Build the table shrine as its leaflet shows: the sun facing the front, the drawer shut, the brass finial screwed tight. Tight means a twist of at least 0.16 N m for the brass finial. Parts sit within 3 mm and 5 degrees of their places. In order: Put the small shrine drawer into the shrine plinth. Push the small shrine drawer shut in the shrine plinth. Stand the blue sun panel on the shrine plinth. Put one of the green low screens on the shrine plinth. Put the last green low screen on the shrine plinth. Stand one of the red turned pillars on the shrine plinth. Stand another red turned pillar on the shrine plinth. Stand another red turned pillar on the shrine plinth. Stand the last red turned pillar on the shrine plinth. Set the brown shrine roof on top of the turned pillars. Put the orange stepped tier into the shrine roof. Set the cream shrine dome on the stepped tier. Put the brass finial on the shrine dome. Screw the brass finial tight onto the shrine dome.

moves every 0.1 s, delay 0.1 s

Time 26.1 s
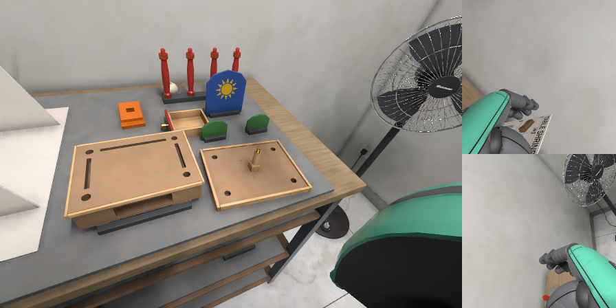C543 R536468351443521579580537548096t515488623i521606624m504606625r487607622l472604602e608493273 L404498299539519590592500460096t515512623i521394624m504394625r487393622l472396602e399569219 E467533

hold
L498502491498502502500
L494505477496506504500
L490507464493510506500
L487509454491512508500
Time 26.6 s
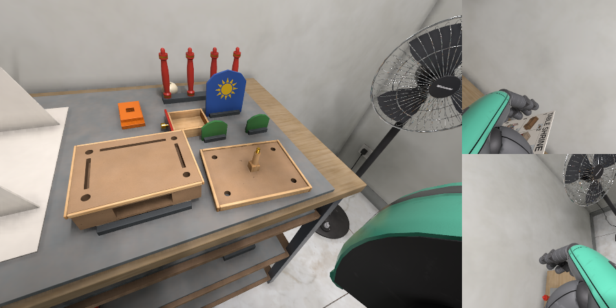C543 R536468351443521579580537548096t515488623i521606624m504606625r487607622l472604602e608493273 L403499292543524587589502455096t515512623i521394624m504394625r487393622l472396602e398570216 E467533

R500499499 L486510450490513510500
L486511449489514510500e489494467
L486511449489515510500e487490454
L486511448489515509500e489486445
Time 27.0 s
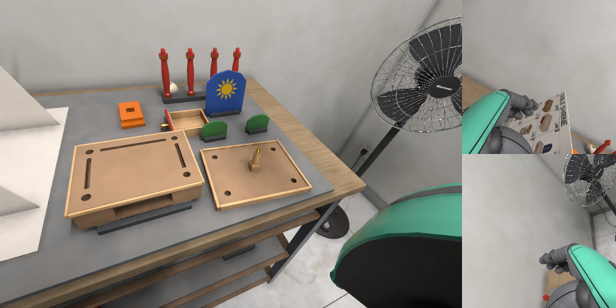C543 R536468351443521579580537548096t515488623i521606624m504606625r487607622l472604602e608494273 L398504271554543572579505438096t515512623i521394624m504394625r487393622l472396602e395569204 E467533

L486511448489514509500e493484444
L487510448489514510500e497483448
L487510448489514510500e500483453
L487510449489514509500e503483458
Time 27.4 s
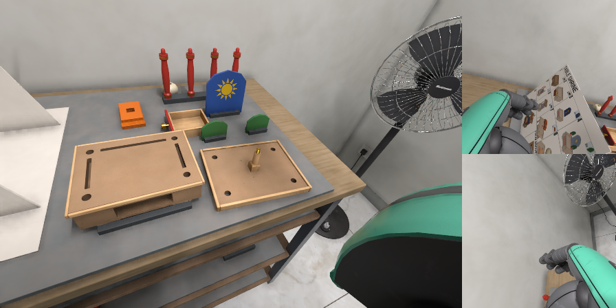C543 R536468351443521579580537548096t515488623i521606624m504606625r487607622l472604602e608494273 L393510248560560553564505423096t515512623i521394624m504394625r487393622l472396602e392564182 E467533

L488510454490513508500e504484465
L490508461492512507500e505486472
L494506474494508505500e503490482
L497502488e501494492
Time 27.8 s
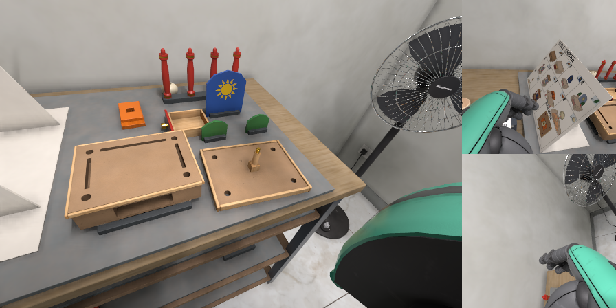C543 R536468351443521579580537548096t515488623i521606624m504606625r487607622l472604602e608494273 L389514229560573534549501413096t515512623i521394624m504394625r487393622l472396602e393558167 E467533

hold
hold
hold
R501496498 L500497499
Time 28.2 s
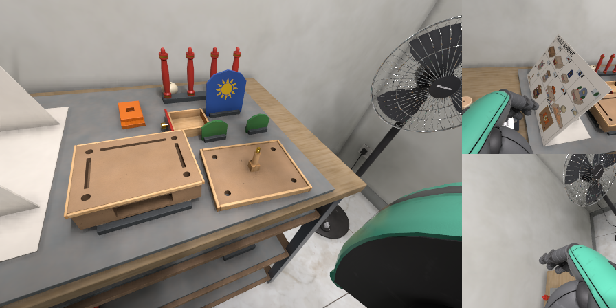C543 R536468351443521579580537548096t515488623i521606624m504606625r487607622l472604602e608493273 L388514228559574532547500412096t515512623i521394624m504394625r487393622l472396602e394556165 E467533

R501489497e501487492 L501490499e501491501
R502481497501500500500e502475487 L502481499501500501500e502483501
R502474497501500501500e502467485 L502474498e502476499
R502474498e500467487 L501474498e502473498
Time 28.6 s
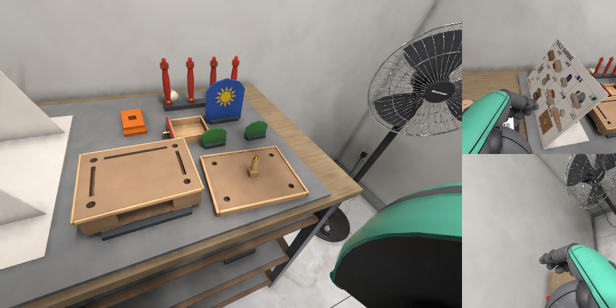C542 R535468352443520580580537548096t515488623i521606624m504606625r487607622l472604602e607494272 L387514229559574533548501412096t515512623i521394624m504394625r487393622l472396602e393558166 E467533

R500475500e499468490 L500475500e502474498
R499478501e500470492 L499478501e502476498
R499479502e500471492 L499479502e503477498
R499479502e499471493 L500479501e503477498
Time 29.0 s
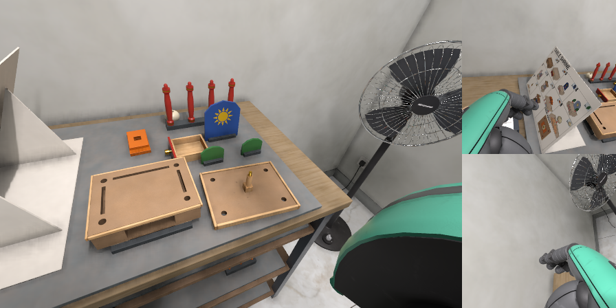C540 R532469356442520579579537548096t515488623i521606624m504606625r487607622l472604602e604492272 L385515233558574533548501412096t515512623i521394624m504394625r487393622l472396602e391558170 E467533

R499481501e499472493 L500480501e502479499
R499484501e500474494 L499484501e503482500
R499491502499500499500e501478495 L499491501499500499500e503488502
R499498502
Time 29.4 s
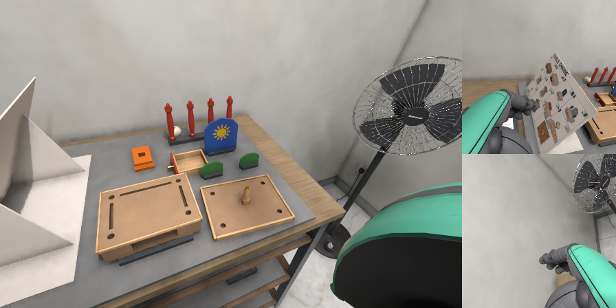C538 R529472361442520579579537548096t515488623i521606624m504606625r487607622l472604602e601490273 L382518237558574533548501412096t515512623i521394624m504394625r487393622l472396602e390559172 E467533

R499501501 L500501502
hold
hold
L500498499
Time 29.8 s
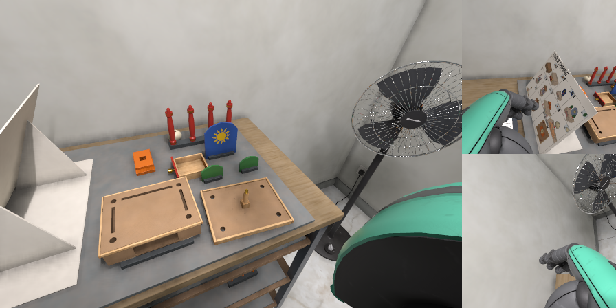C538 R528474362442521579579537548096t515488623i521606624m504606625r487607622l472604602e601489273 L382520237559574532548500412096t515512623i521394624m504394625r487393622l472396602e390560173 E467533

B499499500
B498493502
B495484505
B492474509
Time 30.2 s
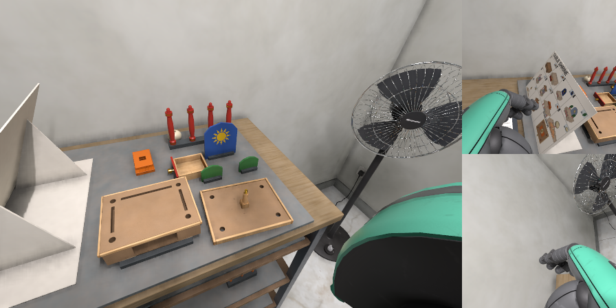C538 R528473361442521579580536548096t515488623i521606624m504606625r487607622l472604602e601489273 L382520237559573533548500412096t515512623i521394624m504394625r487393622l472396602e390560174 E467533

R507501503 B489466511
B487460512
B486457513
B486455515
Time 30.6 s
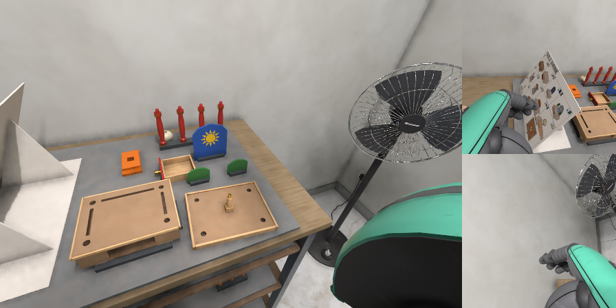C538 R528473362442521579579537548096t515488623i521606624m504606625r487607622l472604602e599489272 L382519237559574533548500412096t515512623i521394624m504394625r487393622l472396602e387560173 E467533

B486456515
B487459513
B488464511
B491471509
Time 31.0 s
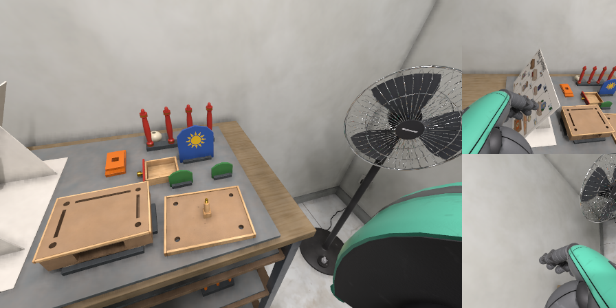C538 R528473362442521579579537548096t515488623i521606624m504606625r487607622l472604602e599489272 L382519237559574533548500412096t515512623i521394624m504394625r487393622l472396602e388560173 E467533

B494480506
B497490503
hold
hold
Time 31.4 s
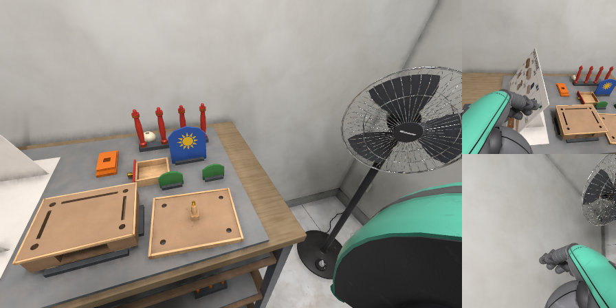C538 R528474362442521579579537548096t515488623i521606624m504606625r487607622l472604602e600489272 L382519237559574532548500412096t515512623i521394624m504394625r487393622l472396602e389560173 E467533

hold
hold
hold
hold
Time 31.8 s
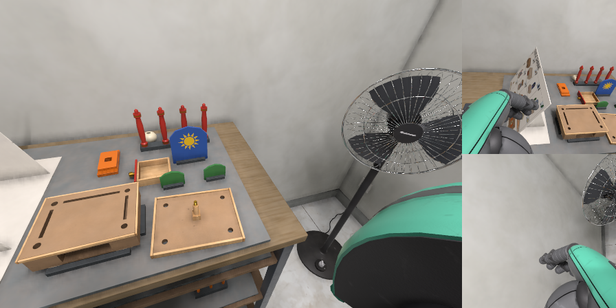C538 R528473362442521579579537548096t515488623i521606624m504606625r487607622l472604602e601489273 L382519237559574533548500412096t515512623i521394624m504394625r487393622l472396602e390560173 E467533

hold
hold
hold
hold
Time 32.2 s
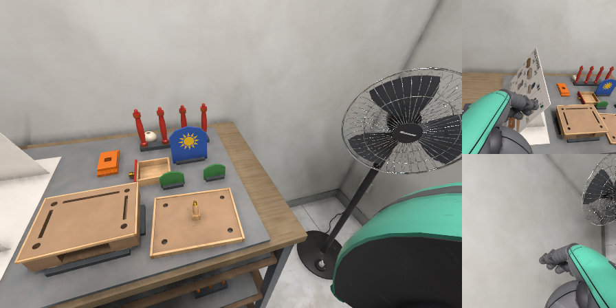C538 R528473362442521579579537548096t515488623i521606624m504606625r487607622l472604602e601489273 L382519237559574533548500412096t515512623i521394624m504394625r487393622l472396602e390560173 E467533

E512502
E538507
E572513
E603519
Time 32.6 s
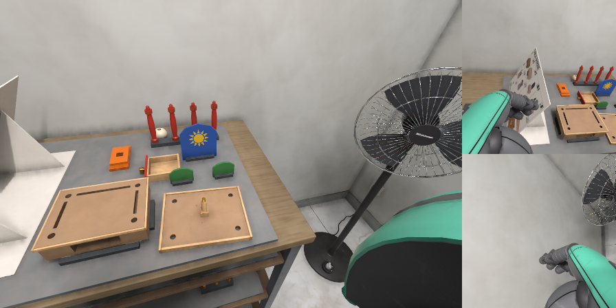C539 R539473359449521583583537542096t515488623i521606624m504606625r487607622l472604602e604488265 L383519247562574528541500409096t515512623i521394624m504394625r487393622l472396602e386559183 E471534

E621522
E622522
E606519
E573513
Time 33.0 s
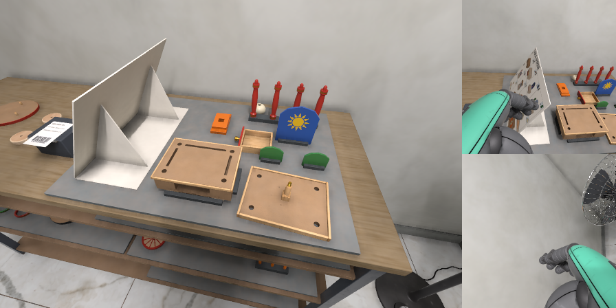C545 R597471327494521598593537497096t515488623i521606624m504606625r487607622l472604602e610486213 L406517302567574495493500400096t515512623i521394624m504394625r487393622l472396602e379557243 E500539

hold
hold
hold
hold
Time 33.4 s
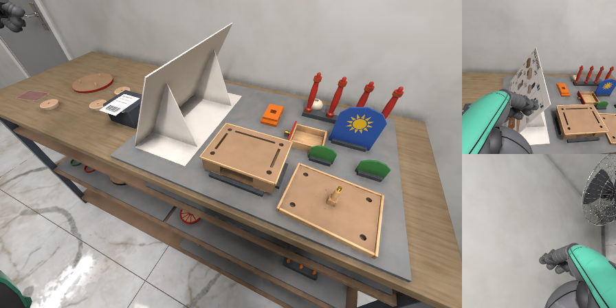C547 R614470308513521597591537480096t515488623i521606624m504606625r487607622l472604602e605486193 L422516319565574483474500403096t515512623i521394624m504394625r487393622l472396602e384557267 E511541

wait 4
Ri501500500r500489501l500498501
Ri502500500m501500500r500458494l502476507
Rm502500500r502436467l506446496
Ri502500500m502500500r503448447l507438468
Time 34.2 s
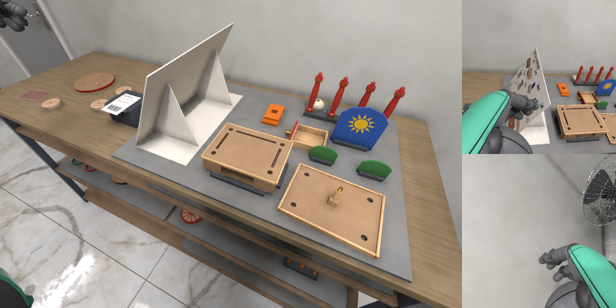C547 R614470307513521597591537480096t515488623i522605624m504606625r487579621l473591608e605486193 L422516319565574483474500403096t515512623i521394624m504394625r487393622l472396602e384557267 E511541

Rr502477454l504461454
Rr501497475l501488464
Rr500500493l500500483
Rr500500498
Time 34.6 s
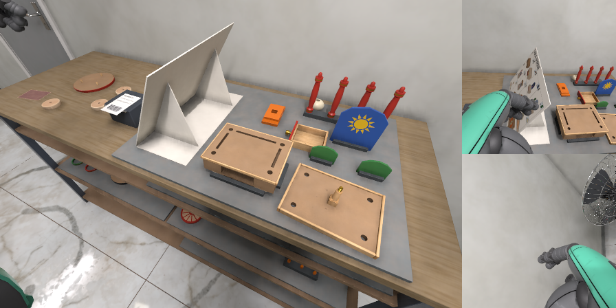C547 R614470307513521597591537480096t515488623i524605624m506606625r490541568l478539564e605486193 L422516319565574483474500403096t515512623i521394624m504394625r487393622l472396602e384557267 E511541

R500500500r500500498l501500498
R499501501501499502500l501500498
R497502502502497505500e502503498
R495503503504495509500l500500499e502504496
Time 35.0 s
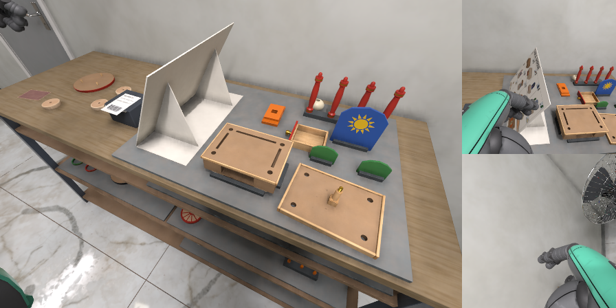C547 R614470308512521597590539481096t515488623i524605624m506606625r490541566l479539560e605486193 L422516319565574483474500403096t515512623i521394624m504394625r487393622l472396602e384557267 E511541

R493504503506493513500e504506495
R489504504507491516500e506509495
R486503505509489519500e506511494
R483500505511488523500e507513494
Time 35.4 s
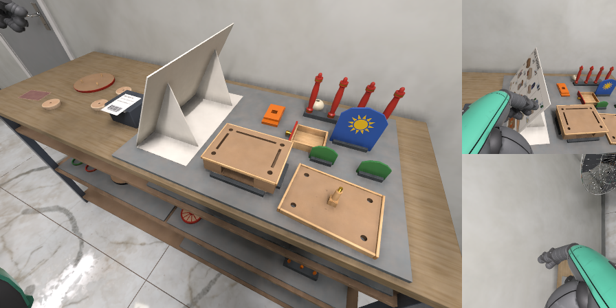C547 R609472310497513599581558495096t515488623i524605624m506606625r490540566l478539560e607488191 L422516319565574483474500403096t515512623i521394624m504394625r487393622l472396602e384557267 E511541

R480496504513487528500e509515494
R477491502515485532500e509516494
R476484500516484535500e510518494
R477477497518484539500e511520495
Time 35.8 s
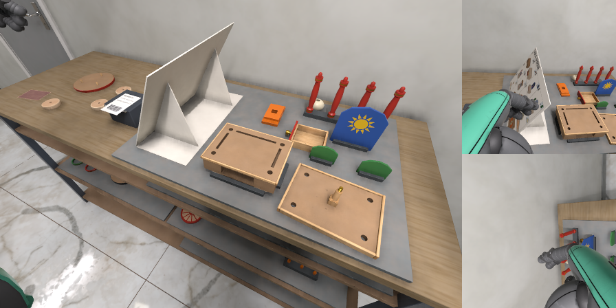C547 R599468311478487597548585523096t515488623i524605624m506606625r490540566l478539560e610494188 L422516319565574483474500403096t515512623i521394624m504394625r487393622l472396602e384557267 E511541

R480470493519483543500e512522496
R484463489520483546500e513524498
R492457484520483550500e513525500
R502455481519482553500e513526502
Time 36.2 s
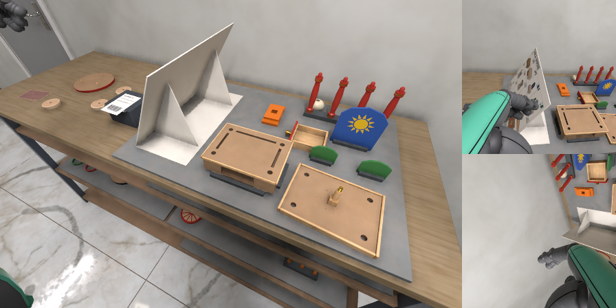C547 R591453307479446582481584551096t515488623i524605624m506606625r490540566l478539560e615503187 L422516319565574483474500403096t515512623i521394624m504394625r487393622l472396602e384557267 E511541

R513455479518482556500e514526505
R524458478517482558500e514526507
R535465480515482560500e513525509
R543475485512482561500
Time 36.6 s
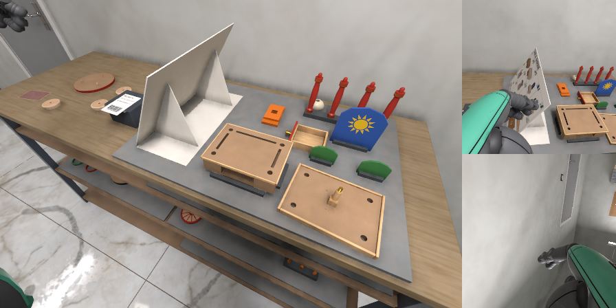C547 R600434298517426564418525551096t515488623i524605624m506606625r490540566l478539560e620513188 L422516319565574483474500403096t515512623i521394624m504394625r487393622l472396602e384557267 E511541

R547487492508482561500
R548501501504481561500e511521517
R544514510501481560500e511520521
R535527519496481559500e509515521
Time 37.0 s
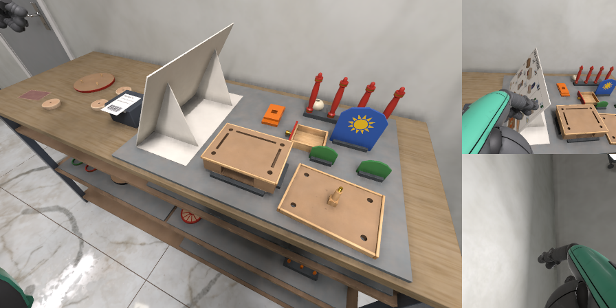C547 R621432296556456570422443527096t515488623i524605624m506606625r490540566l478539560e624521193 L422516319565574483474500403096t515512623i521394624m504394625r487393622l472396602e384557267 E511541

R523536525492481556500e508513521
R509543529488482553500e507510521
R496548531484482549500e506507522
R484555533480482546500e505506524
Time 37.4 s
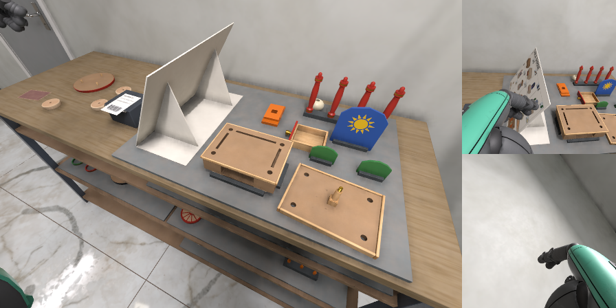C547 R628450308547513587480405525096t515488623i524605624m506606625r490540566l478539560e627527202 L422516319565574483474500403096t515512623i521394624m504394625r487393622l472396602e384557267 E511541

R476565537475484542500e505505529
R471572539469488536500e504503533 Le500501500
R467573535466490529500e502500535
R463567526467491523500e499499535
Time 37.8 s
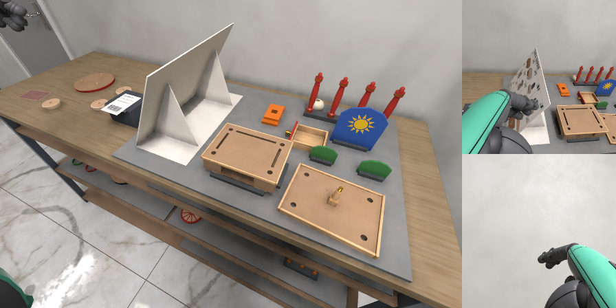C547 R616480323507564576524424561096t515488623i524605624m506606625r490540566l478539560e629529213 L422516319565574483474500403096t515512623i521394624m504394625r487393622l472396602e384557267 E511541

R461562517467492518500e498498532
R462553507469493514500e497495529 Le500500500
R464543500472494510500e495494525
R469537496475494507500e495496523
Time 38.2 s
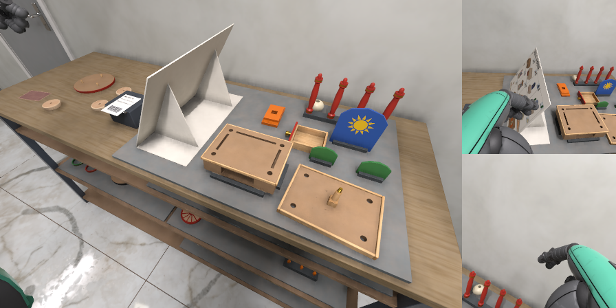C547 R598507327481590539529468590096t515488623i524605624m506606625r490540566l478539560e629528226 L422516319565574483474500403096t515512623i521394624m504394625r487393622l472396602e384557267 E511541

R474528494478495505500e495495519
R479522492482496503500e496495515
R484516492486497501500e496494511
R489511494490498500500
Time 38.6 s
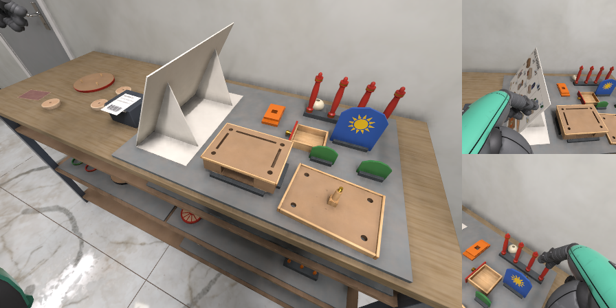C547 R587519322474596509524498597096t515488623i524605624m506606625r490540566l478539560e627526234 L422516319565574483474500403096t515512623i521394624m504394625r487393622l472396602e384557267 E511541

R493506497494499500500
hold
hold
R501500499
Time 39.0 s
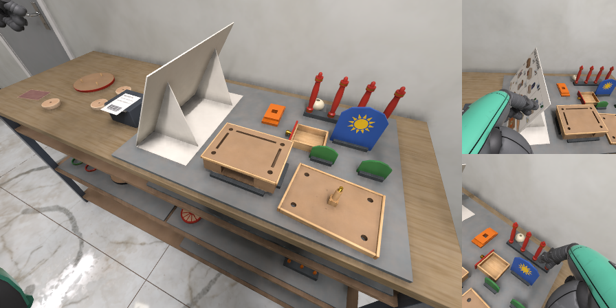C547 R585521321474597501523505597096t515488623i524605624m506606625r490540566l478539560e626525237 L422516319565574483474500403096t515512623i521394624m504394625r487393622l472396602e384557267 E511541

hold
R500500500
R495509507499500498500
R490520516498501495500
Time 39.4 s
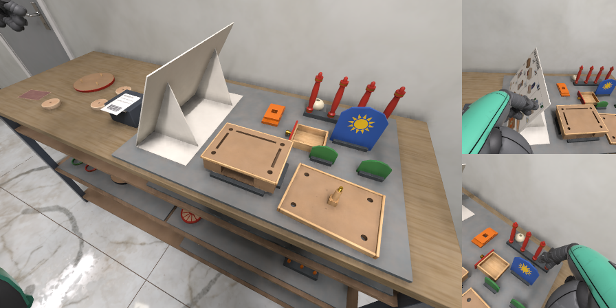C547 R585521321474597501523505597096t515488623i524605624m506606625r490540566l478539560e626525237 L422516319565574483474500403096t515512623i521394624m504394625r487393622l472396602e384557267 E511541

R484531524498502492500
R481538529497503490500
R479542531497503489500
R479542531497503489500
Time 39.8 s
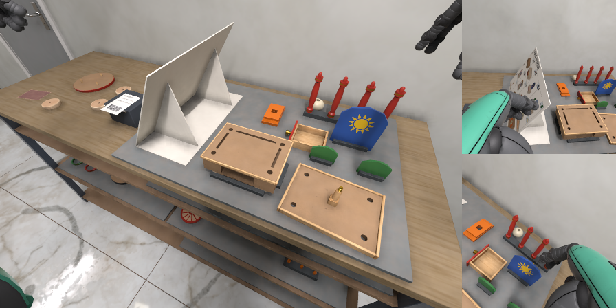C547 R579536331486599498527506596096t515488623i524605624m506606625r490540566l478539560e624526245 L422516319565574483474500403096t515512623i521394624m504394625r487393622l472396602e384557267 E511541

R479542531497503489500
R479542531497503489500e480502533
R479542531498503489500
R479542531498503489500
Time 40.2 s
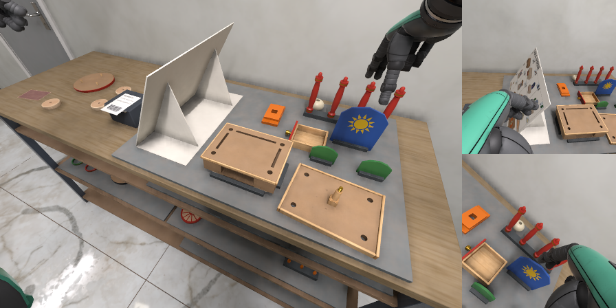C547 R570554344502600493532506595096t515488623i524605624m506606625r490540566l478539560e616528259 L422516319565574483474500403096t515512623i521394624m504394625r487393622l472396602e384557267 E511541

R479543531498503489500
R480543532498503489500
R480543532497503488500
R479543531497503488500
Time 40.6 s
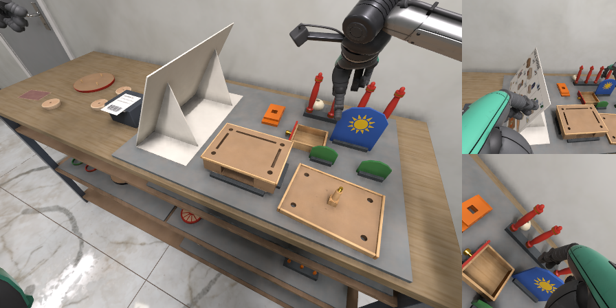C547 R562572358518598489536504593096t515488623i524605624m506606625r490540566l478539560e603532274 L422516319565574483474500403096t515512623i521394624m504394625r487393622l472396602e384557267 E511541

R479543530498503489500e453511528
R480542530498503489500e448512525
R484537526499503491500e450513520
R488531520499502493500
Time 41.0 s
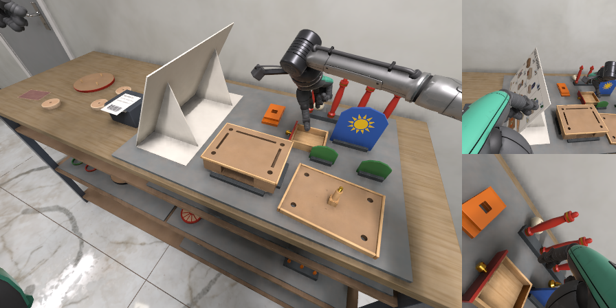C547 R554590370533593483541502591096t515488623i524605624m506606625r490540566l478539560e583536286 L422516319565574483474500403096t515512623i521394624m504394625r487393622l472396602e384557267 E511541

R494520512500501495500
R499512505
R501505502
hold
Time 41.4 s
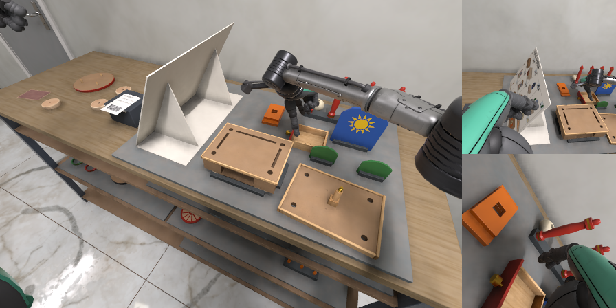C547 R551597375538591482542500591096t515488623i524605624m506606625r490540566l478539560e570541289 L422516319565574483474500403096t515512623i521394624m504394625r487393622l472396602e384557267 E511541

hold
hold
R503509498500500499500
R506518496
R509525495500501499500
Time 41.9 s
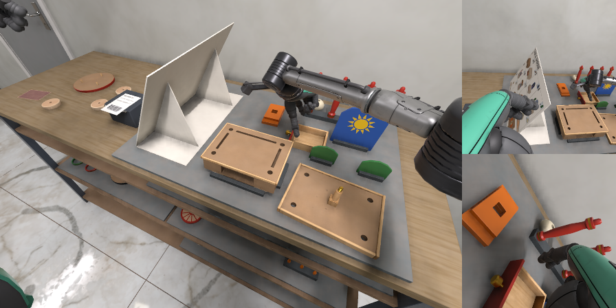C547 R552599374538591482542500591096t515488623i524605624m506606625r490540566l478539560e570542289 L422516319565574483474500403096t515512623i521394624m504394625r487393622l472396602e384557267 E511541

R510525496
R508521496500500499500
R505514497
R502507498
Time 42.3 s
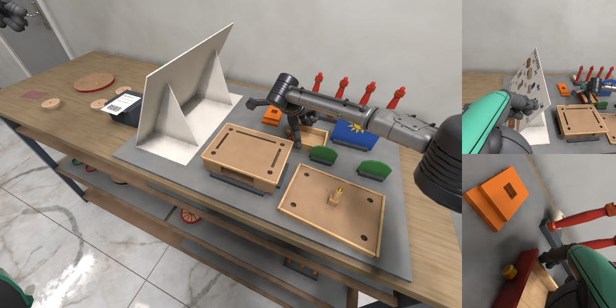C547 R555609373539590482543499590096t515488623i524605624m506606625r490540566l478539560e572547288 L422516319565574483474500403096t515512623i521394624m504394625r487393622l472396602e384557267 E511541

hold
hold
Ri500497501
Rt500506501i500496501m500494500
Rt500508501
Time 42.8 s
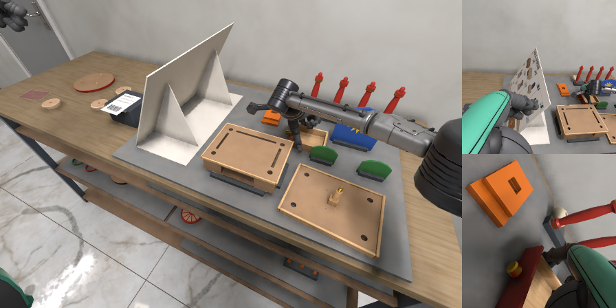C547 R556611372540590482543499590096t515488623i524606624m506606625r490540566l478539560e572548288 L422516319565574483474500403096t515512623i521394624m504394625r487393622l472396602e384557267 E511541

Rt500504501i500495501m500498500
Rt500507502i500493502m500498501r500500497l501501498
Rt500513503i499490503m500495501
Rt501515503i499492502r500500497l501501497
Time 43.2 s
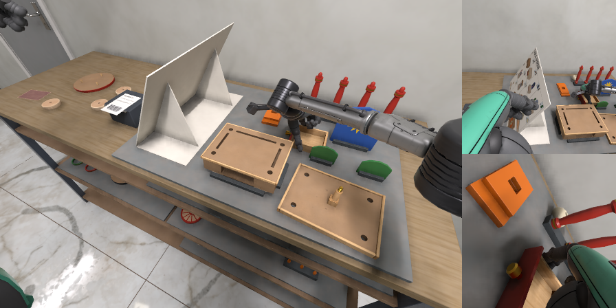C547 R556611372539590482543499590094t515493624i524601625m506602626r490540565l479539559e572548288 L422516319565574483474500403096t515512623i521394624m504394625r487393622l472396602e384557267 E511541

R501500500t501517503i499487501m500492500r500500497
Rm500494500l500500498
Rt501517503i500489501r500500497l500500498
Rt501517503i500493501r500500497l500500498
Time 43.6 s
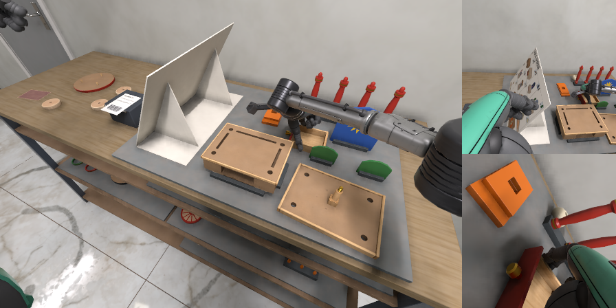C547 R556611372539590482543499590089t515494625i523598625m506598626r490540562l479540556e572548288 L422516319565574483474500403096t515512623i521394624m504394625r487393622l472396602e384557267 E511541

hold
R500497500r500501497l500501498
R501492500
R500482500
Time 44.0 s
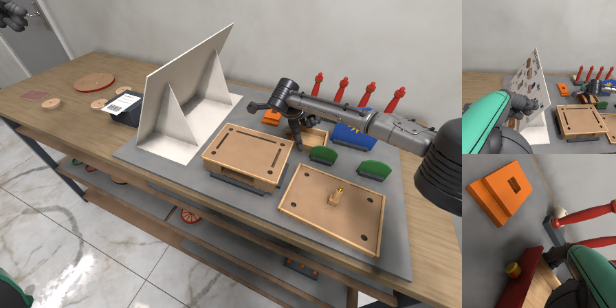C547 R556610372539590482543500590089t515495625i524599625m506599626r490541559l479540554e572548288 L422516319565574483474500403096t515512623i521394624m504394625r487393622l472396602e384557267 E511541

R497472498500499500500i500491502m500493500r500501498l500501498e508484500
R491464491500496500500e513480499
R484460484500493500500e518480496
R478460478500490501500e520480495
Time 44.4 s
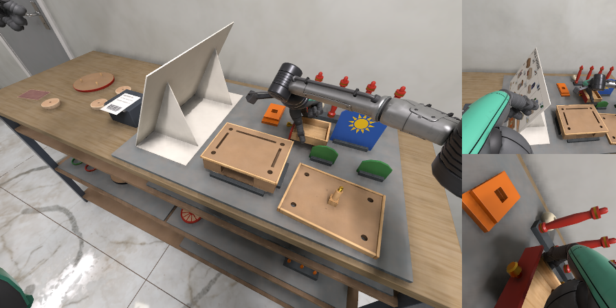C547 R555600371540590483540499591089t515495625i524600625m506599626r490542556l478542551e576542288 L422516319565574482474500403096t515512623i521394624m504394625r487393622l472396602e384557267 E511541

R474463473499488500500
R473470469499486500500
R473480466499484500500
R475490464499483500500
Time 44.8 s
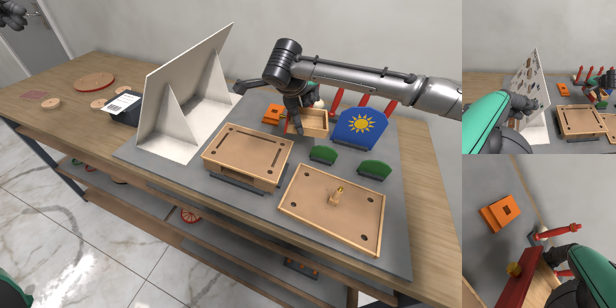C547 R545584360542590491524499597089t515495625i524600625m507599626r490542556l478542551e584534285 L422516319565574483474500403096t515512623i521394624m504394625r487393622l472396602e384556267 E511541

R476497463499482500500e517496491
R477500462499481501500e516497491
R477501462499480501500e516499491
R477502462499480500500e514500492
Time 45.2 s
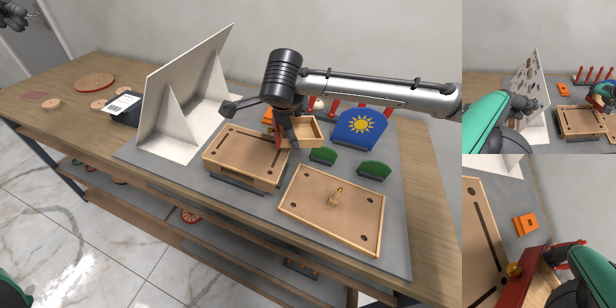C547 R535583345543590502497499600089t515495625i524600625m507599626r490542556l478542551e592533282 L422516319565574483474500403096t515512623i521394624m504394625r487393622l472396602e384557267 E511541

R477502462499481500500e510500494
R477501462499481500500e507500495
R477502462499481500500t500515502m499492500r499501500e506501496
R477501463500480501500e504500496
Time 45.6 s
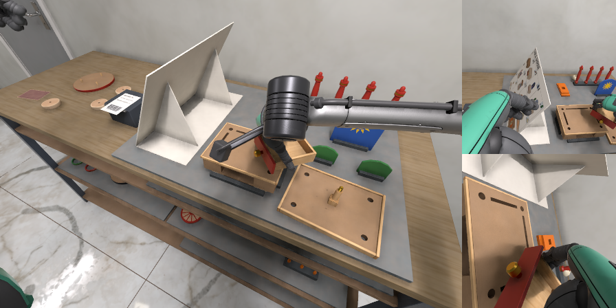C547 R525583329541590514469500595089t515495625i524600625m507599626r490542556l478542551e597533279 L422516319565574483474500403096t515512623i521394624m504394625r487393622l472396602e384557267 E511541

R477502463500481501500
R478502463499481500500
R478502462499480500500
R478501463499480500500
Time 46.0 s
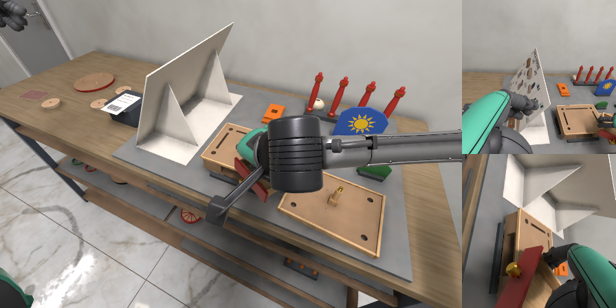C547 R516584313535590525443500582088t515496625i524599625m506598626r490543556l478542551e598533278 L422516319565574483474500403096t515512623i521394624m504394625r487393622l472396602e384557267 E511541

R477502464499481500500e496499503
R477507473500482501500e493501504
R476515486500483501500
R475525503499485500500
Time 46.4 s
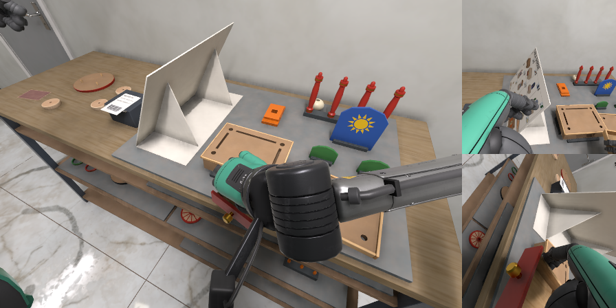C547 R506585299527590534422500563088t515496625i524599625m506598626r490543556l478542551e597533279 L422516319565574483474500403096t515512623i521394624m504394625r487393622l472396602e384557267 E511541

R474532518499487500500
R478533523500489501500
R484528522500492501500
R492519517500495501500e495506501
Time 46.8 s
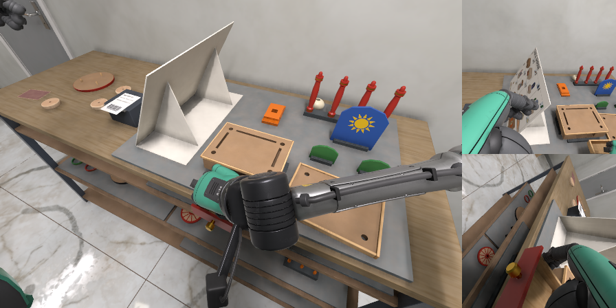C547 R495597303520591537411501546088t515496625i524599625m506598626r490543556l478542551e592540282 L422516319565574483474500403096t515512623i521394624m504394625r487393622l472396602e384556267 E511541

R499511513
R503506509
R504505507
R502502505
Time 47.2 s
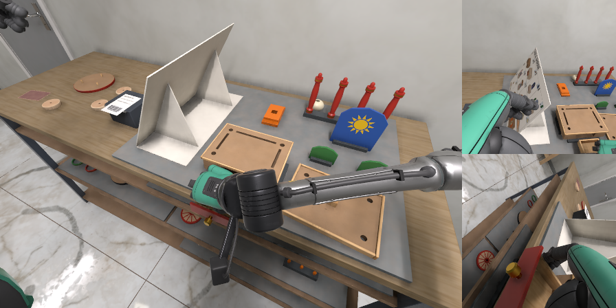C547 R493604310518591538409500542088t515496625i524599625m506598626r490543556l478542551e591542282 L422516319565574483474500403096t515512623i521394624m504394625r487393622l472396602e384557267 E511541

hold
hold
hold
hold
hold
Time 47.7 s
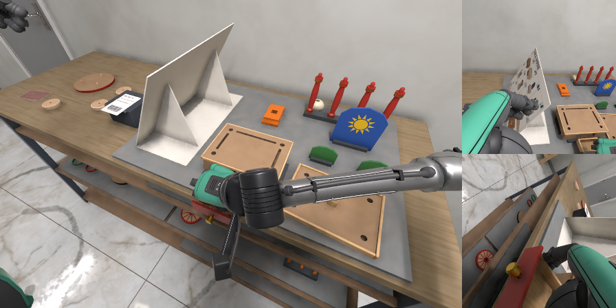C547 R493604311518591538409500542088t515496625i524599625m506598626r490543556l478542551e591543282 L422516319565574483474500403096t515512623i521394624m504394625r487393622l472396602e384557267 E511541

R502500502
R503501503
R503501504t501513503m500493501
R503501504
R503500505
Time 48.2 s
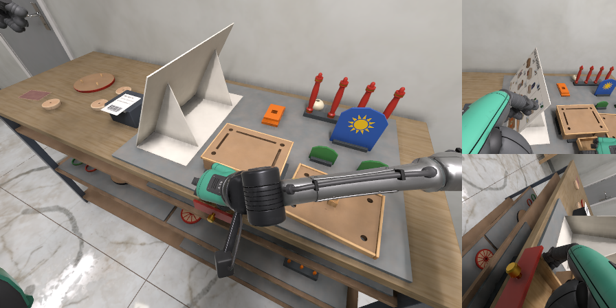C547 R494605312518591538409500542088t515495625i524599625m506598626r490543556l478542551e592543281 L422516319565574483474500403096t515512623i521394624m504394625r487393622l472396602e384557267 E511541

R502500505500501500500
R502500505
R502500504
R503499504
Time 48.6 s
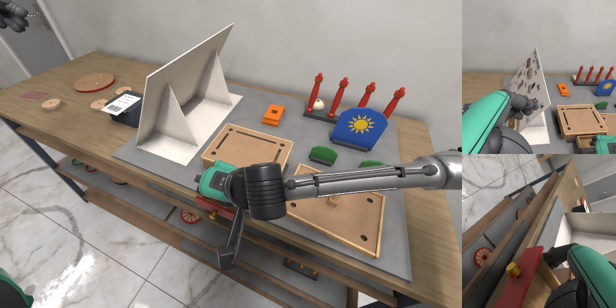C547 R495605314518591538410500543090t516494625i524599625m506598626r490543556l478542551e592543281 L422516319565574483474500403096t515512623i521394624m504394625r487393622l472396602e384557267 E511541

R503499505
R502499505
R503500505
R504500506t498515502
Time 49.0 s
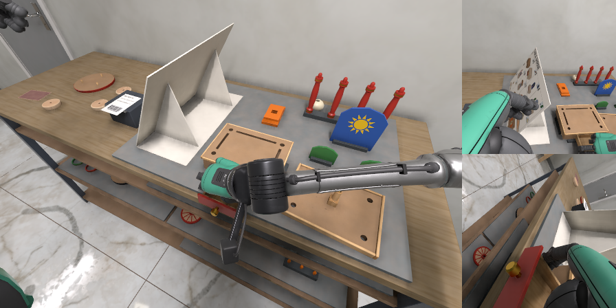C547 R496605316518591538410500543090t517494625i524599625m507598626r490543556l478542551e593542281 L422516319565574483474500403096t515512623i521394624m504394625r487393622l472396602e384557267 E511541

R500500500500500500500
R499500497
hold
hold
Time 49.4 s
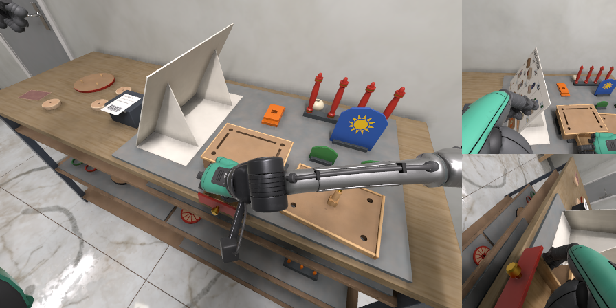C547 R496605316518591538410500543088t515495625i524598625m506598626r490543556l478542551e593542281 L422516319565574483474500403096t515512623i521394624m504394625r487393622l472396602e384557267 E511541

hold
hold
R499500498
R498500495
R497499493
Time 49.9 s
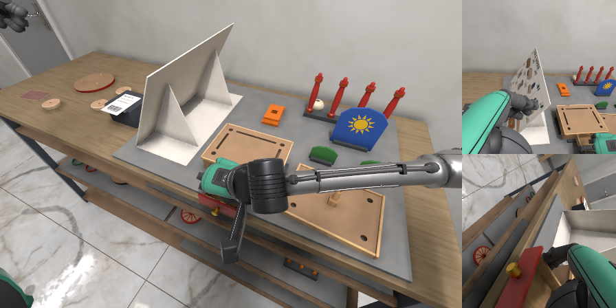C547 R496605315518591538410500543088t515496625i524598625m506598626r490543556l478542551e593542281 L422516319565574483474500403096t515512623i521394624m504394625r487393622l472396602e384557267 E511541

R497499492
R497499493500500499500
R497500495
hold
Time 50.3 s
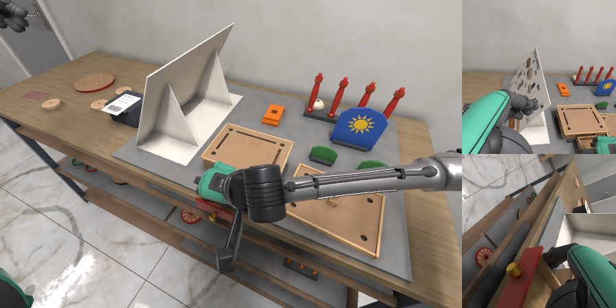C547 R495605312519591538410501543088t515496625i524598625m506598626r490543556l478542551e592543281 L422516319565574483474500403096t515512623i521394624m504394625r487393622l472396602e384557267 E511541

R500499499
hold
hold
R500500500
R501500502501501500500t501513502m499493500
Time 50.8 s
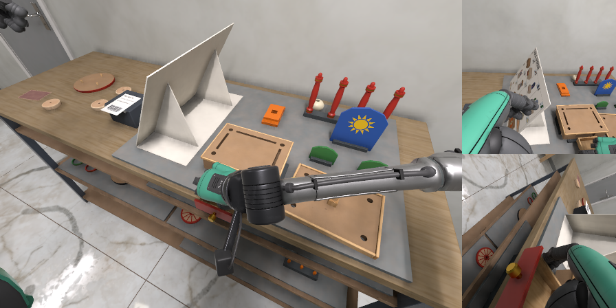C547 R495605312519591538410501543088t515496625i524598625m506598626r490543556l478542551e592543281 L422516319565574483474500403096t515512623i521394624m504394625r487393622l472396602e384557267 E511541

R502500503
R502500504501500501500
R502500504
R503500504501500500500
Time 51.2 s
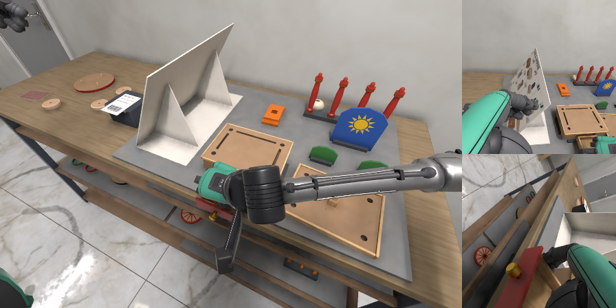C547 R495605313519590539410500544088t515495625i524598625m506598626r490543556l478542551e592543281 L422516319565574483474500403096t515512623i521394624m504394625r487393622l472396602e384557267 E511541

R503500505
R502500505
R502499505
R503499505
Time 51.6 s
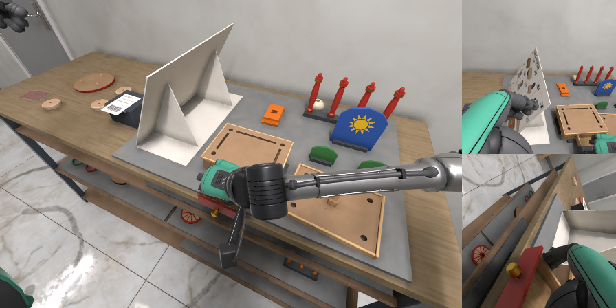C547 R496605315518590539410500543088t516495625i524598625m506598626r490543556l478542551e593543281 L422516319565574483474500403096t515512623i521394624m504394625r487393622l472396602e384557267 E511541

R503499505
R503499504
R503499505
R503500505
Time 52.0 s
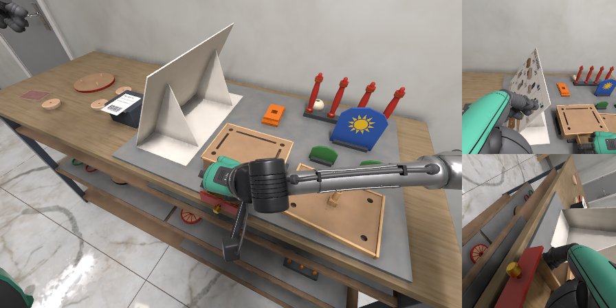C547 R497605317518590539410500543088t516495625i524598625m506598626r490543556l478542551e594543280 L422516319565574483474500403096t515512623i521394624m504394625r487393622l472396602e384557267 E511541

R503500505
R503499504
R503499504
R502499505
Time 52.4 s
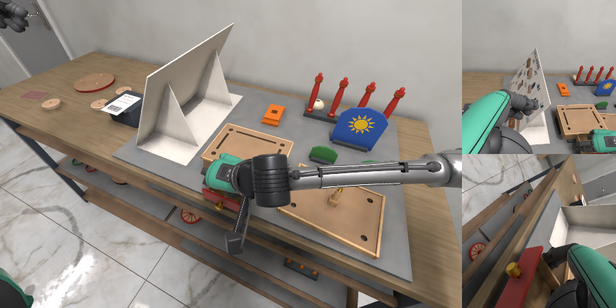C547 R498605319519590539410500543088t516496625i524598625m506598626r490543556l478542551e594543280 L422516319565574483474500403096t515512623i521394624m504394625r487393622l472396602e384557267 E511541

R503500505
R503499505
R503499504e501496500
R502499504
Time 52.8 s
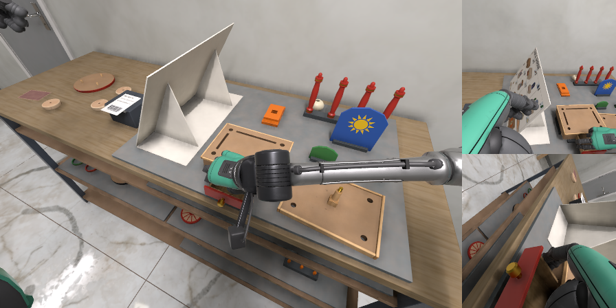C547 R499605322519590539410500543088t516496625i524598625m506598626r490543556l478542551e595542280 L422516319565574483474500403096t515512623i521394624m504394625r487393622l472396602e384557267 E511541

R502500504
hold
hold
hold
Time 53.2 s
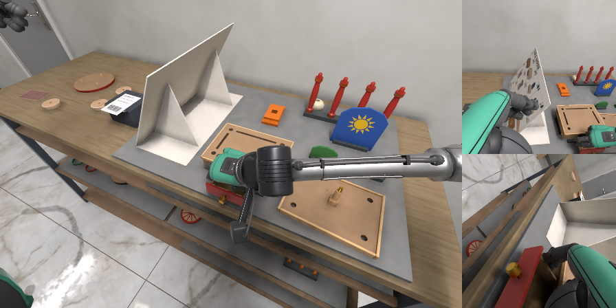C547 R500605323519590539410500543088t516496625i524598625m506598626r490543556l478542551e595541280 L422516319565574483474500403096t515512623i521394624m504394625r487393622l472396602e384557267 E511541

Rt500506501i500496501m500497500
R500498500t500501500i500500501m500500501
R500497499t500499500i500501500m500501500
R500496499t500499500i500501500m500502500
R498490498500500501500t500499500i500501500m500502500
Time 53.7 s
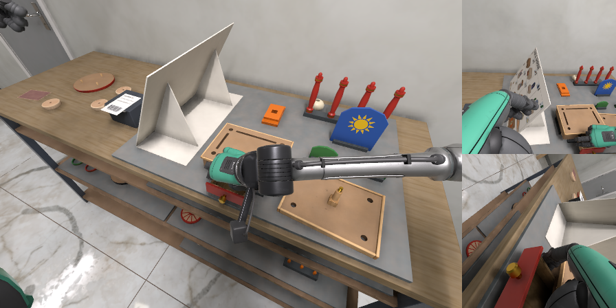C547 R500605323519590539410500543092t515493624i524601625m506599627r490543556l478542551e595541280 L422516319565574483474500403096t515512623i521394624m504394625r487393622l472396602e384557267 E511541

R495483496501499502500t500499500i500502500m500503500
R485481490502497504500t500496499i500505499m500505500r500500503l501498502
R474484484503496507500t500496499m500505499r500499504l501497503
R464490478504494510500i499502499r500498507l501498505
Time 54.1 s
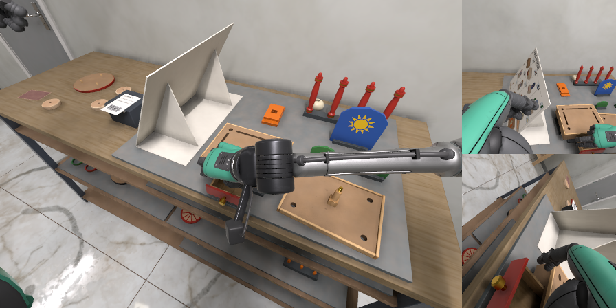C547 R495598320513590541409495541096t515491624i524605625m506603626r490542557l478541552e595540280 L422516319565574483474500403096t515512623i521394624m504394625r487393622l472396602e384557267 E511541

R460496475505493511500t500498499m500502499e486517506
R466505478504494510500r500501504l500500503e486520504
R476513485503496507500i500501500r500500502
R489517496502498504500r500500502l500500502
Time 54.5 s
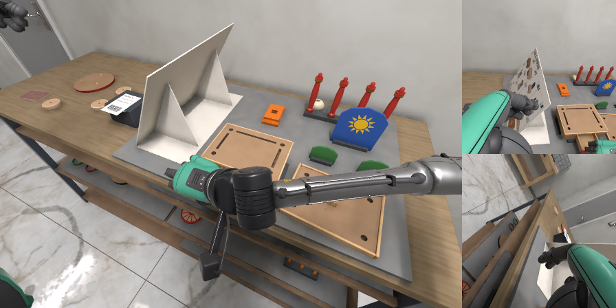C547 R480598311497588547408479532096t515489623i524605624m506606625r490541563l478539557e590546282 L422516319565574483474500403096t515512623i521394624m504394625r487393622l472396602e384557267 E511541

R499516505r500499502
R507509513l501500502
R510503517
R511499522
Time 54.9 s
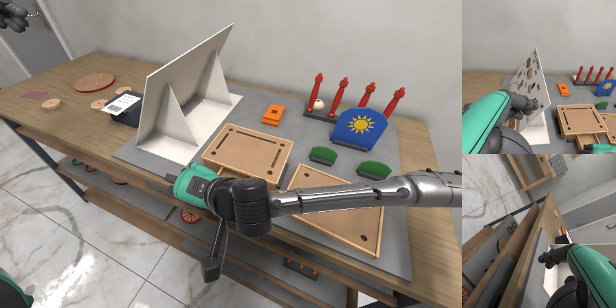C547 R479603314494588548408477531096t516488623i524606624m506606625r490541566l479539559e589552281 L422516319565574483474500403096t515512623i521394624m504394625r487393622l472396602e384557267 E511541

R511499523
R511499521t499499500
R509500517e505491499
R505500510
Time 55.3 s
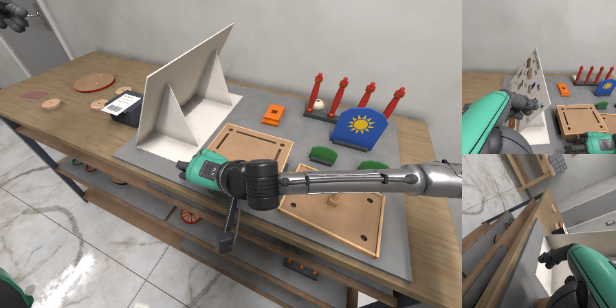C547 R484603323494588548408477531096t515487623i524606624m506606625r490541566l479539559e592549280 L422516319565574483474500403096t515512623i521394624m504394625r487393622l472396602e384557267 E511541

hold
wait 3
R500499500
R501499501
R502499502
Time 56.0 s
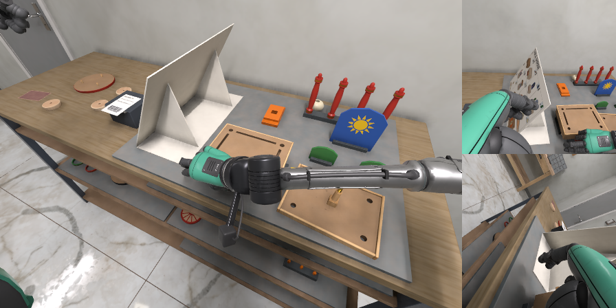C547 R484603325494588548408477531096t515487623i524606624m506606625r490541566l479539559e592548280 L422517319565574483474500403096t515512623i521394624m504394625r487393622l472396602e384557267 E511541

R502500504
R502500505
R502500505
R503499505
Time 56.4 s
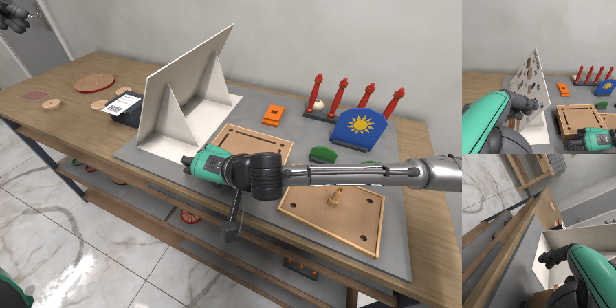C547 R485603326494588548408477531096t515487623i524606624m506606625r490541566l479539559e592547280 L422517319565574483474500403096t515512623i521394624m504394625r487393622l472396602e384557267 E511541

R503499505
R503500506
R503500506t497501500
R500500499t495501500
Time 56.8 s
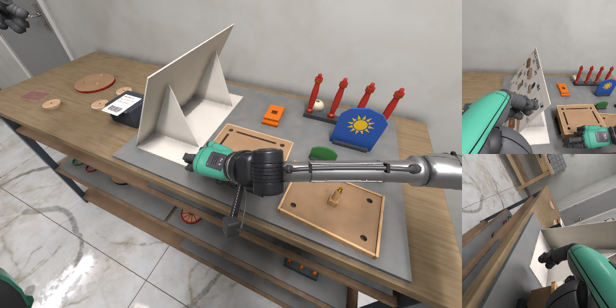C547 R486603328494588548408477531096t520487623i524606624m506606625r490541566l479539559e593547281 L422517319565574483474500403096t515512623i521394624m504394625r487393622l472396602e384557267 E511541

Rt493501500
Rt493501500
Rt494501500
hold
Rt493501500
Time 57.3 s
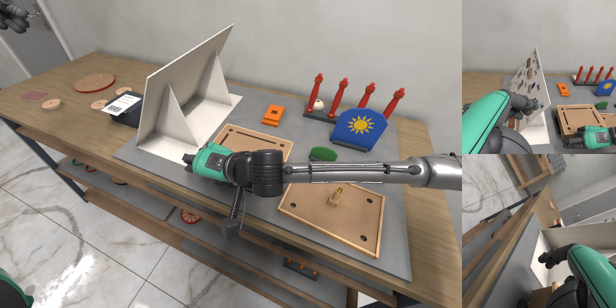C547 R486603328494588548408477532096t517488623i524606624m506606625r490541566l479539559e593547280 L422517319565574483474500403096t515512623i521394624m504394625r487393622l472396602e384557267 E511541

R500498500500499500500t496504501i500496501m500496500
R498492495t498509501i500491501m500491500
R498484491500500501500t499507501i500488501m500488500
R503478490499502502500t499497499i500488500m500488500
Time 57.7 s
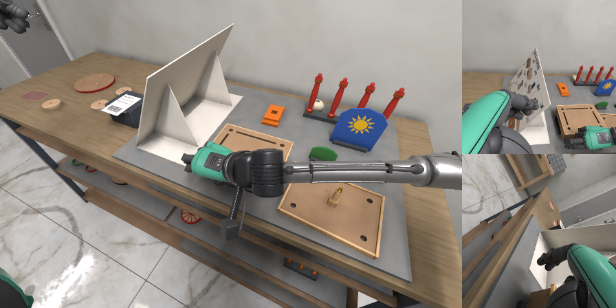C547 R485601326494588548408477531091t515493624i524599626m506600625r490541566l479539559e593546280 L422517319565574483474500403096t515512623i521394624m504394625r487393622l472396602e384557267 E511541

R512477493497506504500i500489500m500488500
R525478500495510506500t500494499i500489500m500488500
R536480507494512507500i500488500m500488500e529491480
R542480510494514509500i500489500m500488500e530490476
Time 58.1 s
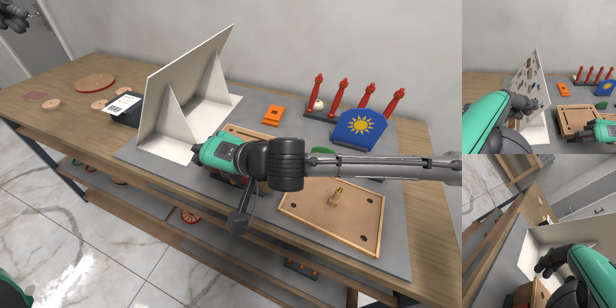C547 R493592325493590544414472542082t515488623i524585626m506585625r490541566l479539559e599544277 L422517319565574483474500403096t515512623i521394624m504394625r487393622l472396602e385557267 E511541

R544480511494515509500i500488500m500488500
R544480511493515509500i500488500m500488500
R543481511493514509500t500504501i500499499m500500499
R543481512494514509500t501500500i500499500m500500499
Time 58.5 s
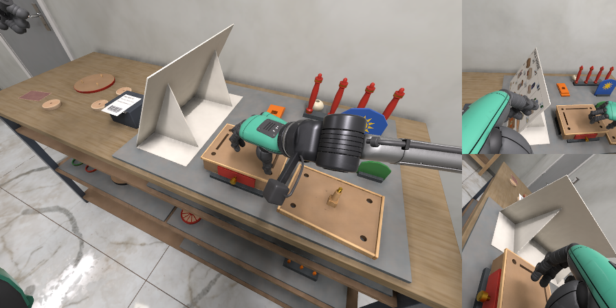C547 R511584329489592537429467562067t515488623i524570626m506570625r490541566l479539559e611540266 L422517319565574483474500403096t515512623i521394624m504394625r487393622l472396602e384557267 E511541

R543481512493515509500t500505501i500497500m500496500
R544480511493515509500t500509501i500496501m500496501
R544480511494514509500t500514501i500495500m500496501e515489474
R544480511494514509500t500512500i500498500m500498500
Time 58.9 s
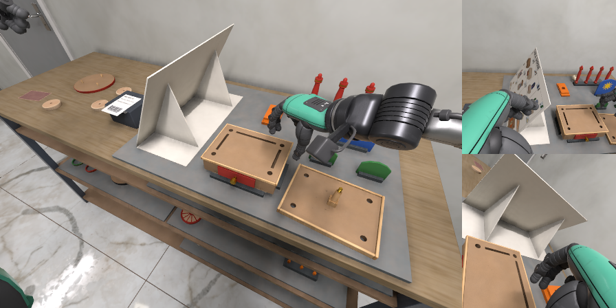C547 R529575334484594531449465579057t515496625i524568626m506568625r490541566l479539559e620537254 L422517319565574483474500403096t515512623i521394624m504394625r487393622l472396602e384557267 E511541

R544481511493515509500t500510500
R544481511493515509500t500510500
R543481511493515509500t500512500
R544481511493515509500t500512500
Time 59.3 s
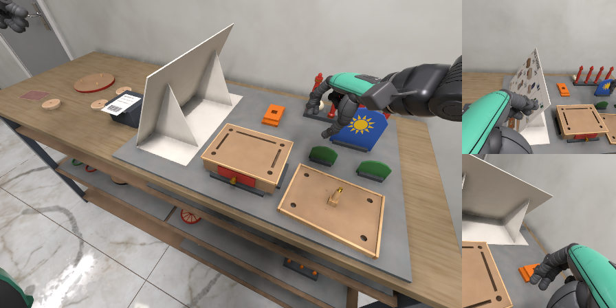C547 R548567339477594525473469591042t515510625i524566626m506567625r490541566l479539559e625534244 L422516319565574483474500403096t515512623i521394624m504394625r487393622l472396602e384557267 E511541

R544481511494514509500t500514500
R543482511494514509500t500504499i500499499m500498499
R543487513493515509500t500508499i500495499m500495499r500500499l500500499e502495493
R542496517493515509500t500504500i501500500m500500501r500499500l500500501e500496499
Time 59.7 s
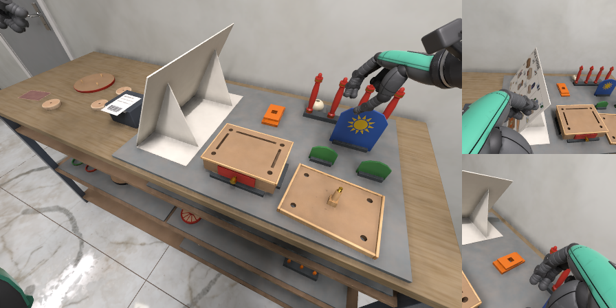C547 R566560344469593522497476597029t515522624i524566625m506566625r490541566l479539559e627533238 L422516319565574483474500403096t515512623i521394624m504394625r487393622l472396602e384557267 E511541

R540508521494514508500t500504500i500500501m499500500l500500501
R538520525494514508500t500499500i500503500m500503500r500500501
R537527528493515509500t500501500
R537529529493515509500i500501500
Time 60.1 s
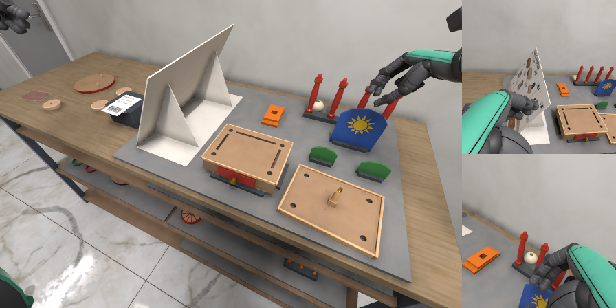C547 R582565354462590520520487597025t515525624i524566625m506566625r490540566l479539560e626533240 L422517319565574483474500403096t515512623i521394624m504394625r487393622l472396602e384557267 E511541

R534528527494514508500
R527524522496512506500
R519519516497509504500
R509512509499505502500
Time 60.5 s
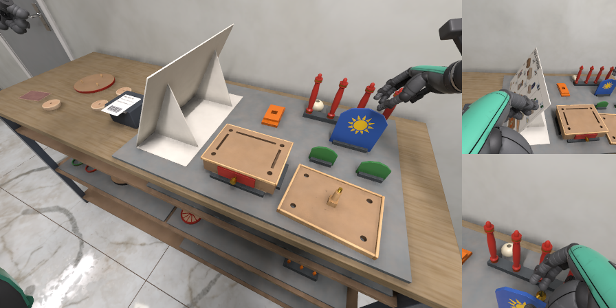C547 R595576364455587520539499592025t515527624i524566626m506567625r490540566l479539560e623536247 L422517319565574483474500403096t515512623i521394624m504394625r487393622l472396602e384557267 E511541

R502507504500502501500
hold
hold
R496504500
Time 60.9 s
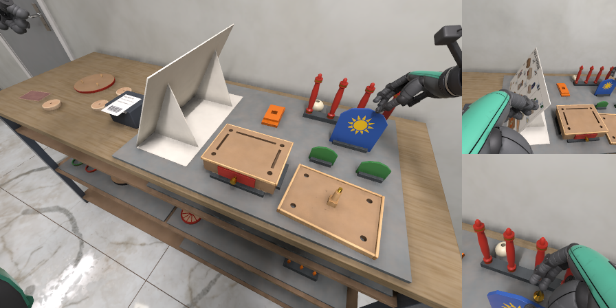C547 R596578366454587520541500591025t515527624i524566626m506567625r490540566l479539560e622537249 L422517319565574483474500403096t515512623i521394624m504394625r487393622l472396602e384557267 E511541

R492509500500500499500e500498500
R489514501
R490514502
R492512502
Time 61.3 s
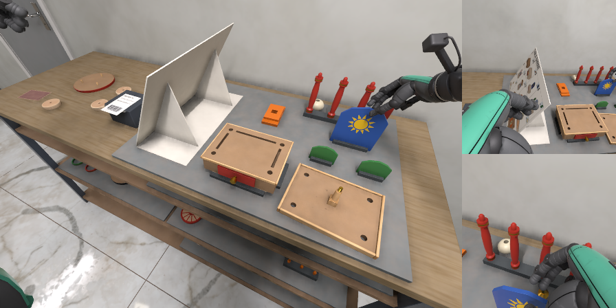C547 R593582366455587520541500591025t515527624i524566626m506567625r490540566l479539560e622537250 L422516319565574483474500403096t515512623i521394624m504394625r487393622l472396602e384557267 E511541

R495509501
hold
R500501500
hold
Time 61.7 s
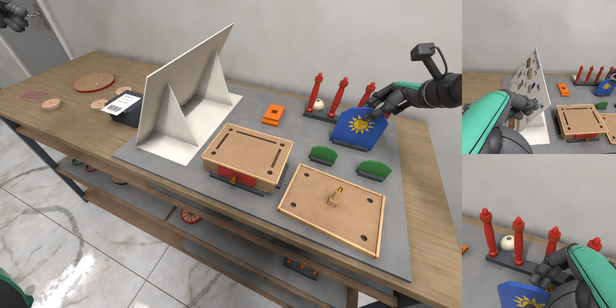C547 R591585367455587520541500591025t515527624i524566626m506567625r490540566l479539560e621538251 L422516319565574483474500403096t515512623i521394624m504394625r487393622l472396602e384557267 E511541

hold
Rt500505500i500494500m500496500
hold
Ri500494500m500496500
Rt499504500i500494500m500496500
Rt499504500i500494500m500496500
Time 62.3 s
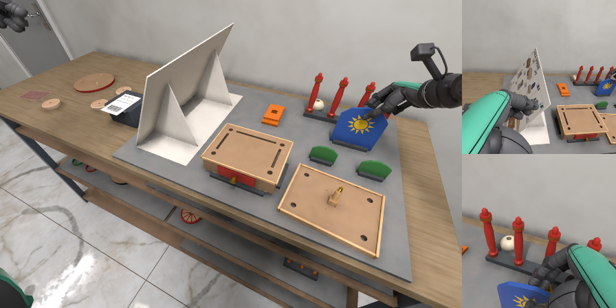C547 R591585367455587520541500591015t516531624i524560626m506563625r490540566l479539560e621538251 L422516319565574483474500403096t515512623i521394624m504394625r487393622l472396602e384557267 E511541

Rt500504500i500494499m500496500
Rt500504500i500493499m500496500
Rt500504500i500495500m500496500
Rt500499500i499500500m500496500
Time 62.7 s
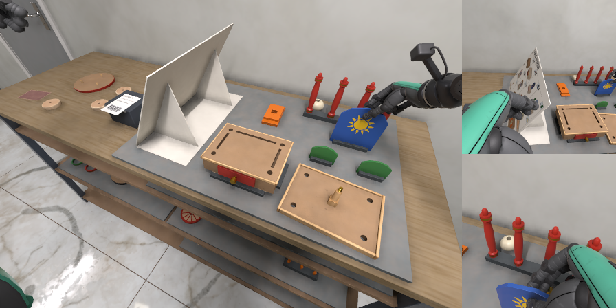C547 R591585367455587520541500591005t515535625i524554626m506558625r490540566l479539560e621538251 L422516319565574483474500403096t515512623i521394624m504394625r487393622l472396602e384557267 E511541

Rt500500499m500495500
Ri499501499m500495500
Rt500504499i500497499m500500499
Rt501511497i499494498m500498498r500500498l500500498
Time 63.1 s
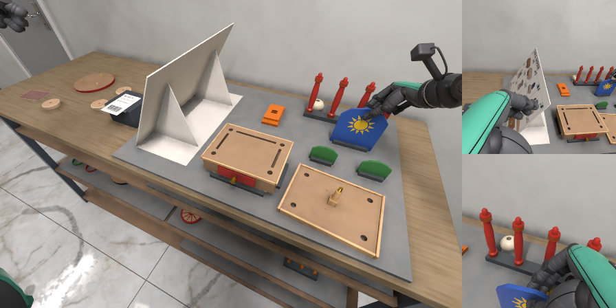C547 R591585367455587520541500591005t515534624i523554625m506553626r490540566l479539560e621538251 L422516319565574483474500403096t515512623i521394624m504394625r487393622l472396602e384557267 E511541

Rt502518495i499491498m499496497r500500497l501500497
Rt502518494i498491497m499493497
Rr500500497l501501497
Ri497490495m500493496r500500497
Ri497490496l501500498
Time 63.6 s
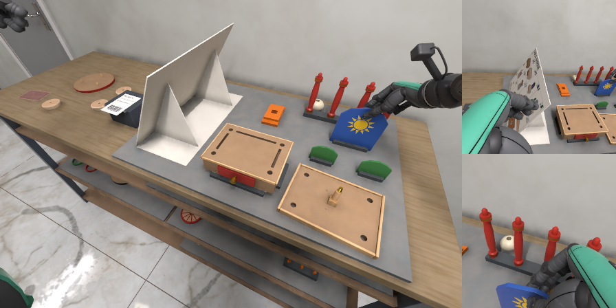C547 R591585367455587521541500591001t515537624i524553626m506553625r490540563l479540556e621538251 L422516319565574483474500403096t515512623i521394624m504394625r487393622l472396602e384557267 E511541

Rr500500497l500500498
R500497500
R500492500m499494497r500501497l500500498
R498484500
R496476499r500501498l500501498
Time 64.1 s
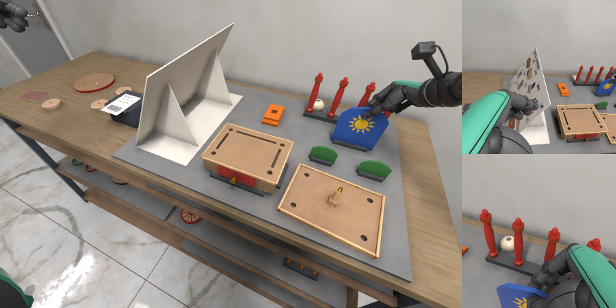C547 R591584367455587520541500591001t515537624i523553626m506553624r490540559l479540554e621538251 L422516319565574483474500403096t515512623i521394624m504394625r487393622l472396602e384557267 E511541

R487472499499500501500
R475474500498500502500
R462478501497500502500r500501499l500501499
R452483501496500503500e491490515
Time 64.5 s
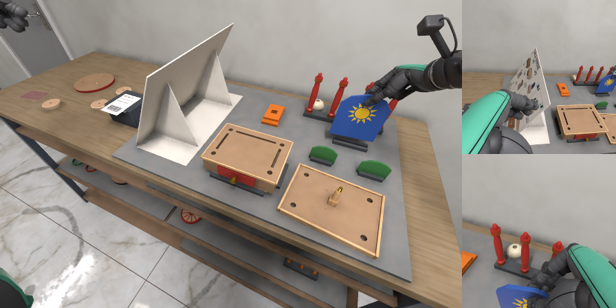C547 R586574367454587520542502591001t515537624i523552626m506554624r490541557l478541552e621535252 L422516319565574483474500403096t515512623i521394624m504394625r487393622l472396602e384557267 E511541

R448485501495500505500e488490519
R447486501494500506500r499501499e485490522
R447486501493500507500
R448485501493500507500
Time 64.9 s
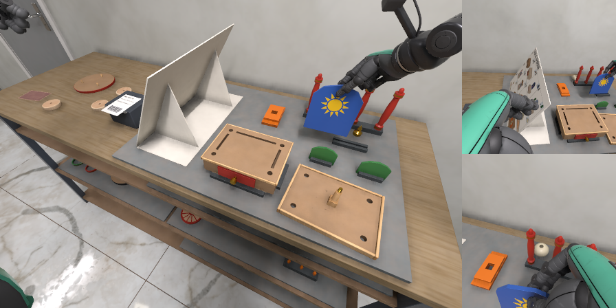C547 R565568367449585514542511590001t515537624i523552626m506553624r490542556l478541551e616531260 L422517319565574483474500403096t515512623i521394624m504394625r487393622l472396602e384557267 E511541

R448486501493500507500
R447489501493500507500
R448495501494500506500e477495522
R450502500496500504500e478496519
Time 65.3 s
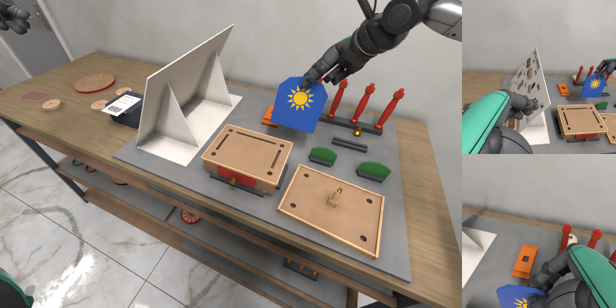C547 R542562367441580505540524588001t515537624i523552626m506554624r489543556l478542551e607529270 L422517319565574483474500403096t515512623i521394624m504394625r487393622l472396602e384557267 E511541

R458507500497500503500e481499515
R470509500498500502500
R484510500
R494508500
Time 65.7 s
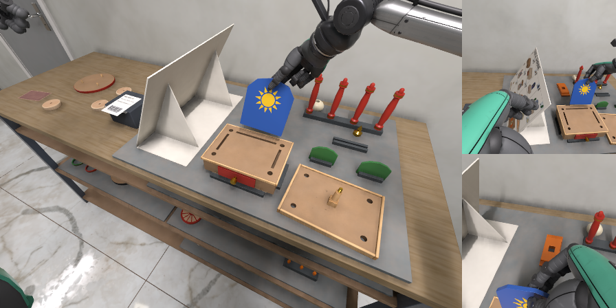C547 R524564366437578501539530587001t515537624i523552626m506554624r489543556l478542551e599528277 L422517319565574483474500403096t515512623i521394624m504394625r487393622l472396602e385557267 E511541

R499505500
hold
R501500499
hold
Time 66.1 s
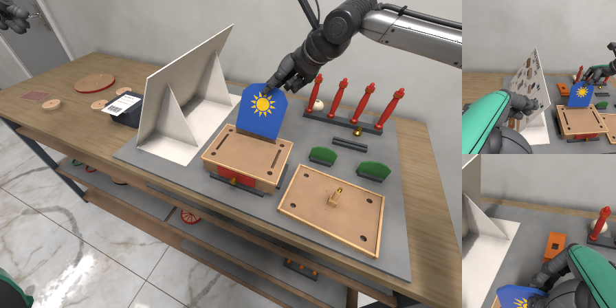C547 R522567367437578501539530587001t515537624i523552626m506554624r489543556l478542551e598530278 L422517319565574483474500403096t515512623i521394624m504394625r487393622l472396602e384557267 E511541

hold
R501502500499502501500i498489495
R501505501499504502500
R501506501499504502500
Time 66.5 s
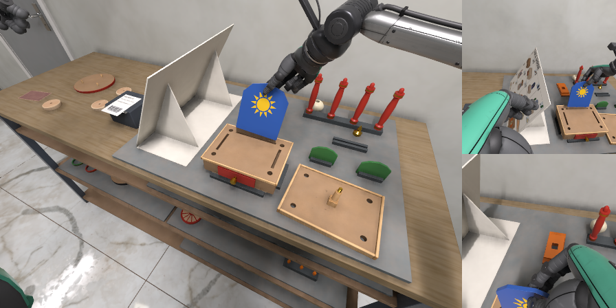C547 R522567367436577502540531586001t515537624i523552626m506554624r489543556l478542551e598530278 L422517319565574483474500403096t515512623i521394624m504394625r487393622l472396602e384557267 E511541

R501505501499503501500
R502504502
R502504501
R501503499502500499500
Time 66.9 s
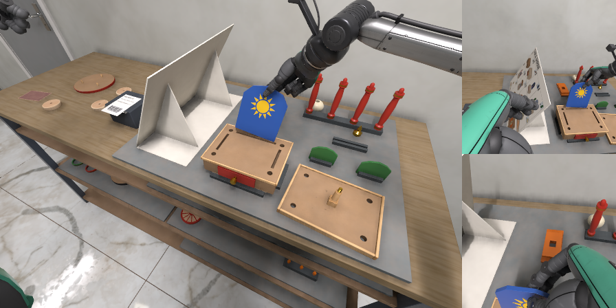C547 R523569367435576504543533584001t515537624i524552625m506554625r489543556l478542551e598531278 L422517319565574483474500403096t515512623i521394624m504394625r487393622l472396602e384557267 E511541

R500501496505500498500
R497499490509500496500
R495497486512500495500
R494497483513500494500
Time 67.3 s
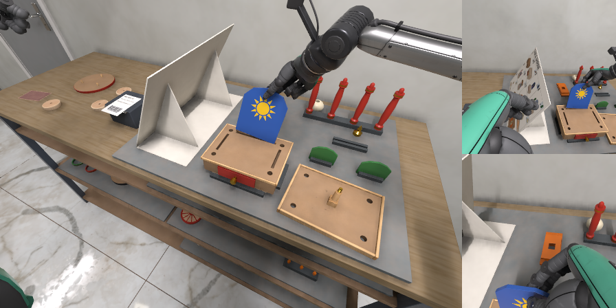C547 R523570366438578509544525586001t515537624i524552625m506553624r489543556l478542551e600531276 L422517319565574482474500403096t515512623i521394624m504394625r487393622l472396602e384557267 E511541

R493498483512500493500t502516495m500495498
R492500486509499493500
R491501491506499493500e497494502
R490502497501500492500
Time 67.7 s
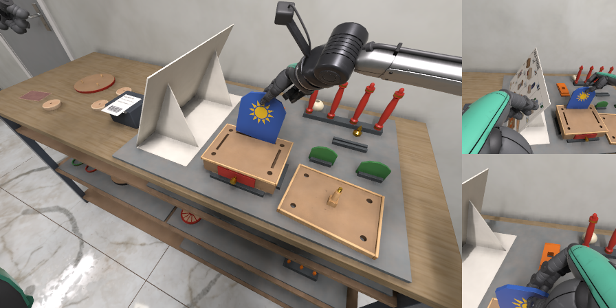C547 R520569360445580523545506589001t515537624i524552625m506554625r489543556l478542551e603530274 L422517319565574483474500403096t515512623i521394624m504394625r487393622l472396602e384557267 E511541

R490502502498500493500
R494502502498500496500
hold
hold
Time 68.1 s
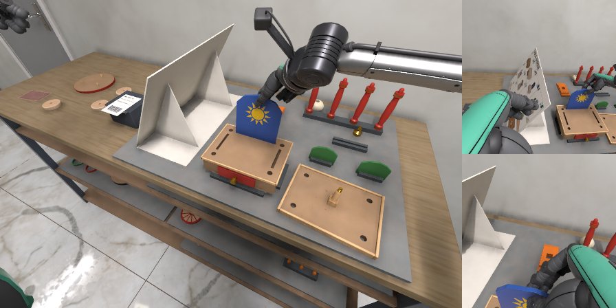C547 R517570359453585523546502589001t515537624i524552625m506554625r489543556l478542551e600527277 L422517319565574483474500403096t515512623i521394624m504394625r487393622l472396602e385557267 E511541

hold
R499502501
R499503501
R498504501
R498507501
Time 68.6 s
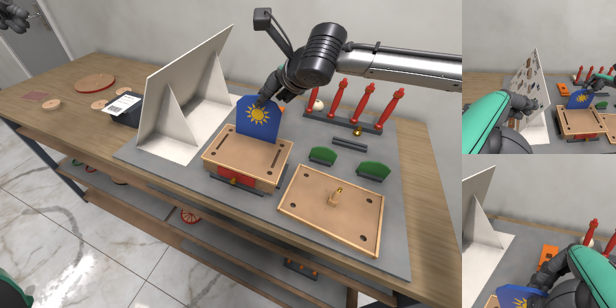C547 R517570359453585523546501589001t515537624i524552625m506554625r489543556l478542551e599527277 L422517319565574483474500403096t515512623i521394624m504394625r487393622l472396602e384557267 E511541

R498509501
R500500501
R499499500
hold
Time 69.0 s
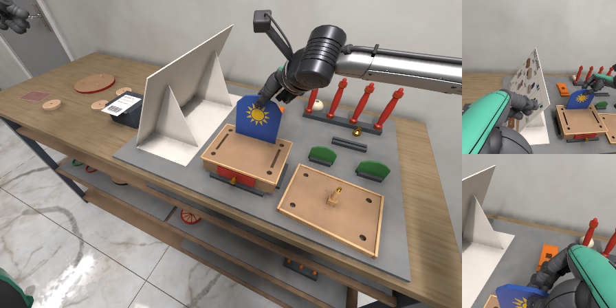C546 R517570359453585523546501589001t515536625i524552625m506553625r489543556l478542551e599528277 L422517319565574483474500403096t515512623i521394624m504394625r487393622l472396602e384557268 E511541

hold
hold
hold
hold
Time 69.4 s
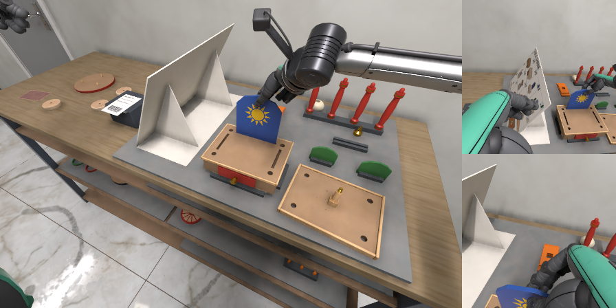C547 R517571359453585523546502589001t515536625i524552625m506553625r489543556l478542551e599528277 L422517319565574483474500403096t515512623i521394624m504394625r487393622l472396602e384557267 E511541

R500501500
R500502500
R500504500
R500504500
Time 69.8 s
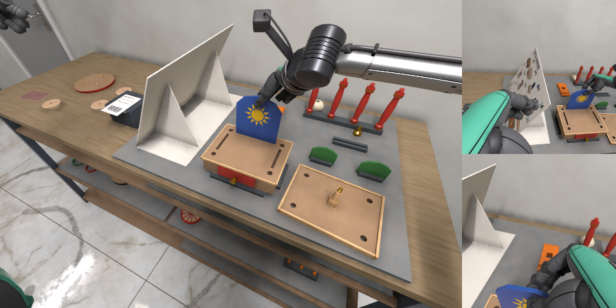C547 R517571359453585523546502589001t515536625i524552625m506553625r489543556l478542551e599528277 L422517319565574483474500403096t515512623i521394624m504394625r487393622l472396602e384557267 E511541

R500504500
R500504500
hold
Rt503517494i497489495
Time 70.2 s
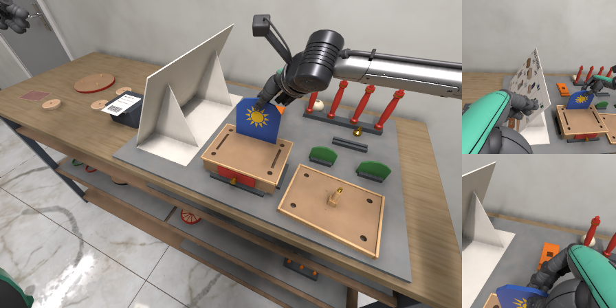C547 R517573359452585523545502589001t515536625i524552625m506553625r489543556l478542551e599529277 L422517319565574483474500403096t515512623i521394624m504394625r487393622l472396602e384557267 E511541

R501500500
hold
hold
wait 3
R501499499t501509497i498494497m500498499
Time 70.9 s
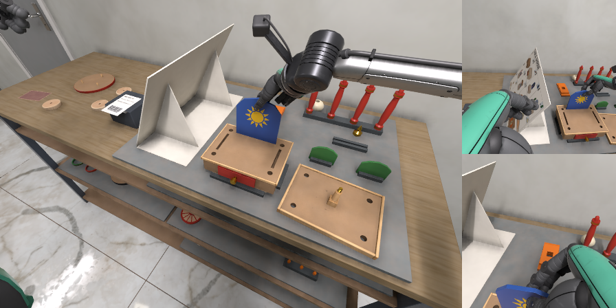C547 R517572359453585523545502589001t515536625i524552625m506553625r489543556l478542551e599529277 L422517319565574483474500403096t515512623i521394624m504394625r487393622l472396602e384557267 E511541

Rt500501500i500499500m500499500
R501498500t500499500i500501500m500501500
R501497499t500499500i500501500m500502500
R504491498t500498500i500502500m500503500
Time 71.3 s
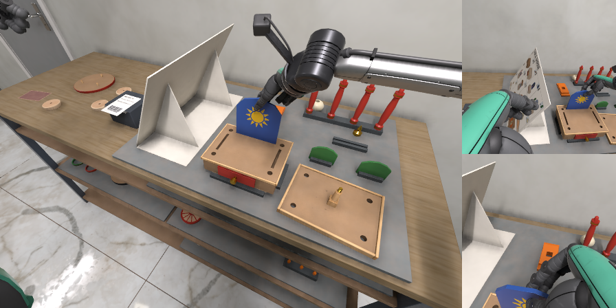C547 R517572359453585523546502589004t515534625i524553625m507554625r489543556l478542551e599529277 L422517319565574483474500403096t515512623i521394624m504394625r487393622l472396602e384557267 E511541

R508484496500500499500t500498500i500503500m500503500
R514477494499499497500t500493499i500510500m500508500r500498502l501499502
R520474493497499494500i500512500m500509500r500498506l500499503
R524477495495499490500m500508500r500500505l501497504
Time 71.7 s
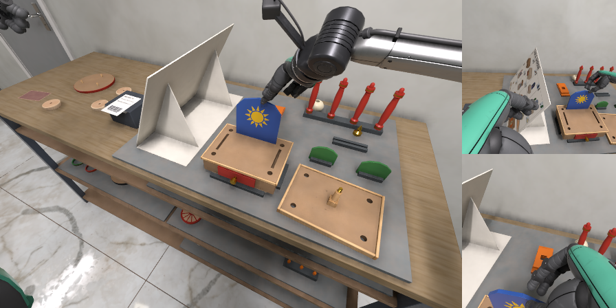C547 R522565357455587522545501589014t515530625i524559625m507560625r490541557l478541552e602526275 L422517319565574483474500403096t515512623i521394624m504394625r487393622l472396602e384557267 E511541

R527484496494499487500t500498500r500500503l501499505
R529499496493499485500r500500502l500500503e501486496
R530514496492499484500r500500502l500500503
R530528497492499484500r500500502
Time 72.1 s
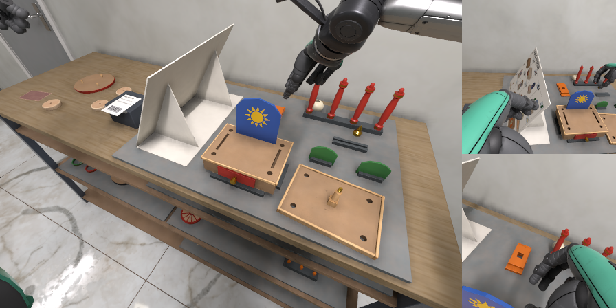C547 R535562355473595513544500590024t515527624i524566625m507566625r490541562l478540557e604520272 L422517319565574483474500403096t515512623i521394624m504394625r487393622l472396602e384557267 E511541

R530536497492499484500r500500502
R530540497493499484500r500500502l501500502
R530540497493500484500e498505503
R529539497493500484500r500500502
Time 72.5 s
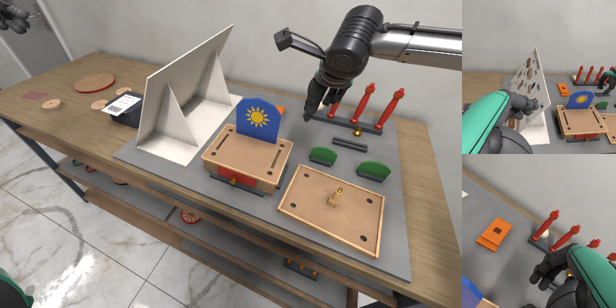C547 R549577354496600502543500590024t515527624i524566625m507566625r490541565l479539559e604522272 L422517319565574483474500403096t515512623i521394624m504394625r487393622l472396602e384557267 E511541

R528537496493499484500r500499501
R523533496494499487500
R518526497496500490500
R511516499498500494500
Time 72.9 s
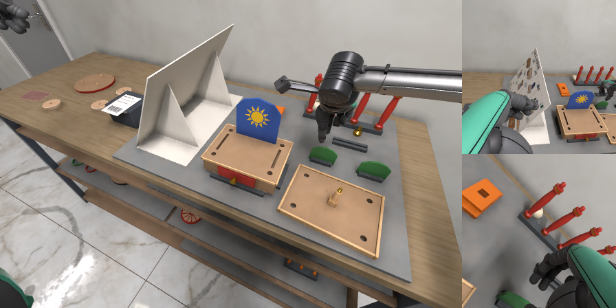C547 R560592352517598493542500591024t515527624i524566625m507566625r490540566l479539560e603525274 L422517319565574483474500403096t515512623i521394624m504394625r487393622l472396602e384557267 E511541

R504509499
R501503499
hold
hold
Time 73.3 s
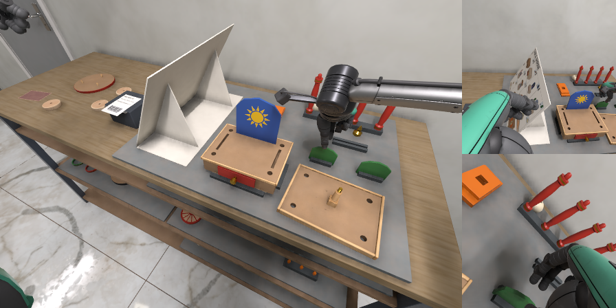C547 R563595352520598492542499591024t515527624i524566625m507566625r490540566l479539560e602527274 L422517319565574483474500403096t515512623i521394624m504394625r487393622l472396602e384557267 E511541

R500500500
R500501500
R501507500499500500500
R502513499e499502501
R503518498
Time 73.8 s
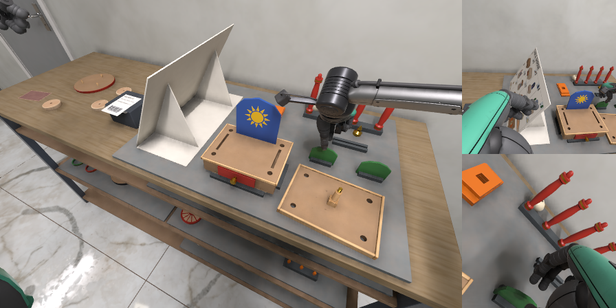C547 R563597352520598491542500591024t515527624i524566625m507566625r490540566l479539560e602528275 L422517319565574483474500403096t515512623i521394624m504394625r487393622l472396602e384557267 E511541

R504518498
R504516498
R503511499
hold
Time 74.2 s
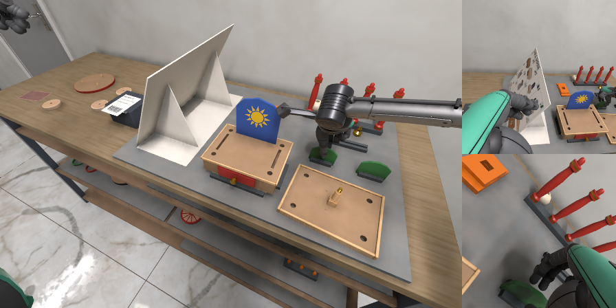C547 R564604351520598491542500591024t515527624i524566625m507566625r490540566l479539560e602530275 L422517319565574483474500403096t515512623i521394624m504394625r487393622l472396602e384557267 E511541

hold
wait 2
R500500500t500503500i500497500m500498500
Rt500505500i500495500m500496500
Rt500505500i500495500
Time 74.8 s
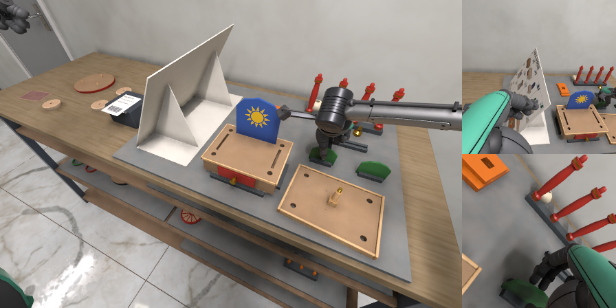C547 R564605351520598491542500591022t515528624i524565625m507565625r490540566l479539560e602531275 L422517319565574483474500403096t515512623i521394624m504394625r487393622l472396602e384557267 E511541

Rt500504500i500495500m500496500
Rt500504500i500495500m500496500
Rt500504500i500495500m500496500
Rt500504500i500494500m500496500
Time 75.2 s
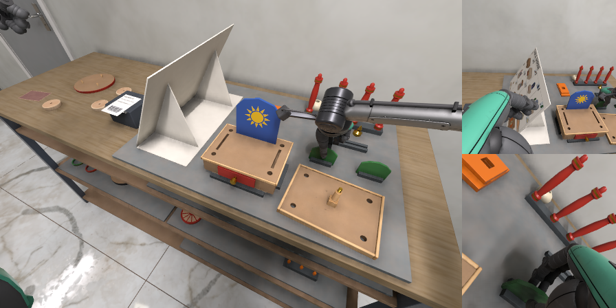C547 R564605351520598491542500591011t515534624i524559626m507560625r490540566l479539560e602531275 L422517319565574483474500403096t515512623i521394624m504394625r487393622l472396602e384557267 E511541

Rt500504500i500494500m500496500
Rt500504500i500494500m500496500
Rt499500500i499499499m500496500
Rt500500499m500495500
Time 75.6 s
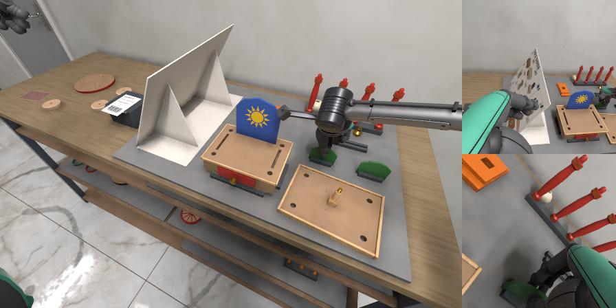C547 R564605351520598491542500591004t515536625i525554626m507555625r490540566l479539560e602531275 L422517319565574483474500403096t515512623i521394624m504394625r487393622l472396602e384557267 E511541

Rt500503499i499497499m499500500
Rt501511497i499493499m499499499r500500499l500500499
Rt502517495i498490498m499496497r500500497l500500497
Rt502520493i497489496m500493496l501500497
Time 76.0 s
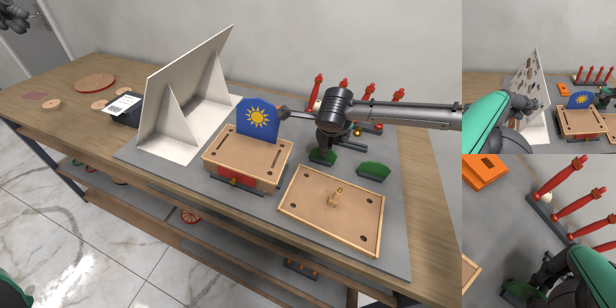C547 R564605351520598491542500591002t515537624i524554626m506555625r490540565l479539560e602531275 L422517319565574483474500403096t515512623i521394624m504394625r487393622l472396602e384557267 E511541

Ri497488495r500500497
Rm500493496r500500497l501501497
hold
Rm499493497r500500497
R500499499r500501497l500500498
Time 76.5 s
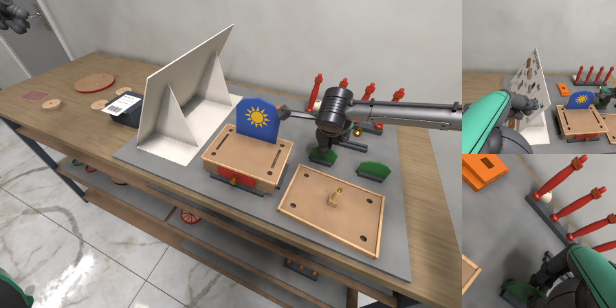C547 R564605351520598491542500591001t515538624i525553626m507554624r490540561l479540555e602531275 L422517319565574483474500403096t515512623i521394624m504394625r487393622l472396602e384557267 E511541

R500495499
R500488499i496488495r500501497l500500498
R499478498500499500500
R499471495500498500500e505485494
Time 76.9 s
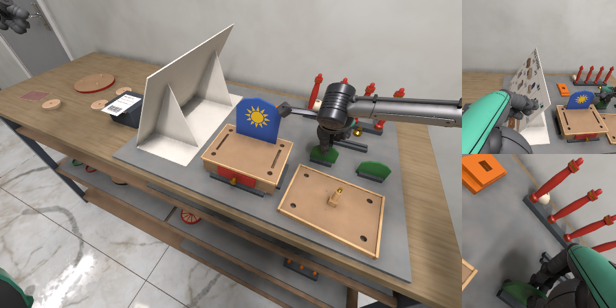C547 R564602351520598491542500591001t515538624i524553626m506554625r490541558l479540553e603530274 L422517319565574482474500403096t515512623i521394624m504394625r487393622l472396602e384557267 E511541

R499465486499496500500r500501499l500501499e510480488
R498462477498493499500
R496461470498490498500
R493464468497488498500r500501499l500501499
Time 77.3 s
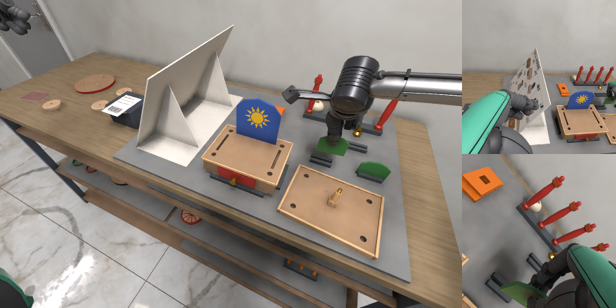C547 R564588344522597492535500594001t515538624i523553626m506554625r490542557l478541552e607523269 L422517319565574483474500403096t515512623i521394624m504394625r487393622l472396602e385558267 E511541

R486471474497486498500
R477478483497485497500
R468486492496483497500
R462491499496482497500e484490514
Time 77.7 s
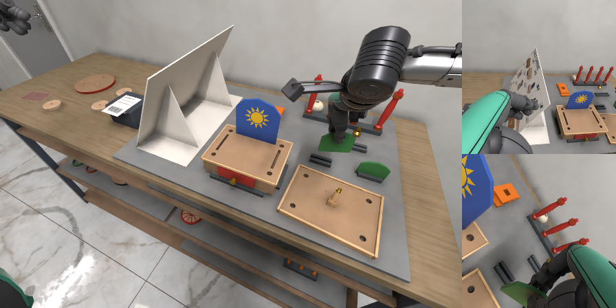C546 R557576335527596493514503599001t514538624i523553626m506554625r490542556l478542551e611518264 L422517319565574483474500403096t515512623i521394624m504394625r487393622l472396602e384558267 E511541

R460494502496482497500e480490517
R460493503496482497500
R460493502497482497500
R460494502497482498500
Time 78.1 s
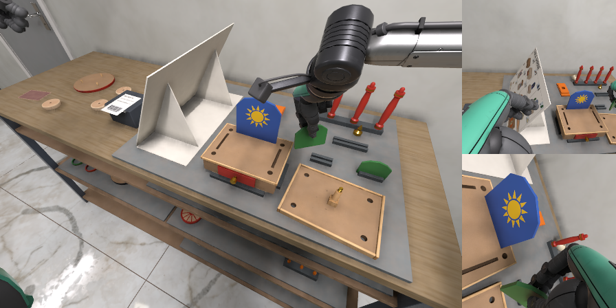C547 R540573335533594496488509599001t514538624i523553626m506554625r490543556l478542551e603514270 L422516319565574482474500403096t515512623i521394624m504394625r487393622l472396602e384557267 E511541

R460494502497482498500t503517494i497488495
R461493502497482497500e476493514
R461494502497482497500
R460493502497482498500
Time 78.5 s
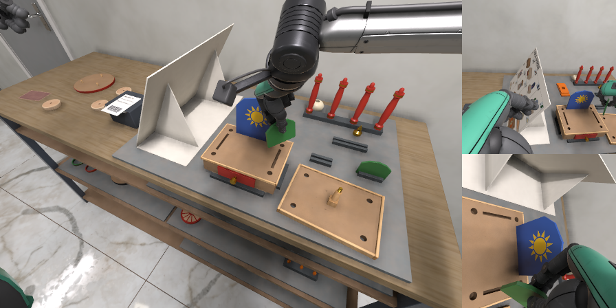C547 R523570336539592500463515592001t514537624i523553626m506554625r490543556l478542551e593513277 L422517319565574483474500403096t515512623i521394624m504394625r487393622l472396602e384557267 E511541

R461494501497482498500
R461494502497481498500
R461494502497481497500
R461494502497482497500e472499509
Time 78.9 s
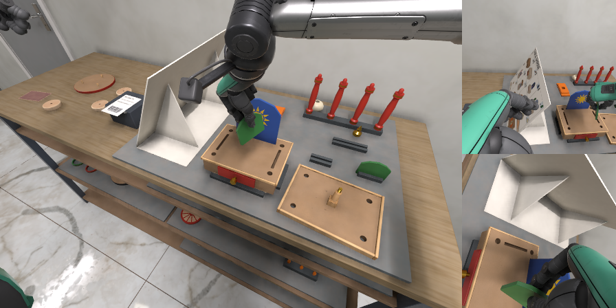C547 R506568337541591507440522577001t514537624i523553626m506554625r490543556l478542551e582513283 L422517319565574483474500403096t515512623i521394624m504394625r487393622l472396602e384557267 E511541

R463496503498483498500e470500509
R467500507498483498500e474506508
R478510515498484498500e478511508
R488522524498486498500e482519508
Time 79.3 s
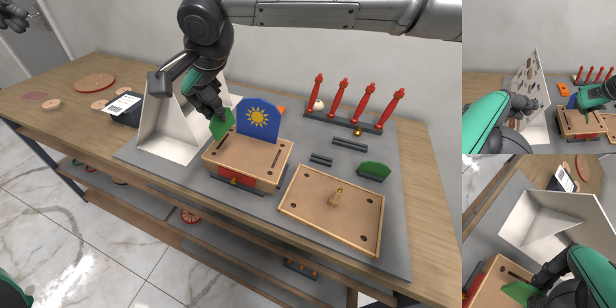C547 R492567339543589514424528558001t514537624i523553626m506554625r490543556l478542551e570513287 L422516319565574483474500403096t515512623i521394624m504394625r487393622l472396602e384557267 E511541

R497530531498488498500e486523507
R502534533498489499500e487523506
R503530526499492499500e490520504
R503523517500495499500
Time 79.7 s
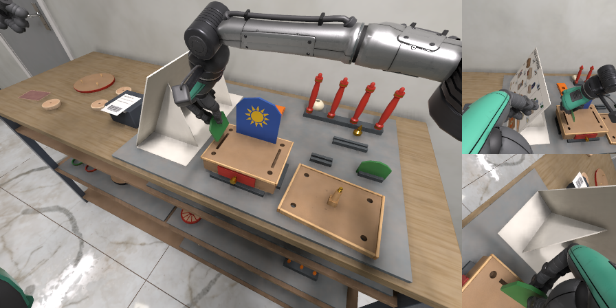C547 R490580352543589517416532543001t514537624i523553626m506554625r490543556l478542551e562522290 L422517319565574483474500403096t515512623i521394624m504394625r487393622l472396602e384557267 E511541

R502515508500497500500
R501508502
R500504500
R501501500501500500500
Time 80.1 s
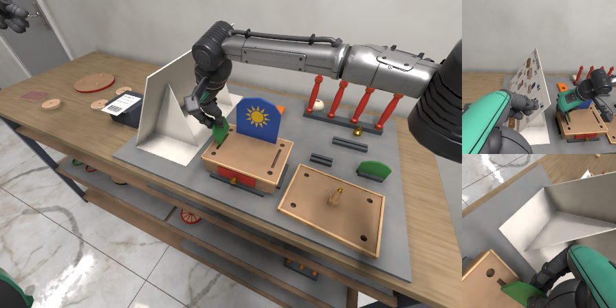C547 R490585355542589519414532539001t514537624i523553626m506554625r490543556l478542551e560527291 L422517319565574483474500403096t515512623i521394624m504394625r487393622l472396602e384557267 E511541

hold
hold
R500503500501502501500i498487494
R499505500501503502500
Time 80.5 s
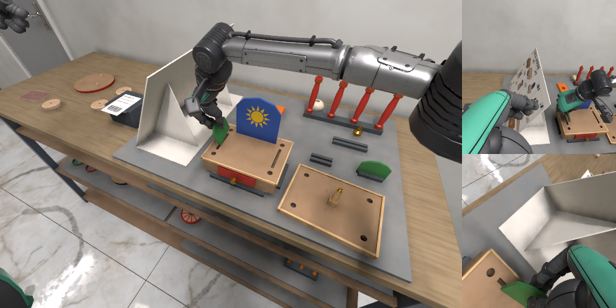C547 R490585355542589519414532540001t514537624i523553626m506554625r490543556l478542551e560527291 L422517319565574483474500403096t515512623i521394624m504394625r487393622l472396602e384557267 E511541

R499507501
R499506501500502501500
R499505500
R498504500501500501500
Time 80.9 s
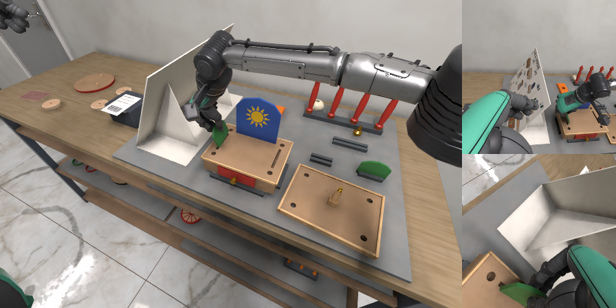C547 R490588356541589518415530543001t514537625i524552625m506554625r490543556l478542551e560528291 L422517319565574483474500403096t515512623i521394624m504394625r487393622l472396602e384557267 E511541

R499503500502500503500e507509500
R501501499503500506500e517510498
R505499497505500511500
R508499494507500515500
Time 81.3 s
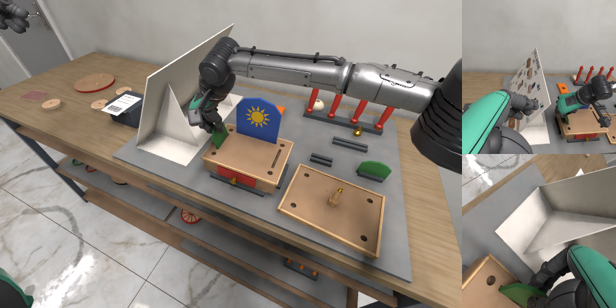C547 R489589355535591522413523544001t514537624i524552625m506554625r490543556l478542551e563531291 L422517319565574483474500403096t515512623i521394624m504394625r487393622l472396602e385557267 E511541

R510500494506500516500
R510501494502500515500
R507503499496500512500
R505505503491500508500
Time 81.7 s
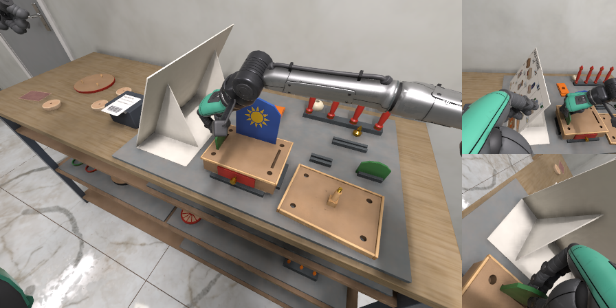C547 R492589354514595527411500545001t514537624i524552625m506554625r490543556l478542551e578535288 L422517319565574483474500403096t515512623i521394624m504394625r487393622l472396602e384557267 E511541

R503504504493500504500
hold
R501504501499500500500
Rt505517494i497488495
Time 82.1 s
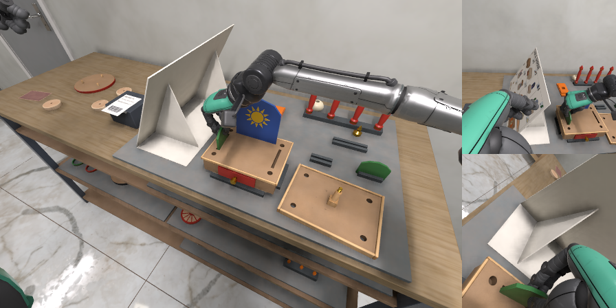C547 R492589354508598520411498545001t514537624i524552625m506554625r490543556l478542551e580538287 L422517319565574483474500403096t515512623i521394624m504394625r487393622l472396602e385557267 E511541

hold
R501506501
R501508501
R501509502
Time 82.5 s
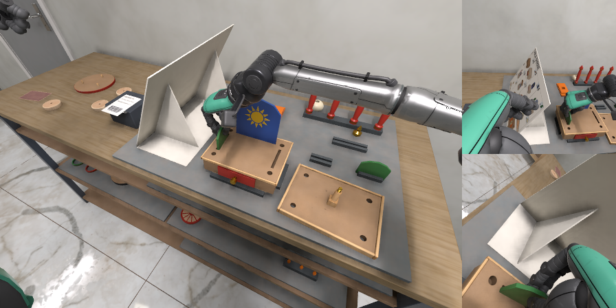C547 R492590355508598520411498545001t515537625i524551625m506554625r490543556l478542551e580538287 L422517319565574483474500403096t515512623i521394624m504394625r487393622l472396602e384557267 E511541

R502511502
R502512502
R501500500
hold
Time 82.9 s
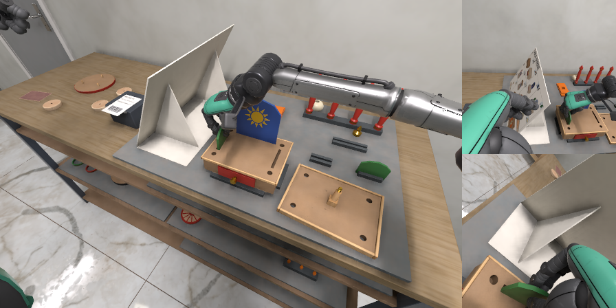C546 R493591355508598520411498545001t515537625i524551625m506554625r490543556l478542551e580539287 L422517319565574483474500403096t515512623i521394624m504394625r487393622l472396602e385557268 E511541

hold
hold
hold
hold
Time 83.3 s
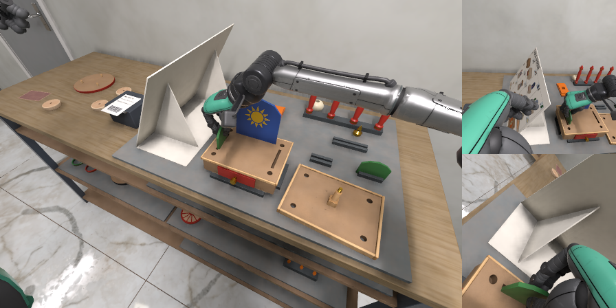C547 R493590354508598519411499545001t515536625i524551625m506554625r490543556l478542551e580538287 L422517319565574483474500403096t515512623i521394624m504394625r487393622l472396602e384557267 E511541

R500496500
R500493500
R499491500500500498500
R498491499499500495500
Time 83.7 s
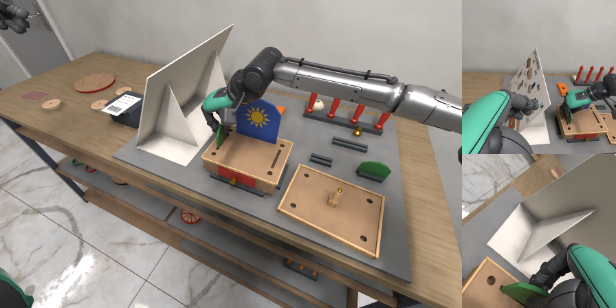C547 R493588354509598519411499545001t515536625i524551625m506554625r490543556l478542551e580538287 L422517319565574483474500403096t515512623i521394624m504394625r487393622l472396602e384557267 E511541

R496493500499500492500
R494497501499499488500i496488495m500494497
R493499501499499485500
R492500501499499484500
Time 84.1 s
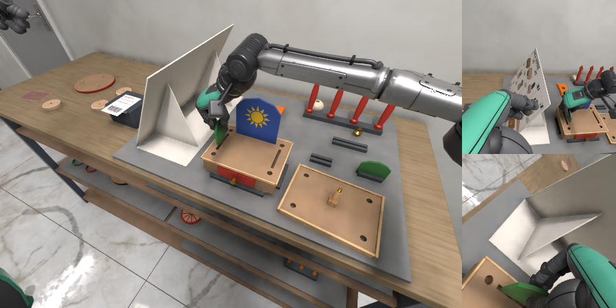C547 R491586355522596518411512544001t515536625i524551625m507554625r490543556l478542551e574534289 L422517319565574483474500403096t515512623i521394624m504394625r487393622l472396602e384557267 E511541

R493500501500499486500
R495500500500499489500
R498499500500500493500
hold
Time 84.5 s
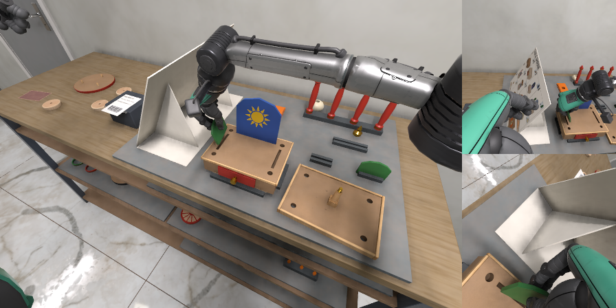C547 R490586355540590518414529543001t515536625i524551625m507554625r490543556l478542551e562530291 L422517319565574483474500403096t515512623i521394624m504394625r487393622l472396602e385557267 E511541

hold
hold
R500503500501502501500
R501506501502504501500
R501507501503505501500
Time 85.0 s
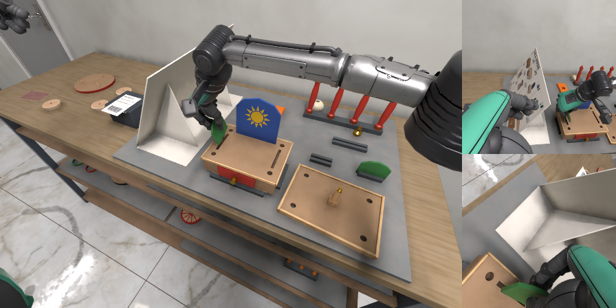C547 R489586355541590518415529544001t515536625i524551625m507554625r490543556l478542551e561530291 L422517319565574483474500403096t515512623i521394624m504394625r487393622l472396602e384557267 E511541

R501507502504505501500e501497500
R501507501503504501500e501498500
R500506501
R499505501500501500500
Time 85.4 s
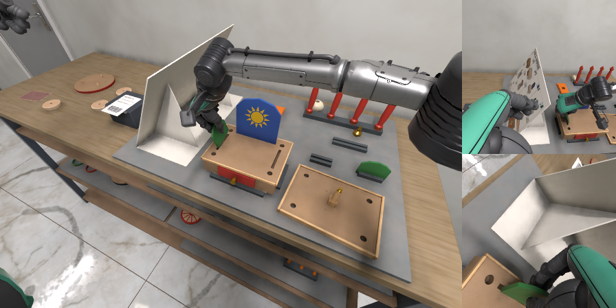C547 R490589356541589520418526551001t515536625i524551625m507554625r490543556l478542551e562530291 L422517319565574483474500403096t515512623i521394624m504394625r487393622l472396602e384557267 E511541

R498503501501501500500
R499502500502500503500
R501501498504500507500
R505500496505500512500
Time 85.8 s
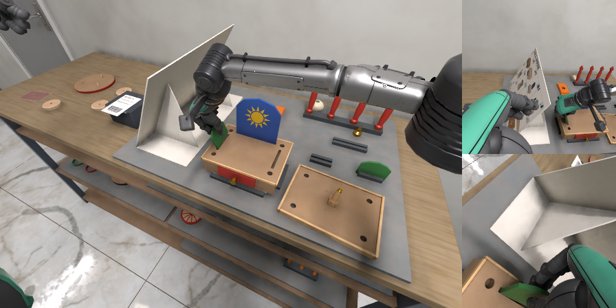C547 R489591356539590520418524552001t515536625i524550625m507554625r490543556l478542551e562531291 L422517319565574483474500403096t515512623i521394624m504394625r487393622l472396602e385557267 E511541

R507500494506500515500
R509500494505500516500
R508502495502500515500
R506504498496500512500t506517494
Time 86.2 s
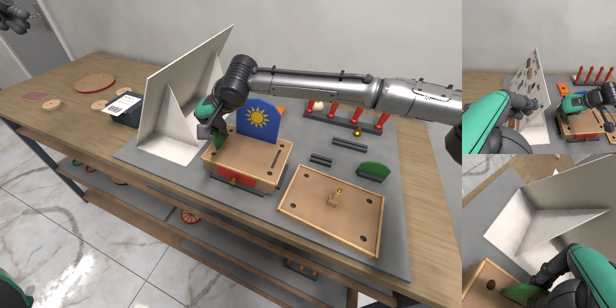C547 R491591355521594528416503554001t514537625i524550625m507555625r490543556l478542551e575534289 L422517319565574483474500403096t515512623i521394624m504394625r487393622l472396602e384557267 E511541

R504505502492500508500
R502505502493500504500e500502500
R501504500
hold
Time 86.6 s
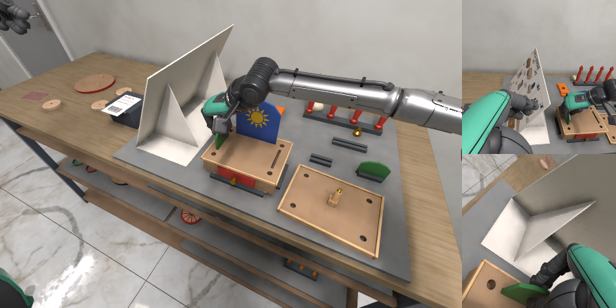C547 R492591355508597521416496554001t515537625i524550625m507554625r490543556l478542551e580536287 L422517319565574483474500403096t515512623i521394624m504394625r487393622l472396602e384557267 E511541

hold
R501505500
R501507500
R501509500
R502511501
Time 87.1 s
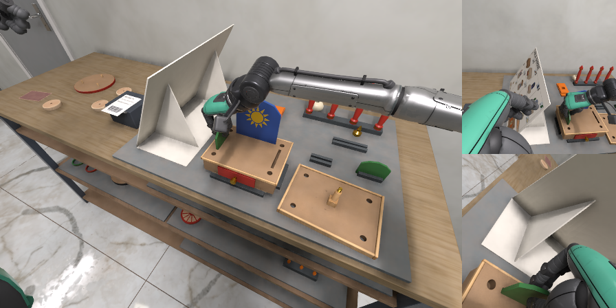C546 R492591355508598520416496554001t515537625i524550625m507554625r490543556l478542551e580536287 L422517319565574483474500403096t515512623i521394624m504394625r487393622l472396602e384557267 E511541

R500500501500500500500
R500498500
R500499500500500500500
hold
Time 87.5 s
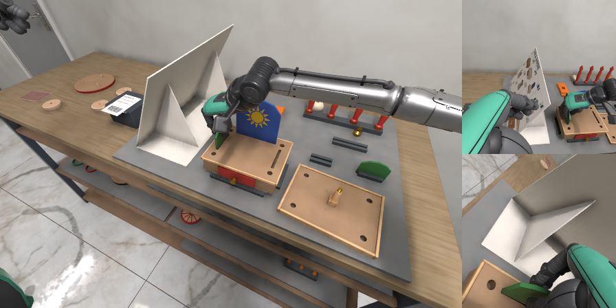C547 R492591355508598521416496554001t515536625i524551625m507554625r490543556l478542551e580536287 L422517319565574483474500403096t515512623i521394624m504394625r487393622l472396602e384557267 E511541

hold
hold
R501499500499501501500
R501500501500502502500
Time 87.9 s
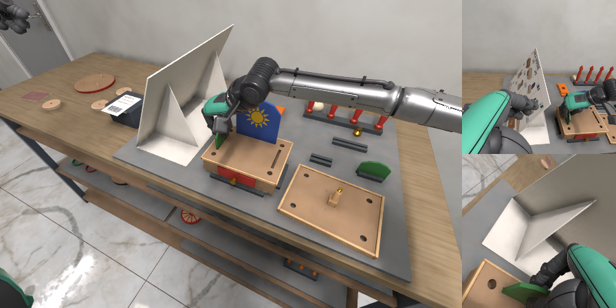C547 R492592355508598520416496554001t515536625i524551625m507554625r490543556l478542551e580536287 L422517319565574483474500403096t515512623i521394624m504394625r487393622l472396602e384557267 E511541

hold
hold
hold
hold
R500499500500500501500
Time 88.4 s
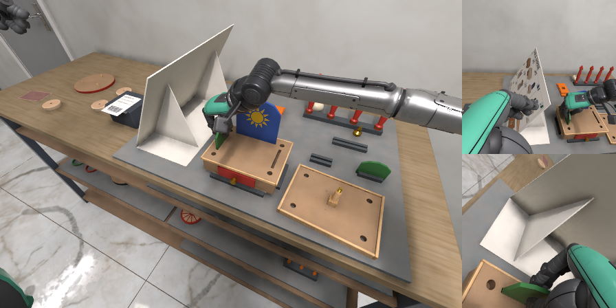C547 R492592355507598520417495555001t515536625i524551625m507554625r490543556l478542551e580537287 L422517319565574483474500403096t515512623i521394624m504394625r487393622l472396602e384557267 E511541

hold
R500500500
R500502500
R500503500
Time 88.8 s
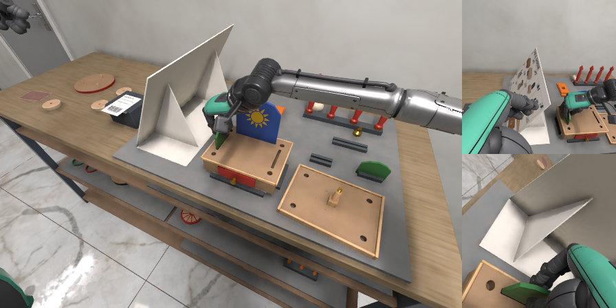C547 R492592355506598520417494555001t515536625i524551625m507554625r490543556l478542551e581537287 L422517319565574483474500403096t515512623i521394624m504394625r487393622l472396602e384557267 E511541

R500504500
R500504499
R500505499
R500506498
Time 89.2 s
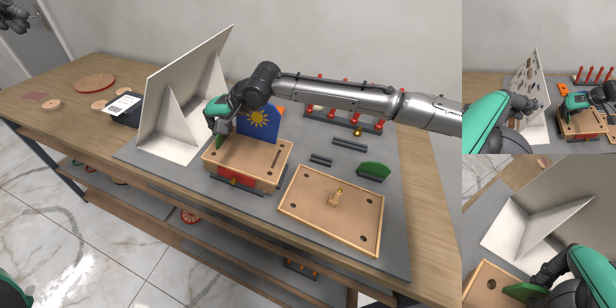C547 R492593355506598520417494555001t515536625i524550625m507554625r490543556l478542551e580538287 L422517319565574483474500403096t515512623i521394624m504394625r487393622l472396602e384557267 E511541

R499498499
Rt507518494
hold
R500500499
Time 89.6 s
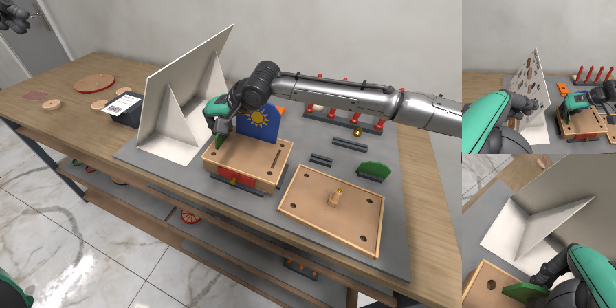C547 R492593355506598520417494555001t515536625i524551625m507554625r490543556l478542551e580538287 L422517319565574483474500403096t515512623i521394624m504394625r487393622l472396602e385557267 E511541

hold
hold
R500500499
R501500500501500499500
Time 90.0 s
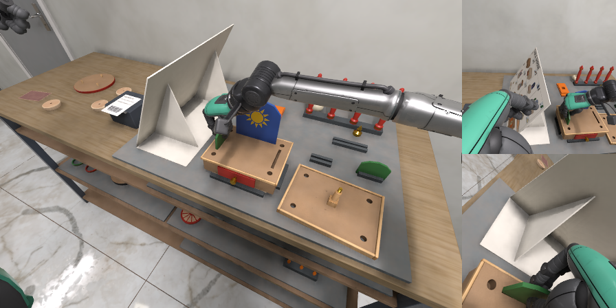C547 R492593355506598520417494555001t515536625i524551625m507554625r490543556l478542551e580538287 L422517319565574483474500403096t515512623i521394624m504394625r487393622l472396602e384557267 E511541

R501500500503500498500
R500501498505500497500
R499502498505500498500
R499504498
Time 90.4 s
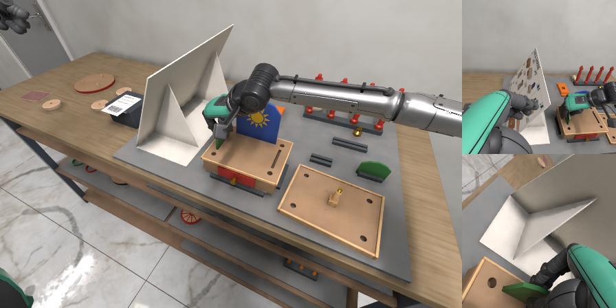C547 R492593355509596525417493555001t515536625i524551625m507554625r490543556l478542551e581537287 L422517319565574483474500403096t515512623i521394624m504394625r487393622l472396602e384557267 E511541

R500505498
R499506498
R499499499
hold
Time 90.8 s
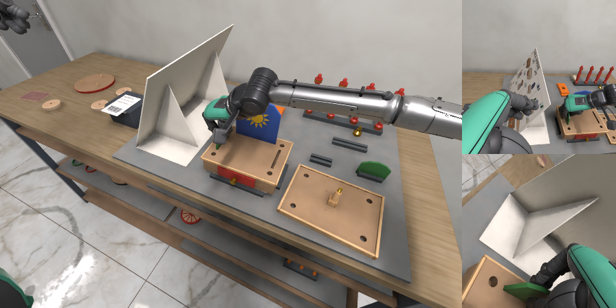C547 R492594356509596527417493555001t515536625i524551625m507554625r490543556l478542551e581538287 L422517319565574483474500403096t515512623i521394624m504394625r487393622l472396602e384557267 E511541

hold
hold
hold
R500500499
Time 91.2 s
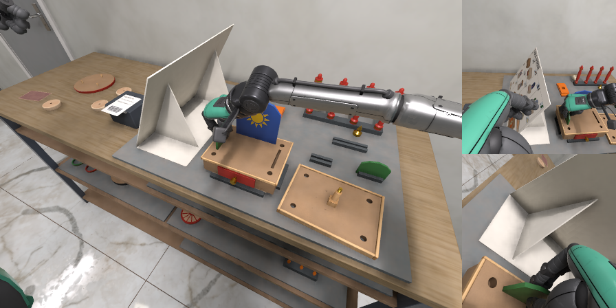C547 R492593355509596526417493555001t515536625i524551625m507554625r490543556l478542551e581537287 L422517319565574483474500403096t515512623i521394624m504394625r487393622l472396602e384557267 E511541

hold
R500499499
R500499500
R501499500501500499500
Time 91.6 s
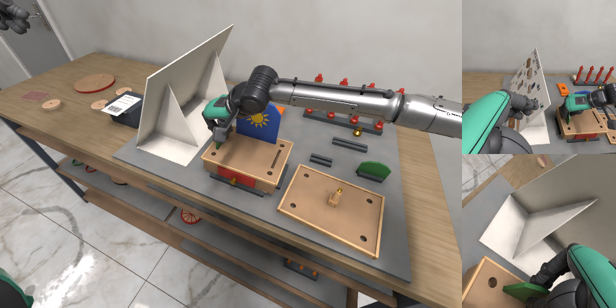C547 R492593355509596526417493555001t515536625i524551625m507554625r490543556l478542551e581537287 L422517319565574483474500403096t515512623i521394624m504394625r487393622l472396602e384557267 E511541

hold
R500499501501500499500
R500500501
hold
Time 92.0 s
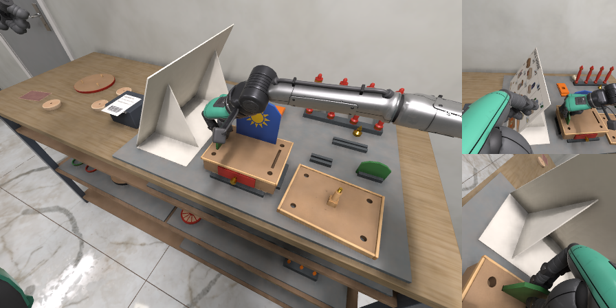C547 R492593356510596528417493555001t516536625i524551625m507554625r490543556l478542551e581537287 L422517319565574483474500403096t515512623i521394624m504394625r487393622l472396602e384557267 E511541

hold
hold
R500500499501500500500
R500501499502500499500
R500502499503500499500
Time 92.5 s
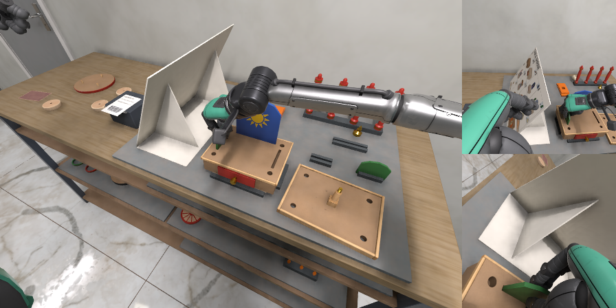C547 R492593355510595529417493555001t516536625i524551625m507554625r490543556l478542551e581537287 L422517319565574483474500403096t515512623i521394624m504394625r487393622l472396602e384557267 E511541

R500503498503500499500
R500504498503500499500
R500505499502500499500
R500505499501500499500
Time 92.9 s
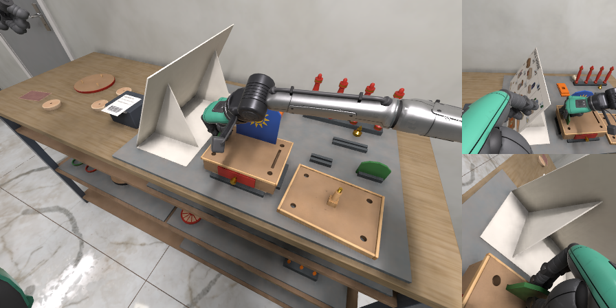C547 R492595355512594533416492554001t516536625i524551625m507554625r490543556l478542551e581538287 L422517319565574483474500403096t515512623i521394624m504394625r487393622l472396602e384557267 E511541

R500505499
hold
R500500500500500500500
hold
hold
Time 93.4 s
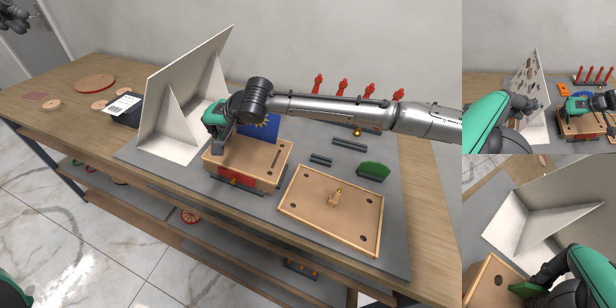C547 R492595355512593534416492554001t515536625i524551625m507554625r490543556l478542551e581538287 L422517319565574483474500403096t515512623i521394624m504394625r487393622l472396602e384557267 E511541

R501500500
hold
Rm499495498
Rt505515495i497490495m499496498
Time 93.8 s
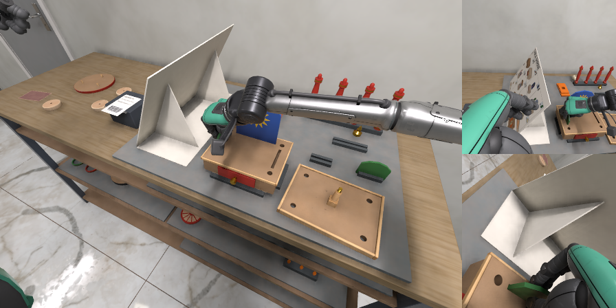C547 R492595355512593534416492554001t516536625i524551625m507554625r490543556l478542551e581538287 L422517319565574483474500403096t515512623i521394624m504394625r487393622l472396602e384557267 E511541

Rt502506499i499496499m500498500
Rt500499500i500501500m501500500
Rt500499500m500501500
Rt500498499i500502499m500502499
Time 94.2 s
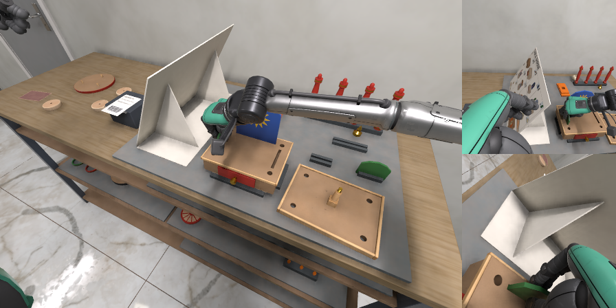C547 R492595355512593534416492554004t515535625i525552626m507555625r490543556l478542551e581538287 L422517319565574483474500403096t515512623i521394624m504394625r487393622l472396602e385557267 E511541

Rt500498500i500502500m500503500
Rt500495500i500506500m500505500r500500501l500500501
Rt500491500i500514500m500510500r500500503l500498504
Rt500494500i499512500m499508500r500499504l500499503
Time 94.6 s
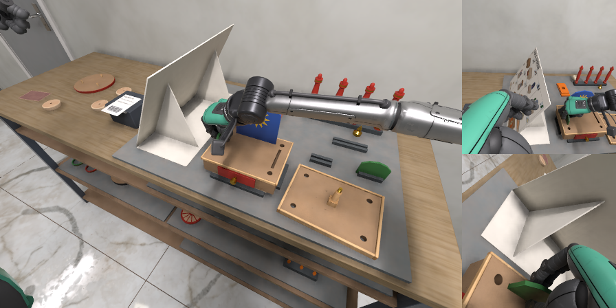C547 R492595355512593533416492554011t515531625i525556625m507559625r490542556l478542551e581538287 L422517319565574483474500403096t515512623i521394624m504394625r487393622l472396602e384557267 E511541

Rr500498507l501498505
Rr500499504l500500503
Rm500501500r499500504l500500503
R500498500t500501499r500500502l500500502
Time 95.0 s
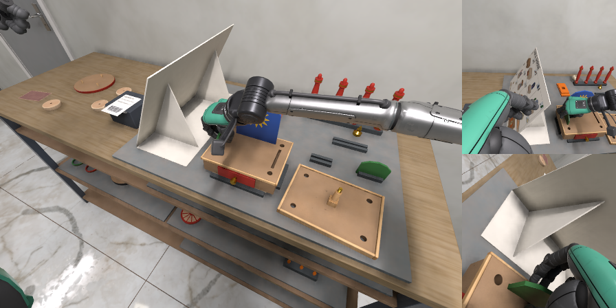C547 R492595355512593533416492554025t515526625i524566625m506566625r490541563l478540557e581538287 L422517319565574483474500403096t515512623i521394624m504394625r487393622l472396602e384557267 E511541

R499491498r500499503
R499481495r500500502l501500501
R502471490500502500500r500500502l501500501
R506465485499504500500
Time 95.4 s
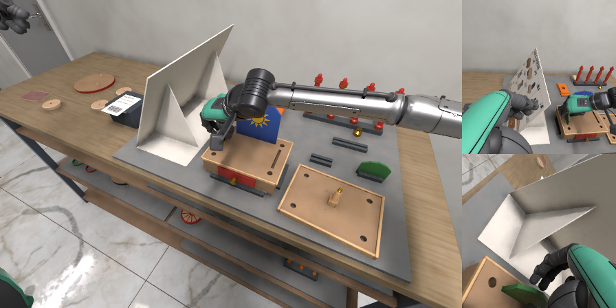C547 R492590354512593534416492554024t515527624i524566625m506567625r490540566l478540558e582537286 L422517319565574483474500403096t515512623i521394624m504394625r487393622l472396602e385557267 E511541

R512461478499507499500
R518461473499509499500l500499501e518475490
R524468473499512499500
R530478476499514498500
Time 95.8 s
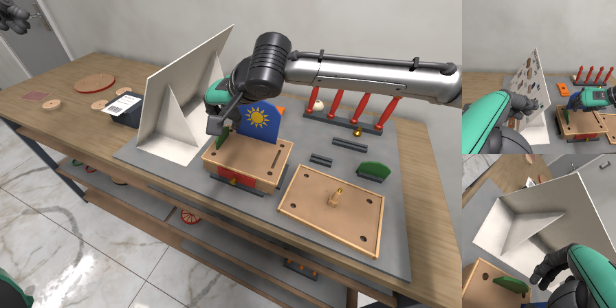C547 R499574344517593532423492563024t515527624i524566625m506567625r490541566l479539559e588529284 L422517319565574483474500403096t515512623i521394624m504394625r487393622l472396602e385558267 E511541

R536492483498516498500
R541504490498517498500
R544512494498519498500e519500487
R545514495499520498500e517499487
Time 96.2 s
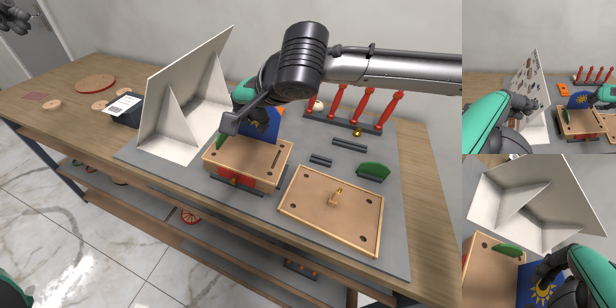C546 R515572338525593525440495580024t515527624i524566625m506567625r490541566l478539560e597525278 L422517319565574483474500403096t515512623i521394624m504394625r487393622l472396602e385558267 E511541

R545514495499519498500
R545515495498519498500
R545515495498519498500
R545515495499519497500
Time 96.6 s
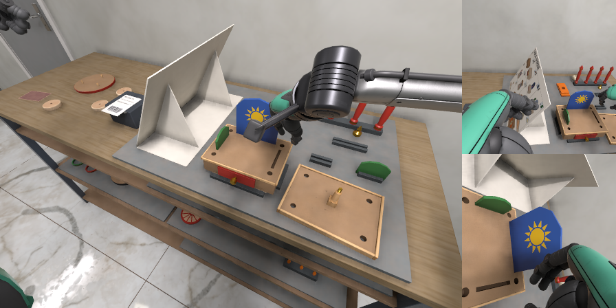C547 R534578336533593515465497594024t515527624i524566625m506567625r490541566l478539560e605526272 L422517319565574483474500403096t515512623i521394624m504394625r487393622l472396602e385557267 E511541

R546515495499520497500e513503487
R546514495499520498500e513503486
R545513495499519498500e511504487
R545514495498519498500e511505487
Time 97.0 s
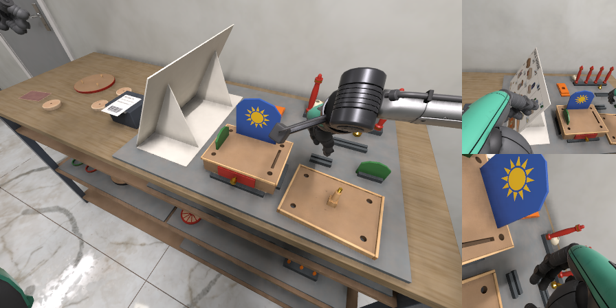C547 R554584333538592504493498600024t515527624i524566625m506567625r490541566l478539560e611529266 L422517319565574483474500403096t515512623i521394624m504394625r487393622l472396602e385558267 E511541

R545515496499519498500e511506487
R545514498499519498500e510506488
R545514505499519498500e505507494
R544513513499518498500e500505500
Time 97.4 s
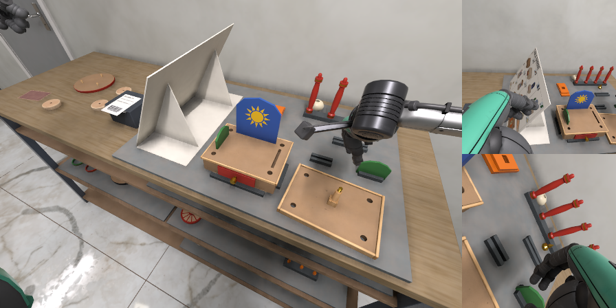C547 R573589332540591491521500598024t515527624i524566625m506567625r490541566l478539560e616531260 L422516319565574483474500403096t515512623i521394624m504394625r487393622l472396602e384557267 E511541

R538513518499515498500e497504504
R530511518499511499500
R518509511500507499500
R509506505
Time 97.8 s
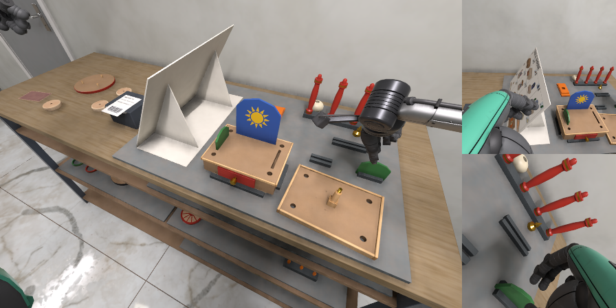C547 R588595339539590482541501591024t515527624i524566625m506567625r490541566l478539560e615533261 L422517319565574483474500403096t515512623i521394624m504394625r487393622l472396602e384557267 E511541

hold
hold
hold
R502506498
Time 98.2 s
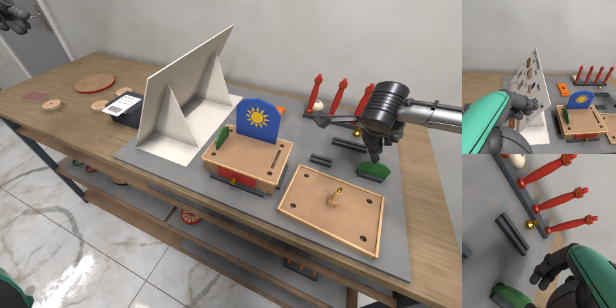C547 R590596340539590482542500591024t515527624i524566625m506567625r490541566l478539560e615534261 L422517319565574483474500403096t515512623i521394624m504394625r487393622l472396602e385558267 E511541

R505513497
R507517496
R507517496
R506514496
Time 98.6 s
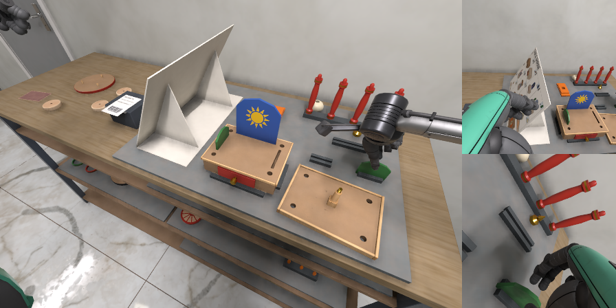C547 R592602338539590482542500591024t515527624i524566625m506567625r490541566l478539560e616536260 L422517319565574483474500403096t515512623i521394624m504394625r487393622l472396602e384558267 E511541

R504509497
R502505499
hold
hold
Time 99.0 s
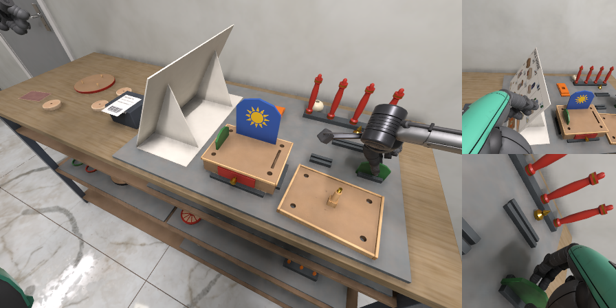C547 R593606337539590482542500591024t515527624i524566625m506567625r490541566l478539560e617538259 L422517319565574483474500403096t515512623i521394624m504394625r487393622l472396602e385558267 E511541

hold
Rt500504500i500495500m500495500
hold
Ri500494500
Rt500503500i500494500m500495500
Rt500503500i500494500m500495500
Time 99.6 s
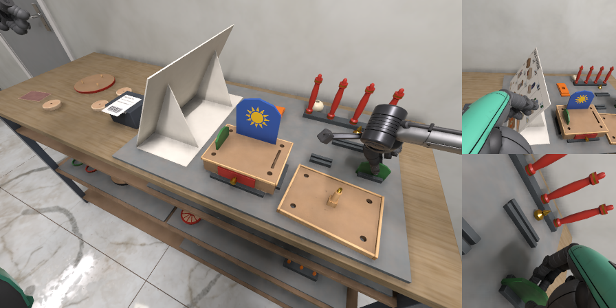C547 R593606337539590482542500591016t515531624i524562626m506562625r490541566l478539560e617538259 L422517319565574483474500403096t515512623i521394624m504394625r487393622l472396602e385558267 E511541

Ri500494499m500495500
Rt500503501i500494500m500495500
Rt500503500i500495500m500495500
Rt499504500i500496500m500495500
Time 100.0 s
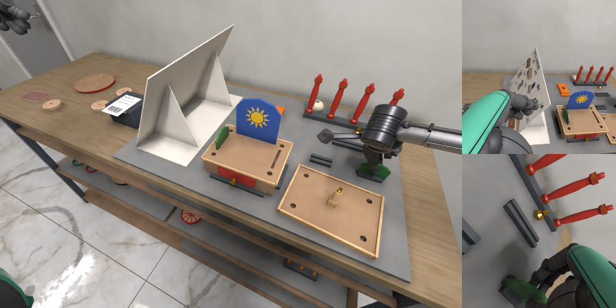C547 R593606337539590482542500591007t516534624i524555625m507556625r490541566l478539560e617538259 L422517319565574483474500403096t515512623i521394624m504394625r487393622l472396602e385558267 E511541

Rt500503499i499497499m500499499
Rt500510497i498495498m499498498r500500498l500500498
Rt501516494i498492496m499495496r500500497l501500497
Rt502517494i498491496m499493497
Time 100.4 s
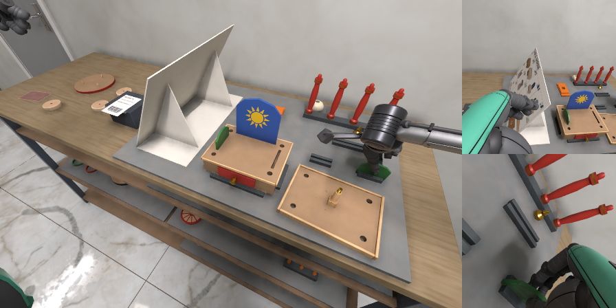C547 R593606338539590482542500591003t515535624i524553626m506553625r490541566l478539559e617538259 L422517319565574483474500403096t515512623i521394624m504394625r487393622l472396602e385558267 E511541

Ri498490496r500500497l501501497
Rr500500497
Rl501501498
Ri497490496r500500497l500500498
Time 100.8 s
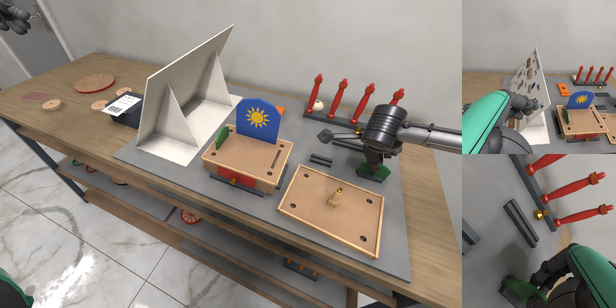C547 R593606338539590482542500591001t515537624i525553626m506553625r490540562l479540556e617538259 L422517319565574483474500403096t515512623i521394624m504394625r487393622l472396602e384558267 E511541

R500496499
R500491499r500500497l500500498
R499483499
R497476499500499499500e501488499
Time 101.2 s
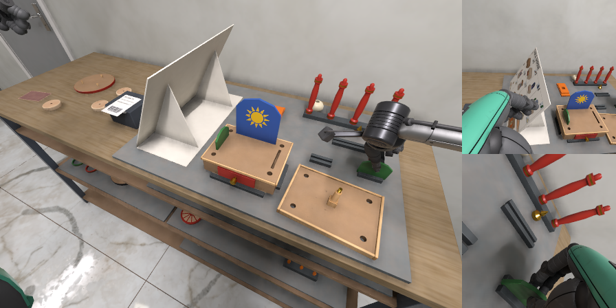C547 R593603337539590482542500591001t515537624i524553626m506553625r490540559l479540553e617537259 L422517319565574483474500403096t515512623i521394624m504394625r487393622l472396602e384557267 E511541

R492473498499495499500r500501498l500501499
R484476496498490498500
R478481494497486498500
R473486493497483497500r499501499l500501499
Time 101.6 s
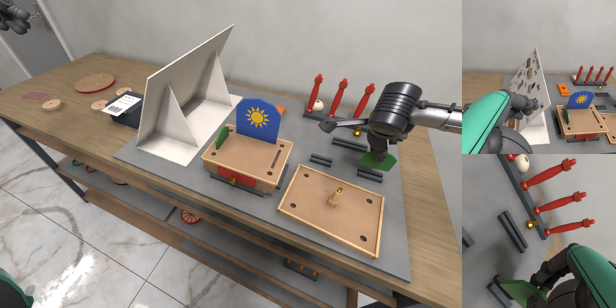C547 R589593336543589485532501595001t515537624i524552626m506553625r491541557l479541552e618533258 L422517319565574483474500403096t515512623i521394624m504394625r487393622l472396602e384557267 E511541

R471489492496482497500
R470489492496481497500
R471489492497481497500r500501499
R471489492497481497500e498491502
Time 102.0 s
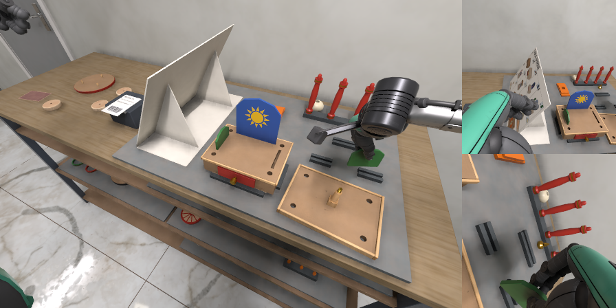C547 R577588333550586493505505600001t515537624i524552626m506553625r490542556l478542551e617531258 L422517319565574483474500403096t515512623i521394624m504394625r487393622l472396602e384557267 E511541

R471489492496481497500
R471489491496482497500
R471490493496482498500
R471492495496481498500
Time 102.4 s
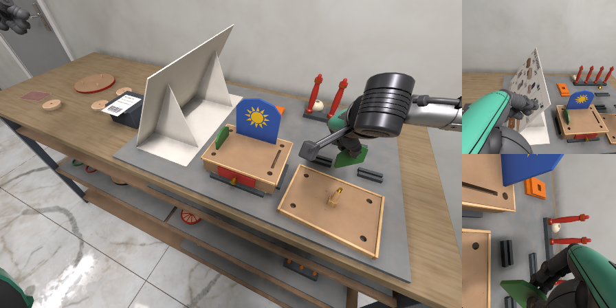C547 R565583330555584503478510597001t515537624i524552626m506553625r490543556l478542551e616527260 L422517319565574483474500403096t515512623i521394624m504394625r487393622l472396602e384557267 E511541

R471494499497481497500
R472497503497481497500
R472500507496481497500e490494512
R472501508496481498500
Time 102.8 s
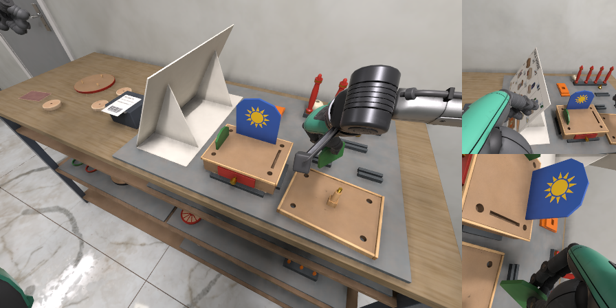C547 R552581330556582514453517586001t515537624i524552626m506553625r490543556l478542551e613526263 L422517319565574483474500403096t515512623i521394624m504394625r487393622l472396602e384557267 E511541

R472501508497482498500
R473502508497482497500
R473501508497481497500
R473501508497481498500
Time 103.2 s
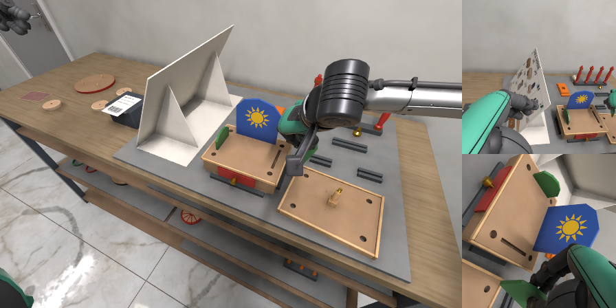C547 R540582334555580525432524569001t515537624i524552626m506553625r490543556l478542551e608525269 L422517319565574483474500403096t515512623i521394624m504394625r487393622l472396602e385558267 E511541

R473501508497481498500
R473501507497482498500e485496512
R477503506497485498500
R484505505498489498500
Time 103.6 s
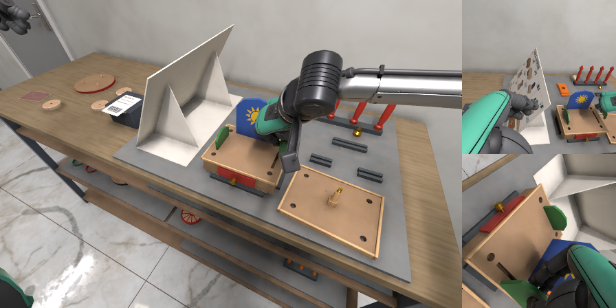C547 R529583337549580535417530547001t515537624i524552626m506553625r490543556l478542551e602524274 L422517319565574483474500403096t515512623i521394624m504394625r487393622l472396602e384557267 E511541

R491506503499493499500
R497506501
R500505500
hold
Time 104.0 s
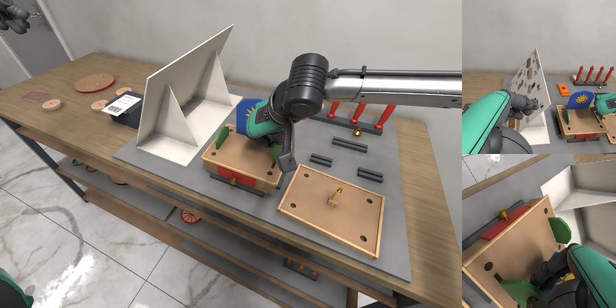C547 R525585339548579538414532540001t515537624i524552626m506553625r490543556l478542551e599525277 L422517319565574483474500403096t515512623i521394624m504394625r487393622l472396602e384557267 E511541

hold
hold
R500503500
R499506500501500501500
R499507500i497489496
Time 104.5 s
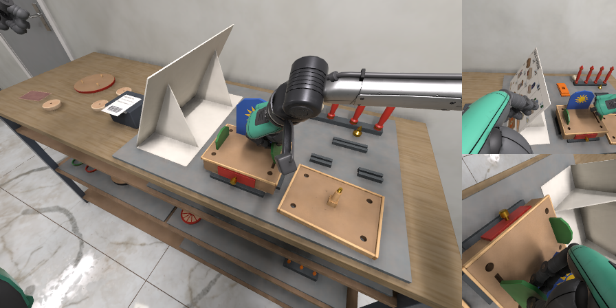C547 R525586339547579538414532540001t515537624i524552626m506553625r490543556l478542551e599525277 L422517319565574483474500403096t515512623i521394624m504394625r487393622l472396602e385557267 E511541

R499507501501499500500
R498506501
R498504501
R499502500501500502500
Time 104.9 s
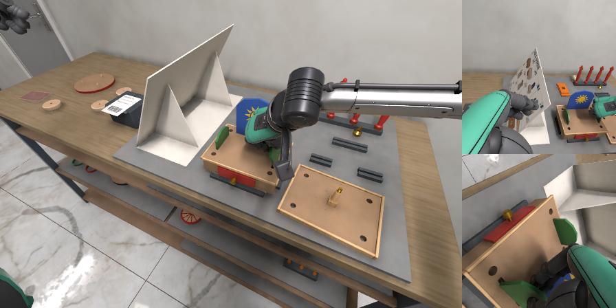C547 R524589339547579539414531539001t515536624i524552626m506553625r490543556l478542551e598527277 L422517319565574483474500403096t515512623i521394624m504394625r487393622l472396602e384557267 E511541

R500501499503500505500
R503501496505500511500
R508500495507500515500
R510500493506501516500
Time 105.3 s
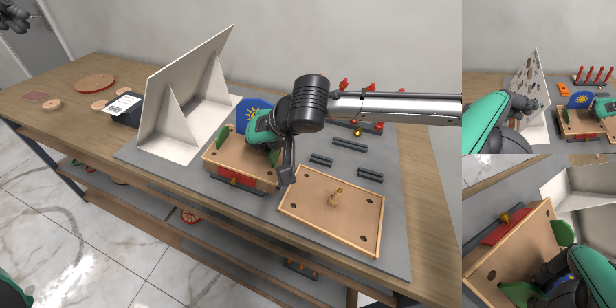C547 R524590339540581543411522540001t514537624i524551626m506554625r490543556l478542551e602529275 L422517319565574483474500403096t515512623i521394624m504394625r487393622l472396602e385557267 E511541

R510501494503501515500
R508503498497500513500
R506505502491500509500e505498494
R503504503492500505500
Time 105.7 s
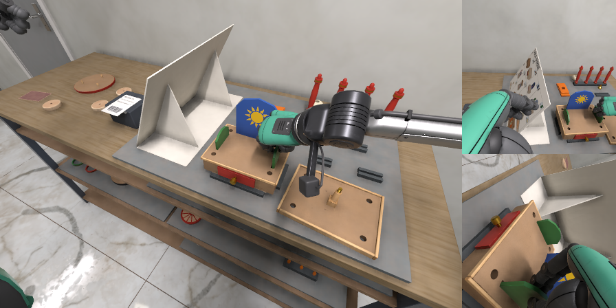C547 R527590338522586545409501542001t514537624i524552626m506553625r490543556l478542551e611534266 L422517319565574483474500403096t515512623i521394624m504394625r487393622l472396602e384557267 E511541

hold
hold
R502505500
hold
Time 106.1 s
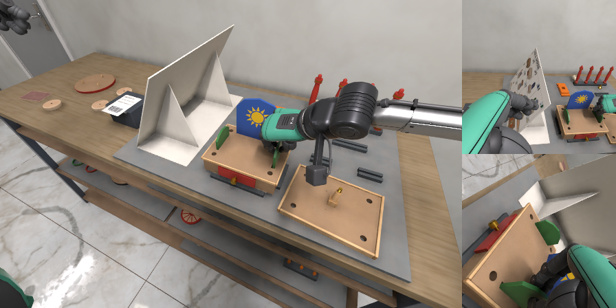C546 R527590338518590540409500542001t514537624i524551626m506553625r490543556l478542551e612533266 L422517319565574483474500403096t515512623i521394624m504394625r487393622l472396602e385558268 E511541

R502506501
R502508501
R502510501t505516494i497490495
R502511502
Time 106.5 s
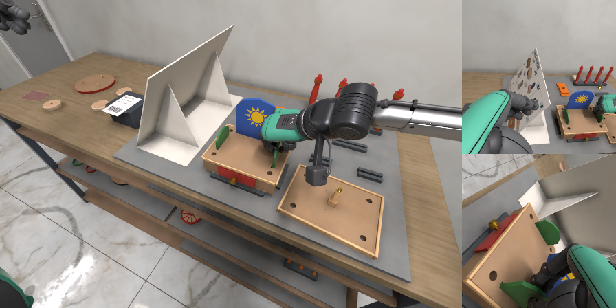C546 R527590338518590540409500542001t514537624i524551626m506553625r490543556l478542551e612533266 L422517319565574483474500403096t515512623i521394624m504394625r487393622l472396602e385558268 E511541

R503511502
R502508501
R501505500
hold
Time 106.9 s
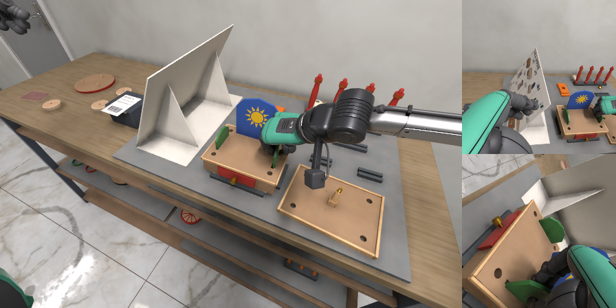C547 R527593338518590539409500542001t516536624i523551625m506553625r490543556l478542551e612534266 L422517319565574483474500403096t515512623i521394624m504394625r487393622l472396602e384557267 E511541

R501503500
hold
hold
R501500500
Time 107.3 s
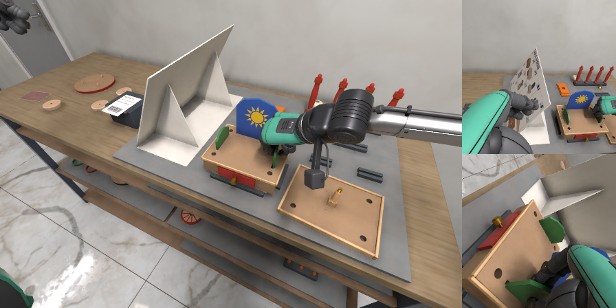C547 R527593339518590540409500542001t515536624i523551625m506553625r490543556l478542551e612534266 L422517319565574483474500403096t515512623i521394624m504394625r487393622l472396602e385557267 E511541

R501498500500501500500
R501498500504503503500
R502498499508504506500t502516494i498491496
R501498498507503504500
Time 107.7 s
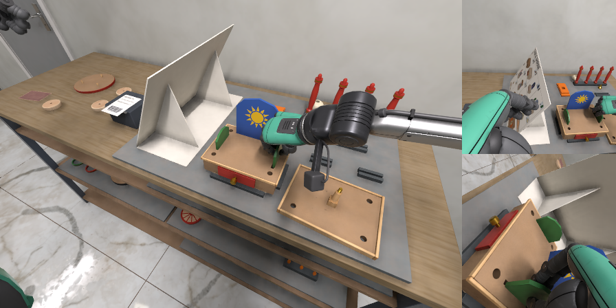C547 R528592338517589542410496544001t516536624i523551625m506553625r490543556l478542551e612535265 L422517319565574482474500403096t515512623i521394624m504394625r487393622l472396602e385557267 E511541

R500499499505501500500
hold
hold
hold
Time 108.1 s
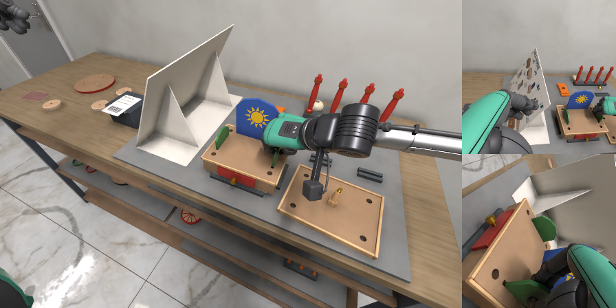C547 R528592339516587547411492545001t516536624i524551625m506553625r490543556l478542551e614537263 L422517319565574483474500403096t515512623i521394624m504394625r487393622l472396602e385557267 E511541

hold
hold
R499500500500499499500
R498502500
R499503499
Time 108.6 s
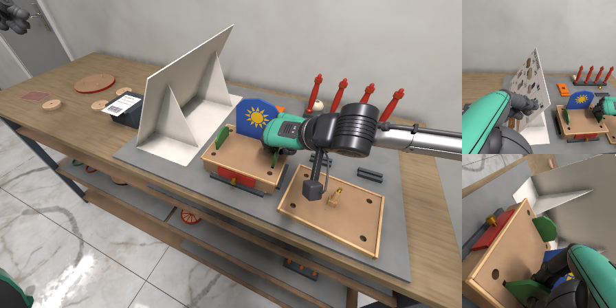C547 R527592339516586548411492544001t516536624i524551625m506553625r490543556l478542551e614537263 L422517319565574483474500403096t515512623i521394624m504394625r487393622l472396602e384557267 E511541

R499503498
R499501497
hold
Rt501516494m500493496
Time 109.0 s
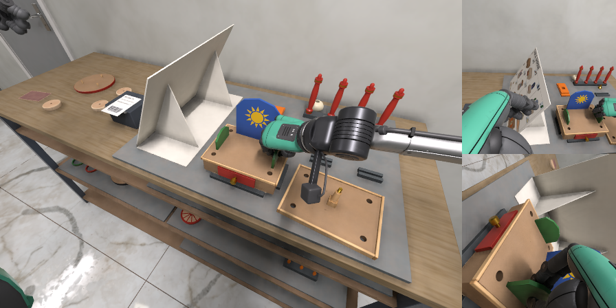C547 R527593338516586548411492544001t516536624i524551625m506553625r490543556l478542551e613538263 L422517319565574483474500403096t515512623i521394624m504394625r487393622l472396602e384557267 E511541

hold
hold
R500500500499500501500
R501500500497500502500
R501501501496500503500
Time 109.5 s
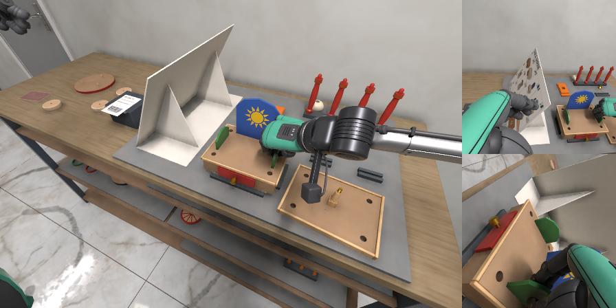C547 R527593338515587547411492545001t515536624i524551625m506553625r490543556l478542551e614538263 L422517319565574483474500403096t515512623i521394624m504394625r487393622l472396602e384557267 E511541

R501501502495500503500
R501502501495500502500
R500503500
R500505500
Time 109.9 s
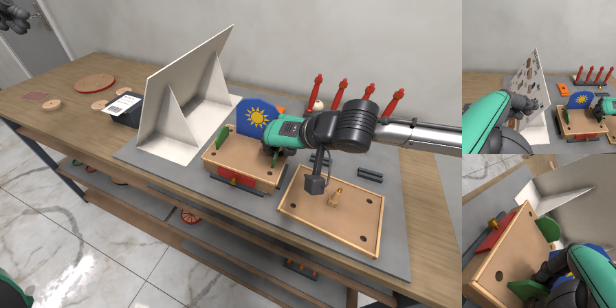C547 R527594338513590541411492545001t515536624i524551625m506553625r490543556l478542551e613537264 L422517319565574483474500403096t515512623i521394624m504394625r487393622l472396602e385557267 E511541

R500506500
R500504500
R500502500
hold
hold
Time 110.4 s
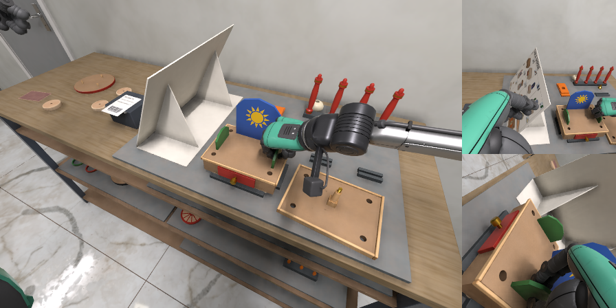C547 R527596339513590541411492545001t515536624i524551625m506553624r490543556l478542551e613538264 L422517319565574483474500403096t515512623i521394624m504394625r487393622l472396602e385557267 E511541

R501501500t501512497i498494498m499495498
R501500500t500504499i499498499m500498499
R500499500t500499500i500501500m500501500
R500498499t500499500m500501500
R498491496t500498500i500502500m500502500
R496483491500500501500t500498500i500502500m500502500e503489497
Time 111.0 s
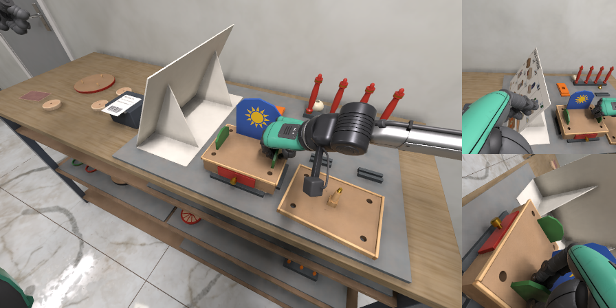C547 R527595338513591540411492545005t515534624i524553625m506554625r490543556l478542551e613537264 L422517319565574483474500403096t515512623i521394624m504394625r487393622l472396602e385557267 E511541

R493478484499503502500t500495500i500507500m500507500r500499501l500499501e504490496
R491478478499506504500t500490500i500514500m500513500r500497503e505494494
R490482473498510506500t500487500i500517500m500516500r500498506l501498505
R493486472497513508500t500491500i500513500l501499504
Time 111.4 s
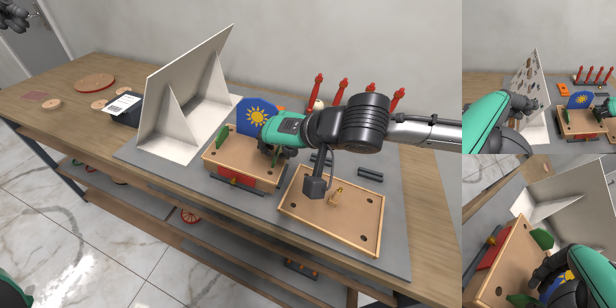C547 R524586330511591539414489550021t515527624i524562625m506564625r490540558l478541552e615534262 L422517319565574483474500403096t515512623i521394624m504394625r487393622l472396602e384557267 E511541

R506490481497515510500t500496500l501498504
R522491494497515510500r500500502l500499504
R537493507497515510500r500500502
R546494515497515510500r500500502
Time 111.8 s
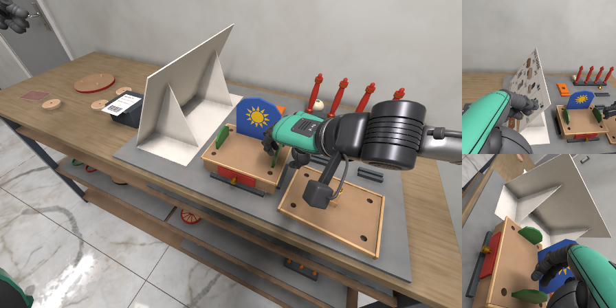C547 R529582324506594533430480568037t515521624i524572625m506573625r490540563l479538558e619535256 L422517319565574483474500403096t515512623i521394624m504394625r487393622l472396602e385557267 E511541

R551494519497515510500r500500502
R551494519497515509500r500500502l501500501
R551494519497516509500r500500502e509496475
R551494519497516510500e507496478
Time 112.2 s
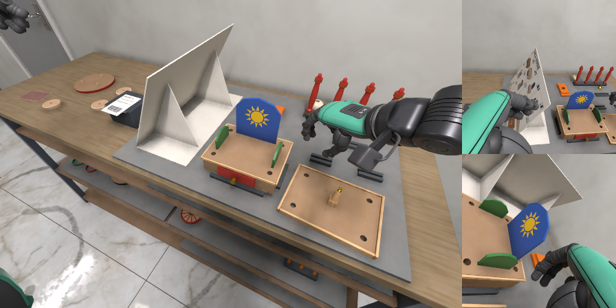C547 R549580332499596528450475583037t515521624i524572625m506573625r490540565l479539559e625536243 L422517319565574483474500403096t515512623i521394624m504394625r487393622l472396602e384557267 E511541

R551493519498516510500e505497482
R551494519498515509500
R551494519497515509500
R550494519497516510500
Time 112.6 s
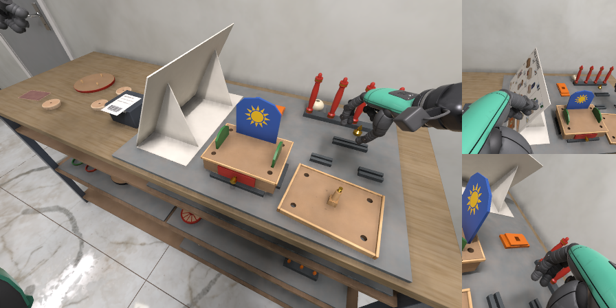C547 R571577341491596525474473593037t515521624i524572625m506573625r490540566l479539560e628535235 L422516319565574483474500403096t515512623i521394624m504394625r487393622l472396602e384557267 E511541

R550494519498516510500
R551494518498515509500
R551494518497515509500
R550494518497516510500
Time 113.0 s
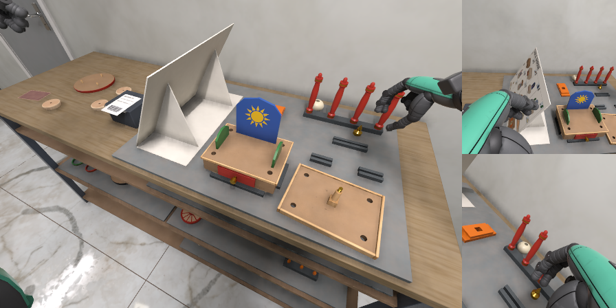C547 R592575349482595524500476597037t515521624i524572625m506573625r490540566l479539560e628535233 L422516319565574483474500403096t515512623i521394624m504394625r487393622l472396602e384557267 E511541

R550494519498516510500
R551494519498516509500e497496512
R550494518497515509500
R549494518498515509500
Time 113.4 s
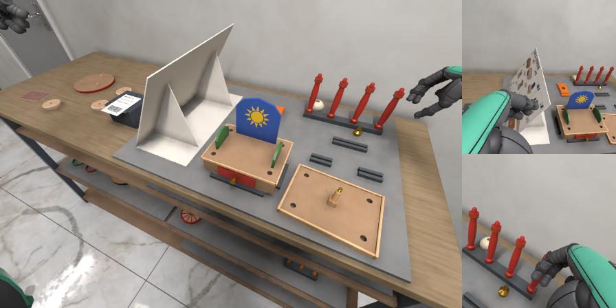C547 R613573358474593525526482595037t515521624i524572625m506573625r490540566l479539560e627535237 L422517319565574483474500403096t515512623i521394624m504394625r487393622l472396602e384557267 E511541

R543497520498516509500
R534499523497516509500
R517503528497516510500
R502506531498515509500
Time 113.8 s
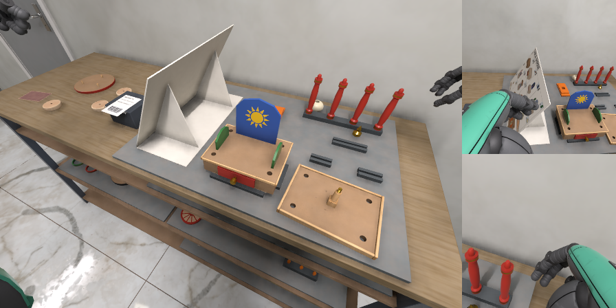C547 R629571367466590527549492587037t515521624i524572625m506573625r490540566l479539560e624535246 L422517319565574483474500403096t515512623i521394624m504394625r487393622l472396602e384558267 E511541

R493508529498513507500
R490509524498510505500
R492507515499506503500
R495505507
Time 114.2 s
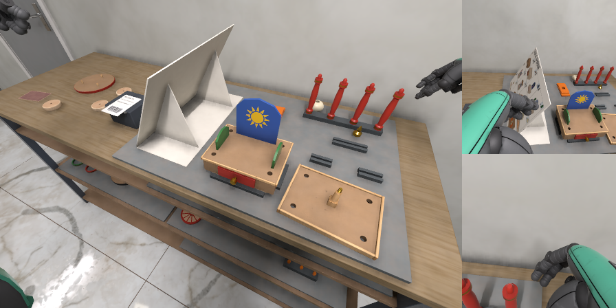C547 R627575378462587530563500578037t515521624i524572625m506573625r490540566l479539560e617535259 L422517319565574483474500403096t515512623i521394624m504394625r487393622l472396602e385557267 E511541

hold
hold
hold
hold
R497506503
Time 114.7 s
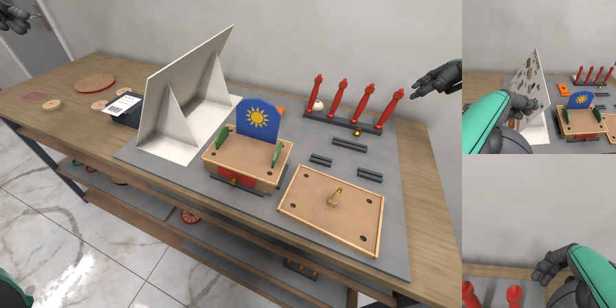C547 R626576379462587531564500577037t515521624i524572625m506573625r490540566l479539560e616536261 L422517319565574483474500403096t515512623i521394624m504394625r487393622l472396602e384557267 E511541

R494513505
R492519507e495503506
R491521508
R491520507
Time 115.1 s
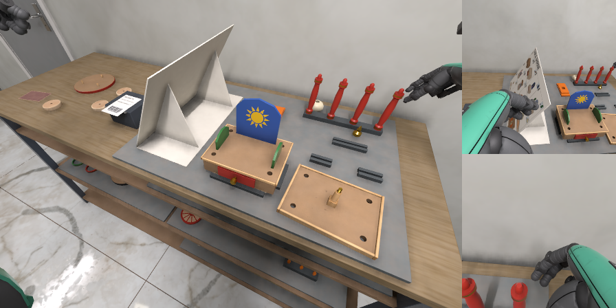C547 R624580381462587531564500577037t515521624i524572625m506573625r490540566l479539560e614537263 L422517319565574483474500403096t515512623i521394624m504394625r487393622l472396602e384557267 E511541

R492518506
R494512505
R496508503
R498504501
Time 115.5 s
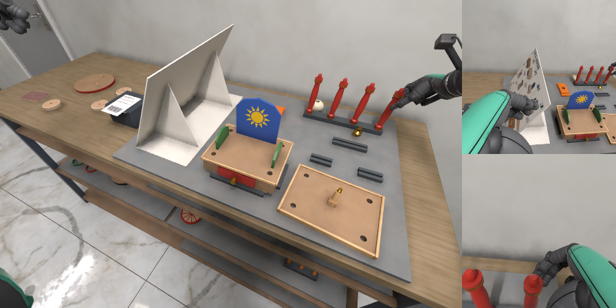C547 R621588384462587531564500577037t515521624i524572625m506573625r490540566l479539560e612539265 L422517319565574483474500403096t515512623i521394624m504394625r487393622l472396602e384557267 E511541

hold
hold
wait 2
R501499500
hold
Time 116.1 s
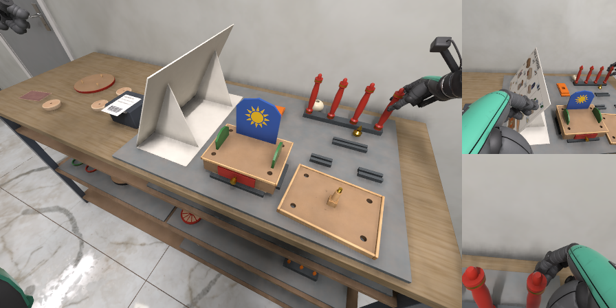C547 R620589384462587531564500577037t515521624i524572625m506573625r490540566l479539560e611540266 L422517319565574483474500403096t515512623i521394624m504394625r487393622l472396602e384557267 E511541

R500499500
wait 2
Rt500506500i500495500m500495500
Rt500511500i500490500m500490500
Rt500512500i500489500m500489500
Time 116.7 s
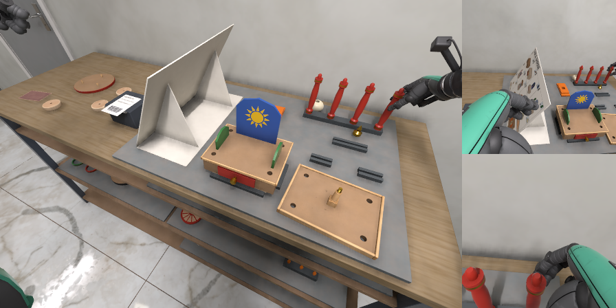C547 R620589384462587531564500577032t515523624i524570625m506570625r490540566l479539560e611540266 L422517319565574483474500403096t515512623i521394624m504394625r487393622l472396602e384557267 E511541

Rt501502500i500499500m500499500
Rt501506498i499498499m500498499r500500499l500501499
Rt500499500i500497500m500497500r500500501l500501500
Rt500505499i500497500m500496500r500500499
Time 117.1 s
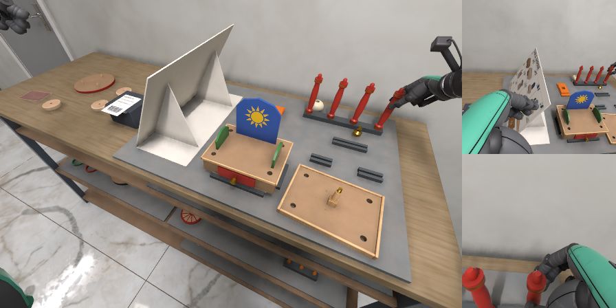C547 R620589384462587531564500577017t515532624i523564625m506564625r490540566l479539559e611540266 L422517319565574483474500403096t515512623i521394624m504394625r487393622l472396602e384557267 E511541

Rt500509498i500496499m500496499r500500497l500500498
Rt501515496i499495498m500496498r500500497
Rt501513496r500500497
Ri499494498m499494497r500500497l501501497
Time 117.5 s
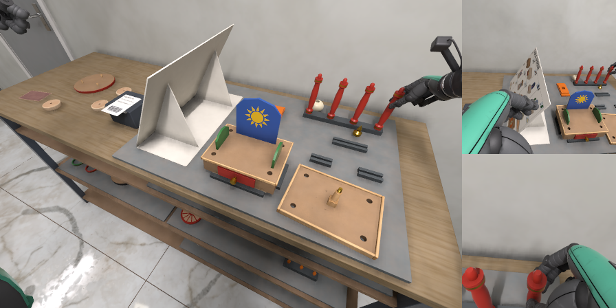C547 R620589384462587531564500577013t515534624i524562625m507562625r490540563l479539557e611540266 L422517319565574483474500403096t515512623i521394624m504394625r487393622l472396602e384557267 E511541

Ri499493498
Rr500500497
Rm500494498r500500497l500500498
hold
R500497500r500501497l500500498
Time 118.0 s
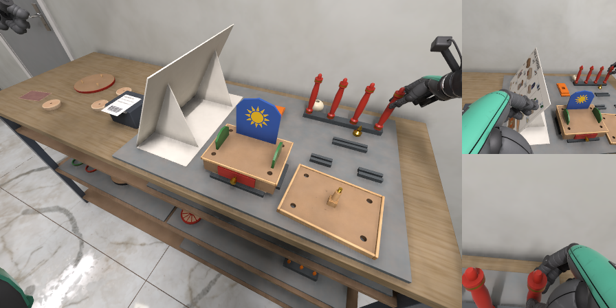C547 R620589384462587531564500577013t515534624i524561625m506562624r490540560l479540554e611540266 L422517319565574483474500403096t515512623i521394624m504394625r487393622l472396602e384557267 E511541

R500492500
R499483498l500501498
R497475496
R490472490500498500500r499501499
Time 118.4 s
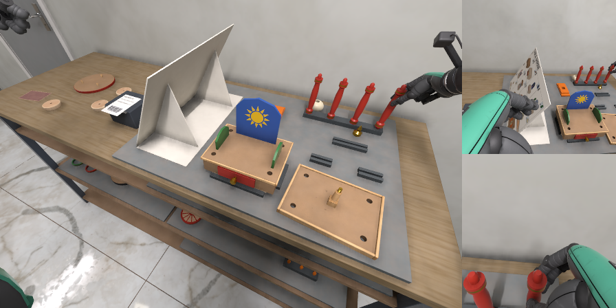C547 R620585384462587531564500577012t515534624i524561625m506562625r490541557l479540552e612539265 L422517319565574483474500403096t515512623i521394624m504394625r487393622l472396602e384557267 E511541

R482475480500495500500
R472480476500492499500
R462485479500491499500r500502499l500501499e513491479
R452489488500490500500e505492492
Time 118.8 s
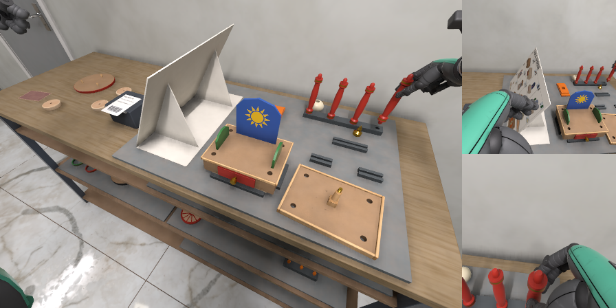C547 R613575377461587529559499581012t515534624i524561625m506562625r490542556l478541551e618535257 L422517319565574483474500403096t515512623i521394624m504394625r487393622l472396602e384557267 E511541

R446493498499490500500
R443493505499490499500
R443495506500490499500
R443493506500490500500e488495518
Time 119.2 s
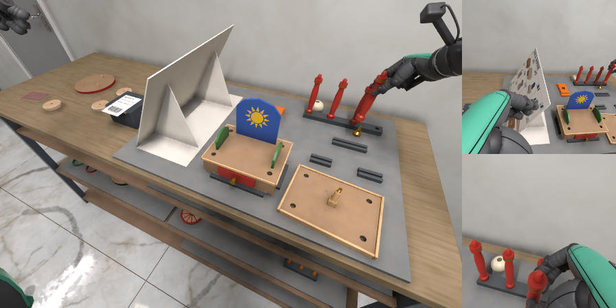C547 R591571374459588523547499588012t515534624i524561625m506562625r490543555l478542550e618532257 L422517319565574483474500403096t515512623i521394624m504394625r487393622l472396602e385558267 E511541

R444493505500491500500
R444492506500491499500
R444493506500491499500
R444494506500491500500e480494521
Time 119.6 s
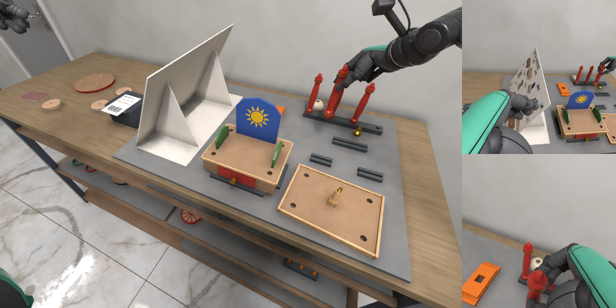C547 R567568376457589517535498594012t515534624i524561625m506562625r490543555l478542550e612531265 L422517319565574483474500403096t515512623i521394624m504394625r487393622l472396602e384557267 E511541

R444494506500491500500
R444492506500490499500
R444493506500490499500
R444493506501491500500
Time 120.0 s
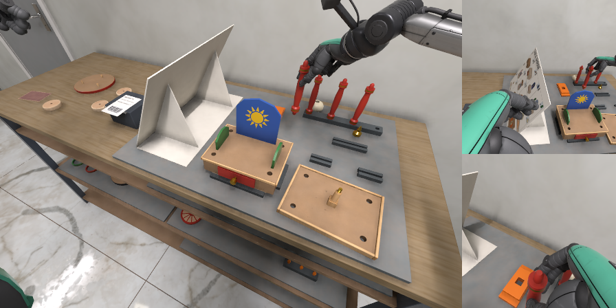C547 R543566378456589511521498598012t515534624i524561625m506562625r490543555l478542550e602529275 L422517319565574483474500403096t515512623i521394624m504394625r487393622l472396602e384558267 E511541

R444493506501491499500e468495520
R445494504500491499500e466495519
R446495500500491499500e468497515
R451499491500492500500e477499510
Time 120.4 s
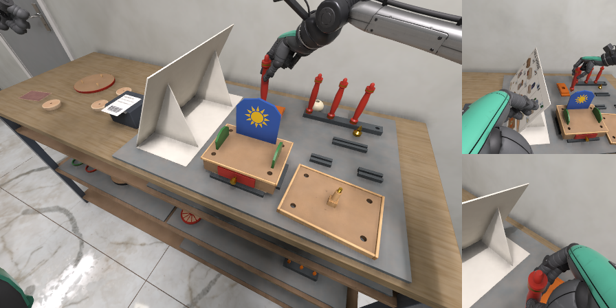C547 R519563380456590505507498600012t515534624i524561625m506562625r490543555l478542550e588527283 L422517319565574483474500403096t515512623i521394624m504394625r487393622l472396602e384557267 E511541

R458504481501492500500e490501504
R469508476501492499500e498501501
R479510479500494499500
R488509486500497500500
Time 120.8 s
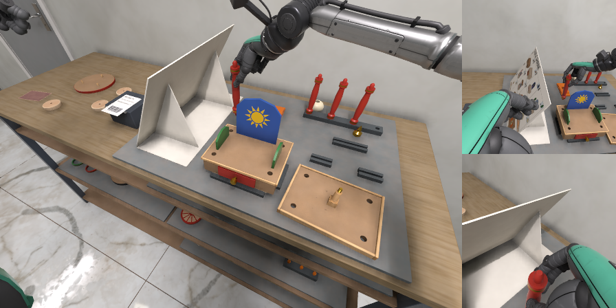C547 R501565373457590500495498600012t515534624i524561625m506562625r490543555l478542550e582528286 L422517319565574482474500403096t515512623i521394624m504394625r487393622l472396602e385558267 E511541

R495509494
R500505499
hold
hold
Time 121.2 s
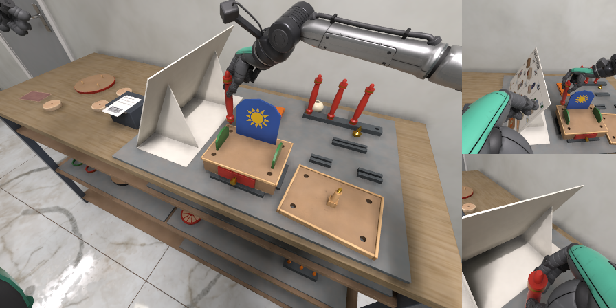C546 R498569370457590499492498600012t515534624i524561625m506562625r490543555l478542550e583529286 L422517320565574483474500403096t515512623i521394624m504394625r487393622l472396602e385558267 E511541

R500500499
hold
hold
R501501499500500501500
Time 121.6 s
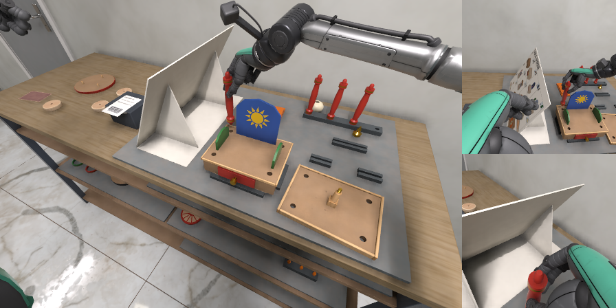C546 R498569370457590499492498600012t515534624i524561625m506562625r490543555l478542550e583529286 L422517320565574483474500403096t515512623i521394624m504394625r487393622l472396602e385558267 E511541

R502503497
R502504497500500501500
R502503497500500501500
R501503496500500502500
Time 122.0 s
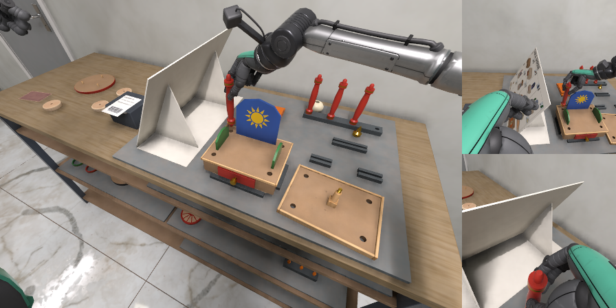C546 R499570369456590499492498600012t515534624i524561625m506562625r490543555l478542550e584530285 L422517320565574483474500403096t515512623i521394624m504394625r487393622l472396602e385558267 E511541

R501503496
R502504497500500501500
R502504498
R501505499
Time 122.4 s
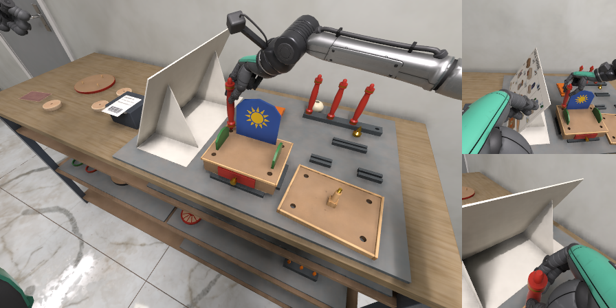C546 R499572367454589499492497600012t515534624i524561625m506562625r490543555l478542550e586531285 L422517320565574483474500403096t515512623i521394624m504394625r487393622l472396602e385558267 E511541

R500505499
R500505500
R500505500
R500505500
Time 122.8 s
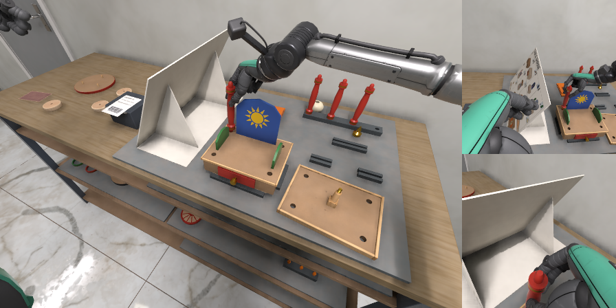C546 R500574367454589499492498600012t515534624i524561625m506562625r490543555l478542550e587532284 L422517320565574483474500403096t515512623i521394624m504394625r487393622l472396602e385558267 E511541

R500505500
R500504500
R500504499
R500504499
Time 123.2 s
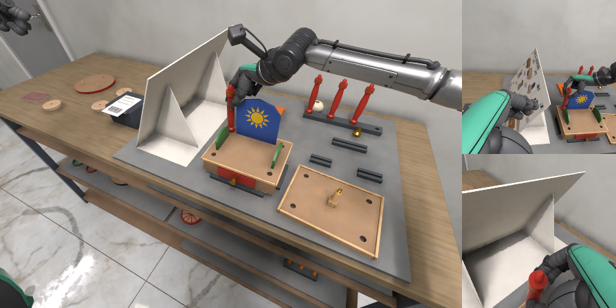C546 R499576367454589499492497600012t515534624i524561625m506562625r490543555l478542550e587533285 L422517320565574483474500403096t515512623i521394624m504394625r487393622l472396602e385558267 E511541

R500504500
R500500500
hold
hold
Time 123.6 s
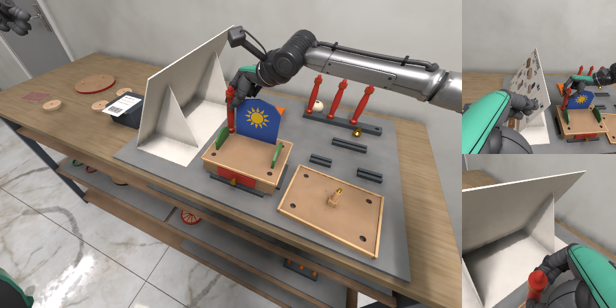C546 R499577367454589499492497600012t515534624i524561625m506562625r490543555l478542550e587534285 L422517320565574483474500403096t515512623i521394624m504394625r487393622l472396602e385558267 E511541

hold
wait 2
Rt502511497i499495499
Rt501506499i499497500m500497499
Rt500499500i500500499m500501500
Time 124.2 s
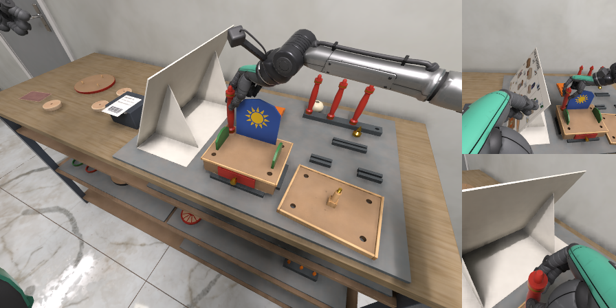C546 R499577367454589499492497600012t515534624i524561625m506562625r490543555l478542550e586534285 L422517320565574483474500403096t515512623i521394624m504394625r487393622l472396602e385558267 E511541

Ri500501500
R501500500t500498500i500502500m500502500
Rt500498500i500502500m500503500
Rt500497500i500503500m500504500
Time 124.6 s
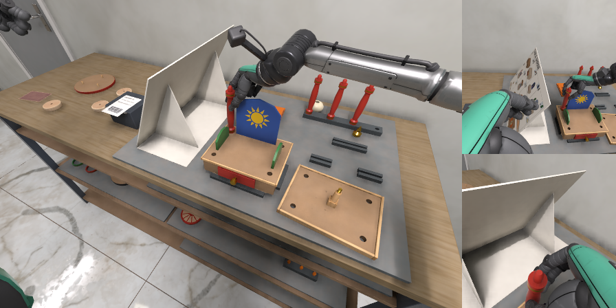C546 R500577367454589499492498600016t515532624i524563625m506563625r490543555l478542550e587534285 L422517320565574483474500403096t515512623i521394624m504394625r487393622l472396602e385558267 E511541

Rt500491500i500508500m500509500r500499502l500499501
Rt500491500i500508500r500498506l501498505
Ri500506500r500498505l501497505
Rt500496500r500498507l501498506
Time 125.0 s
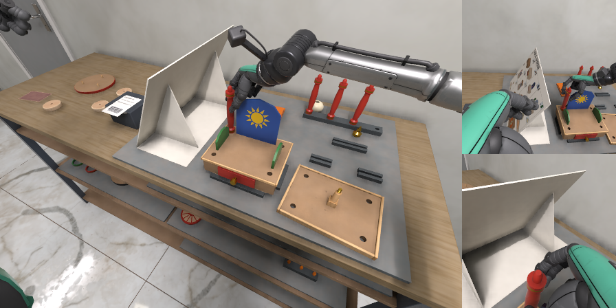C546 R500577367454589499492498600033t515523624i524571625m506572625r490542559l478540553e587534285 L422517319565574483474500403096t515512623i521394624m504394625r487393622l472396602e385558267 E511541

Rl500500503
Rr500499504l500500503
R502494500
R507485500r500500502
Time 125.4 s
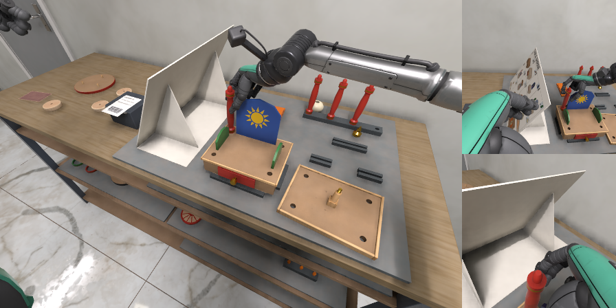C546 R500577367454589499492498600036t515521624i524572625m506573625r490540565l478539558e587534285 L422517319565574483474500403096t515512623i521394624m504394625r487393622l472396602e385558267 E511541

R512476501l501500501
R516471502500501501500
R521472510500504501500
R525476520500508500500
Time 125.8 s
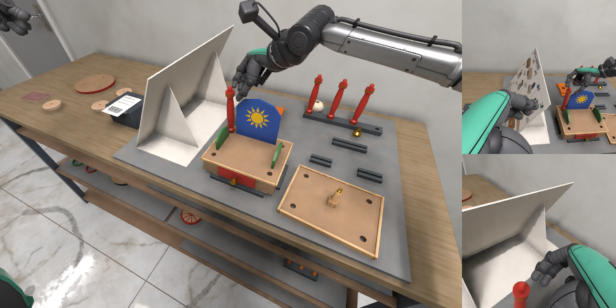C546 R505566368453588499494497600036t515521624i524572625m506573625r490540566l479539559e589531283 L422517320565574483474500403096t515512623i521394624m504394625r487393622l472396602e385558267 E511541

R532484524500512500500e501491499
R538492521500515501500e506492497
R547500512500518501500e516494491
R552505502500519501500
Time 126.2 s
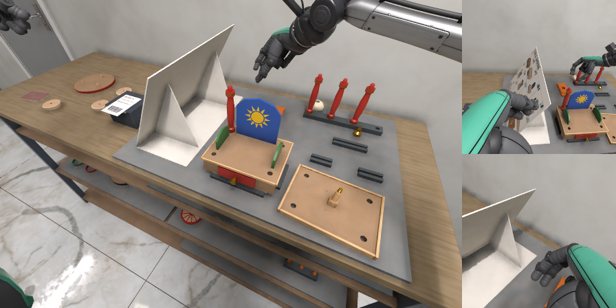C547 R520561378453588508513498599036t515521624i524572625m506573625r490540566l479539559e591527282 L422517319565574482474500403096t515512623i521394624m504394625r487393622l472396602e385558267 E511541

R555509495500519500500
R555511492499519500500
R555510493499519501500e525500479
R555510493500519501500
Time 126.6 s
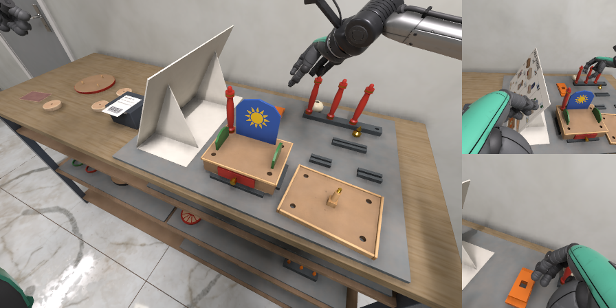C546 R543565377457588521541498591036t515521624i524572625m506573625r490540566l479539559e602528275 L422517320565574483474500403096t515512623i521394624m504394625r487393622l472396602e385558267 E511541

R555510493500519500500
R555511493499519500500
R555510493499519500500e514501484
R554510493500519500500e513501484
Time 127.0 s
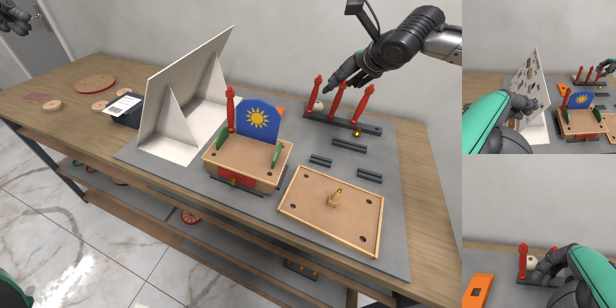C546 R567569375463587532565499576036t515521624i524572625m506573625r490540566l479539559e611529266 L422517320565574483474500403096t515512623i521394624m504394625r487393622l472396602e385558267 E511541

R554510494500518501500e511502486
R554511495499518501500
R550511503499519500500
R545512514500519500500
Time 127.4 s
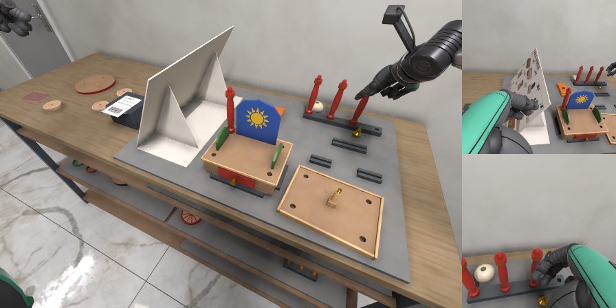C546 R591574374473587541583500556036t515521624i524572625m506573625r490540566l479539559e616530260 L422517320565574483474500403096t515512623i521394624m504394625r487393622l472396602e385558267 E511541

R535512523500516500500
R525511526500512500500
R513509521500508500500
R505507512
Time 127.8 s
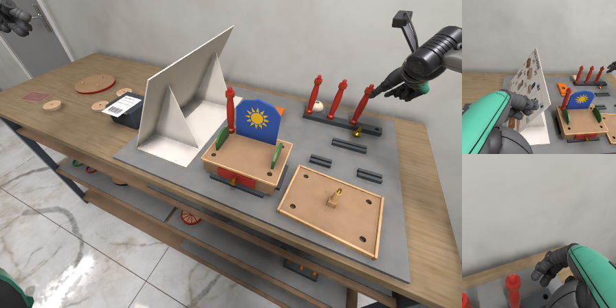C546 R605579383481587546593500537036t515521624i524572625m506573625r490540566l479539559e611533266 L422518320565574483474500403096t515512623i521394624m504394625r487393622l472396602e385558267 E511541

R501503506
hold
R499499500500501500500
hold
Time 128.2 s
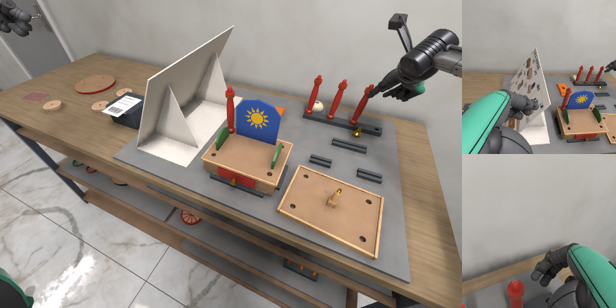C546 R606580385482587546594500535036t515521624i524572625m506573625r490540566l479539559e608534270 L422517320565574483474500403096t515512623i521394624m504394625r487393622l472396602e385558267 E511541

hold
R500500500
hold
hold
R500500500
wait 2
R500502500
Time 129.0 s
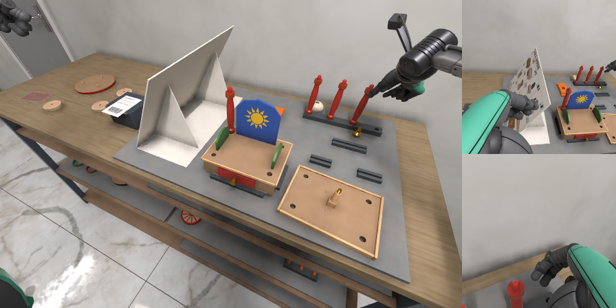C546 R605580385483587546594500535036t515521624i524572625m506573625r490540566l479539559e608534270 L422518320565574483474500403096t515512623i521394624m504394625r487393622l472396602e385558267 E511541

R498509504e496500504
R497517508500500499500
R496523512
R496524513
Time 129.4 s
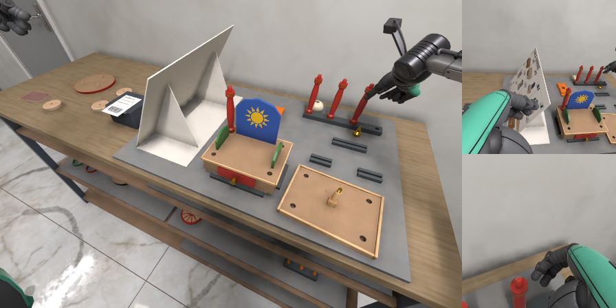C546 R605584387483587546594500535036t515521624i524572625m506573625r490540566l479539559e606534272 L422517319565574483474500403096t515512623i521394624m504394625r487393622l472396602e385558267 E511541

R496520510
R497513506
R498506503
hold
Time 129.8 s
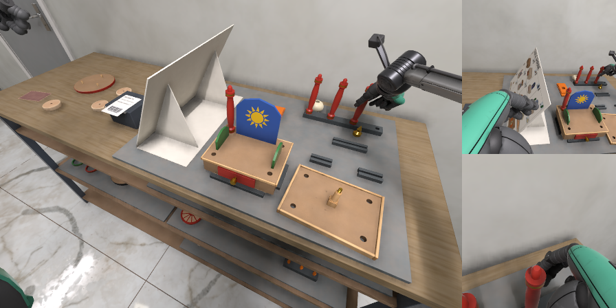C547 R603592391483587546594500535036t515521624i524572625m506573625r490540566l479539559e600539276 L422517319565574483474500403096t515512623i521394624m504394625r487393622l472396602e385558267 E511541

hold
hold
Rt500505500i500495500m500495500
Rt500510500i500489500m500490500
Rt500511500i500489500m500489500
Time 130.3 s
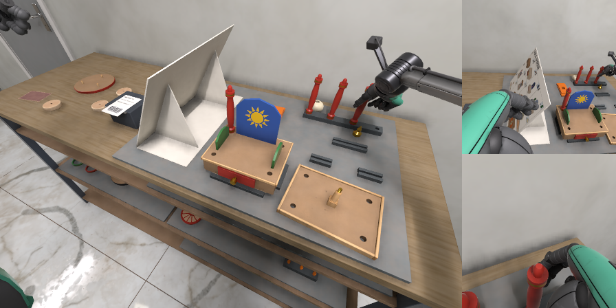C547 R603593392483587546594500535032t515523624i524570625m506570625r490540566l479539559e600539276 L422517319565574483474500403096t515512623i521394624m504394625r487393622l472396602e385558267 E511541

Rt500501500i500499500m500499500
Rt500506499i499498499m500498499r500500498l500500499
Rt501511497i499495498m500496498r500500497l500500497
Rt501514496i499492498m500493498r500500497
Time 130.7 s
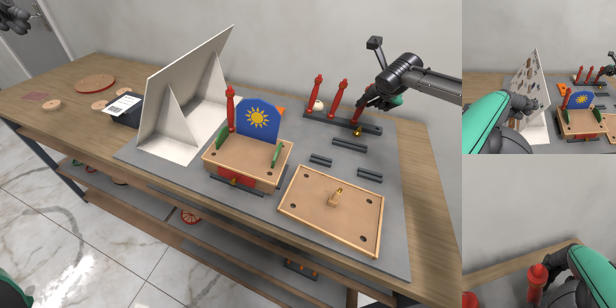C547 R603593392483587546594500535018t515531624i524564625m506564624r490540565l479539559e600539276 L422517319565574483474500403096t515512623i521394624m504394625r487393622l472396602e385558267 E511541

Rt501511497r500500497
Rr500500497l501501498
Rt501508498i499495499m500496499r500500497l501501498
Rt501507498i499496499m500498499r500500497l501501498
Rr500500497l500500498
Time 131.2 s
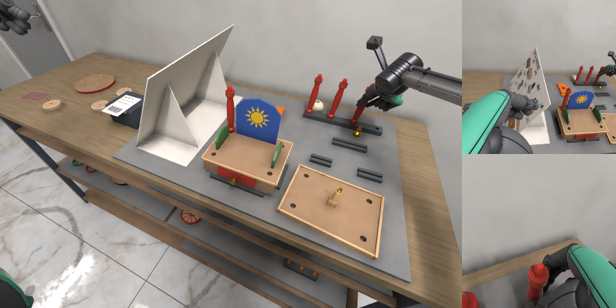C547 R603593392483587546594500535015t515532624i524562625m506562624r490540561l479540555e600539276 L422517319565574483474500403096t515512623i521394624m504394625r487393622l472396602e385558267 E511541

Rl500500498
R500497500r500501497l500500498
R500492500
R500485499
R498478498501499500500r499501499l500501499
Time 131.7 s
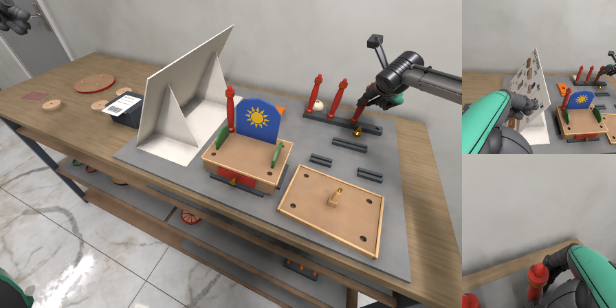C547 R603591392483587546594500535015t515532624i523562625m506562624r490541557l479540552e600539276 L422517319565574483474500403096t515512623i521394624m504394625r487393622l472396602e385558267 E511541

R491475495501496500500
R481476489500493499500e512486491
R470482483499490499500m500497499r500502499e514486488
R462487478499488499500
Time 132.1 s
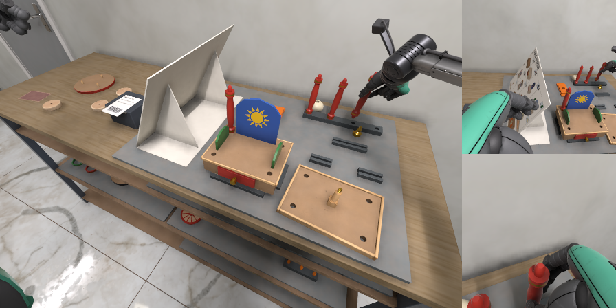C547 R599582389482587546592499540015t515532624i523563625m506562624r490541557l478541551e604534273 L422517319565574483474500403096t515512623i521394624m504394625r487393622l472396602e385558267 E511541

R457491475499486499500t501509497i499494498m500496499
R455492474499485499500t501511497i499493498m499495499
R454492474499484499500
R454492474499484500500e509494489
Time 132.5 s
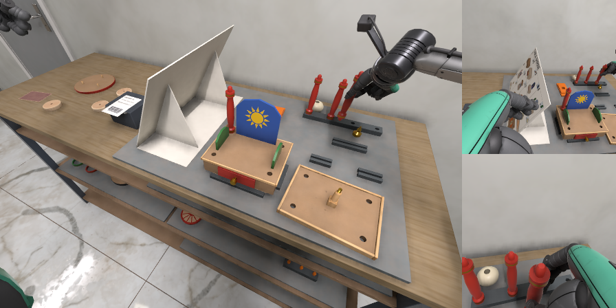C546 R581578379475588541583497556015t515532623i523562625m506562624r490543556l478541551e610531267 L422517320565574483474500403096t515512623i521394624m504394625r487393622l472396602e385558267 E511541

R454492474498484500500t501512497i499493498m500495498e506492492
R455492474498484499500
R455492474499485499500
R455492474499485499500
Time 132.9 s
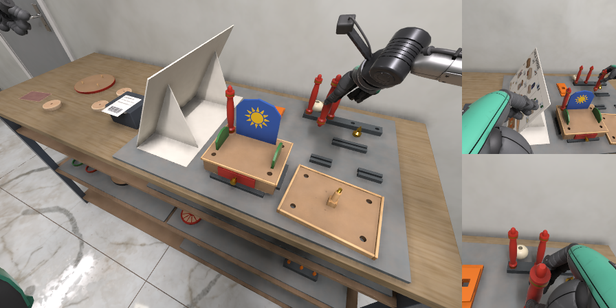C546 R562574367468589533567497574014t515533624i524562625m506561625r490543556l478541551e613529264 L422517320565574483474500403096t515512623i521394624m504394625r487393622l472396602e385558267 E511541

R455492475499485499500
R457493476499485499500e497495503
R465496480499488500500t501510497m500496498l500501500e497495503
R476500487499492500500t500508498i499494499m500497499e497496503
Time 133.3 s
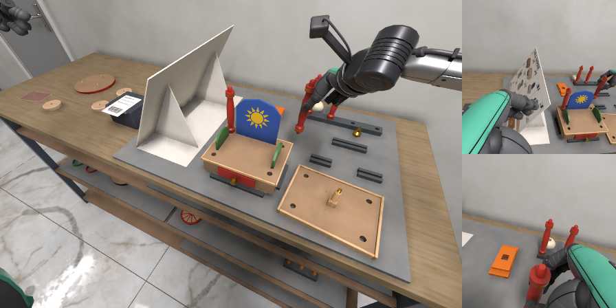C546 R543571356463590525550497587014t515533624i524562625m506561625r490543556l478541551e612528264 L422517319565574483474500403096t515512623i521394624m504394625r487393622l472396602e385558267 E511541

R486504493499495500500i499495499e498499502
R495505497e499501501
R500504499e501504500
R501503500e501504500
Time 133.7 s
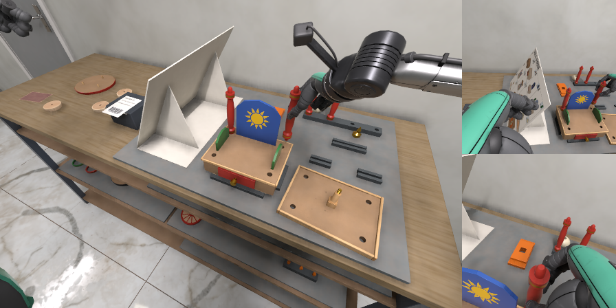C546 R536573352462590521543497590015t515532624i523562625m506562625r490543556l478542551e612527266 L422518320565574483474500403096t515512623i521394624m504394625r487393622l472396602e385558267 E511541

R500500500
hold
hold
hold
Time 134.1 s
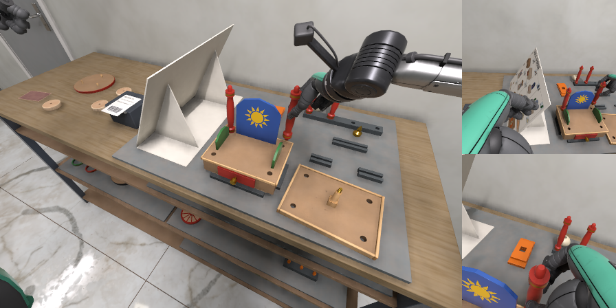C547 R536573351462590520543498590015t515532624i523562625m506562625r490543556l478542551e612528265 L422517319565574483474500403096t515512623i521394624m504394625r487393622l472396602e384557267 E511541

hold
R499501500500500501500
R498503499
R498503498499500501500
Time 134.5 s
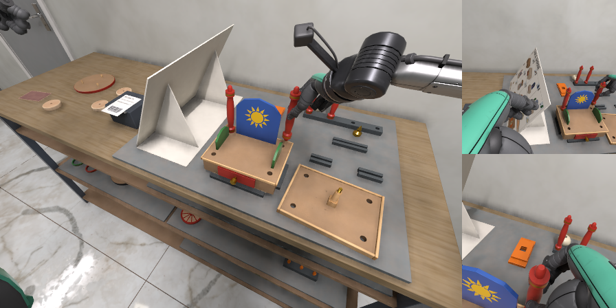C547 R536573351461590520543498590015t515532624i523562625m506562625r490543556l478542551e612528265 L422517319565574483474500403096t515512623i521394624m504394625r487393622l472396602e385557267 E511541

R498503498499500502500
R497504498
R497505498500500501500
R498505499
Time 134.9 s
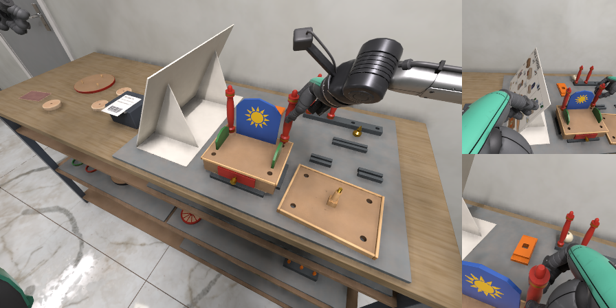C547 R535575351459589520543500590015t515532624i523562625m506562625r490543556l478542551e612529265 L422517319565574483474500403096t515512623i521394624m504394625r487393622l472396602e385557267 E511541

R500505500
R500505500
R500505500
R500505500
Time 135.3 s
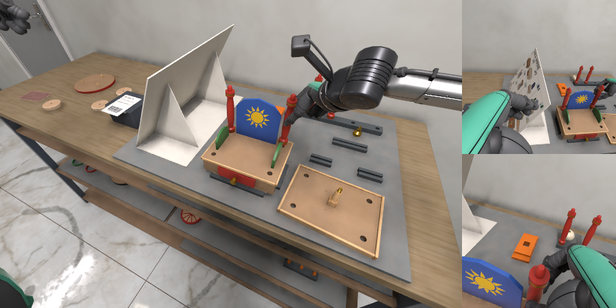C547 R534577350459589519543500590015t515532624i523562625m506562625r490543556l478542551e612530266 L422517319565574483474500403096t515512623i521394624m504394625r487393622l472396602e385557267 E511541

R500505500
R500505500
R500505499
R500505499
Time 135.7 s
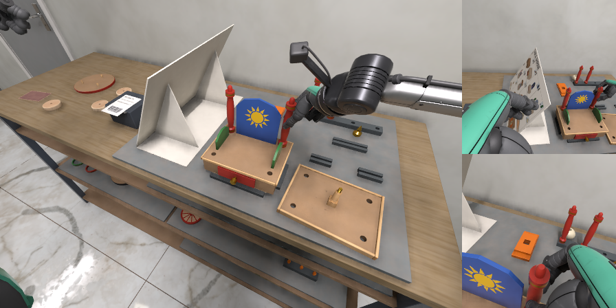C547 R534579351459589520543500590015t515532624i523562625m506562625r490543556l478542551e612531266 L422517319565574483474500403096t515512623i521394624m504394625r487393622l472396602e385557267 E511541

R501504500
R500500500t502509497i499494498
R500499500t502510497m500496499
hold
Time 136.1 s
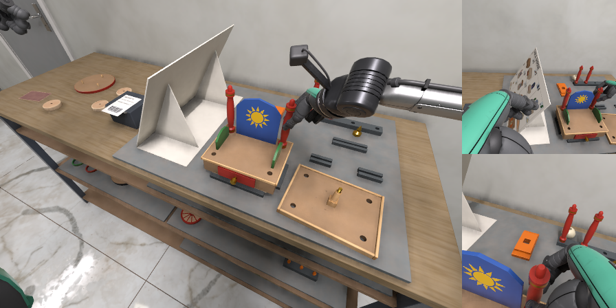C546 R534580350459589520543500590014t515532624i523562625m506561625r490543556l478542551e612532266 L422517319565574483474500403096t515512623i521394624m504394625r487393622l472396602e385557267 E511541

hold
hold
hold
Rt500509497
Rt500504499i500497499m500499499
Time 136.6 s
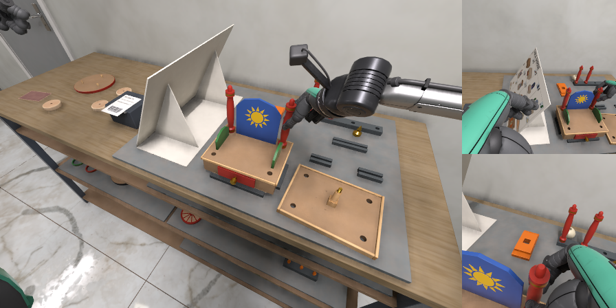C547 R534580350459589520543500590014t516532624i523562625m506561625r490543556l478542551e612532266 L422517319565574483474500403096t515512623i521394624m504394625r487393622l472396602e385557267 E511541

Rt500499500i500501500m500501500
hold
Rt500498500i500502500m500502500
Rt500498500i500502500m500503500
Rt500496500i500504500m500504500
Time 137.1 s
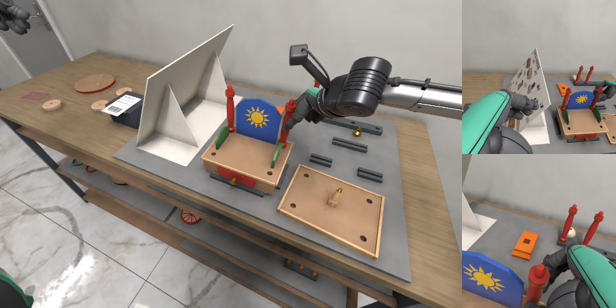C547 R534580350459589520543500590018t515530624i524564625m506563625r490543556l478542551e612531266 L422517319565574483474500403096t515512623i521394624m504394625r487393622l472396602e385557267 E511541

Rt500492500i500508500m500509500r500498504l501498503
Rr500499504l500499503
Rt500494500i500505500r500498507l500499504
Rr500500504l500499502
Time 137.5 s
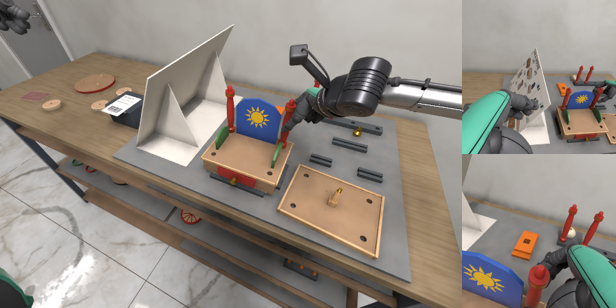C547 R534580350459589520543500590034t515523624i524571625m506571625r490542559l478541554e612531266 L422517319565574483474500403096t515512623i521394624m504394625r487393622l472396602e385557267 E511541

Rr500500504l501497504
Rr500500502l501499504
R503494498r500500502
R506486496l500500502
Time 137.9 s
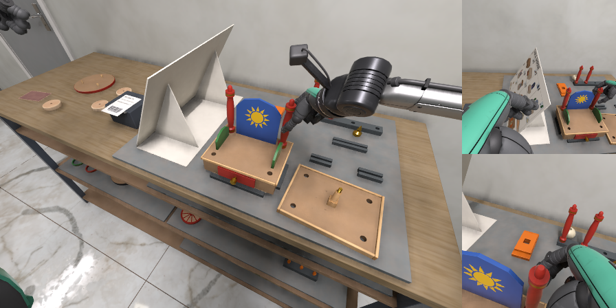C547 R534580350459589519543500590037t515521624i524572625m506572625r490541564l479539558e612531266 L422517319565574483474500403096t515512623i521394624m504394625r487393622l472396602e385557267 E511541

R510478495r500499501l500500501
R514474495500501500500r500499501
R520477498500504501500
R528485504500507501500r500500501
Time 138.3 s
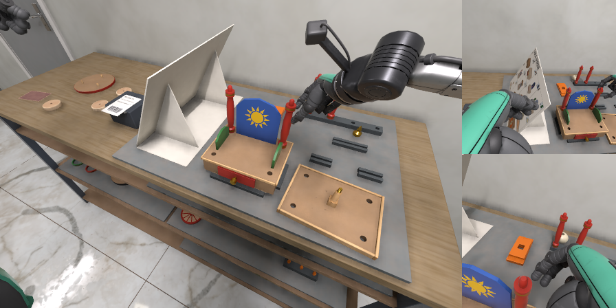C547 R539571349459589520544500590037t515521624i524572625m506572625r490540565l479539559e614529262 L422517319565574483474500403096t515512623i521394624m504394625r487393622l472396602e385558267 E511541

R536494512500511500500e507498490
R542503517500514500500e504500494
R546508520500516500500e503502496
R547509522501517501500e501504499
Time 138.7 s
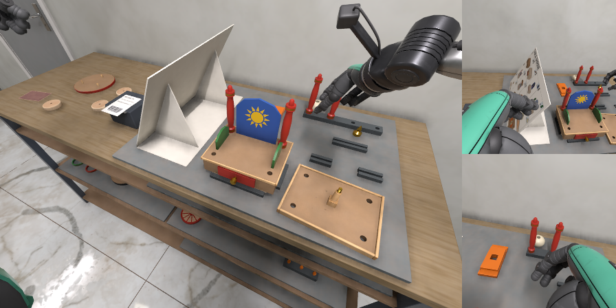C547 R555569355462589527559500581037t515521624i524572625m506572625r490540566l479539560e617528258 L422517319565574483474500403096t515512623i521394624m504394625r487393622l472396602e385557267 E511541

R543508525501517501500e497504505
R539508529501517500500e492502512
R533508535501517500500e486502520
R529509540501518500500e480503526
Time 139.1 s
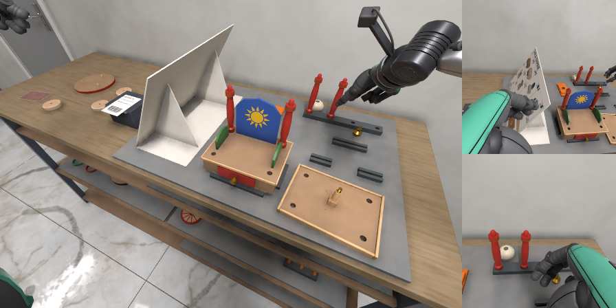C547 R573573367470588537577500564037t515521624i524572625m506572625r490540566l479539560e616529260 L422517319565574483474500403096t515512623i521394624m504394625r487393622l472396602e384557267 E511541

R526509543501518500500e475505529
R525508543501517500500e470505531
R521508537501514500500e470505528
R516508530501511500500
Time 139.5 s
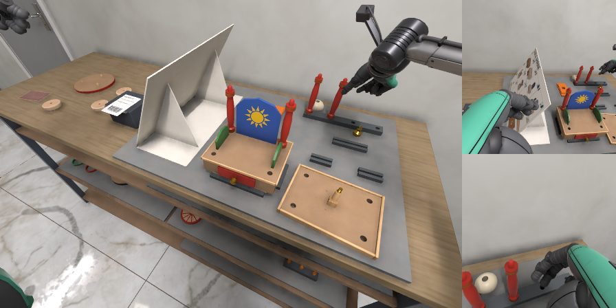C547 R585576385479587544590500543037t515521624i524572625m506572625r490540566l479539560e606531271 L422517319565574483474500403096t515512623i521394624m504394625r487393622l472396602e384557267 E511541

R509507519501508500500
R503505510
R500503504
hold
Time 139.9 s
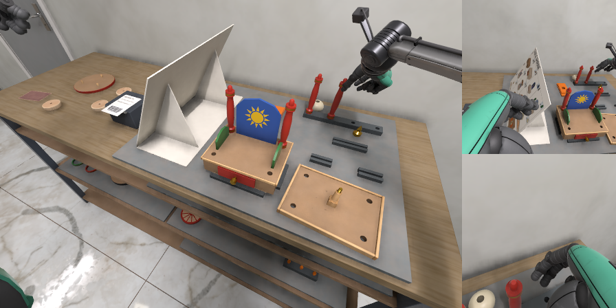C547 R589579392483587546594500535037t515521624i524572625m506572625r490540566l479539560e597533279 L422517319565574483474500403096t515512623i521394624m504394625r487393622l472396602e385557267 E511541

hold
R499499500
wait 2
R499499500
hold
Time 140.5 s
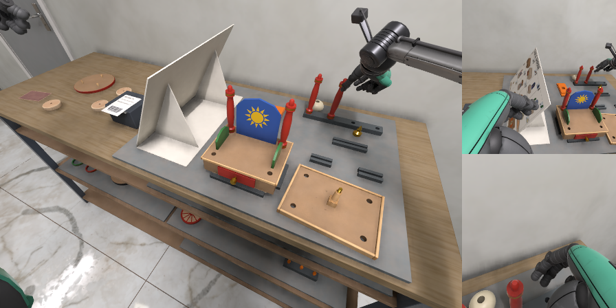C547 R589579393483587546594500535037t515521624i524572625m506572625r490540566l479539560e597533279 L422517319565574483474500403096t515512623i521394624m504394625r487393622l472396602e385557267 E511541

hold
R499505503
R498512507500500499500
R497519510
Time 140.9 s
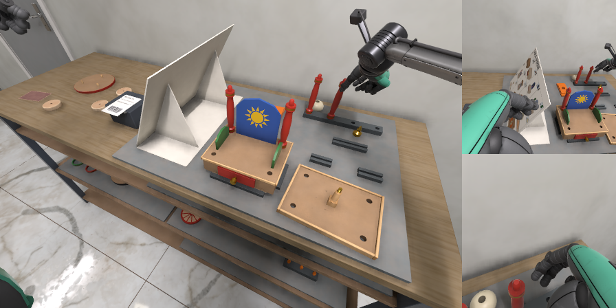C547 R588580394483587546594500535037t515521624i524572625m506572625r490540566l479539560e596534279 L422517319565574483474500403096t515512623i521394624m504394625r487393622l472396602e384557267 E511541

R497521511
R497520510501501500500
R497517508
R497512506
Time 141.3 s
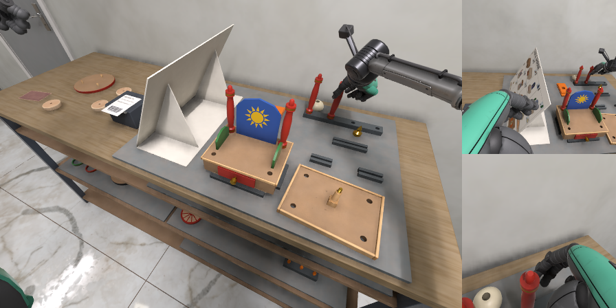C547 R587589398484587547594499534037t515521624i524572625m506572625r490540566l479539560e590538283 L422517319565574483474500403096t515512623i521394624m504394625r487393622l472396602e385557267 E511541

R498508504
R500504502
hold
hold
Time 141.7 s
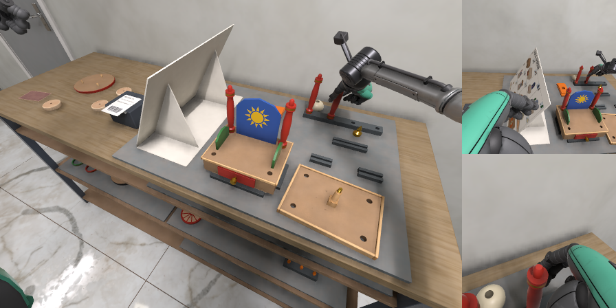C547 R586592400484587547594499534037t515521624i524572625m506572625r490540566l479539560e586541285 L422517319565574483474500403096t515512623i521394624m504394625r487393622l472396602e385557267 E511541

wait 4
R501500500
hold
hold
hold
Rt500505500i500494500m500495500
Rt500511500i500489500m500490500
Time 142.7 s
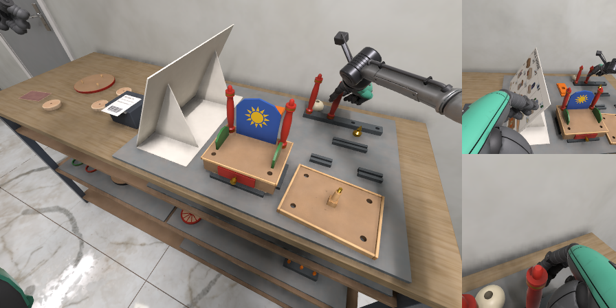C547 R586592400484587547594499534037t515521624i524572625m506572625r490540566l479539560e586541285 L422517319565574483474500403096t515512623i521394624m504394625r487393622l472396602e384557267 E511541

Rt500511500i500489500m500489500
Rt500502500i500499500m500499500
Rt500507498i499496499m500498499r500500498l500500498
Rt501511497i499494498m500496498r500500497l501500497
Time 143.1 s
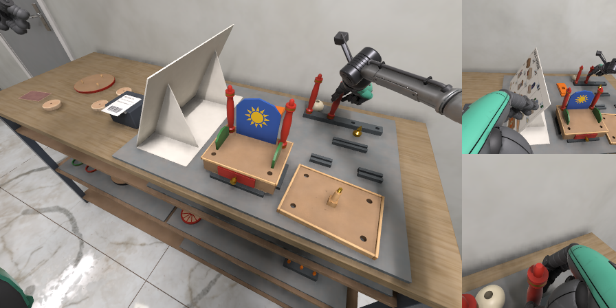C547 R586592400484587547594499534018t515530624i524563626m506563625r490540566l479539560e586541285 L422517319565574483474500403096t515512623i521394624m504394625r487393622l472396602e385557267 E511541

Rt501514496i499492498m500493498
Rr500500497l501501497
Rr500500497
Ri499493498l500500498
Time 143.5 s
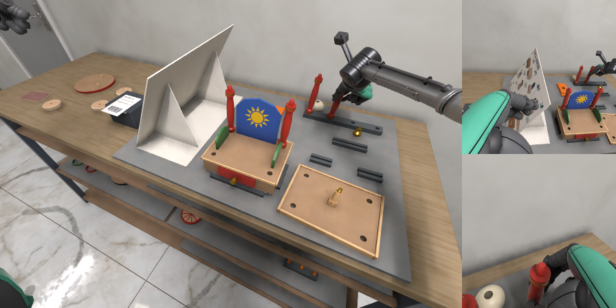C547 R586592400484587547594499534014t515533623i523562625m506562624r490540562l479540556e586541285 L422517319565574483474500403096t515512623i521394624m504394625r487393622l472396602e384557267 E511541

Rr500500497l500500498
R500496499l500500498
R500491499
R499483499500499500500r500501497l500501498
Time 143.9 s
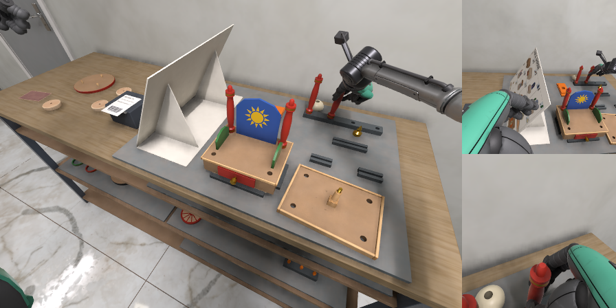C547 R586591400484587547594499534014t515533623i524561625m506562624r490540559l479540553e586541284 L422517319565574483474500403096t515512623i521394624m504394625r487393622l472396602e385557267 E511541

R496476497e507486497
R492472489500497500500e518482491
R484474477500493499500
R477478466499490499500r499501499l500501499
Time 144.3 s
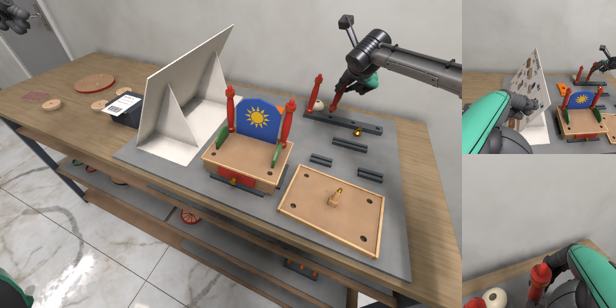C547 R584581396483587547593499537014t515533623i524561625m506562624r490541557l478541552e590535283 L422517319565574482474500403096t515512623i521394624m504394625r487393622l472396602e385557267 E511541

R471482460499488500500
R468485457499487500500e531491474
R467486455499486499500e526490476
R467486455499486499500e523491476
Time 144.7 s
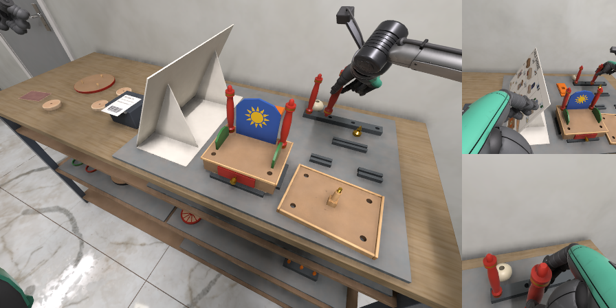C547 R571574379476587543585498553014t515533623i524561625m506562624r490542556l478542551e605531273 L422517319565574482474500403096t515512623i521394624m504394625r487393622l472396602e384557267 E511541

R467486456499487500500e518494480
R467486456499487500500e515493481
R467486456499486499500
R467485456499486499500
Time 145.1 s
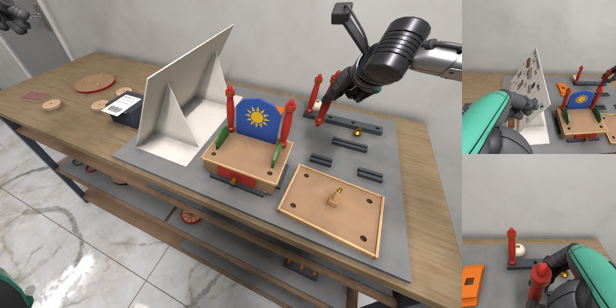C546 R558569360470588537574497568014t515533623i524561625m506562624r490542556l478542551e613528264 L422517319565574483474500403096t515512623i521394624m504394625r487393622l472396602e385558267 E511541

R467487455498486500500
R467485456498486500500e506493489
R467485456499486499500e505491490
R466487457499487499500e504492493
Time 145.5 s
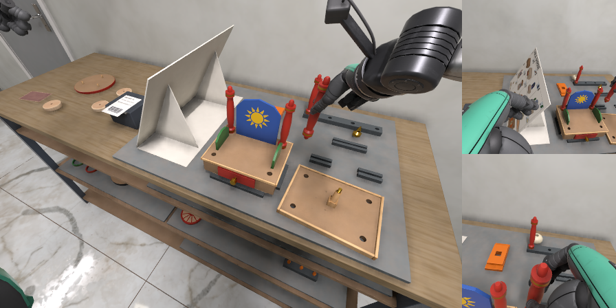C547 R544562340464589530559497581014t515533623i524561625m506562624r490542556l478542551e617525258 L422517319565574482474500403096t515512623i521394624m504394625r487393622l472396602e385558267 E511541

R465487460499487499500e501493498
R462492472499487499500e493493509
R458499490499488500500e483493522
R453506506499490500500
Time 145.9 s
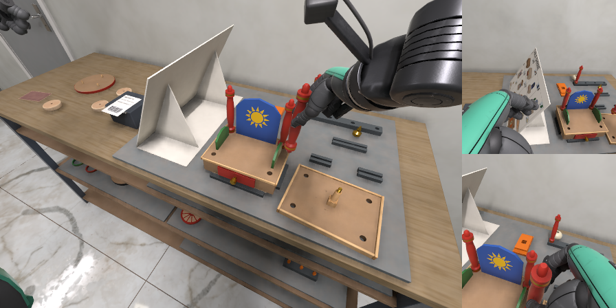C546 R529558326461589522543496590014t515533623i524561625m506562624r490542556l478542551e617522258 L422517319565574483474500403096t515512623i521394624m504394625r487393622l472396602e384558268 E511541

R451511517499491500500
R449513523499491500500
R449513524500491500500e462503534
R451513523500492500500e460502530
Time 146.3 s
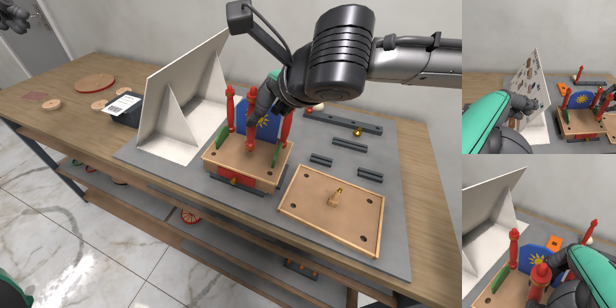C547 R508563332459590515530498595014t515533623i524561625m506562624r490542556l478542551e604522272 L422517319565574483474500403096t515512623i521394624m504394625r487393622l472396602e385557267 E511541

R452513523500492500500t502511497m500494498r500501500e461505526
R459513520501493500500e464508521
R470511514501495500500e476507513
R483510508
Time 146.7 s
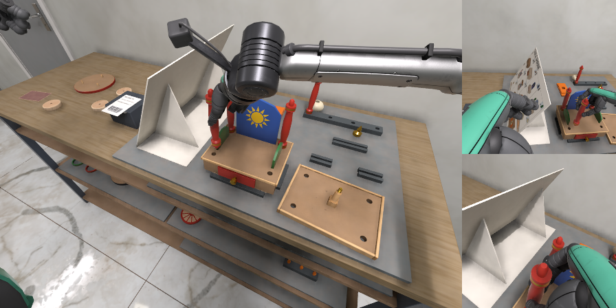C547 R489569341458590510520498598014t515532624i524561625m506562625r490543556l478542551e587524283 L422517319565574483474500403096t515512623i521394624m504394625r487393622l472396602e385558267 E511541

R494508504
R499505501
R501502500
hold
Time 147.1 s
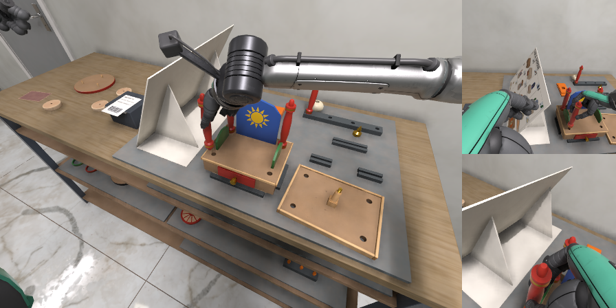C547 R486572343458590510519497598014t515532624i524561625m506562625r490543556l478542551e583526286 L422517319565574483474500403096t515512623i521394624m504394625r487393622l472396602e385558267 E511541

hold
R500500500
R501501500
R502503500
R503504501
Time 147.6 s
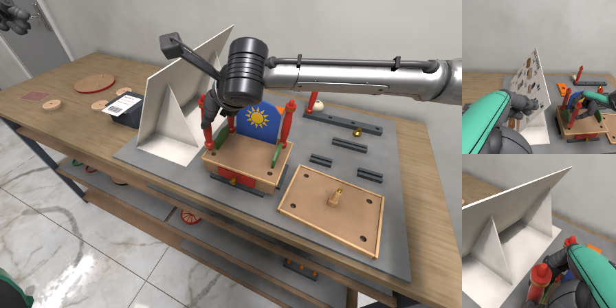C547 R486572343458590510519497598014t515532624i524561625m506562625r490543556l478542551e583526285 L422517319565574483474500403096t515512623i521394624m504394625r487393622l472396602e385558267 E511541

R503504501500500501500
R503504501
R503505500
R503505500501500500500
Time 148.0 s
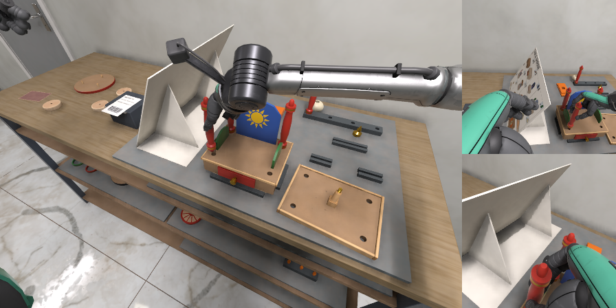C547 R487574343457590510519497598014t515532624i524561625m506562625r490543556l478542551e584527285 L422517319565574483474500403096t515512623i521394624m504394625r487393622l472396602e385558267 E511541

R502504500
R501504500
R501505500
R500505500
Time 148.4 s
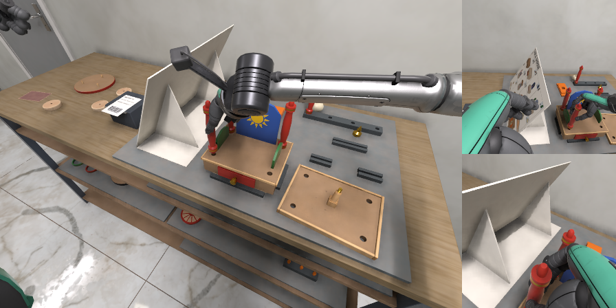C547 R488577343457590511519497598014t515532624i524561625m506562625r490543556l478542551e585529285 L422517319565574483474500403096t515512623i521394624m504394625r487393622l472396602e385558267 E511541

R500505500
R500505500
R500505500
R500505500
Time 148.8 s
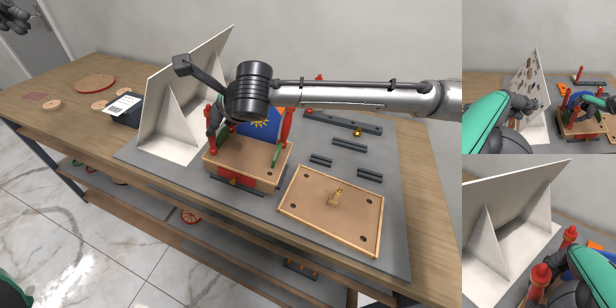C547 R488579343457590511519497598014t516532624i524561625m506562624r490543556l478542551e585530285 L422517319565574483474500403096t515512623i521394624m504394625r487393622l472396602e385558267 E511541

R500506500
R500505500
R500504500
R500499500
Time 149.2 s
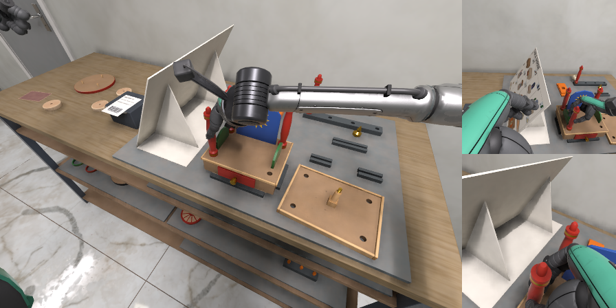C546 R488581343457590511518496598014t516532624i524561625m507562624r490543556l478542551e585531285 L422517319565574483474500403096t515512623i521394624m504394625r487393622l472396602e385558267 E511541

R501499500
hold
R500500500
hold
hold
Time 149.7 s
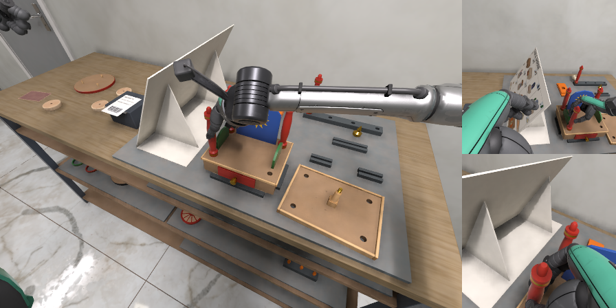C547 R488580343457590511519497598014t516532624i524561625m507562624r490543556l478542551e585531285 L422517319565574483474500403096t515512623i521394624m504394625r487393622l472396602e385558267 E511541

Rt501506498i500497499m500497499
Rt501500500i500499500m500499500
Rt500499500i500501500m500501500
Rt500499500i500502500m500502500
Rt500498500i500503500m500503500
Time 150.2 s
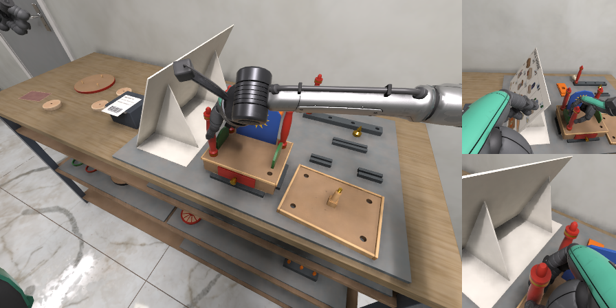C547 R488580343457590511519497598016t516531624i524562625m507562625r490543556l478542551e585531285 L422517319565574483474500403096t515512623i521394624m504394625r487393622l472396602e385558267 E511541

Rt500498500i500503500m500503500
Rt499492500i500509500m500508500r500499502l500499503
Rm500508500r500498506
Rt499494500r500499505l501498506
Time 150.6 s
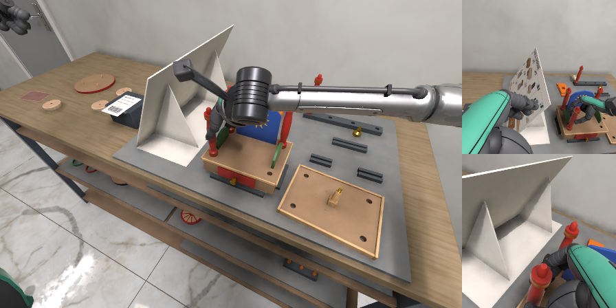C547 R488580343457590511519497598024t516528624i524566625m507566625r490542557l478542551e585531285 L422517319565574483474500403096t515512623i521394624m504394625r487393622l472396602e385558267 E511541

Rt500497500l500499503
Rr500500502l500500503
Rr500500502l500500502
R503495499
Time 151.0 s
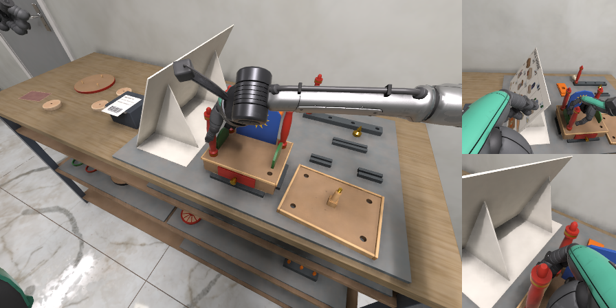C547 R488580343457590511519497598036t515522624i524572625m507573625r490541562l478540557e585531285 L422517319565574483474500403096t515512623i521394624m504394625r487393622l472396602e385558267 E511541

R506486498r500500502
R511477497r500500502l501500501
R514471497
R518467501500501500500e514484491
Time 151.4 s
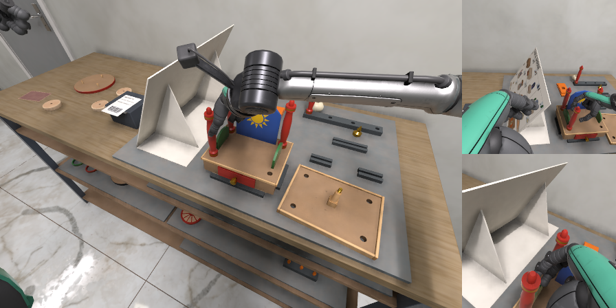C547 R491574343457590511519497598036t515521624i524572625m507573625r490541565l478540558e588529284 L422517319565574483474500403096t515512623i521394624m504394625r487393622l472396602e385558267 E511541

R522465507500502501500r500499501l500499501e514484490
R526464513500503501500e513486490
R530463519500505500500e512486490
R534469522500507500500e510488491
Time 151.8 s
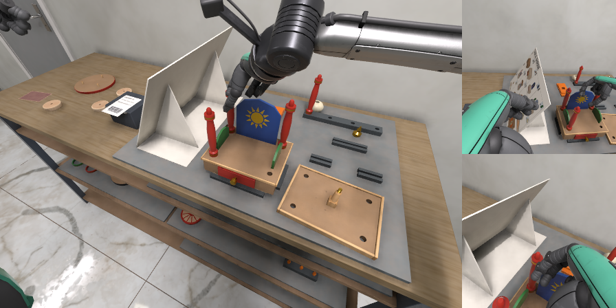C546 R501559347457589513522497597036t515521624i524572625m507573625r490540566l478539559e594523280 L422517319565574483474500403096t515512623i521394624m504394625r487393622l472396602e385558267 E511541

R538478522500508501500
R542490522500510501500
R546500523500512501500
R548506523500513501500
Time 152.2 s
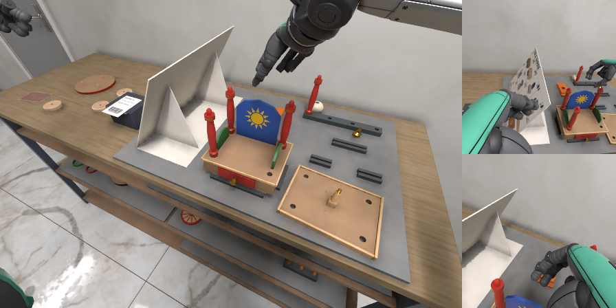C546 R518552357458589519535497594036t515521624i524572625m507573625r490540566l478539560e599521276 L422518320565574483474500403096t515512623i521394624m504394625r487393622l472396602e385558268 E511541

R549508523500513501500e512503491
R549508523500513501500
R548507523500513501500
R548508522500513501500
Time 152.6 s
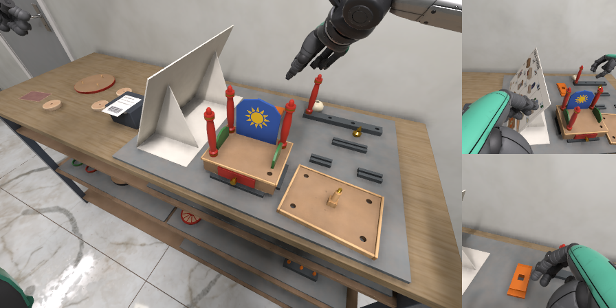C546 R538555367461588526552498585036t515521624i524572625m507573625r490540566l478539560e604522272 L422517319565574483474500403096t515512623i521394624m504394625r487393622l472396602e385558267 E511541

R549508523501513500500
R548509523501513500500e502504499
R547509523500513501500e500502500
R542512525500513501500
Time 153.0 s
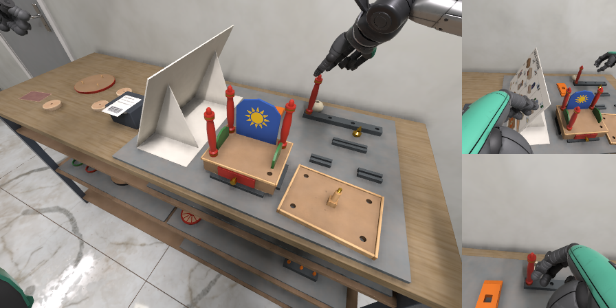C546 R559558378465588533567499574036t515521624i524572625m507573625r490540566l478539560e606525271 L422517319565574483474500403096t515512623i521394624m504394625r487393622l472396602e385558267 E511541

R534518527500511501500
R523526531501509500500
R514533534501508500500
R506534533500506500500
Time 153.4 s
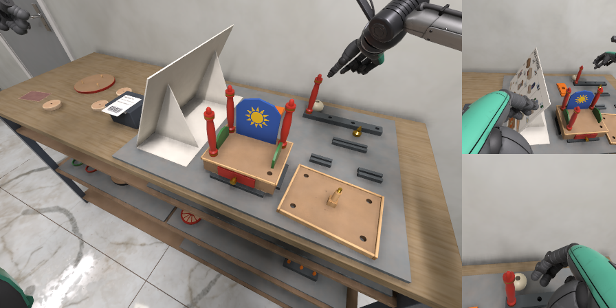C547 R572567391469587538578500563036t515521624i524572625m507573625r490540566l478539560e601528275 L422517319565574483474500403096t515512623i521394624m504394625r487393622l472396602e384558267 E511541

R502530528500504500500
R500522519501503500500
R499513510
R499506504
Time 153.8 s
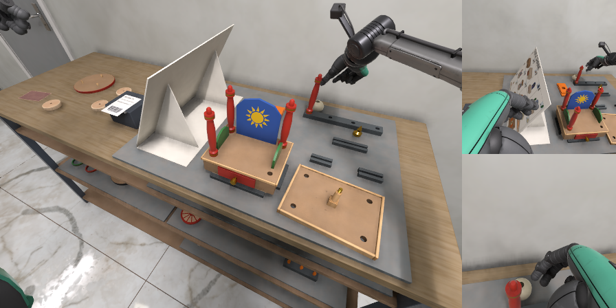C547 R574578401471587540581500558036t515521624i524572625m507573625r490540566l478539560e589535283 L422517319565574483474500403096t515512623i521394624m504394625r487393622l472396602e385557267 E511541

hold
hold
hold
R497506503500501499500
R495512506
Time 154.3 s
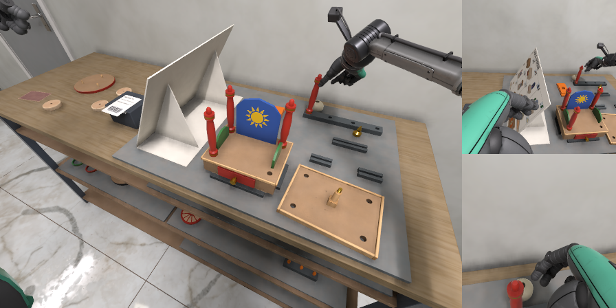C547 R573579402471587540581500558036t515521624i524572625m507573625r490540566l478539560e588536284 L422517319565574483474500403096t515512623i521394624m504394625r487393622l472396602e385558267 E511541

R493518508
R494521509
R494520509
R494518508
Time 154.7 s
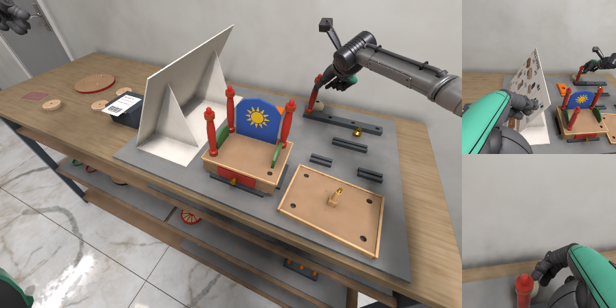C547 R571586405472587540582499558036t515521624i524572625m507573625r490540566l478539560e581539287 L422517319565574483474500403096t515512623i521394624m504394625r487393622l472396602e385558267 E511541

R495512506
R497508503
R500503501
hold
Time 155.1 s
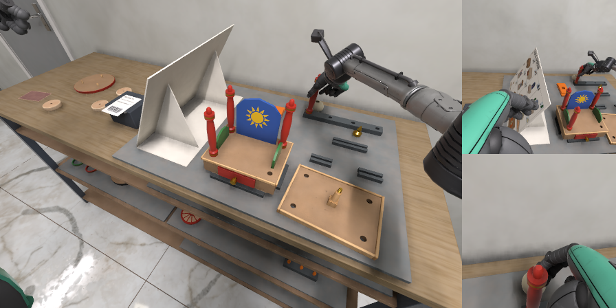C547 R569592408472587540582499558036t515521624i524572625m507573625r490540566l478539560e573542289 L422517319565574483474500403096t515512623i521394624m504394625r487393622l472396602e385558267 E511541

hold
hold
Rt500502500i500497500m500498500
Rt500507500i500492500m500493500
Rt500511500i500488500m500489500
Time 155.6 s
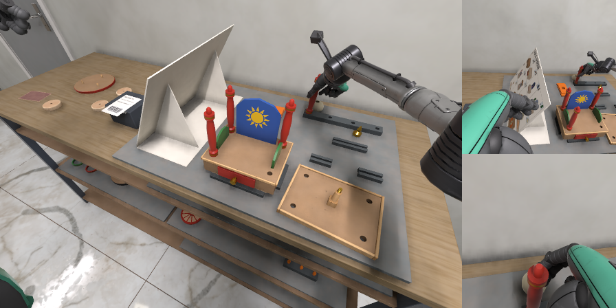C547 R569592408472587541582499558034t515522624i524571625m507572625r490540566l478539560e572543289 L422517319565574483474500403096t515512623i521394624m504394625r487393622l472396602e385558267 E511541

Rt500510500i500495500m500490500
Rt500503500i500495500m500496500
Rt500498500i499499500
Rt500503499i499496499m500499499
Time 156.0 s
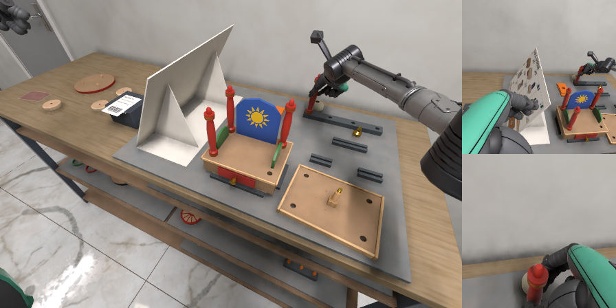C547 R569592408472587541582499558017t515530624i524563626m507563625r490540566l478539560e572543289 L422517319565574483474500403096t515512623i521394624m504394625r487393622l472396602e385558267 E511541

Rt501509497i499495498m499496498r500500497l501501498
R500500500t501509498
Rt501506498m500498499r500500497l501501497
Rt500506498m500497499r500500497l501500497
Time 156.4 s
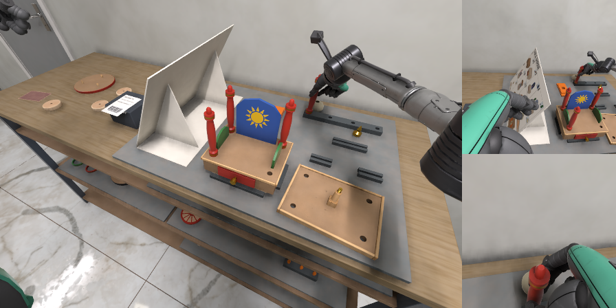C547 R569592408472587541582499558015t515531624i524561625m506562624r490540563l479540558e572543289 L422517319565574483474500403096t515512623i521394624m504394625r487393622l472396602e385558267 E511541

hold
Rt500507498i499496499r500500497l500500498
R500499500r500500497l500500498
R500494500
R500488500t501507499r500501497l500501498
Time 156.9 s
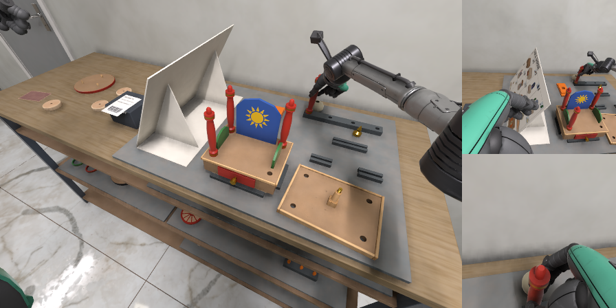C547 R569592408472587541582499558015t515531623i523561625m506562624r490540560l479540554e572543289 L422517319565574483474500403096t515512623i521394624m504394625r487393622l472396602e385558267 E511541

R500480498500499500500
R499475494500498500500e519484496
R497474485500494500500i499495499m500496499r500501499l500501498
R495477474500490499500t501508498
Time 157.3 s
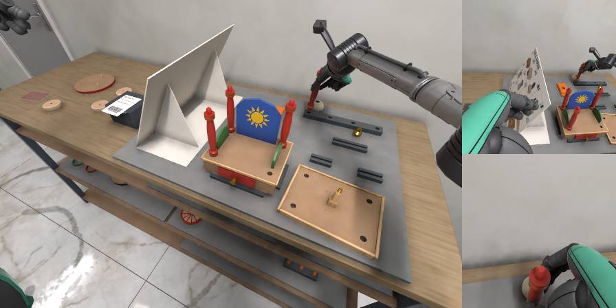C547 R569585407472587540581499559015t515531624i523561625m506562624r490541557l478541552e577539288 L422517319565574483474500403096t515512623i521394624m504394625r487393622l472396602e385558267 E511541

R494482463500485499500t501510497i499494498r500501499
R492486456500482500500t501512497i499493498m500495498r499501499
R491488453500481500500e547493466
R490488452499481499500t502513496i499493498m500494498r500501499e540491465
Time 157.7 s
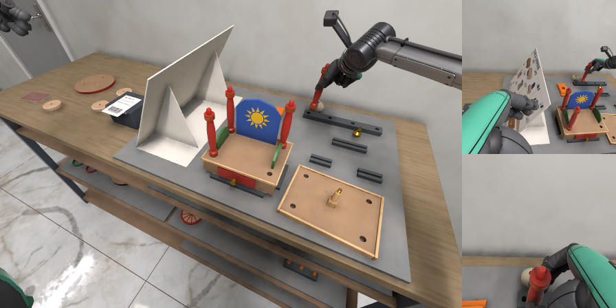C546 R566578392466587535568498573014t515531624i523560625m506561624r490542556l478542551e598534278 L422517320565574483474500403096t515512623i521394624m504394625r487393622l472396602e385558267 E511541

R490489452499481499500
R490489453499480500500r500501500
R490488454499480500500
R491488454500481499500
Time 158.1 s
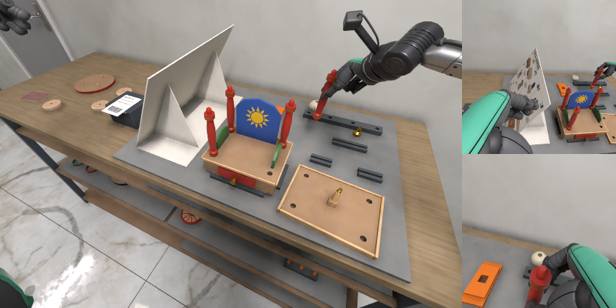C547 R562573372459588524546497589014t515532624i523560625m506561625r490543556l478542551e614532263 L422517319565574482474500403096t515512623i521394624m504394625r487393622l472396602e385558267 E511541

R491488453500481499500e519496468
R490488453499480499500
R488488454499480499500
R486490457500481500500
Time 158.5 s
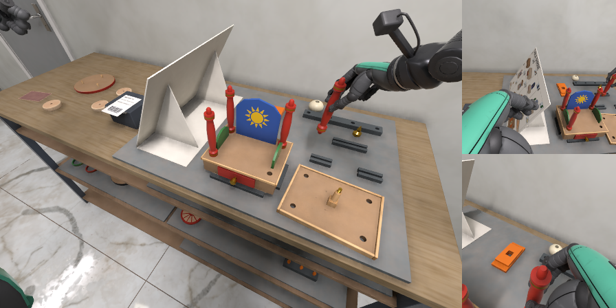C546 R558568351456589512520497598014t515532624i523560625m506561625r490543556l478542551e622531250 L422517319565574483474500403096t515512623i521394624m504394625r487393622l472396602e385558267 E511541

R479494463500482500500
R470497470499482499500
R459502477499483499500
R451505483500484500500e493498518
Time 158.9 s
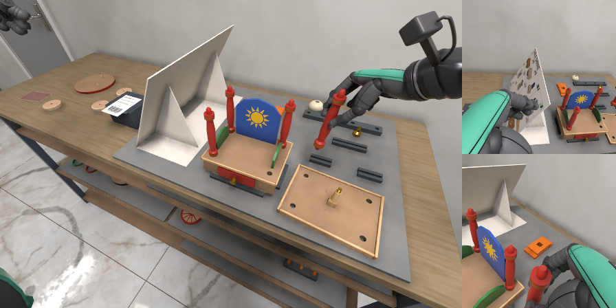C546 R549566334455590500494497600014t515532624i523560625m506561625r490543556l478542551e625531243 L422517319565574483474500403096t515512623i521394624m504394625r487393622l472396602e384558268 E511541

R450507486500485500500t500508498i499495499m500496499e490497523
R455507488500486499500
R466508490499490500500
R478508494500494500500
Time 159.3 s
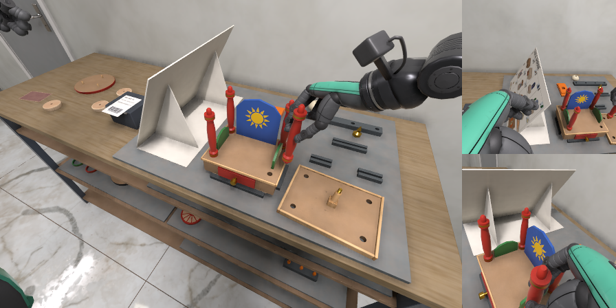C546 R529569327458590490472497596014t515531624i523561626m507561625r490543556l478542551e621531252 L422517320565574483474500403096t515512623i521394624m504394625r487393622l472396602e385558267 E511541

R490507497500497500500
R497506499
R501504500
hold
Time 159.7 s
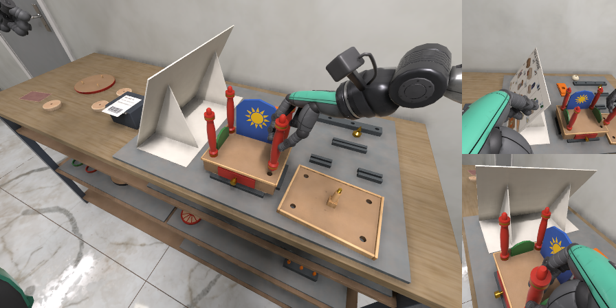C546 R523572325459590487466498594015t515531624i523560626m507561625r490543556l478542551e619532255 L422517320565574483474500403096t515512623i521394624m504394625r487393622l472396602e385558267 E511541

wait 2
R500500500
R500502501
R499503502499500500500
R499504503
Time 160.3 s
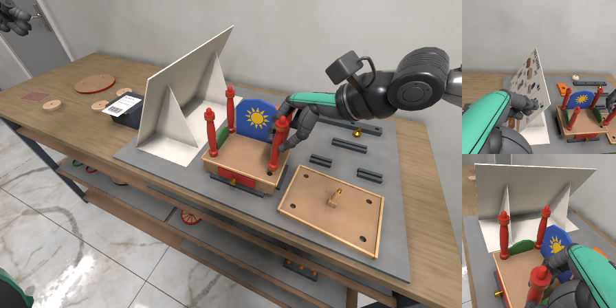C546 R524573325458590487466498594015t515531624i523560626m507561625r490543556l478542551e619533255 L422517320565574483474500403096t515512623i521394624m504394625r487393622l472396602e385558267 E511541

R499504503499500500500
R499505503
R499505502499500500500
R500505501
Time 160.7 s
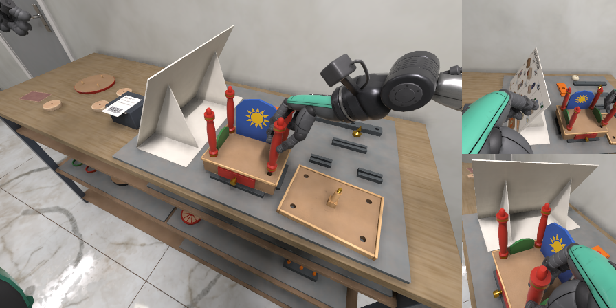C546 R523575327458590486466499594015t515531624i523560626m507561625r490543556l478542551e618533257 L422517320565574483474500403096t515512623i521394624m504394625r487393622l472396602e385558267 E511541

R500505500
R500505500
R500505500
R501506500t502508498m499495498
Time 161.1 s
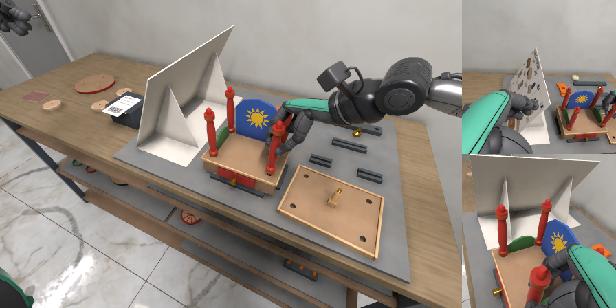C546 R523577327458590485466500594015t515531624i523560626m507561625r490543556l478542551e618534257 L422517320565574483474500403096t515512623i521394624m504394625r487393622l472396602e385558267 E511541

R501506500
R500505500
R500504499
R500504499
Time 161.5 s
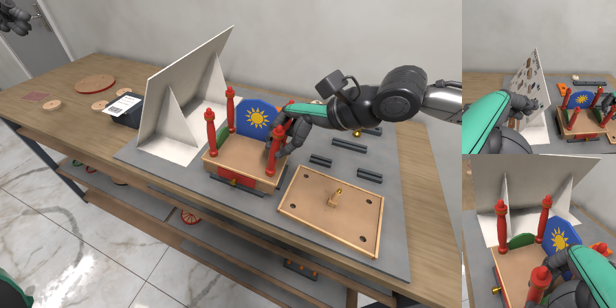C546 R523580327458590485466500594014t516531624i523560626m506561625r490543556l478542551e618535257 L422517320565574483474500403096t515512623i521394624m504394625r487393622l472396602e385558267 E511541

R500504500
hold
R500499500t500511497i499494498m500495498
hold
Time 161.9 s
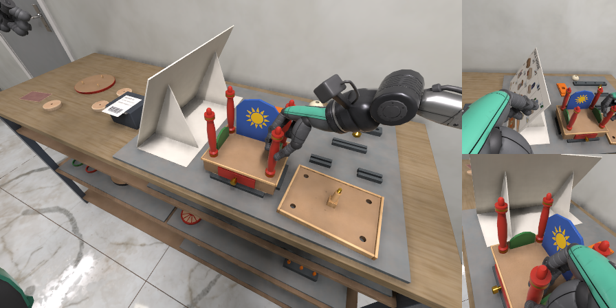C546 R523581327458590485466500594014t516531624i523560626m506560625r490543556l478542551e618536257 L422517320565574483474500403096t515512623i521394624m504394625r487393622l472396602e385558268 E511541

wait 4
Rt500506499i500497499m500497499
Rt500501500i500499500m500499500
Rt500499500i500501500m500501500
Rt500499500i500502500m500502500
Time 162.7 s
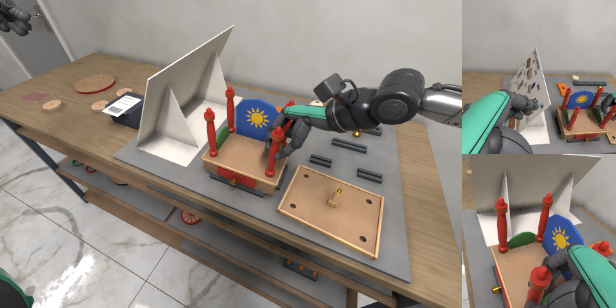C546 R523580327458590485466500594015t516530624i524561626m506561625r490543556l478542551e618536257 L422517320565574483474500403096t515512623i521394624m504394625r487393622l472396602e385558267 E511541

Rt500498500i500502500m500503500
Rt500498500i500503500m500503500
Rt500493500i500509500m500507500r500498502l500499502
Rt500492500i500510500m500509500r500497504l500499503
Rt500494500r500498506l501498506
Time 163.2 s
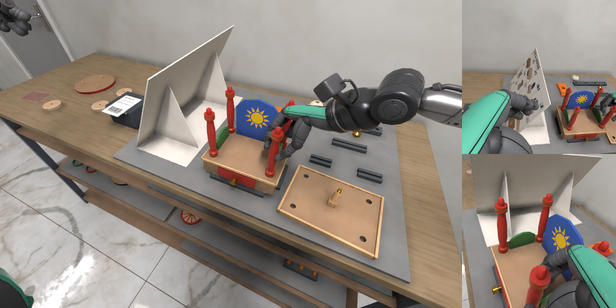C546 R523580327458590485466500594027t516525624i524567626m506567625r490542557l478541552e618536257 L422517320565574483474500403096t515512623i521394624m504394625r487393622l472396602e385558267 E511541

Rl500500504
Rr500500503l500500502
Rr500500502l500500502
R502496500r500500502
R506489501r500500502
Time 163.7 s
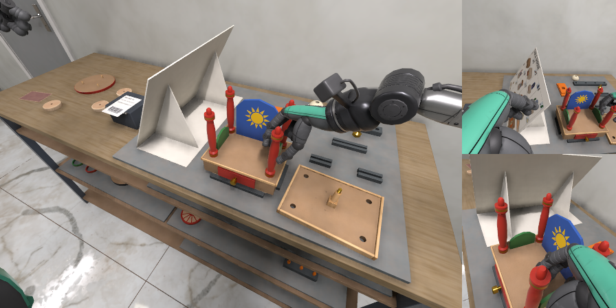C546 R523580327458590485466500594037t515521624i524573626m506572625r490540563l478540556e618536257 L422517320565574483474500403096t515512623i521394624m504394625r487393622l472396602e385558267 E511541

R509481502r500500502l501500502
R513475502500499500500r500500502
R516476502501497499500
R520485500501494499500l500499501
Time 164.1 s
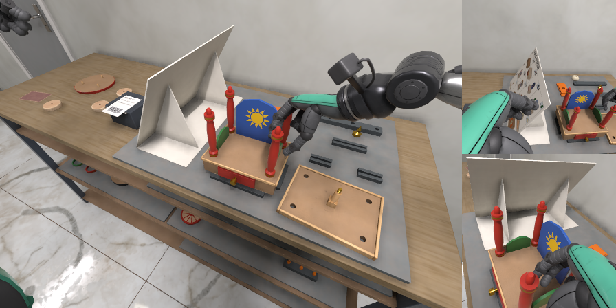C546 R527573328458590485466500594037t515521624i524573626m506572625r490540565l479540559e619534255 L422517320565574483474500403096t515512623i521394624m504394625r487393622l472396602e385558267 E511541

R524496498501490498500
R527508496502486497500
R529515494502483497500
R530517493502482497500
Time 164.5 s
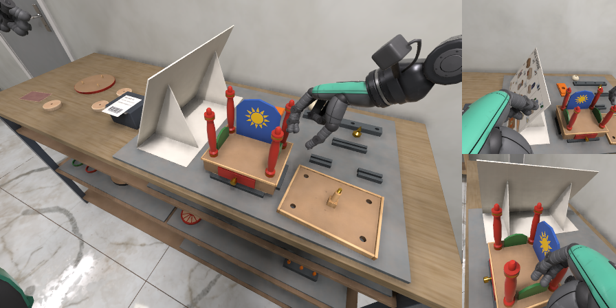C546 R537571327464591482453499588037t515521624i524573626m506572625r490540566l478539560e622535251 L422517320565574483474500403096t515512623i521394624m504394625r487393622l472396602e385558267 E511541

R525514494502485497500
R513508497501492498500
R503502499501497499500
hold
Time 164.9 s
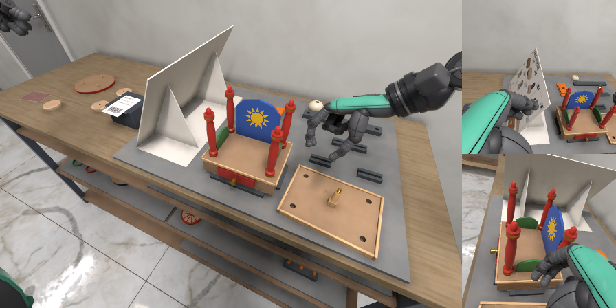C546 R547577325471593477436499577037t515521624i524573626m506572625r490540566l478539560e623538247 L422517320565574483474500403096t515512623i521394624m504394625r487393622l472396602e385558267 E511541

hold
Ri500501500
Rt500494501i499508501m500493497
Rt499483501i496519501m499479482
Rt500473500i496527499m499474466
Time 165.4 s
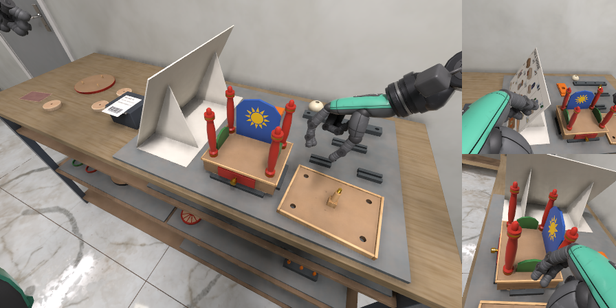C546 R547577325471593477436499577038t515520625i524575626m506571624r490540566l478539560e623538248 L422517320565574483474500403096t515512623i521394624m504394625r487393622l472396602e385558267 E511541

Rt500473498i495525497m500480458
Ri494515497m501491472
Rt500492498m501498484
Rm501500493
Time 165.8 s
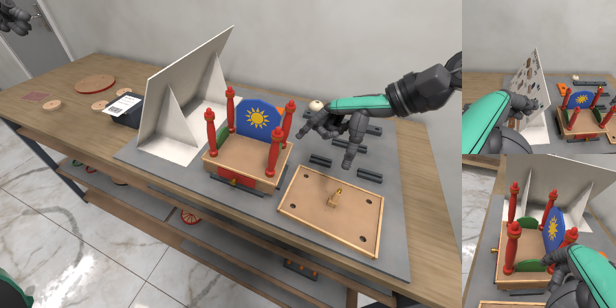C546 R547577325471593477436499577069t515491624i518605624m505544582r490540566l478539560e623538248 L422517320565574483474500403096t515512623i521394624m504394625r487393622l472396602e385558267 E511541

hold
Rm500500498
R503501499500498500500t500504501i500490502e500497500
R509505496501494499500t500509502i500485502
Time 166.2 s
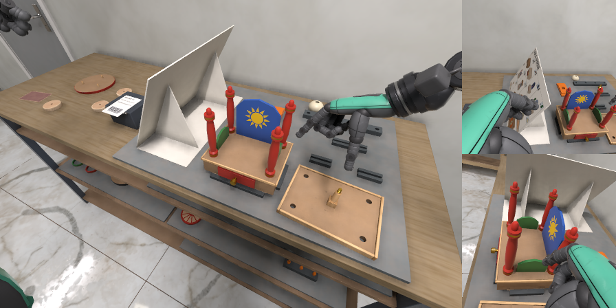C546 R547577325471593477436499577072t515488623i515606624m506544575r490540566l478539560e623538248 L422517320565574483474500403096t515512623i521394624m504394625r487393622l472396602e385558267 E511541

R516510493502490498500t500511501i500484501
R521516490501486497500t500513500i500488500
R523520490502484497500t500510500i500489500
R522527491502485497500t500511500i500488500
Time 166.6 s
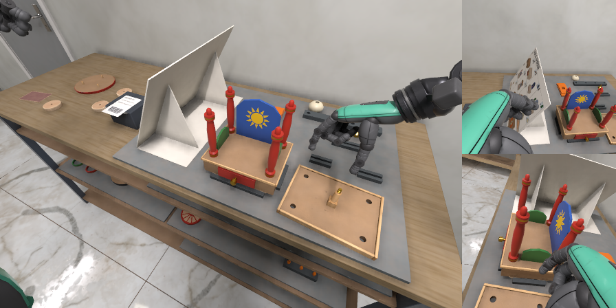C546 R553581322477594475426499567051t515500625i515588625m506544575r490540566l478539560e624539246 L422517320565574483474500403096t515512623i521394624m504394625r487393622l472396602e385558267 E511541

R518532492502488497500t500512500i500488500
R513532494501491498500t500511500i500495500
R508526496501494499500t500510500i500496500
R504516497500497499500t500500499i500496500
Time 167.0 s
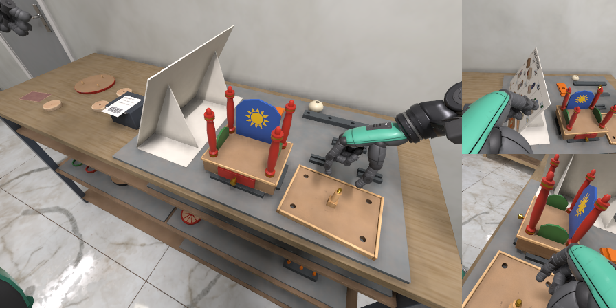C546 R561594319484595474415500552031t515513625i515575626m506544574r490540566l478539560e624543244 L422517320565574483474500403096t515512623i521394624m504394625r487393622l472396602e385558267 E511541

R501508498t500498500i500498500
Rt500502500
Rt500505500i500496499
R500500500t500501500i500500499
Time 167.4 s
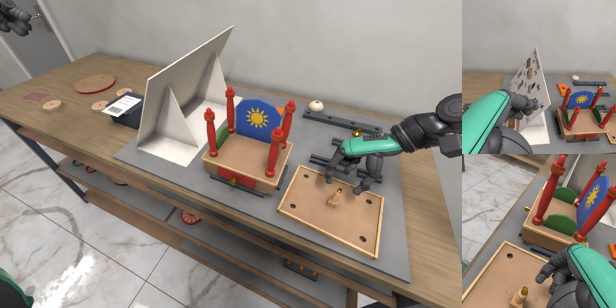C546 R562598318486595474413501550028t515515624i515573626m506544574r490540566l478539560e624544244 L422517320565574483474500403096t515512623i521394624m504394625r487393622l472396602e385558267 E511541

Rt500501500i500499500
R500503499t500502500i500502500
R498510497e501499498
R497518495t500502500i500501500
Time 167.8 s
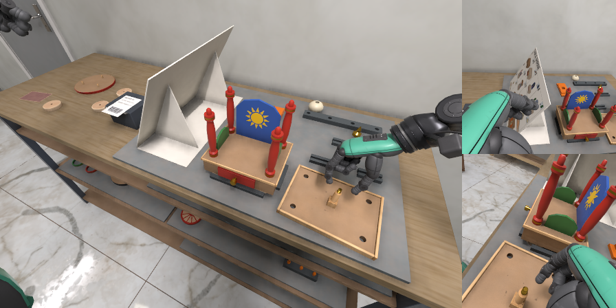C546 R562599318486595474413501550025t515518624i515572625m506544574r490540566l478539560e624544244 L422517320565574483474500403096t515512623i521394624m504394625r487393622l472396602e385558267 E511541

R497522494
R497522494
R497518495
R498511497
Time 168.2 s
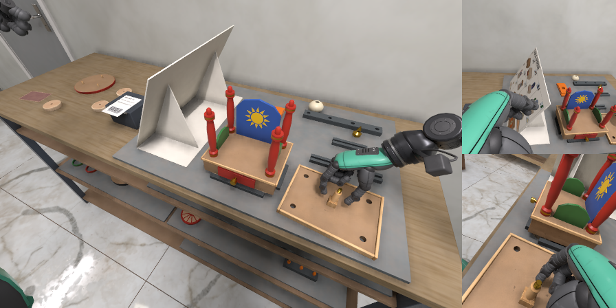C546 R561607315486595474413501550023t515520624i515573625m506544574r490540566l478539560e624546244 L422517320565574483474500403096t515512623i521394624m504394625r487393622l472396602e385558267 E511541

R499505499
hold
hold
Rt500502500i500499500
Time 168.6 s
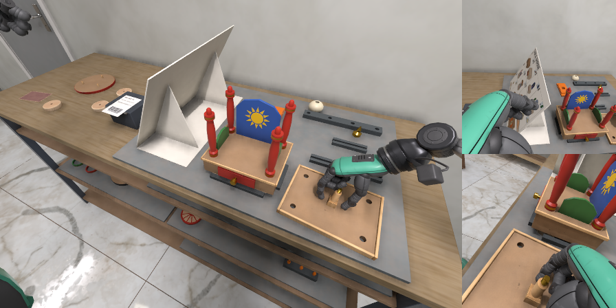C546 R560610315486595474413501550023t515520624i515573625m506544574r490540566l478539560e624547244 L422517320565574483474500403096t515512623i521394624m504394625r487393622l472396602e385558267 E511541

Rt500507500i500494500
Rt500512500i500489500
Rt500511500i500489500
Rt500502500i500498500
Rt500506498i500494498m500500498r500500499l501501498
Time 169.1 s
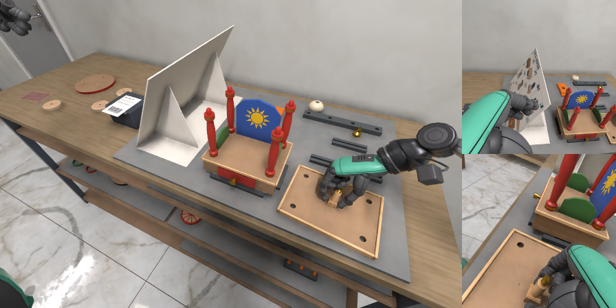C546 R560610315486595474413501550009t515530625i515564625m506544574r490540566l478539560e624547244 L422517320565574483474500403096t515512623i521394624m504394625r487393622l472396602e385558267 E511541

Rt501512496i502489496m500500497r500500497
Rt501518495i502484495l501500497
Rt501516495m500500497r500500497l501500497
Rm500500497r500500497
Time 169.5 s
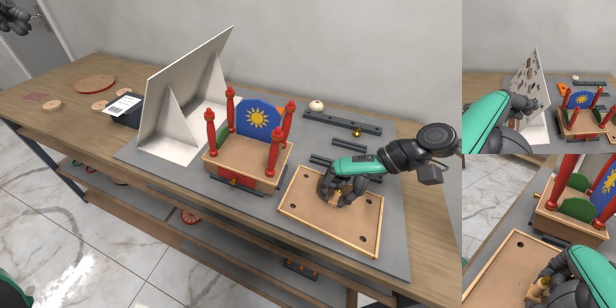C546 R560610315486595474413501550006t515532624i516562624m506544572r490540563l479539557e624547244 L422517320565574483474500403096t515512623i521394624m504394625r487393622l472396602e385558267 E511541

Rm500500497r500500497l500500498
Rm500500497r500500497l500500498
Rm500500497l500500498
Rm500500497r500501497l500501498
R500496500
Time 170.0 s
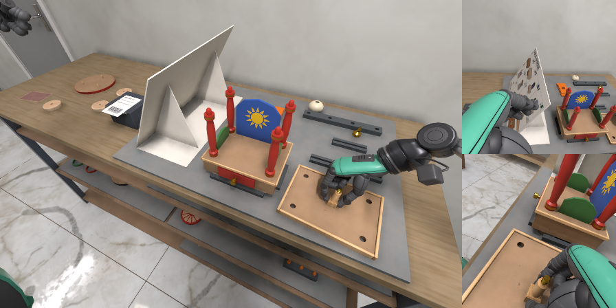C546 R560610315486595474413501550006t515532624i515562625m506544568r490540560l479539554e624547244 L422517320565574483474500403096t515512623i521394624m504394625r487393622l472396602e385558267 E511541

R500492500m500500497r500501498l500501498
R500488500
R500487500m500501497r500501499l500501499
R500490500
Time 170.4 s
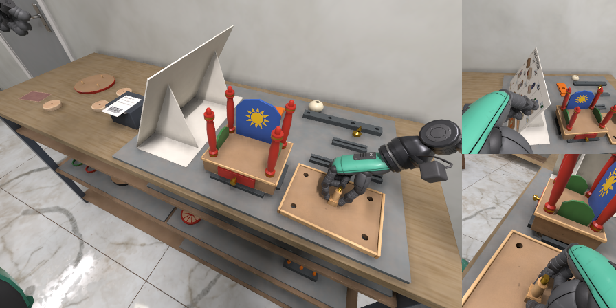C546 R560608315486595474413501550006t515532624i515562625m506544564r490541557l478541552e624546243 L422517320565574483474500403096t515512623i521394624m504394625r487393622l472396602e385558267 E511541

hold
Rt502515495r499501499l500501499
hold
hold
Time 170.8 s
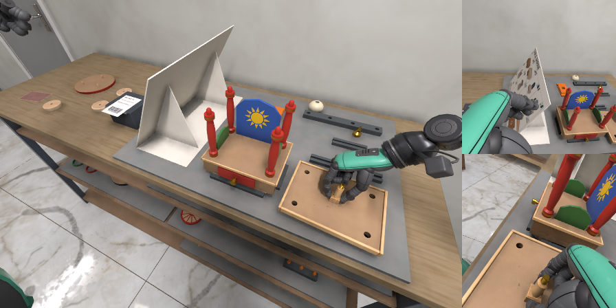C546 R560606315486595474413501550006t515532624i515562625m506545563r490542557l478542551e624545243 L422517320565574483474500403096t515512623i521394624m504394625r487393622l472396602e385558267 E511541

R500494499
R500488499
R500478499
R500470498
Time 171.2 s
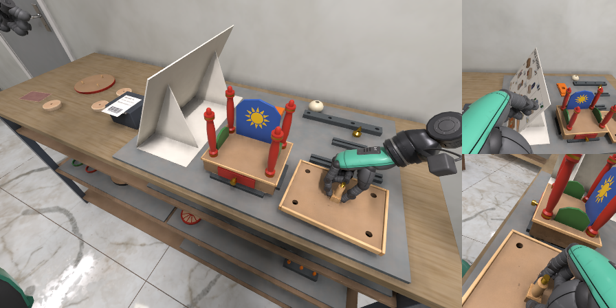C546 R560604314486595474413501550006t515532624i515562625m506545562r490543556l478542551e624545243 L422517320565574483474500403096t515512623i521394624m504394625r487393622l472396602e385558267 E511541

R500461492500499500500e504486493
R500455486e505484489
R497451484500498500500e504485490
R493448486
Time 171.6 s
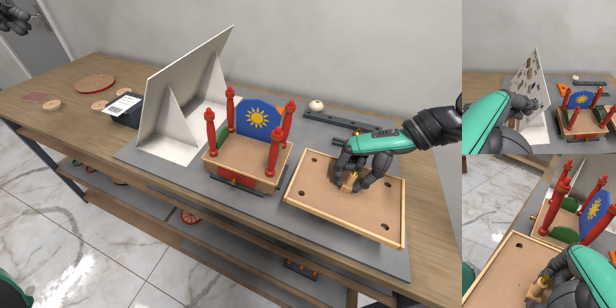C547 R560589311486596474413501549006t515533624i515562625m506545562r490543556l478542551e626540239 L422517320565574482474500403096t515512623i521394624m504394625r487393622l472396602e385558267 E511541

R492446491
R492445497500499500500
R487447502500498500500
R479451506499498501500e492484523
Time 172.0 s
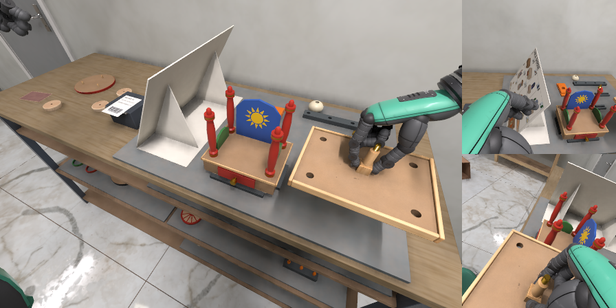C546 R558567308487596474412501548006t515533624i515562625m506545562r490543556l478542551e627535239 L422517320565574483474500403096t515512623i521394624m504394625r487393622l472396602e385558267 E511541

R471458511e488485530
R466464516500499500500e483486536
R466474525500499500500e479489539
R468484535500499500500e474490541
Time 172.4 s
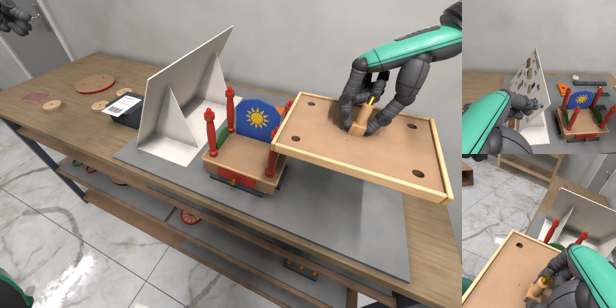C546 R546549312488596474411501546006t515533624i515562625m506545562r490543556l478542551e621529251 L422517320565574483474500403096t515512623i521394624m504394625r487393622l472396602e385558267 E511541

R471494543500499500500e469492542
R472497547e465492540
R470501545501499500500
R466504541501499500500
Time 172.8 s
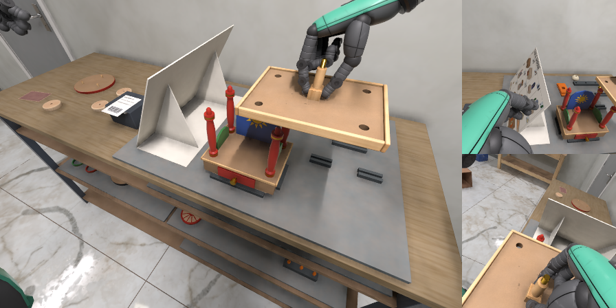C546 R533544329488595473410502544006t515533624i515562625m506545562r490543556l478542551e608525268 L422517320565574483474500403096t515512623i521394624m504394625r487393622l472396602e385558267 E511541

R462509535501499500500
R459511529501499500500
R465511521501499500500e467501518
R476510513e478500511
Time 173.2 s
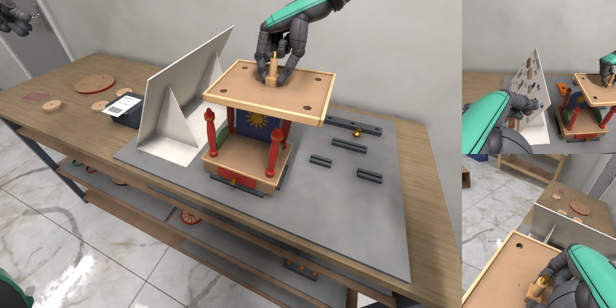C546 R517548344489596472409502542006t515533624i515562625m506545562r490543556l478542551e590524282 L422518320565574483474500403096t515512623i521394624m504394625r487393622l472396602e385558267 E511541

R488509506e491502504
R497507502e499502500
hold
R501500500
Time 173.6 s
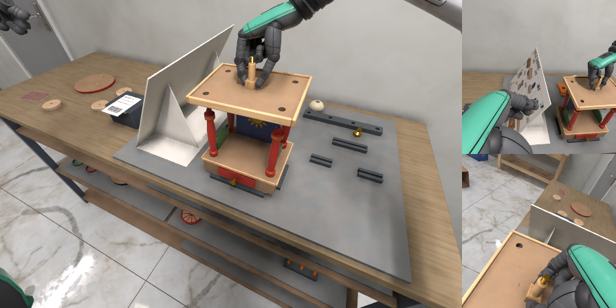C547 R510552347489596473409502542006t515533624i515562625m506545562r490543556l478542551e584525285 L422517319565574483474500403096t515512623i521394624m504394625r487393622l472396602e385558267 E511541

hold
hold
R500501500
R501503499500500501500
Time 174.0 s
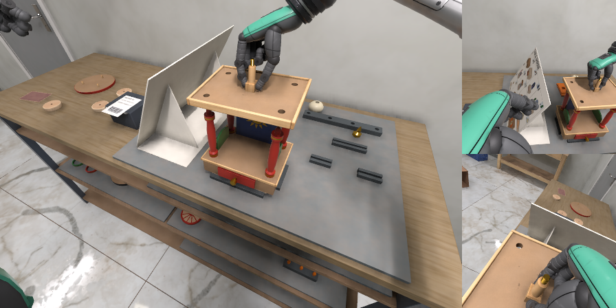C546 R510552348489596473409502542006t515533624i515562625m506545562r490543556l478542551e584525285 L422518320565574483474500403096t515512623i521394624m504394625r487393622l472396602e385558267 E511541

R502504499500501501500
R502505500500501502500
R501505500
R501504500499501501500
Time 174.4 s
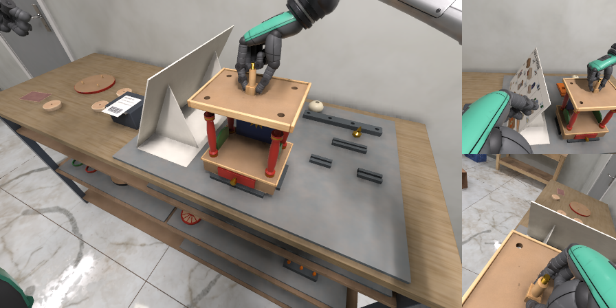C546 R511555348487596473410500543006t515533624i515562625m506545562r490543556l478542551e585527285 L422517320565574483474500403096t515512623i521394624m504394625r487393622l472396602e385558267 E511541

R501503500
R500502500
R500501499t503514496r500501500
R500500499
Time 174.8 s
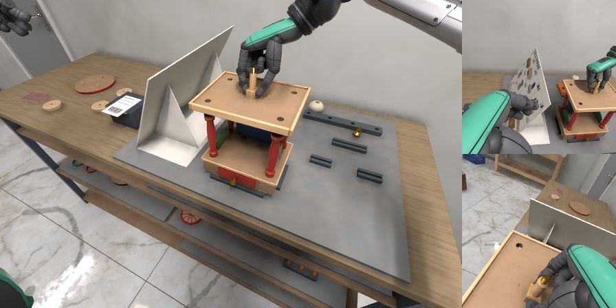C546 R511556348486595472410500544006t515533624i515562625m506545562r490543556l478542551e586528284 L422517320565574483474500403096t515512623i521394624m504394625r487393622l472396602e385558267 E511541

hold
R500499500
hold
hold
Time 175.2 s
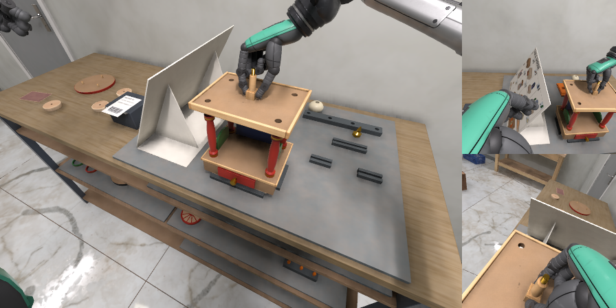C546 R511557348486595472410500544006t516532624i515562625m506545562r490543556l478542551e586528284 L422517320565574483474500403096t515512623i521394624m504394625r487393622l472396602e385558267 E511541

hold
hold
R500499500501499500500
R500500500501498500500
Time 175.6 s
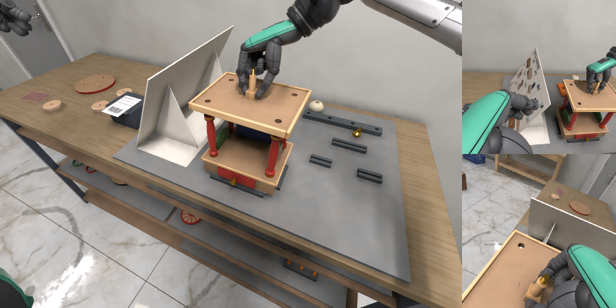C546 R511557348486595473410500543006t516532624i515562625m506545562r490543556l478542551e586528284 L422517320565574483474500403096t515512623i521394624m504394625r487393622l472396602e385558267 E511541

R500500500500498500500
hold
R500499499500499500500
hold
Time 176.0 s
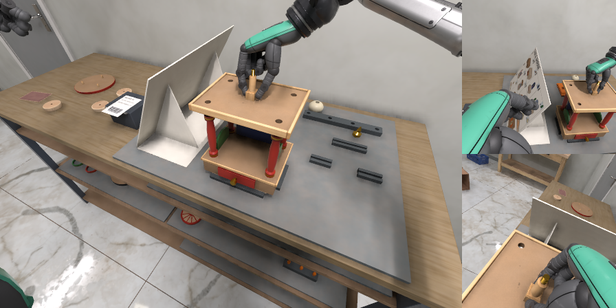C546 R511557348487595473409499541006t516532624i515562625m506545562r490543556l478542551e585529285 L422517320565574483474500403096t515512623i521394624m504394625r487393622l472396602e385558267 E511541

hold
hold
R500499500
R501500500t501515495
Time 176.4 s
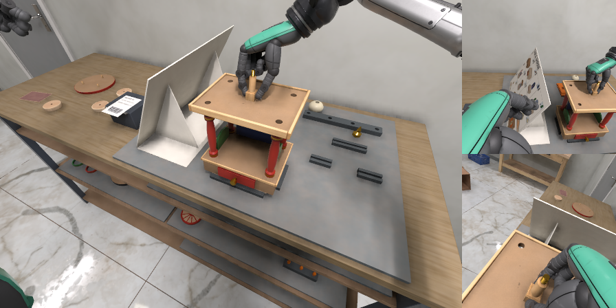C546 R511558348487595473409499541006t516532624i515562625m506545562r490543556l478542551e585529285 L422517320565574483474500403096t515512623i521394624m504394625r487393622l472396602e385558267 E511541

R501502500500499500500
R500503500
R500503499
R500503499
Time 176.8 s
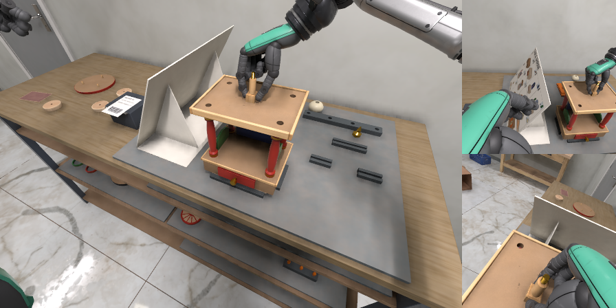C546 R511559348487595472408499540006t515532624i515562625m506545562r490543556l478542551e585529285 L422517320565574483474500403096t515512623i521394624m504394625r487393622l472396602e385558267 E511541

R500503500
R500504500
R500504500
R501504499
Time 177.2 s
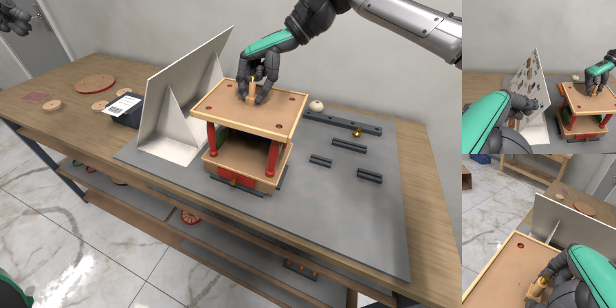C546 R511561348487595472408499540006t515532624i515562625m506545562r490543556l478542551e585530285 L422517320565574483474500403096t515512623i521394624m504394625r487393622l472396602e385558267 E511541

R500502499
R500501500
hold
hold
R500499500
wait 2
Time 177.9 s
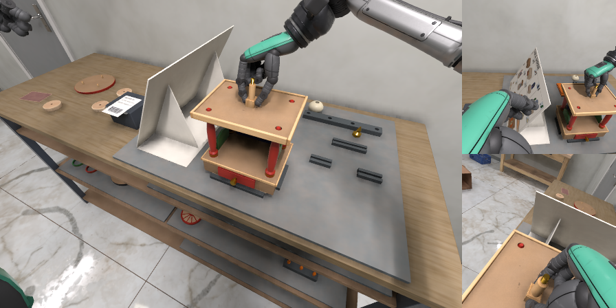C546 R511562348487595472408499540006t516533624i515562625m506545562r490543556l478542551e585531285 L422517320565574483474500403096t515512623i521394624m504394625r487393622l472396602e385558267 E511541

hold
hold
R500499500
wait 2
Rt500513496 L498499501
R500501499t500506498i501493498 L490496506e492489491
R501500500t500499500i500501500 L481493512e486477485
R502492502 L471490518e484466483
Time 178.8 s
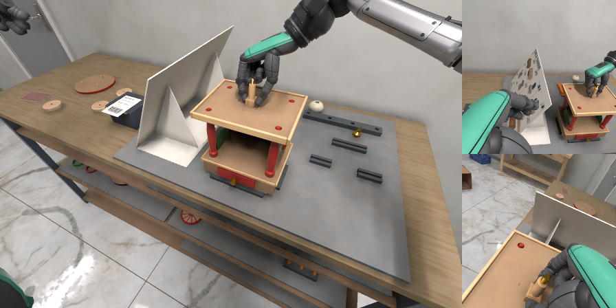C546 R511562348487595473408499540006t516532624i515562625m506545562r490543556l478542551e585531285 L421517321565574482474500403096t515512623i521394624m504394625r487393622l472396602e383556266 E511541

R503483505t500499500i500502500 L466488523500500500500e486458486
R505476507500501501500t500498500i500502500 L464487525
R509476509500503501500t500494500i500505500m500500502r500499502l500499501 L465487523500500499500
R516481511500508501500t500490500i500508500m500499505r500498503l500499503 L468488519
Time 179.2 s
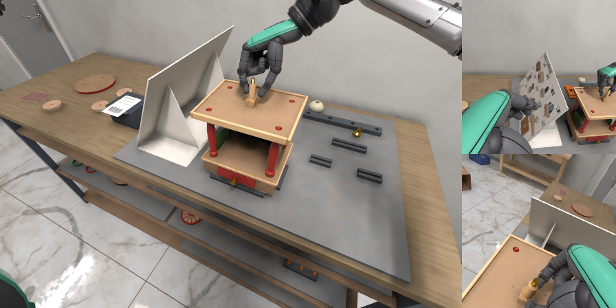C546 R512556350487595473409499541009t516531624i515565625m506545562r490543556l478542551e584528286 L407512330565574482473500404096t515512623i521394624m504394625r487393622l472396602e378539259 E511541

R522489513499513501500m500499506r500498507l500498503 L473490515
R526496514499516502500m500500506r500500504l501498506 L486494509
R528500515500518502500i500502500m500500506r500499503l501499504
R528501515500518502500m500500505r500500502 L500499502
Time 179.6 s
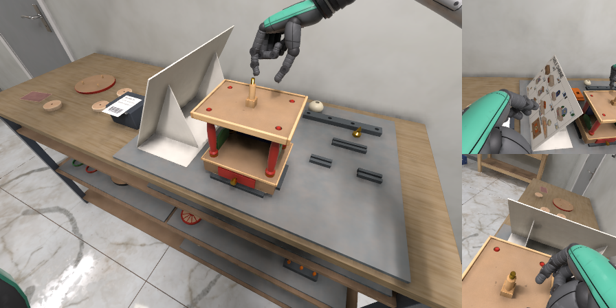C546 R520550356480595475417498555022t515521624i515572625m506544569r490541562l478540554e587527284 L397508336565573482473500404096t515512623i521394624m504394625r487393622l472396602e378516254 E511541

R528501514500518502500m500499504l500500502e520498488
R528501514499519502500r500500502
R529501513499519503500r500500502
R528504511500518503500l501500501
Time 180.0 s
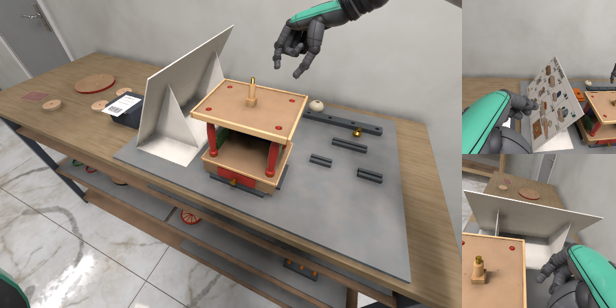C546 R532551362471594481435496576023t515521624i515573625m506543574r490541564l478540558e595526279 L397507337565574482473500404096t515512623i521394624m504394625r487393622l472396602e378516253 E511541

R529509509500518502500
R530517504500518502500r500499501
R531523499499518502500
R531527496499519502500e525506476
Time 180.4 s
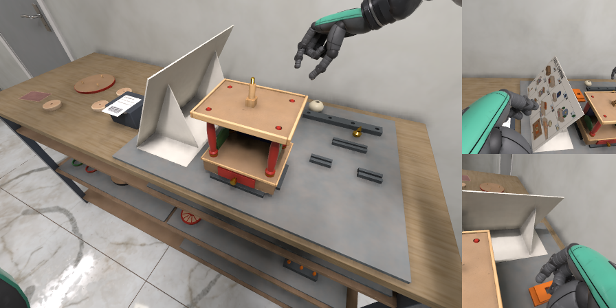C546 R544555366464593489458494591023t515521624i515573625m506543574r490541565l479539559e604528273 L397507337565574482473500404096t515512623i521394624m504394625r487393622l472396602e378516253 E511541

R531529496500519502500e523505475
R532530495500518502500e520506477
R532530495499518502500
R531530495499518502500
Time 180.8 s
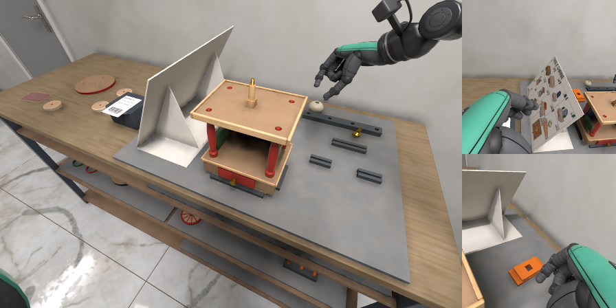C546 R557568366459591499485494599023t515521624i515573625m506543574r490540566l479539559e614531264 L397508337565574482473500404096t515512623i521394624m504394625r487393622l472396602e378516253 E511541

R530529495500518502500
R526526496500515502500
R520520497499512501500
R511511498499507501500
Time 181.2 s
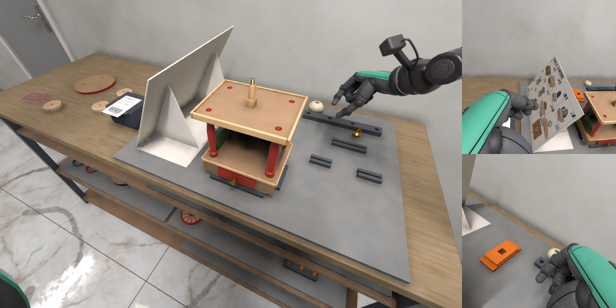C546 R570580364457590510510494599023t515521624i515573625m506543574r490540566l479539559e619534256 L397508337565574482473500404096t515512623i521394624m504394625r487393622l472396602e378516253 E511541

R504504499500503500500
R500500500
hold
hold
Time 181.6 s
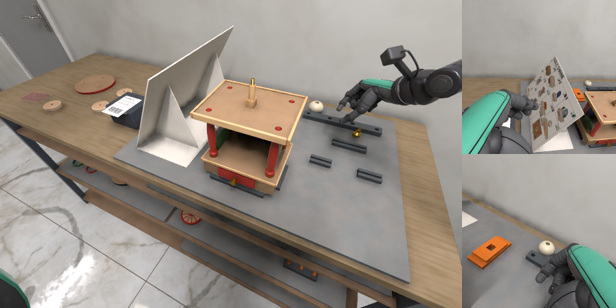C546 R572583364457590512517495598023t515521624i515573625m506543574r490540566l479539559e620535254 L397508337565574482473500404096t515512623i521394624m504394625r487393622l472396602e378516253 E511541

hold
B501500504
B503499516
B507497533
B510496548
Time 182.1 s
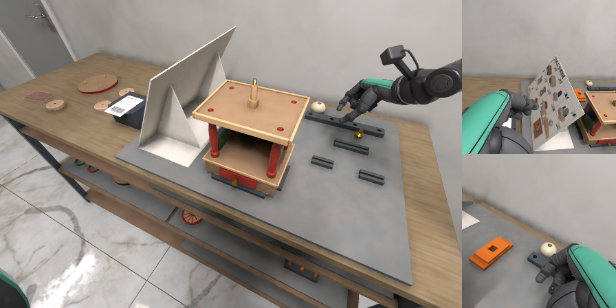C546 R572583364457590512517495598023t515521624i515573625m506543574r490540566l479539559e620535254 L397508337565574482473500404096t515512623i521394624m504394625r487393622l472396602e378516254 E511541

B512496559
B513496565
B514495567
B513496563
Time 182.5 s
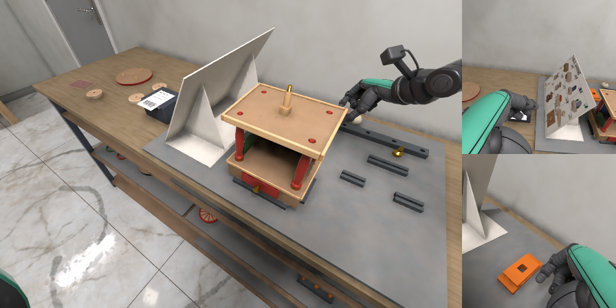C546 R572583364457590512517495598023t515521624i515573625m506543574r490540566l479539559e620535254 L397508337565574482473500404096t515512623i521394624m504394625r487393622l472396602e378516253 E511541

B511496553
B508497539
B504498522
hold
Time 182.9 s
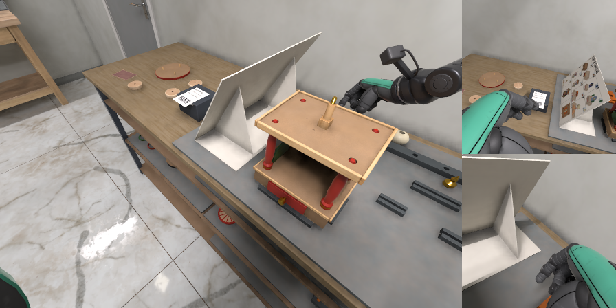C546 R572583364458590512517495598023t515521624i515573625m506543574r490540566l479539559e620535254 L397508337565573482474500404096t515512623i521394624m504394625r487393622l472396602e378516253 E511541

hold
hold
L500500500
hold
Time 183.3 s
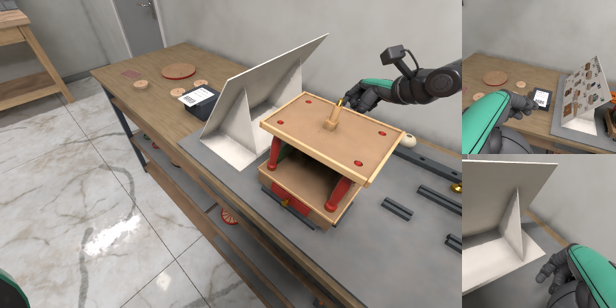C546 R572583364458590512517495598023t515521624i515573625m506543574r490540566l479539559e620535255 L397508337565574482473500404096t515512623i521394624m504394625r487393622l472396602e378516254 E511541

hold
hold
hold
R508505501500505501500t500493500i500506500
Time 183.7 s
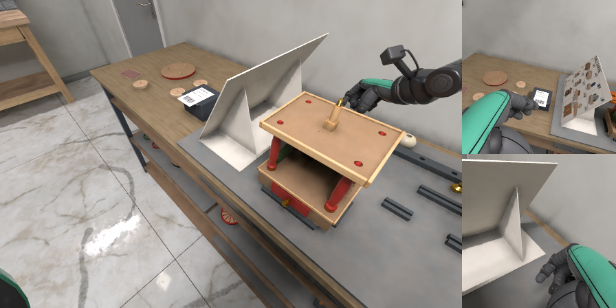C546 R572583364458590512517495598023t515521624i515573625m506543574r490540566l479539559e620535254 L397508337565574482473500404096t515512623i521394624m504394625r487393622l472396602e378516253 E511541

R516510502500510502500t500487500i500512500
R523515503499514502500t500483500i500517500
R527517503499517502500t500482500i500518500
R529519503499518502500t500483500i500518500
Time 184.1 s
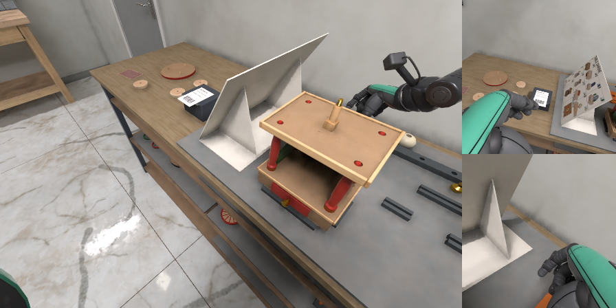C546 R580587365458589518532496595043t515507624i515587625m506543574r490540566l479539559e621536253 L397508337565574482473500404096t515512623i521394624m504394625r487393622l472396602e378516253 E511541

R529519504500519503500t500484499i500514499
R528519504500519503500i500509499
R527519503499518502500
R522517503499515502500
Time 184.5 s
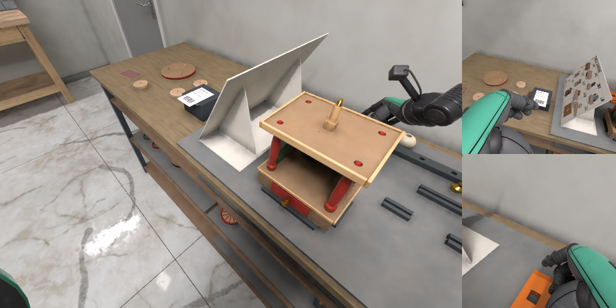C546 R592595367460587529557499582070t515489623i515605624m506543574r490540566l479539559e621539252 L397508337565574482473500404096t515512623i521394624m504394625r487393622l472396602e378516253 E511541

R516513504500511501500
R508510503500506500500
R503506502500503500500
hold
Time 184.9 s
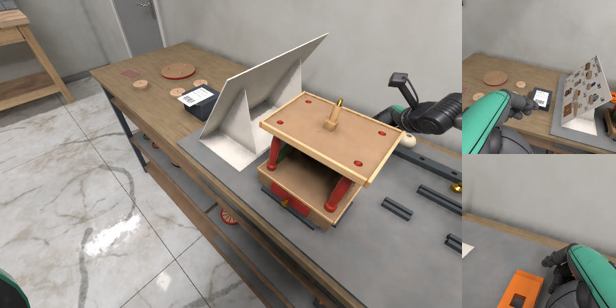C546 R598601369464587534568500573070t515488623i515604624m506543574r490540566l479539559e620542253 L397508337565574482473500404096t515512623i521394624m504394625r487393622l472396602e378516253 E511541

hold
hold
R496507503e497499506
R493515506
R491520508
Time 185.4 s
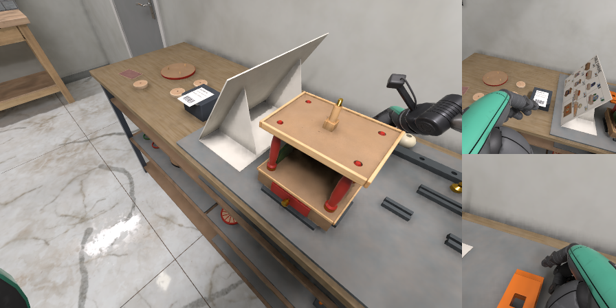C546 R597602370464587534568500573070t515488623i515604624m506543574r490540566l479539559e619542254 L397508337565574482473500404096t515512623i521394624m504394625r487393622l472396602e378516254 E511541

R491522509
R493518507
R495512504
R497505502
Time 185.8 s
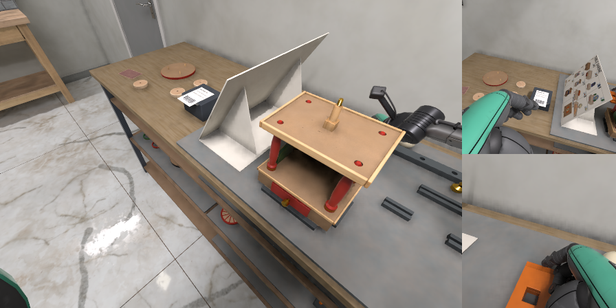C546 R594611373463587534568500573070t515488623i515604624m506543574r490540566l479539559e616545259 L397508337565574482473500404096t515512623i521394624m504394625r487393622l472396602e378516253 E511541

hold
hold
Rt500502501i500497501
Rt500508501i500495501
Rt500511501
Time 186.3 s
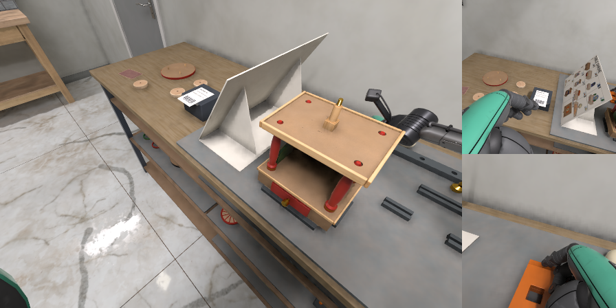C546 R593612374464587534568500573070t515488623i515604624m506543574r490540566l479539559e615546260 L397508337565574482473500404096t515512623i521394624m504394625r487393622l472396602e378516253 E511541

Rt500507501i500496500
R500501500499500500500i500503499
Rt500501501i500499500
Rt499505501i500496501m500500498r500500498l500500499
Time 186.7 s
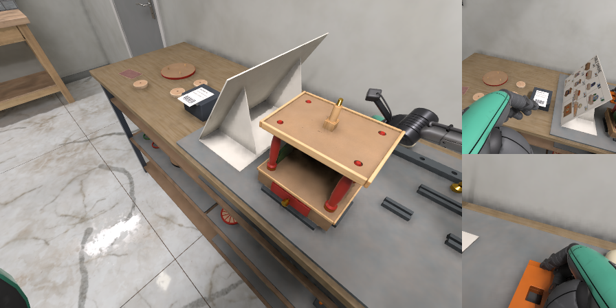C546 R593612374464587534568500573061t516494625i515598626m506543574r490540566l479539559e615546260 L397508337565574482473500404096t515512623i521394624m504394625r487393622l472396602e378516254 E511541

Rt499506501i500495501m500500497r500500497l500500498
Rm500500497
Rt499507501i500495501m500500497r500501498l500500498
Rt498508501i499494501m500500497r500501498l500501498
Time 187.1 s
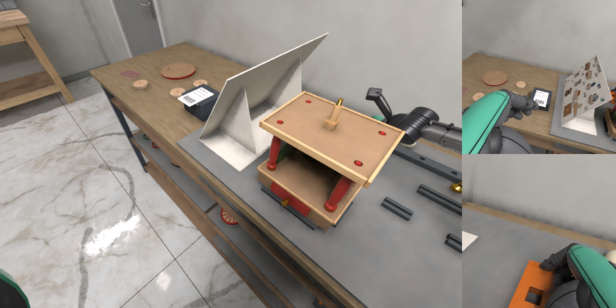C546 R593612374464587533568501573060t517495625i516597626m506543571r490540563l479540557e615546260 L397508337565574482473500404096t515512623i521394624m504394625r487393622l472396602e378516253 E511541

Rt498509502i499493501m500500497r500501498l500501498
R499501499t499510502i500492502r500501497l500501498
R499500499t499512502i500490502m500501498
hold
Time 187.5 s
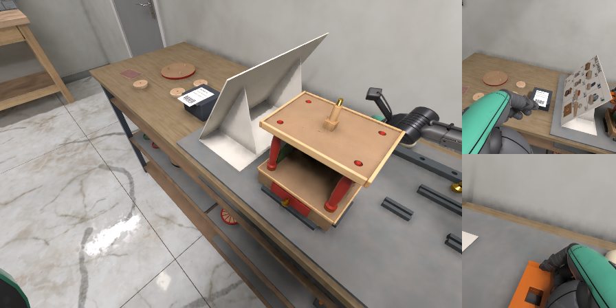C546 R593612374464587533568501573059t516496625i516596627m506543568r490541560l478541555e615546260 L397508337565574482473500404096t515512623i521394624m504394625r487393622l472396602e378516253 E511541

Rt499513502i500488502m500501498r500501498l501500498
Rt499514502i500486502m500500498
Rt499515502i500485502m500500497r500501498
Rt499517502i500484502r500501498l500501499
hold
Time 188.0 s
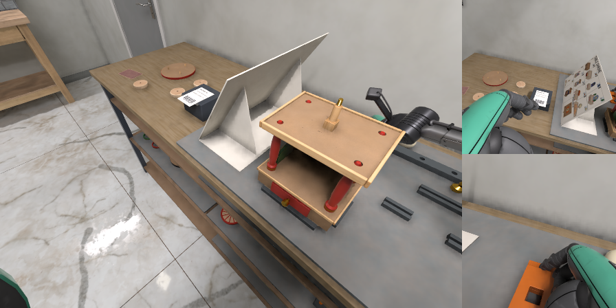C546 R593612374464587533568501573058t516497626i516596627m506544565r490542558l479541553e615546260 L397508337565574482473500404096t515512623i521394624m504394625r487393622l472396602e378516253 E511541

R500500500
R500495500
R500489500
R499478500
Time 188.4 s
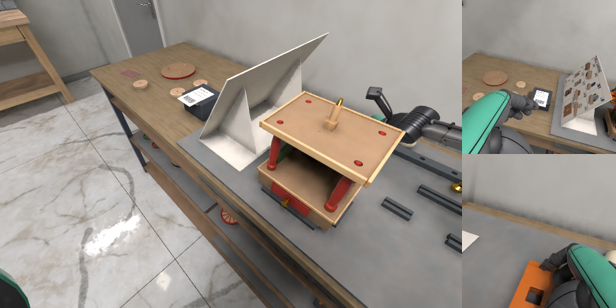C546 R593611373464587533568501573058t515497626i515596627m506544564r490543557l478542552e615546260 L397508337565574482473500404096t515512623i521394624m504394625r487393622l472396602e378516253 E511541

R498469498501498500500t501517502m500501499r499500499l500500499
R494460495501494500500e508482491
R492455491500491500500
R488451488500487500500
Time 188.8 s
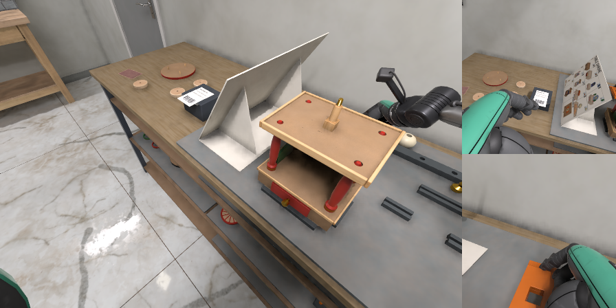C546 R591597372462587532564500577058t515497626i515596627m506545563r490543556l478542551e618541257 L397508337565574482473500404096t515512623i521394624m504394625r487393622l472396602e378516253 E511541

R485450485500485500500
R484449484500484500500
R484449484499483500500
R483449485499483501500e503484493
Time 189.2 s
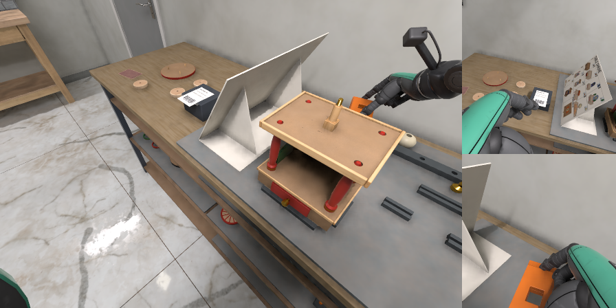C546 R585576365457587523547500588058t515497626i515596627m506545563r489543556l478542551e622534251 L397508337565574482473500404096t515512623i521394624m504394625r487393622l472396602e378516253 E511541

R483449485500483501500
R483448485500483500500
R483448484500483500500
R483449484500483501500
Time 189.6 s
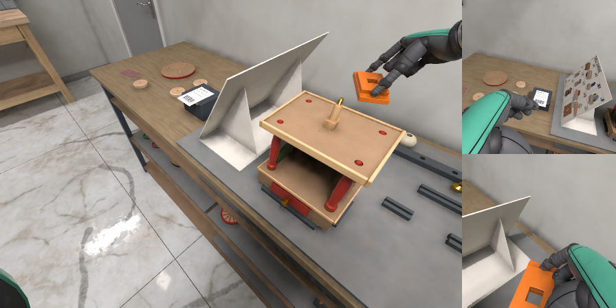C546 R578554358453587512524500597058t515497626i515596627m506545563r489543556l478542551e622528249 L397507337565574482473500404096t515512623i521394624m504394625r487393622l472396602e378516253 E511541

R484451484500483501500
R483458485500483500500e496487507
R482468484500483500500e495489506
R481483483499482500500e497496506
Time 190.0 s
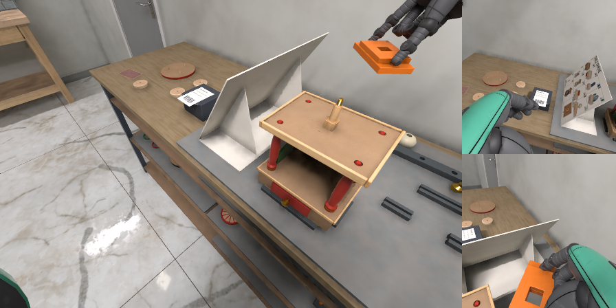C546 R571536351451587500500500600058t515497626i515596627m506545563r489543556l478542551e621524250 L397508337565574482473500404096t515512623i521394624m504394625r487393622l472396602e378516253 E511541

R481495483499482500500e498501505
R481502483500482500500e499503503
R481504483500481501500
R481505483500481501500
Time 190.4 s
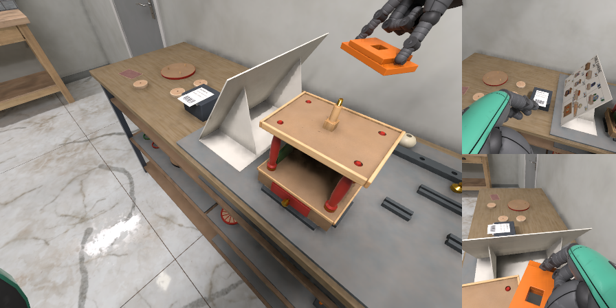C546 R563534343453587486473501596058t515497626i515596627m506545563r489543556l478542551e620523252 L397508337565574482473500404096t515512623i521394624m504394625r487393622l472396602e378516253 E511541

R481505483500481500500
R480505482500481500500
R480505482499482500500
R480505483500483500500
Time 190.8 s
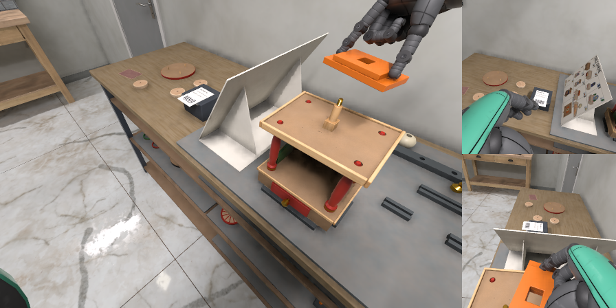C546 R555536335458587473447501585058t515497626i515596627m506545563r489543556l478542551e619526255 L397508337565574482473500404096t515512623i521394624m504394625r487393622l472396602e378516253 E511541

R482505484500484500500
R487506488500487500500
R491507492499491500500
R496507496e499500502
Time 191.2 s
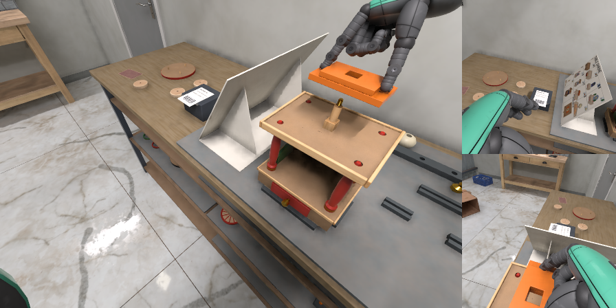C546 R548539329465587465430501572058t515497626i515596627m506545563r489543556l478542551e617527258 L397508337565574482473500404096t515512623i521394624m504394625r487393622l472396602e378516253 E511541

R499506499e501499498
R501503500
R500501500
hold
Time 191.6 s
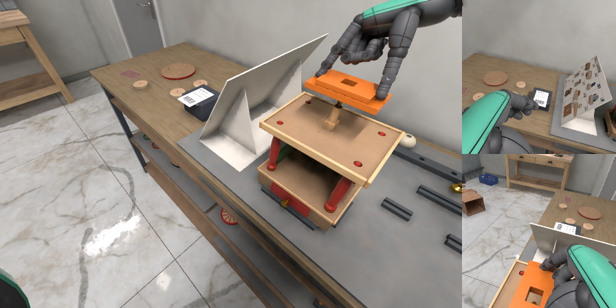C546 R548541328466587464429501570058t515497626i515596627m506545563r489543556l478542551e617528258 L397508337565574482473500404096t515512623i521394624m504394625r487393622l472396602e378516253 E511541

hold
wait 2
R500503500
R500507500501500499500
R500512500501500498500
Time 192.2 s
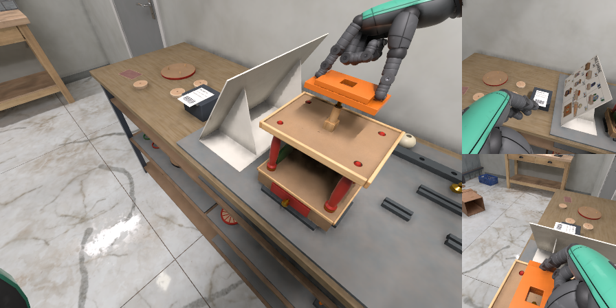C546 R548542328466587464429501570058t515497626i515596627m506545563r489543556l478542551e617528258 L397508337565574482473500404096t515512623i521394624m504394625r487393622l472396602e378516253 E511541

R500515500t502516502i500483502
R499518500500500499500
R500518500
R500516500
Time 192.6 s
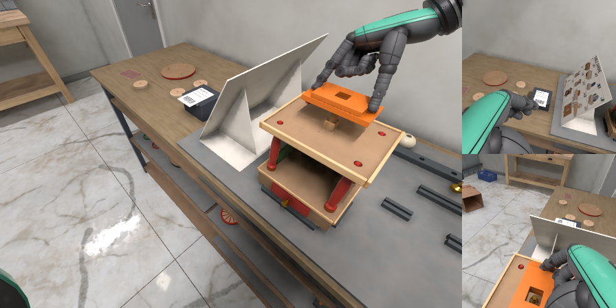C546 R548548328467588465429502570058t517497626i515595627m506545563r489543556l478542551e618530257 L397508337565574482473500404096t515512623i521394624m504394625r487393622l472396602e378516253 E511541

R500513500
R500507500t499517502
hold
hold
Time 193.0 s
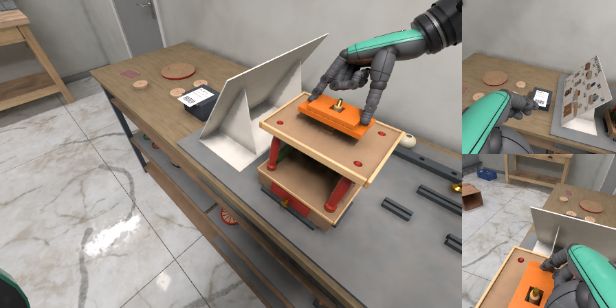C546 R547554328468588465429502570058t517497626i515595627m506545563r489543556l478542551e618532257 L397508337565574482473500404096t515512623i521394624m504394625r487393622l472396602e378516253 E511541

hold
R500501500
R501502500500499500500
R501504499
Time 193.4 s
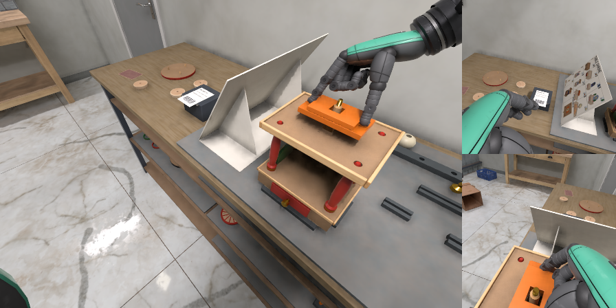C546 R547554328468588465429502570058t516497626i515595627m506545563r489543556l478542551e618532257 L397508337565574482473500404096t515512623i521394624m504394625r487393622l472396602e378516253 E511541

R500505499500499501500
R500505500
R500505500
R500505500
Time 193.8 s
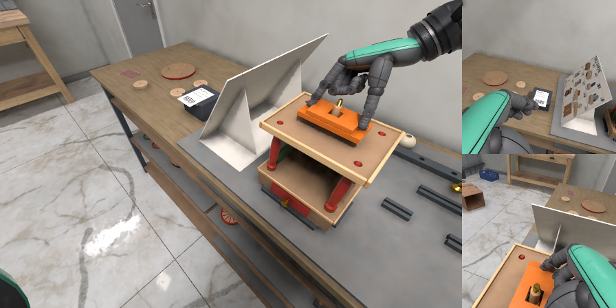C546 R548556328467587464428502569058t516497626i515595627m506545563r489543556l478542551e618534257 L397508337565574482473500404096t515512623i521394624m504394625r487393622l472396602e378516253 E511541

R500505500
R500505500
R500505500
R500505500
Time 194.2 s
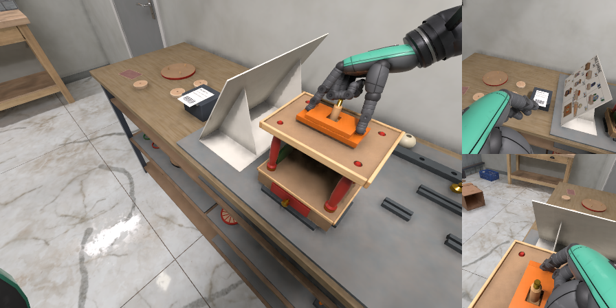C546 R548559328467587464428502569058t516497626i515595627m506545563r489543556l478542551e619534256 L397508337565574482473500404096t515512623i521394624m504394625r487393622l472396602e378516253 E511541

R500505500t499516502i502483502
hold
R500499500
hold
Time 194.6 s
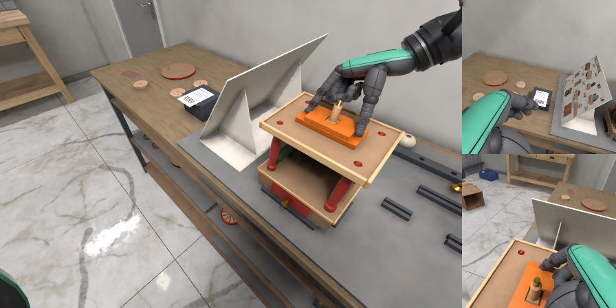C546 R548560328467587464428501570059t516497625i516595627m506545563r489543556l478542551e619535256 L397508337565574482473500404096t515512623i521394624m504394625r487393622l472396602e378516254 E511541

hold
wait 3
R500500499t500513502i500488502
Rt500504501i500496501
Rt500499500i500501500
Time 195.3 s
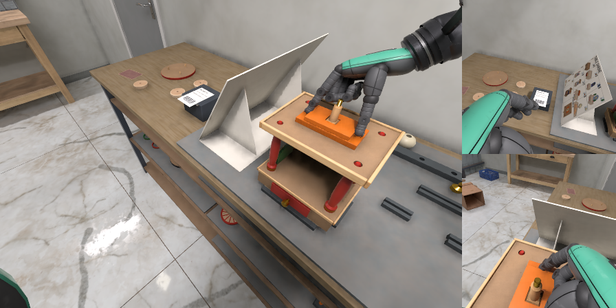C546 R548560328467587464428502569059t515496625i516595627m506545563r489543556l478542551e619535256 L397508337565574482473500404096t515512623i521394624m504394625r487393622l472396602e378516253 E511541

Rt500499500
Rt500499500i500502500
Rt500498500i500502500
Rt500497499i500503499
Rt500498499
Rt500498499i500503499m500499502r500499502l500499501
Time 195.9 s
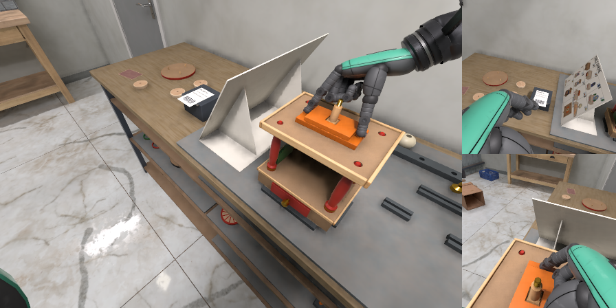C546 R548560328467587464428502569064t516493625i516598626m506545563r489543556l478542551e619535256 L397508337565574482473500404096t515512623i521394624m504394625r487393622l472396602e378516253 E511541

Rt500497499i500504499m500498506r501497503l501498503
Rt500497499i500504499m500498507r500498506l501497504
Rt499497500i499504499m500499507r500499504l501499505
Rm500500505r500500503
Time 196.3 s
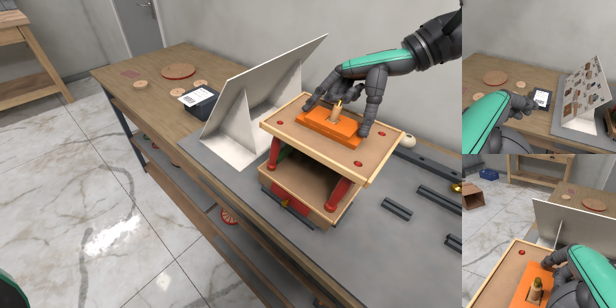C546 R548560328467587464428502569068t515490624i516603625m506543568r490540559l478540554e619535256 L397508337565574482473500404096t515512623i521394624m504394625r487393622l472396602e378516253 E511541

Rt500499500m500500504r500500502l501499503
Rr500500502l500500502
Rr500500502l500500502
R501498501i500502499r500500502
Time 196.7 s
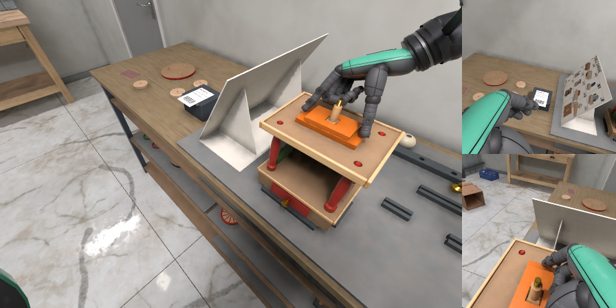C546 R548560328467587464428502569070t515488623i515604624m506543574r490540563l479539558e619535256 L397508337565574482473500404096t515512623i521394624m504394625r487393622l472396602e378516253 E511541

R504491503r500500502
R507483506
R510477510500502500500i500503499r500500501
R513476513500504500500
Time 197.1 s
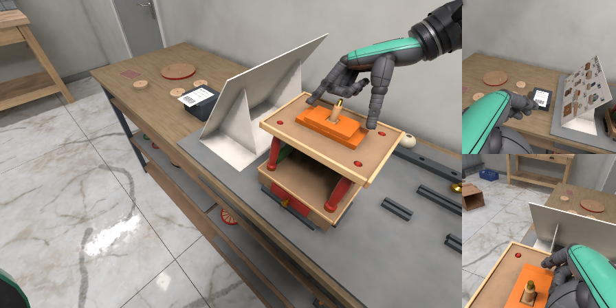C546 R550555330467587464428502570069t515488623i515602625m506543574r490540565l478539559e618534257 L397508337565574482473500404096t515512623i521394624m504394625r487393622l472396602e378516253 E511541

R515482514500508500500
R517489515500513500500
R519494515500517499500
R519497515501519499500
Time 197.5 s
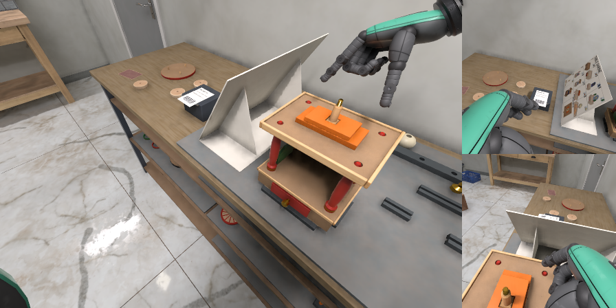C546 R556549337462587469439502580070t515488623i515604624m506543574r490540566l478539559e617531258 L397508337565574482473500404096t515512623i521394624m504394625r487393622l472396602e378516253 E511541

R518498515501519500500
R518498516500519500500e505494490
R517497516500519500500
R518498515500519500500
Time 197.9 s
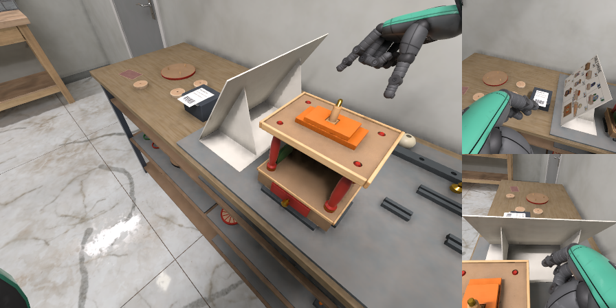C546 R563548344456588481464502593070t515488623i515604624m506543574r490540566l478539559e620530255 L397508337565574482473500404096t515512623i521394624m504394625r487393622l472396602e378516253 E511541

R518502513500519499500
R519505511500519499500
R520510507501519500500
R521514505501519500500
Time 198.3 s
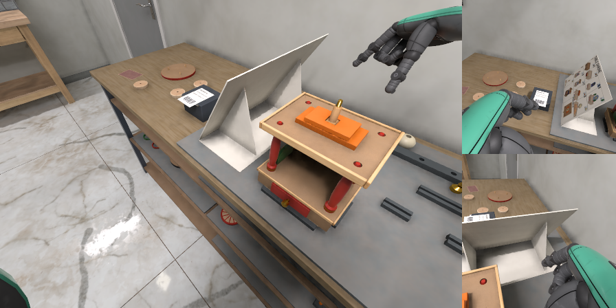C546 R571549350453588494492502600070t515488623i515604624m506543574r490540566l478539559e621529251 L397508337565574482473500404096t515512623i521394624m504394625r487393622l472396602e378516253 E511541

R522517503500519499500
R522517503500519499500
R522518503500519500500
R522518504500518500500
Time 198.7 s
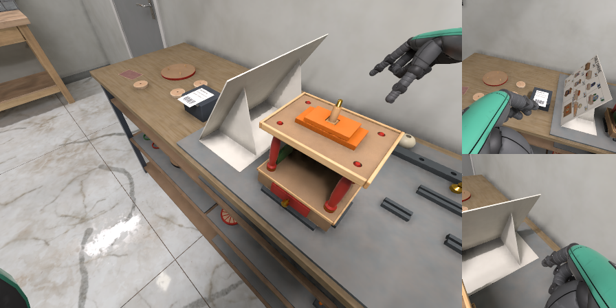C546 R580556353454588508520501598070t515488623i515604624m506543574r490540566l478539559e624530245 L397508337565574482473500404096t515512623i521394624m504394625r487393622l472396602e378516253 E511541

R522518504500519500500
R521518503500519500500
R521517503500519499500
R521518503500519499500e501498497
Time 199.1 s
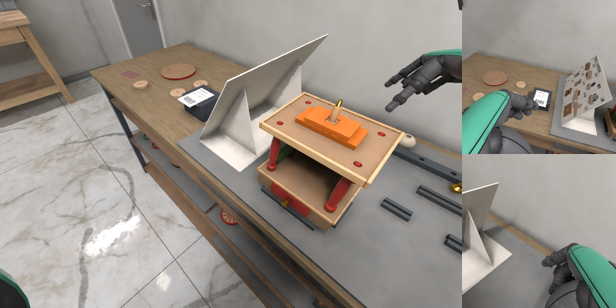C546 R590564355458588521546501589070t515488623i515604624m506543574r490540566l478539559e626532242 L397508337565574482473500404096t515512623i521394624m504394625r487393622l472396602e378516253 E511541

R521518504500519500500e500499500
R521517504500519500500
R521518504500519499500
R520518504500519499500
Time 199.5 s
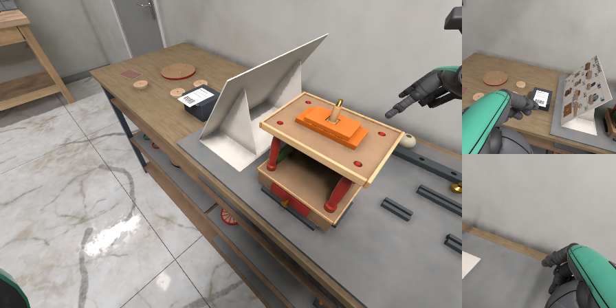C546 R599572357466588532569501572070t515488623i515604624m506543574r490540566l478539559e626532241 L397508337565574482473500404096t515512623i521394624m504394625r487393622l472396602e378516253 E511541

R520518504500519500500
R521518503500519500500
R521518504500519500500
R520518504500519499500
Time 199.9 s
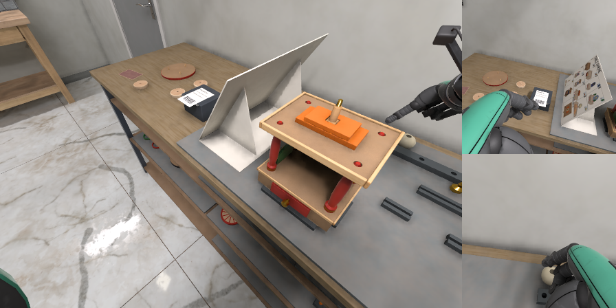C546 R609579359476588541586500550070t515488623i515604624m506543574r490540566l478539559e625534244 L397508337565574482473500404096t515512623i521394624m504394625r487393622l472396602e378516253 E511541

R520518504500519499500
R520518504500519500500
R521518504500519500500
R521518505500519499500e490503519
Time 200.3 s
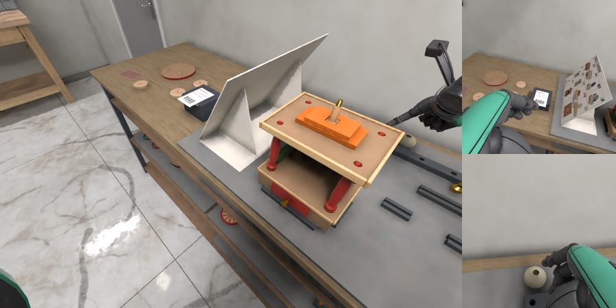C546 R618587361488588546597500524070t515488623i515604624m506543574r490540566l478539559e622537250 L397508337565574482473500404096t515512623i521394624m504394625r487393622l472396602e378516253 E511541

R520518505500519499500
R520516505500519500500
R520518504500519500500
R520517504500519500500
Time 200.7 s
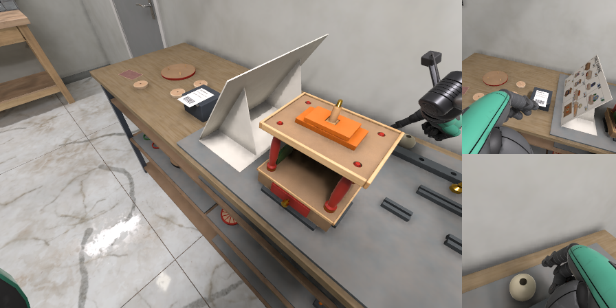C546 R627595364502588547600500496070t515488623i515604624m506543574r490540566l478539559e618539258 L397508337565574482473500404096t515512623i521394624m504394625r487393622l472396602e378516253 E511541

R517516504500516500500
R512513504500512499500
R507509503500507499500
R504506502
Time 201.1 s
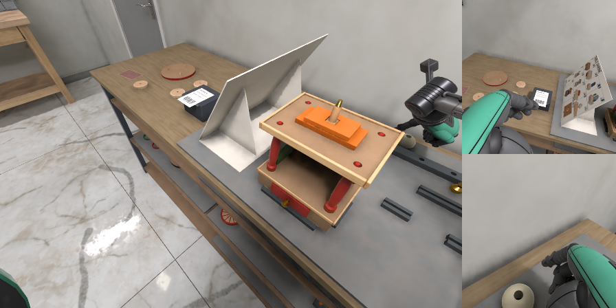C546 R634601366512588546597499476070t515488623i515604624m506543574r490540566l478539559e611543265 L397508337565574482473500404096t515512623i521394624m504394625r487393622l472396602e378516253 E511541

R502503501
hold
hold
R501505502t500502501i500497501
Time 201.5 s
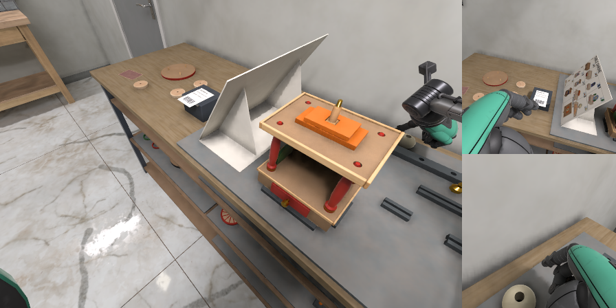C546 R635602366513588546597499475070t515488623i515604624m506543574r490540566l478539559e610544267 L397508337565574482473500404096t515512623i521394624m504394625r487393622l472396602e378516253 E511541

R502511505499501500500t500507501i500492501
R502516507t500512501i500488501
R502518508t500513501i500490500
R502517508
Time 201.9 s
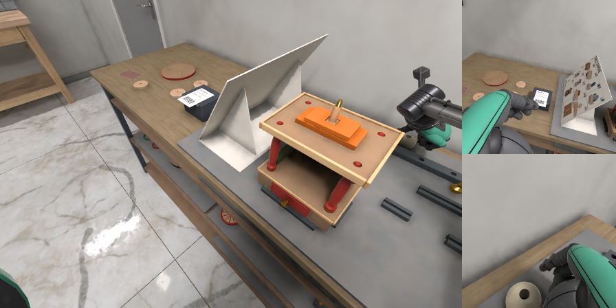C546 R636608368513589545596499474057t515496624i515593627m506543574r490540566l478539559e607546270 L397508337565574482473500404096t515512623i521394624m504394625r487393622l472396602e378516253 E511541

R502514507i500500499
R502511505
R501507503t500499500i500493500
R500503502t500500499i500498500
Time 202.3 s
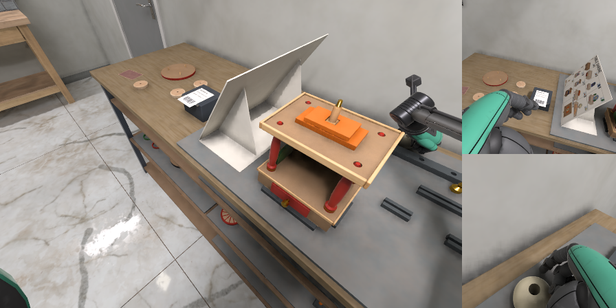C546 R636613371513589545597499474049t515503625i515591625m506543574r490540566l478539559e602550273 L397508337565574482473500404096t515512623i521394624m504394625r487393622l472396602e378516253 E511541

Rt500503500i500496500
Rt500512500i500491500m500500498r500500498l501500498
Rt500501500i500502500m500501500r500500501l500500501
Rt499500500i500499500r500500501
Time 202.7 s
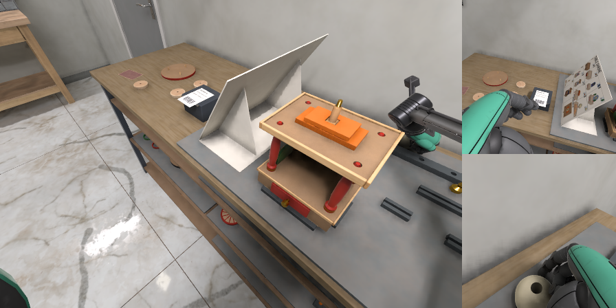C546 R636614372513588545597499474039t515509625i515582626m506543573r490540565l479539558e601550274 L397508337565574482473500404096t515512623i521394624m504394625r487393622l472396602e378516253 E511541

Rt500502500i500496500
Rt500510500i500491500m500500501
Ri500496500
Rt500503500i500496500
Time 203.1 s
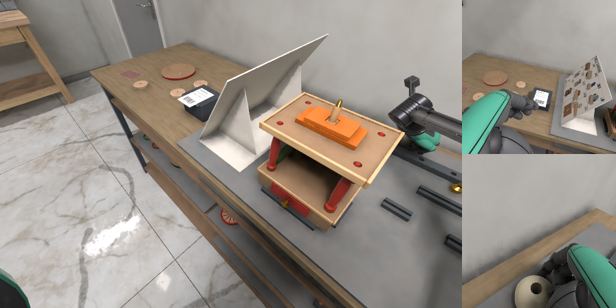C546 R636614372513588545596499474034t515513625i515579626m506544574r490540566l478539560e601550274 L397508337565574482473500404096t515512623i521394624m504394625r487393622l472396602e378516253 E511541

Ri500495499r500500499l501500499
Rt500506499i501488498m500500497r500500497l501500498
Rt501515498i502483497l501500497
Rt501517497m500500497r500500497
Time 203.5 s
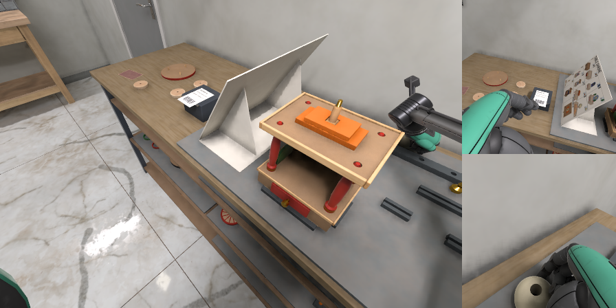C546 R636614372513588545596499474032t515513625i515576625m506544573r490540565l479539559e601550274 L397508337565574482473500404096t515512623i521394624m504394625r487393622l472396602e378516253 E511541

Rt501519497i501483497m500500497r500500497l501500497
Rt501519497i501483497m500500497r500500497
Rm500500497r500500497l500500498
Ri502482497m500500497r500500497l500500498
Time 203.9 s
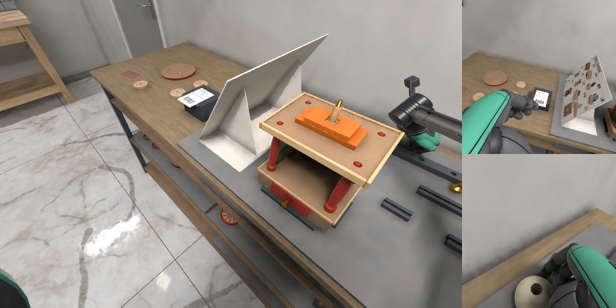C546 R636614372513588545596499474031t515514624i514576625m506544569r490540561l479539555e601550274 L397508337565574482473500404096t515512623i521394624m504394625r487393622l472396602e378516253 E511541

R500499500
R500494500m500500497r500501497l500501498
R500488500e505491499
R499479499500499500500m500500497l500501498
R496472497500498501500
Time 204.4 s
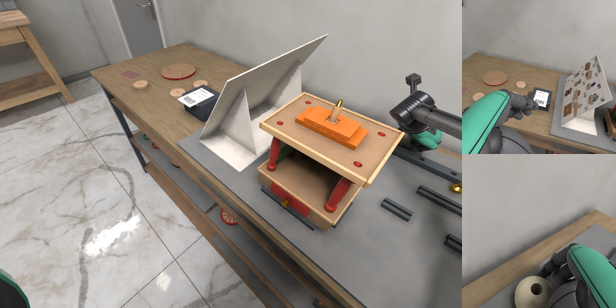C546 R636611372513588545597499474031t515514624i514576625m506544565r490541558l479540553e601548274 L397508337565574482473500404096t515512623i521394624m504394625r487393622l472396602e378516253 E511541

R489467495500493501500m500501498r500501499l500501499
R482467491500488500500
R476468487500485500500
R471469485500482500500r499501499l500501499
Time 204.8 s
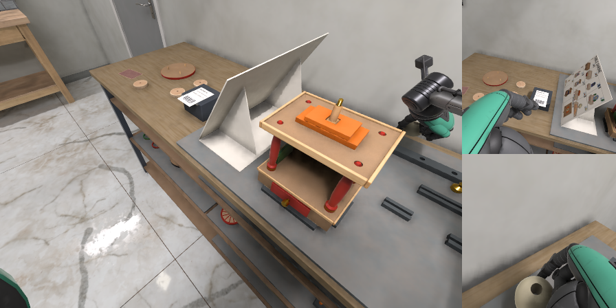C546 R632598369509588546599499483031t515514624i514576625m506545563r490541557l478541551e610542267 L397508337565574482473500404096t515512623i521394624m504394625r487393622l472396602e378516253 E511541

R469470485499481500500e521485471
R469470485499481500500e517485474
R469470485500480501500
R469470485500480501500
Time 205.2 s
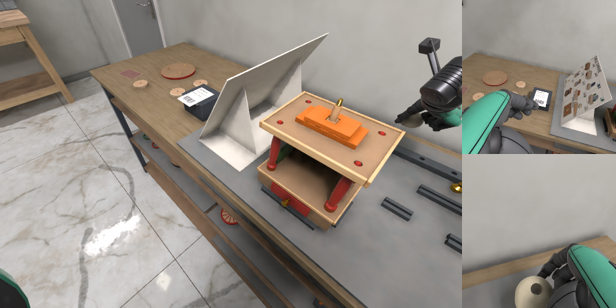C546 R619586363497589546600499509031t515514624i514576625m506545563r490542556l478542551e619536256 L397508337565574482473500404096t515512623i521394624m504394625r487393622l472396602e378516253 E511541

R469470485500481500500
R468470486500481500500
R468470486500480501500
R469470486499480501500
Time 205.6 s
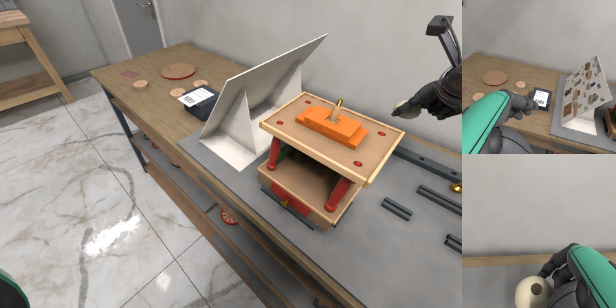C546 R605573356484589544593499536031t515514624i514576625m506545563r490542556l478542551e624533247 L397508337565574482473500404096t515512623i521394624m504394625r487393622l472396602e378516253 E511541

R469470485499480500500
R469470485500480500500e504491487
R469470486500481501500
R469470486500481501500
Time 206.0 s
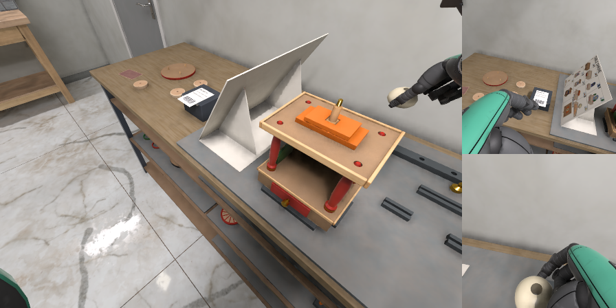C546 R592561349473589537579499562031t515514624i514576625m506545563r490542556l478542551e626530241 L397508337565574482473500404096t515512623i521394624m504394625r487393622l472396602e378516253 E511541

R469470486500481500500
R469470486500481500500
R468472486500480501500
R468475486500480501500
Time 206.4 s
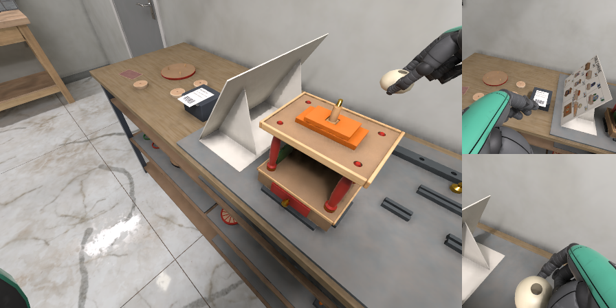C546 R578548343464589528559499581031t515514624i514576625m506545563r490542556l478542551e626527239 L397508337565574482473500404096t515512623i521394624m504394625r487393622l472396602e378516253 E511541

R469483486500481500500
R469490486500481500500
R469495486500481501500e498497502
R469498486500481501500e498498503
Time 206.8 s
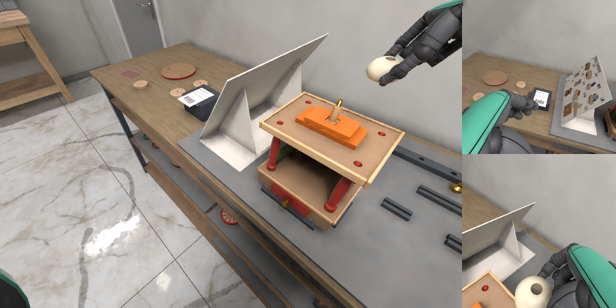C546 R564541336457589516534499594031t515514624i514576625m506545563r490542556l478542551e626526239 L397508337565574482473500404096t515512623i521394624m504394625r487393622l472396602e378516253 E511541

R470499487500482500500e498499506
R472501488500483500500e499501506
R478502491500487500500e499500506
R486505494499492500500e500501504
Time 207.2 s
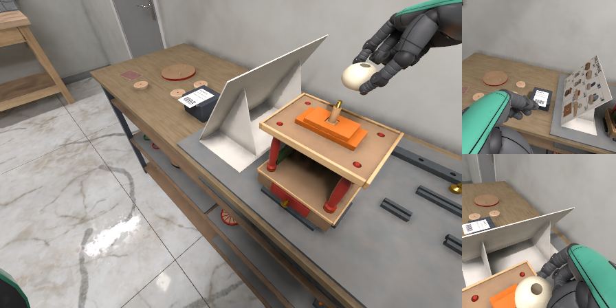C546 R551541330454589504507499600031t515514624i514576625m506545563r490542556l478542551e625526241 L397509337565574482473500404096t515512623i521394624m504394625r487393622l472396602e378517254 E511541

R494506497500496501500e501501501
R498505499
R501503499
hold
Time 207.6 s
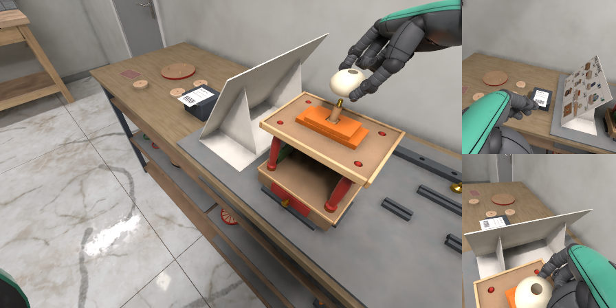C546 R547543328454589500499500600031t515514624i514576625m506545563r490542556l478542551e625526242 L397508337565574482473500404096t515512623i521394624m504394625r487393622l472396602e378516253 E511541

R500500500
Rt500518497r500501500
hold
hold
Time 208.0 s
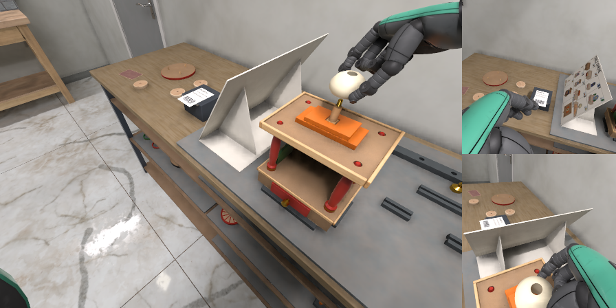C546 R548543328454589500500500600031t515514624i514576625m506545563r490542556l478542551e625526242 L397508337565574482473500404096t515512623i521394624m504394625r487393622l472396602e378516253 E511541

R501504500
R501509501
R500512501499500499500
R500512501
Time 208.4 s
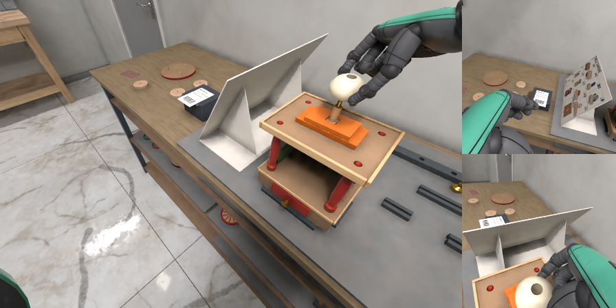C546 R548545328453589500500500600031t514514624i514576625m506545563r490543556l478542551e625526241 L397508337565574482473500404096t515512623i521394624m504394625r487393622l472396602e378516253 E511541

R500508500500500500500
hold
hold
hold
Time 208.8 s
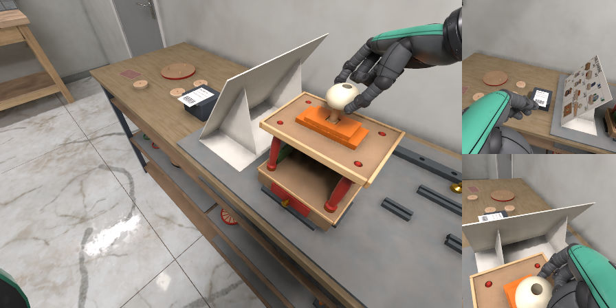C546 R548548328454589499500500600031t514514624i514576625m506545563r490543556l478542551e626527241 L397508337565574482473500404096t515512623i521394624m504394625r487393622l472396602e378516253 E511541

hold
R500501500
R499503500499500500500
R499504500
R500504500
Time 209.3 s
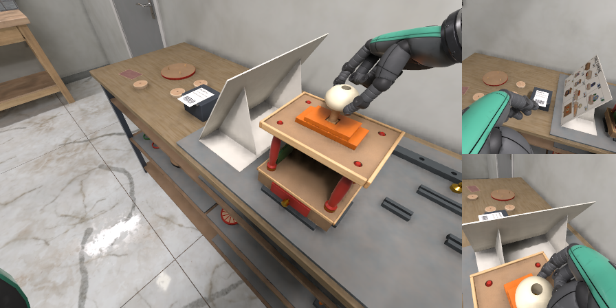C546 R548549328454589499500501600031t514514624i514576625m506545563r490543556l478542551e625528241 L397508337565574482473500404096t515512623i521394624m504394625r487393622l472396602e378516253 E511541

R500505500
R500505500
R500505500
R501505500
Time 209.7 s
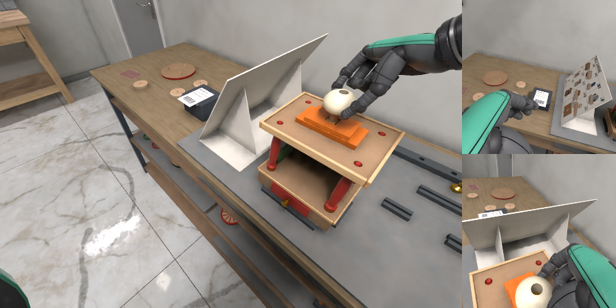C546 R547551328454589499499501600031t514514624i514576625m506545563r490543556l478542551e626528241 L397508337565574482473500404096t515512623i521394624m504394625r487393622l472396602e378516253 E511541

R500505500t503518498
R500505499
R500505499
R500505500
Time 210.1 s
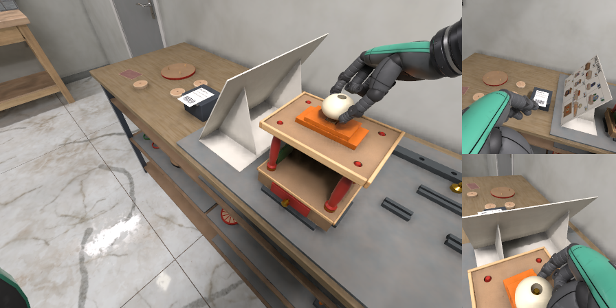C546 R548554328454589499500501600031t515514625i514576625m506545563r490543556l478542551e626529241 L397508337565574482473500404096t515512623i521394624m504394625r487393622l472396602e378516253 E511541

R500505500
R500505500
R500505500
R500505500
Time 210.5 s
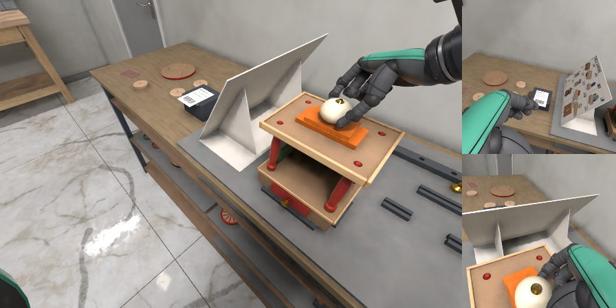C546 R548556328454589499499501600031t515514625i514576625m506545563r490543556l478542551e626530241 L397508337565574482473500404096t515512623i521394624m504394625r487393622l472396602e378516253 E511541

R500505500t501518497
R500504500
hold
R500500500
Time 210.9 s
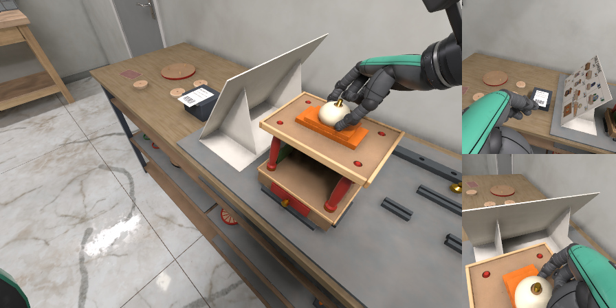C546 R548557328454589499499501600031t515514625i514576625m506545563r490543556l478542551e626530240 L397508337565574482473500404096t515512623i521394624m504394625r487393622l472396602e378516254 E511541

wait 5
R500499500t500509499i501491499
Rt500501500i500500501
R500498500t500499500i500501500
R501496500t500498500i500501500
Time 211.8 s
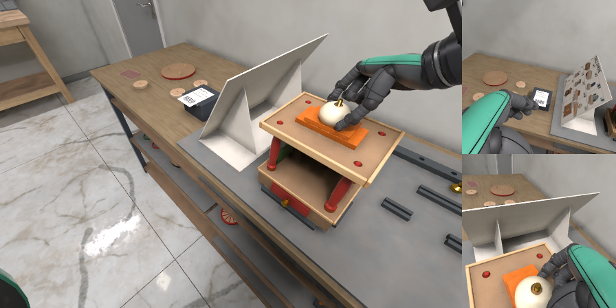C546 R548557328454589499499501600032t515514624i514577626m506545563r490543556l478542551e626530240 L397508337565574482473500404096t515512623i521394624m504394625r487393622l472396602e378516253 E511541

R505489499t500498500i500501499
R511483499t500497500i500502500
R519480499501498499500t500493500i500509500m500499504r500499504l500498503
R526481499501496498500t500493500i500510500m500499506l500499503
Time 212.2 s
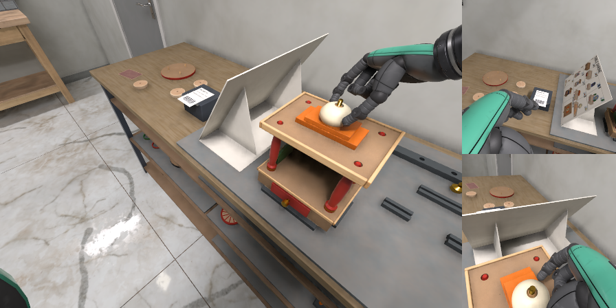C546 R550553328454589499500501600036t515511625i514579625m506545563r490543556l478542551e626529239 L397508337565574482473500404096t515512623i521394624m504394625r487393622l472396602e378516253 E511541

R537491499501493496500r500498507l501498506
R546502500502490494500m500500506r500500504l501499503
R550512499503488493500i501501500m500500506r500501503
R551517499504488492500r500500502l500500502
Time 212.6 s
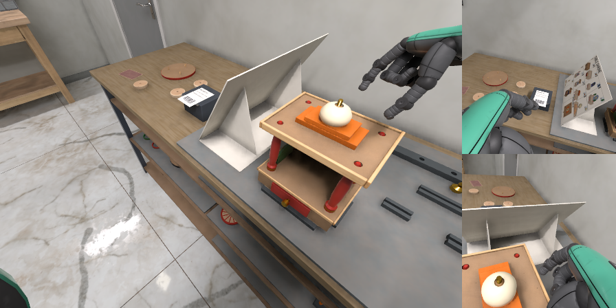C546 R565549328459591496490499599047t515504625i514589625m506544569r490541562l478540556e628530234 L397508337565574482473500404096t515512623i521394624m504394625r487393622l472396602e378516253 E511541

R550523499503488492500r500500502
R548528499503488493500
R547531499503489493500r500499501l500500502
R546532499503489492500r500499501
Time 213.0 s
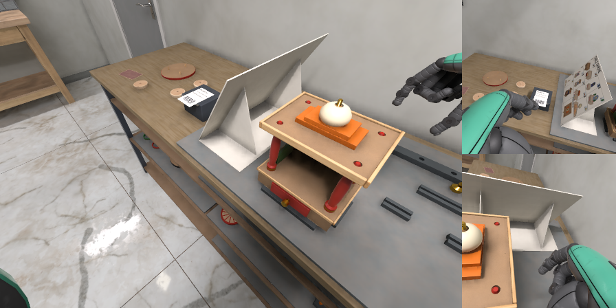C546 R586559328469595494472496596047t515504625i515589625m506544574r490542564l478540558e629533228 L397508337565574482473500404096t515512623i521394624m504394625r487393622l472396602e378516253 E511541

R546532499503489492500l501500501
R546531499503489493500r500499501l501499501e500503501
R546531499503489493500e500501504
R545531499503489493500
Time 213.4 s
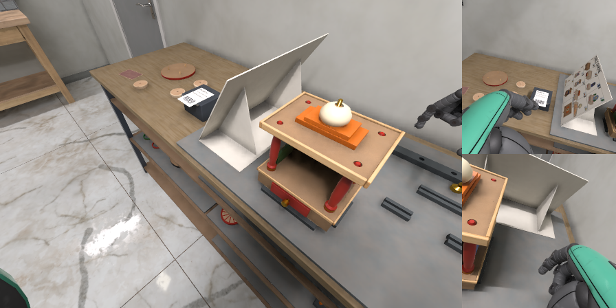C546 R607573328480598494456496590047t515504625i515589625m506544574r490541565l479539559e629535226 L397508337565574482473500404096t515512623i521394624m504394625r487393622l472396602e378516253 E511541

R545532499503489492500
R546532498502488492500
R546531498502488492500
R544530499503489493500
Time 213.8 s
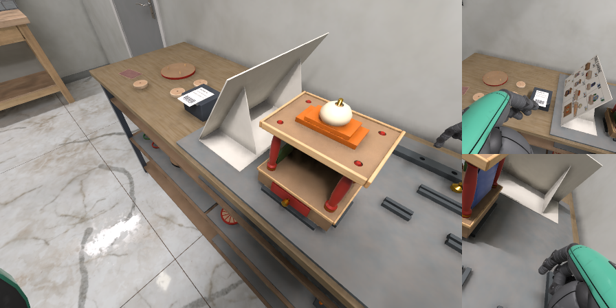C546 R627586327490599496441498581047t515504625i515589625m506544574r490540566l479539560e628537231 L397508337565574482473500404096t515512623i521394624m504394625r487393622l472396602e378516253 E511541

R537527499503491494500
R529523499502493495500
R517516499501496496500
R507509500
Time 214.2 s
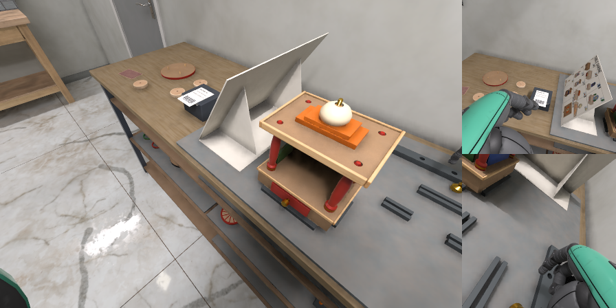C546 R643598327498600499430500572047t515504625i515589625m506544574r490540566l479539560e626541239 L397508337565574482473500404096t515512623i521394624m504394625r487393622l472396602e378516253 E511541

hold
R500501500
R500500500
hold
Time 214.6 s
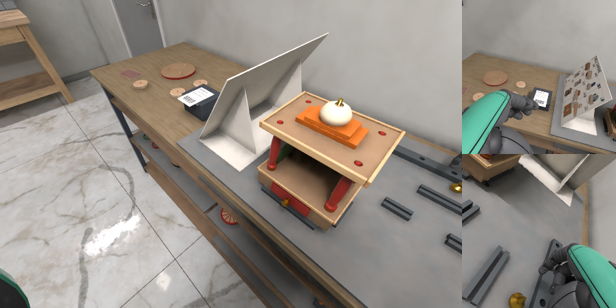C546 R645600327500600499429501571047t515504625i515589625m506544574r490540566l479539560e626542240 L397508337565574482473500404096t515512623i521394624m504394625r487393622l472396602e378516253 E511541

R500500500t500502500i500497500
R500505500500499500500t500507500i500491500
R500512500t500511500i500488500
R500518500t500511500i500489500
R500522500t500509500i500495500
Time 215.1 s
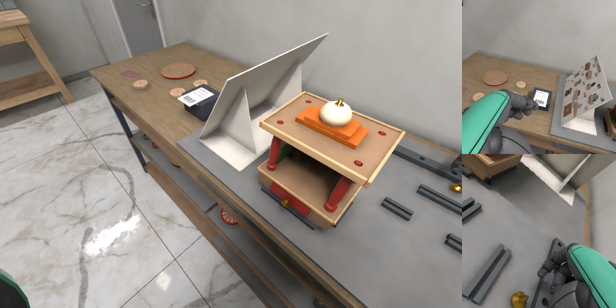C546 R645603327500600499429501570038t515510625i515581625m506544574r490540566l479539560e625543241 L397508337565574482473500404096t515512623i521394624m504394625r487393622l472396602e378516253 E511541

R500521500t500502500i500497500
R500518500t500502500
R500513500t500499500i500498500
R500509499t500506499i500492499m500500499r500500499l500501499
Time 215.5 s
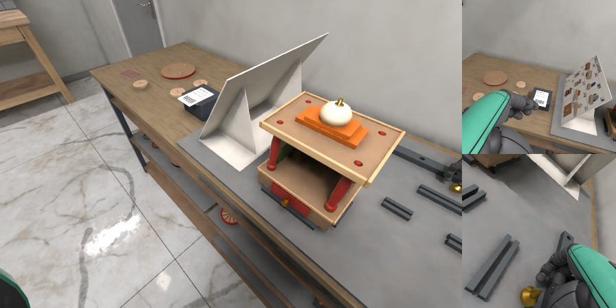C546 R645612327500600499429501570028t515517625i515575625m506544574r490540566l479539560e624546243 L397508337565574482473500404096t515512623i521394624m504394625r487393622l472396602e378516253 E511541

Rt500502500i500498500m500500501r500501500
R500501500i500501500l501500500
Rm500500501r500500501l500500501
hold
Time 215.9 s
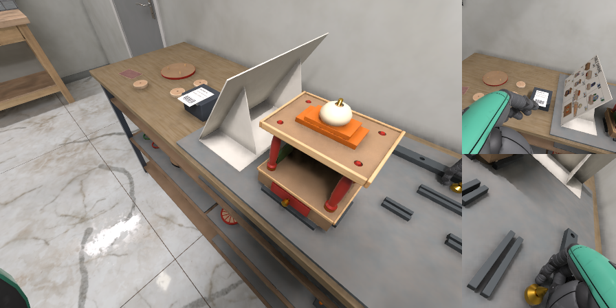C546 R645614327500600499429501570023t515520624i515572625m506544574r490541566l479539559e624547243 L397508337565574482473500404096t515512623i521394624m504394625r487393622l472396602e378516253 E511541

Rt500502500i500498500
Rt500505500i500494500
Ri500496500
Rt500505500i500495500
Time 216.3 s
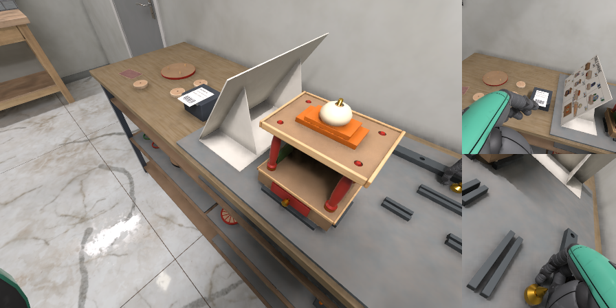C546 R645614327500600499429501570020t515522625i515571625m506544574r490540567l478539560e624547243 L397508337565574482473500404096t515512623i521394624m504394625r487393622l472396602e378516253 E511541

Rt500505500i500495500
Rt500505500
Rt500502499i500498499
Rt500506498i500493498m500500499r500500498l501500499
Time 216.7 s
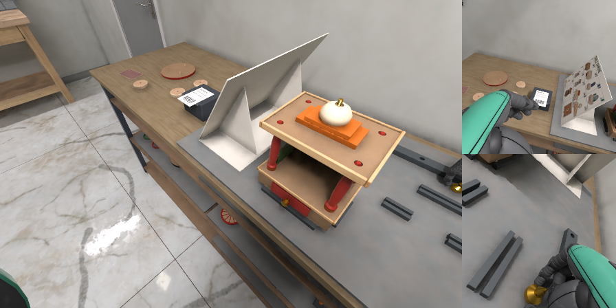C546 R645614327500600499429501570013t515527625i515567626m506544574r490540567l478539560e624547243 L397508337565574482473500404096t515512623i521394624m504394625r487393622l472396602e378516253 E511541

Rt500510497i501489497m500500497r500500497l501500497
Rt501512497i502488497
Rm500500497r500500497l501500497
Rt501507499i501493499m500500497r500500497l501500497
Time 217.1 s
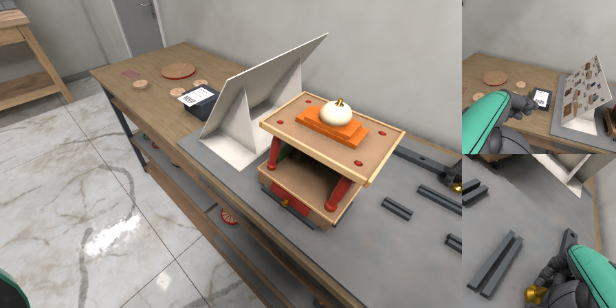C546 R645614327500600499429501570010t515529624i516565625m507544572r490540564l479539557e624547243 L397508337565574482473500404096t515512623i521394624m504394625r487393622l472396602e378516253 E511541

Rt500504500i500497500m500500497
Rm500500497r500500497l500500498
Rm500500497r500501498l500501498
R500500500
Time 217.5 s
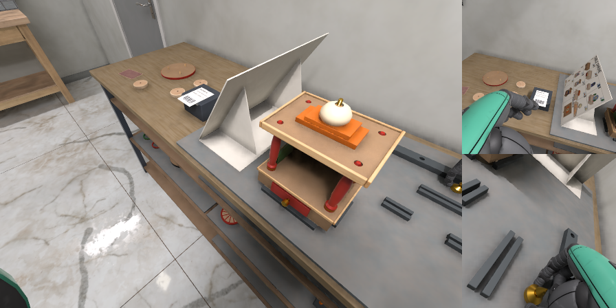C546 R645614327500600499429501570011t515528624i515565625m507544568r490540560l479539555e624547243 L397508337565574482473500404096t515512623i521394624m504394625r487393622l472396602e378516253 E511541

R500495500t501505499i501495499
R499489500t501504499i500496499r499501499e502492498
R498478500r499501500
R495469500500499500500l500500501
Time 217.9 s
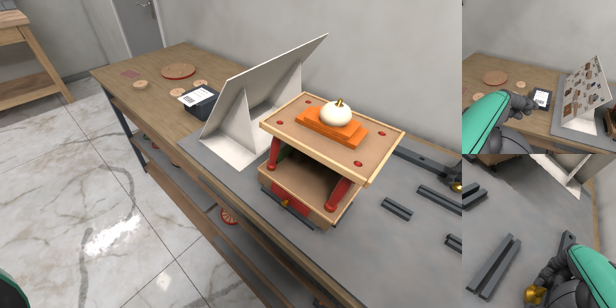C546 R644611327500600499429501570011t515528624i515565625m507544567r490541559l479540553e624546243 L397508337565574482473500404096t515512623i521394624m504394625r487393622l472396602e378516253 E511541

R485464500500498500500m500500501
R475460501500498500500t500506498i501494498
R467460501500497501500t500507498i501493498m500500499r500501499l500500499
R462460501500495501500t500509498i501492498m500500497r500501498l500501498
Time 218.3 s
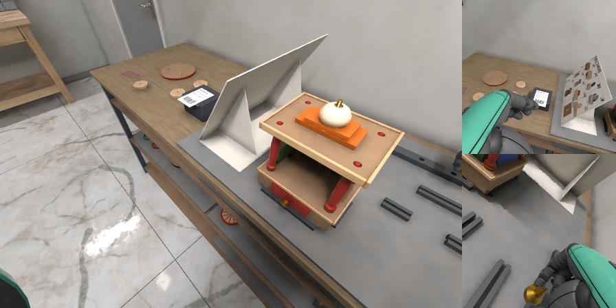C546 R637596327501600499427501568011t515528624i515565625m507544567r490541560l478541554e627541237 L397508337565574482473500404096t515512623i521394624m504394625r487393622l472396602e378516253 E511541

R459461501500494500500t500510498i501491498r500501497
R457463501500494500500t501511497i502490497m500501498l500501498
R456465501500493501500m500501498r500501498
R455466501499492501500i502488497e499491504
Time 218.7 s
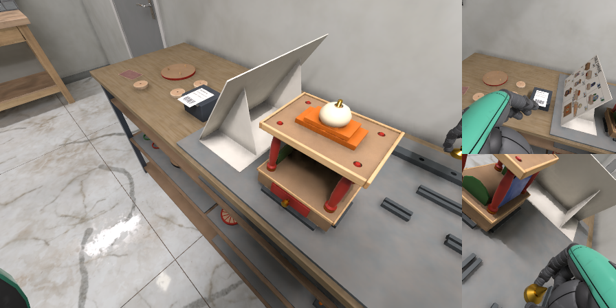C546 R619580328501600500421501562010t515529624i515565625m507544564r490542557l478542552e628537233 L397508337565574482473500404096t515512623i521394624m504394625r487393622l472396602e378516253 E511541

R454466501499492501500e498490508
R454466501500492501500e498491509
R455467500500492500500
R455467500500492500500
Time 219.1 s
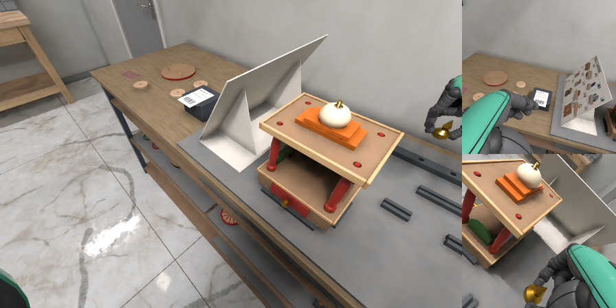C546 R600565328501600499415501552011t515529624i515564625m507545563r490543556l478542551e627533236 L397508337565574482473500404096t515512623i521394624m504394625r487393622l472396602e378516253 E511541

R455465501500492501500
R455466501500492501500
R455466501500492500500
R455467501500492500500e489486524
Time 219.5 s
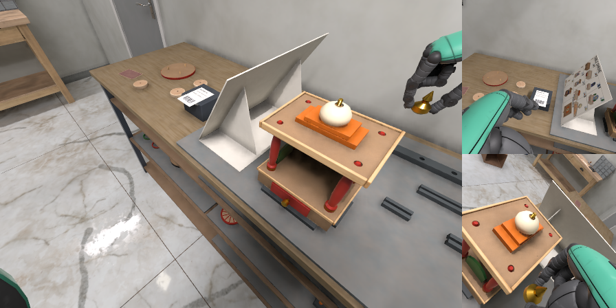C546 R581551328501600500409501542011t515529624i515564625m507545563r490543556l478542551e625530243 L397508337565574482473500404096t515512623i521394624m504394625r487393622l472396602e378516253 E511541

R454470501500492501500e487485525
R453476500500492500500e486487524
R453487500500493500500e486491522
R454498501500494500500e487495520
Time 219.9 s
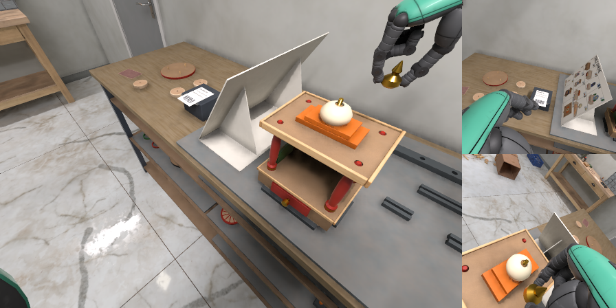C546 R561539328502600500405502531011t515529624i515564625m507545563r490543556l478542551e619524253 L397508337565574482473500404096t515512623i521394624m504394625r487393622l472396602e378516253 E511541

R464506501500496501500
R476510500500497501500
R489509500
R497507500
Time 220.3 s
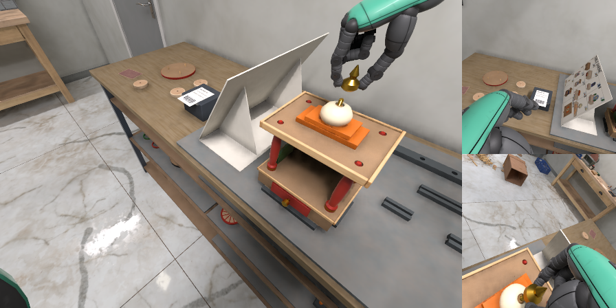C546 R548542328502600499403502525011t515529624i515564625m507545563r490543556l478542551e615523260 L397508337565574482473500404096t515512623i521394624m504394625r487393622l472396602e378516253 E511541

hold
R500501499
hold
R500500500
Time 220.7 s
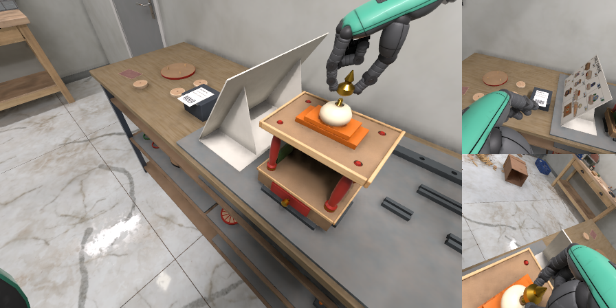C546 R547544328501600500403501525011t515529624i515564625m507545563r490543556l478542551e615524260 L397508337565574482473500404096t515512623i521394624m504394625r487393622l472396602e378516253 E511541

hold
R501501501
R501503501499500501500
R501504501498500502500
R501505501498500502500
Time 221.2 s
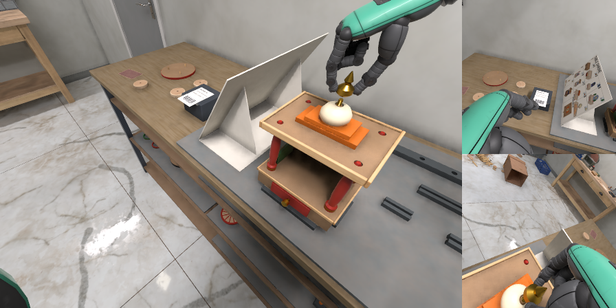C546 R547544328501600499403501525011t515529624i515564625m507545563r490543556l478542551e615524260 L397508337565574482473500404096t515512623i521394624m504394625r487393622l472396602e378516253 E511541

R501505501
R500505500
R500505500
R500505500
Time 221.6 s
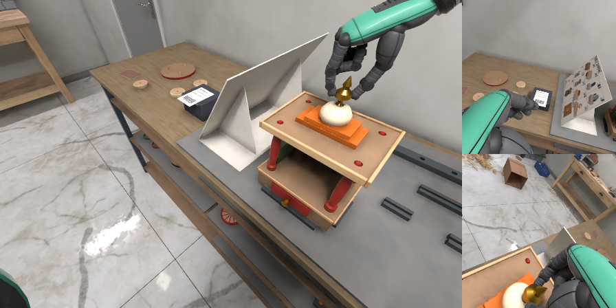C546 R547547328499600497403500525011t515529624i515564625m507545563r490543556l478542551e615526260 L397508337565574482473500404096t515512623i521394624m504394625r487393622l472396602e378516253 E511541

R500505500
R500505499
R500499500
R500499500
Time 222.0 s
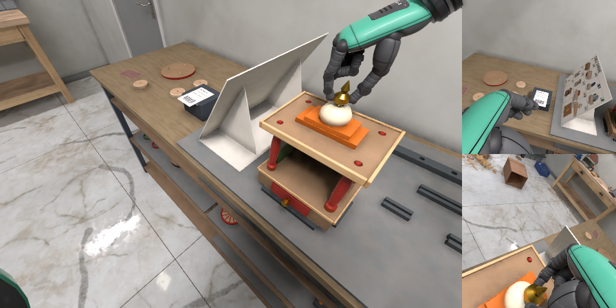C546 R547548328499600497403499525011t515529624i515564625m507545563r490543556l478542551e616527260 L397508337565574482473500404096t515512623i521394624m504394625r487393622l472396602e378516253 E511541

hold
hold
hold
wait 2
Le499505504
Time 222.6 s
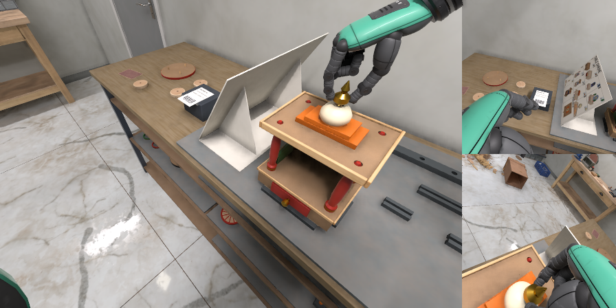C546 R547548328499600497403500525011t515529624i515564625m507545563r490543556l478542551e616526260 L397508337565574482473500404096t515512623i521394624m504394625r487393622l472396602e378516253 E511541

R500500500499500500500 Le499509506
Le499510506
Le500511505
hold
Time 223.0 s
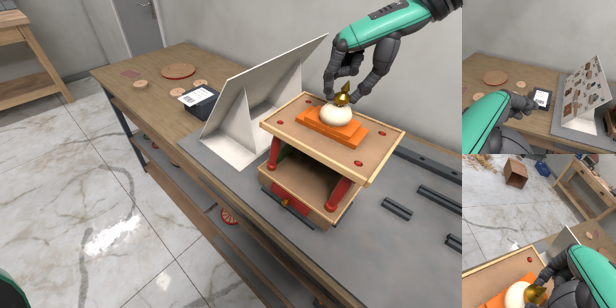C546 R547548328499600496403500525011t515529624i515564625m507545563r490543556l478542551e615527261 L397508337565574482473500404096t515512623i521394624m504394625r487393622l472396602e378519255 E511541

Le500507505
hold
R500500499 L499500500e500505505
Le501505503
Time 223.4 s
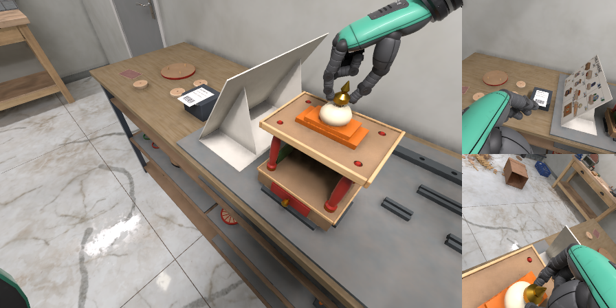C546 R547548328499600496403500525011t515529624i515564625m507545563r490543556l478542551e615526261 L397508337565573482473500404096t515512623i521394624m504394625r487393622l472396602e378522257 E511541

hold
Le500504503
hold
hold
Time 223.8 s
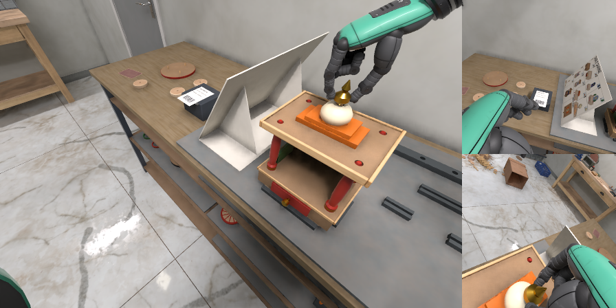C546 R547548328499600496403500525011t515529624i515564625m507545563r490543556l478542551e615526260 L397508337565573482473500404096t515512623i521394624m504394625r487393622l472396602e378523258 E511541

L499499499e499504504
hold
hold
hold
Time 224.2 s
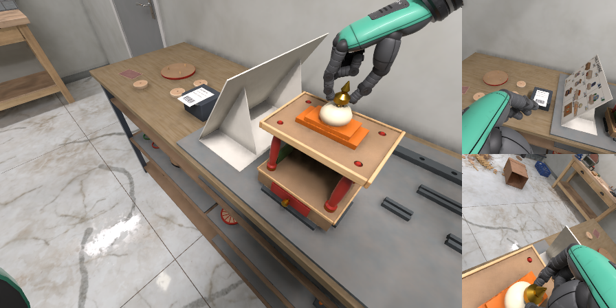C546 R547548328499600496403500525011t515529624i515564625m507545563r490543556l478542551e615526260 L396508337566573482473500404096t515512623i521394624m504394625r487393622l472396602e378525260 E511541

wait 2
Li499500500m500510500r500504501
Li497500500m500534493r500524499l501512505
Li495500500m501555471r501558481l504543504
Li495500500m502550457r502560455l507563481
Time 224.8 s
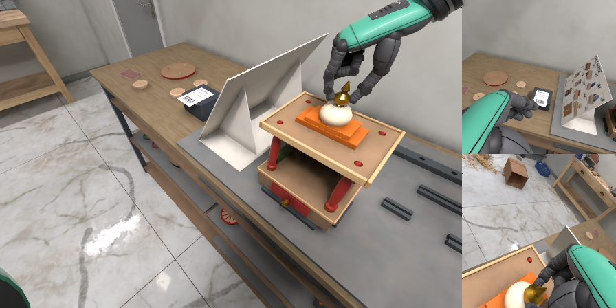C546 R547548328499600496403500525011t515529624i515564625m507545563r490543556l478542551e615526260 L397508337566573482473500404096t515512623i520394624m504406625r487400622l472398603e378525260 E511541

Lm502528461r503540449l506551456
Ll503524456
Lm501502492r501501487l500502475
Lm500501494r500500497l500500494
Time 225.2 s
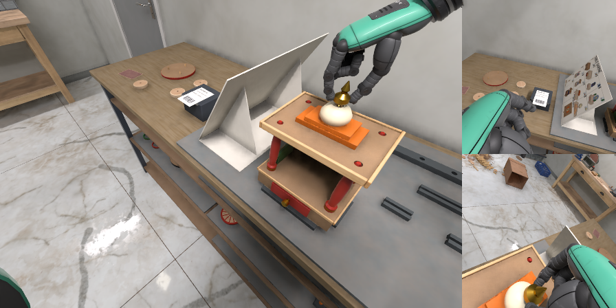C546 R547548328499600496403500525011t515529624i515564625m507545563r490543556l478542551e615526260 L397508337566573482473500404072t515512623i515395624m506456580r490461572l479463569e378525260 E511541

Lm500500496r500499496l500499497
L501500499500499500500r500499497
Lr500500498
L500499500500499500500r500500499
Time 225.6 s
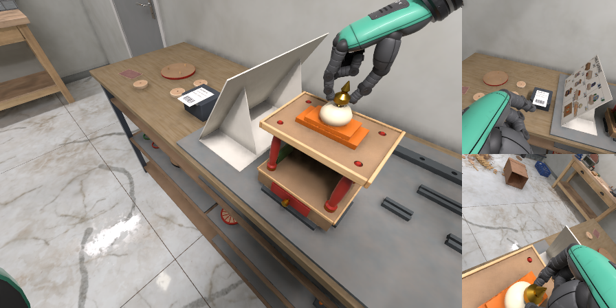C546 R547548328499600496403500525011t515529624i515564625m507545563r490543556l478542551e615526260 L397508337566573482473500404072t515512623i515395624m506456575r490460567l478461561e378525259 E511541

L501499501500498499500
L502500501500497499500
L502501501499497498500
L502502502499496497500
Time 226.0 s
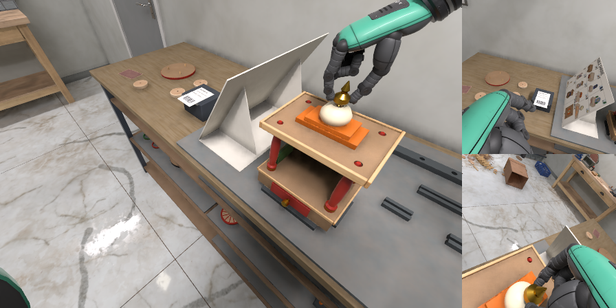C546 R547548328499600496403500525011t515529624i515564625m507545563r490543556l478542551e615526260 L397508337567573484476500403072t515512623i515395624m506456574r490460566l478461560e378526259 E511541

L503502503499496497500
L504503504499495497500
L506503504499495496500
L508504505499496495500
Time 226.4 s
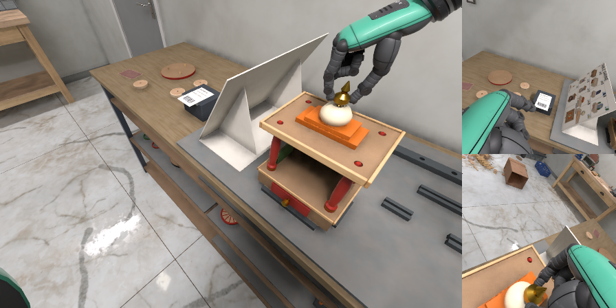C546 R547548328499600496403500525011t515529624i515564625m507545563r490543556l478542551e615526260 L399509339571570487482500402072t515512623i515395624m506456574r490460566l478461560e377528257 E511541

L510504506499496494500
L513505507498496493500
L516505508498496493500e498508496
L519505509498497492500e499507498
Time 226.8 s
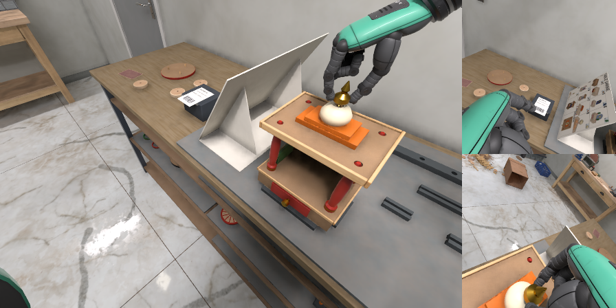C546 R547548328499600496403500525011t515529624i515564625m507545563r490543556l478542551e615526260 L403510341577563490488499401072t515512623i515395624m506456574r490460566l478461560e376531255 E511541

L523504509498498492500e499506498
Rt502511498 L527503509498499492500e499504499
L531502509498500491500e500502500
L535501509498501491500e500500502
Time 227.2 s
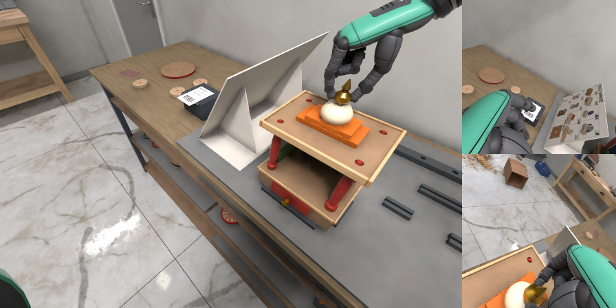C547 R547548328499600496403500525011t515529624i515564625m507545563r490543556l478542551e615526260 L413511345584553491491497400072t515512623i515395624m506456574r490460566l478461560e376532255 E511541

L538500508498502492500e500497503
Rt502509498i501491497 L541498506498502492500e501495505
Rt502508498 L544496504497503493500e502493506
Rt502507498i501493498 L545495502497504493500e503490508
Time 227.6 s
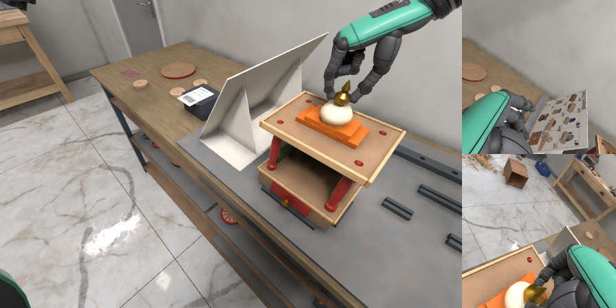C546 R547548328499600496403500525011t515529624i515564625m507545563r490543556l478542551e615526260 L429511349590542487488495401072t515512623i515395624m506456574r490460566l478461560e377531256 E511541

Rt502508498i501492498 L546494500498504494500
Rt502510497i502489497 L548495496499505496500
Rt502511497 L553502489501509502500
L558510480505513508500e507480509
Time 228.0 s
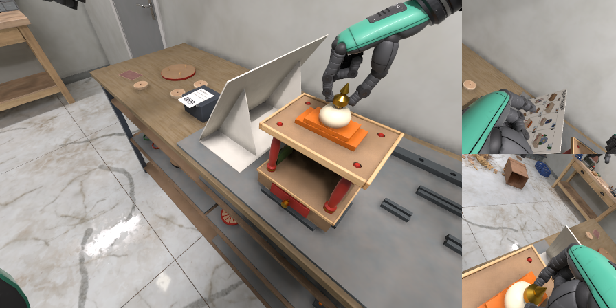C546 R547549328499600496403500525011t515529624i515564625m507545563r490543556l478542551e615527261 L449510349592534479480493402072t515512623i515394624m506456574r490460566l478461560e378528261 E511541

L559515474507515513500
L554515471509515514500
L548517471509514513500
L541515472509512512500
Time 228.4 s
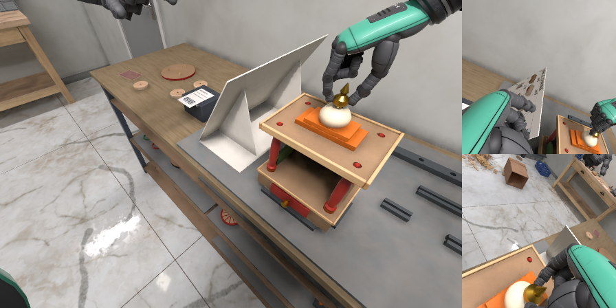C546 R547549328499600496403500525011t516529624i515564625m507545563r490543556l478542551e615527261 L473516339579551465461496408072t515512623i515394624m506456574r490460566l478461560e381519266 E511541

L534513474509511511500
L528512476508510509500
L522510480506508508500
L516508484505506506500
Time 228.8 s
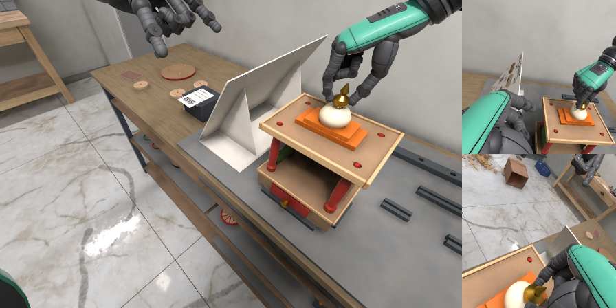C546 R547549328499600496403500525011t516529624i515564625m507545563r490543556l478542551e615527261 L489523328562567460446500416072t515512623i515394624m506456574r490460566l478461560e385512269 E511541

L511505489504504504500
L506503493502503503500
L502501497
hold
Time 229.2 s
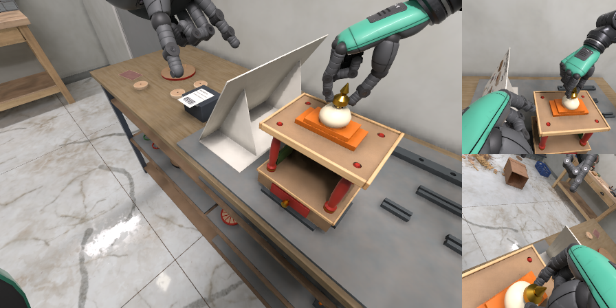C546 R547549328499600496403500525011t516529624i515564625m507545563r490543556l478542551e615527261 L494526322554574460441500420072t515512623i515394624m506456574r490460566l478461560e387509271 E511541

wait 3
L499499500
L497499500
L497499501
hold
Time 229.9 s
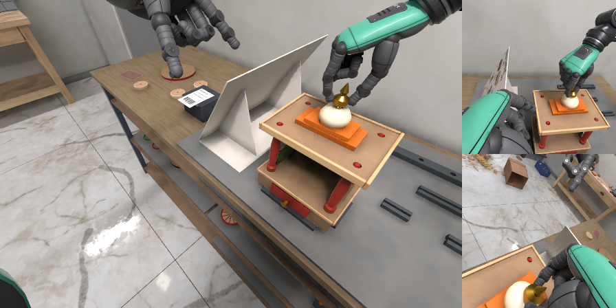C546 R547549328499600496403500525011t516529624i515564625m507545563r490543556l478542551e615527260 L493526322554574460440500420072t515512623i515394624m506456574r490460566l478461560e387509270 E511541

hold
L500500499
hold
hold
Rt501510498
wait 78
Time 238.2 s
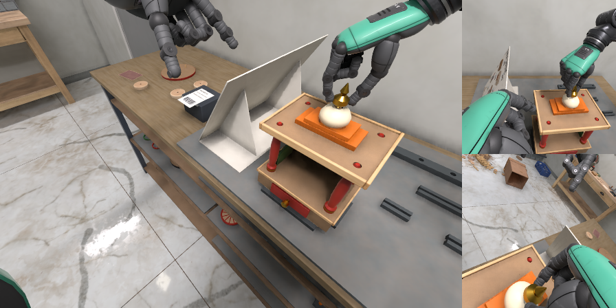C546 R547549328499600496403500525011t515529624i515564625m507545563r490543556l478542551e615527261 L493526323554574460440500420072t515512623i515394624m506456574r490460566l478461560e387509270 E511541

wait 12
L511507504t500495502i500509502
L523514508
L534520512501499500500t500496501
L540524515t500495500
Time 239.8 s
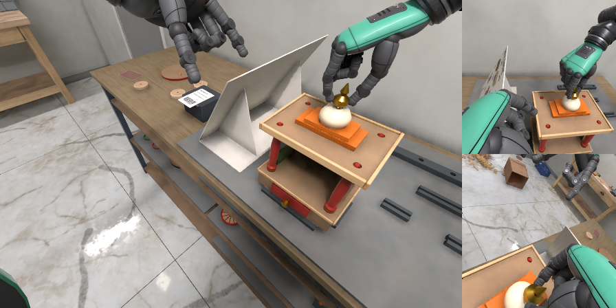C546 R548549328499600496403500525011t515529624i515564625m507545563r490543556l478542551e616527261 L499530325554574460440500420063t515508624i515402625m506456574r490460566l478461560e390507273 E511541

L542526516t500492502i500507501m500500499l501500499
L542526516500499499500t500498500i500500499m500500499
L542526515t500495501i500504501
L543526515t500487501i500511501m500500497r500499498l500500498
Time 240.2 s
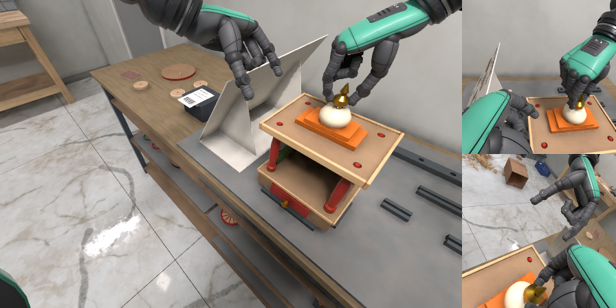C546 R547549328499600496403500525011t515529624i515564625m507545563r490543556l478542551e615527261 L517541332554574460441500419056t515503625i515406626m506456574r490460566l479461559e402502285 E511541

L542526515501498500500t500502499i500499500m500500501r500500501l500500501e535505527
L539525514t500504499i500494499r500500501l500500501e534508524
R500500500 L530521511m500500502l500500501e528507518
L520517508e521505512
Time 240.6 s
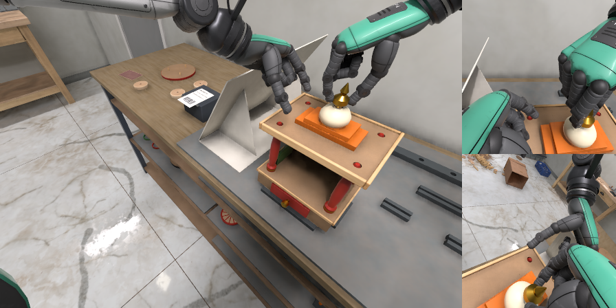C546 R547549328499600496403500525011t515529624i515564625m507545563r490543556l478542551e615527260 L534552338555574461441500419056t515501625i515405626m506456574r490460566l479461560e417503296 E511541

L510512504
L504509501500499499500
hold
hold
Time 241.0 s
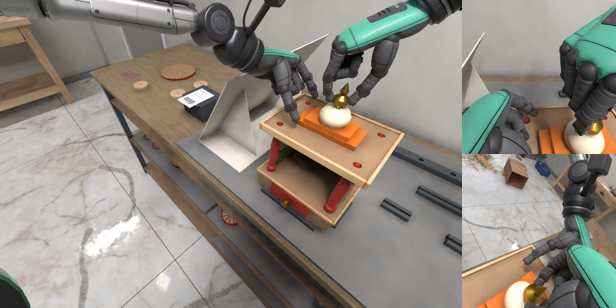C546 R548549329499600496403500525011t516529624i515564625m507545563r490543556l478542551e615527261 L538557339556574461442501418058t515503625i515403626m506456574r490460566l479461560e423505300 E511541

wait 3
L501500500
L503500499e500502501
Rt500511497 L503500499e501503502
hold
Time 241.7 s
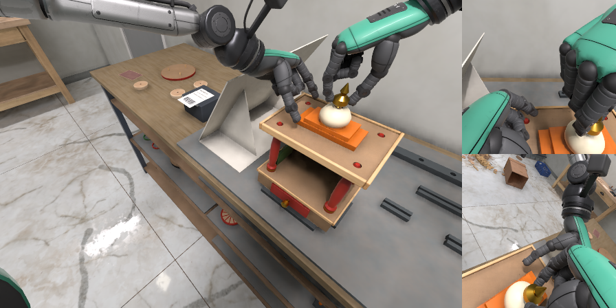C546 R548549329499600496403500525011t516529624i515564625m507545563r490543556l478542551e615527261 L539557339556574461442501418058t515503625i515403626m506456574r490460566l479461560e423506300 E511541

hold
hold
L500501499
L500505499
L501509499
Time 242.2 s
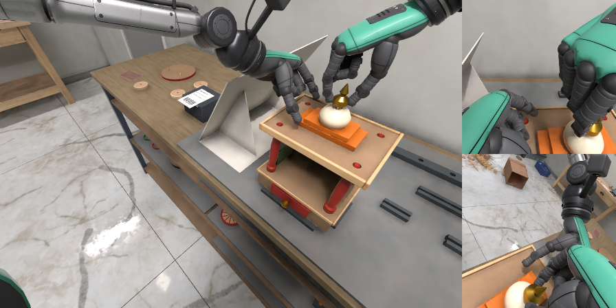C546 R548549329499600496403500525010t515529624i515564625m507545563r490543556l478542551e615527261 L539558339556573461442501418058t515503625i515403626m506456574r490460566l479461560e423506301 E511541

L501512498500501500500
L500512497
L500512498
L500510499
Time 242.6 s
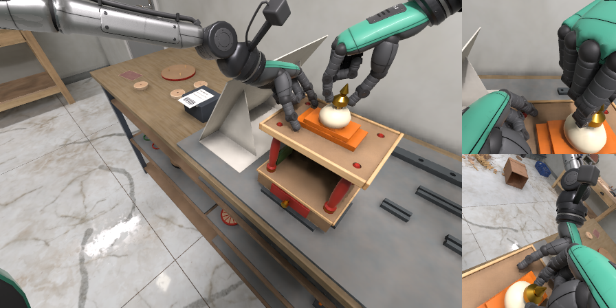C546 R548549329499600496403500525010t515529624i515564625m507545563r490543556l478542551e615527261 L539562339556573461442501419058t516503625i515403626m506456574r490460566l479461560e423508302 E511541

Lt497500500
L501507498t495499500
L501506498t494499499i498500499
L501505498t493499499i497500499
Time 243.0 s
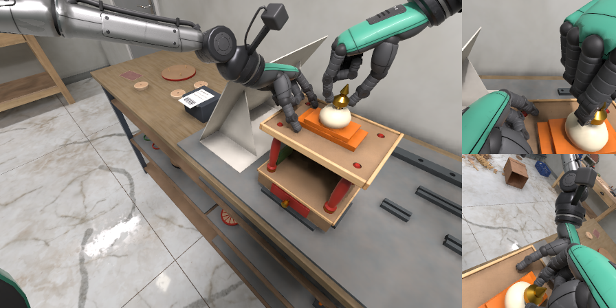C546 R548549329499600496403500525011t515529624i515564625m507545563r490543556l478542551e616527261 L539563339556573461442502419059t519504625i517403626m506456574r490460566l479461560e423509302 E511541

Lt493499499
Lt492499500i497501500
hold
Li498502501
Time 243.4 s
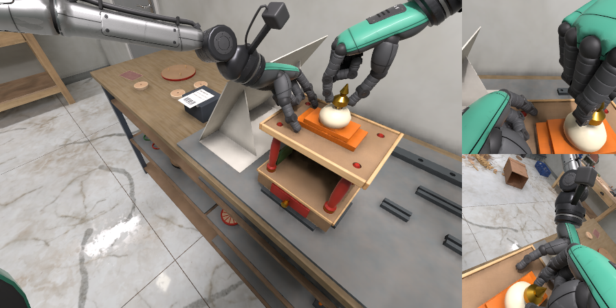C546 R548549329499600496403500525011t515529624i515564625m507545563r490543556l478542551e615527261 L539562339556573461442501419059t517504624i515402625m506456574r490460566l479461560e423508302 E511541

Lt492499500
hold
Rt501506499i501494499m500500501r500500501l500500501 Li498502500
Rt500497500i500503500m500500502r500499502 L500506499t491499499
Rt499495500i501505500m500500503l500499502 L500505499
Rt494497500i506503500r500499502l501499502
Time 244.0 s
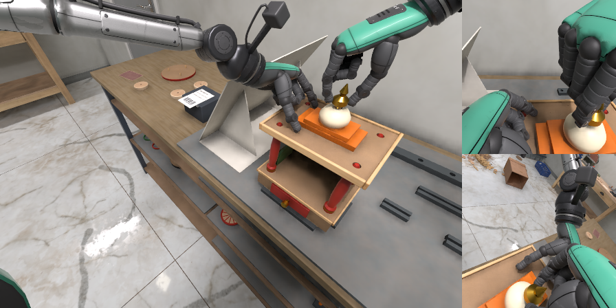C546 R548549329499600496403500525013t515527624i515566625m507545564r490542558l478542552e615527261 L540562339556573461442501419059t516504624i514403625m506456574r490460566l479461560e423508302 E511541

Rt488501500i511499500m500500502r500500502
Rt485506500i514494500m500500502r500500502l501500502 Lt491498499
Rt489508500i511492500 Li500503500
Rt496509500i504492499m500500502r500500501 Lt491498500
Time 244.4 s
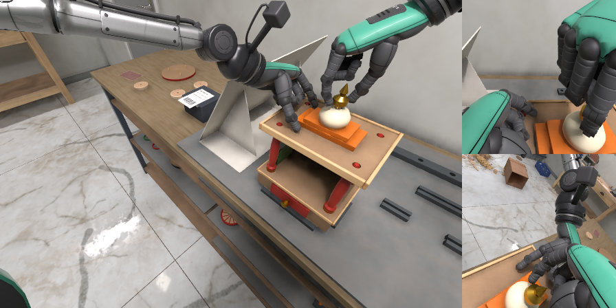C546 R548549329499600496403500525012t501528625i529565625m507545567r490542560l478541554e615527261 L540562339556573461442501418059t515504624i514402625m506456574r490460566l479461560e424508302 E511541

Rt504510499i497490498r500500501l500500501
Rt508511499i493489497
Rt509506500i494492498r500500501 L499505500501501500500
Ri495493498m500500501 Li500502501
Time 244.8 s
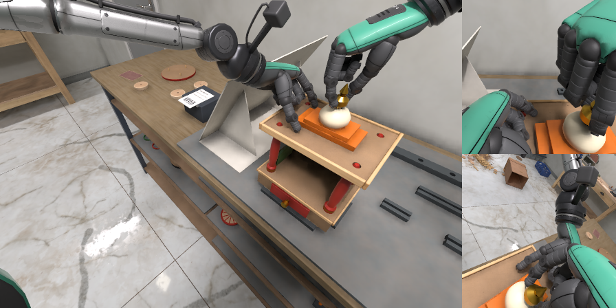C546 R547549329499600496403500525000t501536624i529559625m507545568r490542561l478541556e615527261 L540562339556573461442501419058t515503625i514404625m506456574r490460566l479461560e424508302 E511541

Rt509504499i495494497
Rt510504498i494494497
Rt511505498i493494497l500500501 Lt490499499
Rt511506498i493493497
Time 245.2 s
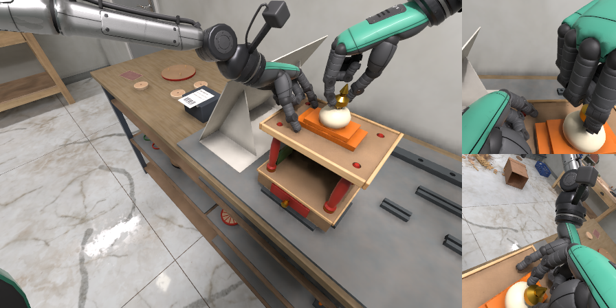C546 R548549329499600496403500525005t504533624i525562625m507545569r490542562l478541556e615527261 L540562339556573461442501419057t516503625i515404626m506456574r490460566l479461560e423508302 E511541

Rt511507498i493492497
Rt511508497i495491497 Li500500499
hold
Rt504499500i498501500r500500501 Lt489499499i500499500
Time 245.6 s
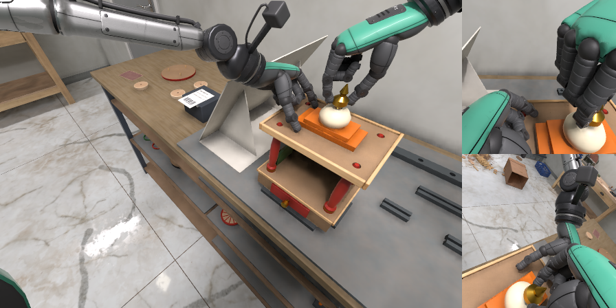C546 R548549329499600496403500525010t513529624i516564625m507545569r490542562l478541557e615527261 L540562339556573461442501419058t516503625i515405625m506456574r490460566l479461560e423508302 E511541

Rt503496500i499504500
Rt502495500i499505500
Rt497497500i502503500
Rt490500500i509500500
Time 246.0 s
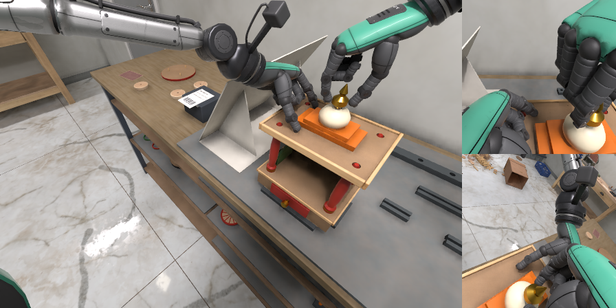C546 R548549329499600496403500525016t516525624i515568625m507545569r490542562l478541557e615527261 L539562339556573461442501419058t516503625i515404626m506456574r490460566l479461560e423508302 E511541

Rt484505500i514495500
Rt485508500i514492500 Lt489498498
Rt492509500i508492500
Rt501510500i500491499
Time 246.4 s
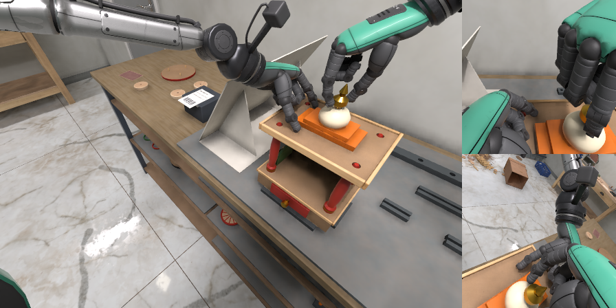C546 R548549329499600496403500525009t499530625i530563625m507545569r490542563l478541557e615527261 L539562339556573461442501419058t515503624i515403626m506456574r490460566l479461560e423508302 E511541

Rt508511499i495490497
Rt509510499i494490497
Rt508505500i494493498 Li500500499
Rt508504499 Lt489498500
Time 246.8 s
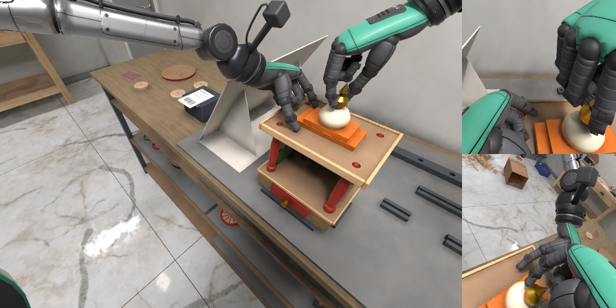C546 R548549329499600496403500525000t502536625i529559625m507545569r490542563l478541557e615527261 L540562338556573461442501419058t515503624i515403626m506456574r490460566l479461560e424508302 E511541

Rt509504499i494494497
Rt511504498i494493497
Rt511505498i493493497 Lt489499499
Rt511507498i493493497 Li500500501
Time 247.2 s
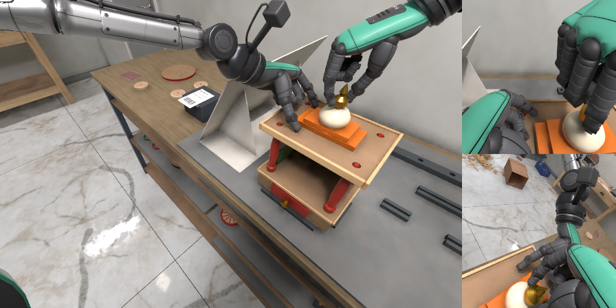C546 R547549329499600496403500525006t506532625i524562626m507545569r490542563l478541557e615527261 L540562339556573461442501419058t515503625i515403625m506456574r490460566l479461560e424508302 E511541

Rt511508498i494492497
Rt510509497i496491497
Lt488499499
Rt503498499i498502499
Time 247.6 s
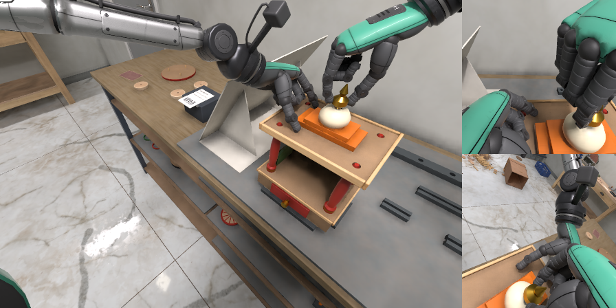C546 R548549329499600496403500525010t514529625i516564625m507545569r490542563l478541557e615527261 L540562338556573461442501419058t515503624i515403626m506456574r490460566l479461560e424508302 E511541

Rt501495500i498505500
Rt499495500i500504500
Rt493498500i506502500
Rt487503500i513497500
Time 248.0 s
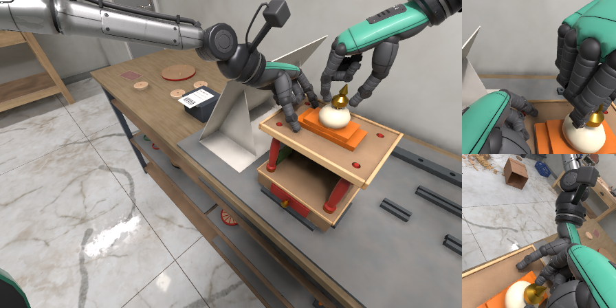C546 R548549329499600496403500525017t515525624i515569625m507545569r490542563l478541557e615527261 L539562339556573461442501419058t515503624i515403626m506456574r490460566l479461560e423508302 E511541

Rt484507500i515493500
Rt489509500i511492500
Rt497509500i503491499
Rt505510499i496490498 L499504500
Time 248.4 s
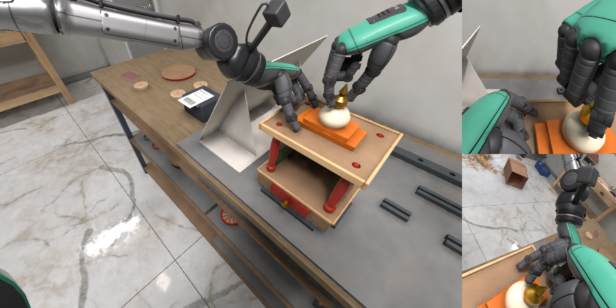C546 R548549329499600496403500525007t499531625i531562625m507545569r490542563l478541557e615527261 L540562339556573461442500419058t515503624i515403626m506456574r490460566l479461560e423508302 E511541

Rt508510499i493489497
Rt508505500i494492498
Rt508504500i495493498
Rt509504499i495493497
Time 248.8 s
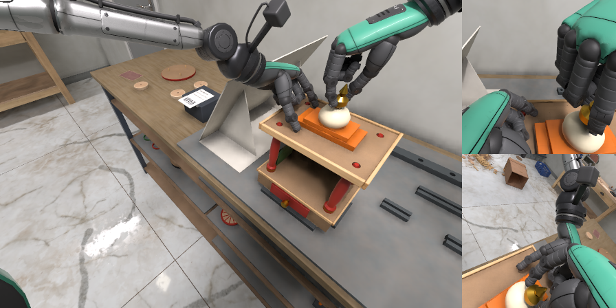C546 R547549329499600496403500525001t502536625i528559625m507545569r490542563l478541557e615527261 L540562338556573461442501419058t515503625i515403626m506456574r490460566l479461560e424508302 E511541

Rt510504499i494494497
Rt511505498i493493497
Rt511506498i493493497
Rt511507497i493492496
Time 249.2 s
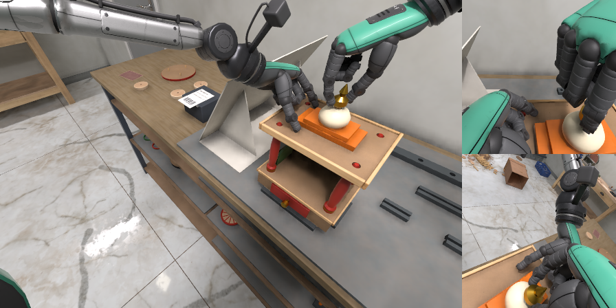C546 R547549329499600496403500525007t507531625i523563626m507545569r490542563l478541557e615527261 L540562338556573461442501419058t515503625i515403626m506456574r490460566l479461560e424508302 E511541

Rt510509497i495491497
Rt508509497 Lt489500498
Rt504499500i498501500
Rt502495500i499503500
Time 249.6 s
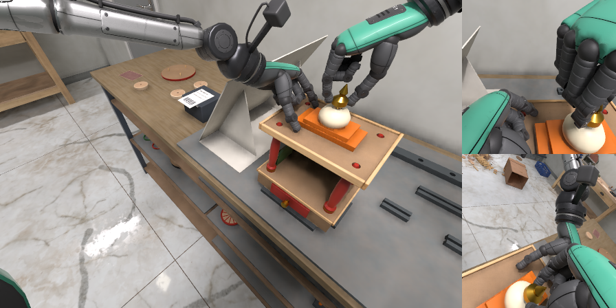C546 R548549329499600496403500525010t515530624i516565625m507545569r490542563l478541557e615527261 L540562338556573461442500419058t515503624i515403626m506456574r490460566l479461560e423508302 E511541

Rt501495500i499504500
R500500500t496496500i504502500
Rt489501500i510499500
Rt484506500i515494500
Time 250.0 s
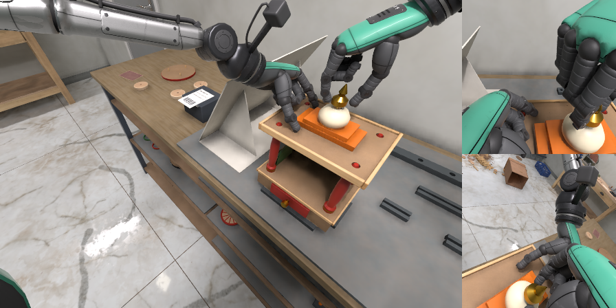C546 R548549329499600496403500525017t514524624i517569625m507545569r490542563l478541557e615527261 L540562338556573461442501419059t514503624i515403626m506456574r490460566l479461560e423508302 E511541

Rt485508500i513492500
Rt493509500i506492499 Lt490499500
Rt502510499i498491498
Rt509511499i494490497
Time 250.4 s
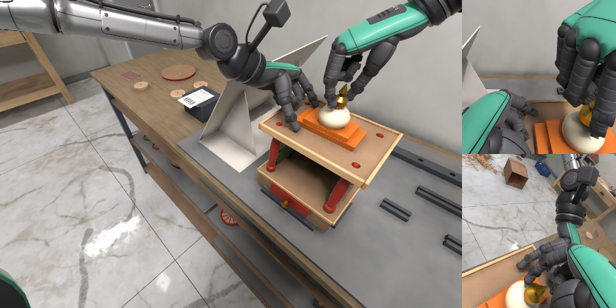C546 R548549329499600496403500525005t498533625i531560625m507545569r490542563l478541557e615527261 L540562338556573461442501419058t515503624i515403626m506456574r490460566l479461560e423508302 E511541

Rt510506500i494491498
Rt508504500i495493498
Rt508504499i494493497
Rt509504499i494493497
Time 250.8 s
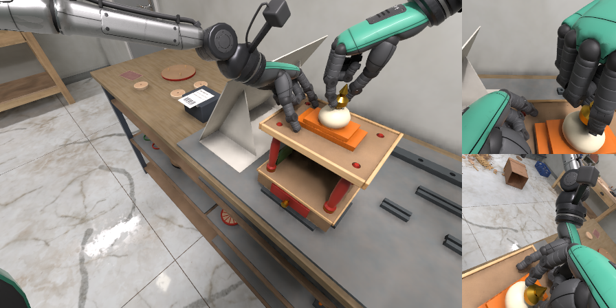C546 R548549329499600496403500525002t502535625i528560626m507545569r490542563l478541557e615527261 L540562338556573461442501419058t515503625i515403626m506456574r490460566l479461560e424508302 E511541

Rt510504498i493493497 Lt490500498
Rt511505498i493493497
Rt511507498i493492497
Rt511508498i494491497
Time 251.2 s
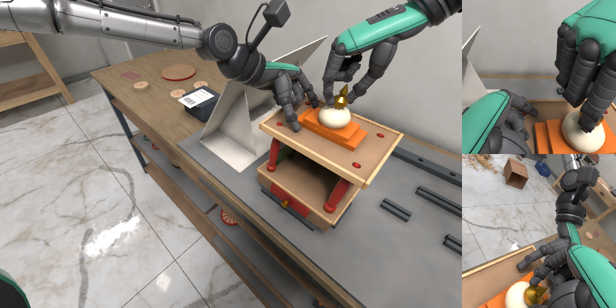C546 R547549329499600496403500525008t508531624i521564626m507545569r490542563l478541557e615527261 L540562338556573461442501419058t515503624i515403626m506456574r490460566l479461560e424508302 E511541

Rt509509497
Rt505499500i498500500
Rt502497500i499502500
Rt501495500i499504500
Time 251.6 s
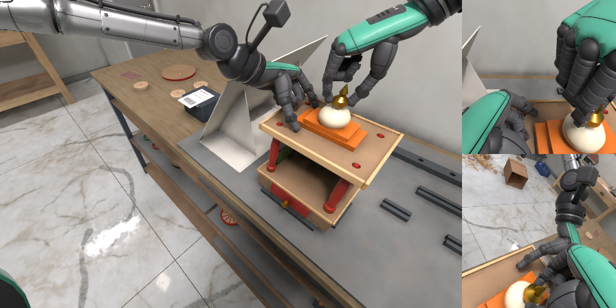C546 R548549329499600496403500525012t515529625i515565626m507545569r490542563l478541557e615527261 L540562338556573461442501419059t515504624i515403626m506456574r490460566l479461560e424508302 E511541

Rt498496499i501503499
Rt492499499i508501499 Lt491499500
Rt486504500i514496500
Rt485508500i515493500
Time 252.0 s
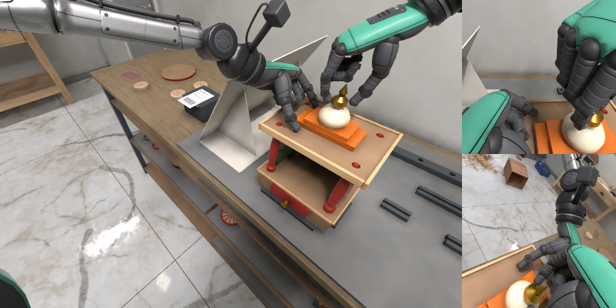C546 R548549329499600496403500525016t511525624i519568625m507545569r490542563l478541557e615527261 L539562338556573461442501419059t515503624i515403626m506456574r490460566l479461560e423508302 E511541

Rt490508500i509492500
Rt499509500i501491499
Rt506510499i495490498 Lt492500499
Rt508510499i493489497
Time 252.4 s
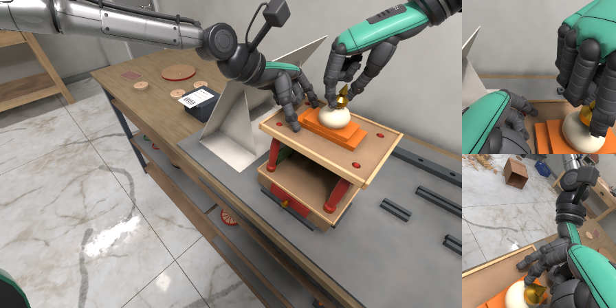C546 R548549329499600496403500525003t500534624i531560625m507545569r490542563l478541557e615527261 L539562338556573461442501419058t515503625i515403626m506456574r490460566l479461560e423508302 E511541

Rt508505500i495492498
Rt508504500i495493498
Rt509504499i494493497
Rt510504499i493494497 Lt492500499
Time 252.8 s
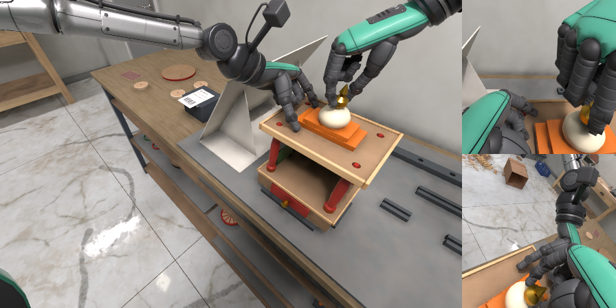C546 R548549329499600496403500525002t503535625i528560626m507545569r490542563l478541557e615527261 L539562339556573461442501419058t515503625i515403626m506456574r490460566l479461560e423508302 E511541

Rt511505498i493493497
Rt511506498i493492497
Rt511508497i494491496 L500504500
Rt510509497i496491497 Lt492501499
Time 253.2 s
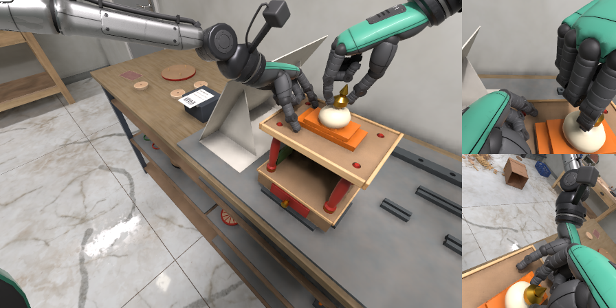C546 R548549329499600496403500525009t510530625i520564626m507545569r490542563l478541557e616527261 L539562338556573461442501419058t515503624i515403626m506456574r490460566l479461560e424508302 E511541

Ri498490497
Rt503498500i498501500
Rt502495500i499504500
Rt500495500 Lt493500499
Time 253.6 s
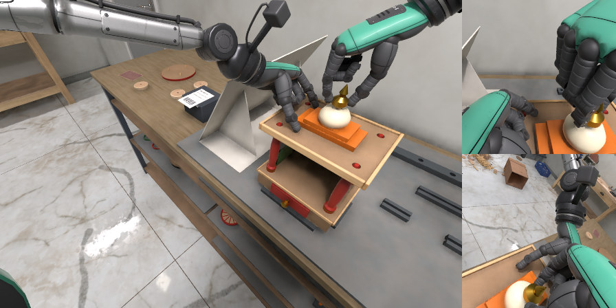C546 R548549329499600496403500525012t515528624i515566625m507545569r490542563l478541557e615527261 L540562338556573461442501419059t515504624i515403626m506456574r490460566l479461560e424508302 E511541

R500500500t494497500i505502500
Rt487502500i511498500 Lt493499499
Rt484506500i515494500
Rt488509500i512492500 L499505500t493499500
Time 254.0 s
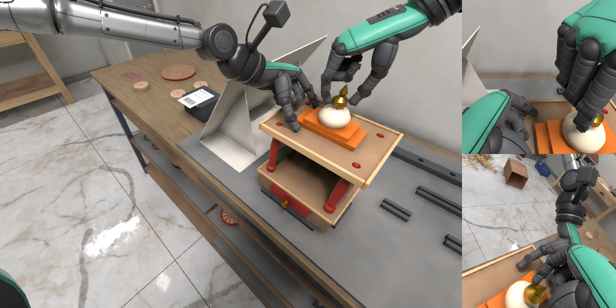C546 R548549329499600496403500525015t507525625i523567626m507545569r490542563l478541557e615527261 L540562339556573461442501419059t515504624i515403626m506456574r490460566l479461560e423508302 E511541

Rt496509500i505492499
Rt503510499i497491498 L500504500
Rt508511499i494490497
Rt508506500i494492498 Li499500499
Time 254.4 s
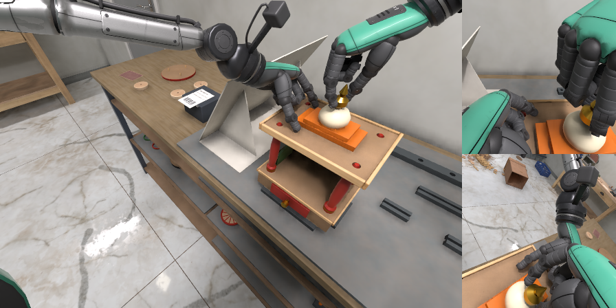C546 R548549329499600496403500525001t501536624i530559625m507545569r490542563l478541557e616527261 L540562339556573461442501419059t516504624i515403626m506456574r490460566l479461560e424508302 E511541

Rt508504500
Rt509504499i495493497
Rt509504498i494493497
Rt510505498i493493497
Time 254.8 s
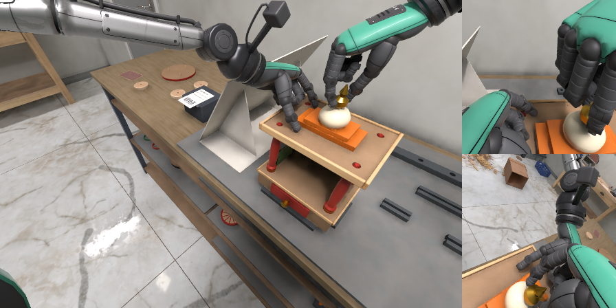C546 R548549329499600496403500525003t503534625i527560625m507545569r490542563l478541557e616527261 L540562339556573461442501419059t516504624i515403625m506456574r490460566l479461560e424508302 E511541

Rt511506498i493493497
Rt511507498i493492497
Rt511508498i495491497 Lt492499500i500501501
Rt509509497i497491497
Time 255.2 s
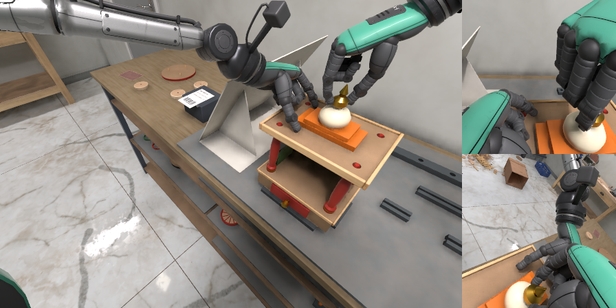C546 R548549329499600496403500525010t511530625i519564626m507545569r490542563l478541557e616527261 L540562339556573461442501419059t516504624i515403625m506456574r490460566l479461560e424508302 E511541

Rt504499500i497501500
Rt502496500i498504500 Lt492498499
Rt502495500i499505500
Rt498497499i503503499
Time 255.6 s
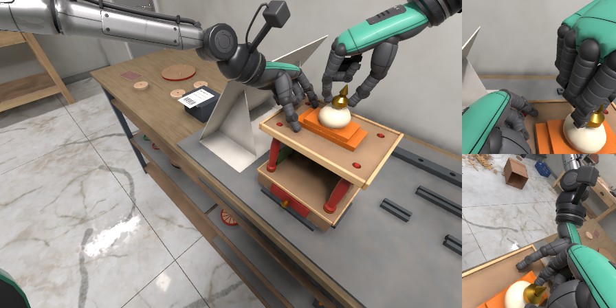C546 R548549329499600496403500525014t515527625i515567626m507545569r490542563l478541557e616527261 L540562339556573461442501419059t516504625i515404626m506456574r490460566l479461560e424508302 E511541

Rt490500499i509500499 Li499500500
Rt484505500i514495500
Rt485508500i514492500
Rt492509500i508492500
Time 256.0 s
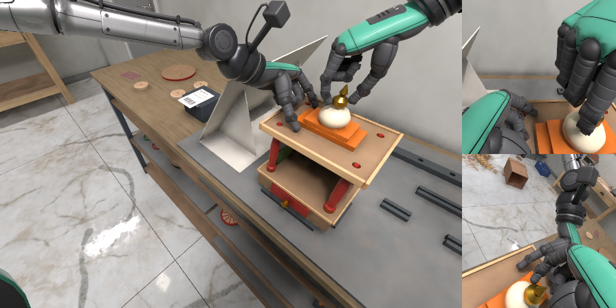C546 R548549329499600496403500525014t504527624i526566625m507545569r490542563l478541557e616527261 L540562339556573461442501419059t515504624i515403626m506456574r490460566l479461560e424508302 E511541

Rt501510500i500491499
Rt507510499i494490498
Rt508509499i493490497
Rt508505500i495493498 Li500500499
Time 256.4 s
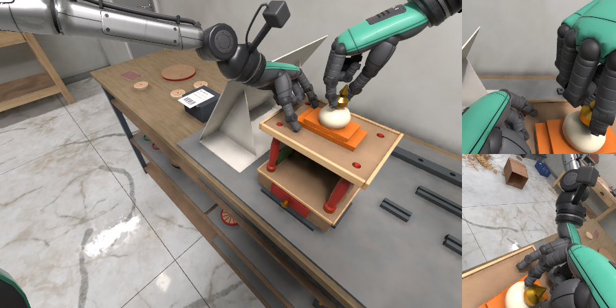C546 R548549329499600496403500525001t501536624i529559625m507545569r490542563l478541557e616527261 L540562339556573461442501419059t516504624i515403626m506456574r490460566l479461560e424508302 E511541

Rt508504500i495493498
Rt510504499i495494497
Rt510504498i493494497
Rt511505498i493493497
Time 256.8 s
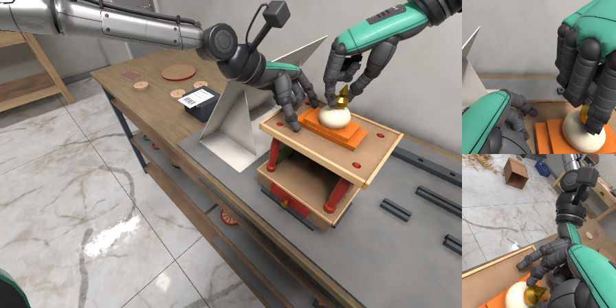C546 R548549329499600496403500525004t504534625i526561625m507545569r490542563l478541557e616527261 L540562339556573461442501419059t516503624i515403625m506456574r490460566l479461560e424508302 E511541

Rt511506498i493492497 Lt492498500i500500501
Rt511508498i494491497
Rt510509497i496491497
hold
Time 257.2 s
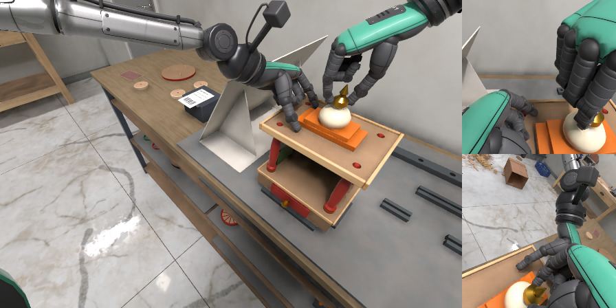C546 R548549329499600496403500525010t512529625i517564625m507545569r490542563l478541557e616527261 L540562339556573461442501419059t516503625i515403626m506456574r490460566l479461560e424508302 E511541

Rt503498500i498502500
Rt502495500i499505500
Rt499495500i500505500
Rt493498500i506502500
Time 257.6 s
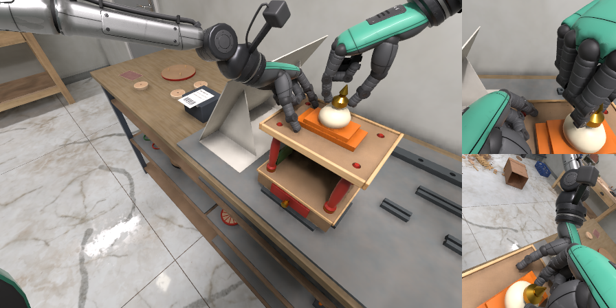C546 R548549329499600496403500525015t516526625i515567625m507545569r490542563l478541557e616527261 L540562339556573461442501419059t516504625i515403626m506456574r490460566l479461560e424508302 E511541

Rt486503500i512497500 Lt493497500
Rt484507500i515493500 Li500500499
Rt489509499i511492499
Rt497509499i503492499
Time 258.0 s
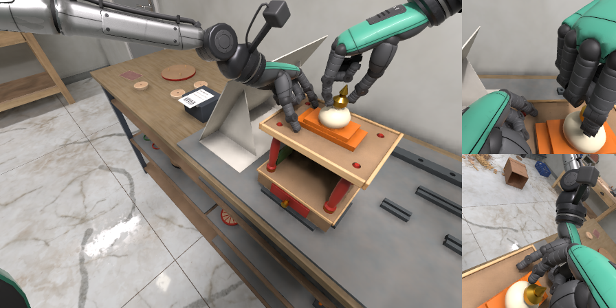C546 R548549329499600496403500525011t501528625i529564625m507545569r490542563l478541557e616527261 L540562339556573461442501419059t516503625i515403625m506456574r490460566l479461560e424508302 E511541

Rt505510499i496490498
Rt509510499i494489497
Rt509505500i495492498 Lt492498499
Ri495493498 Li500500501
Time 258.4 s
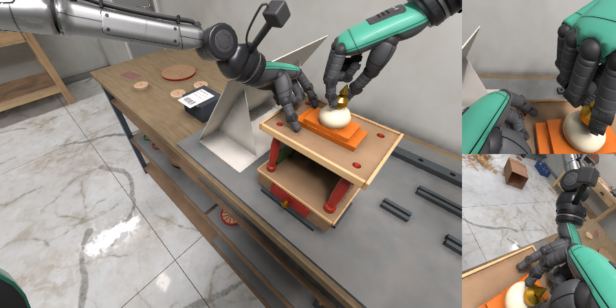C546 R548549329499600496403500525001t501536624i529559625m507545569r490542563l478541557e616527261 L540562339556573460442501419058t516503625i515403625m506456574r490460566l479461560e424508302 E511541

Rt509504499
Rt510504499i494494497
Rt511505498i493494496
Rt511506498i492493497
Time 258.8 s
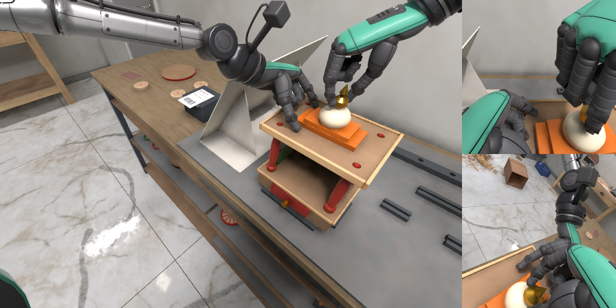C546 R548549329499600496403500525005t504533624i526561625m507545569r490542563l478541557e616527261 L540562339556573461442501419058t516503624i515403626m506456574r490460566l479461560e424508302 E511541

Rt511507498i493492497
Rt510508498i495491498
Rt509509497
Rt504499500i498501500 Li499500499
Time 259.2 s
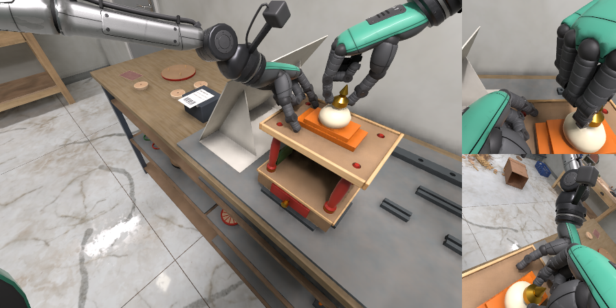C546 R548549329499600496403500525010t513529625i516564625m507545569r490542563l478541557e616527261 L540562339556573461442501419059t516504624i515403626m506456574r490460566l479461560e424508302 E511541

Rt503496500i499504500
Rt501495500i499505500
Rt496497500i503503500
Rt489500500i510499500
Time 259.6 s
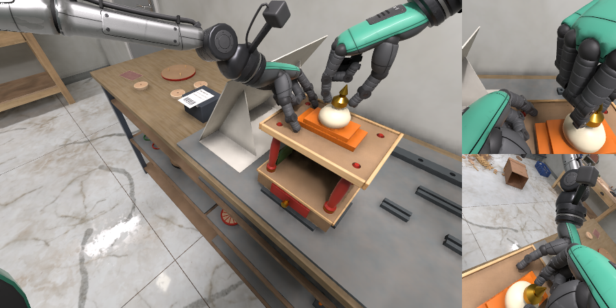C546 R548549329499600496403500525016t516525625i515568626m507545569r490542563l478541557e616527261 L540562339556573461442501419059t516504624i515403625m506456574r490460566l479461560e424508302 E511541

Rt484506500i515494500
Rt486508499i514492499 Lt493497500
Rt493509500i506492499
Rt502510499i498491498 Li500501501
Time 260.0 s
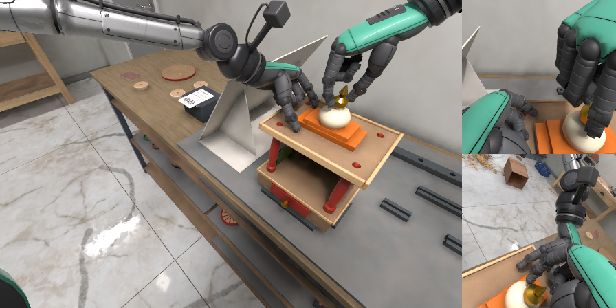C546 R548549329499600496403500525008t499530624i531562625m507545569r490542563l478541557e616527261 L540562339556573461441501419059t516504624i515403625m506456574r490460566l479461560e424508302 E511541

Rt508511500i494490498
Rt510507500i494492498
hold
Rt509504499i495493497
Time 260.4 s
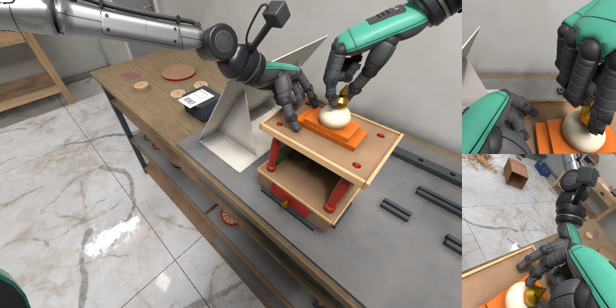C546 R548549329499600496403500525001t502536625i528559625m507545569r490542563l478541557e616527261 L540562339556573461442501419058t516503624i515403626m506456574r490460566l479461560e424508302 E511541

Rt510504498i495494497
Rt511504498i494494497 Lt492497500
Rt511505498i493493497
Rt511507498i493493497
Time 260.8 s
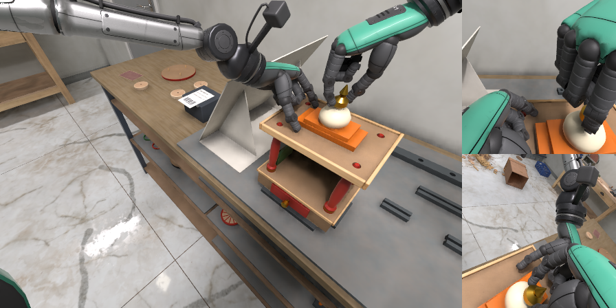C546 R548549329499600496403500525007t506532624i524562625m507545569r490542563l478541557e616527261 L540562339556573461442501419058t516503624i515403626m506456574r490460566l479461560e424508302 E511541

Rt511508497i494492497 Lt492496500
hold
Rt505499500i497500500
Rt503497500i498503500
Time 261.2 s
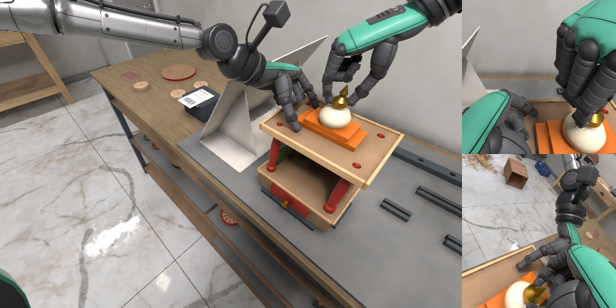C546 R548549329499600496403500525010t514529624i516564625m507545569r490542563l478541557e616527261 L540562338556573461442501419058t516503624i515403626m506456574r490460566l479461560e424508302 E511541

Rt502495500i498505500 Li499500499
Rt499497500i501504500
Rt492499500i508501500
Rt486504500i514496500
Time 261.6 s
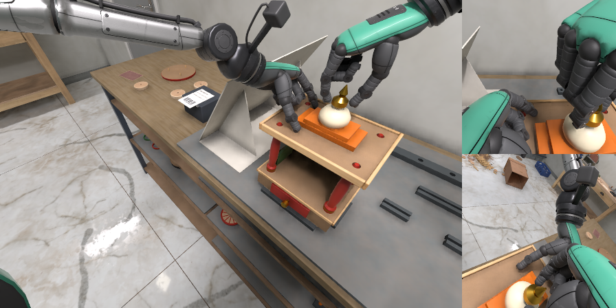C546 R548549329499600496403500525017t515525624i515569625m507545569r490542563l478541557e616527261 L540562339556573461442501419058t516503624i515403625m506456574r490460566l479461560e424508302 E511541

Rt484508500i515492500
Rt490509500i509492500
Rt499509500i501491499
Rt506510499i495490498 Li500501501
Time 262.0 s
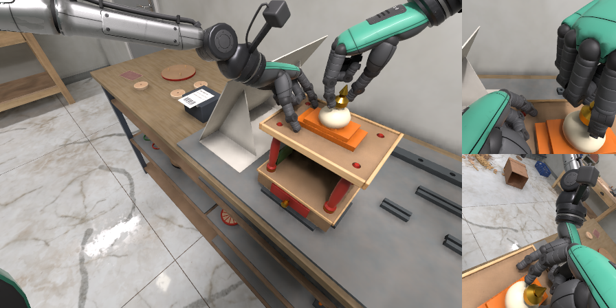C546 R548549329499600496403500525006t498532625i531561625m507545569r490542563l478541557e616527261 L540562339556573461441501419058t516503624i515403625m506456574r490460566l479461560e424508302 E511541

Rt509510499i494490497
Rt508505500i495493498
Rt508504499i495493497 L500505500
Rt509504499i494494497
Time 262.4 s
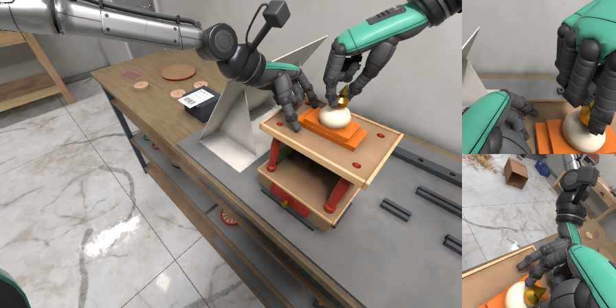C546 R548549329499600496403500525001t502535625i529559625m507545569r490542563l478541557e616527261 L540562339556573461442501419058t516503625i515403626m506456574r490460566l479461560e424508302 E511541

Rt510505498i493494497
Rt511505498i493494497 L500504500
Rt511506498i493493497
Rt511508497i494492497
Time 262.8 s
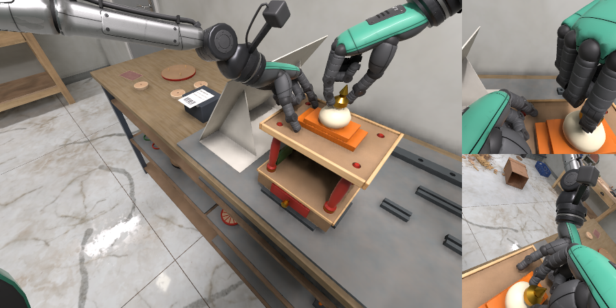C546 R548549329499600496403500525008t507531624i522563625m507545569r490542563l478541557e616527261 L540562339556573461442501419058t516503625i515403626m506456574r490460566l479461560e424508302 E511541

Rt510509497
hold
Rt503499500i498502500
Rt502496500i499505500 Lt493497500i500500499
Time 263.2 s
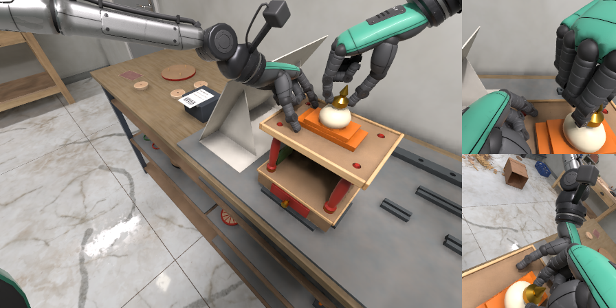C546 R548550329499600496403500525011t515529624i516564625m507545569r490542563l478541557e616527261 L540562338556573461442501419058t516503625i515404626m506456574r490460566l479461560e424508302 E511541

R500500500t500496500
Rt495497500i505502500
Rt487502500i511498500 Li500499500
Rt484506500i515494500
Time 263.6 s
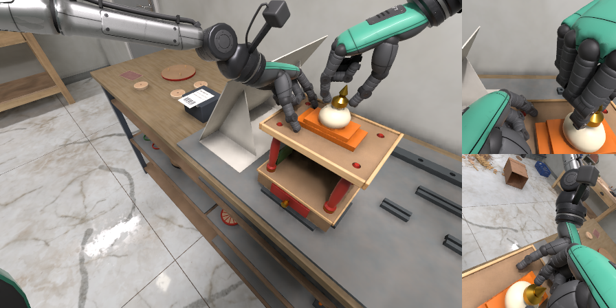C546 R548549329499600496403500525017t513525624i518568625m507545569r490542563l478541557e616527261 L539562339556573461442501419058t516503625i515404625m506456574r490460566l479461560e423508302 E511541

Rt488509500i512492500
Rt496509499i505492499 Lt492498499
Rt504510499i497491498
Rt508510499i493490497
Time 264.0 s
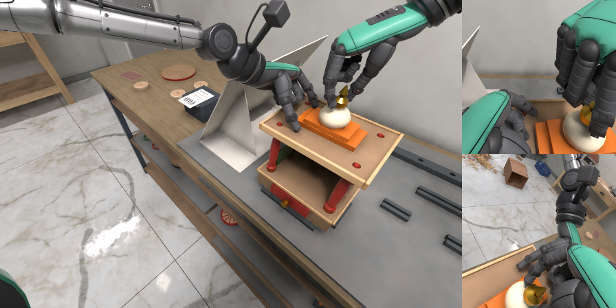C546 R548550329499600496403500525003t499534624i531560625m507545569r490542563l478541557e616527261 L539562338556573460442501419058t516503624i515403625m506456574r490460566l479461560e424508302 E511541

Rt508505500i494492498
Rt508504500i495493498 L500504500
Rt509504500i495493498 Lt493498500
Rt509504499i494494497 L500505500t493497500
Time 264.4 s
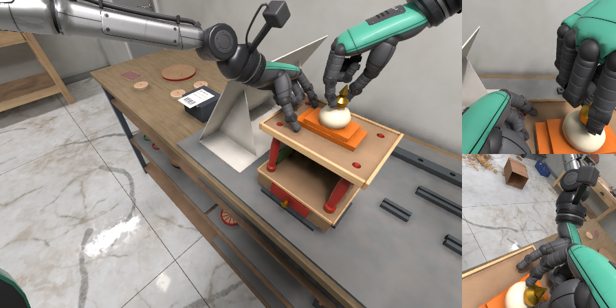C546 R547549329499600496403500525002t502535624i528560625m507545569r490542563l478541557e616527261 L540562338556573461442501419058t516503624i515403625m506456574r490460566l479461560e424508302 E511541

Rt511505498i494494497
Rt511506498i493493497
Rt511507497i493492497
Rt510509497
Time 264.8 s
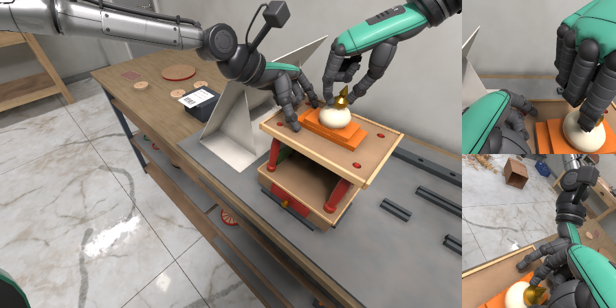C546 R548550329499600496403500525009t508530625i521563625m507545569r490542563l478541557e616527261 L540562338556573460442501419058t516503624i515403625m506456574r490460566l479461560e424508302 E511541

Rt509510497i497491497 Lt492496500
Rt504500500i498501500 L500504500i499501501
Rt503497500i499504500
Rt502496500i499505500
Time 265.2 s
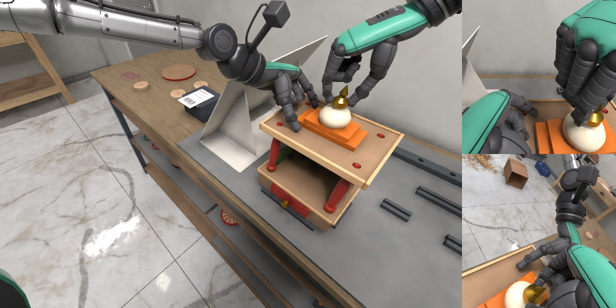C546 R548550329499600496403500525012t514528625i515565625m507545569r490542563l478541557e615527261 L539562338556573460441501419058t516503624i515403626m506456574r490460566l479461560e423508302 E511541

Rt498497500i503504500
Rt490500500i509500500
Rt484504500i514495500
Rt485508500i514492500 Lt493495500i500501499
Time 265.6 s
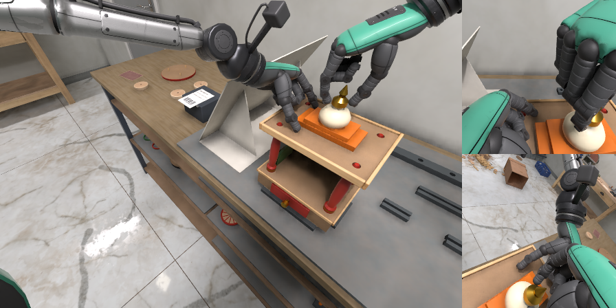C546 R548550329499600496403500525016t510525625i521568625m507545569r490542563l478541557e616527261 L539562338556573461441501419058t516503624i515403626m506456574r490460566l479461560e423508302 E511541

Rt492509500i507492500
Rt501510500i500491499
Rt508511499i495490498
Rt509510499i494490497
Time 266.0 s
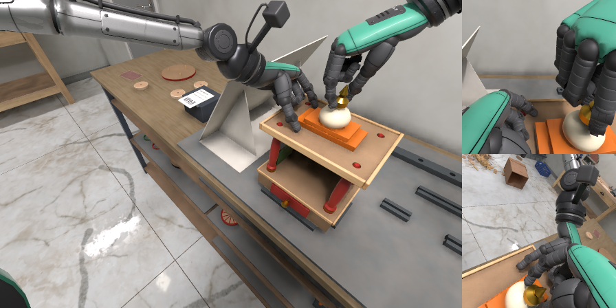C546 R548549329499600496403500525002t500535625i530559625m507545569r490542563l478541557e616527261 L539562338556573461441501419057t516502624i515404625m506456574r490460566l479461560e423508302 E511541

Rt509505499i495493497
Rt509504499i495494497
Rt509504499i494494497 Li500500501
Rt510504498i493494497
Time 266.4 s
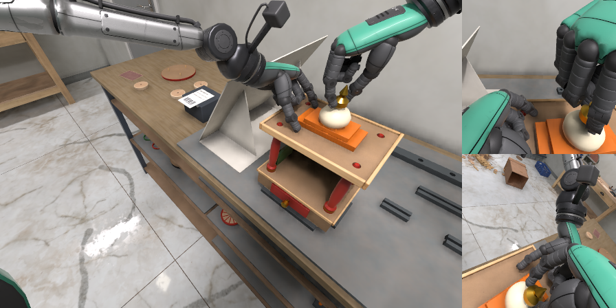C546 R548550329499600496403500525003t503534624i528560625m507545569r490542563l478541557e616527261 L539562338556573460441501419057t516502624i515404625m506456574r490460566l479461560e423508302 E511541

Rt511505498i493494497 Lt493495501
Rt512507498i493493497
Rt511509497i494492497
Rt510510497 Li499499499
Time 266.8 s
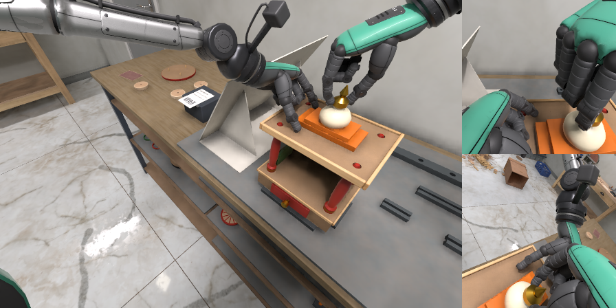C546 R548550329499600496403500525009t510530625i519563625m507545569r490542563l478541557e616527261 L539562338556573461441501419057t516502625i515404626m506456574r490460566l479461560e423508302 E511541

Ri499491498
Rt504498500i499503500 Lt492496499
Rt502495500i499505500 L500504500
Rt500496500i500505500 Li499499500
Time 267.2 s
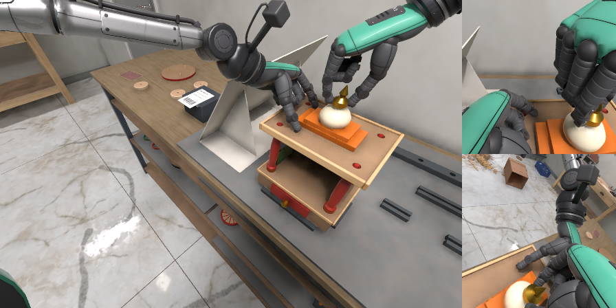C546 R548550329499600496403500525012t515528625i515565625m507545569r490542563l478541557e616527261 L539562338556573460441501419057t516502625i515403625m506456574r490460566l479461560e423508302 E511541

Rt493498500i506502500 Lt493497500
Rt486503500i512498500
Rt484507500i515493500 Lt493497500
Rt489509500i511492500
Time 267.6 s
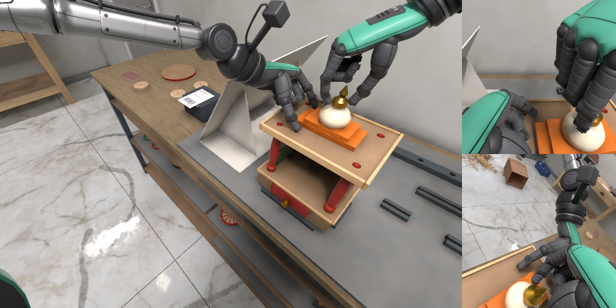C546 R548549329499600496403500525015t506526625i524567625m507545569r490542563l478541557e616527261 L539562338556573461441501419057t516502625i514403625m506456574r490460566l479461560e423508302 E511541

Rt497509499i503491499 Lt492498500
Rt505511499i496490498 Li501500500
Rt509511499i494490497 Lt493498499
Rt509505500i495493498
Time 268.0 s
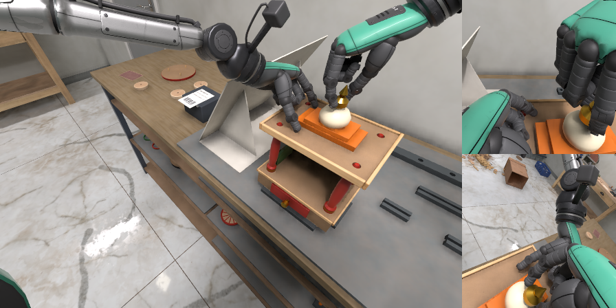C546 R547550329499600496403500525000t501536624i530558625m507545569r490542563l478541557e616527261 L539562338556573461442501419057t516502625i515403625m506456574r490460566l479461560e423508302 E511541

Ri495493498 Lt493499499
Rt509504499i494494497
Rt510504499i494494497
Rt511505498i493494497
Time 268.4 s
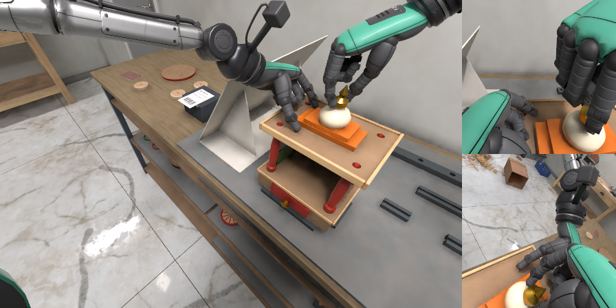C546 R547549329499600496403500525003t503534625i527560625m507545569r490542563l478541557e616527261 L539562338556573461442501419058t516502624i515403625m506456574r490460566l479461560e423508302 E511541

Rt511506498i493493497
Rt511507497i493492497
Rt510508497i495491497 L500504500t492499500
Rt509510497 Li499500500
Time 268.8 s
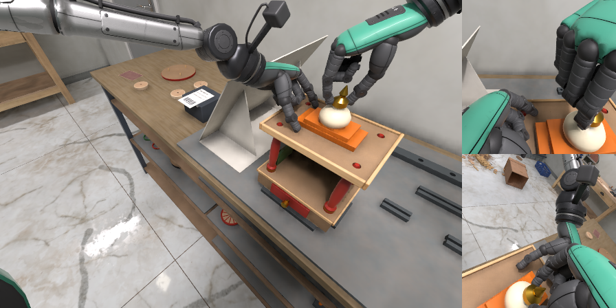C546 R547550329499600496403500525010t511530624i518564625m507545569r490542563l478541557e615527261 L539562338556573461442501419058t516503624i516403625m506456574r490460566l479461560e423508302 E511541

Rt504499500i498502500
Rt503496500i499505500
Rt501495500i499505500
Rt496497500i503503500
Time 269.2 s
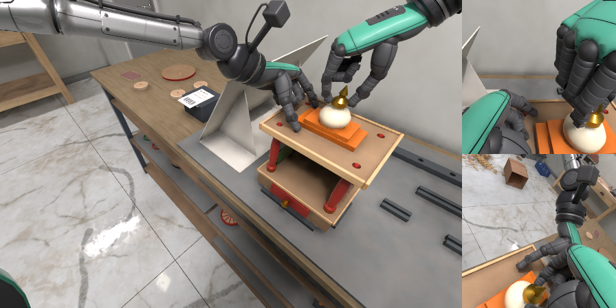C546 R548550329499600496403500525014t516527624i515567625m507545569r490542563l478541557e615527261 L539562338556573461442501419058t516503625i515403625m506456574r490460566l479461560e423508302 E511541

Rt488501500i510499500
Rt484506500i515494500 Li500501500
Rt486508500i514492500
Rt494509500i506492500
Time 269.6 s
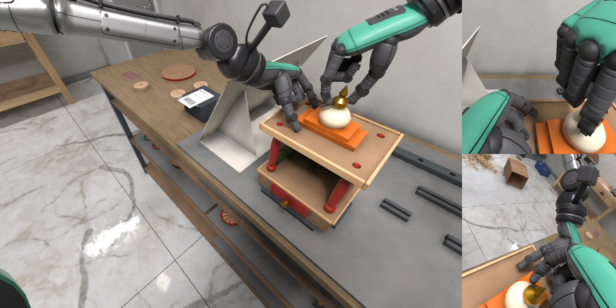C546 R548550329499600496403500525013t503527625i527565625m507545569r490542563l478541557e615527261 L539562339556573461442501419058t516503625i515403625m506456574r490460566l479461560e423508302 E511541

Rt502510499i498491498 Lt493499499
Rt508511499i494490497
Rt509506500i494492498
Rt508504500
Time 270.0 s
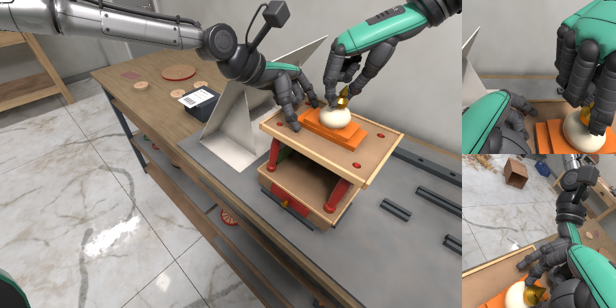C546 R547550329499600496403500525000t501536624i529559625m507545569r490542563l478541557e616527261 L539562339556573461442501419058t516503624i515403625m506456574r490460566l479461560e423508302 E511541

Rt509504500i495493498
Rt509504499i494493497
Rt510505498i493494497
R501501500t511505498i493493497
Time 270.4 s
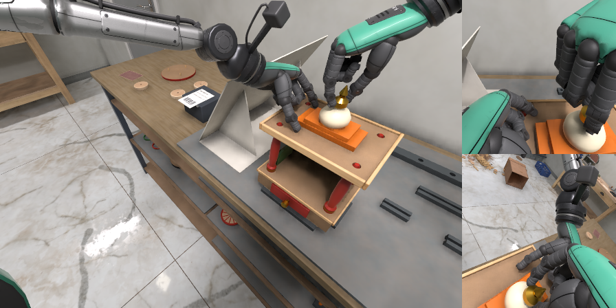C546 R547549329499600496403500525005t504533625i526561626m507545569r490542563l478541557e616527261 L540562338556573461442501419058t516503624i515403625m506456574r490460566l479461560e424508302 E511541

Rt511506498i493493497 Lt492499499
Rt511508498i495492497
Rt510509497i497491497
Rt505499500i497500500
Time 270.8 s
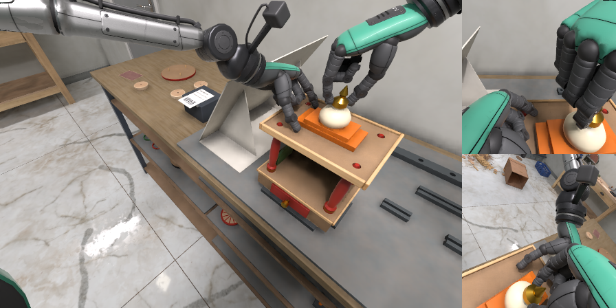C546 R548550329499600496403500525010t512530625i517564625m507545569r490542563l478541557e616527261 L540562338556573461442501419059t516504624i515403625m506456574r490460566l479461560e424508302 E511541

R500500500t503497500i498503500
Rt502495500i499505500 Lt493498500
Rt499496499i502503499 Lt493497500
Rt492499499i508501499
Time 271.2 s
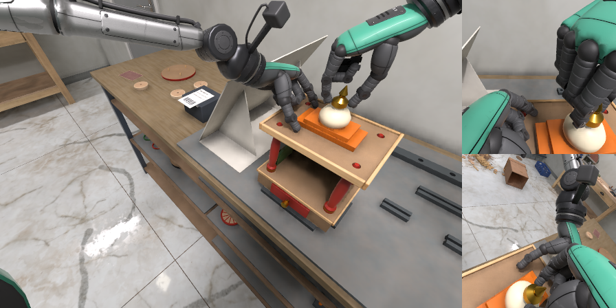C546 R548550329499600496403500525015t516526625i515568625m507545569r490542563l478541557e616527261 L540562338556573461442501419059t516503624i515403625m506456574r490460566l479461560e423508302 E511541

Rt485504500i513496500 Lt493496501
Rt484507500i514493500
Rt490509500i509492500 Lt493495501
Rt499509500i501491499
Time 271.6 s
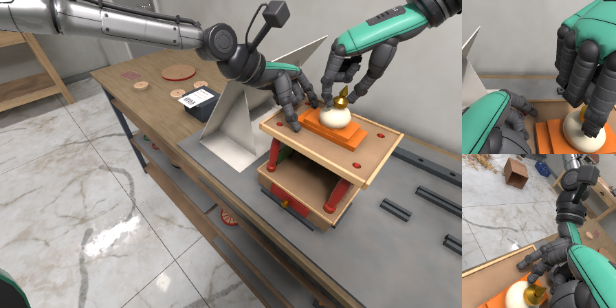C546 R548550329499600496403500525010t500529624i529564625m507545569r490542563l478541557e616527261 L539562338556573461442501419058t516503625i515403625m506456574r490460566l479461560e423508302 E511541

Rt507511499i496490498
Rt509510499i494490497
Rt509505500i495493498 Lt492497499
Ri495494498
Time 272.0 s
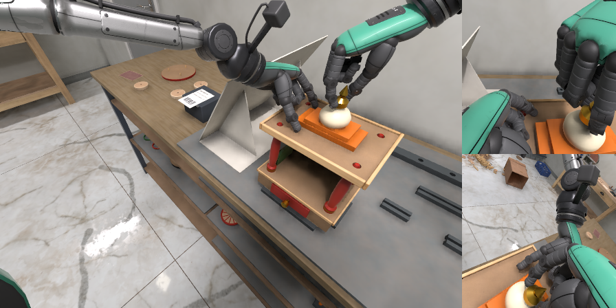C546 R548550329499600496403500525000t501536624i529558625m507545569r490542563l478541557e616527261 L539562338556573460441501419057t516502625i515403625m506456574r490460566l479461560e424508302 E511541

Rt509504499i494494497 Lt492498499
Rt510504498i493494497
Rt511505498i493494497
Rt511506498i493493497
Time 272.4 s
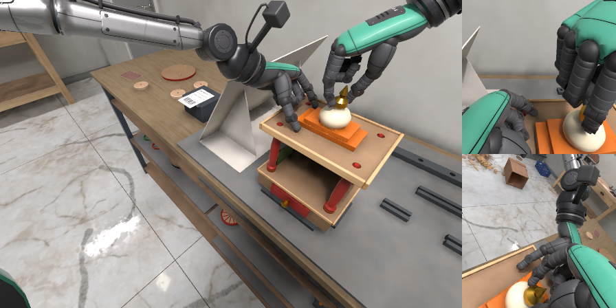C546 R548550329499600496403500525006t505532624i524562625m507545569r490542563l478541557e616527261 L539562338556573461442501419058t516502624i515403625m506456574r490460566l479461560e424508302 E511541

Rt511508497i494492497 Li500500501
Rt510509497 Lt492498500
Rt508510497
Rt504498500i499502500
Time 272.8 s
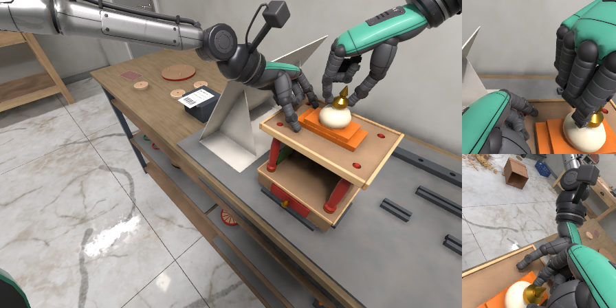C546 R548550329499600496403500525010t513529624i516564625m507545569r490542563l478541557e616527261 L539562338556573461442501419058t516503624i515403626m506456574r490460566l479461560e423508302 E511541

Rt503495500i499505500
Rt501495500 Li499500499
Rt495498500i505503500
Rt487502500i511498500
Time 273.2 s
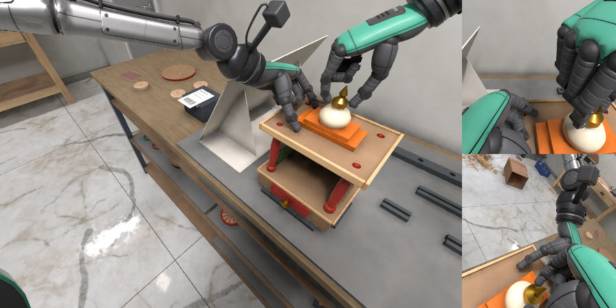C546 R548550329499600496403500525017t516525624i515568625m507545569r490542563l478541557e616527261 L539562338556573461442501419058t516503625i515403626m506456574r490460566l479461560e423508302 E511541

Rt484507500i515494500 Li500500499
Rt487509500i511492500
Rt495509500i504492500
Rt503510499i497490498 Lt492498499
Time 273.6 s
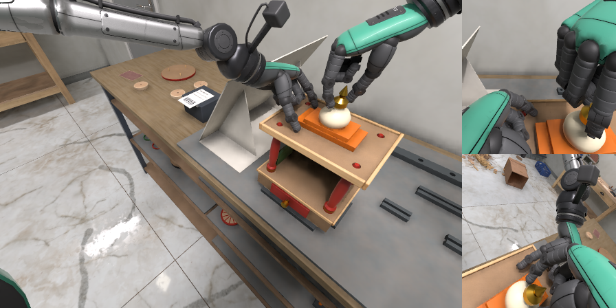C546 R548550329499600496403500525008t499531625i531562625m507545569r490542563l478541557e616527261 L539562338556573461442501419058t516503625i515403625m506456574r490460566l479461560e423508302 E511541

Rt508510499i494489498 Li500500501
Rt509506500i495492498
Ri495493498
Rt509504499i495494497
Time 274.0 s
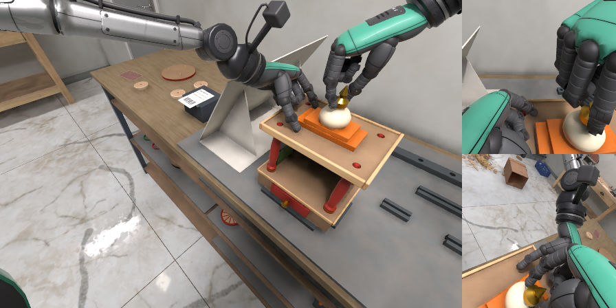C546 R548550329499600496403500525001t502536625i528559626m507545569r490542563l478541557e616527261 L540562338556573461442501419058t516503624i515403626m506456574r490460566l479461560e424508302 E511541

Rt510504499i494494497
Rt511505498i493494497
Rt511506498i493493497
Rt511507498i493492497 Lt492497500
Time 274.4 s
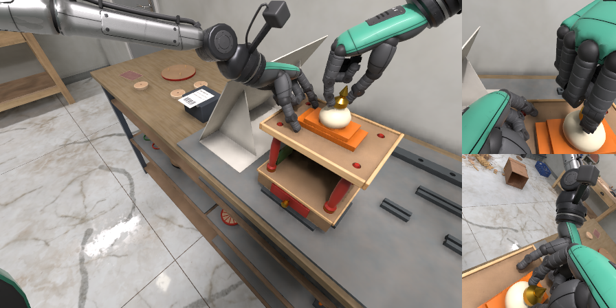C546 R548550329499600496403500525007t506532625i523562626m507545569r490542563l478541557e616527261 L540562338556573461442501419058t516503624i515403626m506456574r490460566l479461560e424508302 E511541

Rt511508497i495491497
hold
Rt504499500i498501500 Li500500499
Rt503497500i499504500 Lt492496500
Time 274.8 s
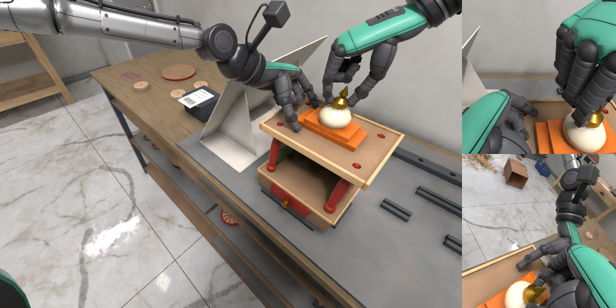C546 R548550329499600496403500525010t514529624i516564625m507545569r490542563l478541557e616527261 L540562338556573461442501419058t516503624i515403626m506456574r490460566l479461560e423508302 E511541

Rt502496500i499505500
Rt498497499i503503499
Rt490500500i509500500
Rt484504500i514496500
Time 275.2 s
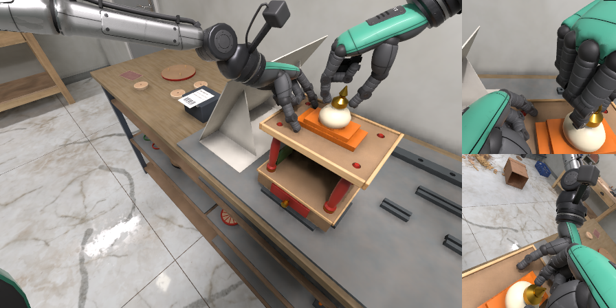C546 R548550329499600496403500525016t514525624i516568625m507545569r490542563l478541557e616527261 L539562338556573460441501419057t516502624i515403625m506456574r490460566l479461560e423508302 E511541

Rt485508500i514493500 Li500500501
Rt492509500i508492500
Rt501510500i500491499
Rt507511499i494490498
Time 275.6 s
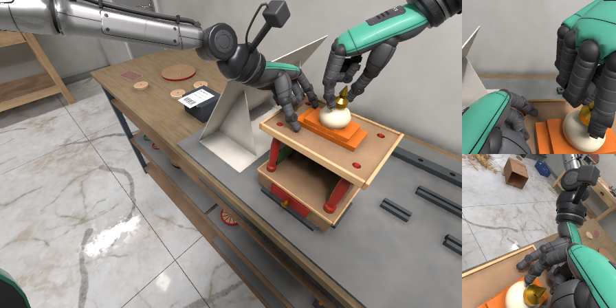C546 R548550329499600496403500525005t498532625i532561625m507545569r490542563l478541557e616527261 L539562338556573460441501419058t516502624i515403626m506456574r490460566l479461560e423508302 E511541

Rt509510499i494490497
Rt508505500i495493498
Rt509504499i495494497
Rt510504499i494494497
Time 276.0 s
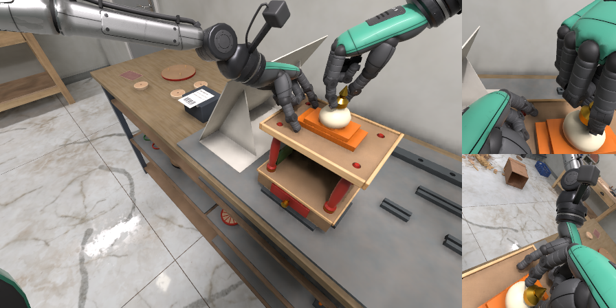C546 R548550329499600496403500525001t502536625i529559625m507545569r490542563l478541557e616527261 L539562338556573461441501419058t516502624i515403626m506456574r490460566l479461560e423508302 E511541

Rt510504498i493494497 Li499500499
Rt511505498i493493497
Rt511507497i493493497
Rt511508497i494492497 Lt493496500
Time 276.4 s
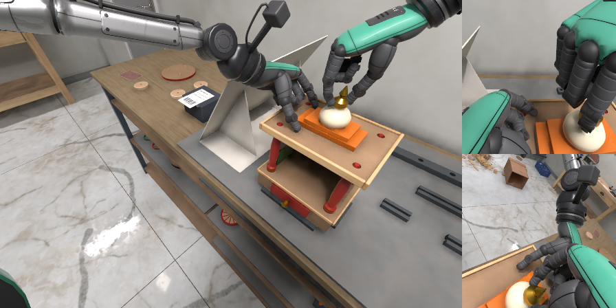C546 R548550329499600496403500525008t507530624i522563625m507545569r490542563l478541557e616527261 L539562338556573461442501419058t516502624i515403625m506456574r490460566l479461560e424508302 E511541

Rt510510497
hold
Rt503498500i499503500
Rt502495500i499505500 Li500500501
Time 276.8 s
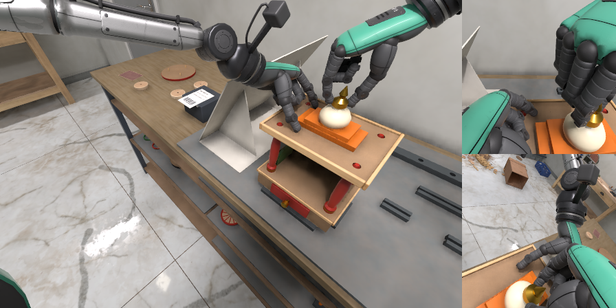C546 R548550329499600496403500525010t515529624i515564625m507545569r490542563l478541557e616527261 L539562338556573460441501419058t516503624i515403625m506456574r490460566l479461560e423508302 E511541

Rt500496500i500505500
R500500500t493498500i506502500
Rt486503500i512497500 Li500501500
Rt484507500i515493500
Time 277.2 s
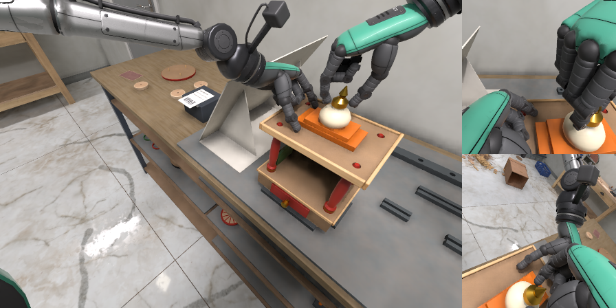C546 R548550329499600496403500525017t512525624i518569625m507545569r490542563l478541557e616527261 L539562338556573461441501419058t516502625i515403626m506456574r490460566l479461560e423508302 E511541

Rt489509500i511492500
Rt497509499i503492499
Rt505510499i496490498
Rt509510499i494490497
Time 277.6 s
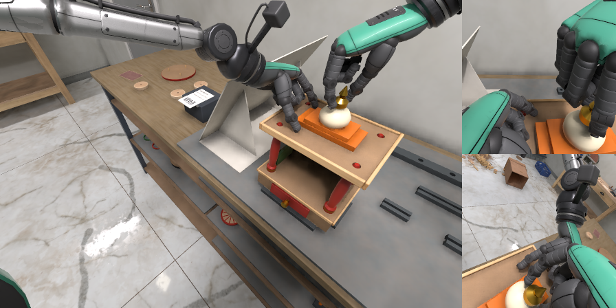C546 R548550329499600496403500525003t499534624i531559625m507545569r490542563l478541557e616527261 L539562338556573461441501419058t516502625i515403625m506456574r490460566l479461560e423508302 E511541

Rt509505500i495493498
Ri495493498
Rt509504500i494494498
Rt510504499i494494497
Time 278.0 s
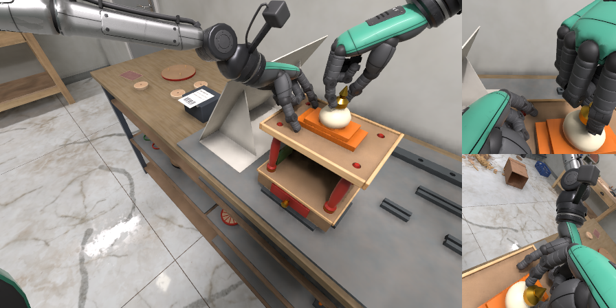C546 R548550329499600496403500525002t502535624i528560625m507545569r490542563l478541557e616527261 L539562338556573461441501419057t516502625i515403625m506456574r490460566l479461560e423508302 E511541

Rt511505498i493494497
Rt511506498i493493497
Rt512507497i494492497
Rt511509497i495491497
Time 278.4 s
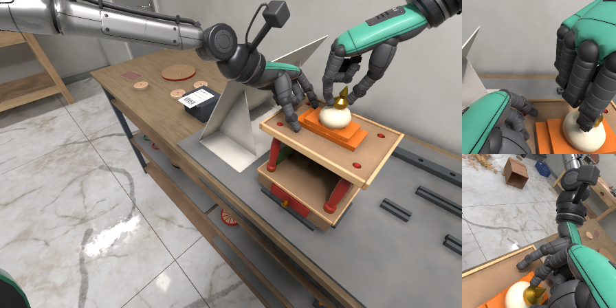C546 R548550329499600496403500525009t508530625i520563625m507545569r490542563l478541557e616527261 L539562338556573461441501419057t516502625i515403625m506456574r490460566l479461560e424508302 E511541

hold
Rt504499500i498502500 Li499501500
Rt502496500i499505500
Rt501496500i499505500
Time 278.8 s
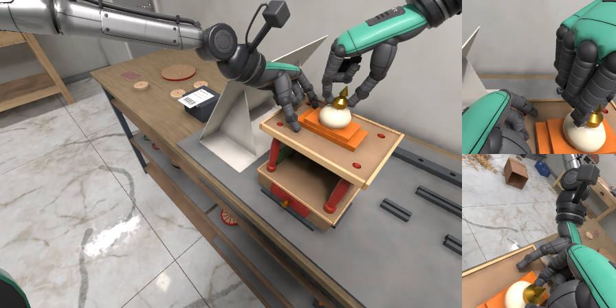C546 R548550329499600496403500525012t514528625i515565625m507545569r490542563l478541557e616527261 L539562338556573461441501419058t516502624i515403625m506456574r490460566l479461560e423508302 E511541

Rt497497500i504503500
Rt489501500i510499500
Rt484506500i515495500
Rt485508500i513492500
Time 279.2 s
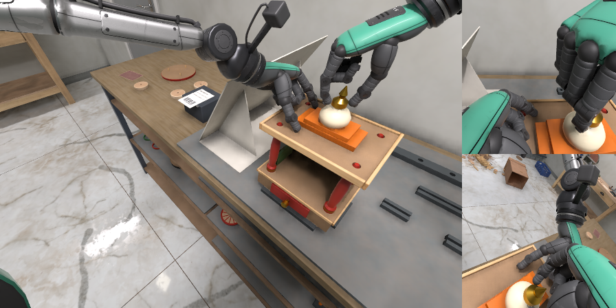C546 R548550329499600496403500525016t509525625i522568625m507545569r490542563l478541557e616527261 L539562338556573461441501419057t516502625i515403625m506456574r490460566l479461560e423508302 E511541

Rt494509499i506492499
Rt503510499i499491498
Rt508511499i494490498
Rt509506500
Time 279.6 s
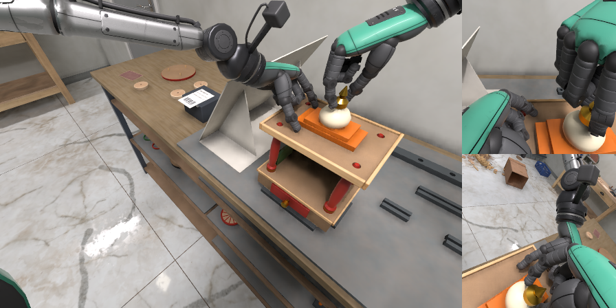C546 R548550329499600496403500525001t500536624i530559624m507545569r490542563l478541557e616527261 L539562338556573461441501419057t516502625i515403625m506456574r490460566l479461560e423508302 E511541

Ri495493498
Rt509504499i495493497
Rt510504499i494494497
Rt511505498i493494497 Li500501500
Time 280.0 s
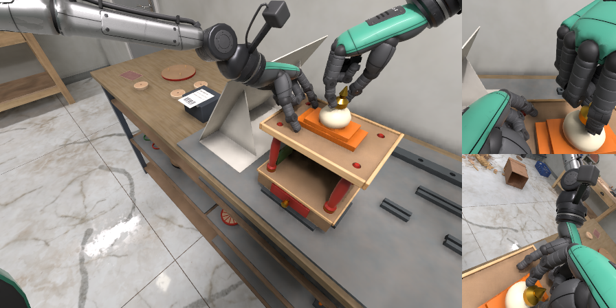C546 R548550329499600496403500525003t503534624i527560625m507545569r490542563l478541557e616527261 L539562338556573461441501419057t516502625i515403625m506456574r490460566l479461560e423508302 E511541

Rt511506498i493494497 Li500501500
Rt511507498i493493497 Li500500499
Rt511508497i494492497 Li500499500
Rt510509497
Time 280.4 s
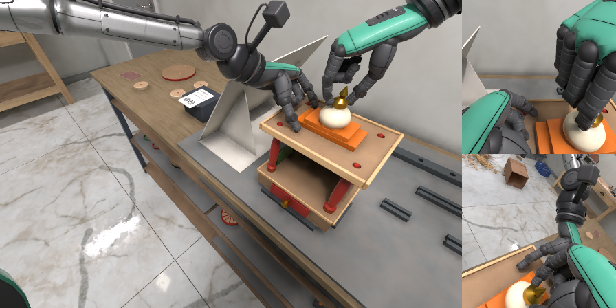C546 R548550329499600496403500525009t510530625i519564625m507545569r490542563l478541557e616527261 L539562338556573461441501419057t516502625i515404625m506456574r490460566l479461560e423508302 E511541

Rt505500500i498501500
Rt503497500i499503500 Lt492496500
Rt502496500i499505500 Li499501500
R500500500t499497500i501504500
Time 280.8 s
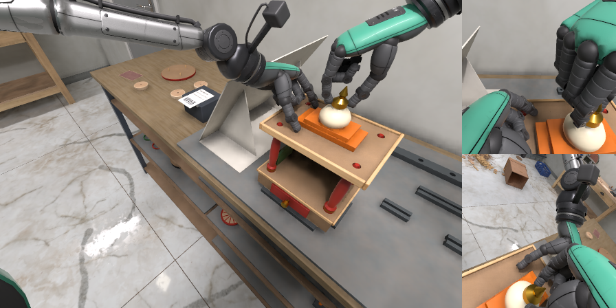C546 R548550329499600496403500525014t515527625i515566625m507545569r490542563l478541557e616527261 L539562338556573461441501419058t516502625i515403625m506456574r490460566l479461560e423508302 E511541

Rt492499500i508501500 Li500501500
Rt485504500i513496500
Rt484508500i515492500
Rt490509500i509492500
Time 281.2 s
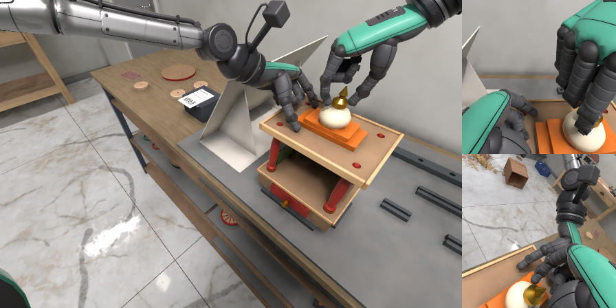C546 R548550329499600496403500525014t505526625i525566625m507545569r490542563l478541557e616527261 L539562338556573461441501419058t516502625i515403625m506456574r490460566l479461560e423508302 E511541

Rt499509499i501492499 Lt493497500
Rt507510499i495490498
Rt509510498i494490497
Rt508505500i495493498
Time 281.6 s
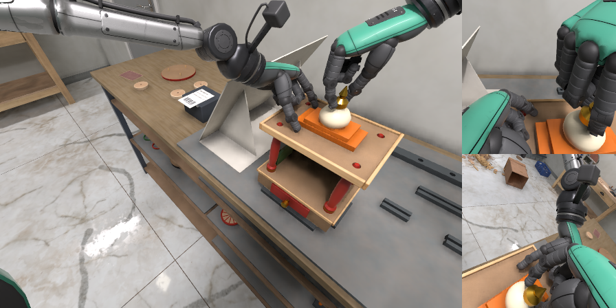C546 R548550329499600496403500525001t501536624i529559625m507545569r490542563l478541557e616527261 L539562338556573461442501419057t516502625i515403625m506456574r490460566l479461560e423508302 E511541

Rt508504500
Rt509504499i494494497
Rt511504498i494494497
Rt511505498i493494497 Lt493498500
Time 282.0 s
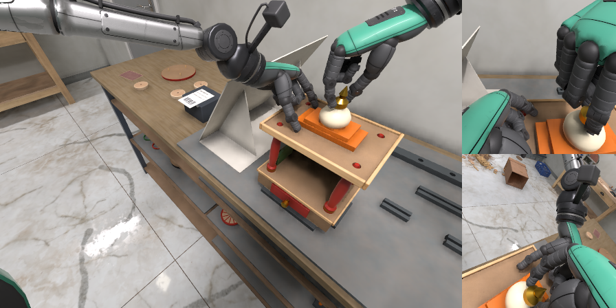C546 R547550329499600496403500525004t503534624i526560625m507545569r490542563l478541557e616527261 L539562338556573461442501419057t516502625i515403625m506456574r490460566l479461560e424508302 E511541

Rt512506498i494493497 Lt492498500
Rt511508498i494492497
Rt510509497i495491497 Lt492498499
Rt508510497
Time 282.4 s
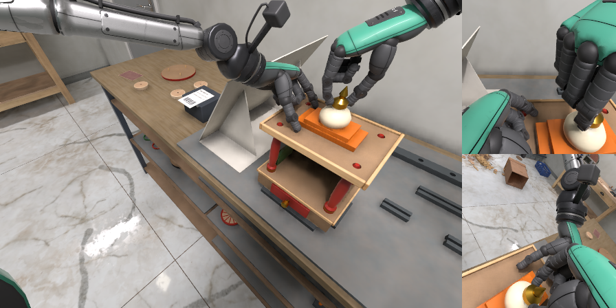C546 R548550329499600496403500525010t511529625i518563625m507545569r490542563l478541557e616527261 L539562338556573461442501419057t516503625i515404625m506456574r490460566l479461560e423508302 E511541

Rt504498500i498502500 Lt492499499
Rt503496500i499505500
Rt501496500i500505500
Rt495498500i505503500
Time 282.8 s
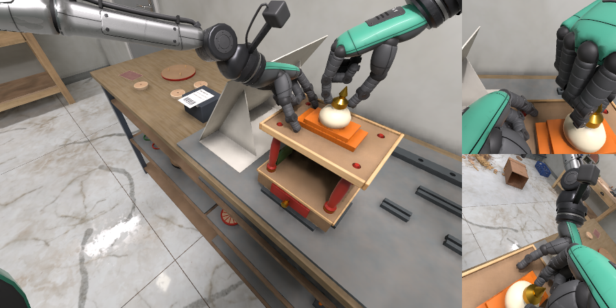C546 R548550329499600496403500525014t516526624i515567625m507545569r490542563l478541557e616527261 L539562338556573461442501419058t516503624i515404625m506456574r490460566l479461560e423508302 E511541

Rt487502500i511499500 Li499499501
Rt484506500i515494500
Rt488508500i512492500
Rt496509499i505491499 Li500501500
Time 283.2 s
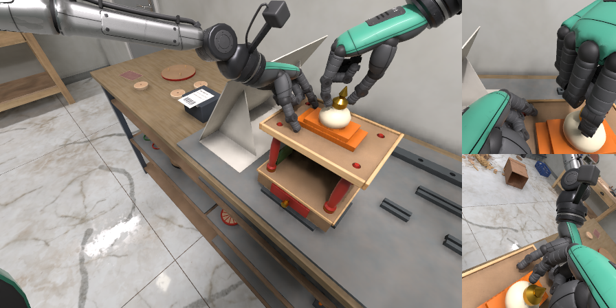C546 R548550329499600496403500525012t502528625i528565625m507545569r490542563l478541557e616527261 L539562338556573461442501419059t516503624i514402626m506456574r490460566l479461560e423508302 E511541

Rt504510499i497490498 Li500501499
Rt508511499i494490498
Rt508506500 Li500501499
Rt508504500i495493498
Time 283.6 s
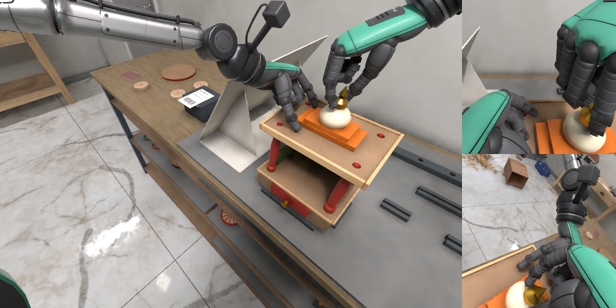C546 R547550329499600496403500525001t501536624i529559625m507545569r490542563l478541557e616527261 L540562339556573461442501419058t516503624i515403625m506456574r490460566l479461560e423508302 E511541

Rt509504499i495494497 Li500501500
Rt510504499i494494497
Rt511505498i493494497
Rt511506498i492493497
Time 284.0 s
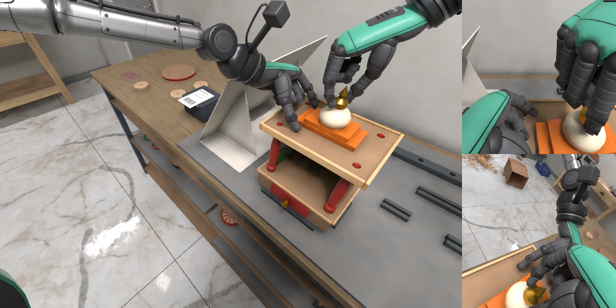C546 R547550329499600496403500525005t504533624i526561625m507545569r490542563l478541557e616527261 L540562338556573461442501419058t516503624i515403625m506456574r490460566l479461560e424508302 E511541

Rt512507498i493493497
Rt511508498i494492497
Rt511509497
Rt507509498
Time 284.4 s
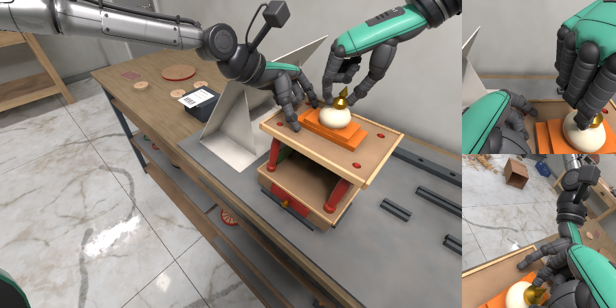C546 R547550329499600496403500525010t510529624i517564625m507545569r490542563l478541557e616527261 L539562339556573461442501419058t516503624i515403625m506456574r490460566l479461560e424508302 E511541

Rt506503499i500497499
Rt505497500i499504500
Rt505495500i499505500
Rt502496500 Li500500501
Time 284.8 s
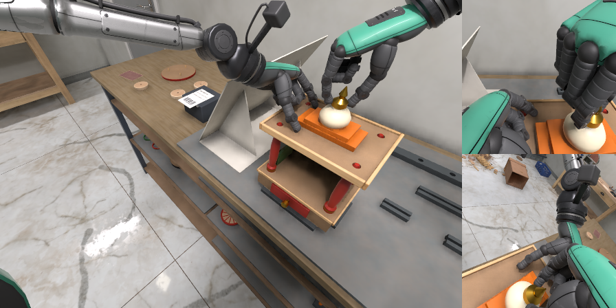C546 R548550329499600496403500525013t515527624i515566625m507545569r490542563l478541557e616527261 L539562338556573461442501419058t516503624i515404625m506456574r490460566l479461560e423508302 E511541

Lt493498500
Rt499499500i501501500
Rt499500500
Rt500501500i499500500m500500501
Rt499500500i499500500m499499504r500500502l500499501
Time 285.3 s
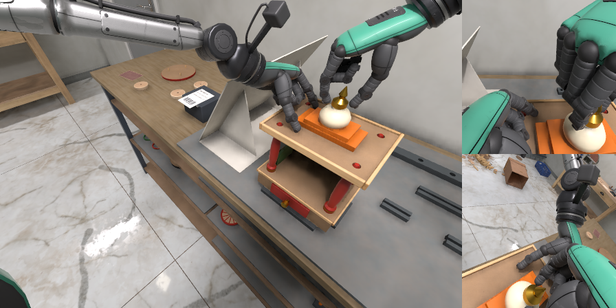C546 R548550329499600496403500525018t515524624i516569625m507545569r490542563l478541557e616527261 L539562338556573461442501419058t516503625i515403626m506456574r490460566l479461560e423508302 E511541

Rm499500502l500500501 Li500500499
Rm499500502 Lt495499500i500499500
Rm500500502r500499501l501500501 L500505500500500501500t498493501i500506501m500500499r500500499l500500499
L500505500499500501500t499487501i500512502m500500497r500500497l501500497
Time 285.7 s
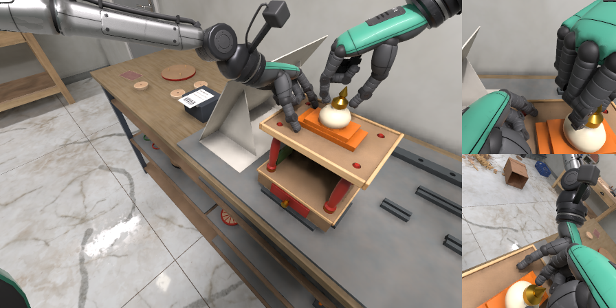C546 R548550329499600496403500525018t515524624i515569625m506544572r490542564l478541558e616527261 L539562339556573461442501419058t516503625i515403626m506456574r490460566l479461560e423508302 E511541

Rr500499501 L500504500499500501500t499483501i500516502
Rm500500501r500499501l500499501 L500505499t499484500i499517501m500500497r500500497
Lt499493500i499511500m500500497r500500497l501500497
Lt498498500i498505500m500500497
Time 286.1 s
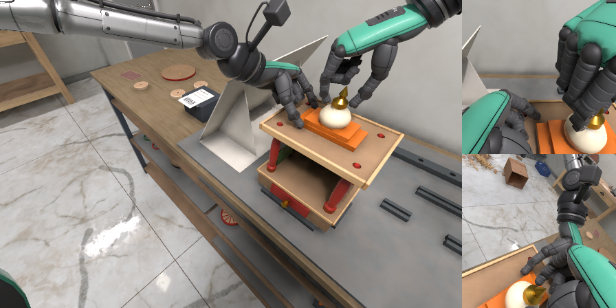C546 R548550329499600496403500525017t515524624i515570625m506544574r490541566l478540559e616527261 L539562339556573460442500419042t517491626i517412627m506456571r490460563l479461557e424508302 E511541

Rl501500501 Lt498500499i498501499m500500497r500500497
Lt498502499i498499499m500500497r500500497l500500498
Lt498504499i498498499m500500497r499499498l500499499e500505502
R500502499502500499500 Lt498502499i498500499m500500499r499498500l499499500
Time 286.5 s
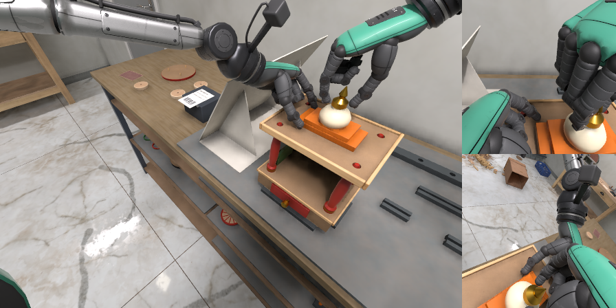C546 R548550329499600496403500525017t515524624i515570625m506543574r490540566l479539560e616527261 L539562339556573460442500419042t517491625i517413626m506456567r491460559l479461554e424508302 E511541

R500503498503500498500 Lt498509500i498494500m500500502r499499502l500499502
R500502499503500498500 Lt498509500i498493500m500500503l500500502
Lm500500504r500500503l501501502
Ll500501502
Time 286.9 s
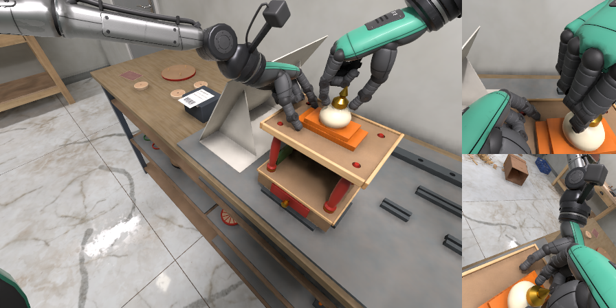C546 R548551328501600500403501525017t515524624i515570625m506543574r490540566l479539560e616527260 L539562339556573460442501419051t517499625i517409627m506456568r490459561l479460555e423510302 E511541

Li498496499m500500503r500500502
L500506501t498502500l500500502
Lr500500501
R500501501 Lm500500501
Lr500500501
R501501502 Lt498500500i498498500
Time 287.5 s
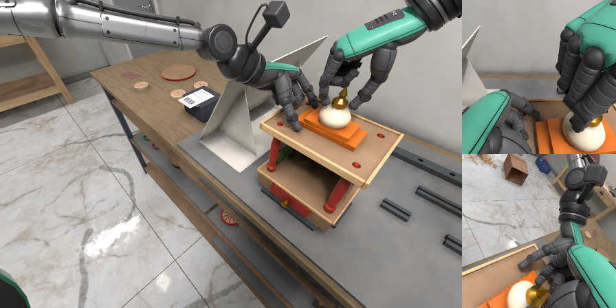C546 R547551328501600500403501525017t515524624i515570625m506543574r490540566l479539560e616527260 L539562339556573460442501419054t517501625i517408627m506456572r490459564l478461558e423510302 E511541

Lt498498500i498499500m500500499r500500499l501500499
Lt498497500i498500500m500500498r500500498l501500498
Lt498494501i498504500m500500497r500500497
Rt500505500i500496500 Lt498489501i498509500m500500497r500500497l500500498
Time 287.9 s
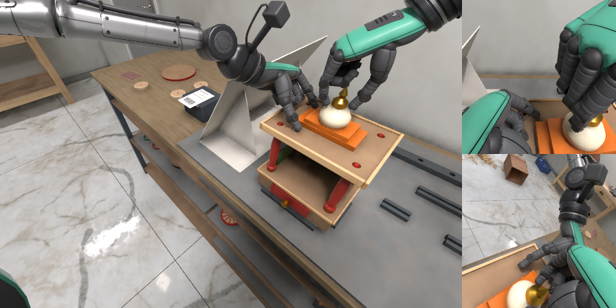C546 R548551328501600500403501525017t515524624i515570625m506543574r490540566l479539560e616527260 L539562339556573460442501419053t517500625i517408627m506456571r490459563l479460557e423510302 E511541

Lt498490501i498508500m500500497r500500497l500500498
Ri500496500 Lt498493500i499506500m500500497l501499498
Rt500504500i500495500 L500506499t497499500i498502500m500500497r500499497l501499498
Rt501505499i501495499 Lt497502500i498500500m500500497l500499498
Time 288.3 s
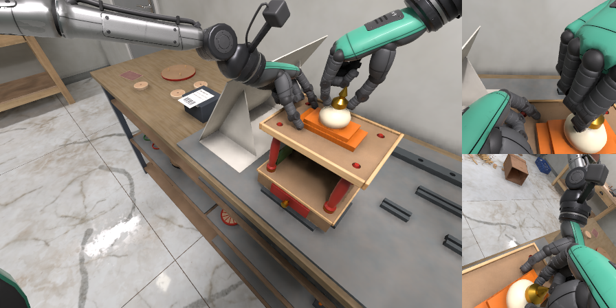C546 R548551328501600500403501525012t515528624i515567625m506544574r490540566l479539560e616527260 L539562339556573460442500419046t518494626i517410627m506456567r490459560l479460554e423510302 E511541

Rt502521493i503480493m500500498r500500498l500500498 Lt497504499i498498499
Rt504535485i506468485m500500497r500500497 Lt497505499i498497499m500500501r500500501l500500501
Rt505539481i507463481m500500497l501500497 Lt497506499m500500503r500500502
Rt506540480i508463480m500500497r500500497 Lt497505499i498496499m500500504r500500503l501501503
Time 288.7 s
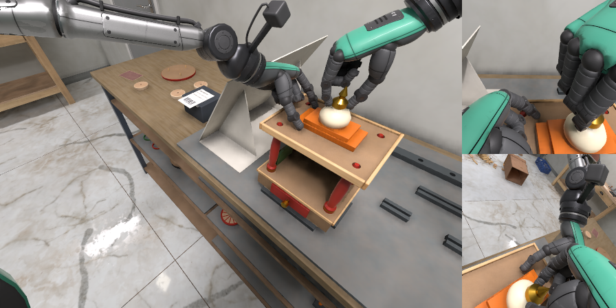C546 R548551328501600500403501525009t514530624i515564625m506544572r490540564l479540558e616527260 L540562339556573460442500419048t518496625i517409626m506456566r490459559l478459553e423510302 E511541

Rm500500497r500500497l501500498 Lt497504499m500500503r500501503
Rt506539481m500500497l500500498 Lm500500503r500501503l500501502
Rm500500497r500500497l500500498 Lt498503500i498496500l500500502
Lm500500502r500500502
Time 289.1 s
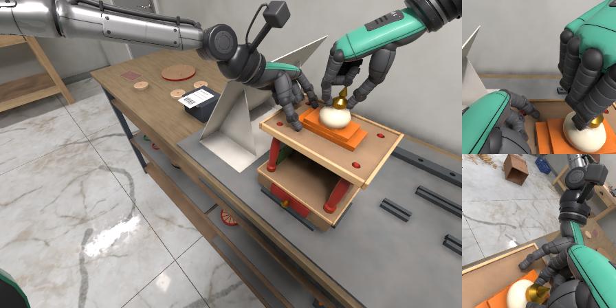C546 R548551328501600500403501525008t514531624i515564625m506544568r490540561l479540555e616527260 L539562339556573460442500419052t517499625i517408626m506456570r490460562l479460556e423510302 E511541

Rm500500497r500501497l500501498 Lm500500502
Ll500500501
R500500501500502500500t507539480m500500497r500501498l500501498 Li498498499
R500500501500506500500 Lt498498500i498500500m500500499
R500500500500508500500 Lt498497500i498501500m500500498r500500498l501500498
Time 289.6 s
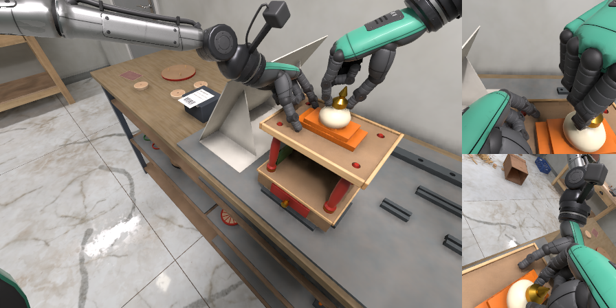C546 R548551328501600500403501526008t514531624i515564625m507544565r490541558l479541553e616527260 L539562339556573461442501419054t517501625i517407627m506456572r490459564l478460558e423510302 E511541

R500500500500509500500m500501499r499501499l500501499 Lt498498500i498500500m500500497
R500500501500510500500 Lt498499500
R500500501500510500500 Lt498500500i498499500m500500499
R500500501500509500500i508463481r500501499l500500499 Li498498499m500500501
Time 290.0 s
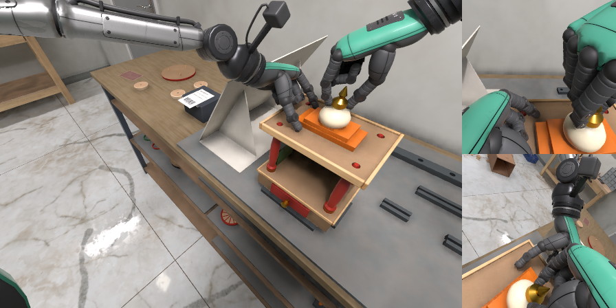C546 R548551328501600500408501538008t513531624i515564625m507545563r490542557l478542552e618527257 L540562339556573460442501419053t517500625i517408627m506456569r490459562l479460556e423510302 E511541

R500499500500509500500 Lt498501500r500500501l500500501
R500499500500510500500 Lt498499500i498500499
R499499500500510501500t511538481r500501500 Li498499500
R500499501500509500500 Lt498500500i498498500
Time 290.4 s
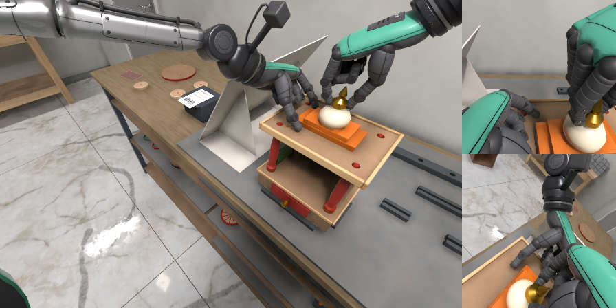C546 R548551328501600500414501551008t510532623i515564625m507545563r490542556l478542551e619526255 L539562339556573460442500419054t517501625i517408626m506456570r490460563l479460557e423510302 E511541

R500499501500509500500
R500500500500510500500t513538480 Lm500500501
R500500500500510500500 Lt498501499i498497499
R500499500500508500500 Li498498499
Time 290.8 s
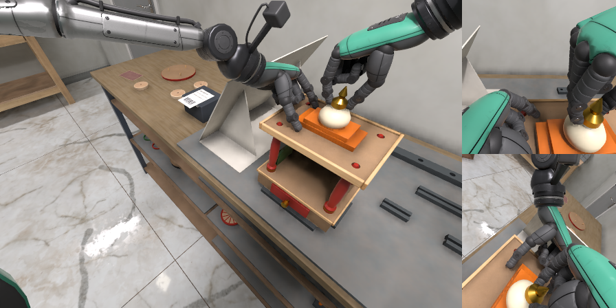C546 R548551328501600500422501562008t510531623i515563625m507545563r490543556l478542551e620526254 L539562339555573460441500419053t517501625i517408627m506456571r490460563l479460557e423510302 E511541

R499499501500506500500 L500506500t498500500
R500499501500504500500t514538481 Lt498500500
R500499500500504500500
R500500500500504500500 Lt498500500i498497500r500500501
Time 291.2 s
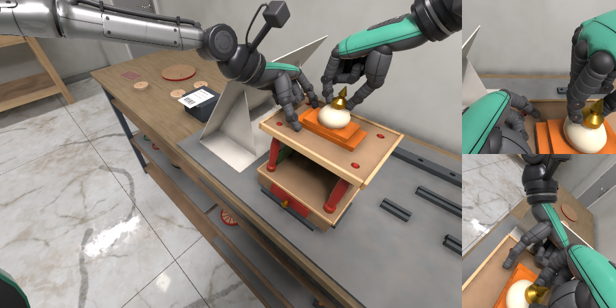C546 R548551328501600500428500569008t510531623i515563625m507545563r490543556l478542551e620526253 L539562339555573460441500419054t517501625i518408626m506456571r490460563l479460557e423510302 E511541

R500500500500503500500t514539480i507465482e500495499 Ll500500501
R500499500499503500500 Lt498501500m500500501
R500500500499504500500
R500500501500504500500 Li497496499
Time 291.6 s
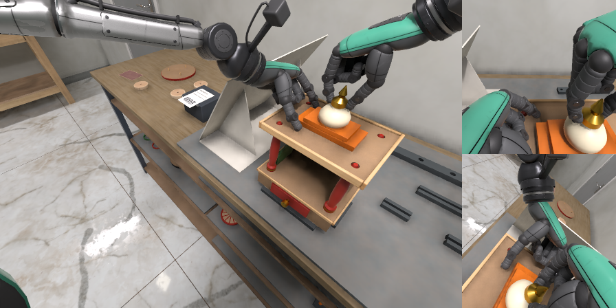C546 R548551328501600500431501572008t511531624i516563625m507545563r490543556l478542551e620524252 L539562339555573460441500419054t517501625i518408627m506456571r490460564l479460558e423510302 E511541

R500500500500503500500 Lt498500500i497497499
R500500500500503500500t515539480i507465482 Lt498498500i497499499
R500500500500504500500 Lm500500499r500500499l500500499
R500500501500505500500
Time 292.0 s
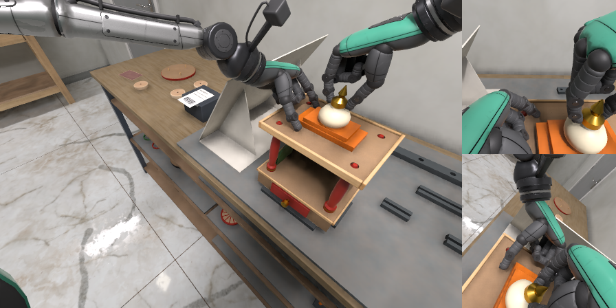C546 R548551328501600500434500575008t512531624i516563625m507545563r490543556l478542551e621524252 L539562339555573460441500419055t517502625i518407627m506456572r490459564l479460558e423510302 E511541

R499500500500507500500 Lt498499500i497498499
R499500500500508499500
R499500500499506500500
R500500501499505500500 Li497497500r500500501l501500501
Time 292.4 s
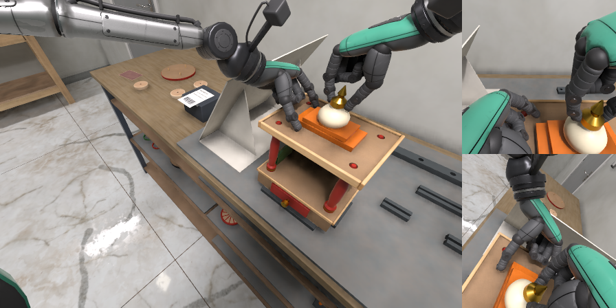C546 R548551328501600500441500581008t514531624i515563625m507545563r490543556l478542551e621523252 L539562339555573460441500419055t517502624i518407626m506456571r490460563l478460557e423510302 E511541

R500500501500504500500 Lm500500501
R500500500500504500500 Lt498500500
R498500499500503500500t511539479i508465482
R495500499500504500500t501533482i507469482
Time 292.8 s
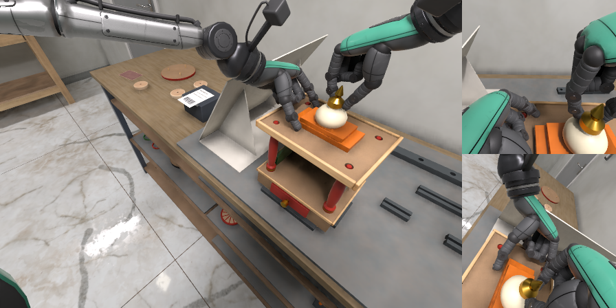C546 R549551329501600500446501584000t519538622i516556623m507545563r490543556l478542551e620523251 L539562339556573460441501419057t517503624i518406626m506456572r491460564l479460558e423510302 E511541

R493499499500506500500t500527485i505477487 L498506498t498497500i498500499
R492499499500506500500t492492504i497514506m500499508r500498507l501498506 L498506498t498495501i498501500
R492499499500504500500t494497504i498511506m500499512r500497510l501497509 Li498502500m500500498r499500499l500500499
Rt496499503i498509505l501498508 Lt498497500i498502500
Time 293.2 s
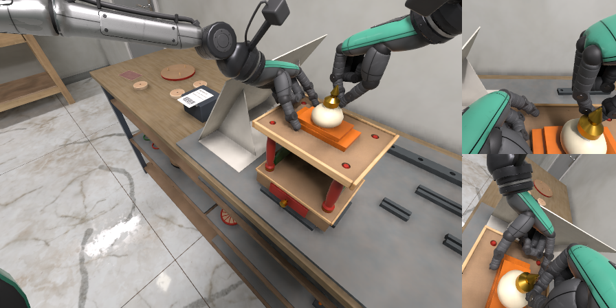C546 R549551329501600500453500588000t519543621i518547620m507544564r490543557l478541552e620522251 L539562339556573461442501419058t517503624i517405626m506456572r491460564l479460558e422509302 E511541

Rt498499500i499503502 Lt498488500i499509500
Rt499498500i500499501
R497501500i500498501 Lt498489500
R498501500i500498501 Lt498490500m500500501
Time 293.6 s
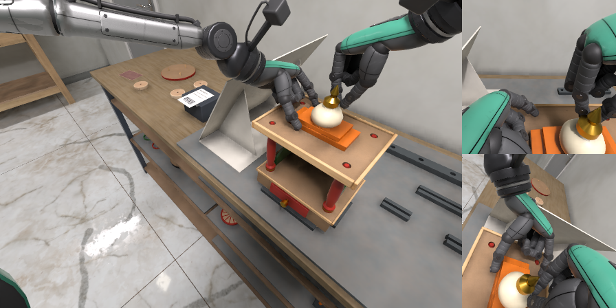C546 R548550329501600501455500589000t515539624i516554625m507544575r490540566l479539560e620522251 L539562339556573461442501419056t517502624i517406625m506456570r490460563l479460557e423509302 E511541

R499502500t501510497i502492497m500500499r500500499l500500499
R499502499499499500500t503527489i505476488m500500497r500500497l500500498 Li498506500r500500501l500500501
Rt505538479i508464476l501500497 Lt497492501m500500501
Rt504533482i507466479m500500497r500500497
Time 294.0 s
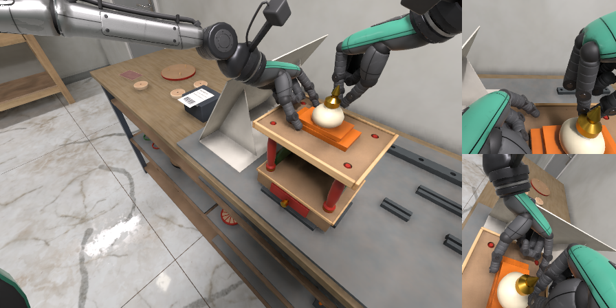C546 R549550329501600500455500589000t515542623i517552625m507544574r490540565l479539559e620522251 L540562338556573460442501419054t518500624i518407625m506456571r490460563l479460557e423509302 E511541

R500500501500500500500t504523488i506474486m500500497r500500497l501501497 Lm500500501
Rt504514493i504482492m500500497r500500497
R499500500t503505497i502491496m500500497r500500497l500500498
Rt501497500i501499500m500500497r500500497l500500498
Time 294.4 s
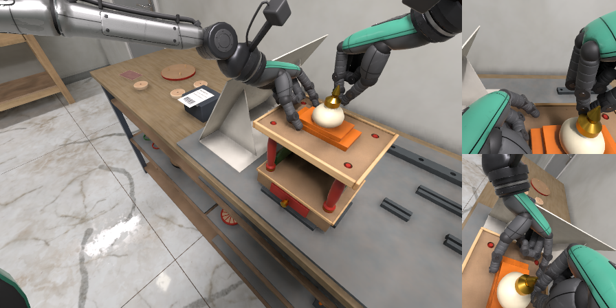C546 R549550329501600500455500589000t513544622i516552625m507544570r490540561l479540555e620522251 L540562338555573460442500419053t518500624i518407625m506456572r490460564l478460558e423509302 E511541

Ri501500500m500500497l500500498
R500500500t501498500i501500500 Lt497493500r500500501
R504500501t501495500i500504500m500500501r500500501l500500501
R507499501t500489501i499510501m500500506r500500504 Lm500500501
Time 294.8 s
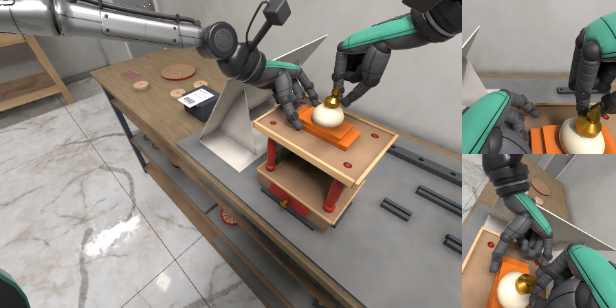C546 R549550329501600500455500589000t514541623i517554626m507544566r490540558l479540553e621522251 L539562338555573460442500419053t518500624i517407625m506456572r490460564l478460558e423509302 E511541

R511497502t500487501i498512501r500500507l500499505
R512495504t500491501i498509500m500500506r500501505
R511494507m500500502r500501504
R507494509m499500502r500500502l500500502
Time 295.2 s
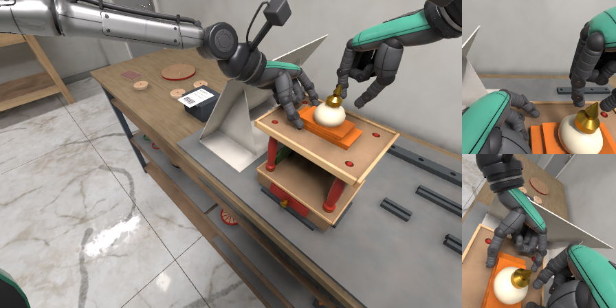C546 R553549330501600500455500589011t514529624i516565626m507544572r490540564l479539557e621523250 L540562338556573460442500419049t518496624i517407625m506456573r490460565l478460558e423509302 E511541

R503496507 L499506500
Rt500501500
hold
hold
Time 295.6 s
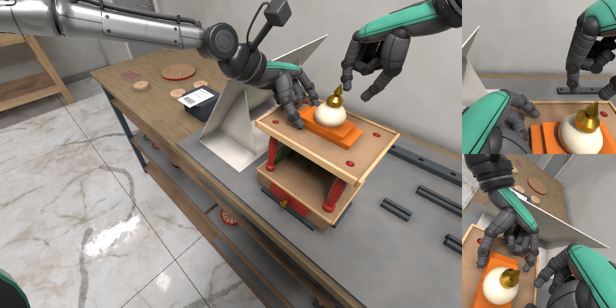C546 R555547332501600500455500589012t515528624i515566626m506544574r490540566l478539559e621522250 L540562338556573460442500419049t519496624i517407625m506456573r490460565l478460558e423509302 E511541

hold
R500500501
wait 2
R499500501
L500505500
L501505500499499501500
L502505500
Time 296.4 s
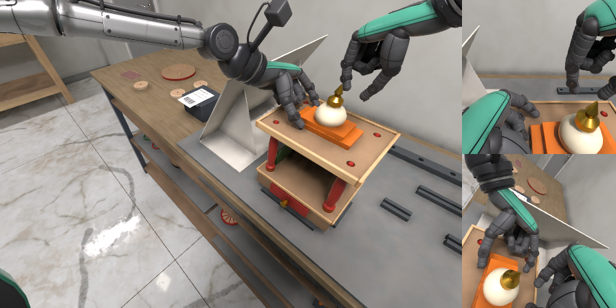C546 R555547332501600500455500589011t515529624i515566626m506544574r490540566l478539559e621522251 L540562338556573460442500419048t519495624i517408625m506456573r490460565l478460558e423509302 E511541

L502505499500499502500
hold
L501505500
L500505500499500501500
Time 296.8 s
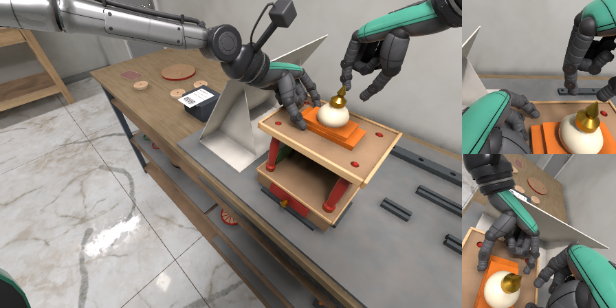C546 R555547332501600500455500589011t515529624i515566626m506544574r490540566l478539559e621522251 L541562338556574462443501418048t518496624i517408625m506456573r490460565l478460558e425507302 E511541

hold
L500505500
hold
Ri500501500 Le498512504
Rt500494502i500509502m500500506
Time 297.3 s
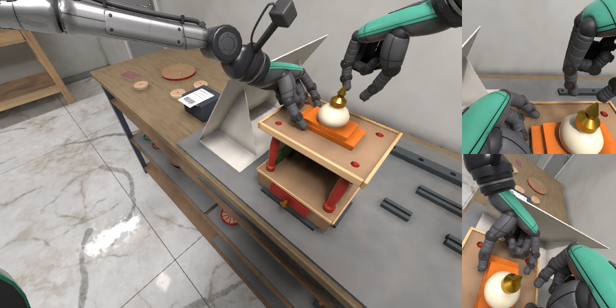C546 R555547332501600500455500589011t515529624i515566626m506544574r490540566l478539559e621522251 L541562338556573462443501418049t518496624i517409625m506456573r490460565l478460558e425508302 E511541

Rt500481503i502523502m499504524
Rt500468501i505533500m499528545
Rt501466498i506530497m500552543
Rt501476496i504520495m501553526
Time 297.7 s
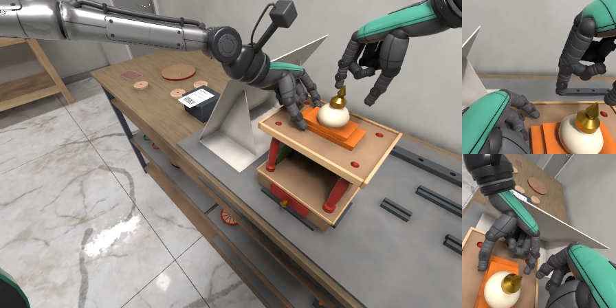C546 R555547332501600500455500589041t514512627i517587628m505548599r490540566l478539559e621522251 L541562338556573462443501418049t518496624i517409625m506456573r490460565l478460558e424511303 E511541

Ri504509497m501538507
Rm501518500
Ri502503499
hold
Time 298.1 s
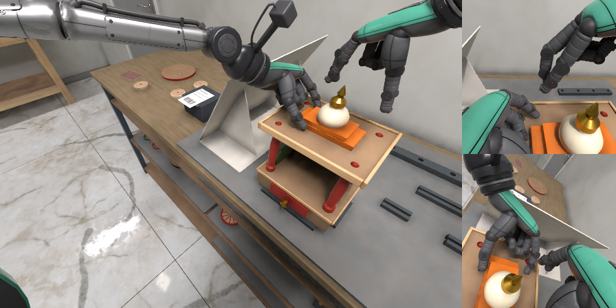C546 R555547332501600500455500589096t515488623i523603625m506604626r490540566l478539559e621522251 L541562338556573462443501418049t518496624i517409625m506456573r490460565l478460558e424511303 E511541

hold
hold
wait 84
R499501500500498500500t499511502i500494501m500494500
R497501499500497500500t499517502i500488501m500489500
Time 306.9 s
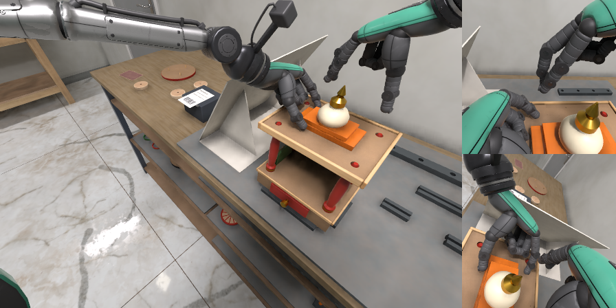C546 R555547332501600500455500589096t516488623i523605625m506606625r490540566l478539559e621522251 L541562338556573462443501418049t518496624i517409625m506456573r490460565l478460558e424511303 E511541

R496501498500495500500t500516501m500488500
R495502498500494500500t500511500m500488500
R494502498500494500500t500510500i501494499m500488500
R494502498499493500500t500513500i501491500m500488500
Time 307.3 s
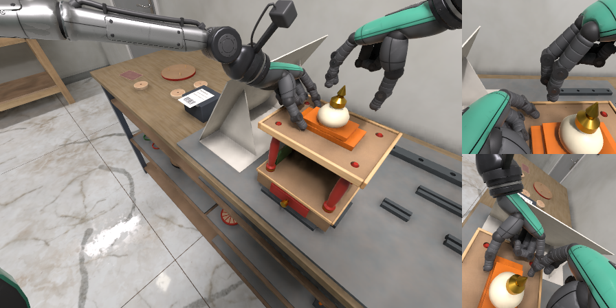C546 R553548331501600500449500586073t515505625i523592626m506593625r490540566l478539559e621523251 L541562338556573462443501418049t518496624i517409625m506456573r490460565l478460558e424511303 E511541

R494502498499493500500t500513500i500490500m500488500
R494502497500493500500i500489500m500488500
R494502497500493500500t500502500i500489500m500495500
R494502497500494500500t500502500i500495500m500495500
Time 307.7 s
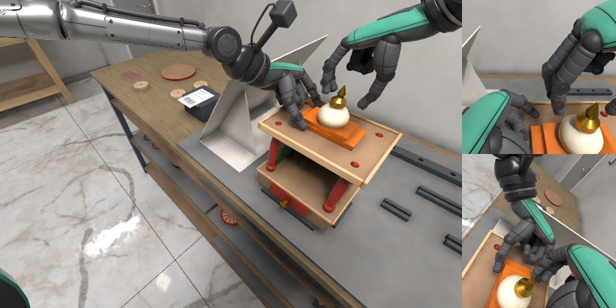C546 R550549330501600500440501580046t515519625i524581626m506578625r490540566l478539559e621524252 L541562338556573462443501418049t518496624i517409625m506456573r490460565l478460558e424511303 E511541

R495503498500495500500t500498500m500499500
R496503499500495500500t500507499i500497499m500495499r500500499
R497503499499496500500t500501500i500497500m500499500r499500500
R498502500t500507499i500495499m500497499r500500499
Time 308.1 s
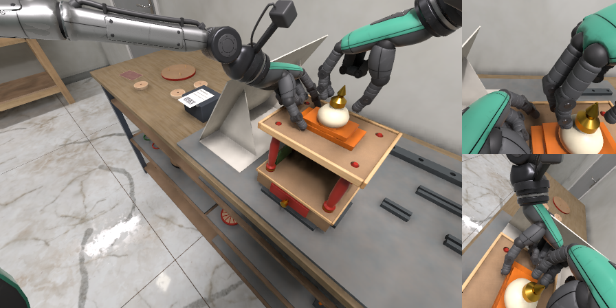C546 R548550329501600500434501575040t515520625i524575626m506574625r490540566l478539559e620524253 L541562338556573462443501418049t518496624i517409625m506456573r490460565l478460558e424511303 E511541

R499502501500499500500t500498500i500499500m500501500r500501500
R500502501i500501500
hold
Ri500501500
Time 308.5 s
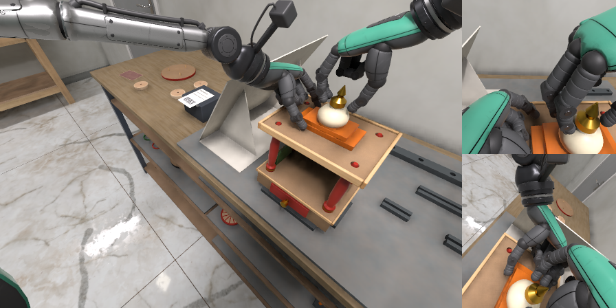C546 R547550328502600500432501573035t515522624i524572625m506572625r490541566l478539559e620525253 L541562338556573462443501418049t518496624i517409625m506456573r490460565l478460558e424511303 E511541

Rr500499500
hold
Rt500502500i500497500m500498500
Rt500508500i500492500m500493500
Rt500511500i500489500m500489500
Rt501510498i499496499m500496499r500500499
Rt500499500i500499500m500500501r500501500
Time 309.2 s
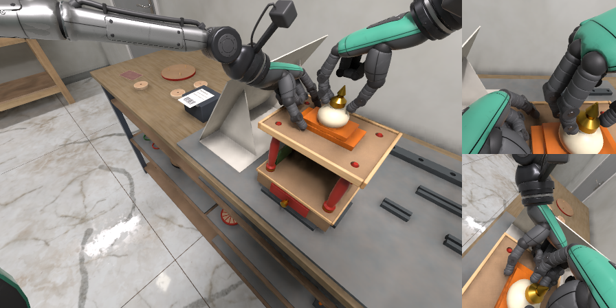C546 R547550328502600500432501573025t515527624i524566625m506567625r490540566l478539559e620525253 L541562338556573462443501418049t518496624i517409625m506456573r490460565l478460558e424511303 E511541

Rt500506498i499495499m500497499
Rt502521493i499487496m499489496r500501498l501501498
Rt504534486i498481494m499483493r500500497
Rt503527490i498485495m499488495l501501497
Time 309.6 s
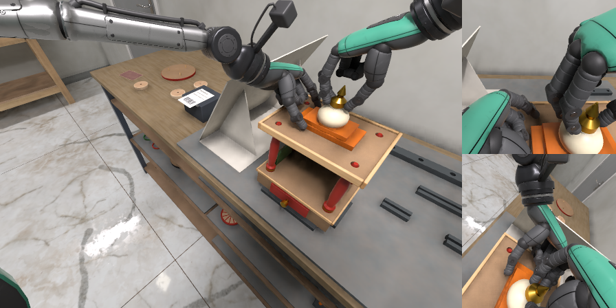C546 R547551328502600500432501573019t515530623i524565625m506564625r490541565l479539559e620525253 L541562338556573462443501418049t518496624i517409625m506456573r490460565l478460558e424511303 E511541

Ri497485495r500500497
Rt503528488i497484494m500488495r500500497l500500498
Rt503527489i497484495m500489496l500500498
Rt502526490i498485495r500500497l500500498
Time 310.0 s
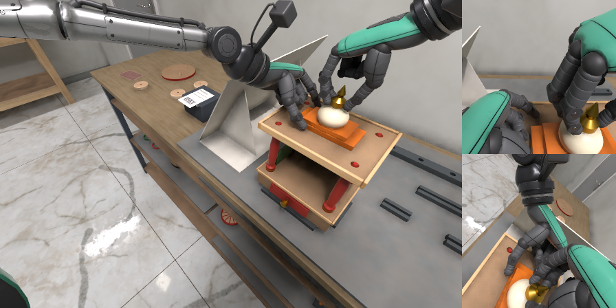C546 R547551328501600500432501573017t515531624i524564625m505562624r490541562l479540556e620525253 L541562338556573462443501418049t518496624i517409625m506456573r490460565l478460558e424511303 E511541

hold
Rt502524491i498486495m500490496r500501497l500501498
Rt502521492i498487496m501492496l500501498
R500500500500503500500t501520493i498488496r499501498
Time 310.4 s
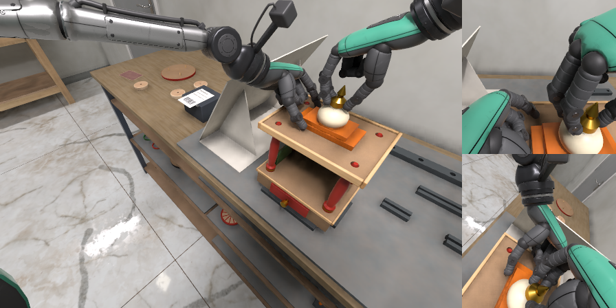C546 R547550328501600500432501573017t515531624i524564625m505562625r490541558l479541553e620525253 L541562338556573462443501418049t518496624i517409625m506456573r490460565l478460558e424511303 E511541

R499500500500506500500m500492497r499501498l500501498
R499500500500507500500
R499500500500506500500r500501499
R499500500500506500500
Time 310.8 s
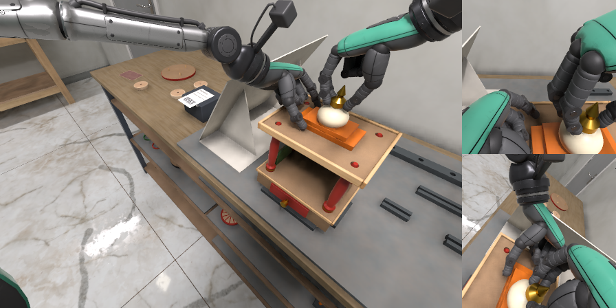C546 R547550328502600500438501579017t514531624i524563625m506563625r490542556l478542551e620524253 L541562338556573462443501418049t518496624i517409625m506456573r490460565l478460558e424511303 E511541

R500500501500507500500t504521492m500490496r500501500e500496500
R500500501499507500500
R500500500500507500500
R500500500500507500500t506522492i497488496
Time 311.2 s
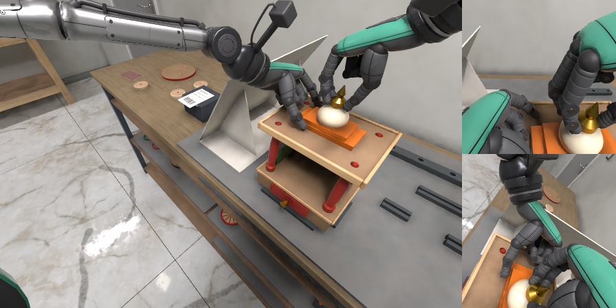C546 R547551328501600500446501584017t512531623i525563625m506563625r490543556l478542551e620523252 L541562338556573462443501418049t518496624i517409625m506456573r490460565l478460558e424511303 E511541

R500500501500507500500
Rt508523492m500489495
hold
hold
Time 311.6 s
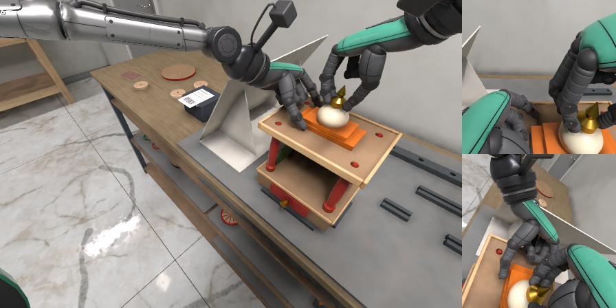C546 R547551328501600500452501588017t512531623i524563625m507564625r490543556l478542551e620523252 L541562338556573462443501418049t518496624i517409625m506456573r490460565l478460558e424511303 E511541

Rt510533485i497483493m499484492
Rt511536482i497481492m498482491
R500500500500501500500t511538481i496479492m498480491
Rt511538481
Rt512538481
hold
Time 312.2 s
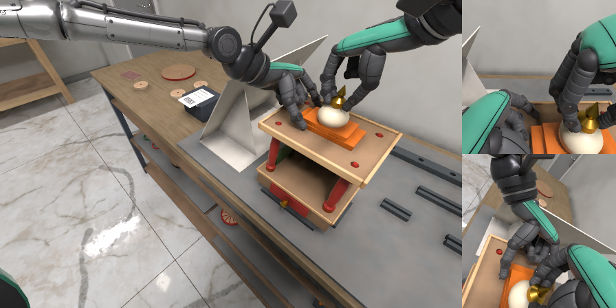C546 R547551328501600500453501588016t511532623i522562625m505563625r490543556l478542551e620523252 L541562338556573462443501418049t518496624i517409625m506456573r490460565l478460558e424511303 E511541

hold
R501500501499504500500
R501500501499506500500
R501500501500505500500
R500500501500499500500t514539480
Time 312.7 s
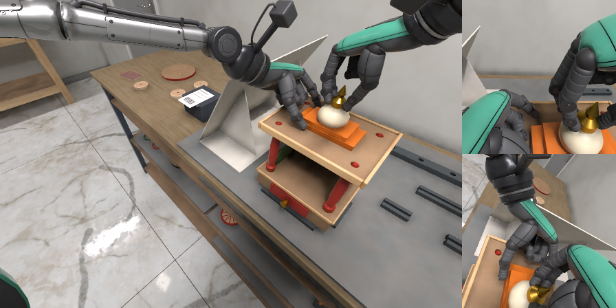C546 R547550328501600499457501590016t510532623i522562625m505563625r490543556l478542551e620522253 L541562338556573462443501418048t518496624i517409625m506456573r490460565l478460558e424511303 E511541

hold
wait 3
Rt512532486i499483493m500484493
Rt505513496i500493498m500494498
Rt500499500i499501500m500501500
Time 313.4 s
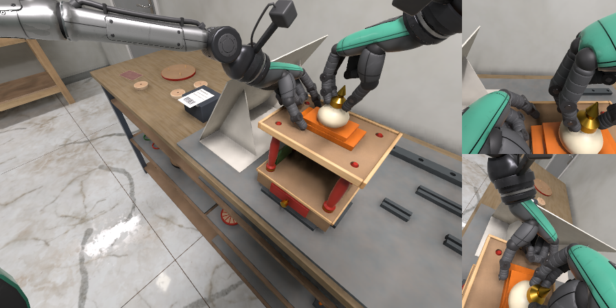C546 R547550328501600499455501589016t511531623i523562625m505563625r490543556l478542551e620523253 L541562338556573462443500418048t518496624i517409625m506456573r490460565l478460558e424511303 E511541

Rt500499500i499502500
Rt500499500i499502500m500502500
Rt501499500i499502500m500502500
Rt501495500i499505500m500505500r500500501l500500501
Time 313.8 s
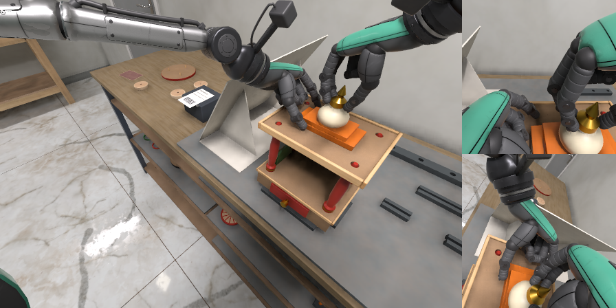C546 R547550328501600499455501589021t510529624i523565625m504565625r490543556l478542551e620523253 L541562338556573462443501418048t518496624i517409625m506456573r490460565l478460558e424511303 E511541

Rt504490500i500510500m501508500r500499502l500498504
Rt504492501m501506500r500498506l500499503
Rt503496501i501503500m501503500r500499504l501498505
Ri501499500m501500500
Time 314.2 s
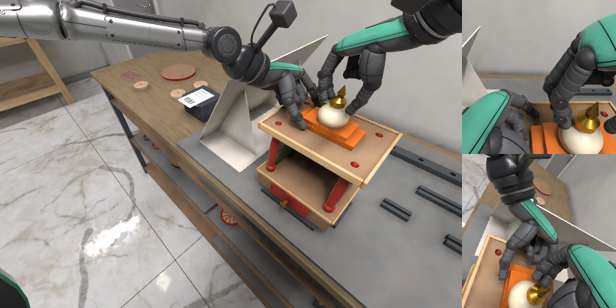C546 R547550328501600499455501589038t514520624i523574625m505573625r490541560l478540554e620523253 L541562338556573462443501418048t518496624i517409625m506456573r490460565l478460558e424511303 E511541

Rt501501500r500498503l500500503
Rr500498504l500500503
Rl500500502
Rr500500502
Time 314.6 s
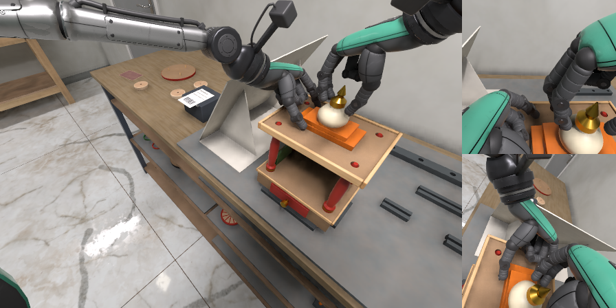C546 R547550328501600499455501589036t515521624i523572625m506572625r490539564l478540558e620523253 L541562338556573462443501418048t518496624i517409625m506456573r490460565l478460558e424511303 E511541

R501499500r500501501l501500501 L500503500
R501492500r500501501 L499496500
R500483500 L498486499
R500475499 L492475495t499502500i499499500m500500501r500500501l500500501
R501470496 L484470488t500509500i500492500
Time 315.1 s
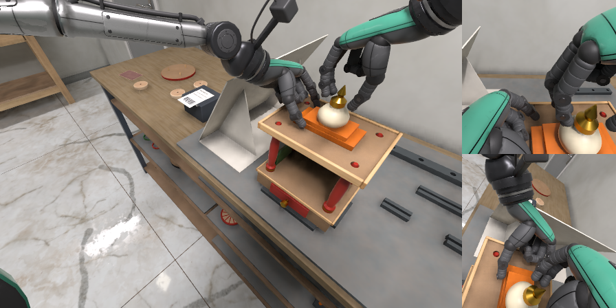C546 R547547328501600499455501589036t515521624i523572625m506572625r490540566l479540559e619521253 L541560338555574461443500418045t515494624i516412625m506456573r490460565l478460558e423510302 E511541

R504469486 L474470480
R508470476 L466472475i500494500
R512473467 L463473472499500500500l501501501
R514474461e510495474 L463473472
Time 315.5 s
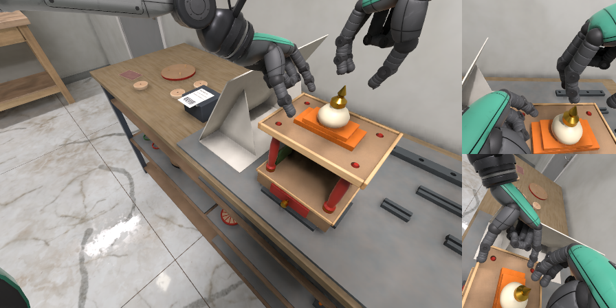C546 R549535323501600499456501590036t515521624i523572625m506572625r490540566l479540559e620518250 L531547331556574462443500418057t515503624i515404625m506456574r490460566l478460559e412505294 E511541

R515475458e511496470 L467477475
R515476458 L473481479
R514479463 L484489488
R511483471
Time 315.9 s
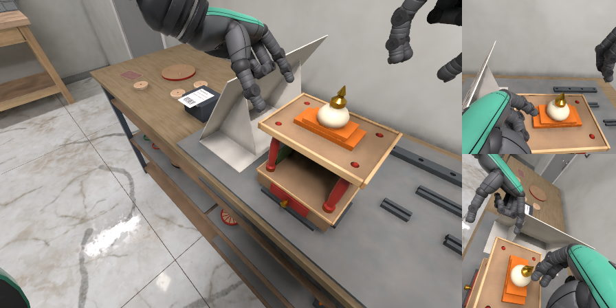C546 R555524306501600500456500590036t515521624i523572625m506572625r490540566l479540559e624517239 L517538320556574462444500417058t515503624i515403625m506456574r490460566l479461560e398506283 E511541

R507490483
hold
L500500500
hold
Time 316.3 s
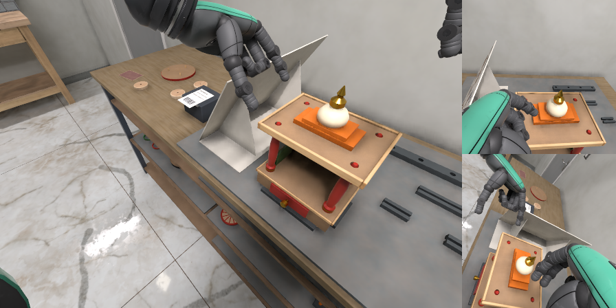C546 R558519298501600500456501590036t515521624i523572625m506572625r490540566l479540559e626517234 L515537319555574461443499418058t515503624i515403625m506456574r490460566l479461560e396506282 E511541

hold
hold
R501500499
hold
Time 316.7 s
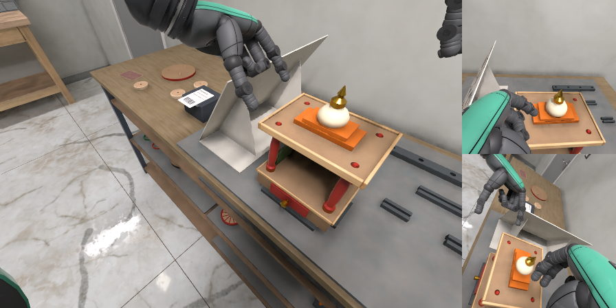C546 R558519298501600499456501590036t515521624i523572625m506572625r490540566l479540559e626517234 L515537319555574461443499418058t515503624i515403625m506456574r490460566l479461560e397506282 E511541

R500499499
hold
hold
hold
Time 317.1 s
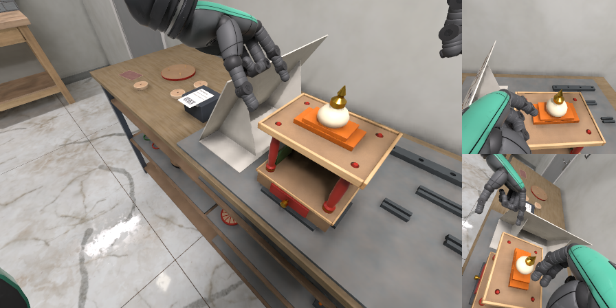C546 R558519297501600499456501590036t515521624i523572625m506572625r490540566l479540559e626517234 L515537319555574461443499418058t515503624i515403625m506456574r490460566l479461560e397506282 E511541

L489508499502502499500
L477516498503504497500
L467524497504505496500
L462528497504506496500
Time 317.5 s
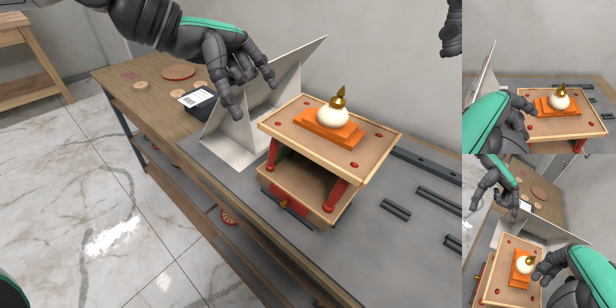C546 R558519297501600499456501590036t515521624i523572625m506572625r490540566l479540559e625517234 L509541319556573461440503420058t515503624i515403625m506456574r490460566l479461560e392511280 E511541

L459530496505507496500
L459530496505507496500
L460530496505507496500
L460531496505507496500
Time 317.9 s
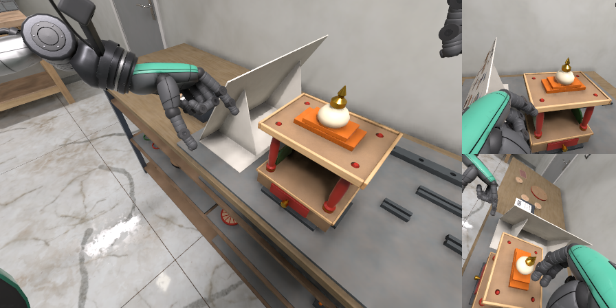C546 R558519297501600499456501590036t515521624i523572625m506572625r490540566l479540559e626517234 L491554317557573462434513426058t515503624i515403625m506456574r490460566l479461560e381526268 E511541

L460530497505507496500
L461529497505507496500
Re501500500 L466525498504506496500e495521478
L474520498503505497500e498520484
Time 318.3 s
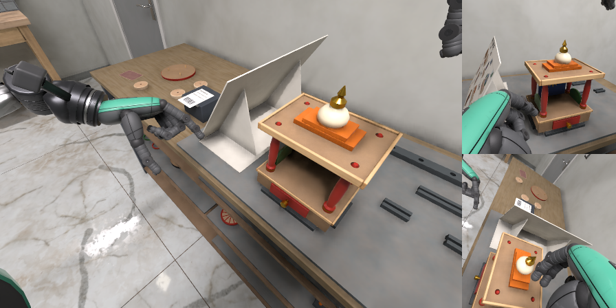C546 R558519297501600499456501590036t515521624i523572625m506572625r490540566l479540559e626517234 L474567316558572462429522433058t515503624i515403625m506456574r490460566l479461560e376536255 E511541

L486511499502503499500e499511492
hold
hold
L500499500
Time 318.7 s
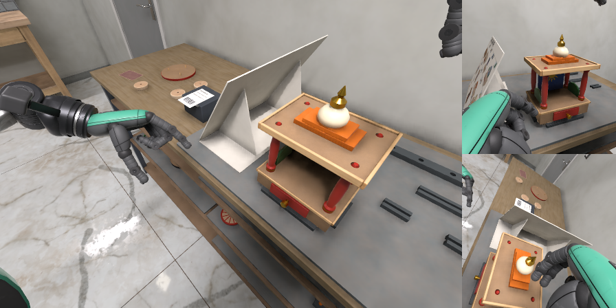C546 R558519297501600499456501590036t515521624i523572625m506572625r490540566l479540559e626517234 L469571316558572462427525436058t515503624i515403625m506456574r490460566l479461560e376542250 E511541

R500500500
hold
hold
hold
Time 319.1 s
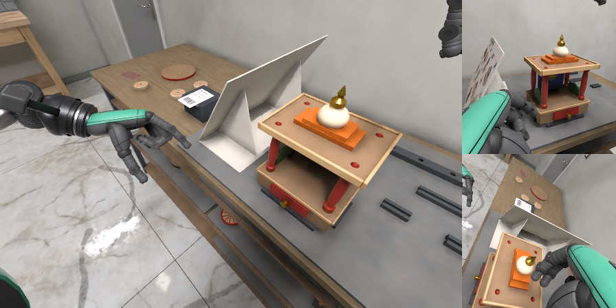C546 R558519297501600499456501590036t515521624i523572625m506572625r490540566l479540559e626517234 L469571316558572462427525436058t515503624i515403625m506456574r490460566l479461560e376542250 E511541

hold
hold
hold
hold
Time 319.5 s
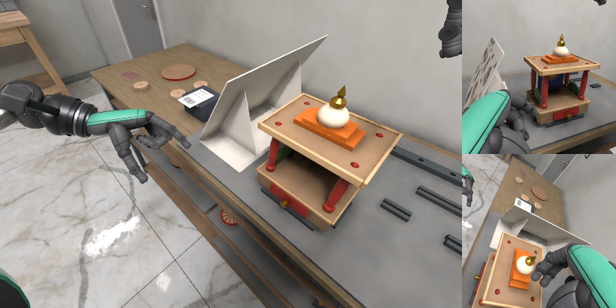C546 R558519297501600499456501590036t515521624i523572625m506572625r490540566l479540559e626517234 L469571316558572462427525436058t515503624i515403625m506456574r490460566l479461560e376542250 E511541

done
